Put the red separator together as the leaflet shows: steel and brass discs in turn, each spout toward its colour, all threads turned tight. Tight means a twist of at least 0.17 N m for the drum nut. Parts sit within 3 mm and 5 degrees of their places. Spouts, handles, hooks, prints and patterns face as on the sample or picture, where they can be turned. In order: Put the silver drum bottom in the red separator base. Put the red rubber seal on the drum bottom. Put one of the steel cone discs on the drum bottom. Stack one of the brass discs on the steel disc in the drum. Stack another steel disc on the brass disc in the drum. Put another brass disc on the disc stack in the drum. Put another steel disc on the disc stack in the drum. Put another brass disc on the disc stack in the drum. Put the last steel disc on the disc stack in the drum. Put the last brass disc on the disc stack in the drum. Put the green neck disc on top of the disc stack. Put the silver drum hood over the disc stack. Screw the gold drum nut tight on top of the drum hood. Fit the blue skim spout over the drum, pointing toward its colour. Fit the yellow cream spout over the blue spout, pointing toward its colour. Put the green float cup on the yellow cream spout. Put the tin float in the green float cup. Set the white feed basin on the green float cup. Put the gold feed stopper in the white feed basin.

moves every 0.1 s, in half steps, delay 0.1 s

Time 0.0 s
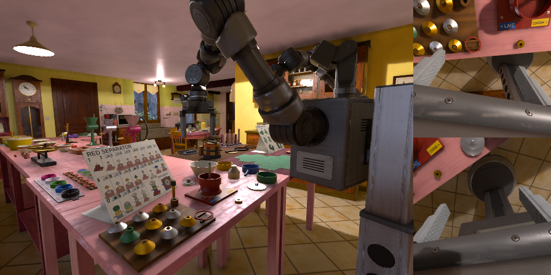C506 R579515482500600500585500553110e638437510 L493525438500600500585500553110e508444376

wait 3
L499498497502502501500
L496496494504504502500
L495494491504504500500
L495494488504504500500
L493494488506506501500
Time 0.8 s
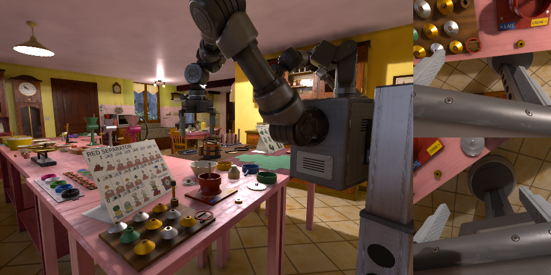C506 R578515482500600500585500553110e638437510 L492524436500600503587499550110e508445372

L493494488508508502500e508506470
L492492485508510502500e512506466
L493490483510512503500e510512462
L492492480510512503500e508518457
L490494480512514503500e507520454
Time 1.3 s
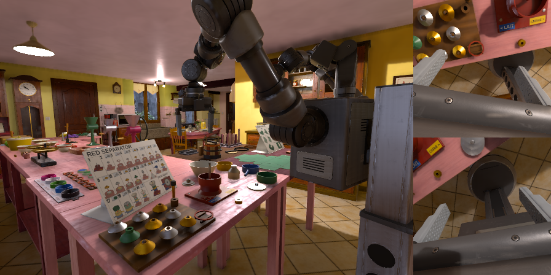C506 R579515482500600500585500553110e638437510 L489522432499599513591496540110e510448363

L490494480513514504500e508524453
L492494480513516504500e508528453
L492494480513518504500e506532452
L492496480515520505500e507536450
L494500481517522506500
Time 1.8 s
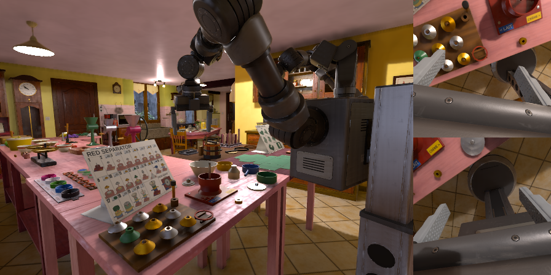C506 R578515482500600500585500553110e638437510 L487521427498597525597496526110e512456349

L493502483516524508500
L494502486518526509500
L496504489518526509500
L497504492519530511500
L498506495518532513500
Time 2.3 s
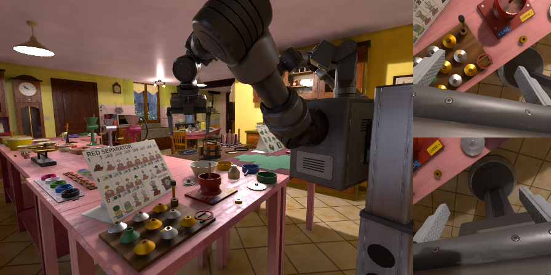C506 R578515482500600500585500553110e638437510 L486522423498591542600501501110e512470337

L500506500520532514500
L500508504522534515500e489570472
L502506510521536517500e482574478
L501506516521538521500e480572486
L503504521520538523500e480566490
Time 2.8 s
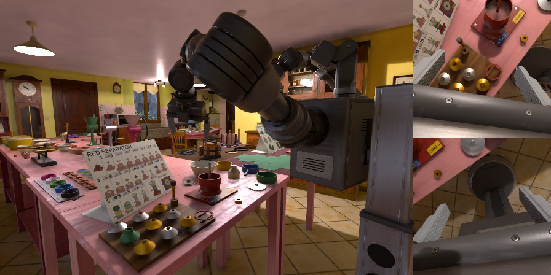C506 R578515482500600500585500553110e638437510 L486523425501581558594519471110e509489330

L507502526521540526500e477568498
L510500529522542528500e475568501
L510498534521544530500e471562510
L511492537522544533500e472554517
L512488539521542535500e467552522
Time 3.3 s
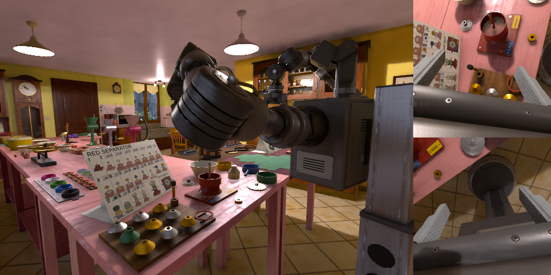C506 R578515482500600500585500553110e638437510 L488523433507569572567550445110e502505331

L514484540521542539500e468546529
L517482542520542541500e467538531
L519478543519544543500e462532537
L519474543518542545500e463522540
L519470543518542549500e466512541
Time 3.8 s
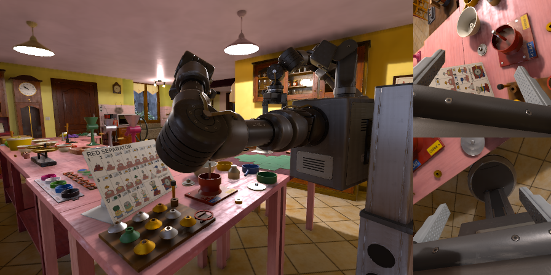C506 R578515482500600500585500553110e638437510 L493517445513558580513579440110e492515340

L523466540519540552500e470506539
L524462536519540552500e471500537
L525462535517538553500e471490537
L524462532516536554500e474482539
L524460532513536555500e477472538
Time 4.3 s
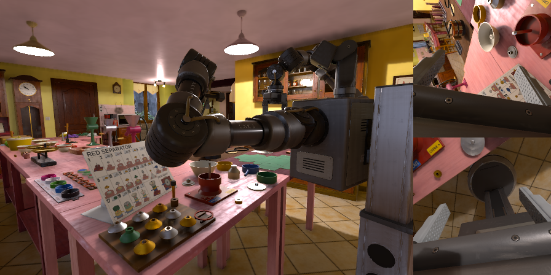C506 R578515482500600500585500553110e638437510 L498508454515553583459580456110e485514350

L527460540509538558500e474454548
L527468553500540555500e474428563
L525484563486538542500e476406575
L521500570477532529500e485394582
L516518572471522515500e491402587
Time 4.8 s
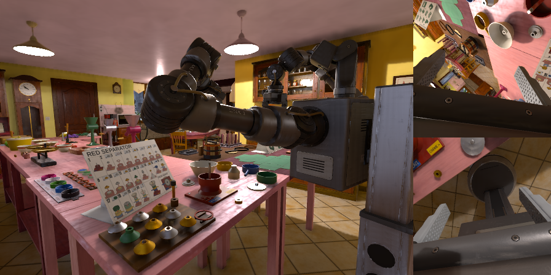C506 R578515482500600500585500553110e638437510 L505503470520566572417551476110e478494367

L513530569467516508500e497412592
L510538565466512506500e502422597
L509542563469510505500e509430596
L509544558471508506500e513438596
L509546554471508508500e517446593
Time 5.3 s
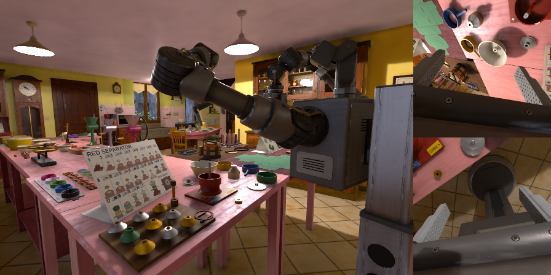C506 R578515482500600500585500553110e638437510 L508513486522584549412539472110e480473393

L509546549473508509500e521454593
L507546546473506509500e526460593
L506546543476504508500e528466587
L506544538478504509500e531470582
L503542535480506510500e531476578
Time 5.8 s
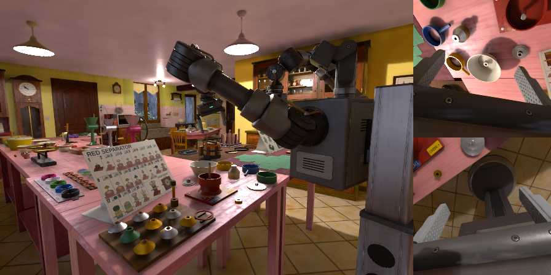C506 R578515482500600500585500553110e638437510 L509525498517595526408525469110e487463417

L503538530481506511500e531480573
L504536529484504510500e533484570
L503532526486504511500e533488561
L500530522487504509500e533492556
L501526521488502510500e531494551
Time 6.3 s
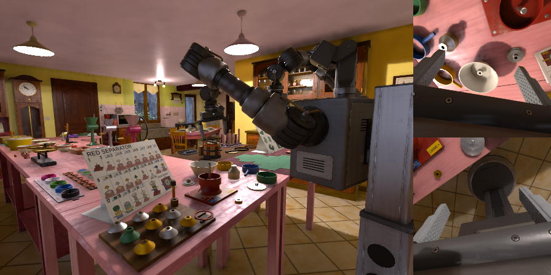C506 R578515482500600500585500553110e638437510 L510534505509599511405512471110e495459435

L502524519489502508500e528496547
L501520516491502509500e524496541
L500518513492504507500e522498533
L499516511493504505500e520500528
L500512509496502505500e517500524
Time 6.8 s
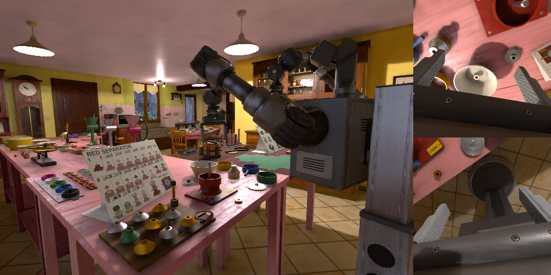C506 R578515482500600500585500553110e638437510 L510540509502600502404503473110e502458445

L501508507496500505500
L502506505
L501504503499500502500
hold
hold
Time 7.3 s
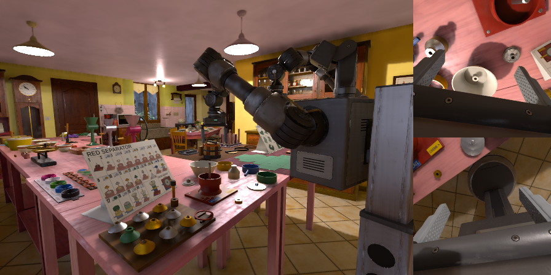C506 R578515482500600500585500553110e638437510 L510542510500600500404500473110e504459448

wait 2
B500500501
B502500508
L500500500 B504500520
B507500534
L496502498 B509500546
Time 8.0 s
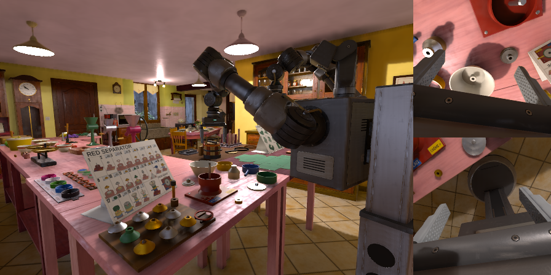C506 R576515481500600500583500556110e633437511 L506541507500600500405500469110e502459443

R496500498 L495502496 B512501557
B514501566
B515501570
B515501574
R501500498 B516501576
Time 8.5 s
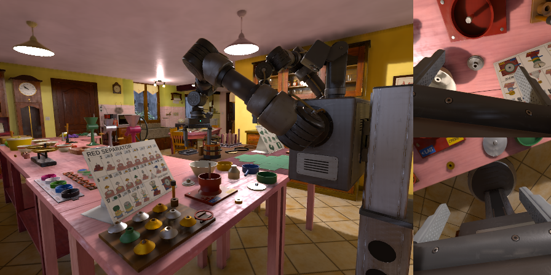C506 R559515473500600500568500574110e606437515 L485542481500600500415500448110e496459416

B515501573
B515501570
B513501565
B512501555
L502498501 B509501544
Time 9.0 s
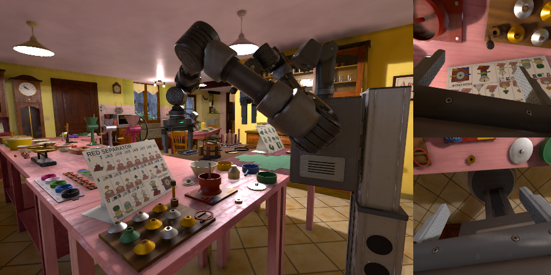C506 R543515459500600500546500589110e578437512 L469542448500600500431500428110e496459389

B507500532
L503498504 B504500519
R503498504
L502500505
hold
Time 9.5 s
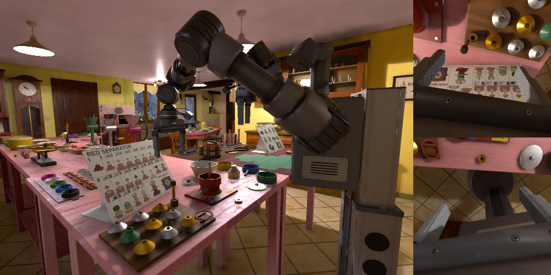C506 R538515454500600500539500592110e571437510 L466542437500600500437500422110e498459383

hold
hold
R497472501
R492450507500504500460
R473476529500516500460
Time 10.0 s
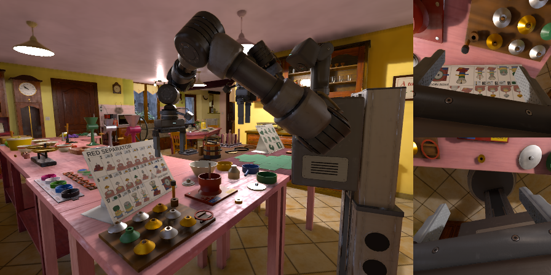C506 R538511454500600500539500592110e575435510 L466542437500600500437500422110e497459383

R451524550500526500460
R440556560500530500460
R437568560500532500460
R441570558500530500468
R443570557502530501500
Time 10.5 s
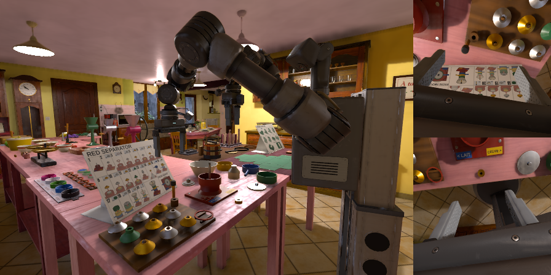C506 R525520467501600500560500580056e565443518 L466542437500600500437500422110e497459383

R444568555502530501500
R441568556499530502500
R441570558499528502500
R441570558502528501500
R442570554502530501500
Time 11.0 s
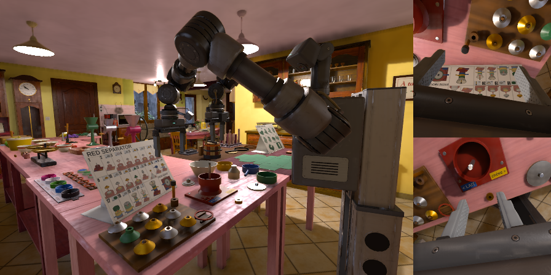C506 R509539482500600500579500561045e554456525 L466542437500600500437500422110e498459383

R443568552501530503500
R442568554499530502500
R443568557500530500500
R442570559500530500500
R441570556501530503500
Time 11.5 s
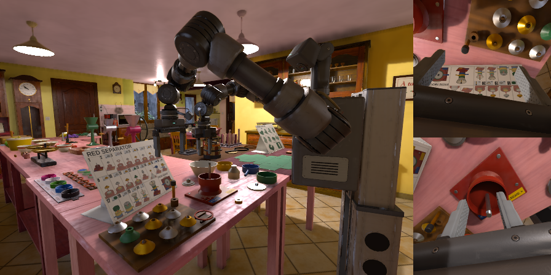C506 R494557497501600500593499537045e545471528 L466542437500600500437500422110e498459383

R441568553501528503500
R442568554500528500500
R442568554500528500500
R444568551501528503500
R460562536501520503500
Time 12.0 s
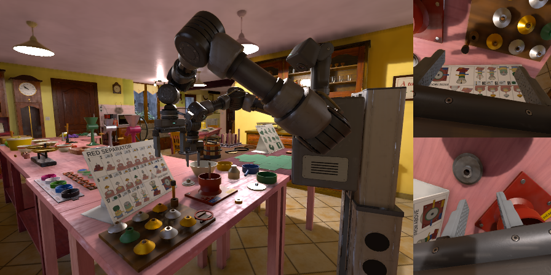C506 R479576512501600500599499511045e537489526 L466542437500600500437500422110e498459383

R478552518501512503500
R490530506
hold
hold
hold
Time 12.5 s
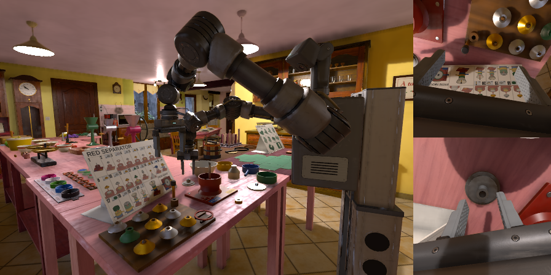C506 R474585516500600500600500503045e535496524 L466542437500600500437500422110e498459383

R500500500
hold
R501512498
R501530498
R501544498
R500548500
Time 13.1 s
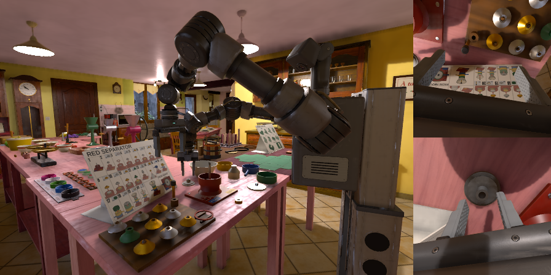C506 R474589516500600500600500503045e534499525 L467542437500600500437500422110e498459383

R500536500
R500518500
hold
hold
R500498500
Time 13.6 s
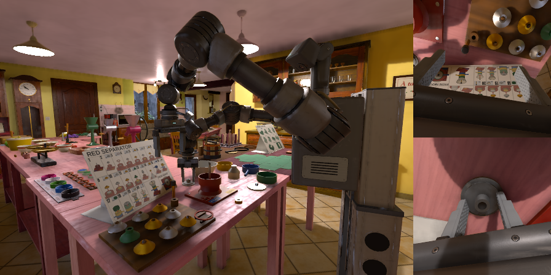C506 R474596516499600500600500503045e533503524 L466542437500600500437500422110e498459383

hold
R500500500498500499471
hold
hold
hold
R500494500 L500494500
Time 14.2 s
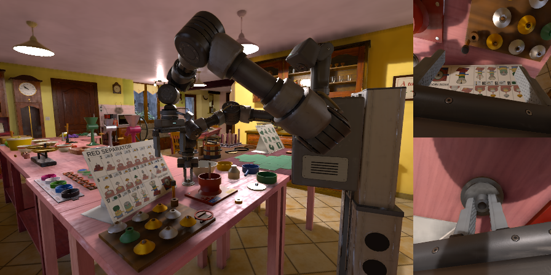C506 R474596516500600500600500503020e533503524 L466542437500600500437500422110e498459383

R500474500 L503472499
R501450498 L509456495500500500460
R504420495 L530488484500500500460
R510400489 L553538470500500500460
R525400472 L558574464500500500460
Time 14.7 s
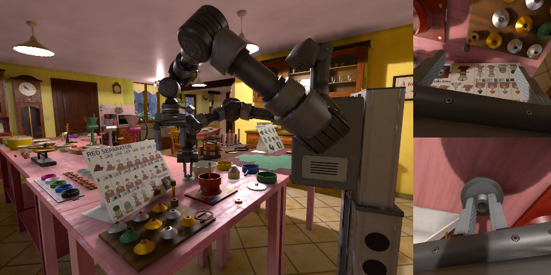C506 R475583515500600499600500503020e536492525 L471538435500600500437500422093e499457378

R542416451 L552582466500500500460
R552426439 L551584469500502500460e478536467
R559430433 L554586471500502500460e477538473
R562434432 L554584471e477542480
R562438428 L553582470e477544484
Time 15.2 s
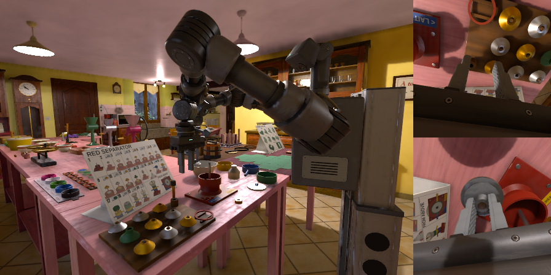C506 R487562501499600500600501503020e543475528 L485561427499600500437500423021e492468369

R564450424501500498500 L552584467e477546489
R566464425e516462486 L548582470
R551492441e510474485 L537572480
R535516461e501494489 L520556490
R518520482e497504496 L506532496
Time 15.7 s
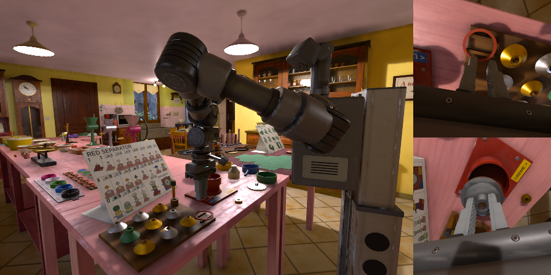C506 R502554484500600501600500503020e546467524 L497581419500600500437500423017e486480369

R505510494 L500512500
hold
hold
hold
hold
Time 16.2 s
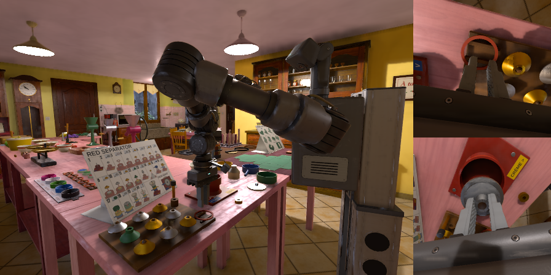C506 R503556482500600500600500503020e546468524 L497584419500600500437500423017e486481369

R500502500
R500504500
R502508501
R502508501
R500508500
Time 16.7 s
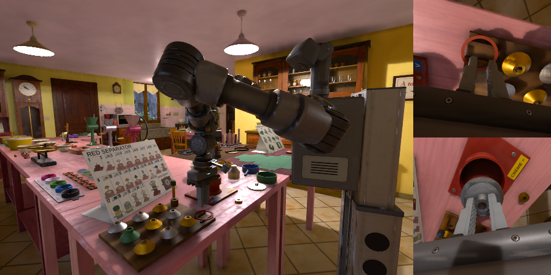C506 R503557482500600500600500503020e545469525 L497584419500600500437500423017e486481369

R500508500
R500510500
R502508501
R502508501
R500508500
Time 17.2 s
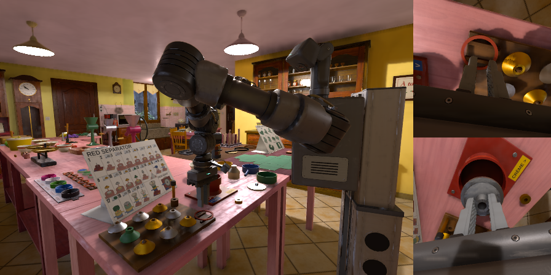C506 R503560482500600500600500503020e544470525 L497584419500600500437500423017e486481369

R500506500
hold
hold
hold
R503522499 L502522505
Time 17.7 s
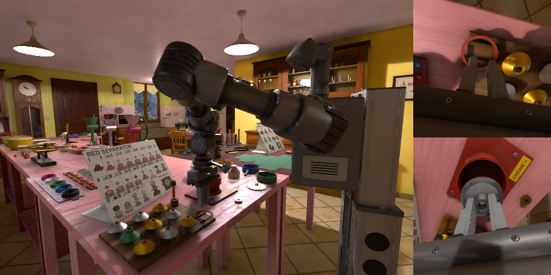C506 R503561482500600500600500503020e544471525 L497584419500600500437500423017e486481369

R501548498 L503544508e482546514
R500568500 L502554505e479562507
R500572500 L499548502e484552505
R500566500 L500528500e491532505
R502552501 L503508499e497510501
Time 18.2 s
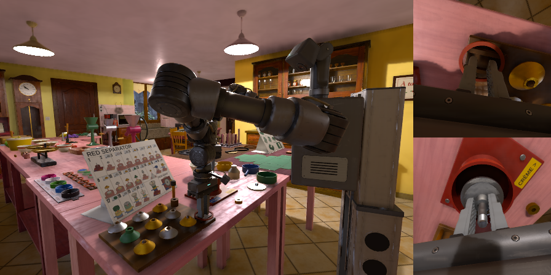C506 R503577482500600500600500503020e539481526 L497595420500600500437500423017e482492372

R503530499
hold
hold
R500498500
R500498500500500500513 L502500501500500500530
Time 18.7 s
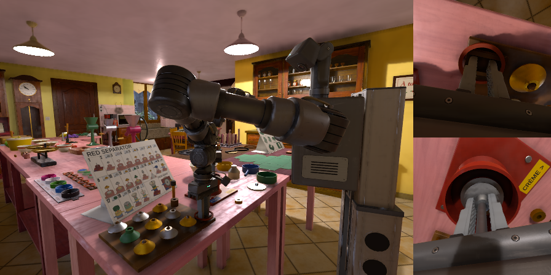C506 R503581482500600500600500503020e538484526 L497595420500600500437500423017e482492372

hold
hold
hold
hold
hold
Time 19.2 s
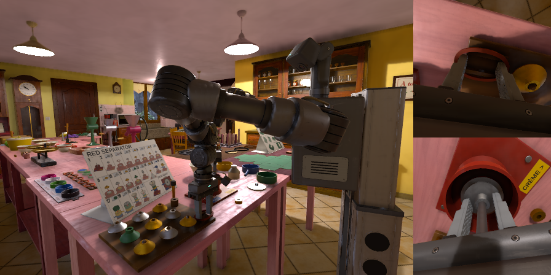C506 R503581482500600500600500503033e538484525 L497595420500600500437500423047e482492372

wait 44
R500496500
R500472500
R500444500 L500496500
R502418501 L500478500
R502404501 L502456501
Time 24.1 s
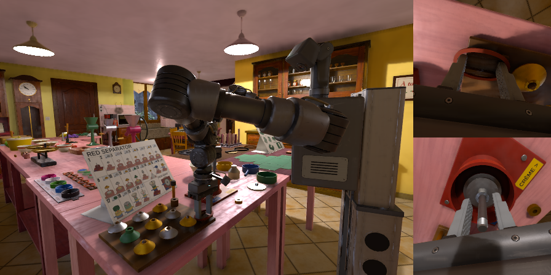C506 R503571482500600500600500503033e541477526 L497594420500600500437500423047e482491371

R503398504 L501434507
R508402511 L502424519
R525434539 L505428549
R542470569 L508436580e518446567
R551498587 L510444598e520452586
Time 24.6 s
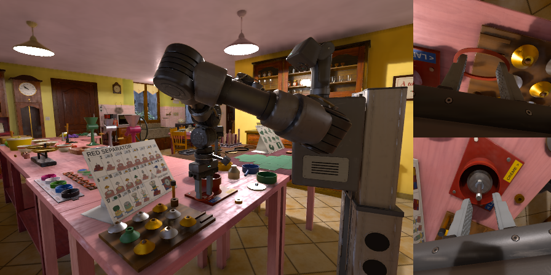C506 R508551489500600500600500503033e551464533 L498576430500600501437500423047e487478377

R554510593 L511450605
R555514587e551500583 L510454603
R554514585e555502578 L509454600
R554514585e559506576 L510452598
R555516587e561510572 L511454601
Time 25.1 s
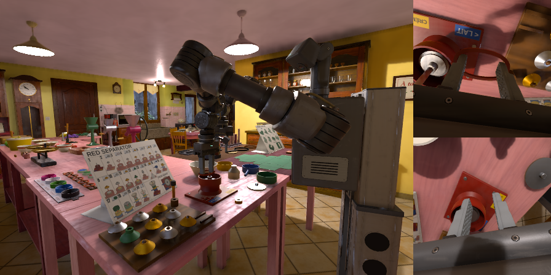C506 R522554513500600500600500503033e565465555 L501563457500600500437500423047e493469400

R553514588 L511462605
R553514588 L510474603
R553516586 L507510586
R552518581 L505548563
R537526561 L502580532
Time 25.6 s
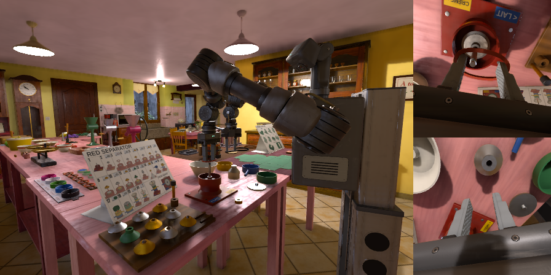C506 R537558536500600500600500503033e583470572 L503562481500600500437500423047e501471422

R521532535 L499594511
R507524512 L499586497e483552516
L498568495e488540512
L501536498e493522505
L503512499
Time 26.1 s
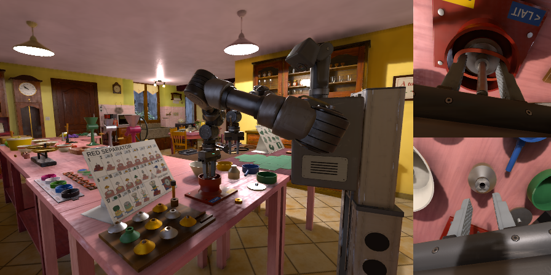C506 R539563541500600500600500503033e586474576 L503581482500600500437500423047e497484427

hold
hold
hold
hold
hold
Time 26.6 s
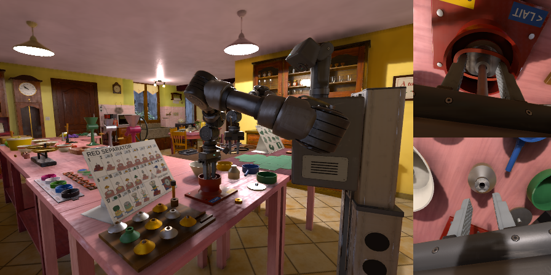C506 R540563541500600500600500503033e586474576 L503581482500600500437500423047e497484427

R498498499 L498498499
hold
hold
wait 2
L502502501
L500504500
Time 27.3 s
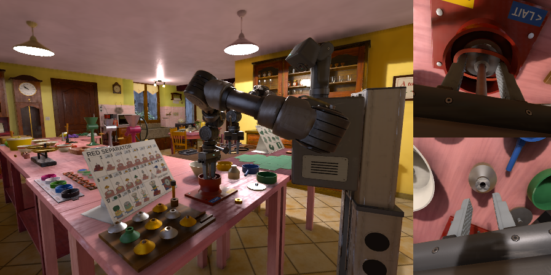C506 R539563541500600500600500503033e586474576 L503581482500600500437500423047e497484427

L501504498
hold
hold
hold
L500500500500500500490
L500500500500500500490
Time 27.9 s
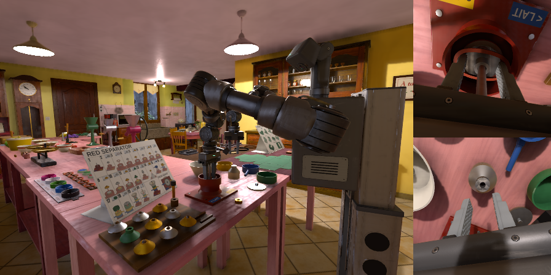C506 R539563541500600500600500503033e586474576 L503582482500600500437500423047e497484427

L500500500500500500490
L500500500500500500497
hold
hold
L500500500501476503500
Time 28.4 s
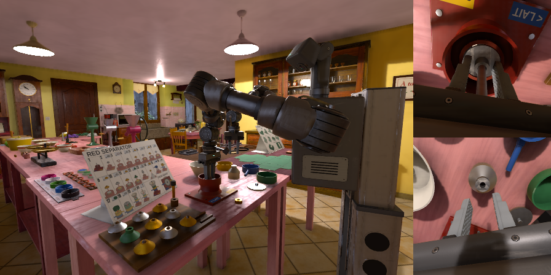C506 R539563541500600500600500503033e586474576 L503582482500600500437500423034e497484427

L500500500505434509500
L500498500505404512500
L500498500503392508500
L501500498501390503500e501518512
L500502500500390500500e508504515
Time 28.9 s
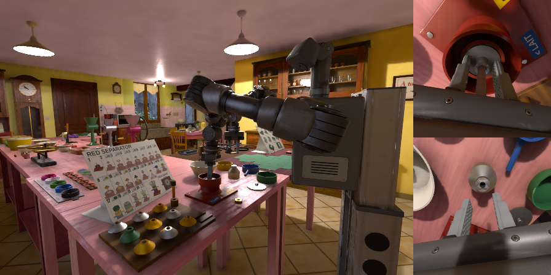C506 R539563541500600500600500503033e586474576 L503581482493600499512500401034e496488428

L500500500500390500500e509500513
L501498498500392500500e508496511
L501500498500390500500e505502509
R501500498 L500500500500392500500e505498507
L500488500501414498493e502490496
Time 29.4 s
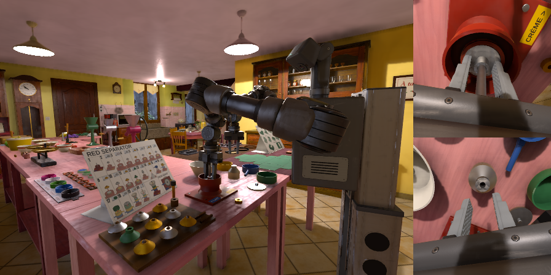C506 R539563541500600500600500503033e586474576 L503582482497600494591500457034e498488430

L500466500505458498500e496476480
L500452500508488497500e493470470
L501452498510500498500e494470471
L500464500508500497500
L500482500
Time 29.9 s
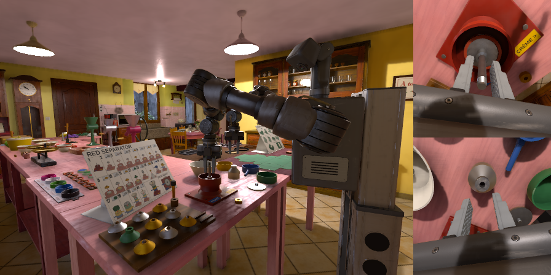C506 R539563541500600500600500503033e586474576 L503572482500600500597500475027e497482424

hold
hold
hold
hold
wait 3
L500472496
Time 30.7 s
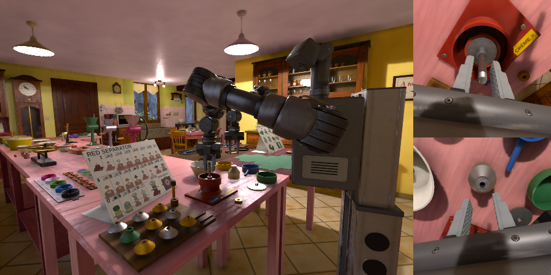C506 R539563541500600500600500503033e586474576 L503571482500600500597500475027e497481424

L495446487500500500539
L478454458500494500500
L463482426500490500500
L452510407500488500500
L449524404500488500500e465508412
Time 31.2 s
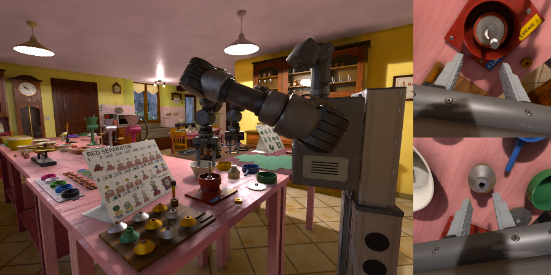C506 R539563541500600500600500503033e586474576 L496564469500600500598500481066e492477409

L450528406500488500500
L452526407498488499500
L453528406498488499500
L453528406500488500500
L450528406500488500500e489516414
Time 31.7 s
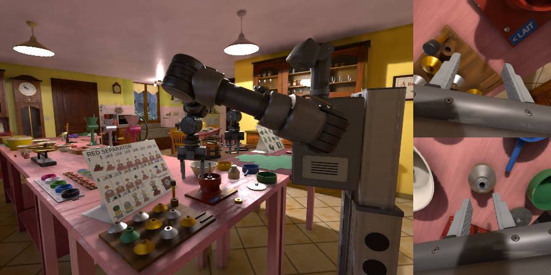C506 R539563541500600500600500503033e586474576 L483572444501600500600500492066e485482385

L450528406499488502500
L452526407499488502500
L455530409500490500500
L467536435500492500500
L480540459
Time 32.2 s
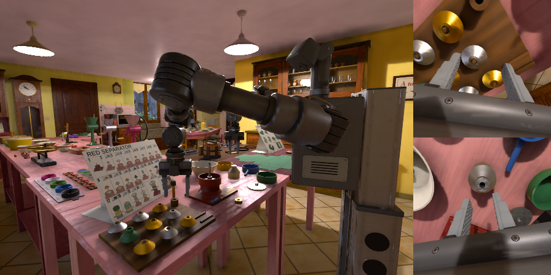C506 R539563541500600500600500503033e586474576 L471580421500600501600500502066e484488365

L492526485
hold
L500500500
L500500500500498500500
hold
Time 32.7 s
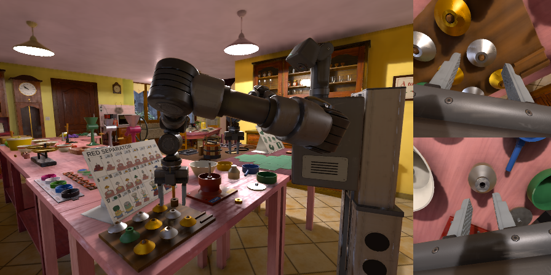C506 R539563541500600500600500503033e586474576 L470583419500600500600500503066e483491364

L500500500
L502502501
L502520501
L500538500e495516511
L498546499e493524510
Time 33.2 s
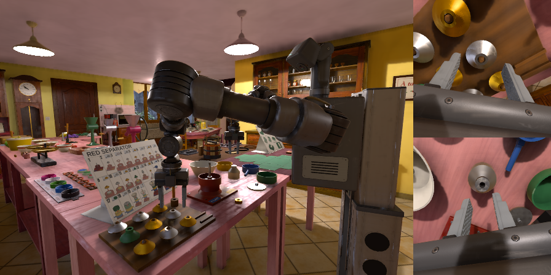C506 R539563541500600500600500503033e586474576 L470588419500600500600500503066e483493365

L499542502e493526510
L500528500500500500500
hold
hold
hold
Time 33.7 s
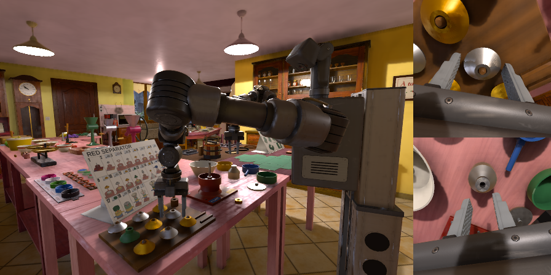C506 R539563541500600500600500503033e586474576 L470594419500600500600500503066e482496366

hold
L500500500500500500485
hold
hold
hold
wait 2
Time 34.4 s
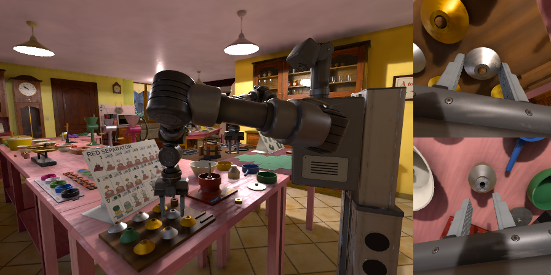C506 R539563541500600500600500503033e586474576 L470594419500600500600500503054e482496366

L500496500
L500480500
L502460501
L502448501
L503440504
L512436521
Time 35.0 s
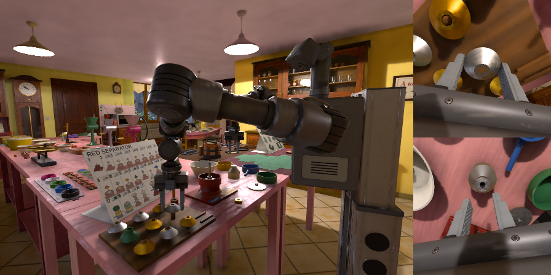C506 R539563541500600500600500503033e586474576 L470585419500600500600500503054e483490364

L525434545
L536446571e507458559
L544462584e505466576
L547472590e504476582
L547474590e507482581
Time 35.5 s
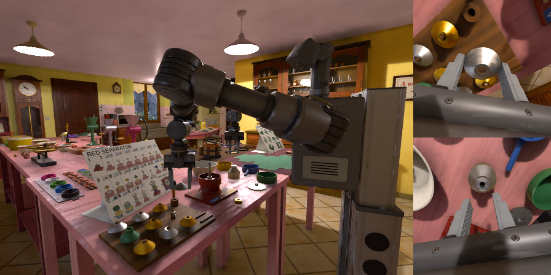C506 R539563541500600500600500503033e586474576 L478571435500600500600500503054e485481380

L546474587e513480582
L547474590e525464586
L547472590e532462589
L547472590
L547474590
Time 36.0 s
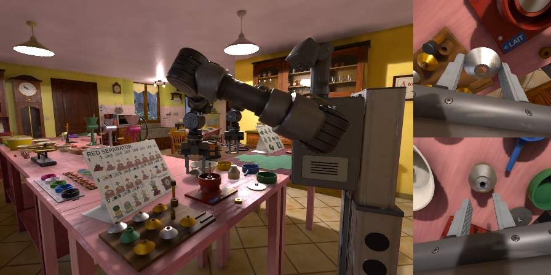C506 R539563541500600500600500503033e586474576 L491564458500600499600500503054e491474402

L545474589
L546478587
L543484581
L528510552e524506552
L512532521
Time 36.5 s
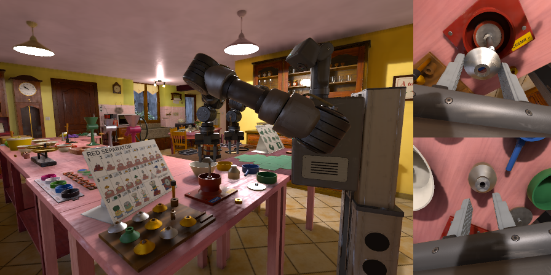C506 R540563541500600500600500503033e586474576 L503560482500600499600500503054e500473422

L501528503
hold
hold
hold
hold
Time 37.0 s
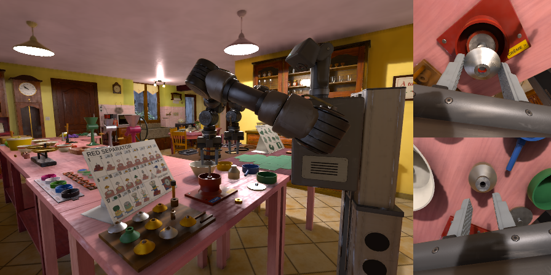C506 R539563541500600500600500503033e586474576 L503564482500600500600500503054e499475423

hold
L498502499
L498506499
L500508500
L500508500
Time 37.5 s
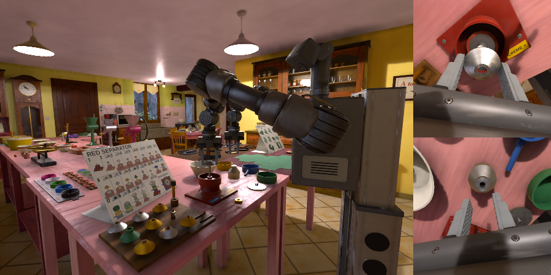C506 R539563541500600500600500503033e586474576 L503564482500600500600500503054e499476423

L500510500
L501510498
L501510498
L500508500
L500510500
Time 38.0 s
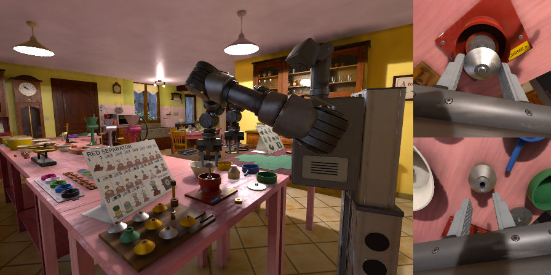C506 R539563541500600500600500503033e586474576 L503567482500600500600500503054e498477424

L500510500
hold
L500502500
hold
hold
hold
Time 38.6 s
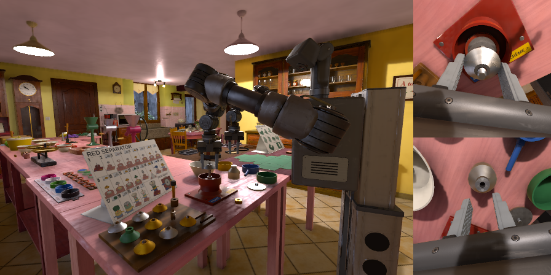C506 R539563541500600500600500503033e586474576 L503569482500600500600500503054e498479424

L499526497
L499550497
L500560500
L500552500
L500534500
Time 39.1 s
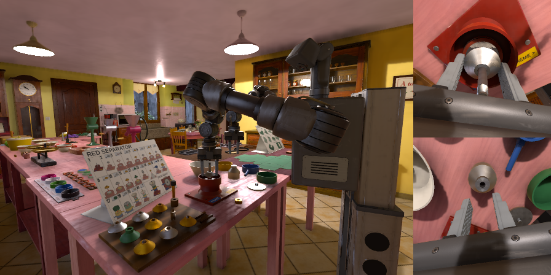C506 R539563541500600500600500503033e586474576 L503580482500600500600500503054e496486426

L500514500500500500510
L503504499
hold
L500500500
L500496500
L500476500e506476496
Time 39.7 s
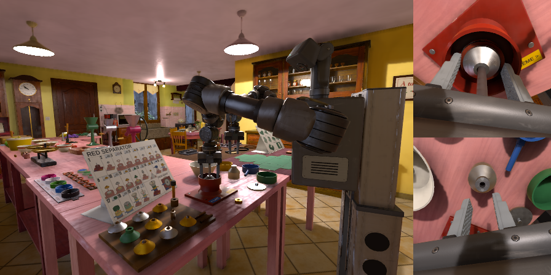C506 R539563541500600500600500503033e586474576 L503582482500600500600500503064e495488426

L500452500
L500428500
L499414497500500500503
L490410488
L478418476
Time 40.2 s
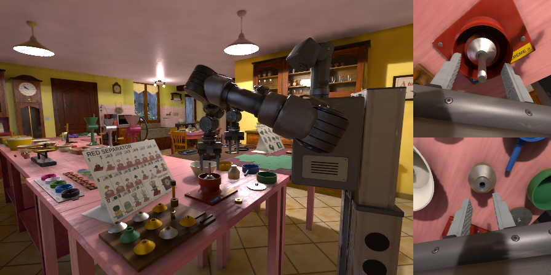C506 R539563541500600500600500503033e586474576 L502563481500600500600500503065e498475422

L459458456e493468450
L440500435e477490438
L431524424
L429530423
L431530424
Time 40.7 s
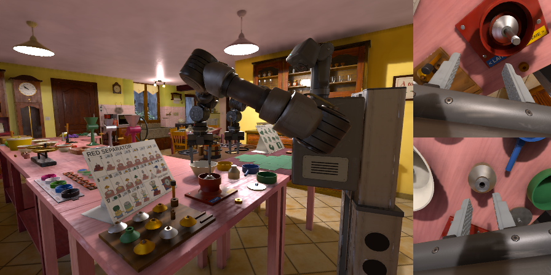C506 R539563541500600500600500503033e586474576 L489560467500600500600500503067e493473406

L433528427
L433530427
L432534425
L431536426e483520447
L432540429e487520454
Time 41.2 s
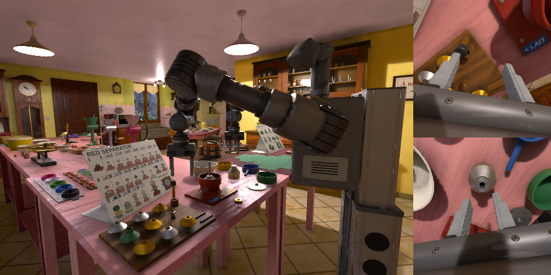C506 R539563541500600500600500503033e586474576 L471569447501600500600499503067e486479390

L435544428
L440546435
L457548452
L477546473
L490528488
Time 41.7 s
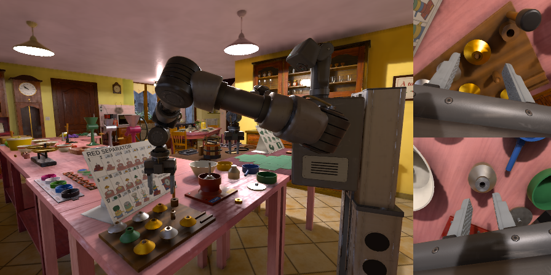C506 R539563541500600500600500503033e586474576 L456581431501600500600499503067e483487381

hold
hold
L502500501
hold
hold
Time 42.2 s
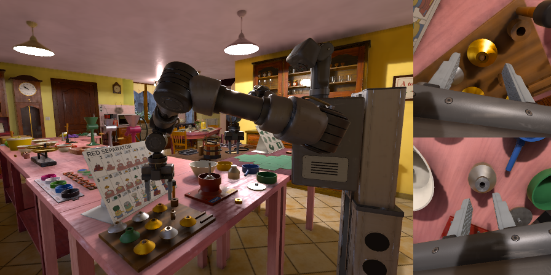C506 R539563541500600500600500503033e586474576 L456584430500600500600500503067e483488381

L501520503
L502540501
L500548500
L498542499
L500526500
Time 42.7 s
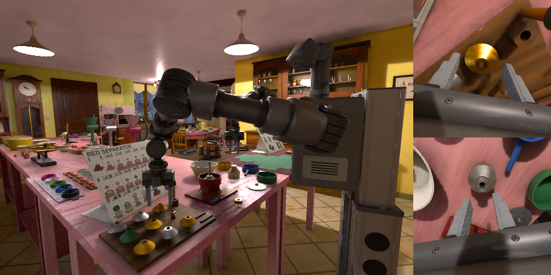C506 R539563541500600500600500503033e586474576 L456592431501600500600500503067e481494382

L500508500
hold
hold
L500500500500500500483
hold
hold
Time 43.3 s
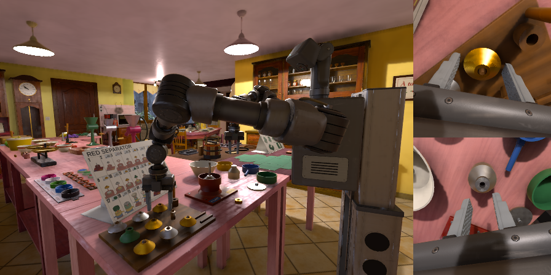C506 R539563541500600500600500503033e586474576 L456594431500600500600500503067e481495382

hold
hold
hold
L501496498
L501480498
L500460500
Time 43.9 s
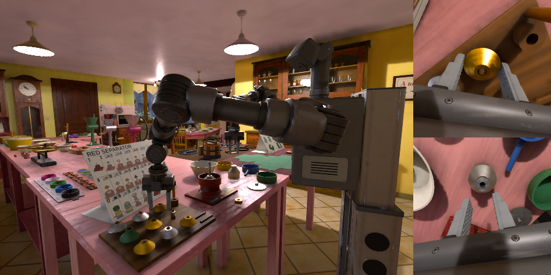C506 R539563541500600500600500503033e586474576 L456592430500600500600500503055e481494382

L502448501
L503440504
L514432516
L527426531
L547440550
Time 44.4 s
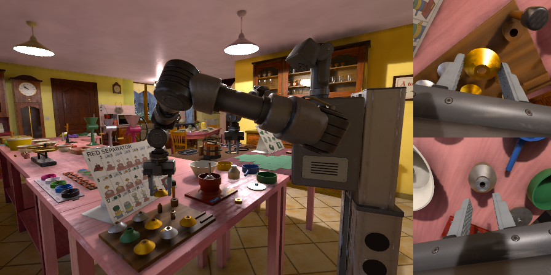C506 R539563541500600500600500503033e586474576 L458576434500600500600500503055e484484382

L561460566e513470542
L570472575e513476551
L569474576e515480556
L569476576e516482559
L569476574
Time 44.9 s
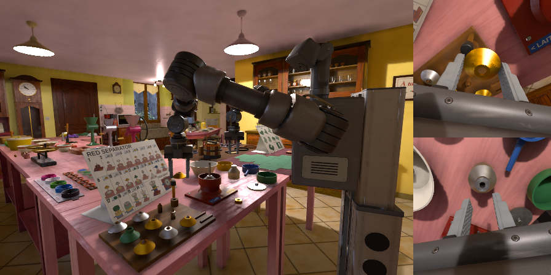C506 R539563541500600500600500503033e586474576 L478567455500600500600500503055e488478395

L569476574
L570476575
L569474574
L567474573e535482566
L567478573e538484568
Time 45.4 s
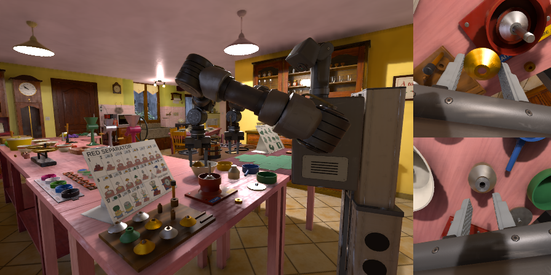C506 R539563541500600500600500503033e585474576 L494561472500600500600500503055e495474413

L561488566
L541512543
L516532517
L503528504
hold
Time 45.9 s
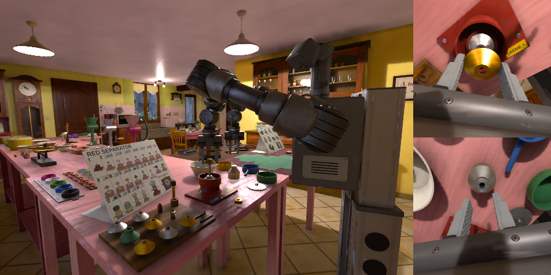C506 R539563541500600500600500503033e586474576 L503564482500600500600500503054e499476423

hold
hold
hold
hold
hold
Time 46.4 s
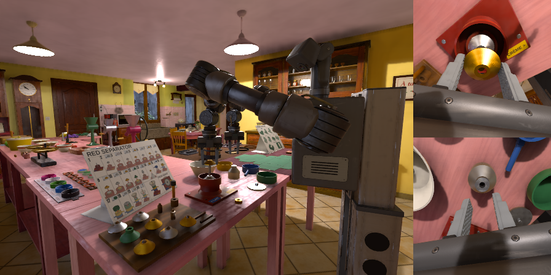C506 R539563541500600500600500503033e586474576 L503564482500600500600500503054e499476423

L498500499
hold
hold
hold
L501502498
L501506498
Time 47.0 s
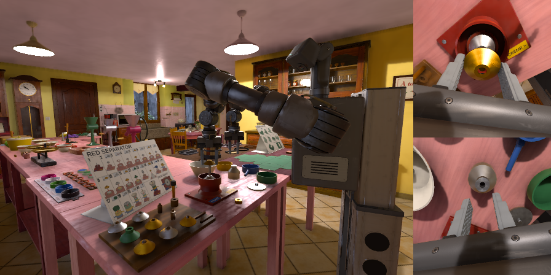C506 R539563541500600500600500503033e586474576 L503564482500600500600500503054e498477423

L500508500
L498508499
L500510500
L500510500
L500510500
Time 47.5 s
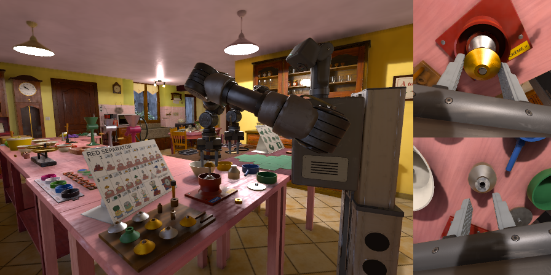C506 R539563541500600500600500503033e586474576 L503566482500600500600500503054e498478423

L500508500
L501508498
L501510498
hold
L500502500
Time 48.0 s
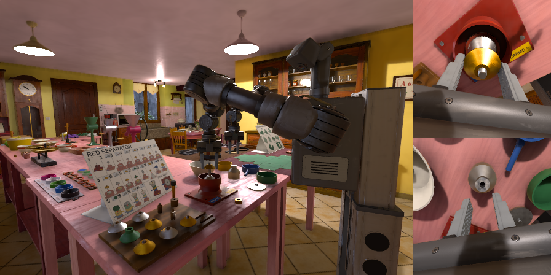C506 R539563541500600500600500503033e586474576 L503569482500600500600500503054e497480424

L500500500
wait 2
L500524500
L500548500
L500558500
L500550500e494528508
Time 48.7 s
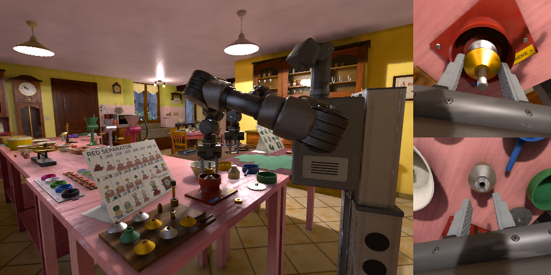C506 R539563541500600500600500503033e586474576 L503577482500600500600500503054e496486425

L500532500
L500514500502500501510
hold
L501504498
hold
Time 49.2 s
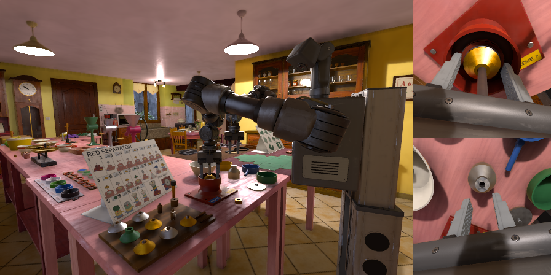C506 R539563541500600500600500503033e586474576 L503581482500600500600500503064e495488426

L500496500
L500474500
L500448500
L500424500
L497410496500500500503
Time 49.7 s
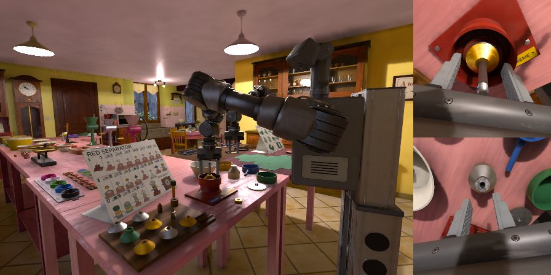C506 R539563541500600500600500503033e586474576 L503572482500600500600500503064e496482424

L487410485
L472426466e514436462
L451466445498498499500e501452447
L435506428e480486437
L428528420500496500500e465510430
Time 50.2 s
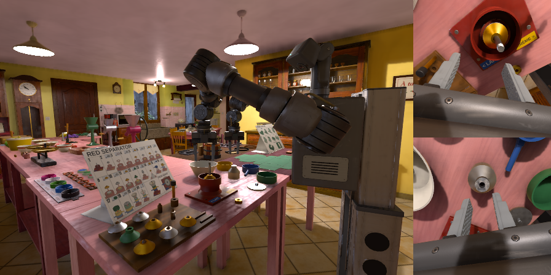C506 R540563541500600500600500503033e586474576 L494558472500600500600500504067e497470412

L426532419
L430530421500498500500
L431530422500496500500
L431530422
L431532422
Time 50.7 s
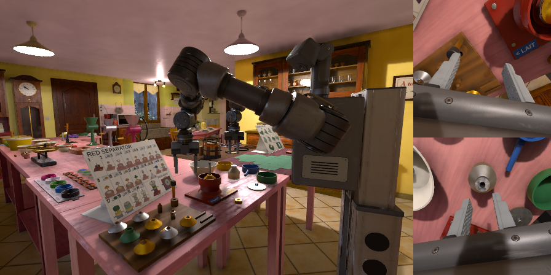C506 R539563541500600500600500503033e586474576 L475567451500600501600500507067e488476393

L430536421499498502500
L431538424499496502500
L431538424
L434538425498496499500
L431540424
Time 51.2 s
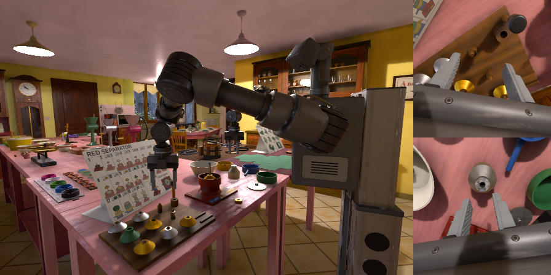C506 R539563541500600500600500503033e586474576 L456577430500600500600500510067e484484380

L433542427500498500500e488544461
L442548436501498503500e486554464
L455556447499498502500
L475554470499498502500
L491548491
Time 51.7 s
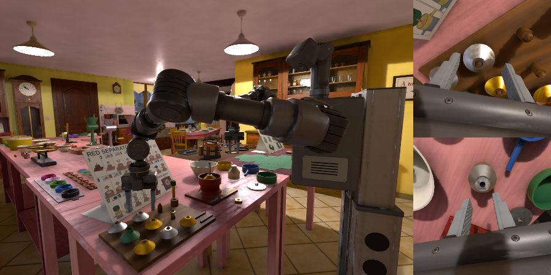C506 R539563541500600500600500503033e586474576 L443590415500600500599500511067e481496373

L500530500
hold
hold
hold
hold
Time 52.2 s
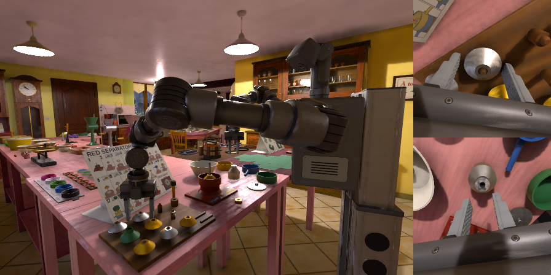C506 R539563541500600500600500503033e586474576 L442594415500600500599500512067e480499373

hold
L501498503
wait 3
L501500498500500500483
hold
L500500500
hold
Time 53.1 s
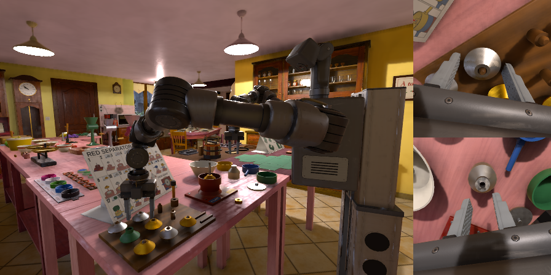C506 R539563541500600500600500503033e586474576 L443594415500600500599500512055e480498373

hold
hold
L500488500
L500468500
L502450501
L502440501
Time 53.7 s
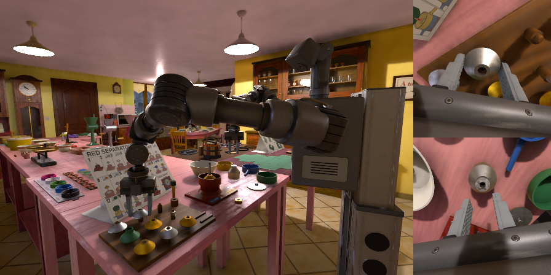C506 R539563541500600500600500503033e586474576 L443588415500600500599500512054e481495372

L514434513
L535434537
L553444559e510458525
L566462575e507468535
L572474580e507478541
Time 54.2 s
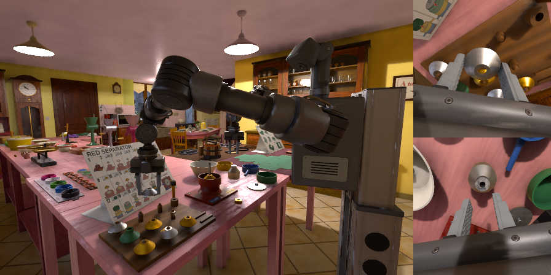C506 R539563541500600500600500503033e585474576 L453573426499600500599501512054e484485376

L572478580e506484547
L572478580e508480551
L572478580e516468559
L572476580e520466563
L574476581e519474565
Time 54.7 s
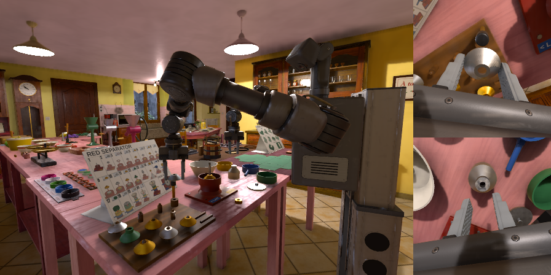C506 R539563541500600500600500503033e586474576 L472567448499600500599501512054e487478391

L574476581e518484567
R500500500 L570478579501500498500e521486566
L572478580
L572476580
L574478581
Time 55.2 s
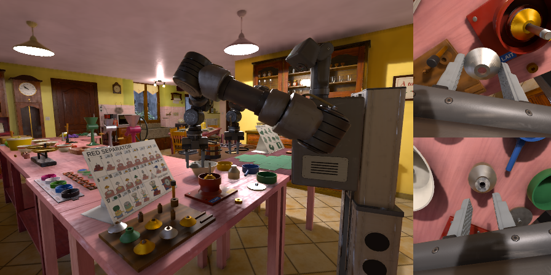C506 R539563541500600500600500503033e586474576 L491561469500600500599500512054e493474410

L572482580e545480576
L556498563e543480563
L532524534e519502538
L510534512
L500522500
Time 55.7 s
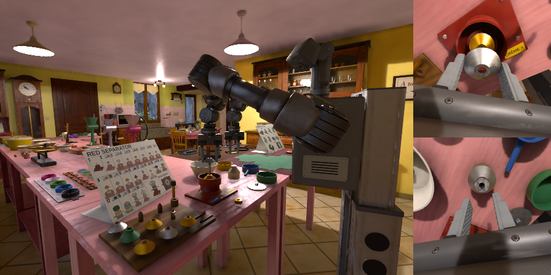C506 R540563541500600500600500503033e586474576 L504563482500600500599500512054e500473423

hold
hold
hold
hold
hold
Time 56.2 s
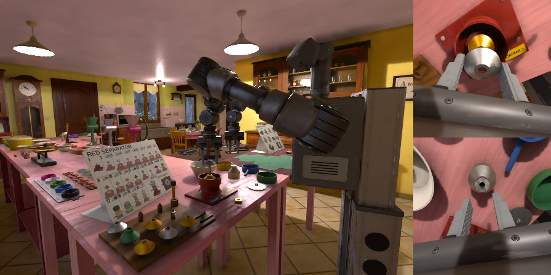C506 R540563541500600500600500503033e586474576 L503564482500600500599500512054e500474423

L498504499
L500508500
L500508500
L500508500
L500510500
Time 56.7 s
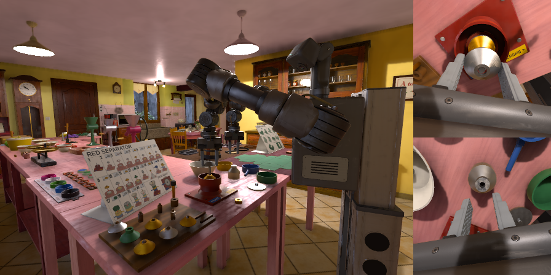C506 R539563541500600500600500503033e586474576 L503565482500600500599500512054e500475423

L501510498
L501508498
L500508500
L500510500
L500508500
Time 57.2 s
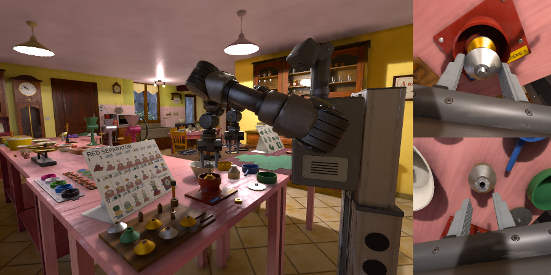C506 R539563541500600500600500503033e586474576 L503568482500600500599500512054e499477424

L500500500
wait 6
L501500498
L499502497
hold
hold
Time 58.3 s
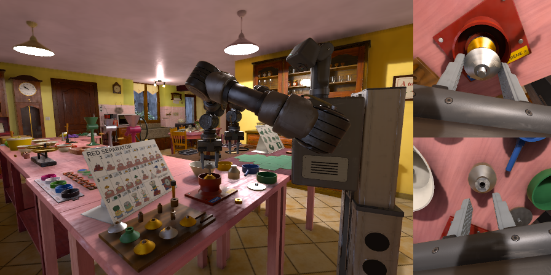C506 R539563541500600500600500503033e586474576 L503568482500600500599500512054e499477424

L499500497
hold
hold
L501502498
hold
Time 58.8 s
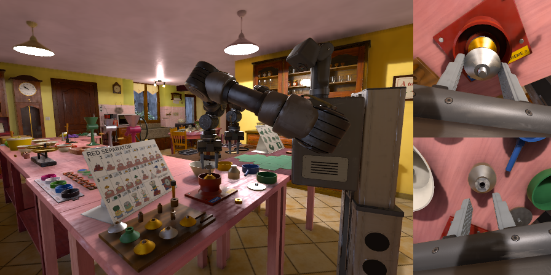C506 R539563541500600500600500503033e586474576 L503568482500600500599500512054e498477424

L500502500
hold
hold
L502522501
L502544501
L500554500
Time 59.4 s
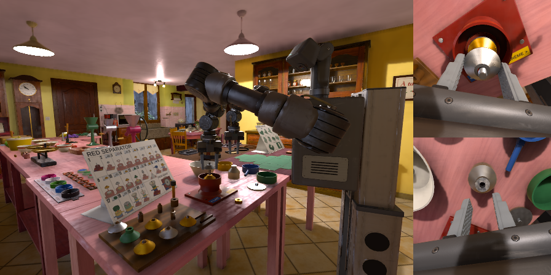C506 R539563541500600500600500503033e586474576 L503572482500600500599500512054e497481425

L500546500
L500530500
L500512500500500500510
L500504500
hold
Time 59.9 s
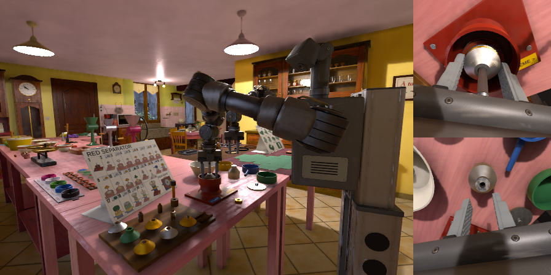C506 R539563541500600500600500503033e586474576 L503580482500600500599500512054e496485426

hold
L500496500
L502474501
L502452496
L497436483e506452474
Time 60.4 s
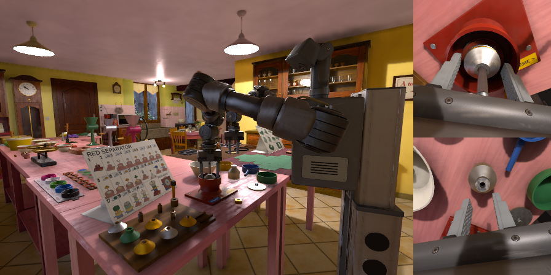C506 R539563541500600500600500503033e586474576 L503577482500600500599500512064e497482425

L491438464500500500503e501450458
L482466436e482468436
L477500411e466492419
L474522398e462506410
L474528398e466512410
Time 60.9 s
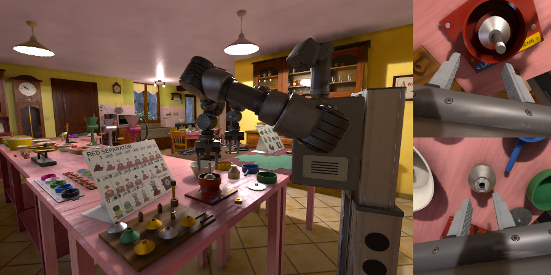C506 R539563541500600500600500503033e586474576 L499569467500600500599500512067e492476407

L476528399e471514410
L477526402e477512411
L477526402
L476526399
L476526399
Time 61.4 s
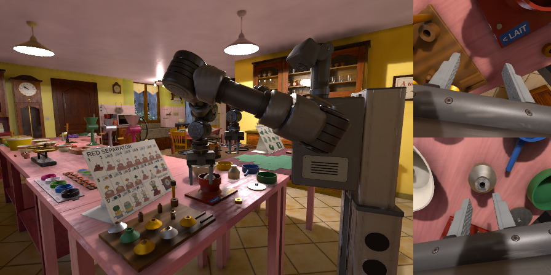C506 R539563541500600500600500503033e586474576 L493576440500600500599500512067e485480383

L475528401
L475528401e502520405
L475528401e507520408
L480534414e507526421
L484544432
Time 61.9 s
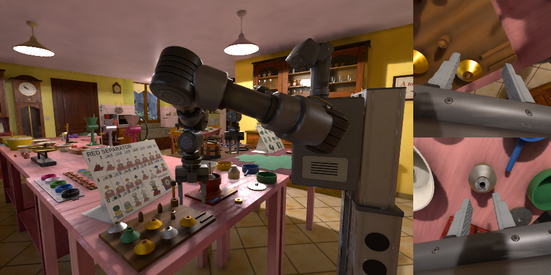C506 R539563541500600500600500503033e586474576 L486584414500600500599500512067e486487358

L491550460
L496546485
L498528499
hold
hold
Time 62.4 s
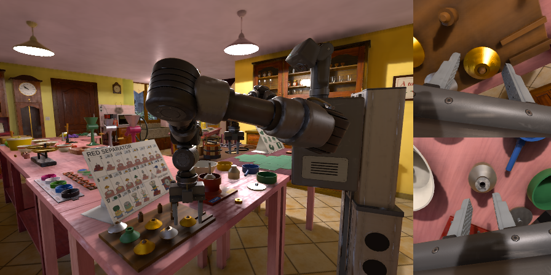C506 R539563541500600500600500503033e586474576 L484594407500600500599500512067e485494354

hold
L501500498500500500483
hold
hold
hold
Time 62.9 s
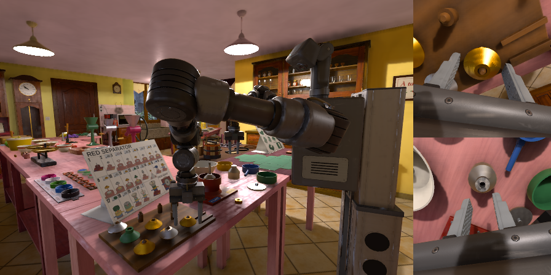C506 R539563541500600500600500503033e586474576 L484594407500600500599500512054e485494354

hold
hold
L500496500
L500478500
L502458501
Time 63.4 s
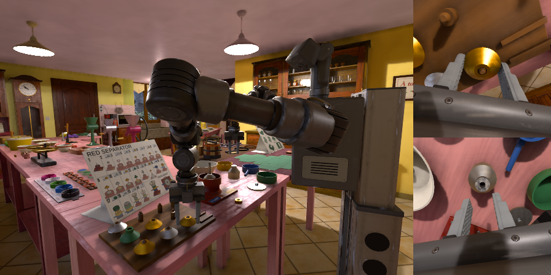C506 R539563541500600500600500503033e586474576 L484592407500600500599500512053e485493354

L501444503
L503438508e513454500
L507434532e510448525
L515436561e505450554
L522450587e497460579
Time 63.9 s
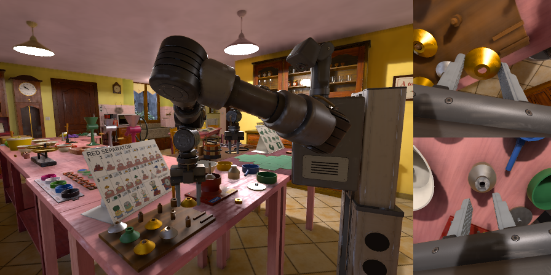C506 R539563541500600500600500503033e586474576 L486576413500600500599500512053e488481358

L526464602e495468596
L527474604e497476601
L527476604e503480599
L525474604e508482597
L526474602e513484596
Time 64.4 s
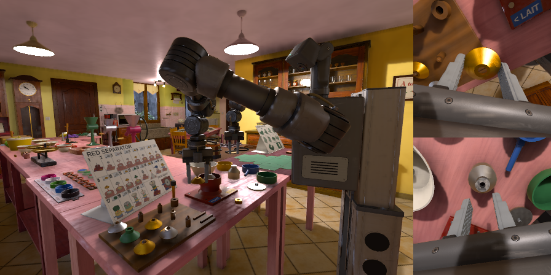C506 R539563541500600500600500503033e586474576 L493568441500600499599500512053e488474384

L526474602e519484594
L527474604
L525474604
L525474604
L526476602
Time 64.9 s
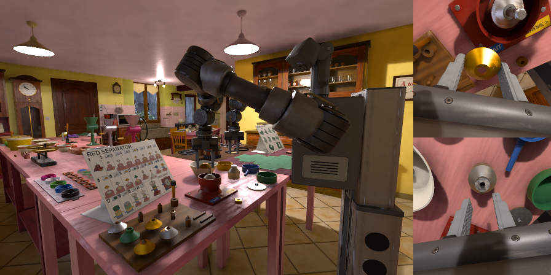C506 R539563541500600500600500503033e586473576 L500560471501600499599499512053e495471410

L524484592e542496583
L516510563
L506532528
L502528505
L498510499
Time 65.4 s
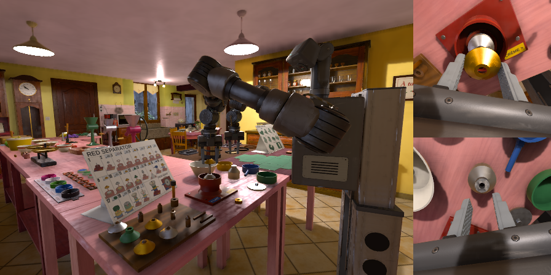C506 R539563541500600500600500503033e586474576 L503564482500600500599500512053e500474423

hold
hold
L500500500
L498504499
L499508497
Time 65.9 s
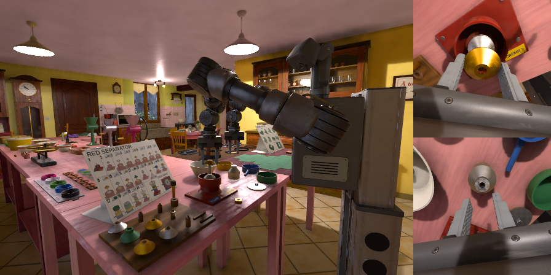C506 R539563541500600500600500503033e586474576 L503564482500600500599500512053e500474423

L499508497
L501508498
L500510500
L500510500
L500510500
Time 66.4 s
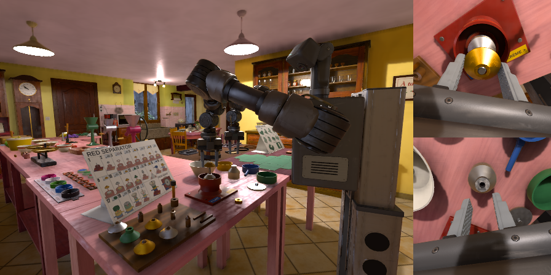C506 R539563541500600500600500503033e586474576 L503567482500600500599500512053e499476424

L501508498
L501508498
L500508500
L500506500
hold
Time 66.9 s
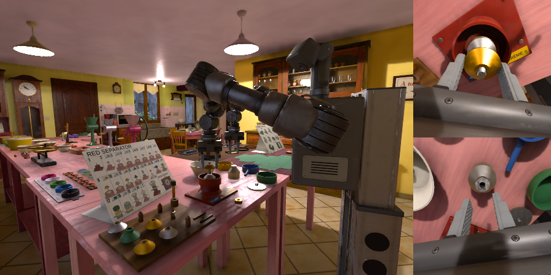C506 R539563541500600500600500503033e586474576 L503569482500600500599500512053e499477424

hold
hold
L500520500
L500540500
L500548500
L500542500
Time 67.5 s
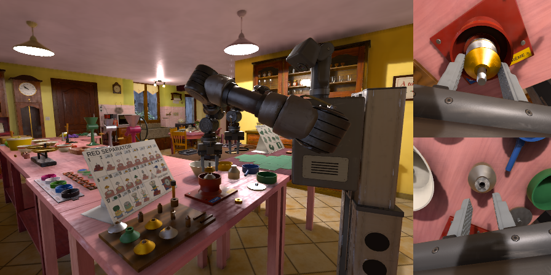C506 R539563541500600500600500503033e586474576 L503574482500600500599500512053e497482425

L500528500
L501512498500500500511
L501504498
L500504500500500500500
hold
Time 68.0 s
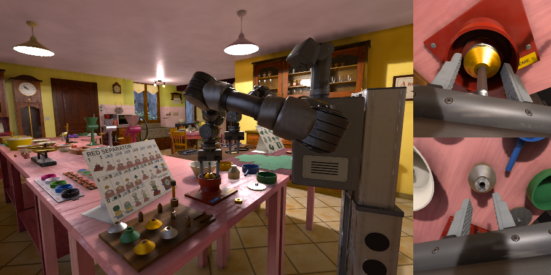C506 R539563541500600500600500503033e586474576 L503579482500600500599500512064e496485426

L500494500e504490500
L501472498e509474495
L500450496
L494436479500500500503
L485436457
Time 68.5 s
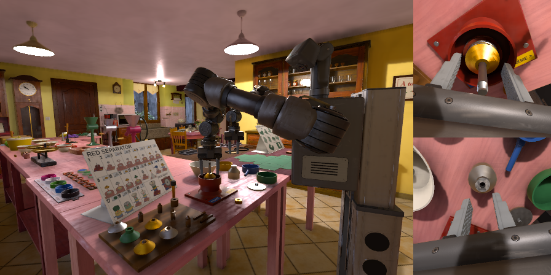C506 R539563541500600500600500503033e586474576 L503572481500600500599500512064e498478423

L474466430
L466502405
L463522397e463504408
L463524397e470504407
L466524397e475506405
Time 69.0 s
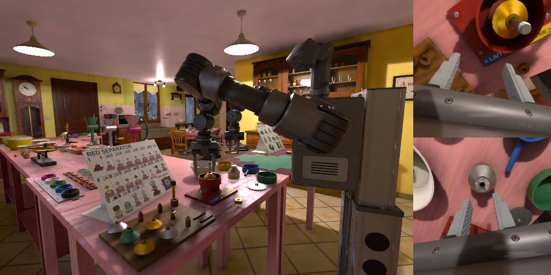C506 R539563541500600500600500503033e586474576 L495569460500600500599500512067e490475400

L466524397
L465524398
L464524396
L464524396
L464524396e500516404
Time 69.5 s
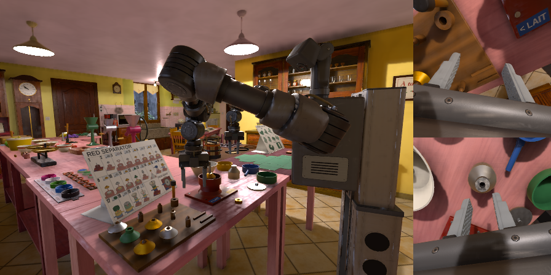C506 R539563541500600500600500503033e586474576 L486575432500600500599500512067e486480374

L463524397e506514405
L465522398e512518408
L464524396e515524405
L465526398e516536408
L468534406e515550416
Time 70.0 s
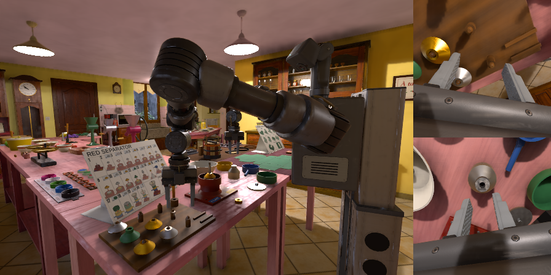C506 R539563541500600500600500503033e586474576 L476582405500600500599500512067e489487349

L473542422e512544439
L483548454e504536469
L493548483e495530491
L499530497
hold
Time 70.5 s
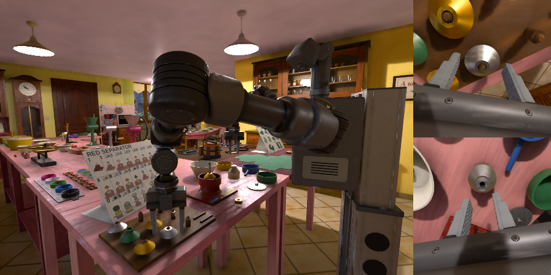C506 R539563541500600500600500503033e586473576 L472594391501600500599499512067e490496340

hold
hold
L502500501500500500483
hold
hold
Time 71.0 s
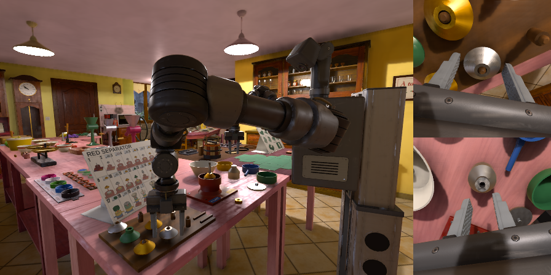C506 R539563541500600500600500503033e586474576 L472594391500600500599500512065e489496340

hold
hold
hold
L500488500
L500468500
L500452500
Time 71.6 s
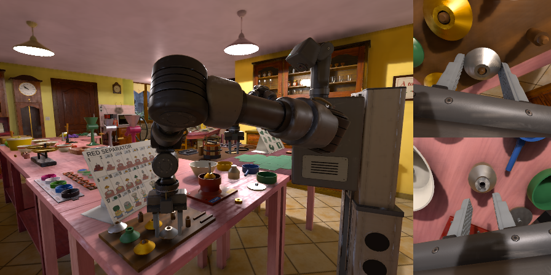C506 R539563541500600500600500503033e586474576 L472592391500600500599500512055e490494340

L502444501
L505438516
L514434540e502454528
L522442569e492452552
L530458588e485462571
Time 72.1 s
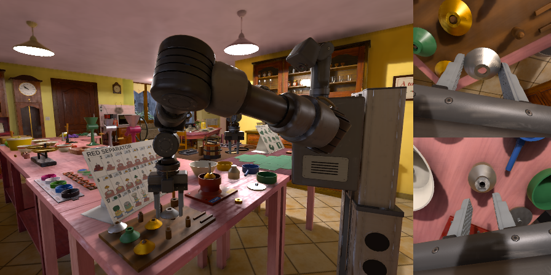C506 R539563541500600500600500503033e586474576 L473576397500600500599500512055e491484344

L535472597500500500500e482472578
L534478599e483476585
L534478599e487476590
L534478599e492478590
L535476597e498480590
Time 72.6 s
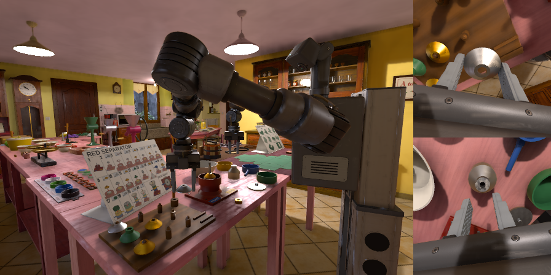C506 R539563541500600500600500503033e586474576 L482569422500600499599500512055e487477368

L536476600e502480592
L535478597e506482592
L535478597e511484592
L533476596e516486590
L533476596e522486591
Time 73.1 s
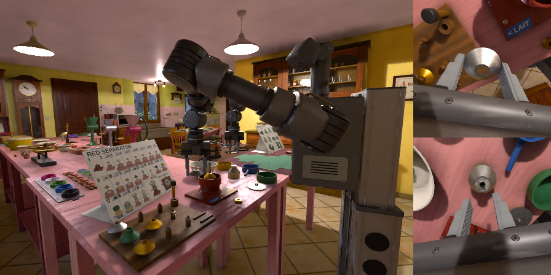C506 R539563541500600500600500503033e586474576 L492563448500600500599500512055e490473393

L535478597e527488591
L536480600e532492594
L534486599e536498591
L533494596e536504589
L526512575e526514570
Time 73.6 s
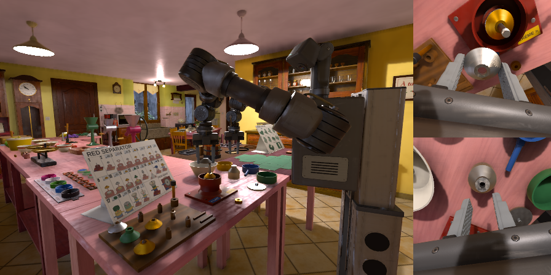C506 R539563541500600500600500503033e586474576 L501558475500600499599500512055e499471418

L515532538e507524539
L504536511e496524513
hold
hold
hold
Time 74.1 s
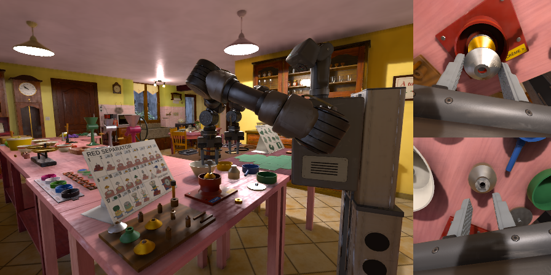C506 R539563541500600500600500503033e586474576 L503564482500600500599500512055e499475423

hold
L500502500
L499506497
L499510497
L500510500
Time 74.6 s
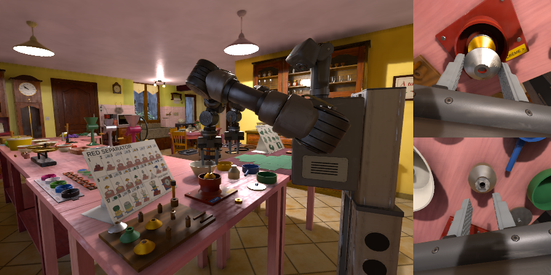C506 R539563541500600500600500503033e586474576 L503564482500600500599500512055e499476423

L500508500
L500508500
L501510498
L501510498
L500510500
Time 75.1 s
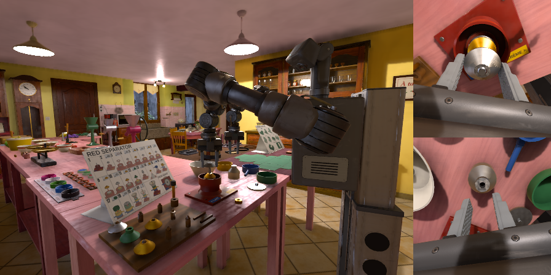C506 R539563541500600500600500503033e586474576 L503567482500600500599500512055e498478423

L500510500
hold
hold
hold
L500520500
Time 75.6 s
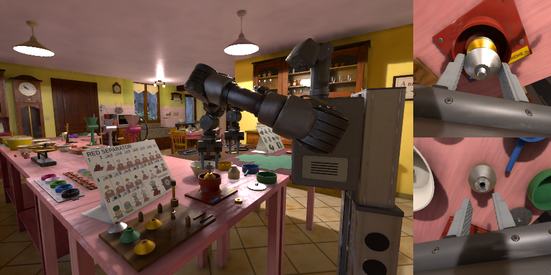C506 R539563541500600500600500503033e586474576 L503569482500600500599500512055e498479424

L500538500
L500544500
L498536499
L501524498
L501512498500500500510
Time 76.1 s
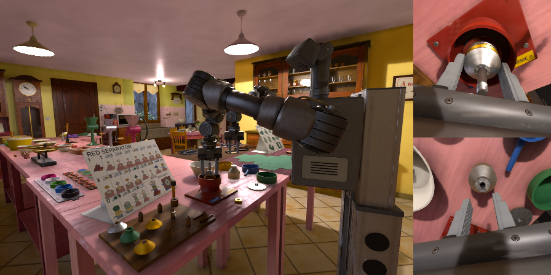C506 R539563541500600500600500503033e586474576 L503578482500600500599500512055e496485425

hold
hold
hold
L500496500
L500474500
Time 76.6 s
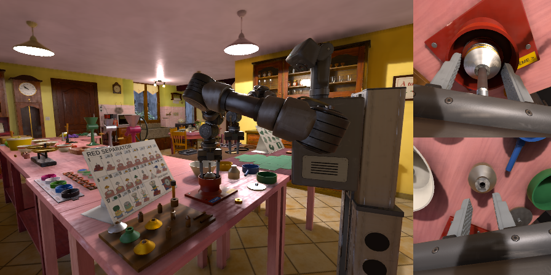C506 R539563541500600500600500503033e586474576 L503578482500600500599500512065e496485425

L499452497e510462489
L492436485500500500503
L483436467
L466464441
L451502418
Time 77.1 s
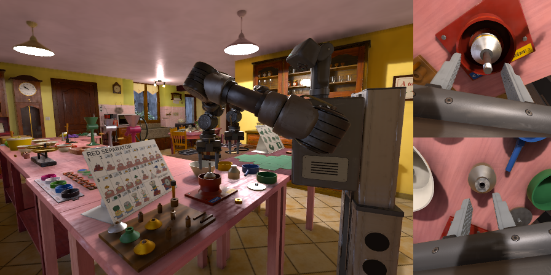C506 R540563541500600500600500503033e586474576 L501565477500600500599500512068e495476417

L446522407e464506415
L446526407e468508415
L447526407e471514414
L449526408e475516414
L447526407e481514415
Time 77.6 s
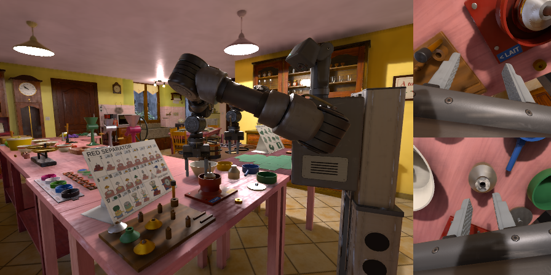C506 R539563541500600500600500503033e586474576 L487571453500600500599500512068e487479394

L446526409
L446524409
L448524410
L446526409
L448524410e501514429
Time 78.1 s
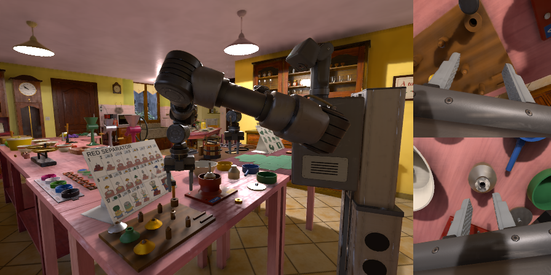C506 R539563541500600500600500503033e586474576 L472578429500600500599500512068e484484372

L446524409e505512436
L448526410
L454536422e500540440
L463544435e497548456
L477550460
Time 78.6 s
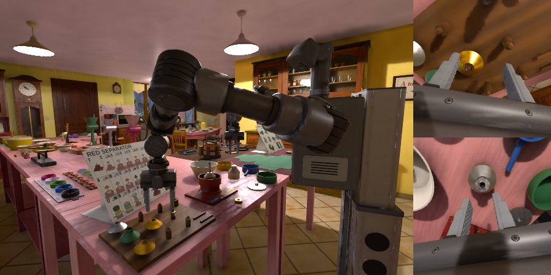C506 R539563541500600500600500503033e586474576 L459586407501600500599499512068e485492356

L492546485
L500528500
L502510501
hold
hold
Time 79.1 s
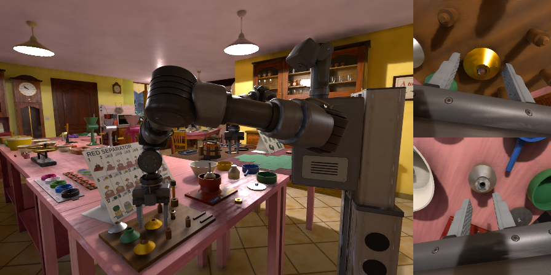C506 R539563541500600500600500503033e586474576 L457594403500600500599500512068e484496355

L500500500500500500483
hold
hold
hold
L500498500
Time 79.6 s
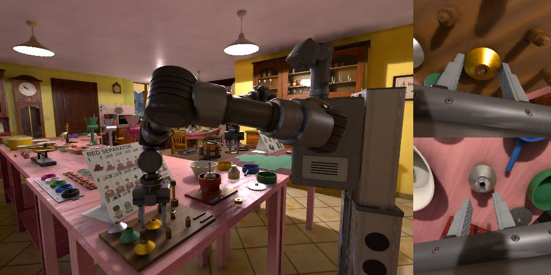C506 R539563541500600500600500503033e586474576 L457594403500600500599500512055e484496356

hold
L500496500
L500478500
L500458500
L502442501
L505436507
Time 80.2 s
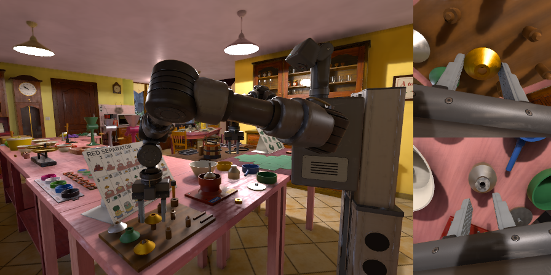C506 R539563541500600500600500503033e586474576 L457584403500600500599500512055e485492354

L518434531
L534438559e504456538
L547454581e500462555
L553468593e496472563
L554478593e494482571
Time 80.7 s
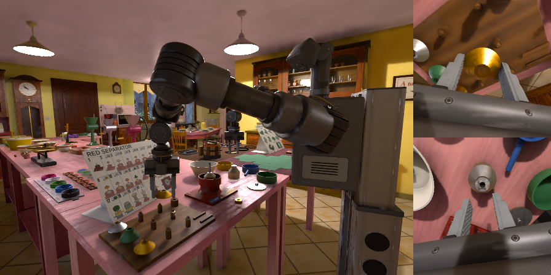C506 R539563541500600500600500503033e586474576 L468572422500600499599500512055e486483365

L554478595e497482574
L554478593e501484576
L556478594e505484580
L557476597e511480583
L554476593e516480586
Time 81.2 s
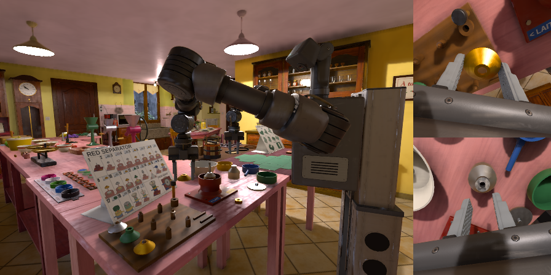C506 R539563541500600500600500503033e586474576 L481566444500600499599500512055e487478386

L554478593e526470588
L554478593e532468589
L554476593e533478587
L556478594e535488584
L554480593e538494586
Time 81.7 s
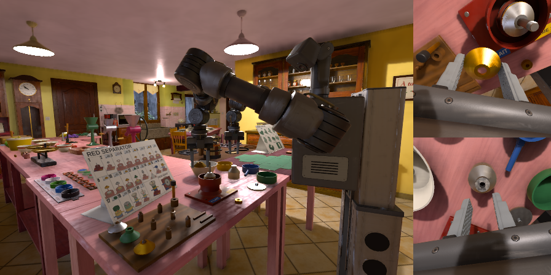C506 R539563541500600500600500503033e586474576 L496561469500600499599500512055e495472411

L549486586e539496579
L534510559
L516534526
L505530504
hold
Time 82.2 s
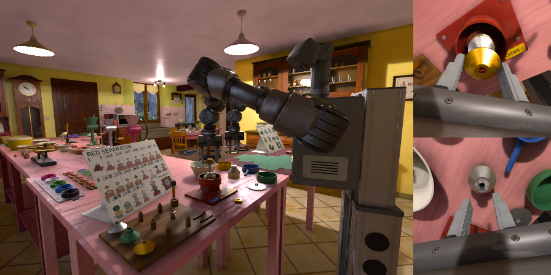C506 R539563541500600500600500503033e586474576 L503564482500600499599500512055e500475424

L498500499
hold
hold
L499504497
L499508497
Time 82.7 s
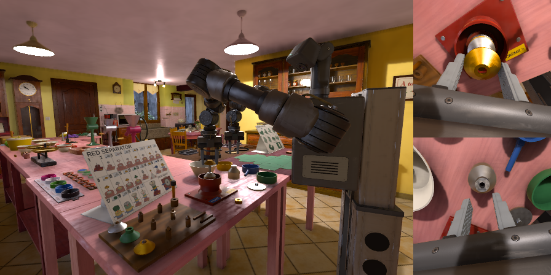C506 R539563541500600500600500503033e586474576 L503564482500600500599500512055e499475423

L499510497
L501510498
L500508500
L500508500
L500510500
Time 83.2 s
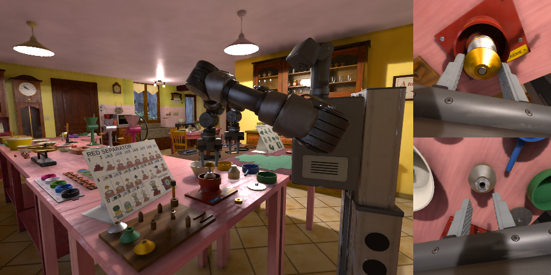C506 R539563541500600500600500503033e586474576 L503566482500600500599500512055e499477424

L501510498
L500510500
L500508500
hold
hold
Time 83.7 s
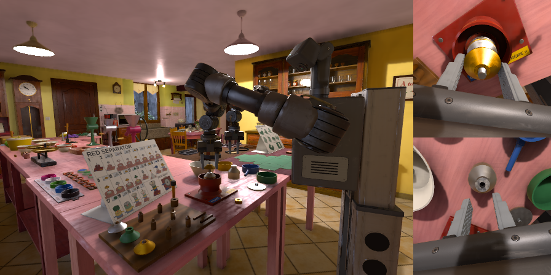C506 R539563541500600500600500503033e586474576 L503569482500600500599500512055e498478424

hold
L501516498
L500534500
L500540500
L500534500
L501522498
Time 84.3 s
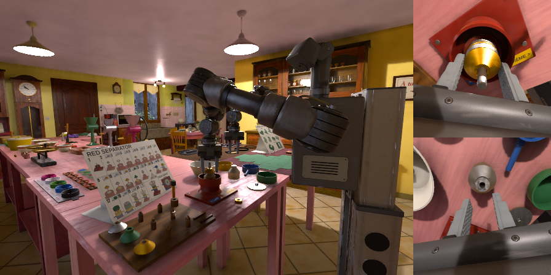C506 R539563541500600500600500503033e586474576 L503575482500600499599500512055e496483425

L500510500502500501510
L500504500
hold
hold
L500494500
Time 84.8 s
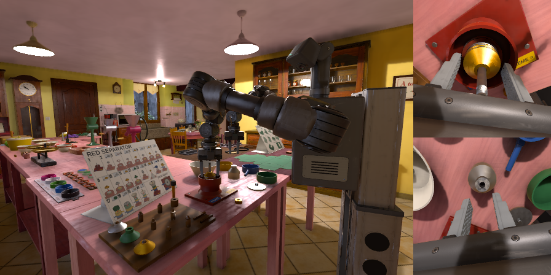C506 R539563541500600500600500503033e586474576 L503578482500600500599500512065e496484425

L501472498
L501448498e514460494
L500422500
L495410496500500500503
L476428472
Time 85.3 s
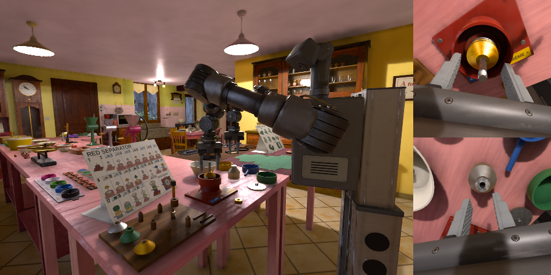C506 R539563541500600500600500503033e586474576 L503562482500600500599500512068e499474422

L452462443
L434496425
L427518417e468504429
L429530418
L430530421
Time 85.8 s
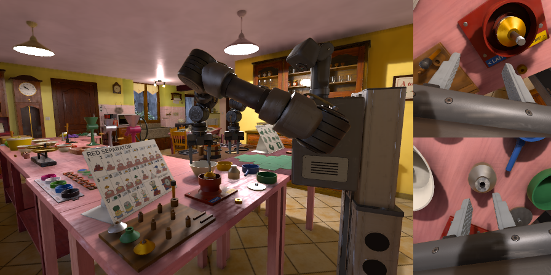C506 R539563541500600500600500503033e586474576 L488560465500600500599500512068e492472404

L429530418
L429528418
L429530418e484516441
L428530420e489514446
L428528420
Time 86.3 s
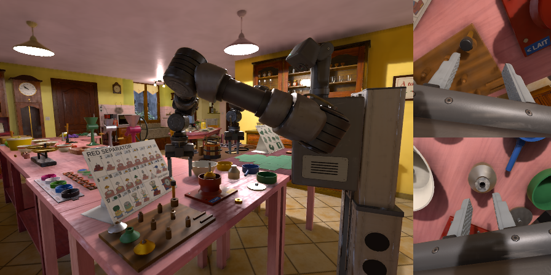C506 R539563541500600500600500503033e586474576 L467569442500600500599500512068e487478387

L430528419
L429530418
L429530418e486538455
L429530418
L428528420
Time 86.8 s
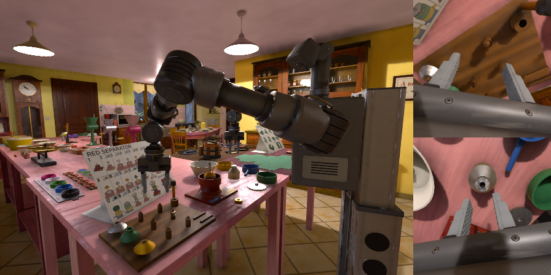C506 R539563541500600500600500503033e586474576 L450576422501600500599499512068e483486373

L430528421e490540475
L430530421
L439540430
L448546443e489548499
L470552465
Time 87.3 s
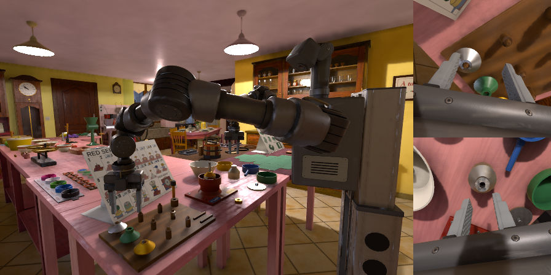C506 R539563541500600500600500503033e586474576 L432586402500600500599499512068e481497370

L490550488
L498532499
hold
hold
hold
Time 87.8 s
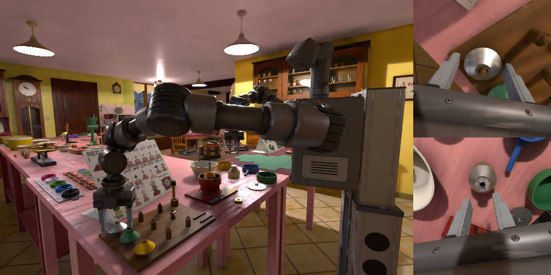C506 R539563541500600500600500503033e586474576 L430594399500600500599500512068e480502370

L500500500500500500483
hold
hold
hold
L502496501
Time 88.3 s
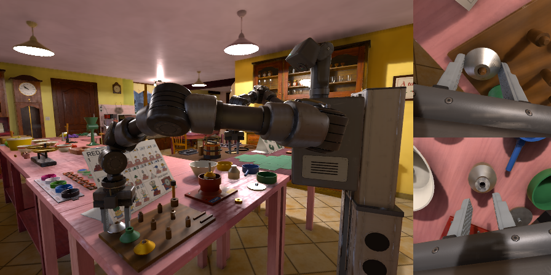C506 R539563541500600500600500503033e586474576 L430594399500600500599500512053e480502370

L500478500
L500458500
L502444501
L505440503
L522436524
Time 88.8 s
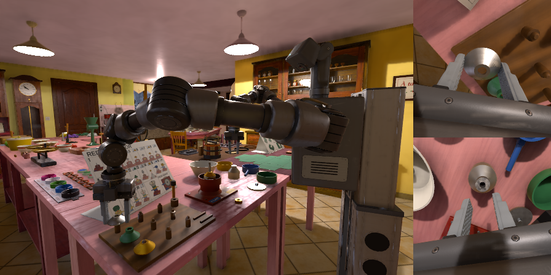C506 R539563541500600500600500503033e586474576 L430585399500600500599500512053e481496369

L542440547
L557454566
L568472575
L570480579e506470525
L572482580e507464535
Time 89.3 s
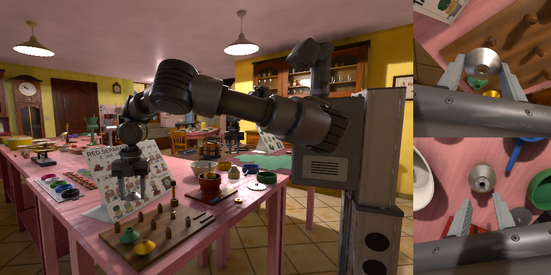C506 R539563541500600500600500503033e586474576 L443573414500600500599500512053e483487371

L570482579e507472537
L571482582e506478543
L570482579e508476548
L570482579e511470554
L572480580e514472558
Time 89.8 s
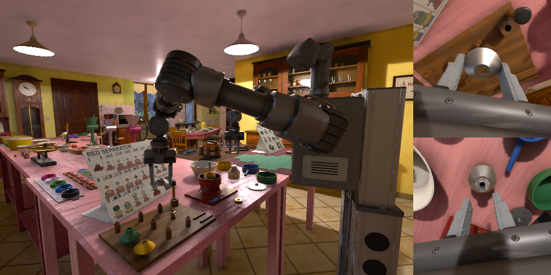C506 R539563541500600500600500503033e586474576 L462568435500600500599500512053e486480383

L571482577
L570482579
L570480581
L570482579
L570482579e530474575
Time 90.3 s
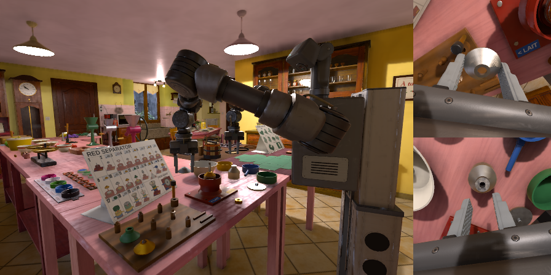C506 R539563541500600500600500503033e586474576 L483563459500600500599500512053e489476400

L570482579e540466577
L569482578e539476575
L569484576e536490571
L563492571e534498568
L542514547
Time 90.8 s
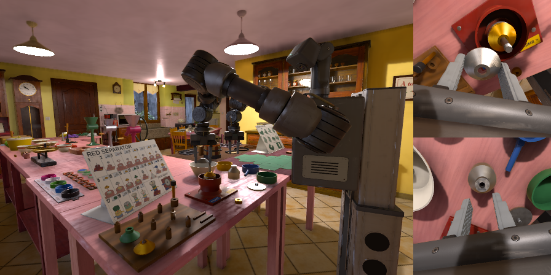C506 R539563541500600500600500503033e586474576 L501559479500600500599500512053e500471420

L519534520
L505530504
hold
hold
hold
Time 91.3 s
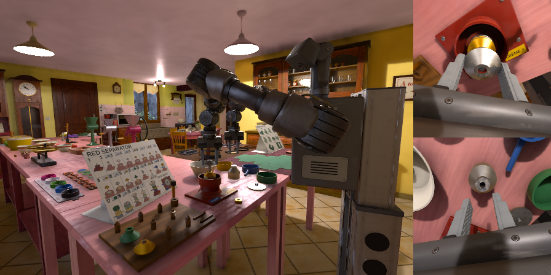C506 R539563541500600500600500503033e586474576 L503564482500600500599500512053e500475423

hold
L499504497
L497508496
L499510497
L500508500
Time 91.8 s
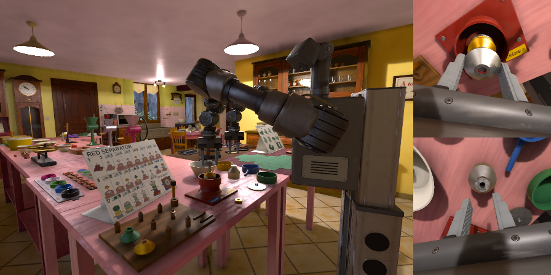C506 R539563541500600500600500503033e586474576 L503565482500600500599500512053e499475423

L500508500
L500508500
L500510500
L500510500
L500510500
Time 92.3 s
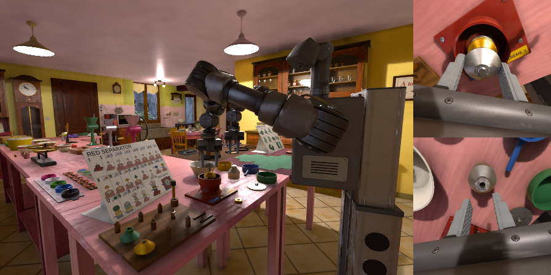C506 R539563541500600500600500503033e586474576 L503568482500600500599500512053e498477424

L501508498
hold
L500500500
hold
hold
L500514500
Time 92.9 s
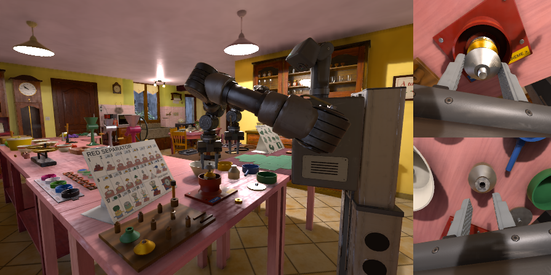C506 R539563541500600500600500503033e586474576 L503569482500600500599500512053e498478424

L500530500
L500536500
L500530500
L501518498
L501510498500500500511
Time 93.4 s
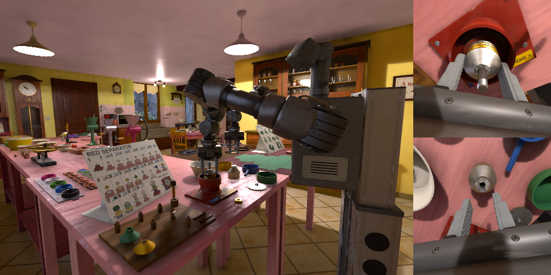C506 R539563541500600500600500503033e586474576 L503576482500600500599500512053e496483425

hold
hold
hold
L500496500
L500474500
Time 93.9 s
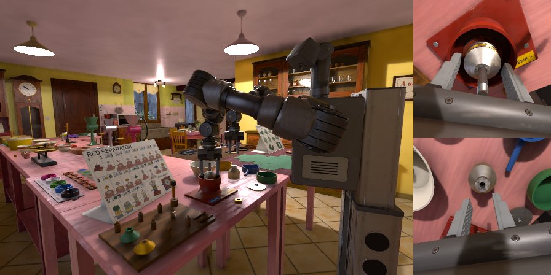C506 R539563541500600500600500503033e586474576 L503577482500600500599500512064e496483425

L499450497e512462490
L495434484e510450476
L486436464500500500503e501452456
L474464436
L464498411
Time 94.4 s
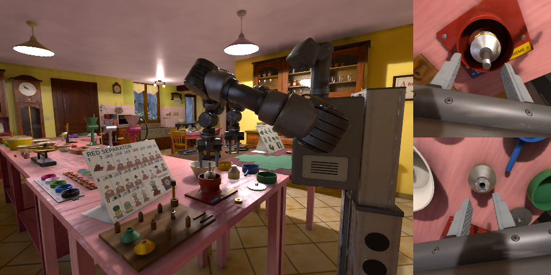C506 R540563541500600500600500503033e586474576 L501563477500600500599500512066e496473416

L458518399
L457524401
L459524402e474508412
L461522403
L461520403
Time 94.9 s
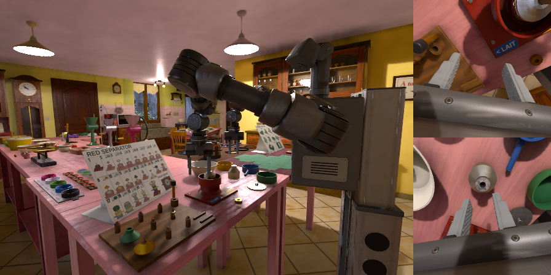C506 R539563541500600500600500503033e586474576 L490568451500600500599500512067e488476391

L460522400
L458522399
L459522402e500512413
L459522402
L461520403
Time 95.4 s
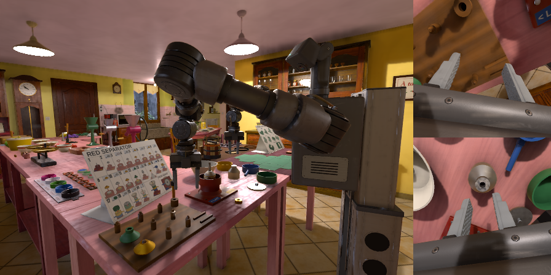C506 R539563541500600500600500503033e586474576 L479574425500600500599500512067e486480366

L459522402
L459522402
L458522399e518518427
L458522399e521516430
L459522402e521522435
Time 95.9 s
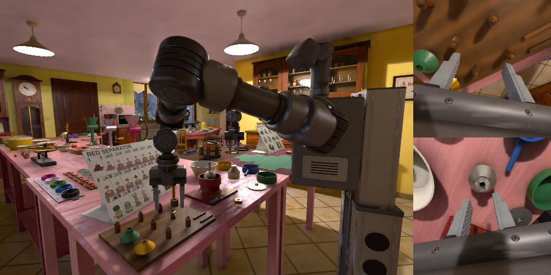C506 R539563541500600500600500503033e586474576 L468580398501600500599499512067e490486345

L460524405e518540435
L464532414e516544445
L470540430
L483546458
L494546486
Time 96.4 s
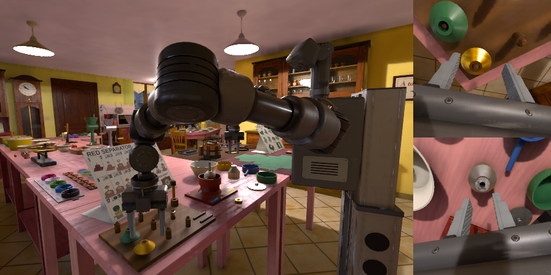C506 R539563541500600500600500503033e586474576 L459588376501600501599499512067e494496332

L499530497
hold
hold
hold
L501500503500500500483
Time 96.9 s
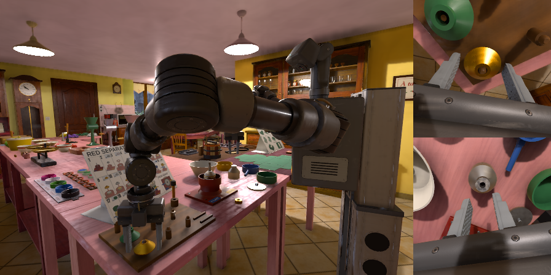C506 R539563541500600500600500503033e586474576 L459594375500600500599500512067e493498332

hold
hold
hold
hold
hold
L500488500
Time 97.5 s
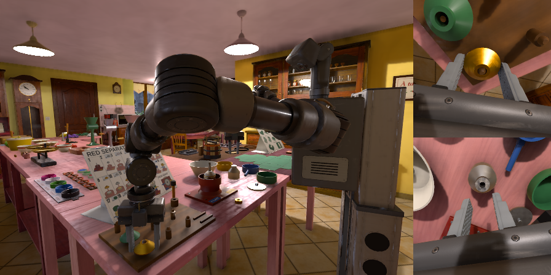C506 R539563541500600500600500503033e586474576 L459594375500600500599500512055e493498333

L500468500
L500448500
L502438501
L508434520
L520436550
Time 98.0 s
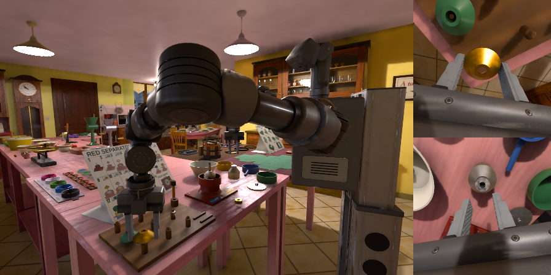C506 R539563541500600500600500503033e586474576 L459581377500600501599500512055e495492332

L533448578
L540466595
L542476601
L544480602e477472574
L542482601e480470577
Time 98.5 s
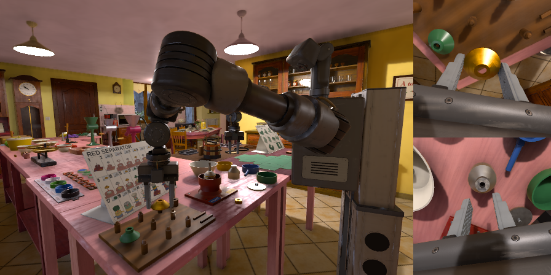C506 R539563541500600500600500503033e586474576 L468572398500600500599500512055e490484347

L542480601e487460585
L542480601e493460588
L544478602e494468589
L542480601e495480591
L544480602e499482593
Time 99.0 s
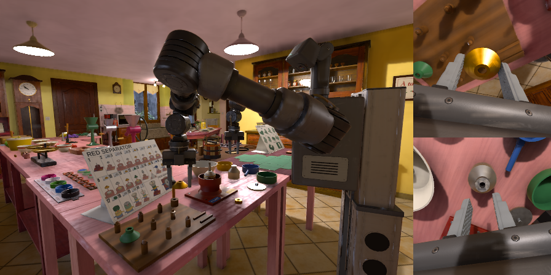C506 R539563541500600500600500503033e586474576 L479566425500600500599500512055e488476371

L542480601e503484593
L544480602e509486596
L543480603e515486596
L541480603
L542480601
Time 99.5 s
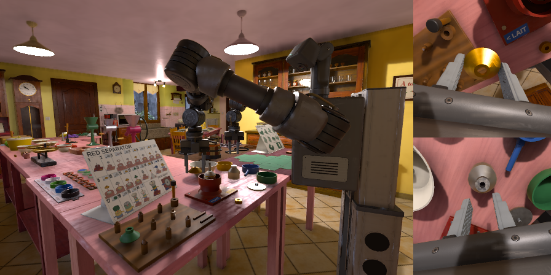C506 R539563541500600500600500503033e586474576 L491561452500600500599500512055e491472396

L543482599
L544486602
L543494599e540498595
L533510578
L516532544
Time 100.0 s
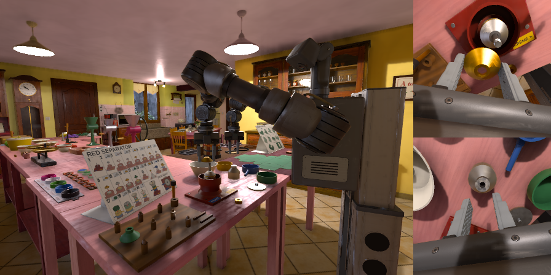C506 R539563541500600500600500503033e586473576 L503559480500600499599500512055e500472421

L505538513
hold
L499504497
hold
hold
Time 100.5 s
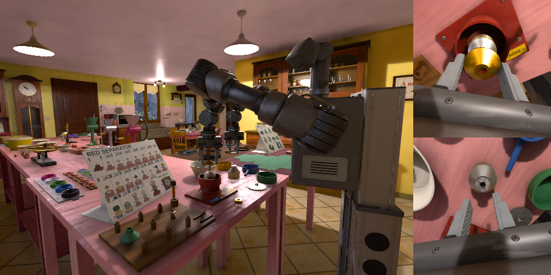C506 R539563541500600500600500503033e586474576 L503564482500600500599500512055e499475423

hold
hold
L498504499
L500508500
L500510500
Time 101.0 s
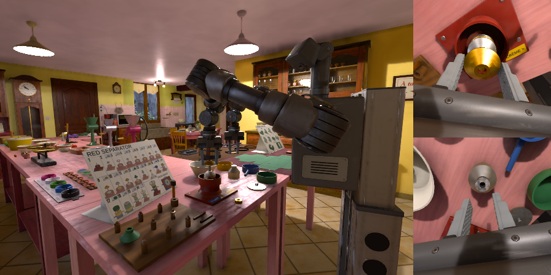C506 R539563541500600500600500503033e586474576 L503564482500600500599500512055e499476423

L500508500
L501508498
L501510498
L500510500
L500510500
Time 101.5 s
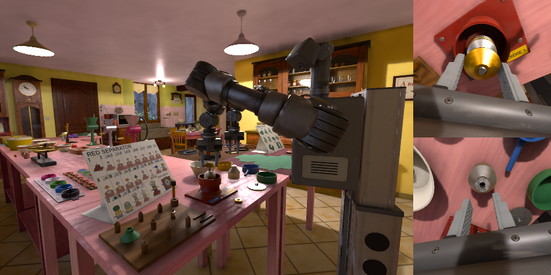C506 R539563541500600500600500503033e586474576 L503567482500600500599500512055e498477423

L500508500
L500508500
hold
hold
hold
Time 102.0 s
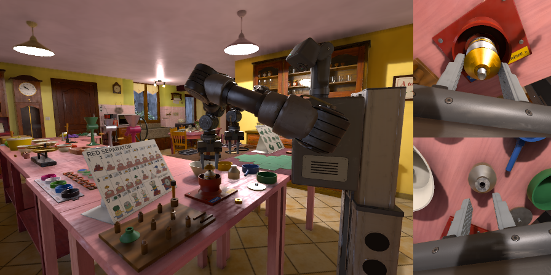C506 R539563541500600500600500503033e586474576 L503569482500600500599500512055e498479424

L501512498
L499524497
L498530499
L500526500
L502516501
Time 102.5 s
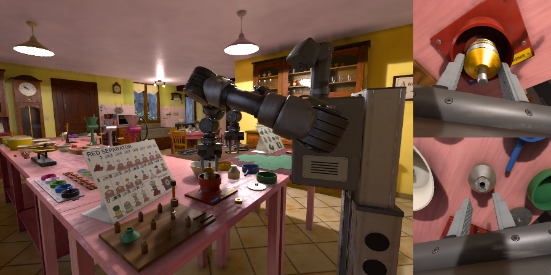C506 R539563541500600500600500503033e586474576 L503574482500600500599500512055e497482425

L500508500500500500510
L500504500500500500509
hold
hold
L500494500
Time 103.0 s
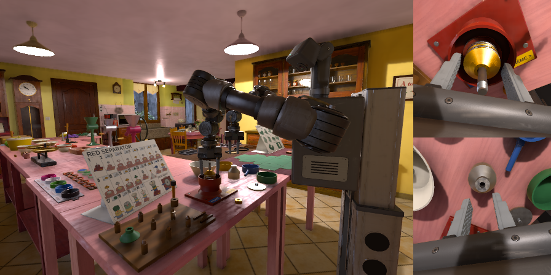C506 R539563541500600500600500503033e586474576 L503576482500600500599500512064e496483425

L501474498
L499452497500500500503
L492436485e510452476
L480436468
L465464440
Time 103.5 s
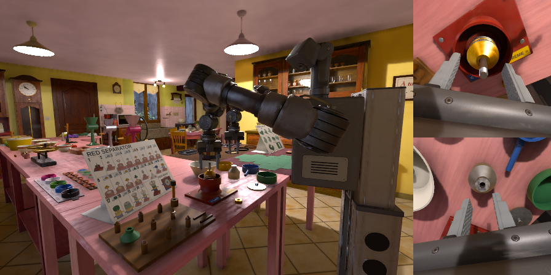C506 R539563541500600500600500503033e586474576 L501563479500600500599500512067e498475420

L450498420500500500500
L444520410
L442522409e469508418
L446522411e475506419
L446522411e480508419
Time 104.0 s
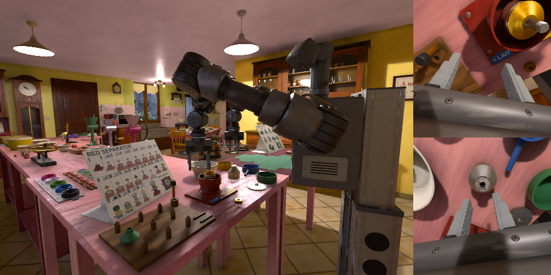C506 R539563541500600500600500503033e586474576 L487566456500600500599500512067e489475398

L446522409
L443522407
L444522410
L446522411
L446522411e498514432
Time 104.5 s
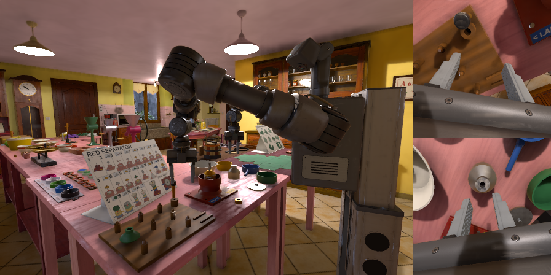C506 R539563541500600500600500503033e586474576 L474572435501600500599499512067e485480376

L444522410e501512434
L444522410
L446522411
L446522411
L445522413e502532445
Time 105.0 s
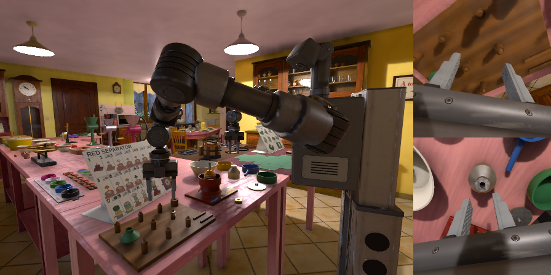C506 R539563541500600500600500503033e586474576 L457578409501600500599499512067e486485359

L444522410
L446526411
L456536427
L469548449e495542482
L484550474e492548489
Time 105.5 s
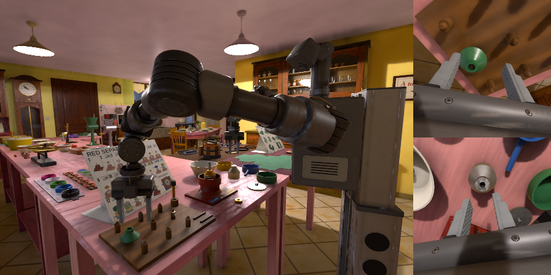C506 R539563541500600500600500503033e586474576 L446586389501600500599499512067e486494350

L494546490e493538496
L500528500e496514505
Le499504502
L501498503
hold
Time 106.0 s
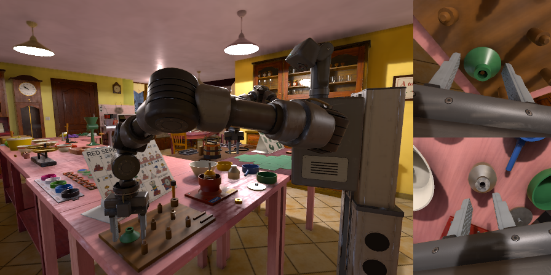C506 R539563541500600500600500503033e586474576 L444594387500600500599500512067e485499349

L499500502500500500484
hold
hold
hold
R500500500500500500516 L501496498
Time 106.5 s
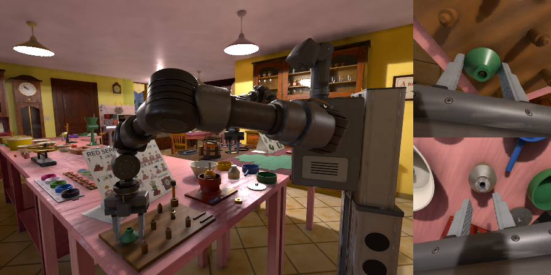C506 R539563541500600500600500503033e586474576 L444594387500600500599500512055e485499349

L501478498
R501506498 L500458500
R503524499 L501444503
R502542501 L505440507
R501546503 L517436528
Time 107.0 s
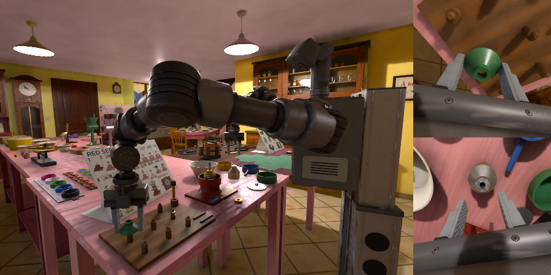C506 R539566541500600500600500503049e584477577 L444585387500600500599500512055e487494348

R500542500 L534438554
R502526501 L548454575e498468530
L553472586e495474542
L556482590e493476550
L557482593e496468558
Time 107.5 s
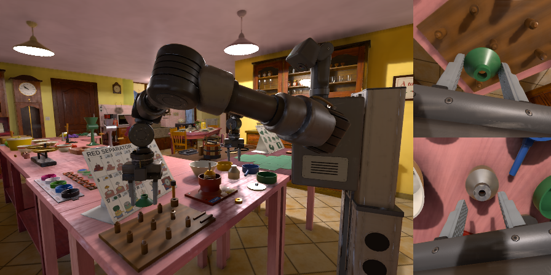C506 R540574541500600500600500503049e582480577 L455573405500600500599500512055e486486357

L557482593e498466564
R500500500 L558482591e498476564
L558482591e497484565
L556482590e499486571
L556482590e502486577
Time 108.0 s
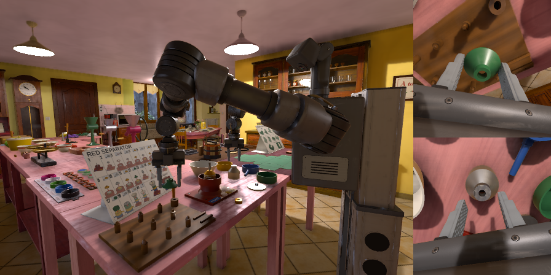C506 R539573541500600500600500503049e582480577 L470568429500600500599500512055e486479375

L558482591e507486577
L557480593e510486579
L557480593e519476585
L556482590e528468585
L556482590e530474584
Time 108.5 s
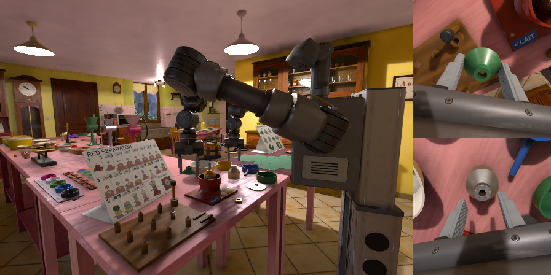C506 R539573541500600500600500503049e582480577 L485563453500600500599500512055e490473397

L556482590e530486584
L556482590e533492583
L556484590
L551490583
L534514554
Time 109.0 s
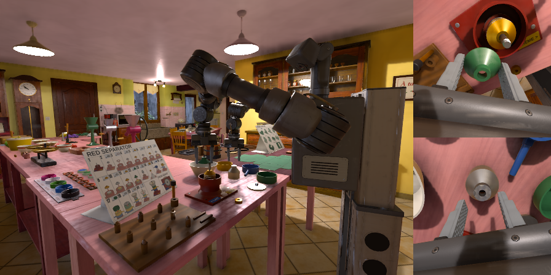C506 R539573541500600500600500503049e582480577 L500559477500600500599500512055e499471420

L515536523
L503530504
hold
hold
hold
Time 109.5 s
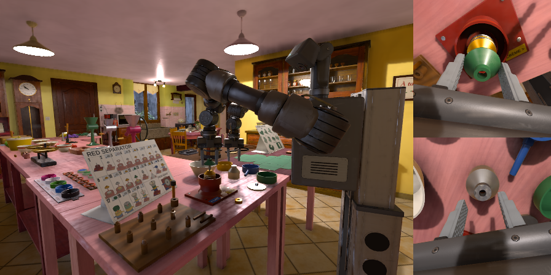C506 R539573541500600500600500503049e582480577 L503564482500600500599500512055e499475423

hold
hold
L498500499
L498500499
hold
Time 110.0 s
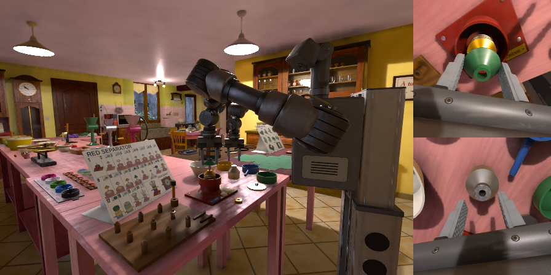C506 R539573541500600500600500503049e582480577 L503564482500600500599500512055e499475423

hold
L500502500
L499506497
L499508497
L500508500
L500510500
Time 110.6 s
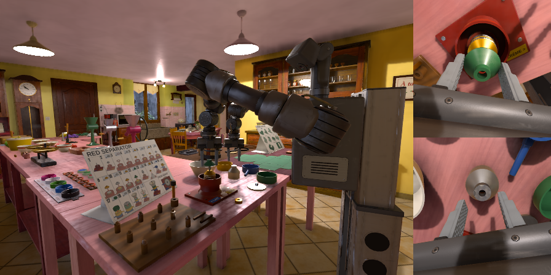C506 R539573541500600500600500503049e582480577 L503565482500600500599500512055e499476423

L500498500
hold
hold
hold
hold
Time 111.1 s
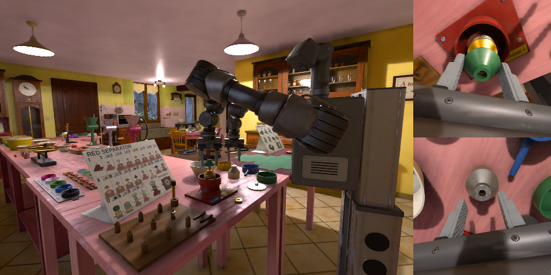C506 R539573541500600500600500503049e582480577 L503565482500600500599500512055e499476423

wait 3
L503502499
hold
hold
L502500501
hold
hold
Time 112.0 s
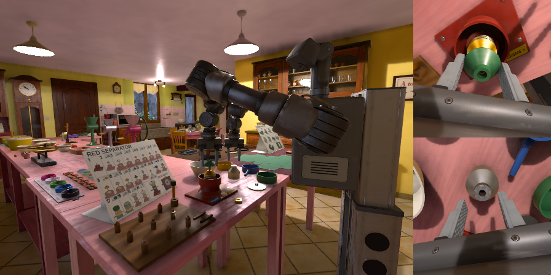C506 R539573541500600500600500503049e582480577 L503565482500600500599500512055e499476423

L500502500
L498504499
hold
hold
hold
L500502500
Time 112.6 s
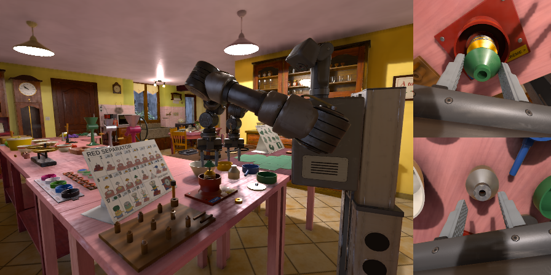C506 R539573541500600500600500503049e582480577 L503566482500600500599500512055e499477423

L500504500
L498508499
L498508499
L500508500
L501508498
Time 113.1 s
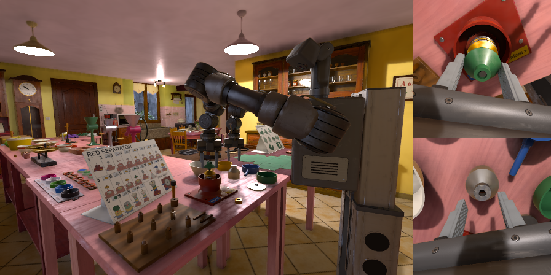C506 R539573541500600500600500503049e582480577 L503568482500600500599500512055e498478424

L501508498
hold
hold
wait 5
R500520500 L502520501
R500538500 L502540501
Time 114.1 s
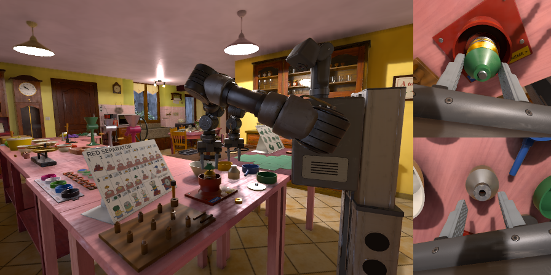C506 R539574541500600500600500503049e582481578 L503569482500600500599500512055e497480424

R500546500 L500534500
R500540500
R503524499
R501508498
hold
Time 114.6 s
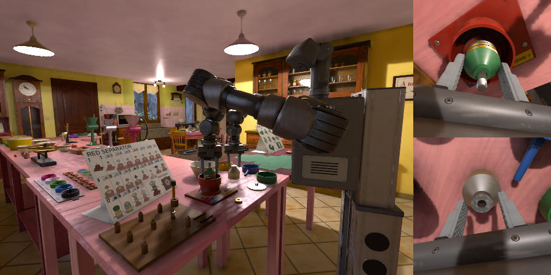C506 R540583541500600500600500503049e579487578 L503574482500600500599500512055e497483425

hold
hold
R500498500500500500477 L500500500500500500510
L500500500500500500509
R500500500
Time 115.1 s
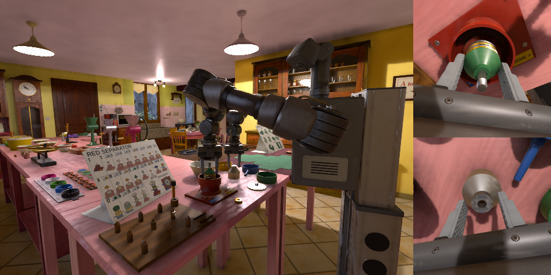C506 R540583541500600500600500503044e579487578 L503574482500600500599500512055e497483425

hold
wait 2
L500498500
L500480500
L500456500
L501434498
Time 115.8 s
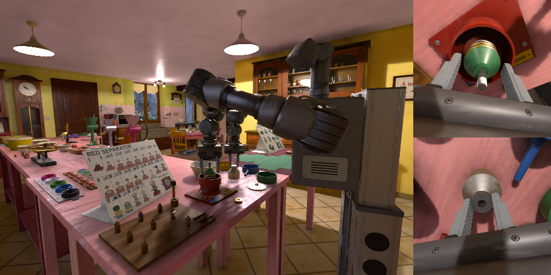C506 R540583541500600500600500503031e579487578 L503572482500600500599500512064e497480424

L505420498500502500481e522444486
L530430488500510500500e521444484
L563450475500520500500
L584478465500528500500
L592498463500532500500
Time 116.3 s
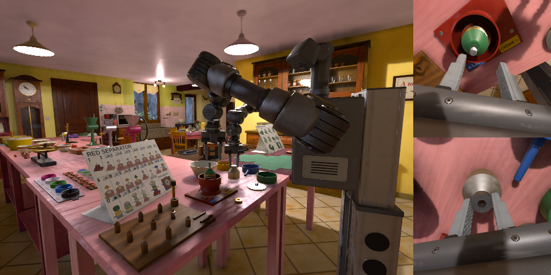C506 R540583541500600500600500503031e579487578 L512555479500600500600500502045e501468419

L595508462498532499500
L595510464498532499500e512490508
L598510463498532499500e517488515
L596508463499532497500e519490520
L597508461501532498500e524492528
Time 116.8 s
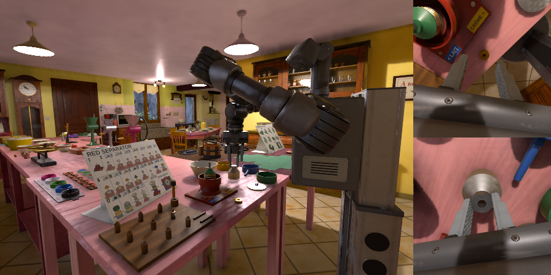C506 R540583541500600500600500503031e579487578 L537557469499600500596501473045e505465422

L594510463500530500500e525494535
L570522472498524499500e522506537
L541532484499514497500e511516532
L519526494499506497500e502516519
hold
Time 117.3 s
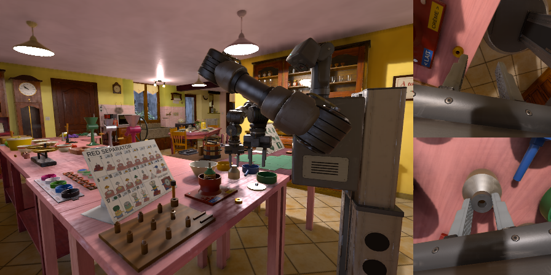C506 R540583541500600500600500503031e579487578 L555562462500600500588500453045e509467430

hold
hold
hold
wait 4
R500498500
R500480500
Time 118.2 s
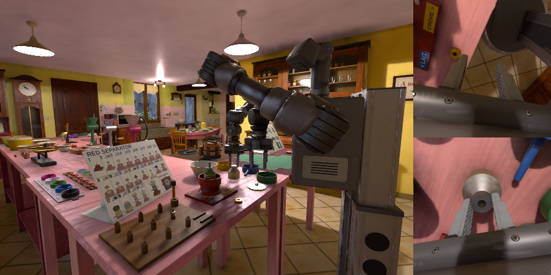C506 R540583541500600500600500503031e579487578 L555563462500600500588500453045e509467430

R499456497
R490432484
R479418465e492438467
R464424442
R454436426
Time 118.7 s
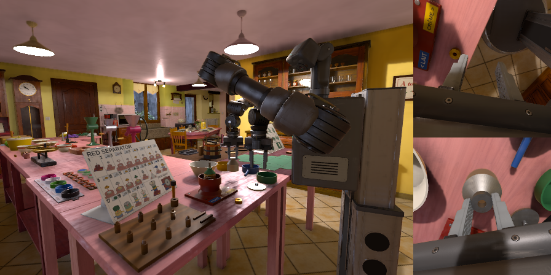C506 R535566534500600500600500503031e578475572 L555563462500600500588500453045e509467430

R449446417
R447448416
R451448418
R451448418
R451448418e460466423
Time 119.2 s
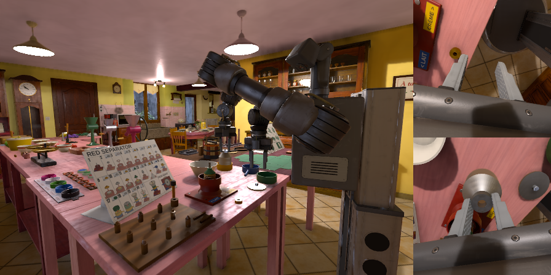C506 R522552512501600500600499503031e564466554 L555563462500600500588500453045e509467430

R449450417e464466418
R447452416
R448458415e468472406
R447474414e469474400
R449498417e465494407
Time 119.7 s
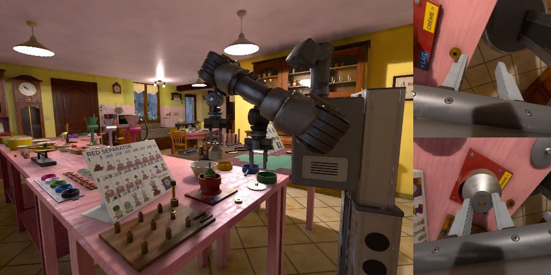C506 R508541490501600500600499503031e555458529 L555563462500600500588500453045e509467430

R466538443e462524446
R484574474e462544486
R495580497
R500568504
R504540502
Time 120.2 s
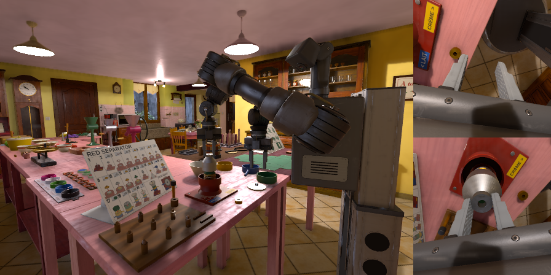C506 R503557482500600500600500503031e546467523 L555563462500600500588500453045e509467430

R503512499
hold
hold
hold
hold
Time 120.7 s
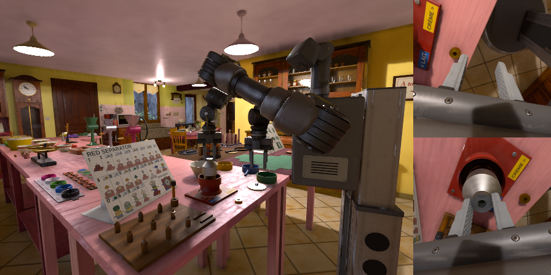C506 R503559482500600500600500503031e545468524 L555563462500600500588500453045e509467430

hold
R502498501
hold
hold
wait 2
R501502498
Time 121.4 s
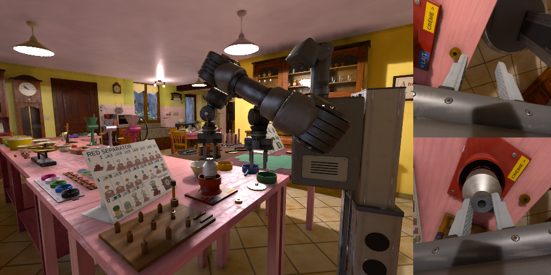C506 R503559482500600500600500503031e545468524 L555563462500600500588500453045e509467430

R501506498
R501508498
R500510500
R500510500
R501510498
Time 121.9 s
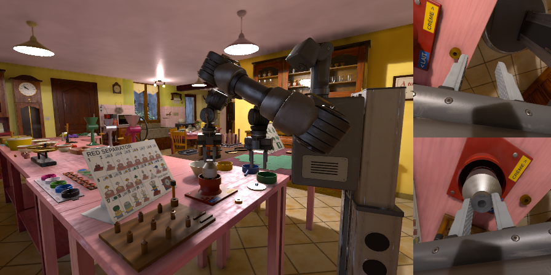C506 R503561482500600500600500503031e545470524 L555563462500600500588500453045e509467430

R501510498
R500510500
R500510500
R500510500
R500510500
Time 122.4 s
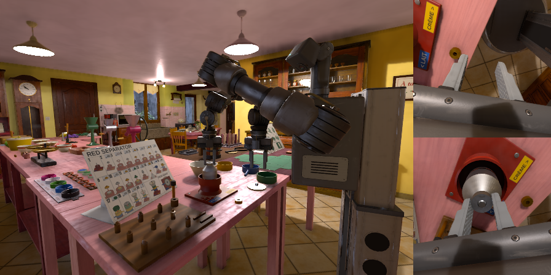C506 R503564482500600500600500503031e543471524 L555563462500600500588500453045e509467430

R502510501
R502510501
R500510500
R500508500
R500498500
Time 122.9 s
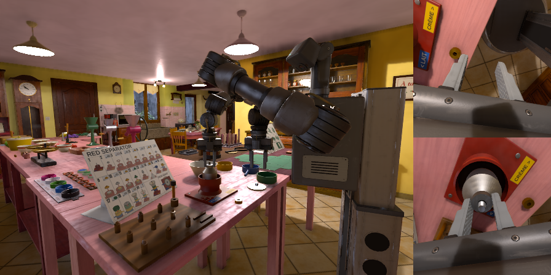C506 R503566482500600500600500503031e543473524 L555563461500600500588500453045e509467430

hold
hold
hold
hold
hold
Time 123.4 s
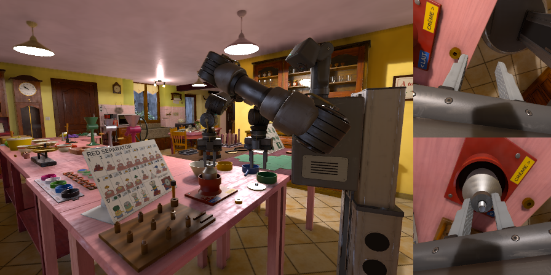C506 R503566482500600500600500503031e543473524 L555563462500600500588500453045e509467430

R500500500500500500512
hold
hold
hold
R500488500
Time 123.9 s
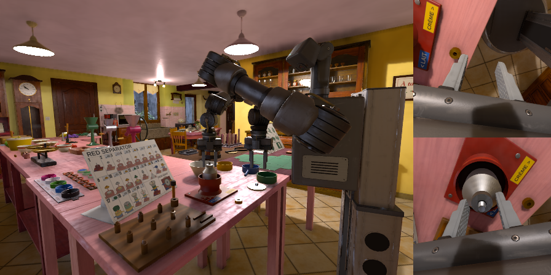C506 R503566482500600500600500503043e543473524 L555563462500600500588500453045e509467430

R500464500
R506446510500500500482
R521442530
R538458554 L500488500
R549488577 L496462500500498500500
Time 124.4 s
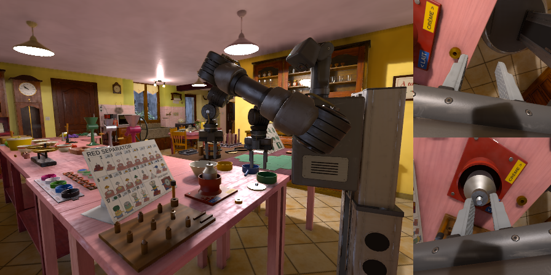C506 R507555488500600500600500503025e550465530 L555562461500600500588500453045e509466429

R554514589 L483468498500490500500
R557524593 L461516492500476500500
R556524590 L444564486500468500500
R554524591e555508578 L436584484500466500500
R556524590e560508574 L438586485500466500500
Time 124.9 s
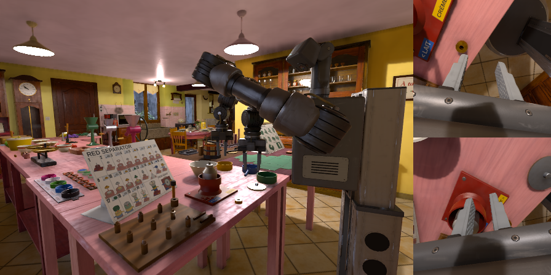C506 R522560512500600500600500503025e563467553 L544569459500600500596500473045e501473424

R559522589 L441586484500466500500
R560522592 L451580487499470502500
R556524590 L469568491499482502500
R556524590 L484550497502490501500
R558524591e576522558 L496524498
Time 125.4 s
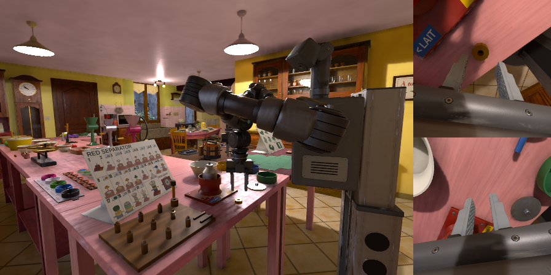C506 R537566536500600500600500503025e581473573 L534588456501600500600499494045e492490422

R557522588e579522552
R558522591e583528549
R558522591e584532546
R557524593e585534540
R549528577
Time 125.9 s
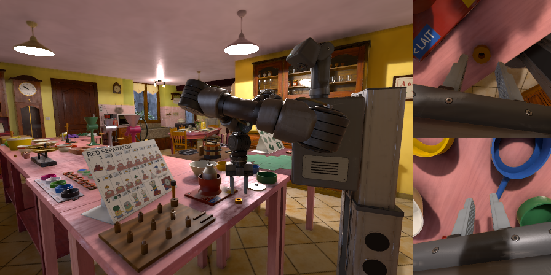C506 R552572560500600499600500503025e604480586 L534589456500600500600500495045e492491422

R534536552
R518534527
R505518509
R499504502
hold
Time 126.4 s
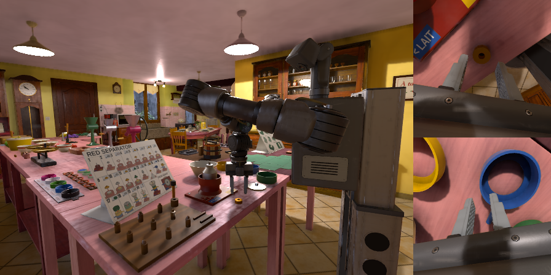C506 R557579568500600500600500503025e610486589 L534589456500600500600500495045e492491422

hold
L500500500
hold
R499500497
hold
L500500500
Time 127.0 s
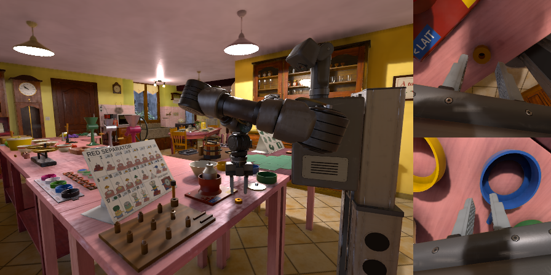C506 R557579568500600500600500503025e609486589 L534589456500600500600500495045e492491422

hold
hold
L500520500e504512511
L498538499
L498544499
L500540500
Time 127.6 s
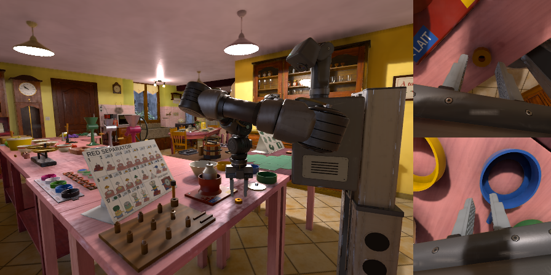C506 R557579568500600500600500503025e609486589 L533594456500600500600500495045e492496424

L500526500
hold
hold
hold
hold
L500500500500500500481
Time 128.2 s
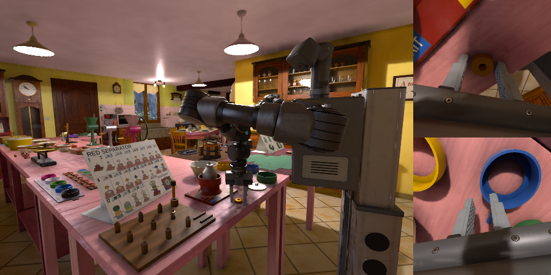C506 R557579568500600500600500503025e609486589 L533598456500600500600500495045e491499424

hold
hold
hold
L500496500
L500476500
L500452500
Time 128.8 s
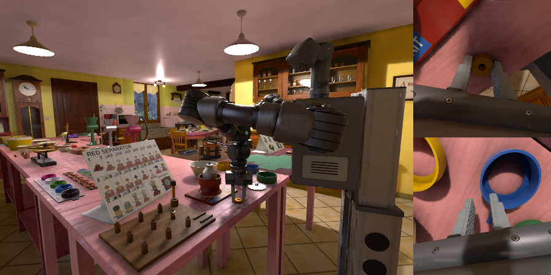C506 R557579568500600500600500503025e609486589 L533598456500600500600500495032e491497424

L500426500
L497410501498498499500
L480404517497490501500e514418471
L462414533500480500500e518430473
L443430548500472500500
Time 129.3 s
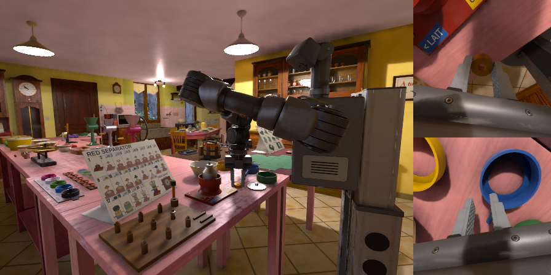C506 R557579568500600500600500503025e609486589 L529574460500600500600500502032e494479417

L432444556500466500500
R498500499 L428448561500464500500
L431450560502464501500
L432450558501464503500
L432454556499464502500e523482525
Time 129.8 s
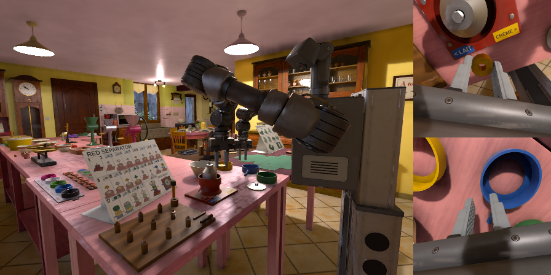C506 R557579568500600500600500503025e609486589 L511560475500600500594500534031e498473418

L449480544500472500500e518494527
L466506528502484501500
L483512512501492503500
hold
hold
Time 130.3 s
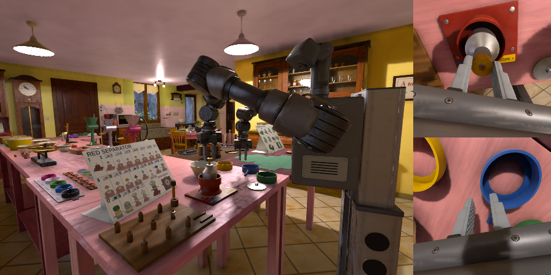C506 R557579568500600500600500503025e609486589 L503559482500600500588500548031e500473422

hold
L500500500
hold
L500502500
L501506498
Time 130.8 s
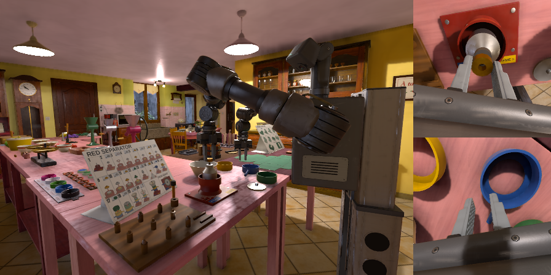C506 R557579568500600500600500503025e609486589 L503559482500600500588500547031e500473422

L501510498
L500512500
L500512500
L500512500
L500500500
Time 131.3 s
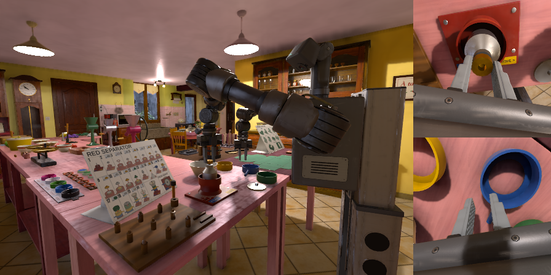C506 R557579568500600500600500503025e609486589 L503561482500600500588500547031e499475423

hold
hold
hold
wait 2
L500500500500544500500
L500500500500588500500
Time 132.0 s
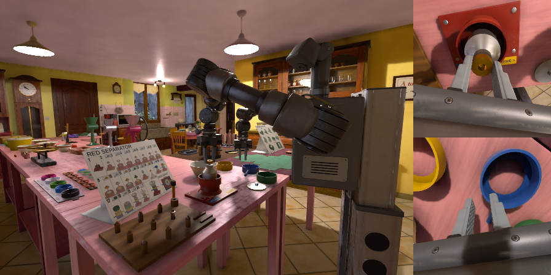C506 R557579568500600500600500503025e609486589 L503561482500600500593500537031e499474423

L500500500500606500500e513478500
L500500500500604500500
L500500500500604500500
L500500500500606500500e516476503
L500500500500606500500
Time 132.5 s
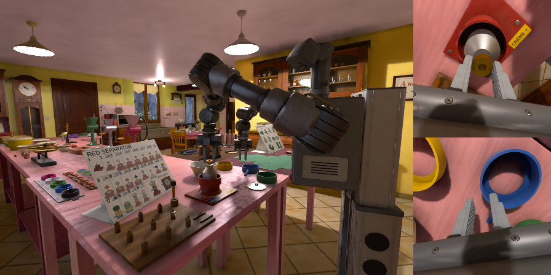C506 R557579568500600500600500503025e609486589 L503561482500600500588500453031e503469423

L500500500500608500500
L500500500500606500500e520478505
L500500500500606500500
L500500500500606500500
L500500500500608500500e522478509
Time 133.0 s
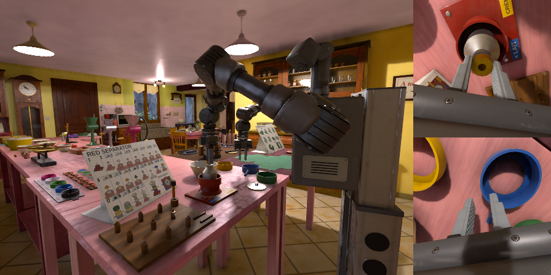C506 R557579568500600500600500503025e609486589 L503561482500600500501500400031e508463424

L500500500500608500500
L500500500500606500500e515488505
L500500500500606500500e507496504
L500500500500606500500e503500504
L500500500500606500500e503498504
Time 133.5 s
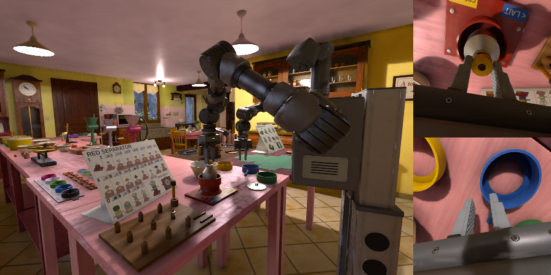C506 R557579568500600500600500503025e609486589 L503562482500600500423500436031e511460425

L500500500500606500500e497502501
L500500500500606500500e499502502
L500500500500606500500e500502500
L500500500500608500500e504500502
L500500500500606500500e500500500
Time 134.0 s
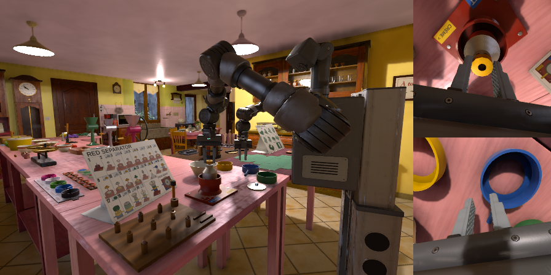C506 R557579568500600500600500503025e609486589 L503562482500600500407500537031e511460425

L500500500500606500500e497502501
L500500500500608500500e500500500
L500500500500606500500e502500501
L500500500500606500500
L500500500500606500500e511490505
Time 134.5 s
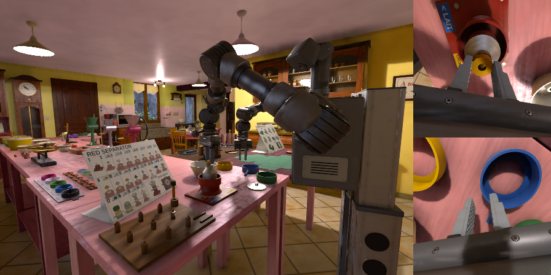C506 R557579568500600500600500503025e609486589 L503562482500600500469500595031e512460426

L500500500500598500510
L500500500500562500509
L500500500500524500500
hold
hold
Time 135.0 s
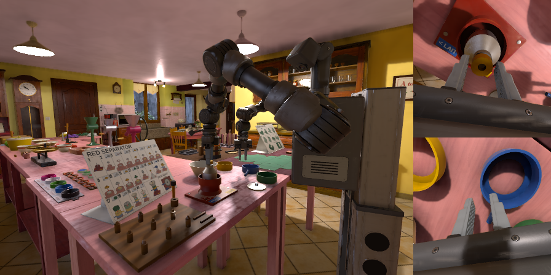C506 R557579568500600500600500503025e609486589 L503562482500600500526500597040e514458427

hold
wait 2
L500500500500456500500
L500500500500410500500
L498500499500392500500
L499500497500392500500
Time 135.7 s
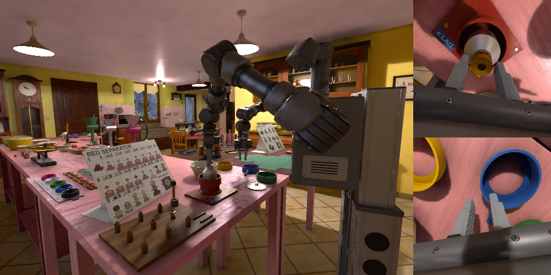C506 R557579568500600500600500503025e609486589 L503562482500600500475500597040e510461425

L501500498500390500500
L500500500500392500500
L502500501500390500500
L500500500500392500500
L500500500499392502500e489516499
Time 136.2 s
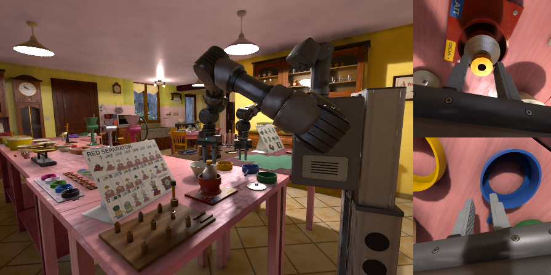C506 R557579568500600500600500503025e609486589 L503562482500600500408500540040e504467423

L500500500500390500500
L503500499500392500500
L501500498500390500500
L500500500500390500500
L498500499500392500500
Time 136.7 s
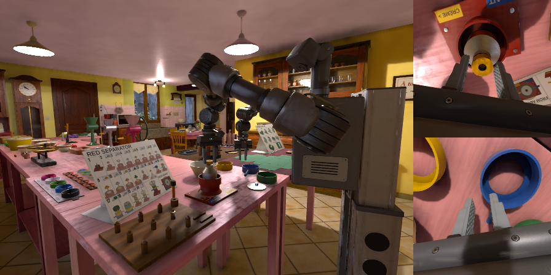C506 R557579568500600500600500503025e609486589 L503562482500600500423500436040e500473423

L500500500500390500500e495512502
L500500500500392500500e503498504
L500498500497390501500e503498504
L503500499498390499500e503498504
L502502501500392500500
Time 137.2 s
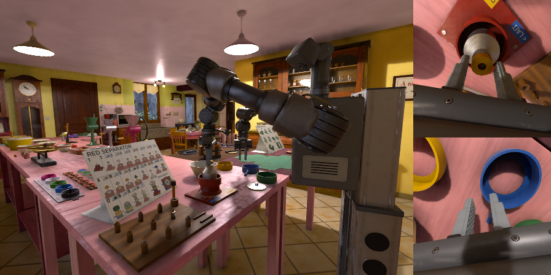C506 R557579568500600500600500503025e609486589 L503562482500600500513500401040e500474423

L500500500500390500500e501498498
L498500499500388500500
L501498498499390502500e504492500
L501500498500392500500
L500498500500392500500e500498500
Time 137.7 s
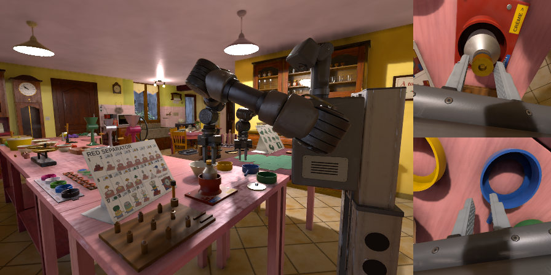C506 R557579568500600500600500503025e609486589 L503562482500600500586500448040e499474423

L500500500500390500500e502498501
L500500500500390500500e504494502
L501500498500390500500e500500500
L500498500500398500500
L500500500500436500500
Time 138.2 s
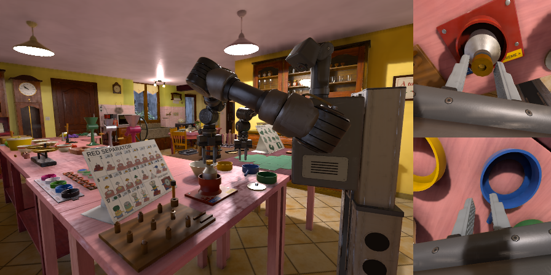C506 R557579568500600500600500503025e609486589 L503562482500600500590500545040e499475423

L498502499500476500500
hold
L503500499500500500486
hold
hold
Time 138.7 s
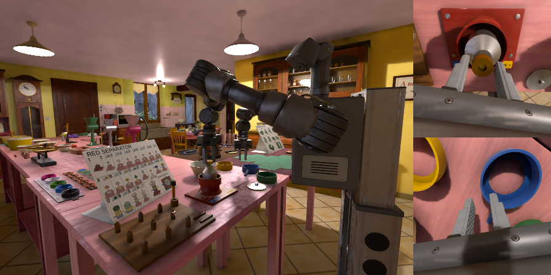C506 R557579568500600500600500503025e609486589 L503562482500600500579500561039e499476423

L500500500
hold
hold
L500500500500544500500e509486500
L500500500500590500500
L500500500500608500500
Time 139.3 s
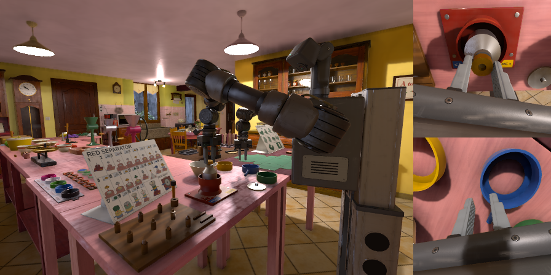C506 R557579568500600500600500503025e609486589 L503562482500600500590500543032e500473423

L500500500500610500500
L500500500500610500500e516474503
L500500500500608500500
L500500500500608500500
L500500500500610500500e520476505
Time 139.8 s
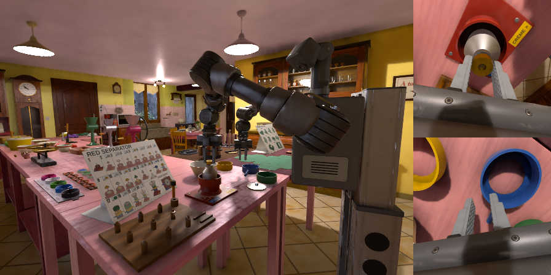C506 R557579568500600500600500503025e609486589 L503562482500600500585500447032e504468423

L500500500500608500500
L500500500500610500500
L500500500500610500500
L500500500500610500500e525478508
L500500500500608500500
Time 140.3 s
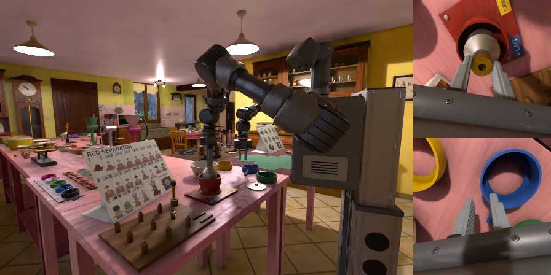C506 R557579568500600500600500503025e609486589 L503562482500600500501500400032e509462425

L500500500500610500500e513488504
L500500500500610500500e504496502
L500500500500610500500e499500502
L500500500500610500500
L500500500500608500500e502500501
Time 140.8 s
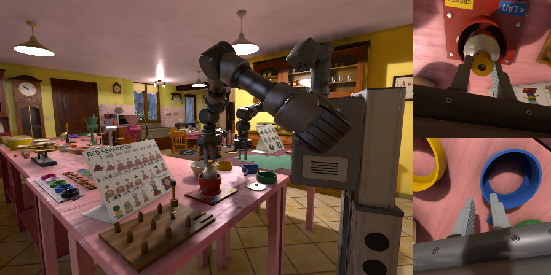C506 R557579568500600500600500503025e609486589 L503562482500600500416500446032e511460426

L500500500500610500500e496504498
L500500500500610500500e498502499
L500500500500610500500e498502499
L500500500500610500500
L500500500500610500500e500500500
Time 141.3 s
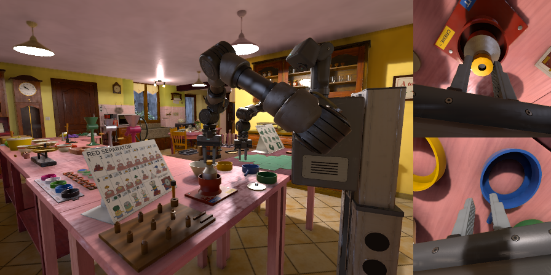C506 R557579568500600500600500503025e609486589 L503562482500600500409500541032e511460426

L500500500500610500500e500500500
L500500500500608500500e498502499
L500500500500610500500
L500500500500612500500
L500500500500602500510
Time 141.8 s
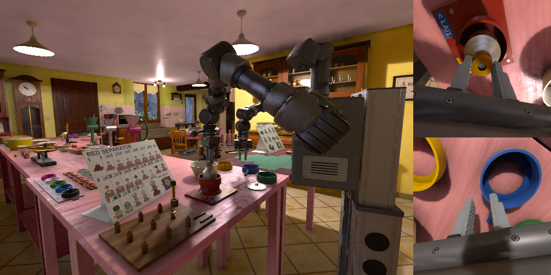C506 R557579568500600500600500503025e609486589 L503562482500600500487500599032e513459426

L500500500500564500509
L500500500500524500500
hold
hold
hold
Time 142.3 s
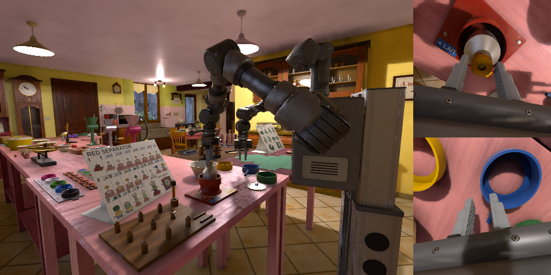C506 R557579568500600500600500503025e609486589 L503562482500600500525500597041e515458427

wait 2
L500500500500456500500
L498500499500412500500
L498498499500392500500
L498498499500392500500
L500500500500392500500
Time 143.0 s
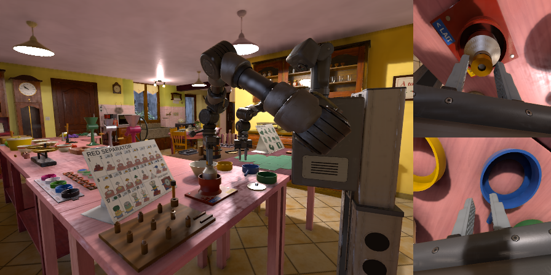C506 R557579568500600500600500503025e609486589 L503562482500600500465500594041e510462425

L503502499500390500500
L501500498500392500500
L500500500500392500500e484516497
L500500500500390500500
L500500500500392500500
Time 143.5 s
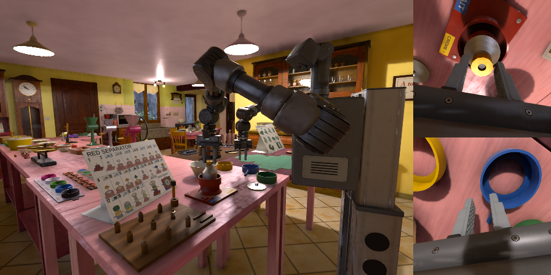C506 R557579568500600500600500503025e609486589 L503562482500600500402500521041e504467424

L500500500500392500500
L500500500499392502500
L501500498500392500500
L501500498500390500500
L498500499498390499500e491518500
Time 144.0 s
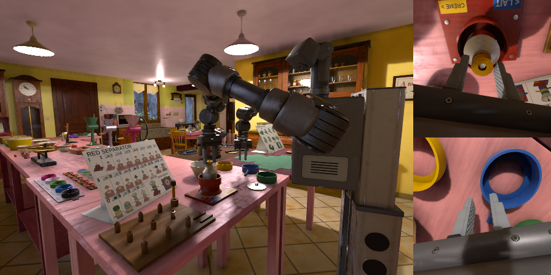C506 R557579568500600500600500503025e609486589 L503562482500600500430500429041e500474423

L500500500498392499500e499504502
L502500501500392500500e500500500
L501500498499390502500e498502499
L501500498499390502500e502500501
L500500500500390500500e502498501
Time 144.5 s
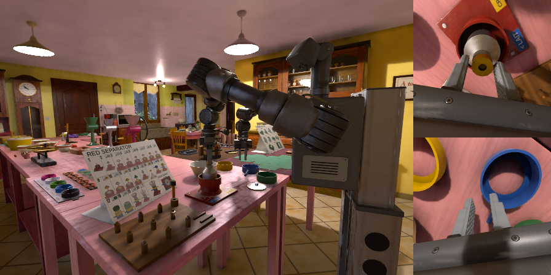C506 R557579568500600500600500503025e609486589 L503562482500600500522500402041e499475423

L500500500500390500500e502496501
L500500500500390500500
L500500500500392500500e500500500
L498500499500392500500
L500498500500392500500e504494500
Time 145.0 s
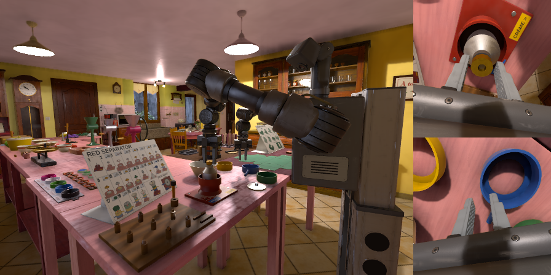C506 R557579568500600500600500503025e609486589 L503562482500600500597500475041e499475423

L501500498500390500500
L501498498500390500500e496506500
L500500500500396500500e500500500
L500500500500436500500
hold
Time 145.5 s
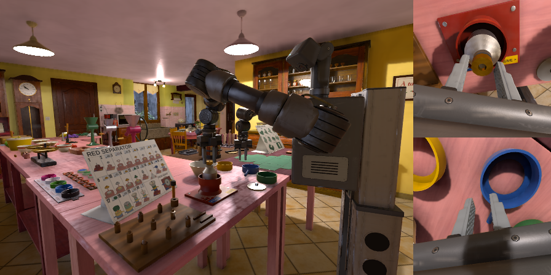C506 R557579568500600500600500503025e609486589 L503562482500600500582500557041e499475423

L500498500500496500500
L500500500500500500485
hold
hold
hold
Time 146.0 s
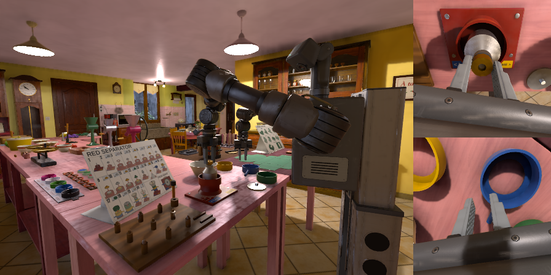C506 R557579568500600500600500503025e609486589 L503562482500600500580500560032e499475423

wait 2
L500500500500544500500e509484500
L500500500500588500500
L500500500500608500500
L500500500500608500500
L500500500500608500500e517474502
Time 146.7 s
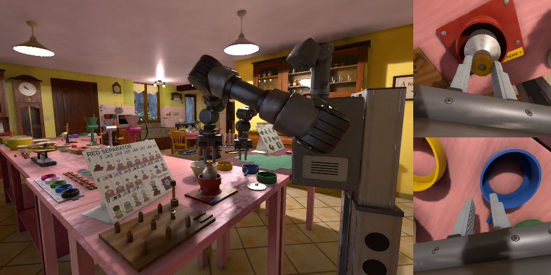C506 R557579568500600500600500503025e609486589 L503562482500600500600500502032e502471423

L500500500500608500500
L500500500500608500500
L500500500500610500500e519476503
L498500499500608500500
L498500499500608500500
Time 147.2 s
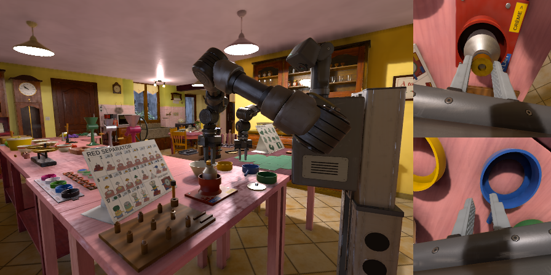C506 R557579568500600500600500503025e609486589 L503562482500600500547500412032e507465424

L498500499500608500500e523478507
L498500499500610500500
L498500499500610500500e514488507
L500500500500608500500
L500500500500608500500e499500502
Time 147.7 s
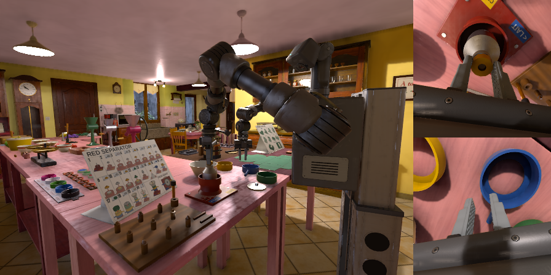C506 R557579568500600500600500503025e609486589 L503562482500600500460500408032e511460426

L500500500500608500500e497504501
L500500500500610500500e496504498
L500500500500608500500e498504499
L500500500500608500500
L500500500500608500500e502498501
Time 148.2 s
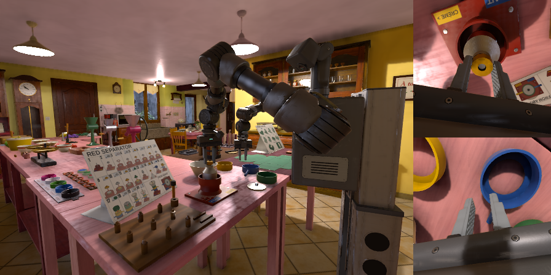C506 R557579568500600500600500503025e609486589 L503562482500600500401500483032e511461426

L500500500500610500500
L500500500500610500500e496502498
L500500500500610500500e496504500
L500500500501608498500e496504498
L500500500501610498500e502498501
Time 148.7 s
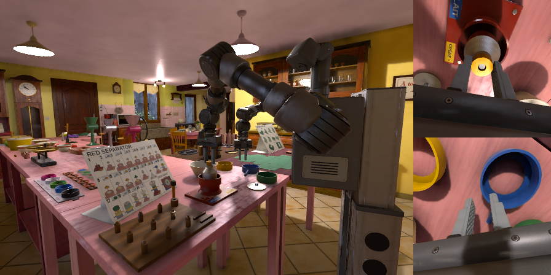C506 R557579568500600500600500503025e609486589 L503562482500600500433500574032e511461426

L500500500500610500500e502500501
L500500500500610500500
L500500500500602500510
L500500500500564500509
L500500500500524500500
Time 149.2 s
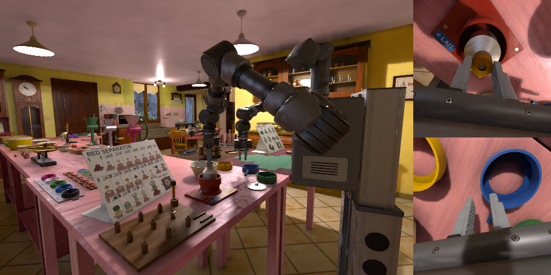C506 R557579568500600500600500503025e609486589 L503562482500600500522500598033e513459427

L500500500500504500500
hold
hold
L500498500500454500500
L500498500500410500500
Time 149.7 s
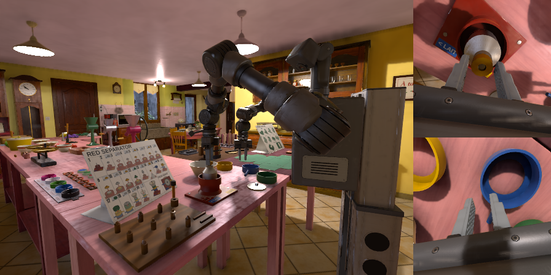C506 R557579568500600500600500503025e609486589 L503562482500600500514500599041e513459426

L498500499500392500500
L498502499500390500500
L501500498500390500500
L501500498500390500500
L502500501500392500500
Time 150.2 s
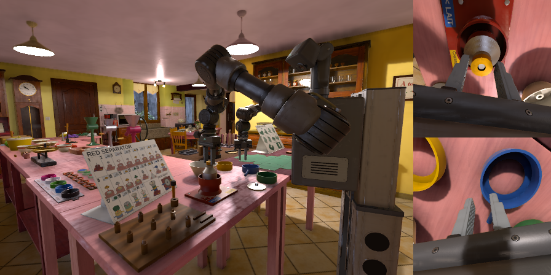C506 R557579568500600500600500503025e609486589 L503562482500600500424500565041e506465424

L500500500500392500500
L500500500500390500500
L500500500500390500500e487518500
L500500500499390502500
L501500498500390500500
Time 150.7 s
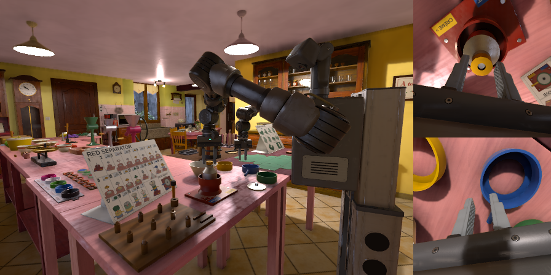C506 R557579568500600500600500503025e609486589 L503562482500600500404500471041e502471423

L501500498500390500500
L500500500500392500500
L500500500500392500500e496508503
L500500500500390500500e501500503
L500498500500392500500e501500503
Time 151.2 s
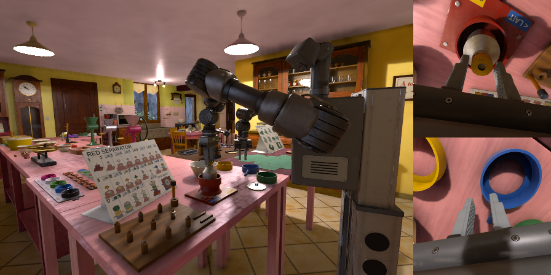C506 R557579568500600500600500503025e609486589 L503562482500600500483500401041e499475423

L500500500500390500500e502500501
L500500500500390500500e502500501
L501500498500390500500e503498504
L501500498500392500500
L500500500500392500500e502498501
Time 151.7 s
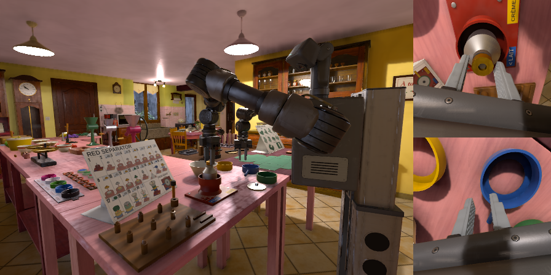C506 R557579568500600500600500503025e609486589 L503562482500600500567500426041e499475423

L500500500500392500500
L500498500500390500500e504494502
L500500500500390500500
L500500500500392500500e502498501
L501502498500390500500e502498501
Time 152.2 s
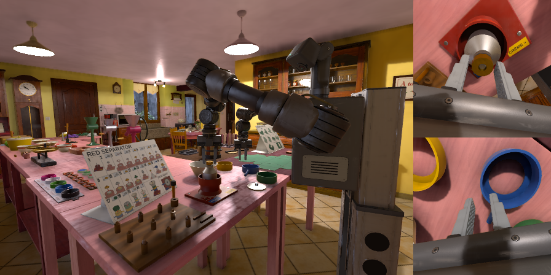C506 R557579568500600500600500503025e609486589 L503562482500600500599500516041e499475423

L501498498500396500500
L500498500500434500500
L500500500
hold
L501500498500500500485
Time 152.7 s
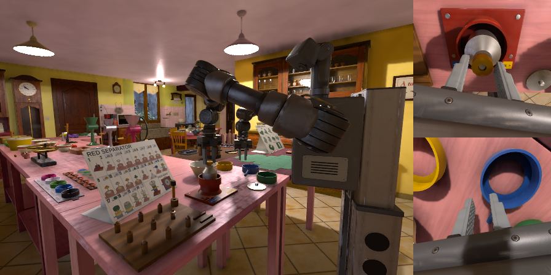C506 R557579568500600500600500503025e609486589 L503562482500600500579500561041e499476423

L500500500
L500500500
hold
hold
hold
L500500500500546500500
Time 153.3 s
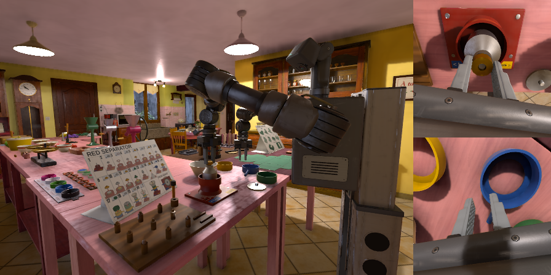C506 R557579568500600500600500503025e609486589 L503562482500600500579500562031e498476423

L500500500500590500500e511480501
L500500500500608500500
L500500500500610500500e515476501
L500500500500608500500
L500500500500608500500
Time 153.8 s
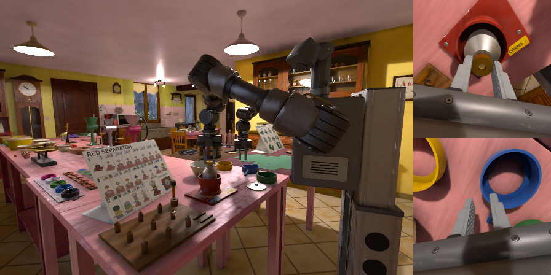C506 R557579568500600500600500503025e609486589 L503562482500600500597500474031e502471423

L500500500500608500500e518476504
L500500500500610500500
L500500500498610499500
L500500500498608499500e521478508
L500500500500608500500
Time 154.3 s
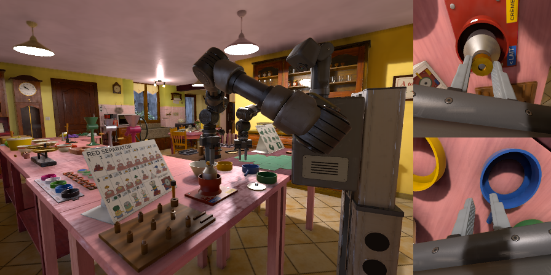C506 R557579568500600500600500503025e609486589 L503562482500600500530500405031e506465424

L500500500500610500500
L500500500500608500500e524478510
L500500500500608500500e517484506
L500500500500608500500
L500500500500608500500e498502499
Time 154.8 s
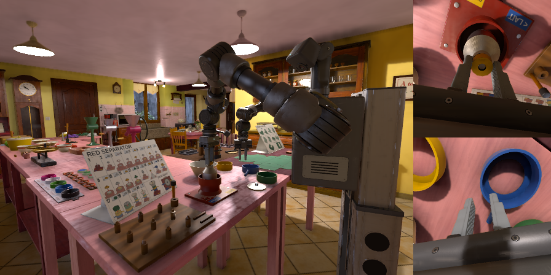C506 R557579568500600500600500503025e609486589 L503562482500600500429500430031e511460426

L500500500500610500500
L500500500500610500500e497504501
L500500500500610500500
L500500500500608500500e499502502
L500500500500610500500e496504500
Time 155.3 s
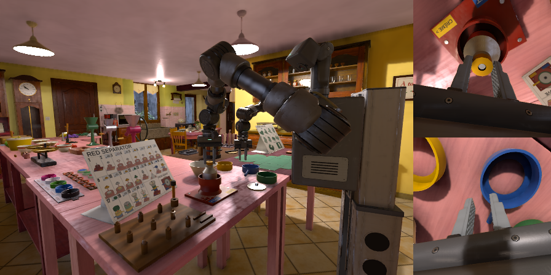C506 R557579568500600500600500503025e609486589 L503563482500600500401500513031e511460426

L500500500500610500500e497504501
L500500500500610500500e497504501
L500500500500608500500
L500500500500610500500e499502502
L500500500500610500500
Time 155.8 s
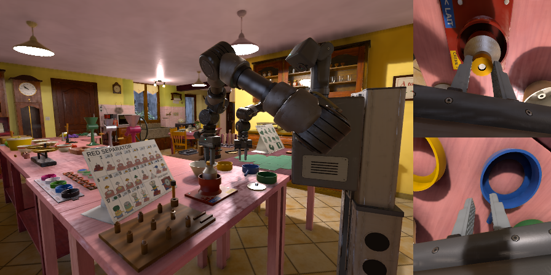C506 R557579568500600500600500503025e609486589 L503563482500600500458500591031e511461426

L500500500500610500500
L500500500500602500510
L500500500500566500509
hold
L498500499500504500500
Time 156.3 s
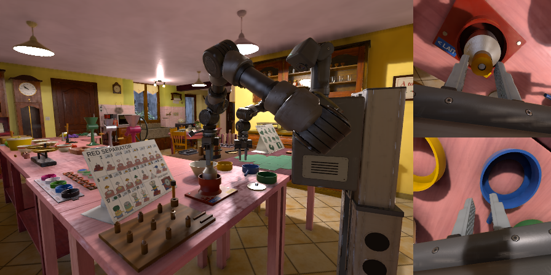C506 R557579568500600500600500503025e609486589 L503563482500600500525500597040e514458427

hold
hold
hold
L500500500500454500500
L500500500500410500500
L500500500500392500500
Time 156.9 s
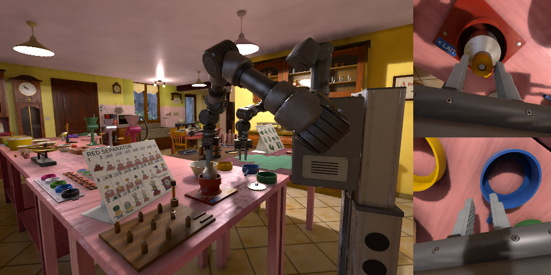C506 R557579568500600500600500503025e609486589 L503563482500600500495500600040e512460426

L501500498500390500500
L501500498500392500500
L500500500500390500500
L500500500500390500500
L500500500500390500500e486518497
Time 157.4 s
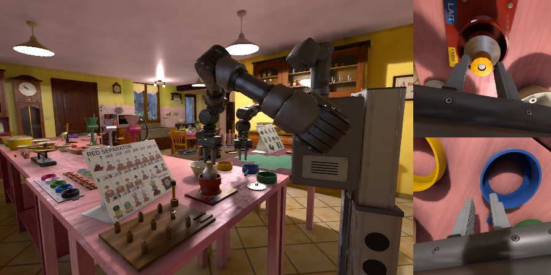C506 R557579568500600500600500503025e609486589 L503563482500600500418500557040e505466424

L500500500500390500500
L501500498500392500500
L501500498500392500500
L500500500500392500500
L500500500500392500500
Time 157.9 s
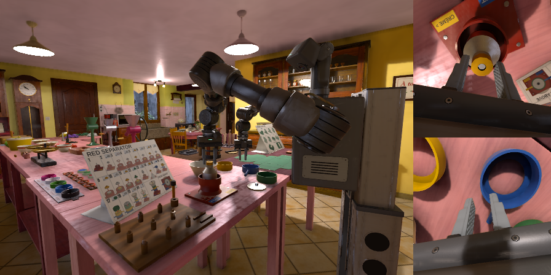C506 R557579568500600500600500503025e609486589 L503563482500600500408500461040e501472423

L500500500500392500500e490518502
L500500500498390499500
L500500500498390499500e499504502
L500500500500392500500
L501498498499390502500e500500500
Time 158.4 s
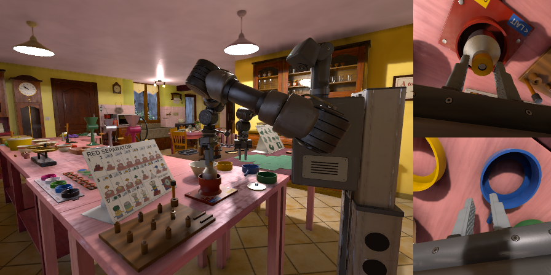C506 R557579568500600500600500503025e609486589 L503563482500600500483500402040e499475423

L501500498499390502500e502498501
L500500500500392500500e501500503
L500500500500390500500e500500500
L500500500500390500500e500500500
L501500498500390500500e502496501
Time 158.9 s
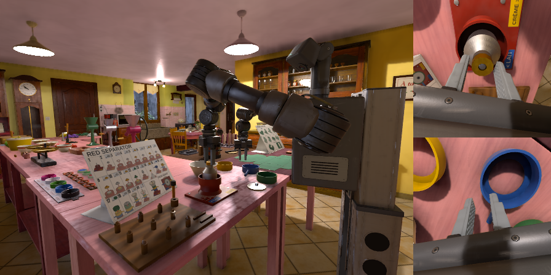C506 R557579568500600500600500503025e609486589 L503563482500600500574500433040e499475423

L501500498500392500500
L500498500500390500500e502498501
L500500500500390500500
L500500500500390500500e502498501
L500500500500398500500e502496501
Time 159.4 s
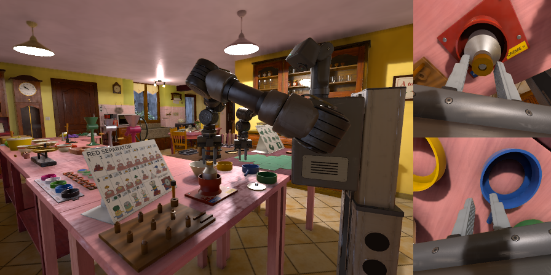C506 R557579568500600500600500503025e609486589 L503563482500600500596500526040e499476423

L500500500500436500500
L501500498500476500500
hold
L500500500500500500486
hold
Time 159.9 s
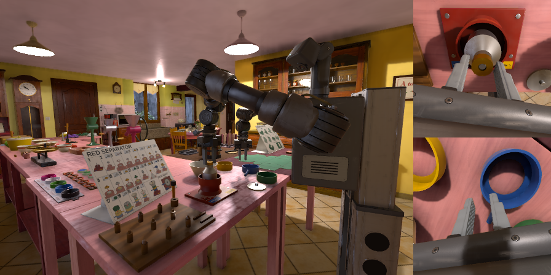C506 R557579568500600500600500503025e609486589 L503563482500600500579500561040e499475423

hold
hold
hold
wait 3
L500500500500546500500
L500500500500590500500
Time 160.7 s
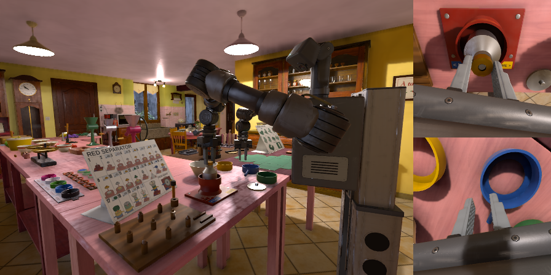C506 R557579568500600500600500503025e609486589 L503563482500600500581500558032e499475423

L500500500500606500500e515474501
L500500500500610500500
L500500500500610500500
L500500500500608500500e517476502
L498500499500608500500
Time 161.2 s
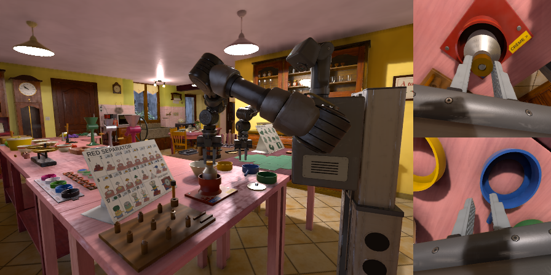C506 R557579568500600500600500503025e609486589 L503563482500600500590500456032e503469424

L498500499500610500500
L498500499500608500500e520478505
L498500499500610500500
L498500499500610500500
L498500499500610500500
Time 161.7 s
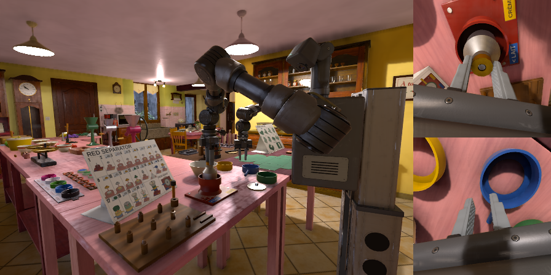C506 R557579568500600500600500503025e609486589 L503563482500600500520500402032e508463425

L498500499500610500500
L498500499500608500500e513488504
L498500499500608500500e502500501
L500500500500610500500
L499500502500610500500e500500500
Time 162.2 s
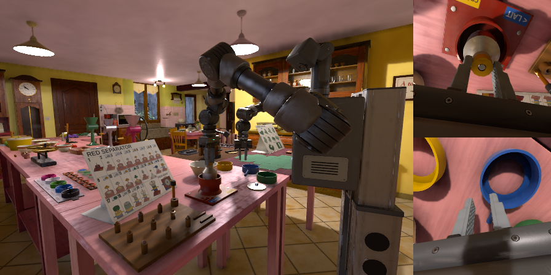C506 R557579568500600500600500503025e609486589 L503563482500600499421500438032e511461426

L499500502500608500500
L499500502500608500500e497500496
L499500502501610498500e493504496
L500500500501610498500e497500496
L500500500501610498500e501498498
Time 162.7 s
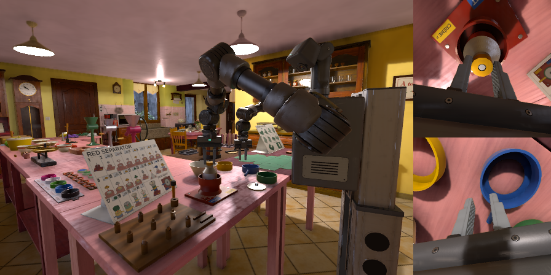C506 R557579568500600500600500503025e609486589 L503563482500600499403500523032e511461426

L500500500500612500500e503498499
L500500500500610500500e496502498
L500500500500608500500
L500500500501610498500e498500499
L500500500500610500500
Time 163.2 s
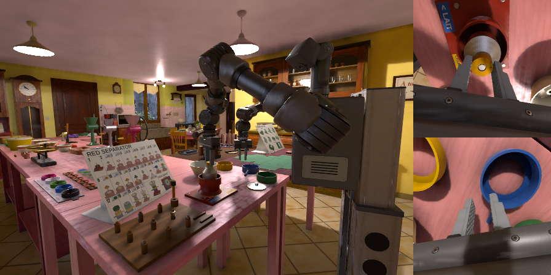C506 R557579568500600500600500503025e609486589 L503563482500600500477500597032e511461426

L500500500500602500510
L500500500500564500509
L500498500500526500500
hold
hold
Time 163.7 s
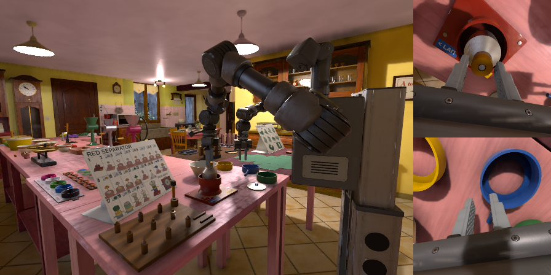C506 R557579568500600500600500503025e609486589 L503563482500600500526500596041e513459427

hold
L500500500500454500500
L500500500500410500500
L501502498500390500500
L501500498500390500500
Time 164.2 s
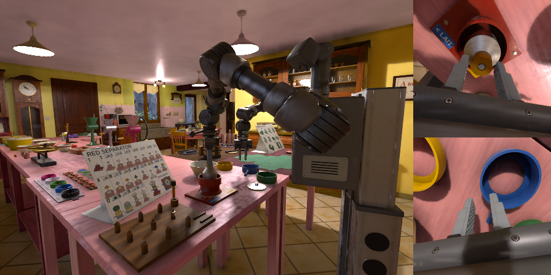C506 R557579568500600500600500503025e609486589 L503563482500600500475500597041e509462426

L500500500500390500500
L500500500500392500500
L500500500500390500500
L498500499500390500500
L498500499500390500500
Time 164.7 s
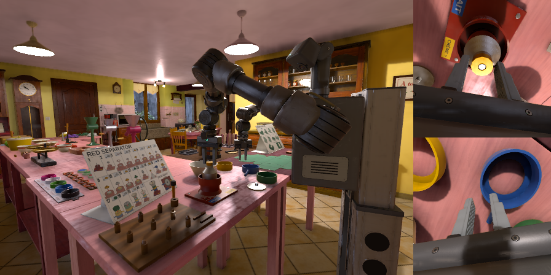C506 R557579568500600500600500503025e609486589 L503563482500600500405500531041e504468424

L500500500499390502500
L503500499499392502500e489518499
L503500499500390500500
L500500500500390500500
L498500499500392500500
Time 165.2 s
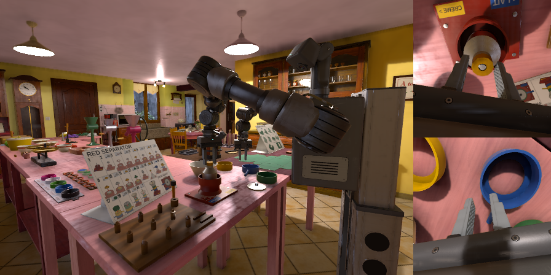C506 R557579568500600500600500503025e609486589 L503563482500600500430500428041e500474423

L498500499500392500500e496508500
L500500500500392500500e502498501
L503500499500390500500e505492503
L503500499500390500500
L500498500500388500500e499504502
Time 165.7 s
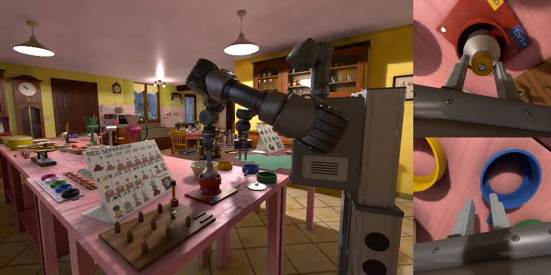C506 R557579568500600500600500503025e609486589 L503563482500600500513500401041e499476423

L498500499498390499500e504496502
L500500500500390500500e504496502
L500500500499392502500e502498501
L501500498500392500500
L500498500500392500500e500498500
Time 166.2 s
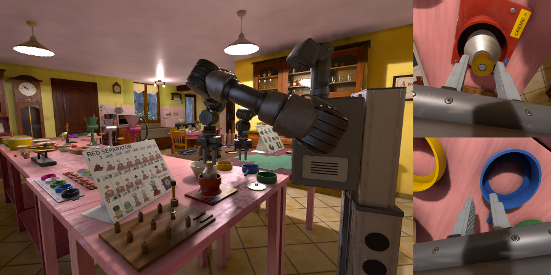C506 R557579568500600500600500503025e609486589 L503563482500600500591500458041e499476423

L500500500500392500500e502496501
L500500500500392500500e504494502
L501500498500390500500e498502499
L501500498500398500500
L500500500500434500500
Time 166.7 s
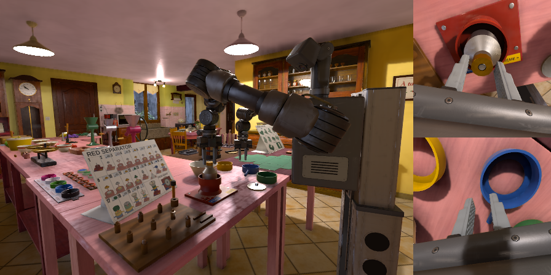C506 R557579568500600500600500503025e609486589 L503563482500600500585500553041e498476423

hold
hold
L501500498500500500485
hold
hold
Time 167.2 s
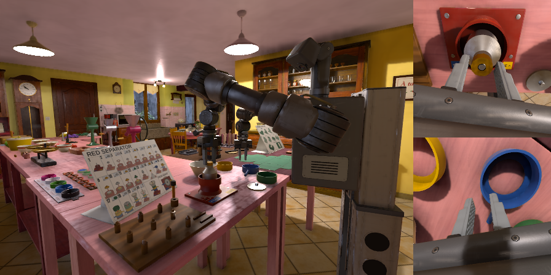C506 R557579568500600500600500503025e609486589 L503563482500600500579500562032e498477423

hold
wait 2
L500500500500544500500
L500500500500590500500e513478502
L500500500500608500500
L500500500500610500500
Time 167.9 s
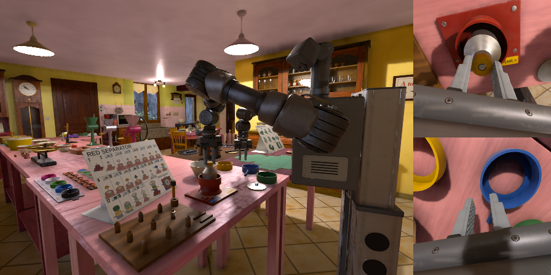C506 R557579568500600500600500503025e609486589 L503563482500600500597500525032e500474423

L500500500500610500500e517476502
L500500500500610500500
L500500500500610500500
L500500500500606500500e516476503
L500500500500496500500
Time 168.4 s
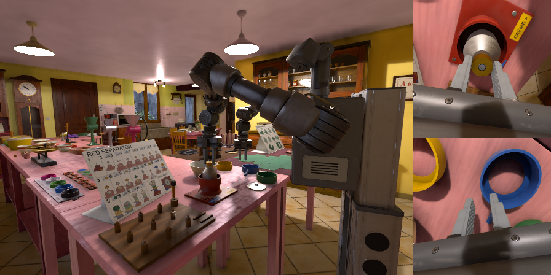C506 R557579568500600500600500503025e609486589 L503563482500600500568500427033e504468424

L500500500500456500504
hold
hold
hold
hold
L500500500500506500500
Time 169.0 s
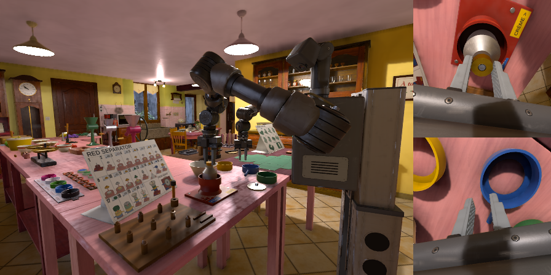C506 R557579568500600500600500503025e609486589 L503563482500600500581500441032e503469424

L500500500500514500500
L500500500500518500500
L500500500500520500500
L500500500500520500500
L500500500500518500500
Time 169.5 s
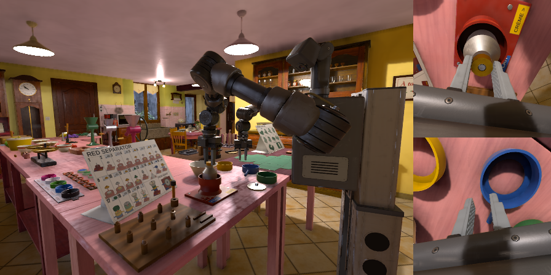C506 R557579568500600500600500503025e609486589 L503563482500600500571500430032e503469424

L500500500500512500500
hold
hold
L498500499500506500500
L498500499500510500500
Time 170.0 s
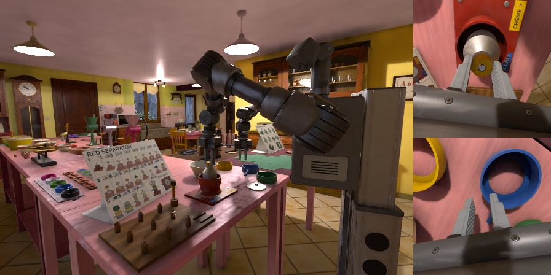C506 R557579568500600500600500503025e609486589 L503563482500600499567500426032e504469424

L498500499500512500500
L500500500500512500500
L500500500
hold
hold
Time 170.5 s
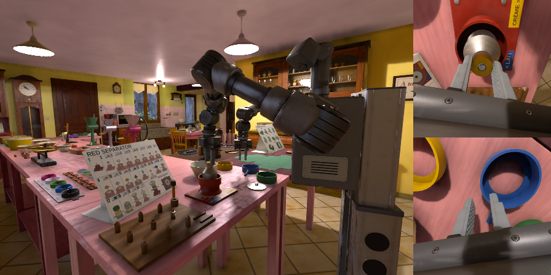C506 R557579568500600500600500503025e609486589 L503563482500600499561500421031e504468424

L500500500500506500500
L500500500500510500500
L500500500500512500500
L500500500500510500500
L500500500500508500500
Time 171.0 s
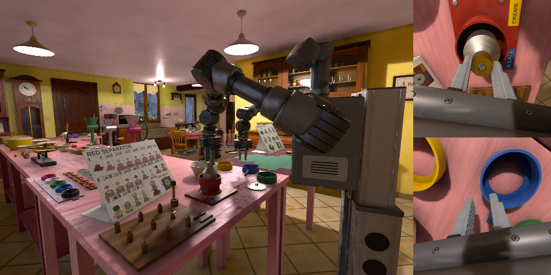C506 R557579568500600500600500503025e609486589 L503563482500600499555500417031e504468424

hold
hold
L500500500500506500500
L500500500500512500500
L500500500500514500500
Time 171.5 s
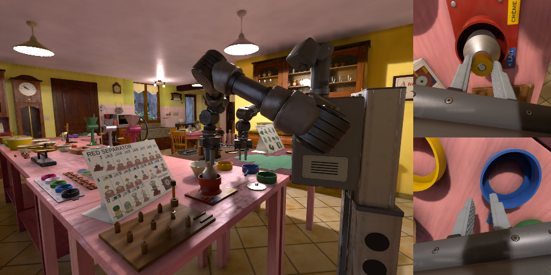C506 R557579568500600500600500503025e609486589 L503563482500600499550500414031e504468424

L500500500500514500500
L498500499500512500500
hold
hold
R500516500
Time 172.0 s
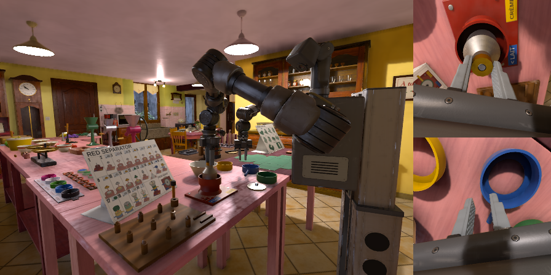C506 R557579568500600500600500503025e609486589 L503563482500600499545500411031e505467424

R501534503e496528507
R501544503e495542511
R499546502
R500542500
R501534498e496524505
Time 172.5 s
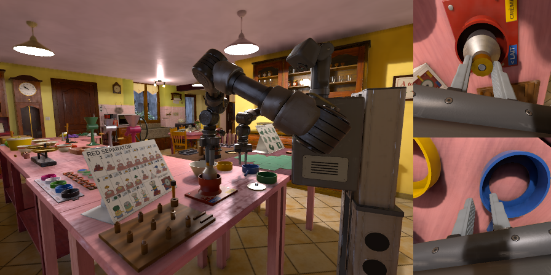C506 R557588568500600500600500503025e607494591 L503563482500600499545500411031e505467424

R498520499e498520504
hold
R500500500
hold
hold
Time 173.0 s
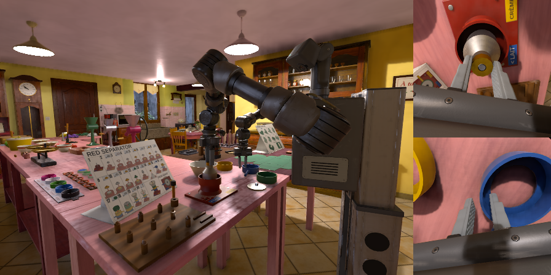C506 R557592568500600500600500503025e607497591 L503563482500600499545500411031e505468424

hold
R498500499500500500475 L500500500500502500512
R498496499 L500496500
R500476500 L501474498e510478494
R499452497 L498450495e517462484
R486432480500502500500 L494436475
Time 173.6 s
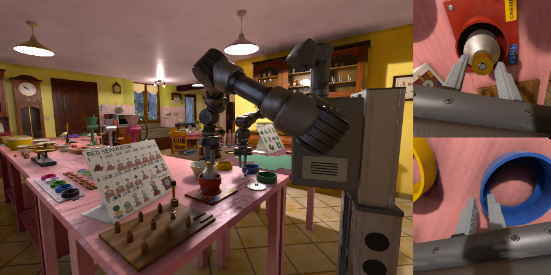C506 R557589568500600500600500503004e608494591 L503560482500600499544500410043e507463423

R469422458 L492438449
R450432438501504498500 L481466420
R439448424501506498500 L473498400
R433458418500506500500 L473516391e467494404
R434458416500506500500 L474518389e473496400
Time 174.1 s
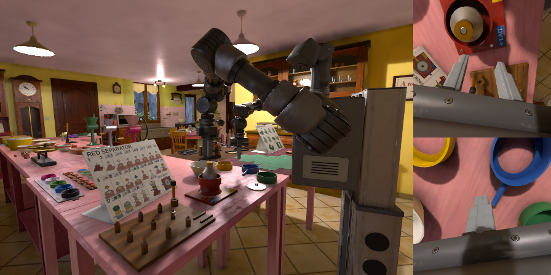C506 R546572554500600500600500499000e593482583 L499551464500600500544500410043e502457402

R438458418500506500500 L477516393e479500403
R436456417 L478516391500500500500e482506400
R433456418497504501500 L476518390e487508400
R433458418498506499500 L473518391e488514401
R435458419500506500500 L475516392e485530395
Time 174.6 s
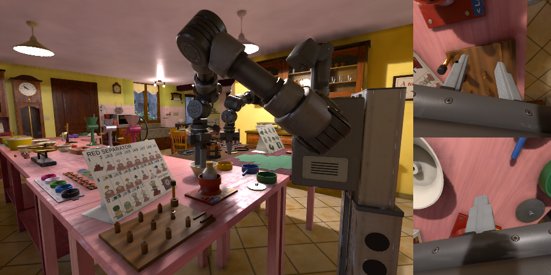C506 R529561533501600500600499494000e573472567 L492556435500600500544500410043e497459375

R437460420499506502500e444458419 L479518398e488538398
R436464417499506502500e450456411 L484528423e486544424
R434468416500506500500e448470410 L490536453e481546457
R431478417500506500500e443488412 L494526479e486530482
R430486416499506502500e443498412 Le495510496
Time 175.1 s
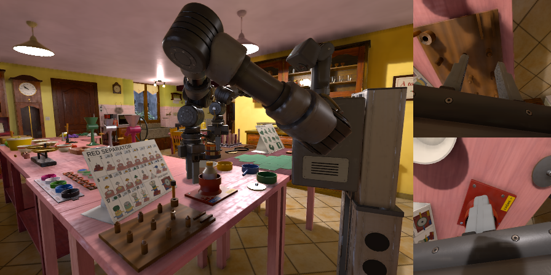C506 R511551510501600500599499489000e557464544 L488563414500600500544500410043e494469358

R432490416499506502500
R435494415499506502500
R436508417500506500500
R441526429500506500500
R464558456
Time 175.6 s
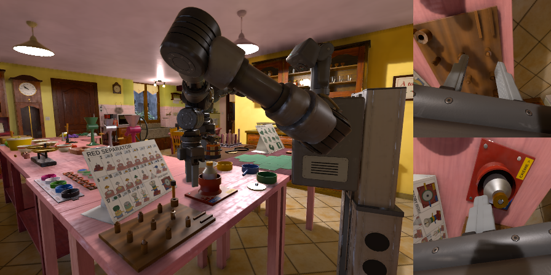C506 R492552486501600500598499483000e544469519 L488563414500600500544500410043e494469358

R486584487
R501586503
R503570504
R502538501
hold
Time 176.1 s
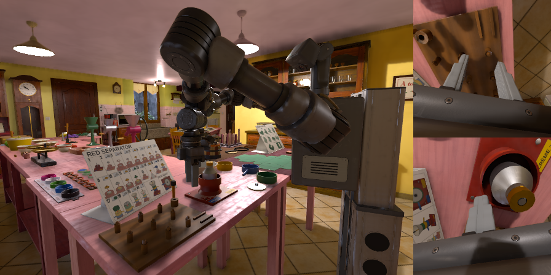C506 R490569485501600500598499482000e538480519 L488563415500600500544500410043e494469358

hold
hold
hold
hold
R500468500
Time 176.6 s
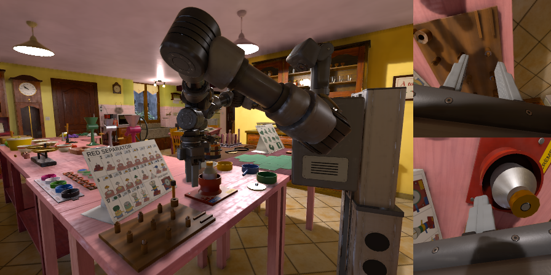C506 R490570485501600500598499482000e538480519 L488563415500600500544500410043e494469358

R500436500500500500524
R505410507
R517410520
R537446547
R555488574500502500500
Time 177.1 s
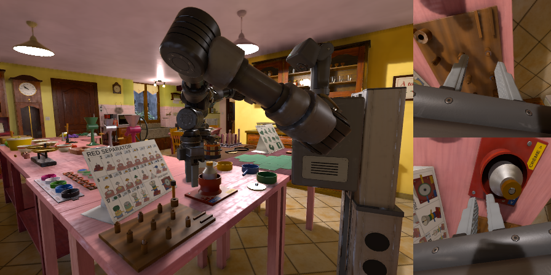C506 R494551489500600500598500482024e545468523 L488563414500600500544500410043e494469358

R564516587
R567524591
R567526586
R568524584501502498500e553504586
R566524584e557506579
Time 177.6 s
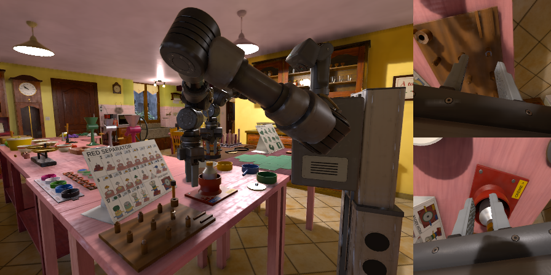C506 R510556510500600500598500481024e558469549 L488563415500600500544500410043e494469358

R568526584500502500500e561510579
R567526586500502500500
R566524588
R567526586501502498500
R566526584
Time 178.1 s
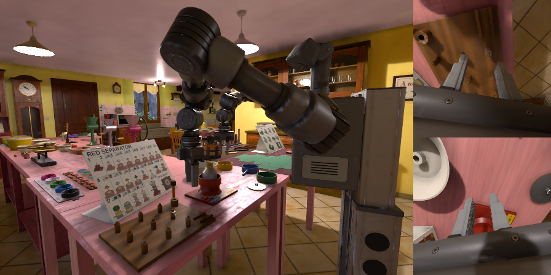C506 R529564535500600500598500479024e576473570 L488563415500600500544500410043e494469358

R567526586
R565524585500502500500e581522553
R565524585
R567524586
R568526584501502498500
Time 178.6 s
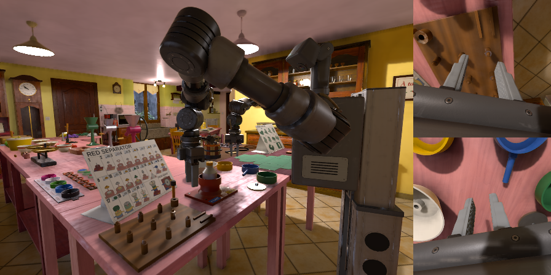C506 R545570556500600499598500478024e598481584 L488563415500600500544500410043e493469358

R564526583
R548534561502502501500
R527540536
R511528514
R503508504
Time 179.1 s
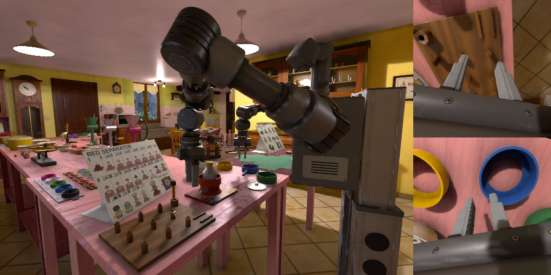C506 R558579571500600500597500477024e612489590 L488563415500600500544500410043e493469358

hold
hold
R498516499e492500498
R497534501
R497544501
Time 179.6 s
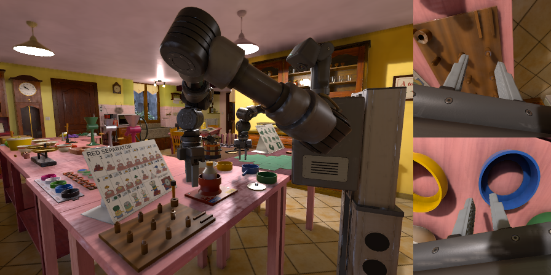C506 R558582572500600500597500477024e610490590 L488563415500600500544500410043e494469358

R497544501
R500542500e492536507
R503536499e496534507
R503520499
R500506500
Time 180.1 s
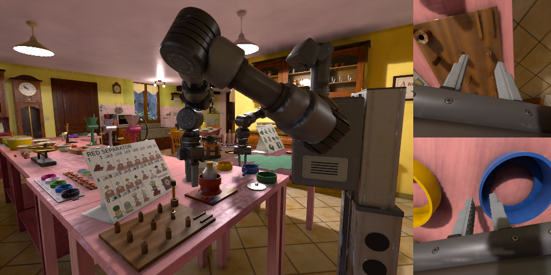C506 R558592572500600500597500477024e609497592 L488563415500600500544500410043e493469358

hold
hold
hold
R497500501500500500476
hold
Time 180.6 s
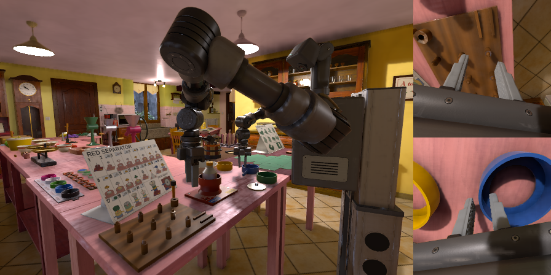C506 R557592572500600500597500477024e608497592 L488563415500600500544500410043e493469358

hold
hold
hold
hold
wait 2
R501476498
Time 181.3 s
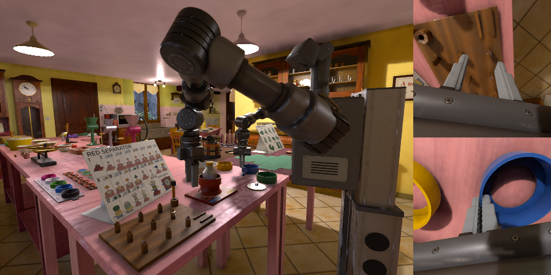C506 R557592572500600500597500477004e608497592 L488563415500600500544500410043e493469358

R500450496
R486428480
R468422460498502499500
R452432439
R439446424501504498500e424448465
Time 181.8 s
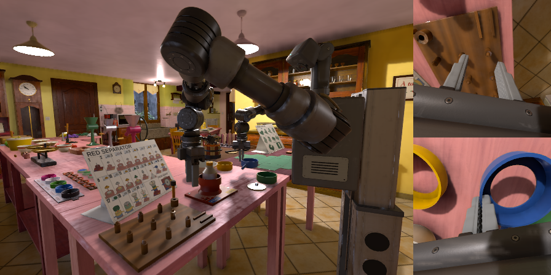C506 R553577566500600500597500476004e604488588 L488563415500600500544500410043e493469358

R436456417501504498500e415450456
R436456417500504500500e420458454
R438456418e424462451
R439458419498504499500e426464446
R438458418498504499500e431466442
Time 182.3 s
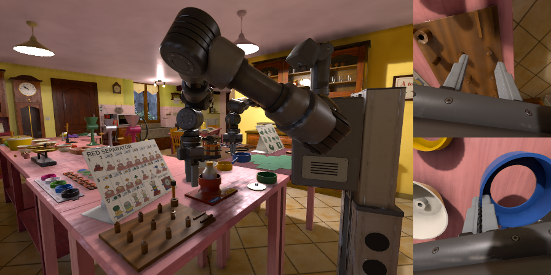C506 R536565545500600501596500473004e582476575 L488563415500600500544500410043e494469358

R434456416499504502500e434462434
R436456417499504502500e439450424
R438458418500504500500e444452419
R436462417500504500500
R434470416500504500500
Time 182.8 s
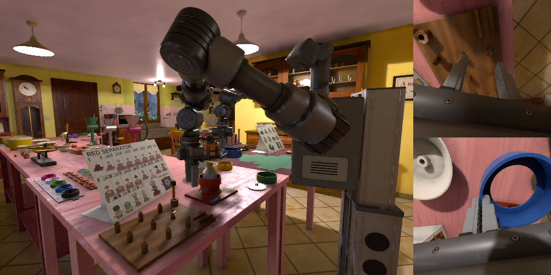C506 R519554523501600500595499469004e565466555 L488563415500600500544500410043e494469358

R431478413499504502500
R431484413499504502500
R432488411500504500500
R434494412500504500500
R437508416
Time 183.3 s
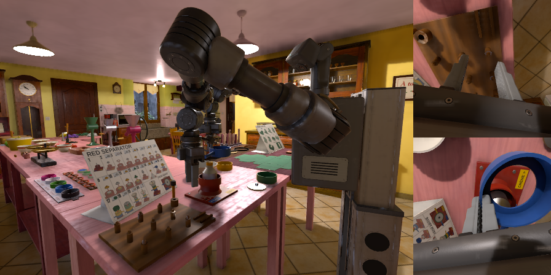C506 R501549499501600500594499465004e550466531 L488563415500600500544500410043e494469358

R442526427499504502500
R464558456
R487584485
R499586502
R502568505
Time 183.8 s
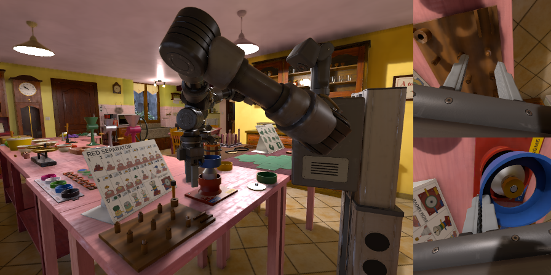C506 R491563486500600500593500463004e540477521 L487563414500600500544500410043e494469358

R504538502
hold
hold
hold
hold
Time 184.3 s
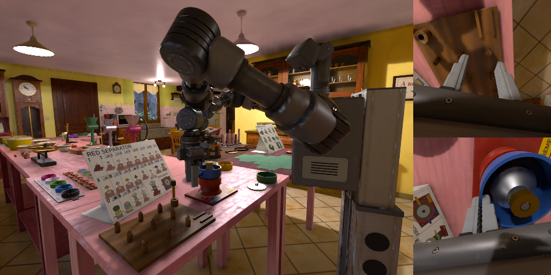C506 R491570487500600500593500463004e539480522 L488563414500600500544500410043e494469358

hold
hold
R499498502
hold
hold
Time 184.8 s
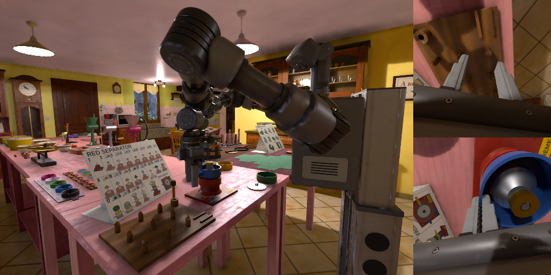C506 R491569487500600500593500463004e539480522 L488563415500600500544500410043e494469358

R502500501
hold
R501502498
R501506498
R501510498
R500510500
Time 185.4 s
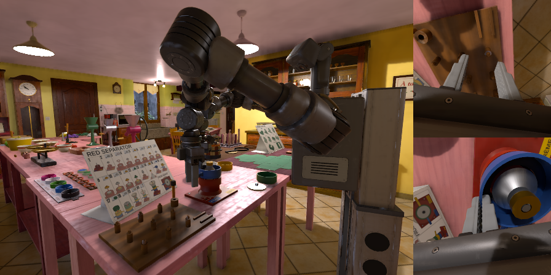C506 R491571487500600500593500463004e539481522 L488563415500600500544500410043e494469358

R500510500
R500510500
R502508501
R500498500
hold
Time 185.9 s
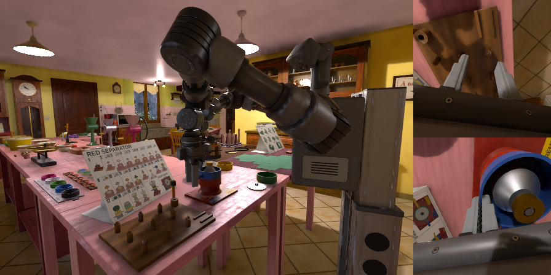C506 R491572487500600500593500463004e538482522 L488563414500600500544500410043e494469358

R500500500
hold
hold
hold
R502500501500500500510
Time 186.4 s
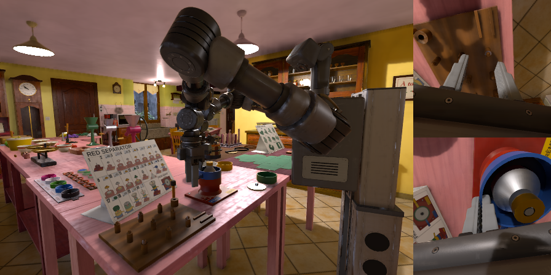C506 R491572487500600500593500463004e538482522 L488563415500600500544500410043e494469358

hold
hold
hold
R500488500 L501492498
R500458500 L500476496
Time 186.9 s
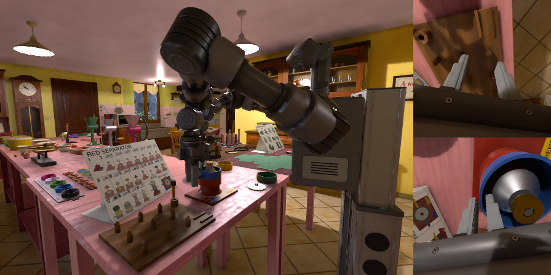C506 R491571487500600500593500463014e539481522 L488563414500600500544500410043e494469358

R500428500 L497468483
R504404502 L492482458
R512406517500500500511 L489504446
R527442549 L491522460
R540484582 L495528482
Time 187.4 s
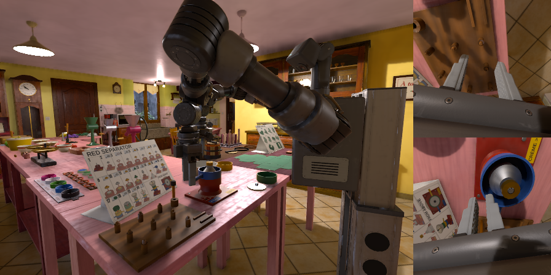C506 R494551491500600500593501463014e546469525 L486561405500600500544500410043e496470348

R549512600
R552522603 L500504504
R554524598
R552524590501502498500
R551526592 L501500498
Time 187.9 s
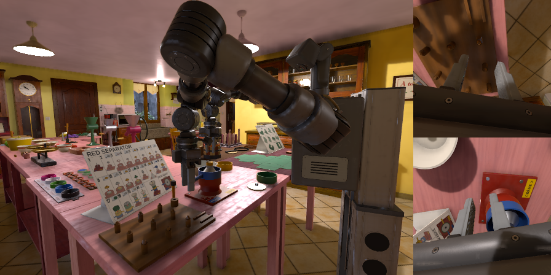C506 R507556517500600500593500463025e558470550 L485563405500600500544500410043e496472348

R551526596e556510572
R552526599e560510569
R553524597e560514565
R552524594500502500500e563518562
R550524594
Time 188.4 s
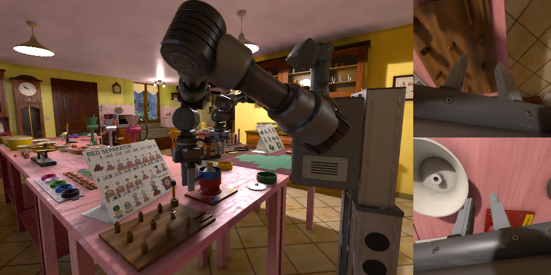C506 R521563543500600499592500462025e574474568 L486563405500600500544500410043e496472348

R551526596
R553526597
R553526597503502499500
R551524596
R552524594e561520534
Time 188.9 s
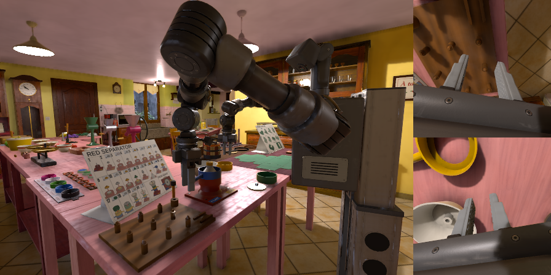C506 R535570568500600500592500461025e591481582 L485563405500600500544500410043e496472348

R545528585e553520528
R532536558e529524519
R517536533500502500500e514522512
R506520514
R501506503
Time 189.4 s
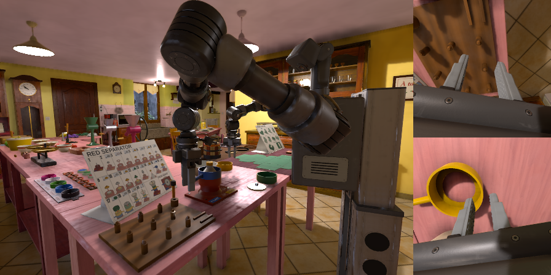C506 R542578582500600500592500460025e599486586 L485563405500600500544500410043e496472348

hold
hold
hold
hold
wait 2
R499516497e497518505
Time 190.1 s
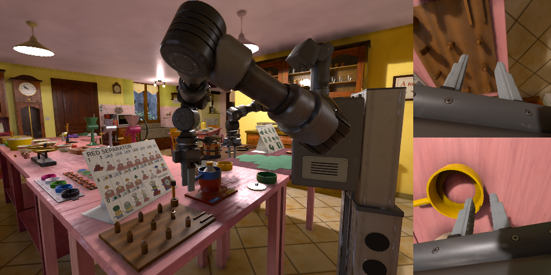C506 R542578582500600500592500460025e599486586 L485563405500600500544500410043e496472348

R498534499e497532510
R501546503e496534509
R502546501e495528506
R500542500e491528505
R499534497e497526505
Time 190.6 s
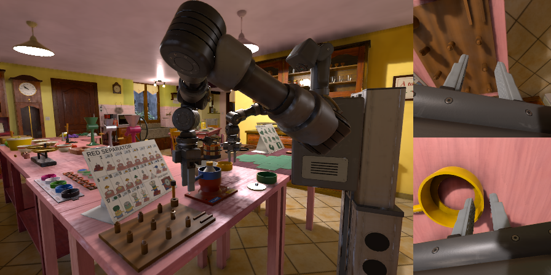C506 R542588582500600500592500460025e597494588 L485563405500600500544500410043e496472348

R500520500e498518504
hold
hold
hold
R501500498500500500476
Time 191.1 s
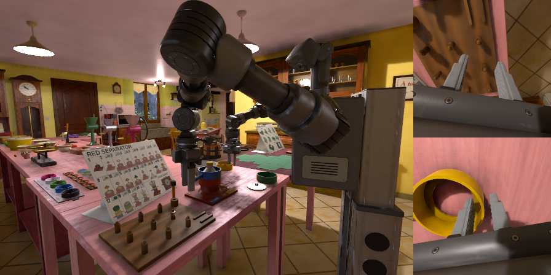C506 R542591582500600500592500460025e597496589 L485563405500600500544500410043e496472348

hold
R500500500
hold
hold
hold
hold
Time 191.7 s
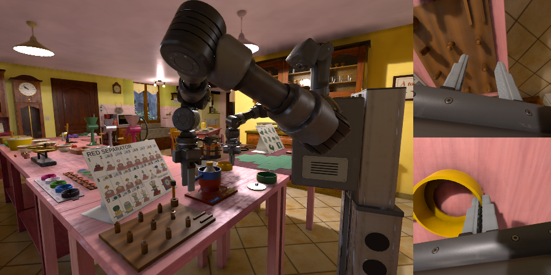C506 R542591582500600500592500460004e597496589 L485563405500600500544500410043e496472348

hold
R500474500
R497448496
R491424478500510500500
R484414456500522500500
R471422432500532500500
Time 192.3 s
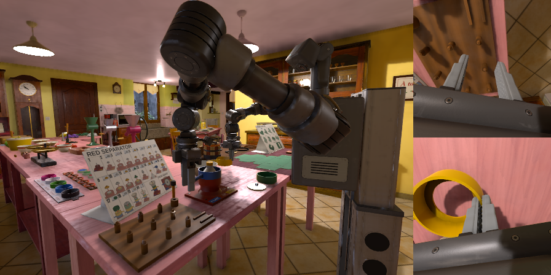C506 R540577578500600500588500453004e597489587 L486563405500600500544500410043e496472348

R462438414500542500500e457458470
R459456406500546500500e446450460
R455462400500550500500e440452455
R458468399500552500500e437468456
R457470397499552502500e437474451
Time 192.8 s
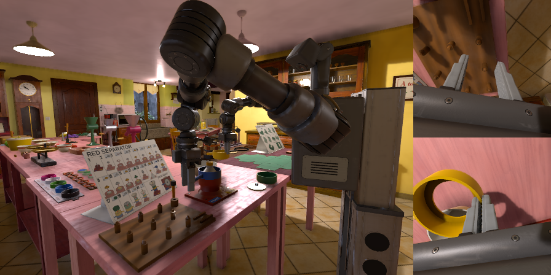C506 R529565553501600500561500421004e583478577 L485563405500600500544500410043e496472348

R455472396499552502500e438464441
R455472400500550500500e438464436
R456472398500550500500e440474437
R456474398499552502500e440484435
R457474401499552502500e444484432
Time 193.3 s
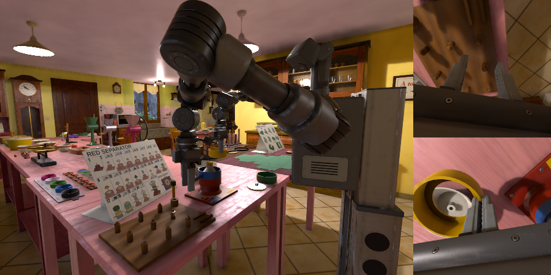C506 R516557523500600500514500401004e566471560 L485563405500600500544500410043e496472348

R456472398500552500500e447472418
R456472398500550500500e450474411
R456472398502550501500e454484413
R455472396502552501500e455490411
R457476397500552500500e461484403
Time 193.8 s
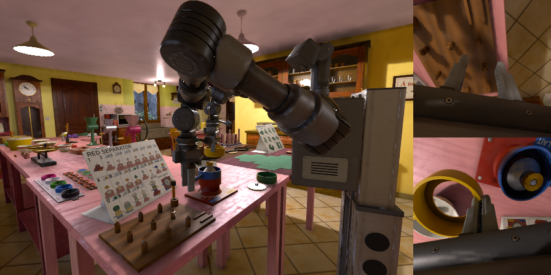C506 R506551499501600500471500404004e552466537 L485563405500600500544500410043e496472348

R456482398499552502500e464490400
R455490400501550503500e463506402
R462512410500546500500e462526414
R469538427500538500500
R482556460500522500500
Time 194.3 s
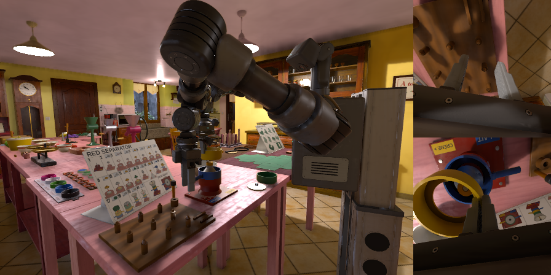C506 R494554473501600500432500427004e542469513 L485563405500600500544500410043e496472348

R495558488
R501538503
hold
hold
hold
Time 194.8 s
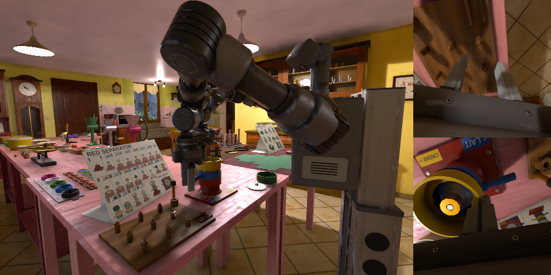C506 R494560472500600500431500427004e539475513 L485563405500600500544500410043e496472348

hold
hold
hold
R503498504
hold
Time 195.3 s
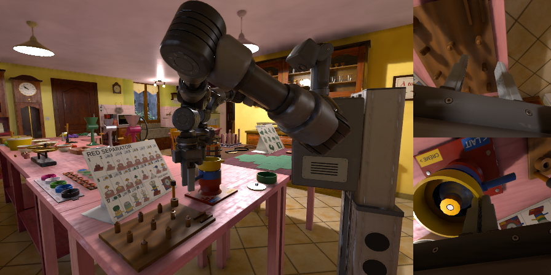C506 R494560473500600500431500427004e539475513 L485563405500600500544500410043e496472348

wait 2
R500500500
R500500500500502500500
R500502500500504500500
R502506501
R502508501
R502508501
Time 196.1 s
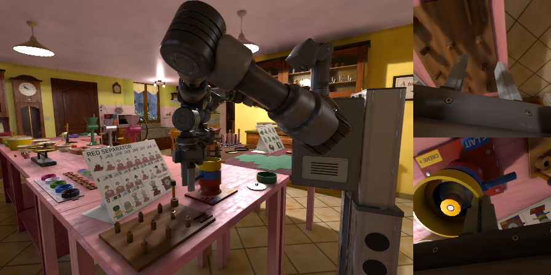C506 R494561473500600500430500428004e539476514 L485563405500600500544500410043e496472348

R500510500
R500510500
R500508500
R500498500
hold
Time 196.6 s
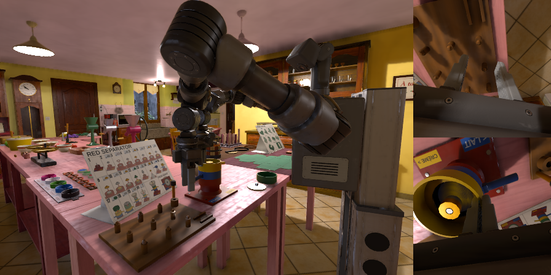C506 R494563473500600500430500428004e539477514 L486563405500600500544500410043e496472348

hold
hold
hold
hold
R502500501500502500510
hold
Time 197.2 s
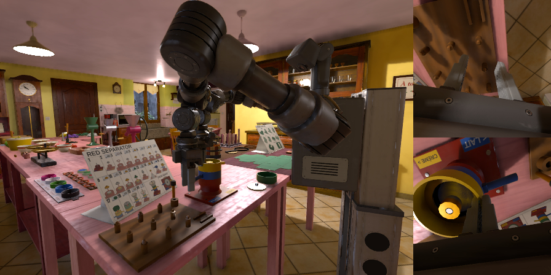C506 R494563473500600500430500428004e539477514 L485563405500600500544500410043e496472348

hold
hold
R500492500
R499476502
R500462500
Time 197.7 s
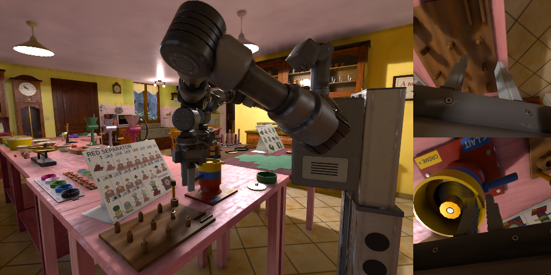C506 R494561473500600500430500429014e539475514 L485563405500600500544500410043e496472348

R500460500
R501468498e512472488
R502482501
hold
hold
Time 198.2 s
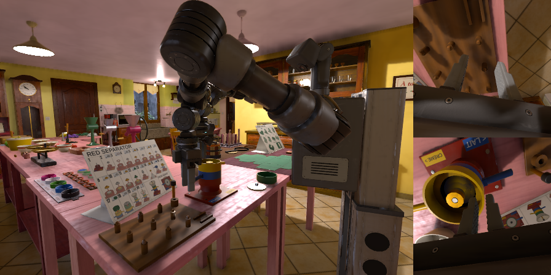C506 R494554473500600500430500429014e542470512 L485563405500600500544500410043e496472348

hold
B498500497
R501500498 B492500485
B482501467
R505498503 B473501449
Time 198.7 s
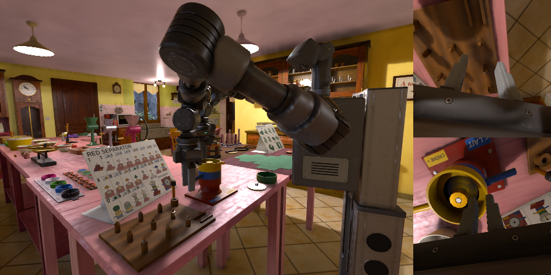C506 R498554476501600500427500432014e548470514 L487564409500600500540500408043e495472352

L506496505 B468502440
L506496505 B468502439
B472502447
B480501463
B490500482
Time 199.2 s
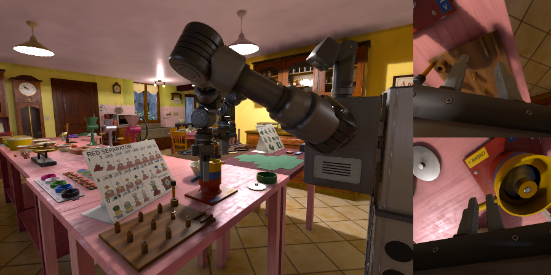C506 R525554492500600499415499448014e579470519 L499563428499600500521500402043e495472371

L495502497
R494502499 L495502497
hold
hold
hold
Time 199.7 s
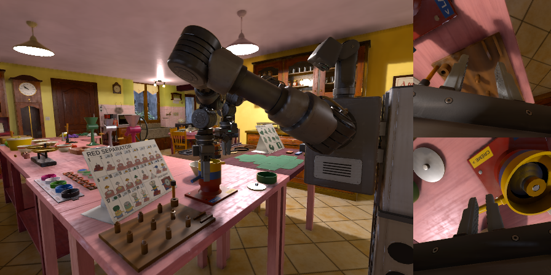C506 R524554492500600500414500449014e580470518 L499563428500600500521500402043e495472371

hold
R500500500 L500500500
hold
hold
R504470502
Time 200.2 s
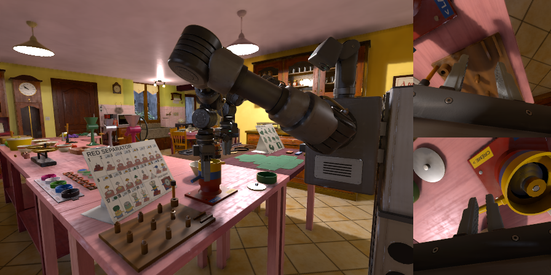C506 R524554492500600500414500449014e580470518 L499563428500600500521500402043e495472371

R513446506500498500511
R541460525500496500500
R570496543500492500500
R585522555500490500500
R588536557500490500500
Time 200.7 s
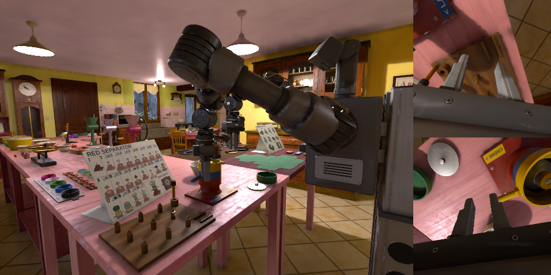C506 R537549500500600500417500444025e590465531 L499563428500600500521500402043e495472371

R588540552500490500500e555512583
R585540549498490499500e557512575
R584540550499490497500
R585540553501490498500
R587542554500490500500
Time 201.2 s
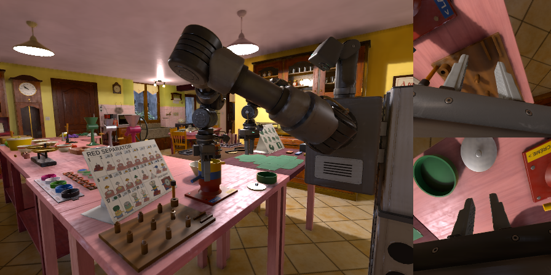C506 R563561515500600500423500436025e605470551 L499563428500600500521500402043e495472371

R587540554500490500500
R586540551501490498500
R586540551501490498500e571524550
R586540551500490500500e578528549
R583540549500490500500e576532546
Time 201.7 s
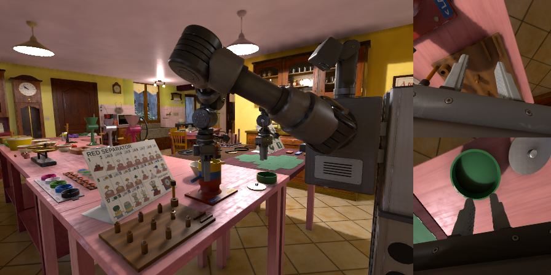C506 R585572529500600500429499429025e625477566 L499563428500600500521500402043e495472371

R562546537
R536546522501496498500
R513530509
hold
hold
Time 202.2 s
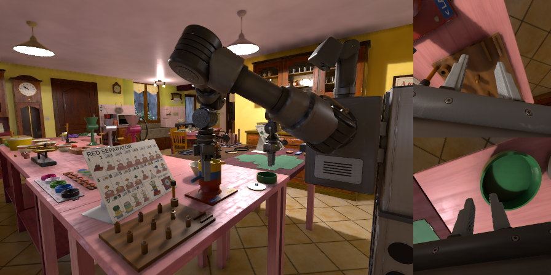C506 R592579533500600500431500427025e631484572 L499563428500600500521500402043e495472371

hold
R501516503
R498534504
R499544502
R500544500
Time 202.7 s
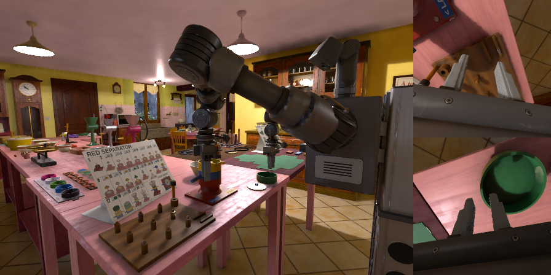C506 R592585533501600500431500427025e629489573 L499563428500600500521500402043e495472371

R501540498
R501532498
R500520500
hold
hold
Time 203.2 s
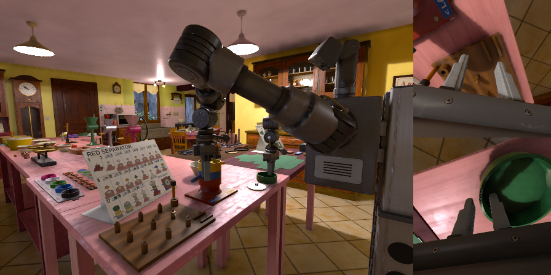C506 R592592533501600500431500427025e627495574 L499563428500600500521500402043e495472371

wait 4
R501500498
hold
hold
hold
R500498500500500500476
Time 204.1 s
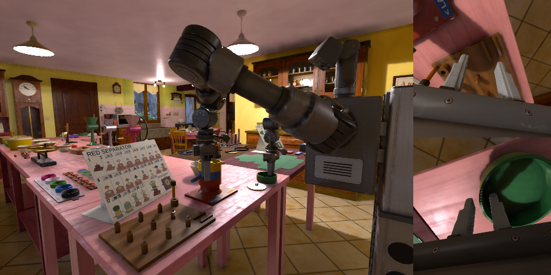C506 R592592533500600500431500427025e627495574 L499563428500600500521500402043e495472371

hold
hold
R500500500
hold
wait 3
R500480500e504478495
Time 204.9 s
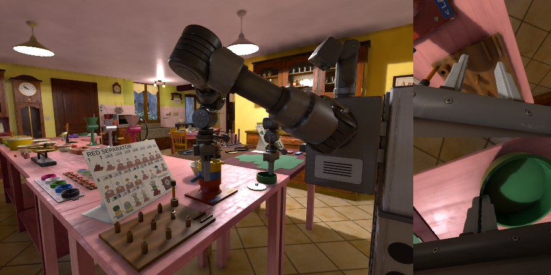C506 R592592533500600500431500427002e627495574 L499563428500600500521500402043e495472371

R498456499e511458492
R484432492
R467420481
R445424471
R429438463
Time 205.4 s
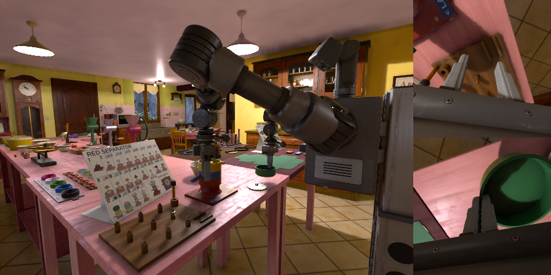C506 R588577531500600500431500427002e625481568 L499563428500600500521500402043e495472371

R418444458
R418448458e441460451
R420448459e445460449
R421448457e447464445
R421448457e449470444
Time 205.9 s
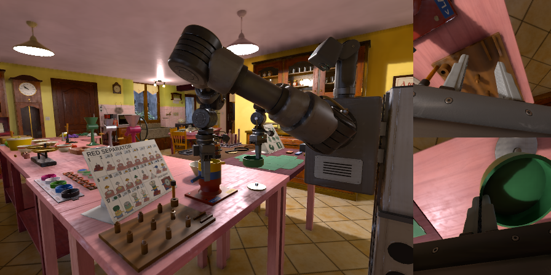C506 R566563520501600500431501427002e609471555 L499563428500600500521500402043e495472371

R418448458e449472440
R415452456e448476434
R415458456e445482431
R413468455e442490427
R409476453e441496420
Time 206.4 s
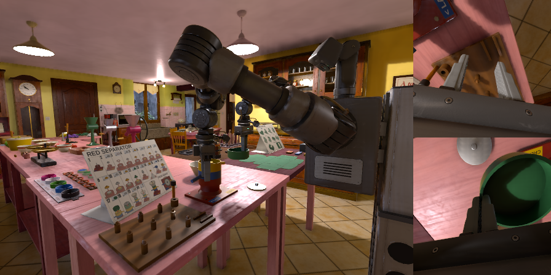C506 R544551508501600500431501427002e594465536 L499563428500600500521500402043e495472371

R407486452e439504415
R406490452e438510407
R407494452e441518402
R413498455e446526398
R434514466e458530422
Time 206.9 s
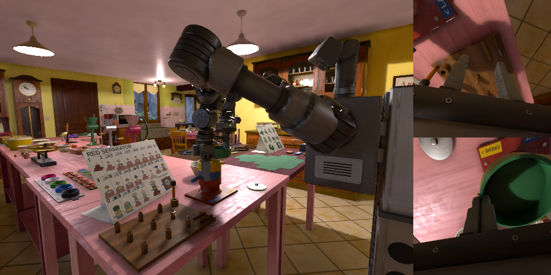C506 R520547495501600500431500427002e578469510 L499563428500600500521500402043e495472371

R460526481
R483522494
hold
hold
hold
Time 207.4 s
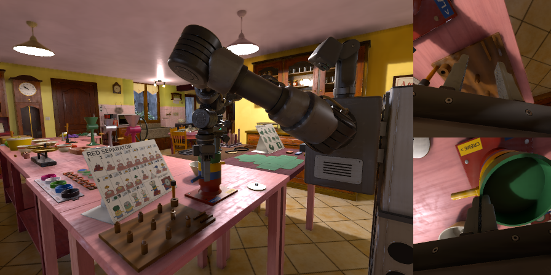C506 R512551492500600500431500427002e574473504 L499563428500600500521500402043e495472371

hold
R501502498
R503504499
R504506497
R502510496
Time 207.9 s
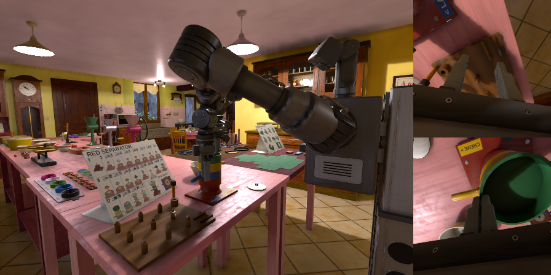C506 R512552491500600500431500427002e574473505 L499563428500600500521500402043e495472371

R500498500
R501498498
hold
hold
hold
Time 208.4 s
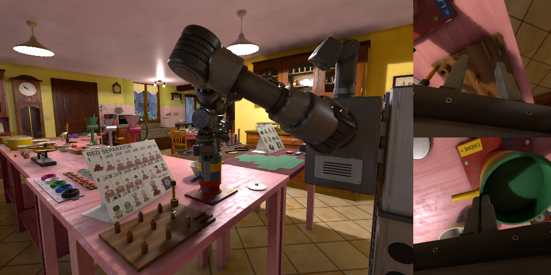C506 R512552491500600500431500427002e574473505 L499563428500600500521500402043e495472371

hold
R500498500
R499498502
hold
hold
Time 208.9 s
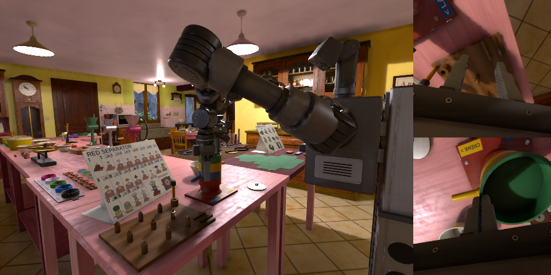C506 R512552491501600500431500427002e574473504 L499563428500600500521500402043e495472371

hold
R502500501
R502504501
R500506500
R500498500
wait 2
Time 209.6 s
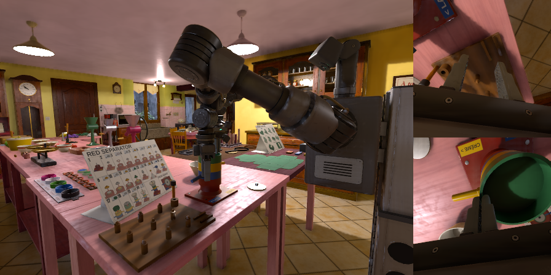C506 R512552491500600500431500427002e574473505 L499563428500600500521500402043e495472371

hold
hold
hold
R500500500500500500512
hold
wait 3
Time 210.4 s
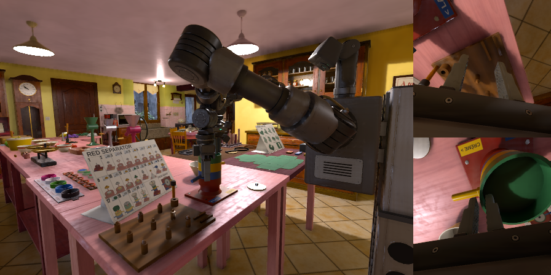C506 R512552491500600500431500427014e574473505 L499563428500600500521500402043e495472371

R502484501 L504480502
R502460501 L506452505500500500491
R506448519 L523450525
R517454546 L550476553
R525478577 L568506575e506480588
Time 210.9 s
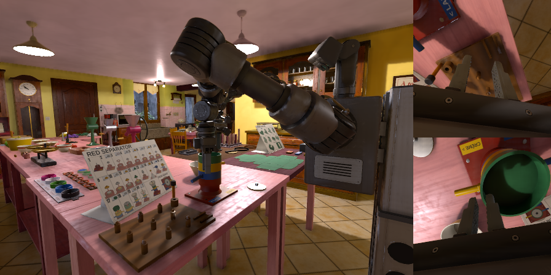C506 R513544493500600500431500427014e577468505 L502555431500600500521500402034e498466375

R529510596 L572524584
R529528599 L572532584
R529532595 L570532579
R530530593 L573532578e518508609
R532528594 L571530577e525510608
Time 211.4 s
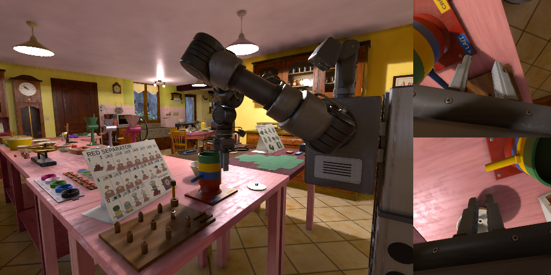C506 R521548518500600500431500427014e584469525 L521562453500600499521500402034e500466404

R533530596 L573532578e530516606
R532532598 L572532580e534522603
R529532596 L572532580e540524600
R529530595 L570530579e546524596
R525534577 L571532577e552528594
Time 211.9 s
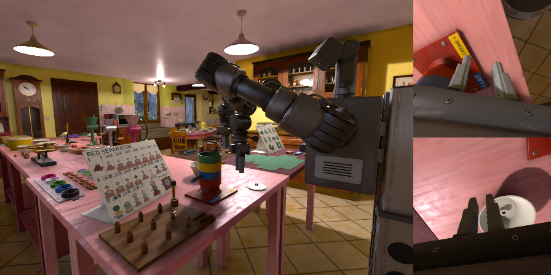C506 R529556544501600500431500427014e591473540 L541571474500600499521499402034e511472432

R518540549 L573532578e555528587
R509534522 L572532580
R502514505 L569532576
L558536564
L540542542
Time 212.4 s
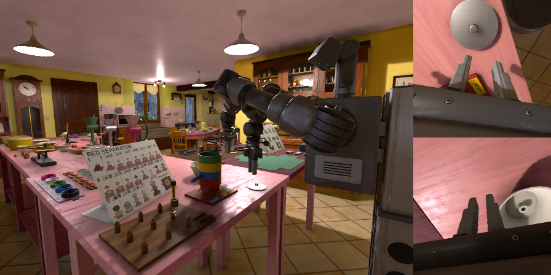C506 R532563553500600500431500427014e593477544 L561580496500600499521499402034e527481454

R500500500 L519534520
L504516506
hold
hold
hold
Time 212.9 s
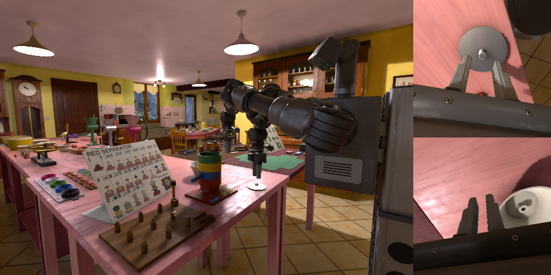C506 R532563553500600500431500427014e593477544 L563585499500600500521500402034e529485457

hold
L500520500
L501542498
L501550498e501530512
L500542500
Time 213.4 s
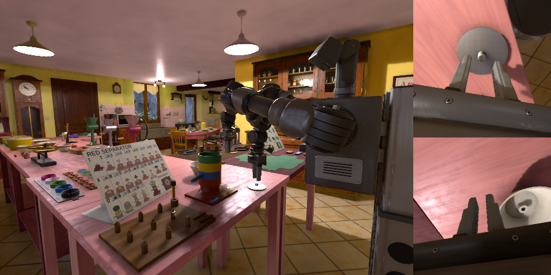C506 R532563553500600500431500427014e593477544 L563592499500600500521500402034e529489459

L500526500
hold
hold
L500498500
hold
hold
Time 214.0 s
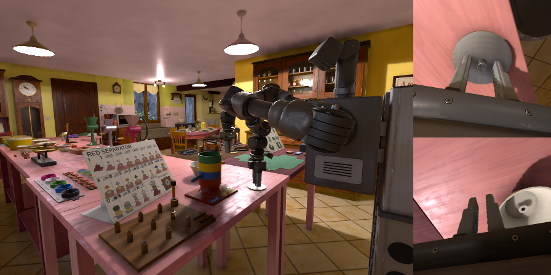C506 R532563553500600500431500427014e593477544 L563595499500600500521500402034e529492460

L500500500500500500475
hold
hold
hold
hold
hold
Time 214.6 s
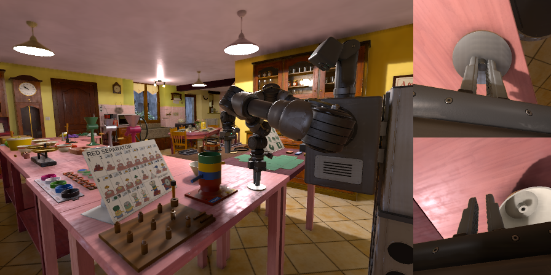C506 R532563553500600500431500427014e593477544 L563595499500600500521500402014e529492460

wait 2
L500476500
L500448500
L496420498
L491404496
L470400490
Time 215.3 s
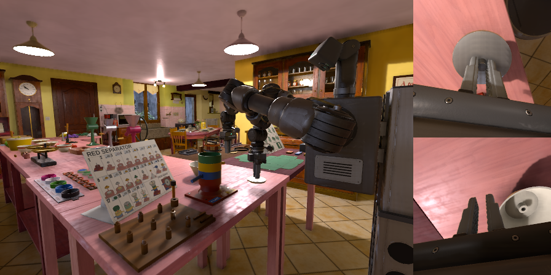C506 R532563553500600500431500427014e593477544 L562577498500600500521500402014e528481455

L447408485e478430445
L433416483
L426420479
L424420478
L422422477
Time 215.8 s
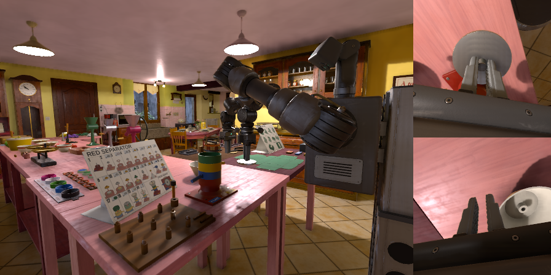C506 R532563553500600500431500427014e593477544 L545557494500600500521500402014e522465439

L418430477
L414440476
L403454475500500500500e484474450
L398470472e483482454
L394484470
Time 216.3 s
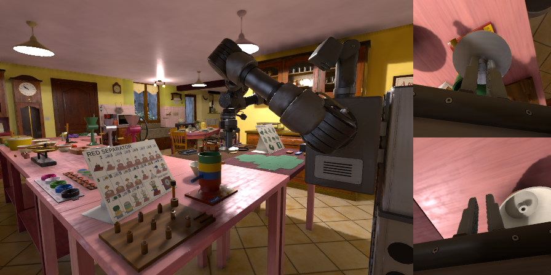C506 R532563553500600500431500427014e593477544 L518542486500600500520500402014e517458425

L396494471
L422512477
L452526485
L478522494
hold
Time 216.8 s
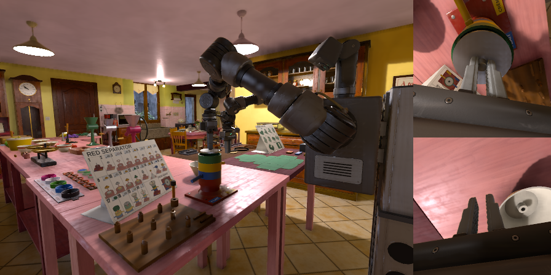C506 R532563553500600500431500427014e593477544 L503546482500600500520500402014e511461420

hold
hold
hold
hold
L500502500
L502506501
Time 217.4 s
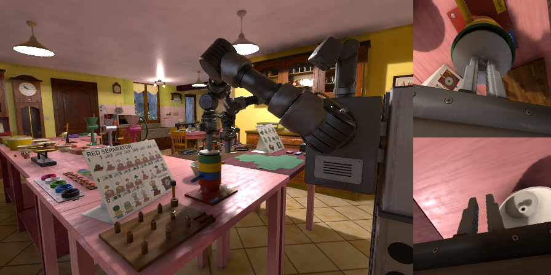C506 R532563553500600500431500427014e593477544 L503546482500600500520500402014e511461421

L502510501
L500510500
L500510500
L500510500
L501512498
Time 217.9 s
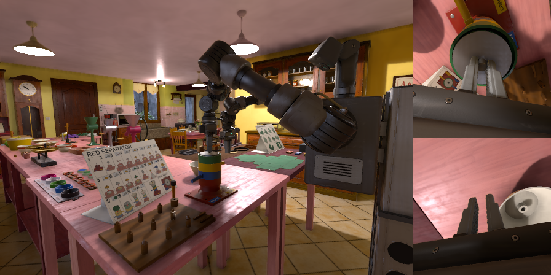C506 R532563553500600500431500427014e593477544 L503549482500600500520500402014e510462421

L501512498
L500510500
L500510500
L500510500
L500510500
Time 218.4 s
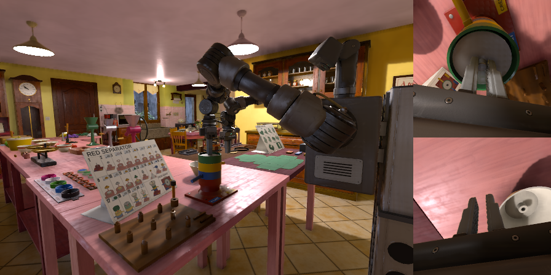C506 R532563553500600500431500427014e593477544 L503552482500600500520500402014e509464421

L500510500
L500510500
L500510500
L501512498
L501508498
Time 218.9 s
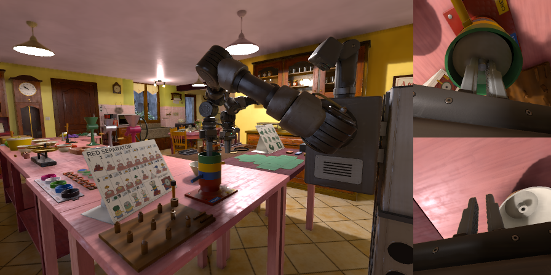C506 R532563553500600500431500427014e593477544 L503554482500600500521500402014e508466422

L500500500
hold
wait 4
L501500498500500500513
hold
hold
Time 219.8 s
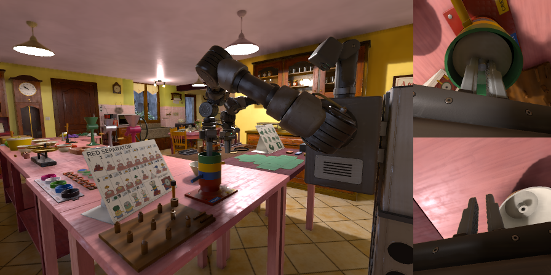C506 R532563553500600500431500427014e593477544 L503554482500600500521500402022e508466422

hold
L502496501
L502480501
L500464500
L500456500
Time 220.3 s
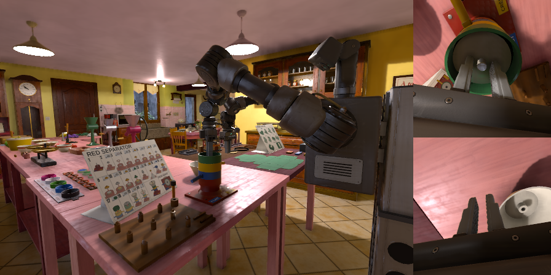C506 R532563553500600500431500427014e593477544 L503552482500600500520500402027e509464421

L502460501
L501478498
L500492500
hold
hold
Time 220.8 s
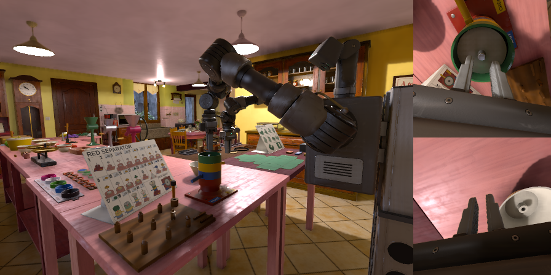C506 R532563553500600500431500427014e593477544 L503545482500600500520500402027e511461420

B501500501
B510500509
B525500522
R493504501 L493504501 B538501536
B542502543
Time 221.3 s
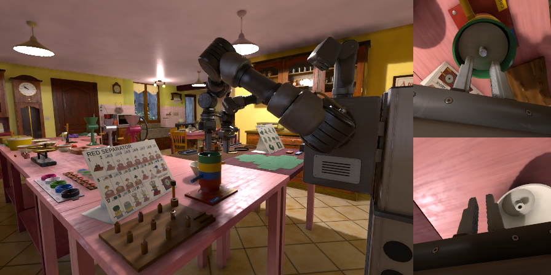C506 R524562553500600500434500425014e579477548 L498544481499600500524501403027e504461420

B537502537
B523501522
R512490497
R523490498 L523488498
hold
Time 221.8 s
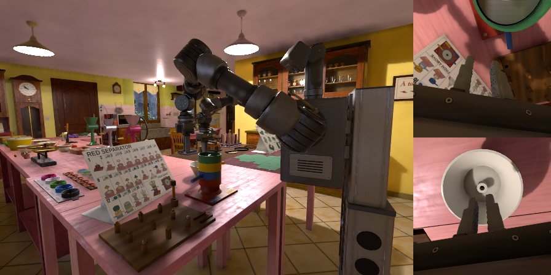C506 R497565551502600500441501419014e563476550 L478546477501600500533500406027e496460415

hold
L495504497
hold
hold
hold
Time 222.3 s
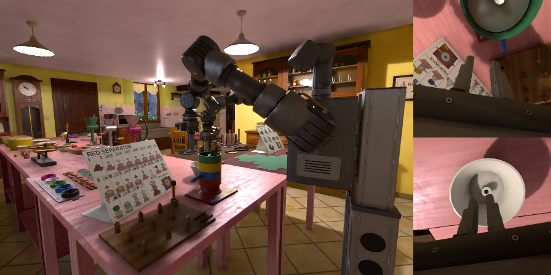C506 R500564551501600500441500419014e562477549 L480546477500600500532500405027e496461417

hold
hold
R492496503500500500533 L496476498
R480502510500502500500 L489460495500500500516
R472534515500504500500e473542491 L478470472
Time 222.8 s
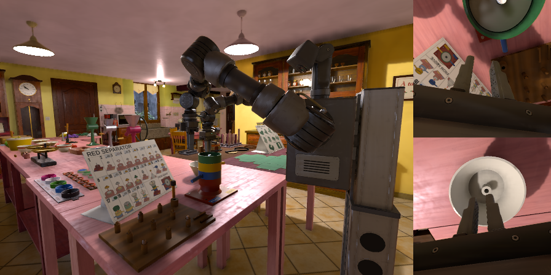C506 R500563551500600500441500420025e561478548 L481542477500600500532500405027e498459416

R470564516500506500500e462570490 L465498445500502500500
R474574512 L453530432
R483560507 L448550432498502499500
R494534504 L450556433498502499500
L454552435500504500500
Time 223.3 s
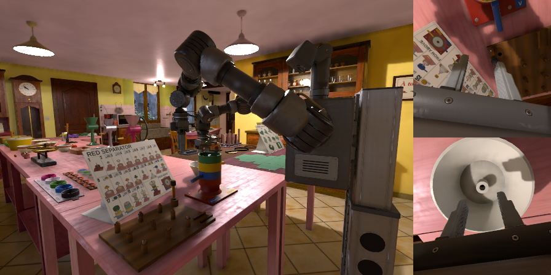C506 R494578554501600500438500421047e555491547 L470547462500600500531500405043e491463403

L458552435e466540448
L459554438e468544451
L468554456
L482546478
L495526493
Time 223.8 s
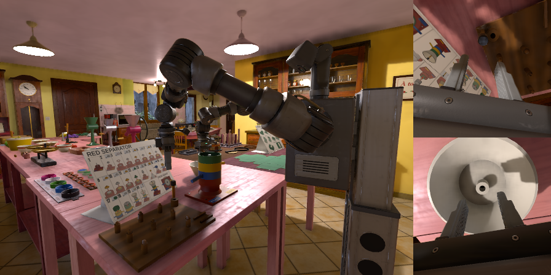C506 R494578554500600500438500421047e555491547 L460561448501600500529500404043e484472393

hold
hold
hold
L500500500500502500500
hold
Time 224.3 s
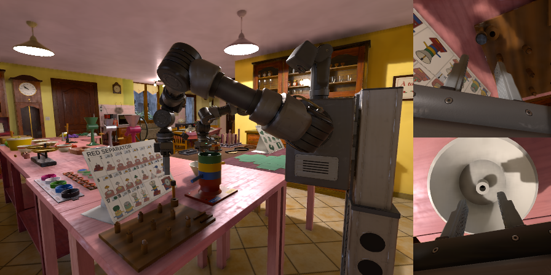C506 R494578554500600500438500421047e555491547 L459563447500600500529500404043e483473393

R500500500
R500500500
L500500500
hold
hold
R500500500
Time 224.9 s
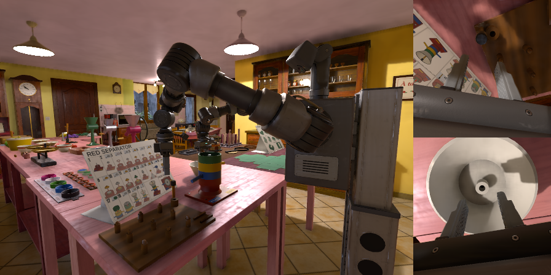C506 R494578555500600500438500421047e555491547 L459563447500600500529500404043e483473393

R500512500
R500534500
R501552503e495544511
R501558503
R499558502
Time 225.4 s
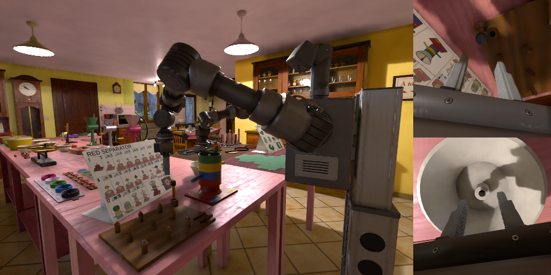C506 R494589555501600500438500421047e554499548 L459563447500600500529500404043e483473393

R500554500
R501538498
hold
R500504500
hold
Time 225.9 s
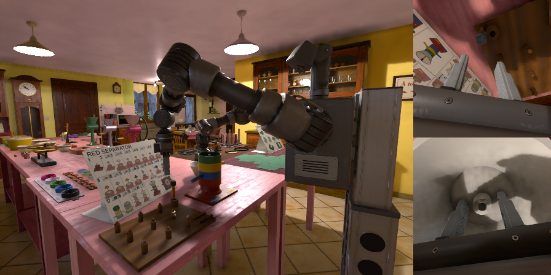C506 R494596555500600500438500421047e553504549 L459563447500600500529500404043e483473393

hold
R500498500500500500475
hold
hold
hold
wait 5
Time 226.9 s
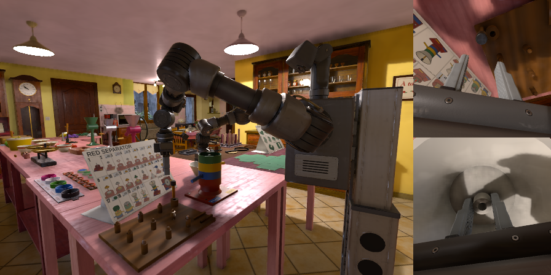C506 R494596555500600500438500421026e553504549 L459563447500600500529500404043e483473393

hold
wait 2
R500478500
R501452498
R502424487
R505408471
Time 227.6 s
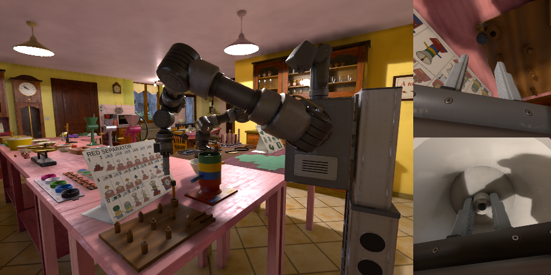C506 R494587554500600500438500421026e554499549 L459563447500600500529500404043e483473393

R507404450
R508416433
R508422424
R509424422
R510424420e509434464
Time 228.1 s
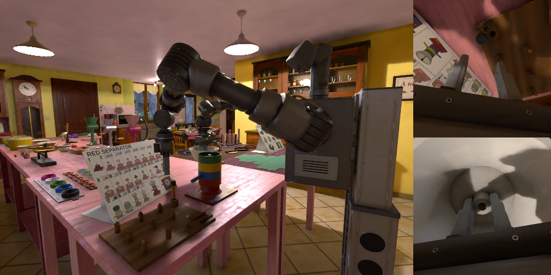C506 R496565537500600500438500421026e556483545 L459563447500600500529500404043e483473393

R510424420e509434458
R512424421e509436453
R511426419e511438450
R511438414e507450450
R512452408e504458446
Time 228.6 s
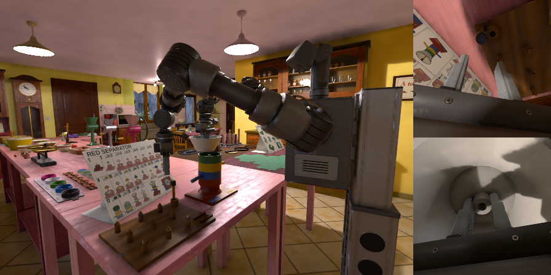C506 R499547516500600500438500421026e559467532 L459563447500600500529500404043e483473393

R513470402e502468445
R513484395e495480446
R515490392e490490448
R513494397e487496449
R510510425e486508464
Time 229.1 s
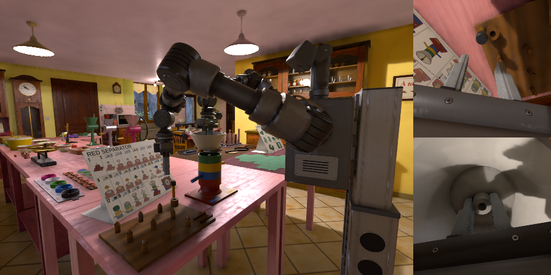C506 R502542488500600500438500422026e557462518 L459563447500600500529500404043e483473393

R507524454e486516484
R503520479e491512496
R502508496e498502499
hold
hold
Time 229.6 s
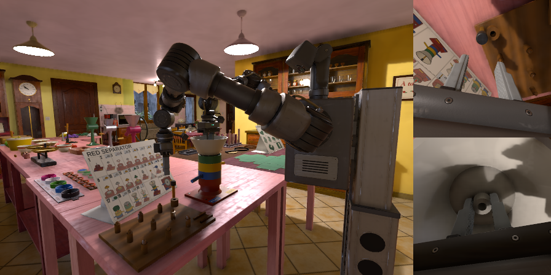C506 R503546482501600500438500422026e555464516 L459563447500600500529500404043e483473393

hold
hold
hold
R502502501
R503506499
R503508499
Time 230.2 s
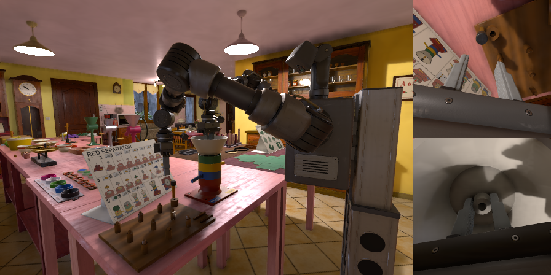C506 R503547482501600500438500421026e555464516 L459563447500600500529500404043e483473393

R502506501
R500506500
R500506500
R500506500
R500498500
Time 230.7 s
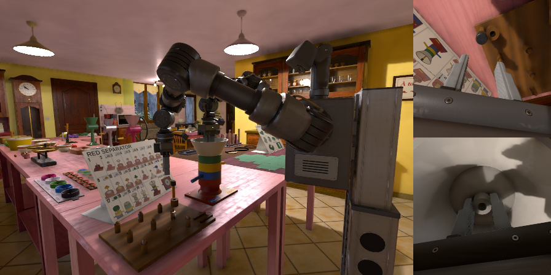C506 R503549482500600500438500422026e554466517 L459563447500600500529500404043e483473393

hold
hold
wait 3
R502498501500500500512
R502500501
hold
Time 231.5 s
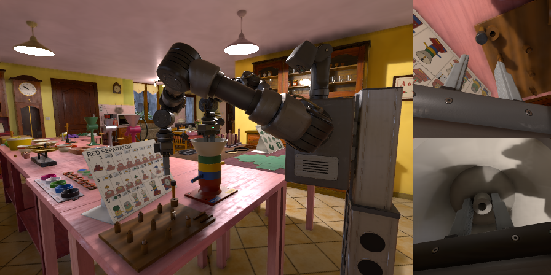C506 R503549482500600500438500421038e554465517 L459563447500600500529500404043e483473393

R500500500
hold
R500480500
R500452500
R500422500 L509494504
R503402499e538440463 L522486513
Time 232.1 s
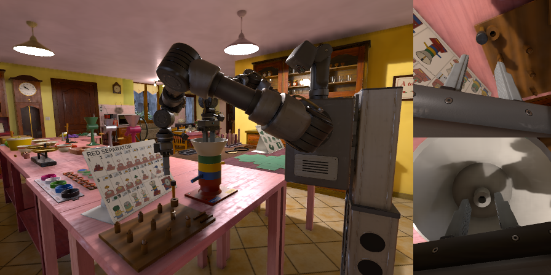C506 R503537482501600500438500422038e557461514 L460563448500600500529500404043e483473393

R520408510e548436479 L530500517
R545430526e553444519 L530528517
R567466544 L521534512
R580502555 L507518508
R585526557
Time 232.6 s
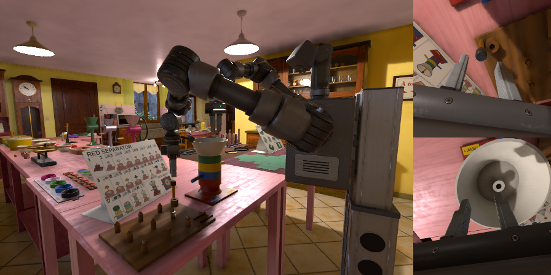C506 R518527492500600500438500421038e570448523 L465567451500600500529500404043e483475395

R589538555
R584548550
R577560547e532524580
R570572543e523530571
R565578541e513538564
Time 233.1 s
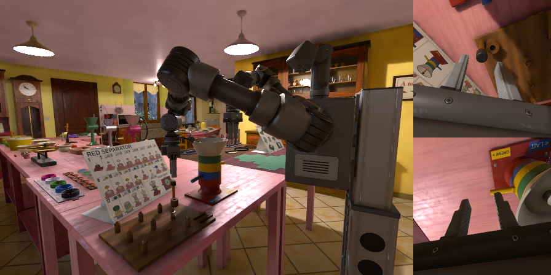C506 R537540503500600500438500421038e579454547 L466567451500600500529500404043e483475395

R559580538e509542558
R560584536
R549576528
R532566520
R513544509
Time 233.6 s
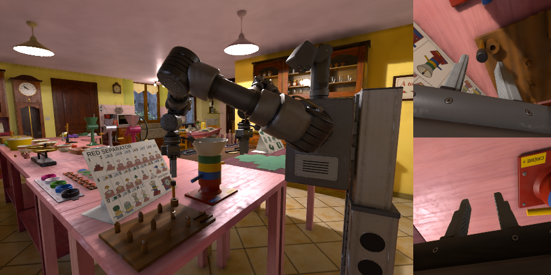C506 R550561512500600500438500421038e580466560 L466567451500600500529500404043e483475395

R504518502
hold
hold
hold
hold
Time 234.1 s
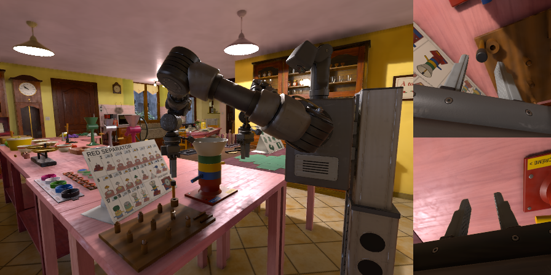C506 R551563512501600500438500421038e579467561 L466567451500600500529500404043e483475395

L500520500
L500538500
L498546499
L500540500
L500524500
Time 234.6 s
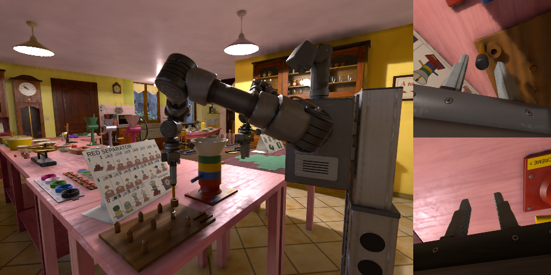C506 R551563512501600500438500421038e579467560 L465575451500600500529500404043e480480396

hold
hold
hold
hold
L500500500500500500472
hold
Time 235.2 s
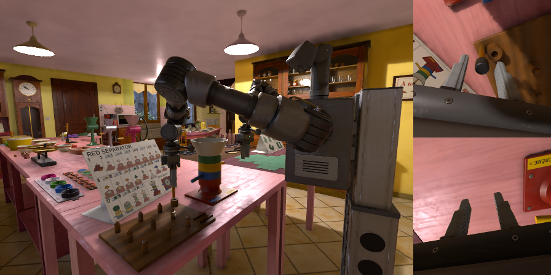C506 R551563512501600500438500421038e579467560 L465576451500600500529500404043e480481396

hold
hold
hold
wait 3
L500478500
L500456500
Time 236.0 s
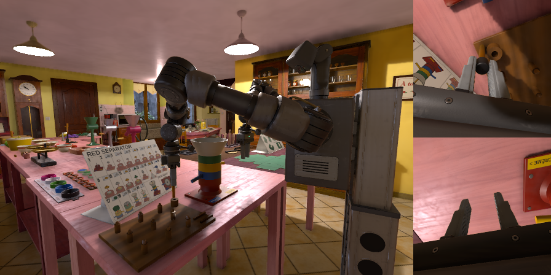C506 R551563512501600500438500421038e579467560 L465576451500600500529500404020e480480396

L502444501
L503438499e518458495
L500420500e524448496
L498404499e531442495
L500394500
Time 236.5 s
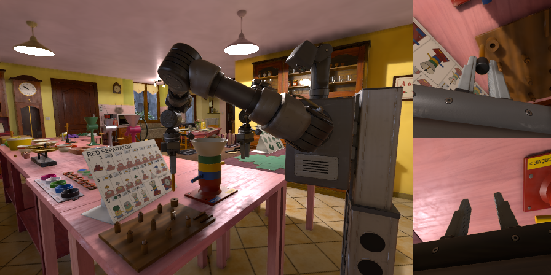C506 R551563512501600500438500421038e579467560 L465558451500600500529500404020e486468394

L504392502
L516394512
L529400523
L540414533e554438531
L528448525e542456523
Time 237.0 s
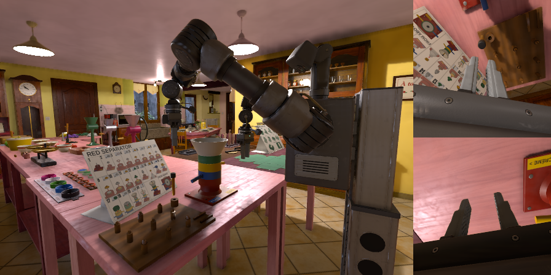C506 R551563512501600500438500421038e579467560 L470529455500600500529500404015e497453398

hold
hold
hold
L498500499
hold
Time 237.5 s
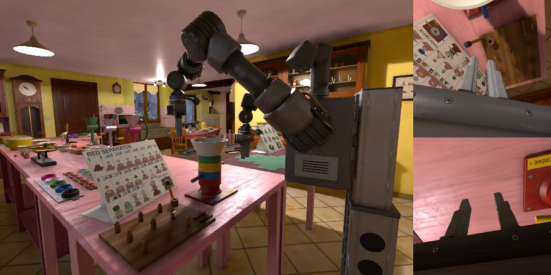C506 R550563512501600500438500421038e579467560 L471527456500600500529500404015e500451399

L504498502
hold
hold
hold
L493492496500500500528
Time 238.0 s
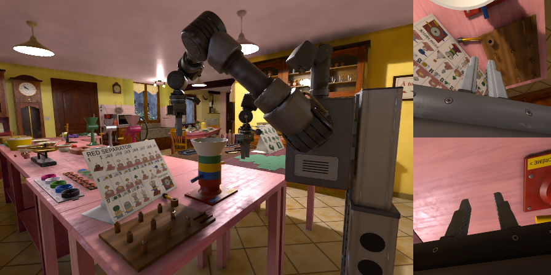C506 R551563512501600500438500421038e579467560 L472527456500600500529500404015e500451399

L483490494
L469524491
L460568487
L453592486
L453594486
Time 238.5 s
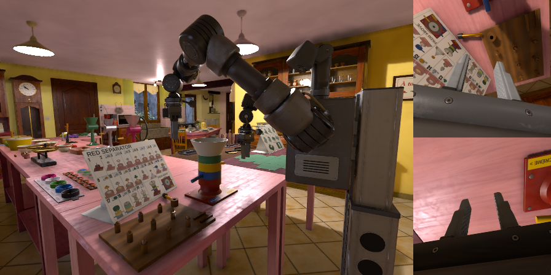C506 R551563512500600500438500421038e579467560 L465534454500600500528500404043e494457399

L455592487
L460588487
L468574489e466556497
L476558490
L487532496
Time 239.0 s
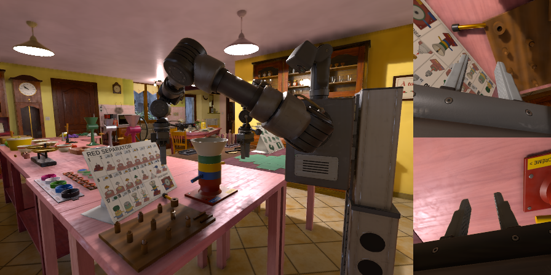C506 R551563512501600500438500421038e579467560 L454557451501600500528500404043e485472399

hold
hold
hold
hold
hold
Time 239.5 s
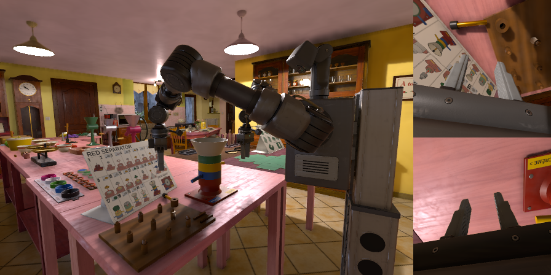C506 R551563512501600500438500421038e579467560 L453559451500600500529500404043e484473399

L501490503499484502488
L503484508499464502500
L504504515499440502500
L506532519499422502500
L506548521499412502500
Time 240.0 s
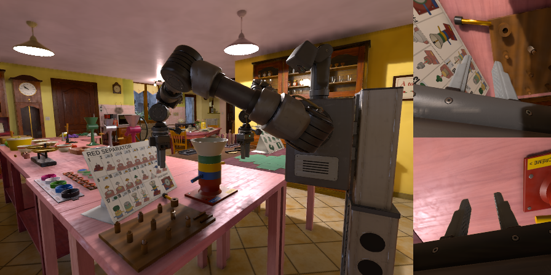C506 R551563512500600500438500421038e579467560 L454559453499600499558500418031e483476401

L504550520497410501500
L506548521497410501500e489540528
L508546520497412501500e494530530
L508546520497412501500e498528532
L506546519497412501500e495536529
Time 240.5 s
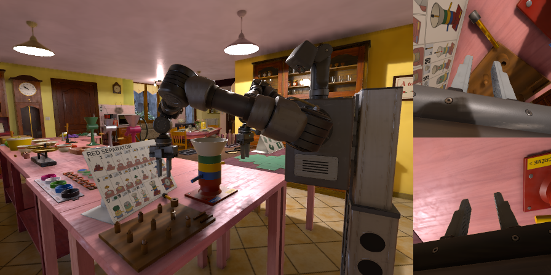C506 R551563512501600500438500421038e579467560 L455574459500600496600500494031e480486408

L506548519496410500500e495542529
L506548519496414498500e498534530
L505550516498434499500
L504544511500458500500
L503530504500480500500
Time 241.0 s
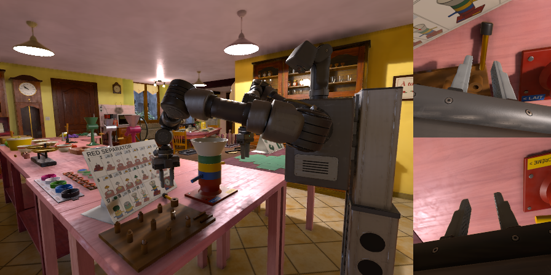C506 R551563512501600500438500421038e579467560 L457585463504600494584500554031e479496414

hold
hold
hold
hold
hold
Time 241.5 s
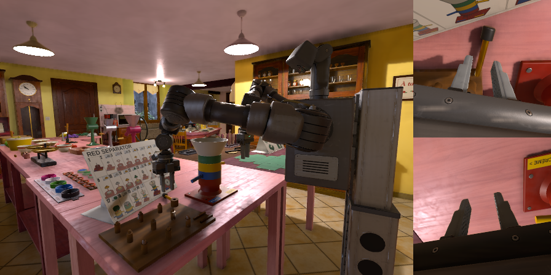C506 R551563512501600500438500421038e579467560 L457588463504600495581500558031e479497415

L501520498
L501538498
L502546496
L504542497
L503528499
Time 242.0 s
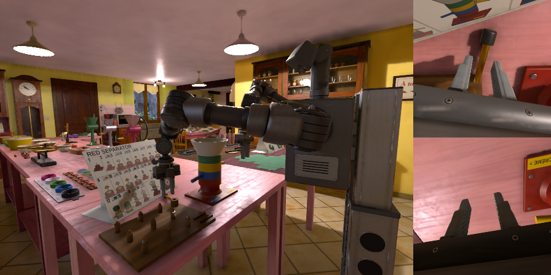C506 R551563512501600500438500421038e579467560 L457595463504600494581500558031e478503415

L503514499
L500504500
hold
hold
L500500500500500500476
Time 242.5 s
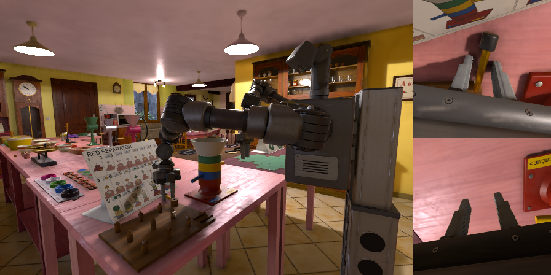C506 R551563512501600500438500421038e579467560 L457598463504600495581500558031e478504415

hold
hold
hold
hold
hold
L502476496500500500504
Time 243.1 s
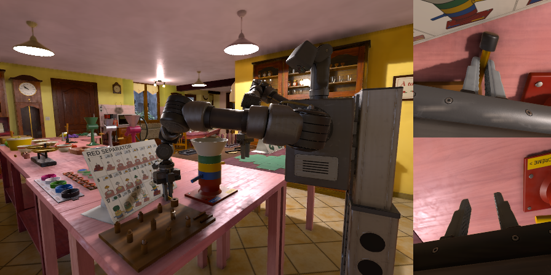C506 R551563512501600500438500421038e579467560 L457598463504600495581500558010e478504415

L504452493502500501500
L507428490504500502500e501446467
L512416486506502505500e501436452
L519412480517512511500e497440416
L528422476528522516500e495450382
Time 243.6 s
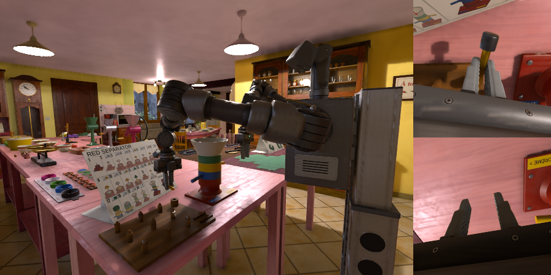C506 R551563512501600500438500421038e579467561 L460580460499600501583500555010e478491403

L530440475533528519500
L534460476536532518500
L536472482539536515500
L537478484540536513500
L537478483539536510500
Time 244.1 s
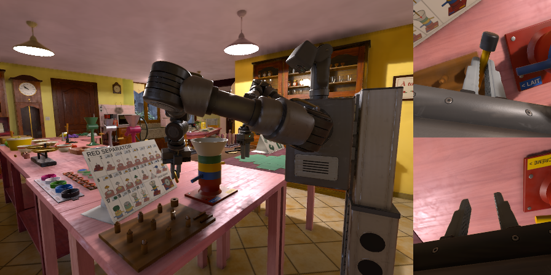C506 R551563512501600500438500421038e579467561 L469569454489593536596500528010e478490369

L540478482540536509500
L540478482542536505500
R500496496500500500505 L542478483542536501500
R498480477 L545478484541536498500
R495460455 L551478487541536498500
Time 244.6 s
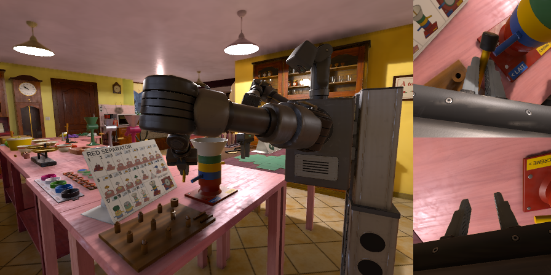C506 R550561510501600500438500421043e578466559 L480563449503572569600500495010e486504340

R492444434 L557478492543536494500
R490434421 L564480496542536492500
R482434413 L571482501541538489500e519532476
R474440412 L578482509540538486500e504524491
R464450409 L586484515537536483500
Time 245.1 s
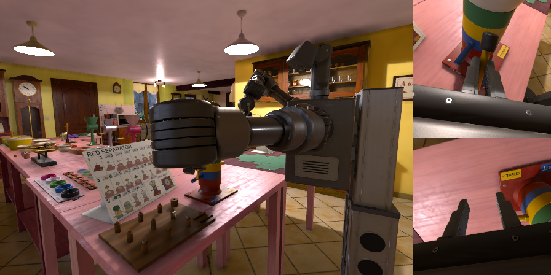C506 R546545490501600500438500421043e575455542 L497558449534541585593500463010e492514330

R455460409e470474412 L591484520537536480500
R448472410e469484409 L592486521536536477500
R441478411e468492406 L591488523534536476500
R436484413e467500404 L580490519528532480500
R437486416 L562490515521524484500
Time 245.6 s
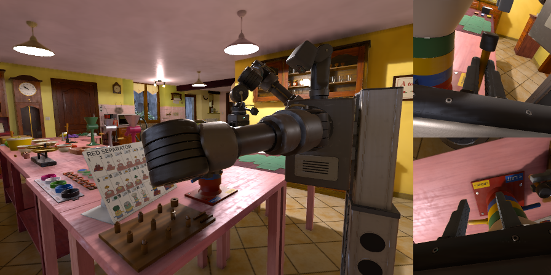C506 R532537465501600500438501421043e566451517 L521554454564506576576500435010e486523339

R448490430 L532494507512512490500
R459494447 L513498502
R478496472
R493498492
hold
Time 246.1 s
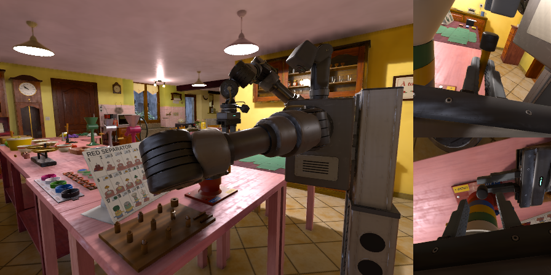C506 R523536453501600500438501421043e563452503 L525553455568499573573500432010e485526342

hold
hold
hold
hold
R503500499
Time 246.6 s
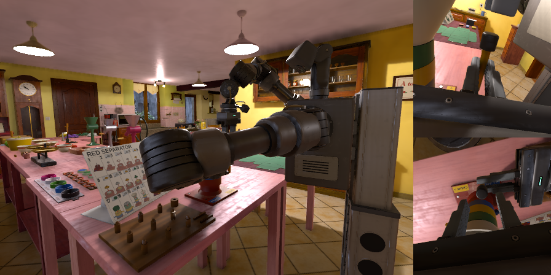C506 R523536454501600500438500421043e563452503 L525553455568500573573500432010e485526342

hold
L500500500
hold
hold
R502518501
R502538501
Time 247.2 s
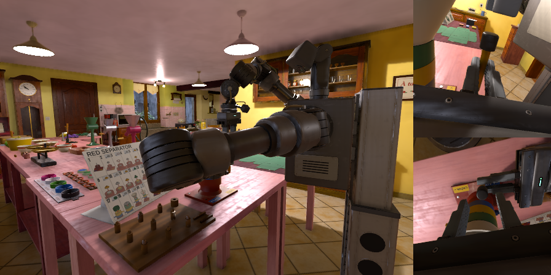C506 R524537453501600500438500421043e562453503 L525553455568500573573500432010e485526342

R500546500
R499540502
R502524501
hold
hold
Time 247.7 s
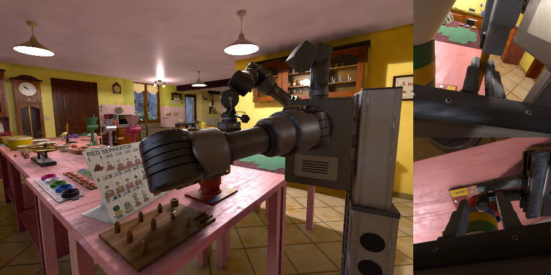C506 R524545454501600500438500421043e558457504 L525553455568500573573500432010e485526342

R500500500
R500500500500500500470
hold
R500500500
hold
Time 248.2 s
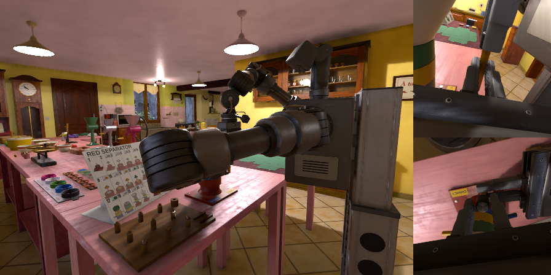C506 R524545453501600500438500421020e558457504 L525553455568500573573500432010e485526342

hold
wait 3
L500500500500500500522
hold
hold
hold
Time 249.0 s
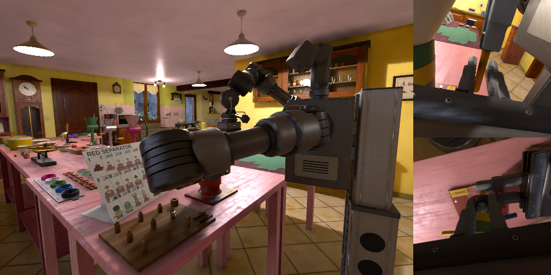C506 R523545453501600500438500421019e558458504 L525554455568500573573500432032e485526342

hold
hold
R500486500 L491500491
R500462500 L476500472
R502440501 L459496456
R503430499 L449490444
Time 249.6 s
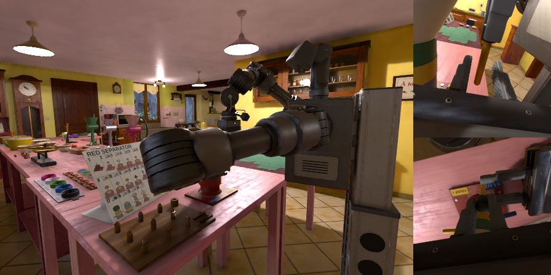C506 R523540454501600500438500422019e561454504 L521554451568500573573500432032e487525338

R505420504 L441488438
R512412512e550450493 L439488434
R514408522e557448497 L443486439
R513408533 L450488447
R498424550 L465492463
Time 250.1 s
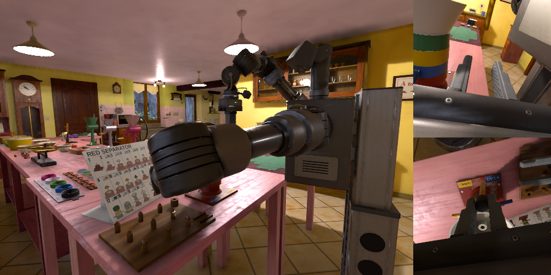C506 R526515458500600500438500421019e574442503 L505550433568500573573500432032e495522327

R472456571 L486496484
R451484585
R444496591 L498500504
R444508577
R444524551
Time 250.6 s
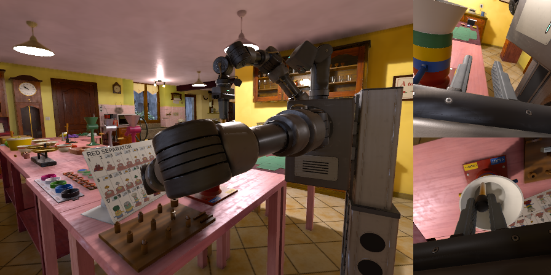C506 R515510478501600499438500421019e575441506 L503550432568500573573500432032e495521326

R447538527
R448544510
R460546505
R477548502
R493536501
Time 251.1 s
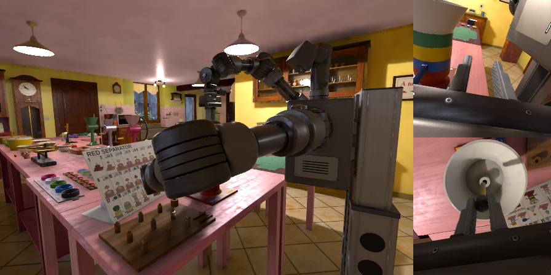C506 R503520482501600500438501421019e566449505 L503550431568499573573500432032e495521326

R500516500
hold
hold
hold
R502502501
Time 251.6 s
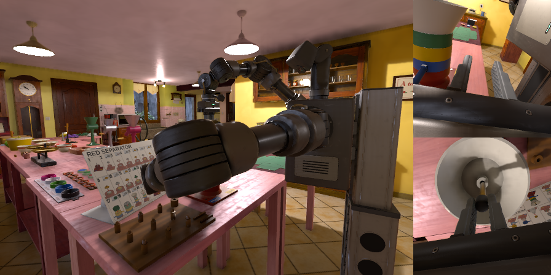C506 R503523482501600500438500421019e565450506 L503550431568500573573500432032e495521326

R504506500
R504510500
R503510499
R502510501
R500510500
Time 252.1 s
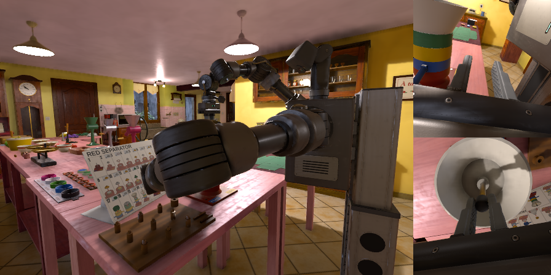C506 R504525482500600500438500421019e565451507 L503550432568500573573500432032e495521326

R500512500
R502512501
R502510501
R500510500
R500512500
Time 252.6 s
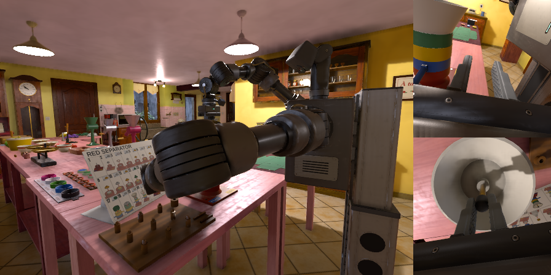C506 R504528482500600500438500421019e564452509 L503550432568500573573500432032e495521326

R502512501 L500500500
R500500500
hold
R500500500
hold
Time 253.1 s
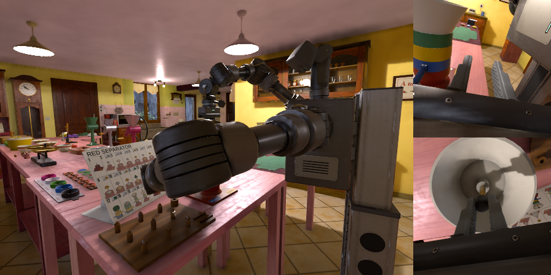C506 R503530482501600500438500421019e563452509 L503550432568500573573500432032e495521326

hold
hold
R502500501500500500518
hold
hold
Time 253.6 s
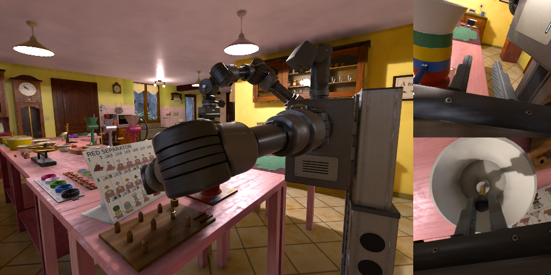C506 R504530482500600500438500421020e563452509 L503550432568500573573500432032e495521326

hold
hold
R500484500
R500460500
R508438506
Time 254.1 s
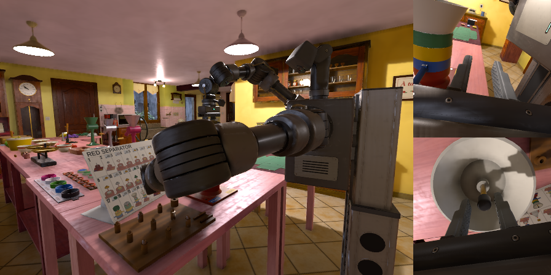C506 R503526482500600500438500421037e565451507 L503550432568500573573500432032e495521326

R521426512
R544432528
R567456549
R584476561
R588482565
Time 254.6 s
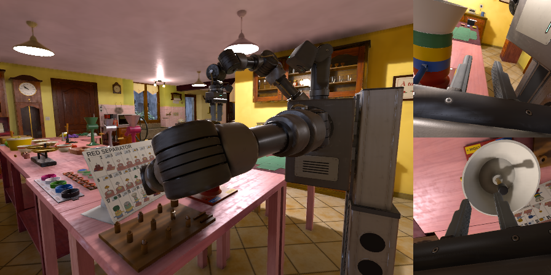C506 R517512491500600500438500421037e578441517 L503550431568499573573500432032e495521326

R577490556
R562498542
R540502524
hold
hold
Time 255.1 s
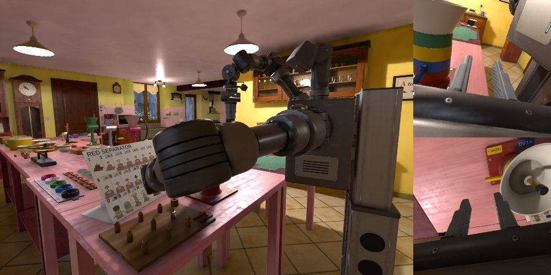C506 R530511501500600500438500421037e588438531 L503550432568500573573500432032e495521326

hold
R500500500
hold
hold
hold
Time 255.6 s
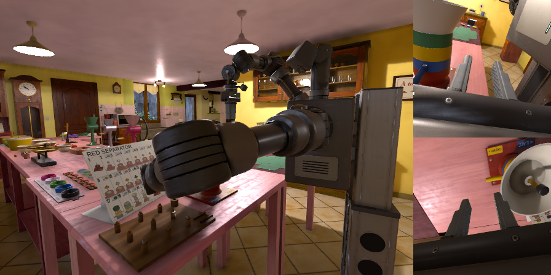C506 R530511501500600500438500421037e588438531 L503550432568500573573500432032e495521326

hold
hold
hold
hold
hold
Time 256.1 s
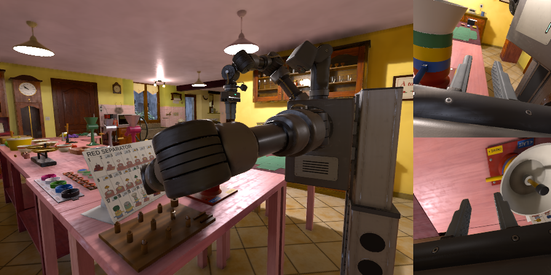C506 R530511501500600500438500421037e588438531 L503550432568500573573500432032e495521326

hold
hold
hold
hold
hold
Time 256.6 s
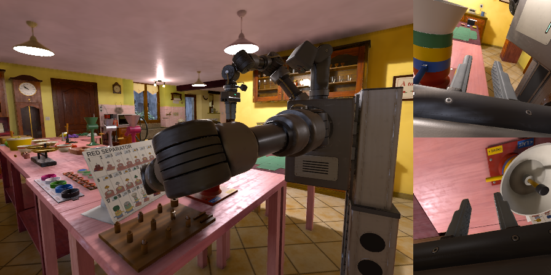C506 R530511501500600500438500421037e588438531 L503550432568500573573500432032e495521326

done
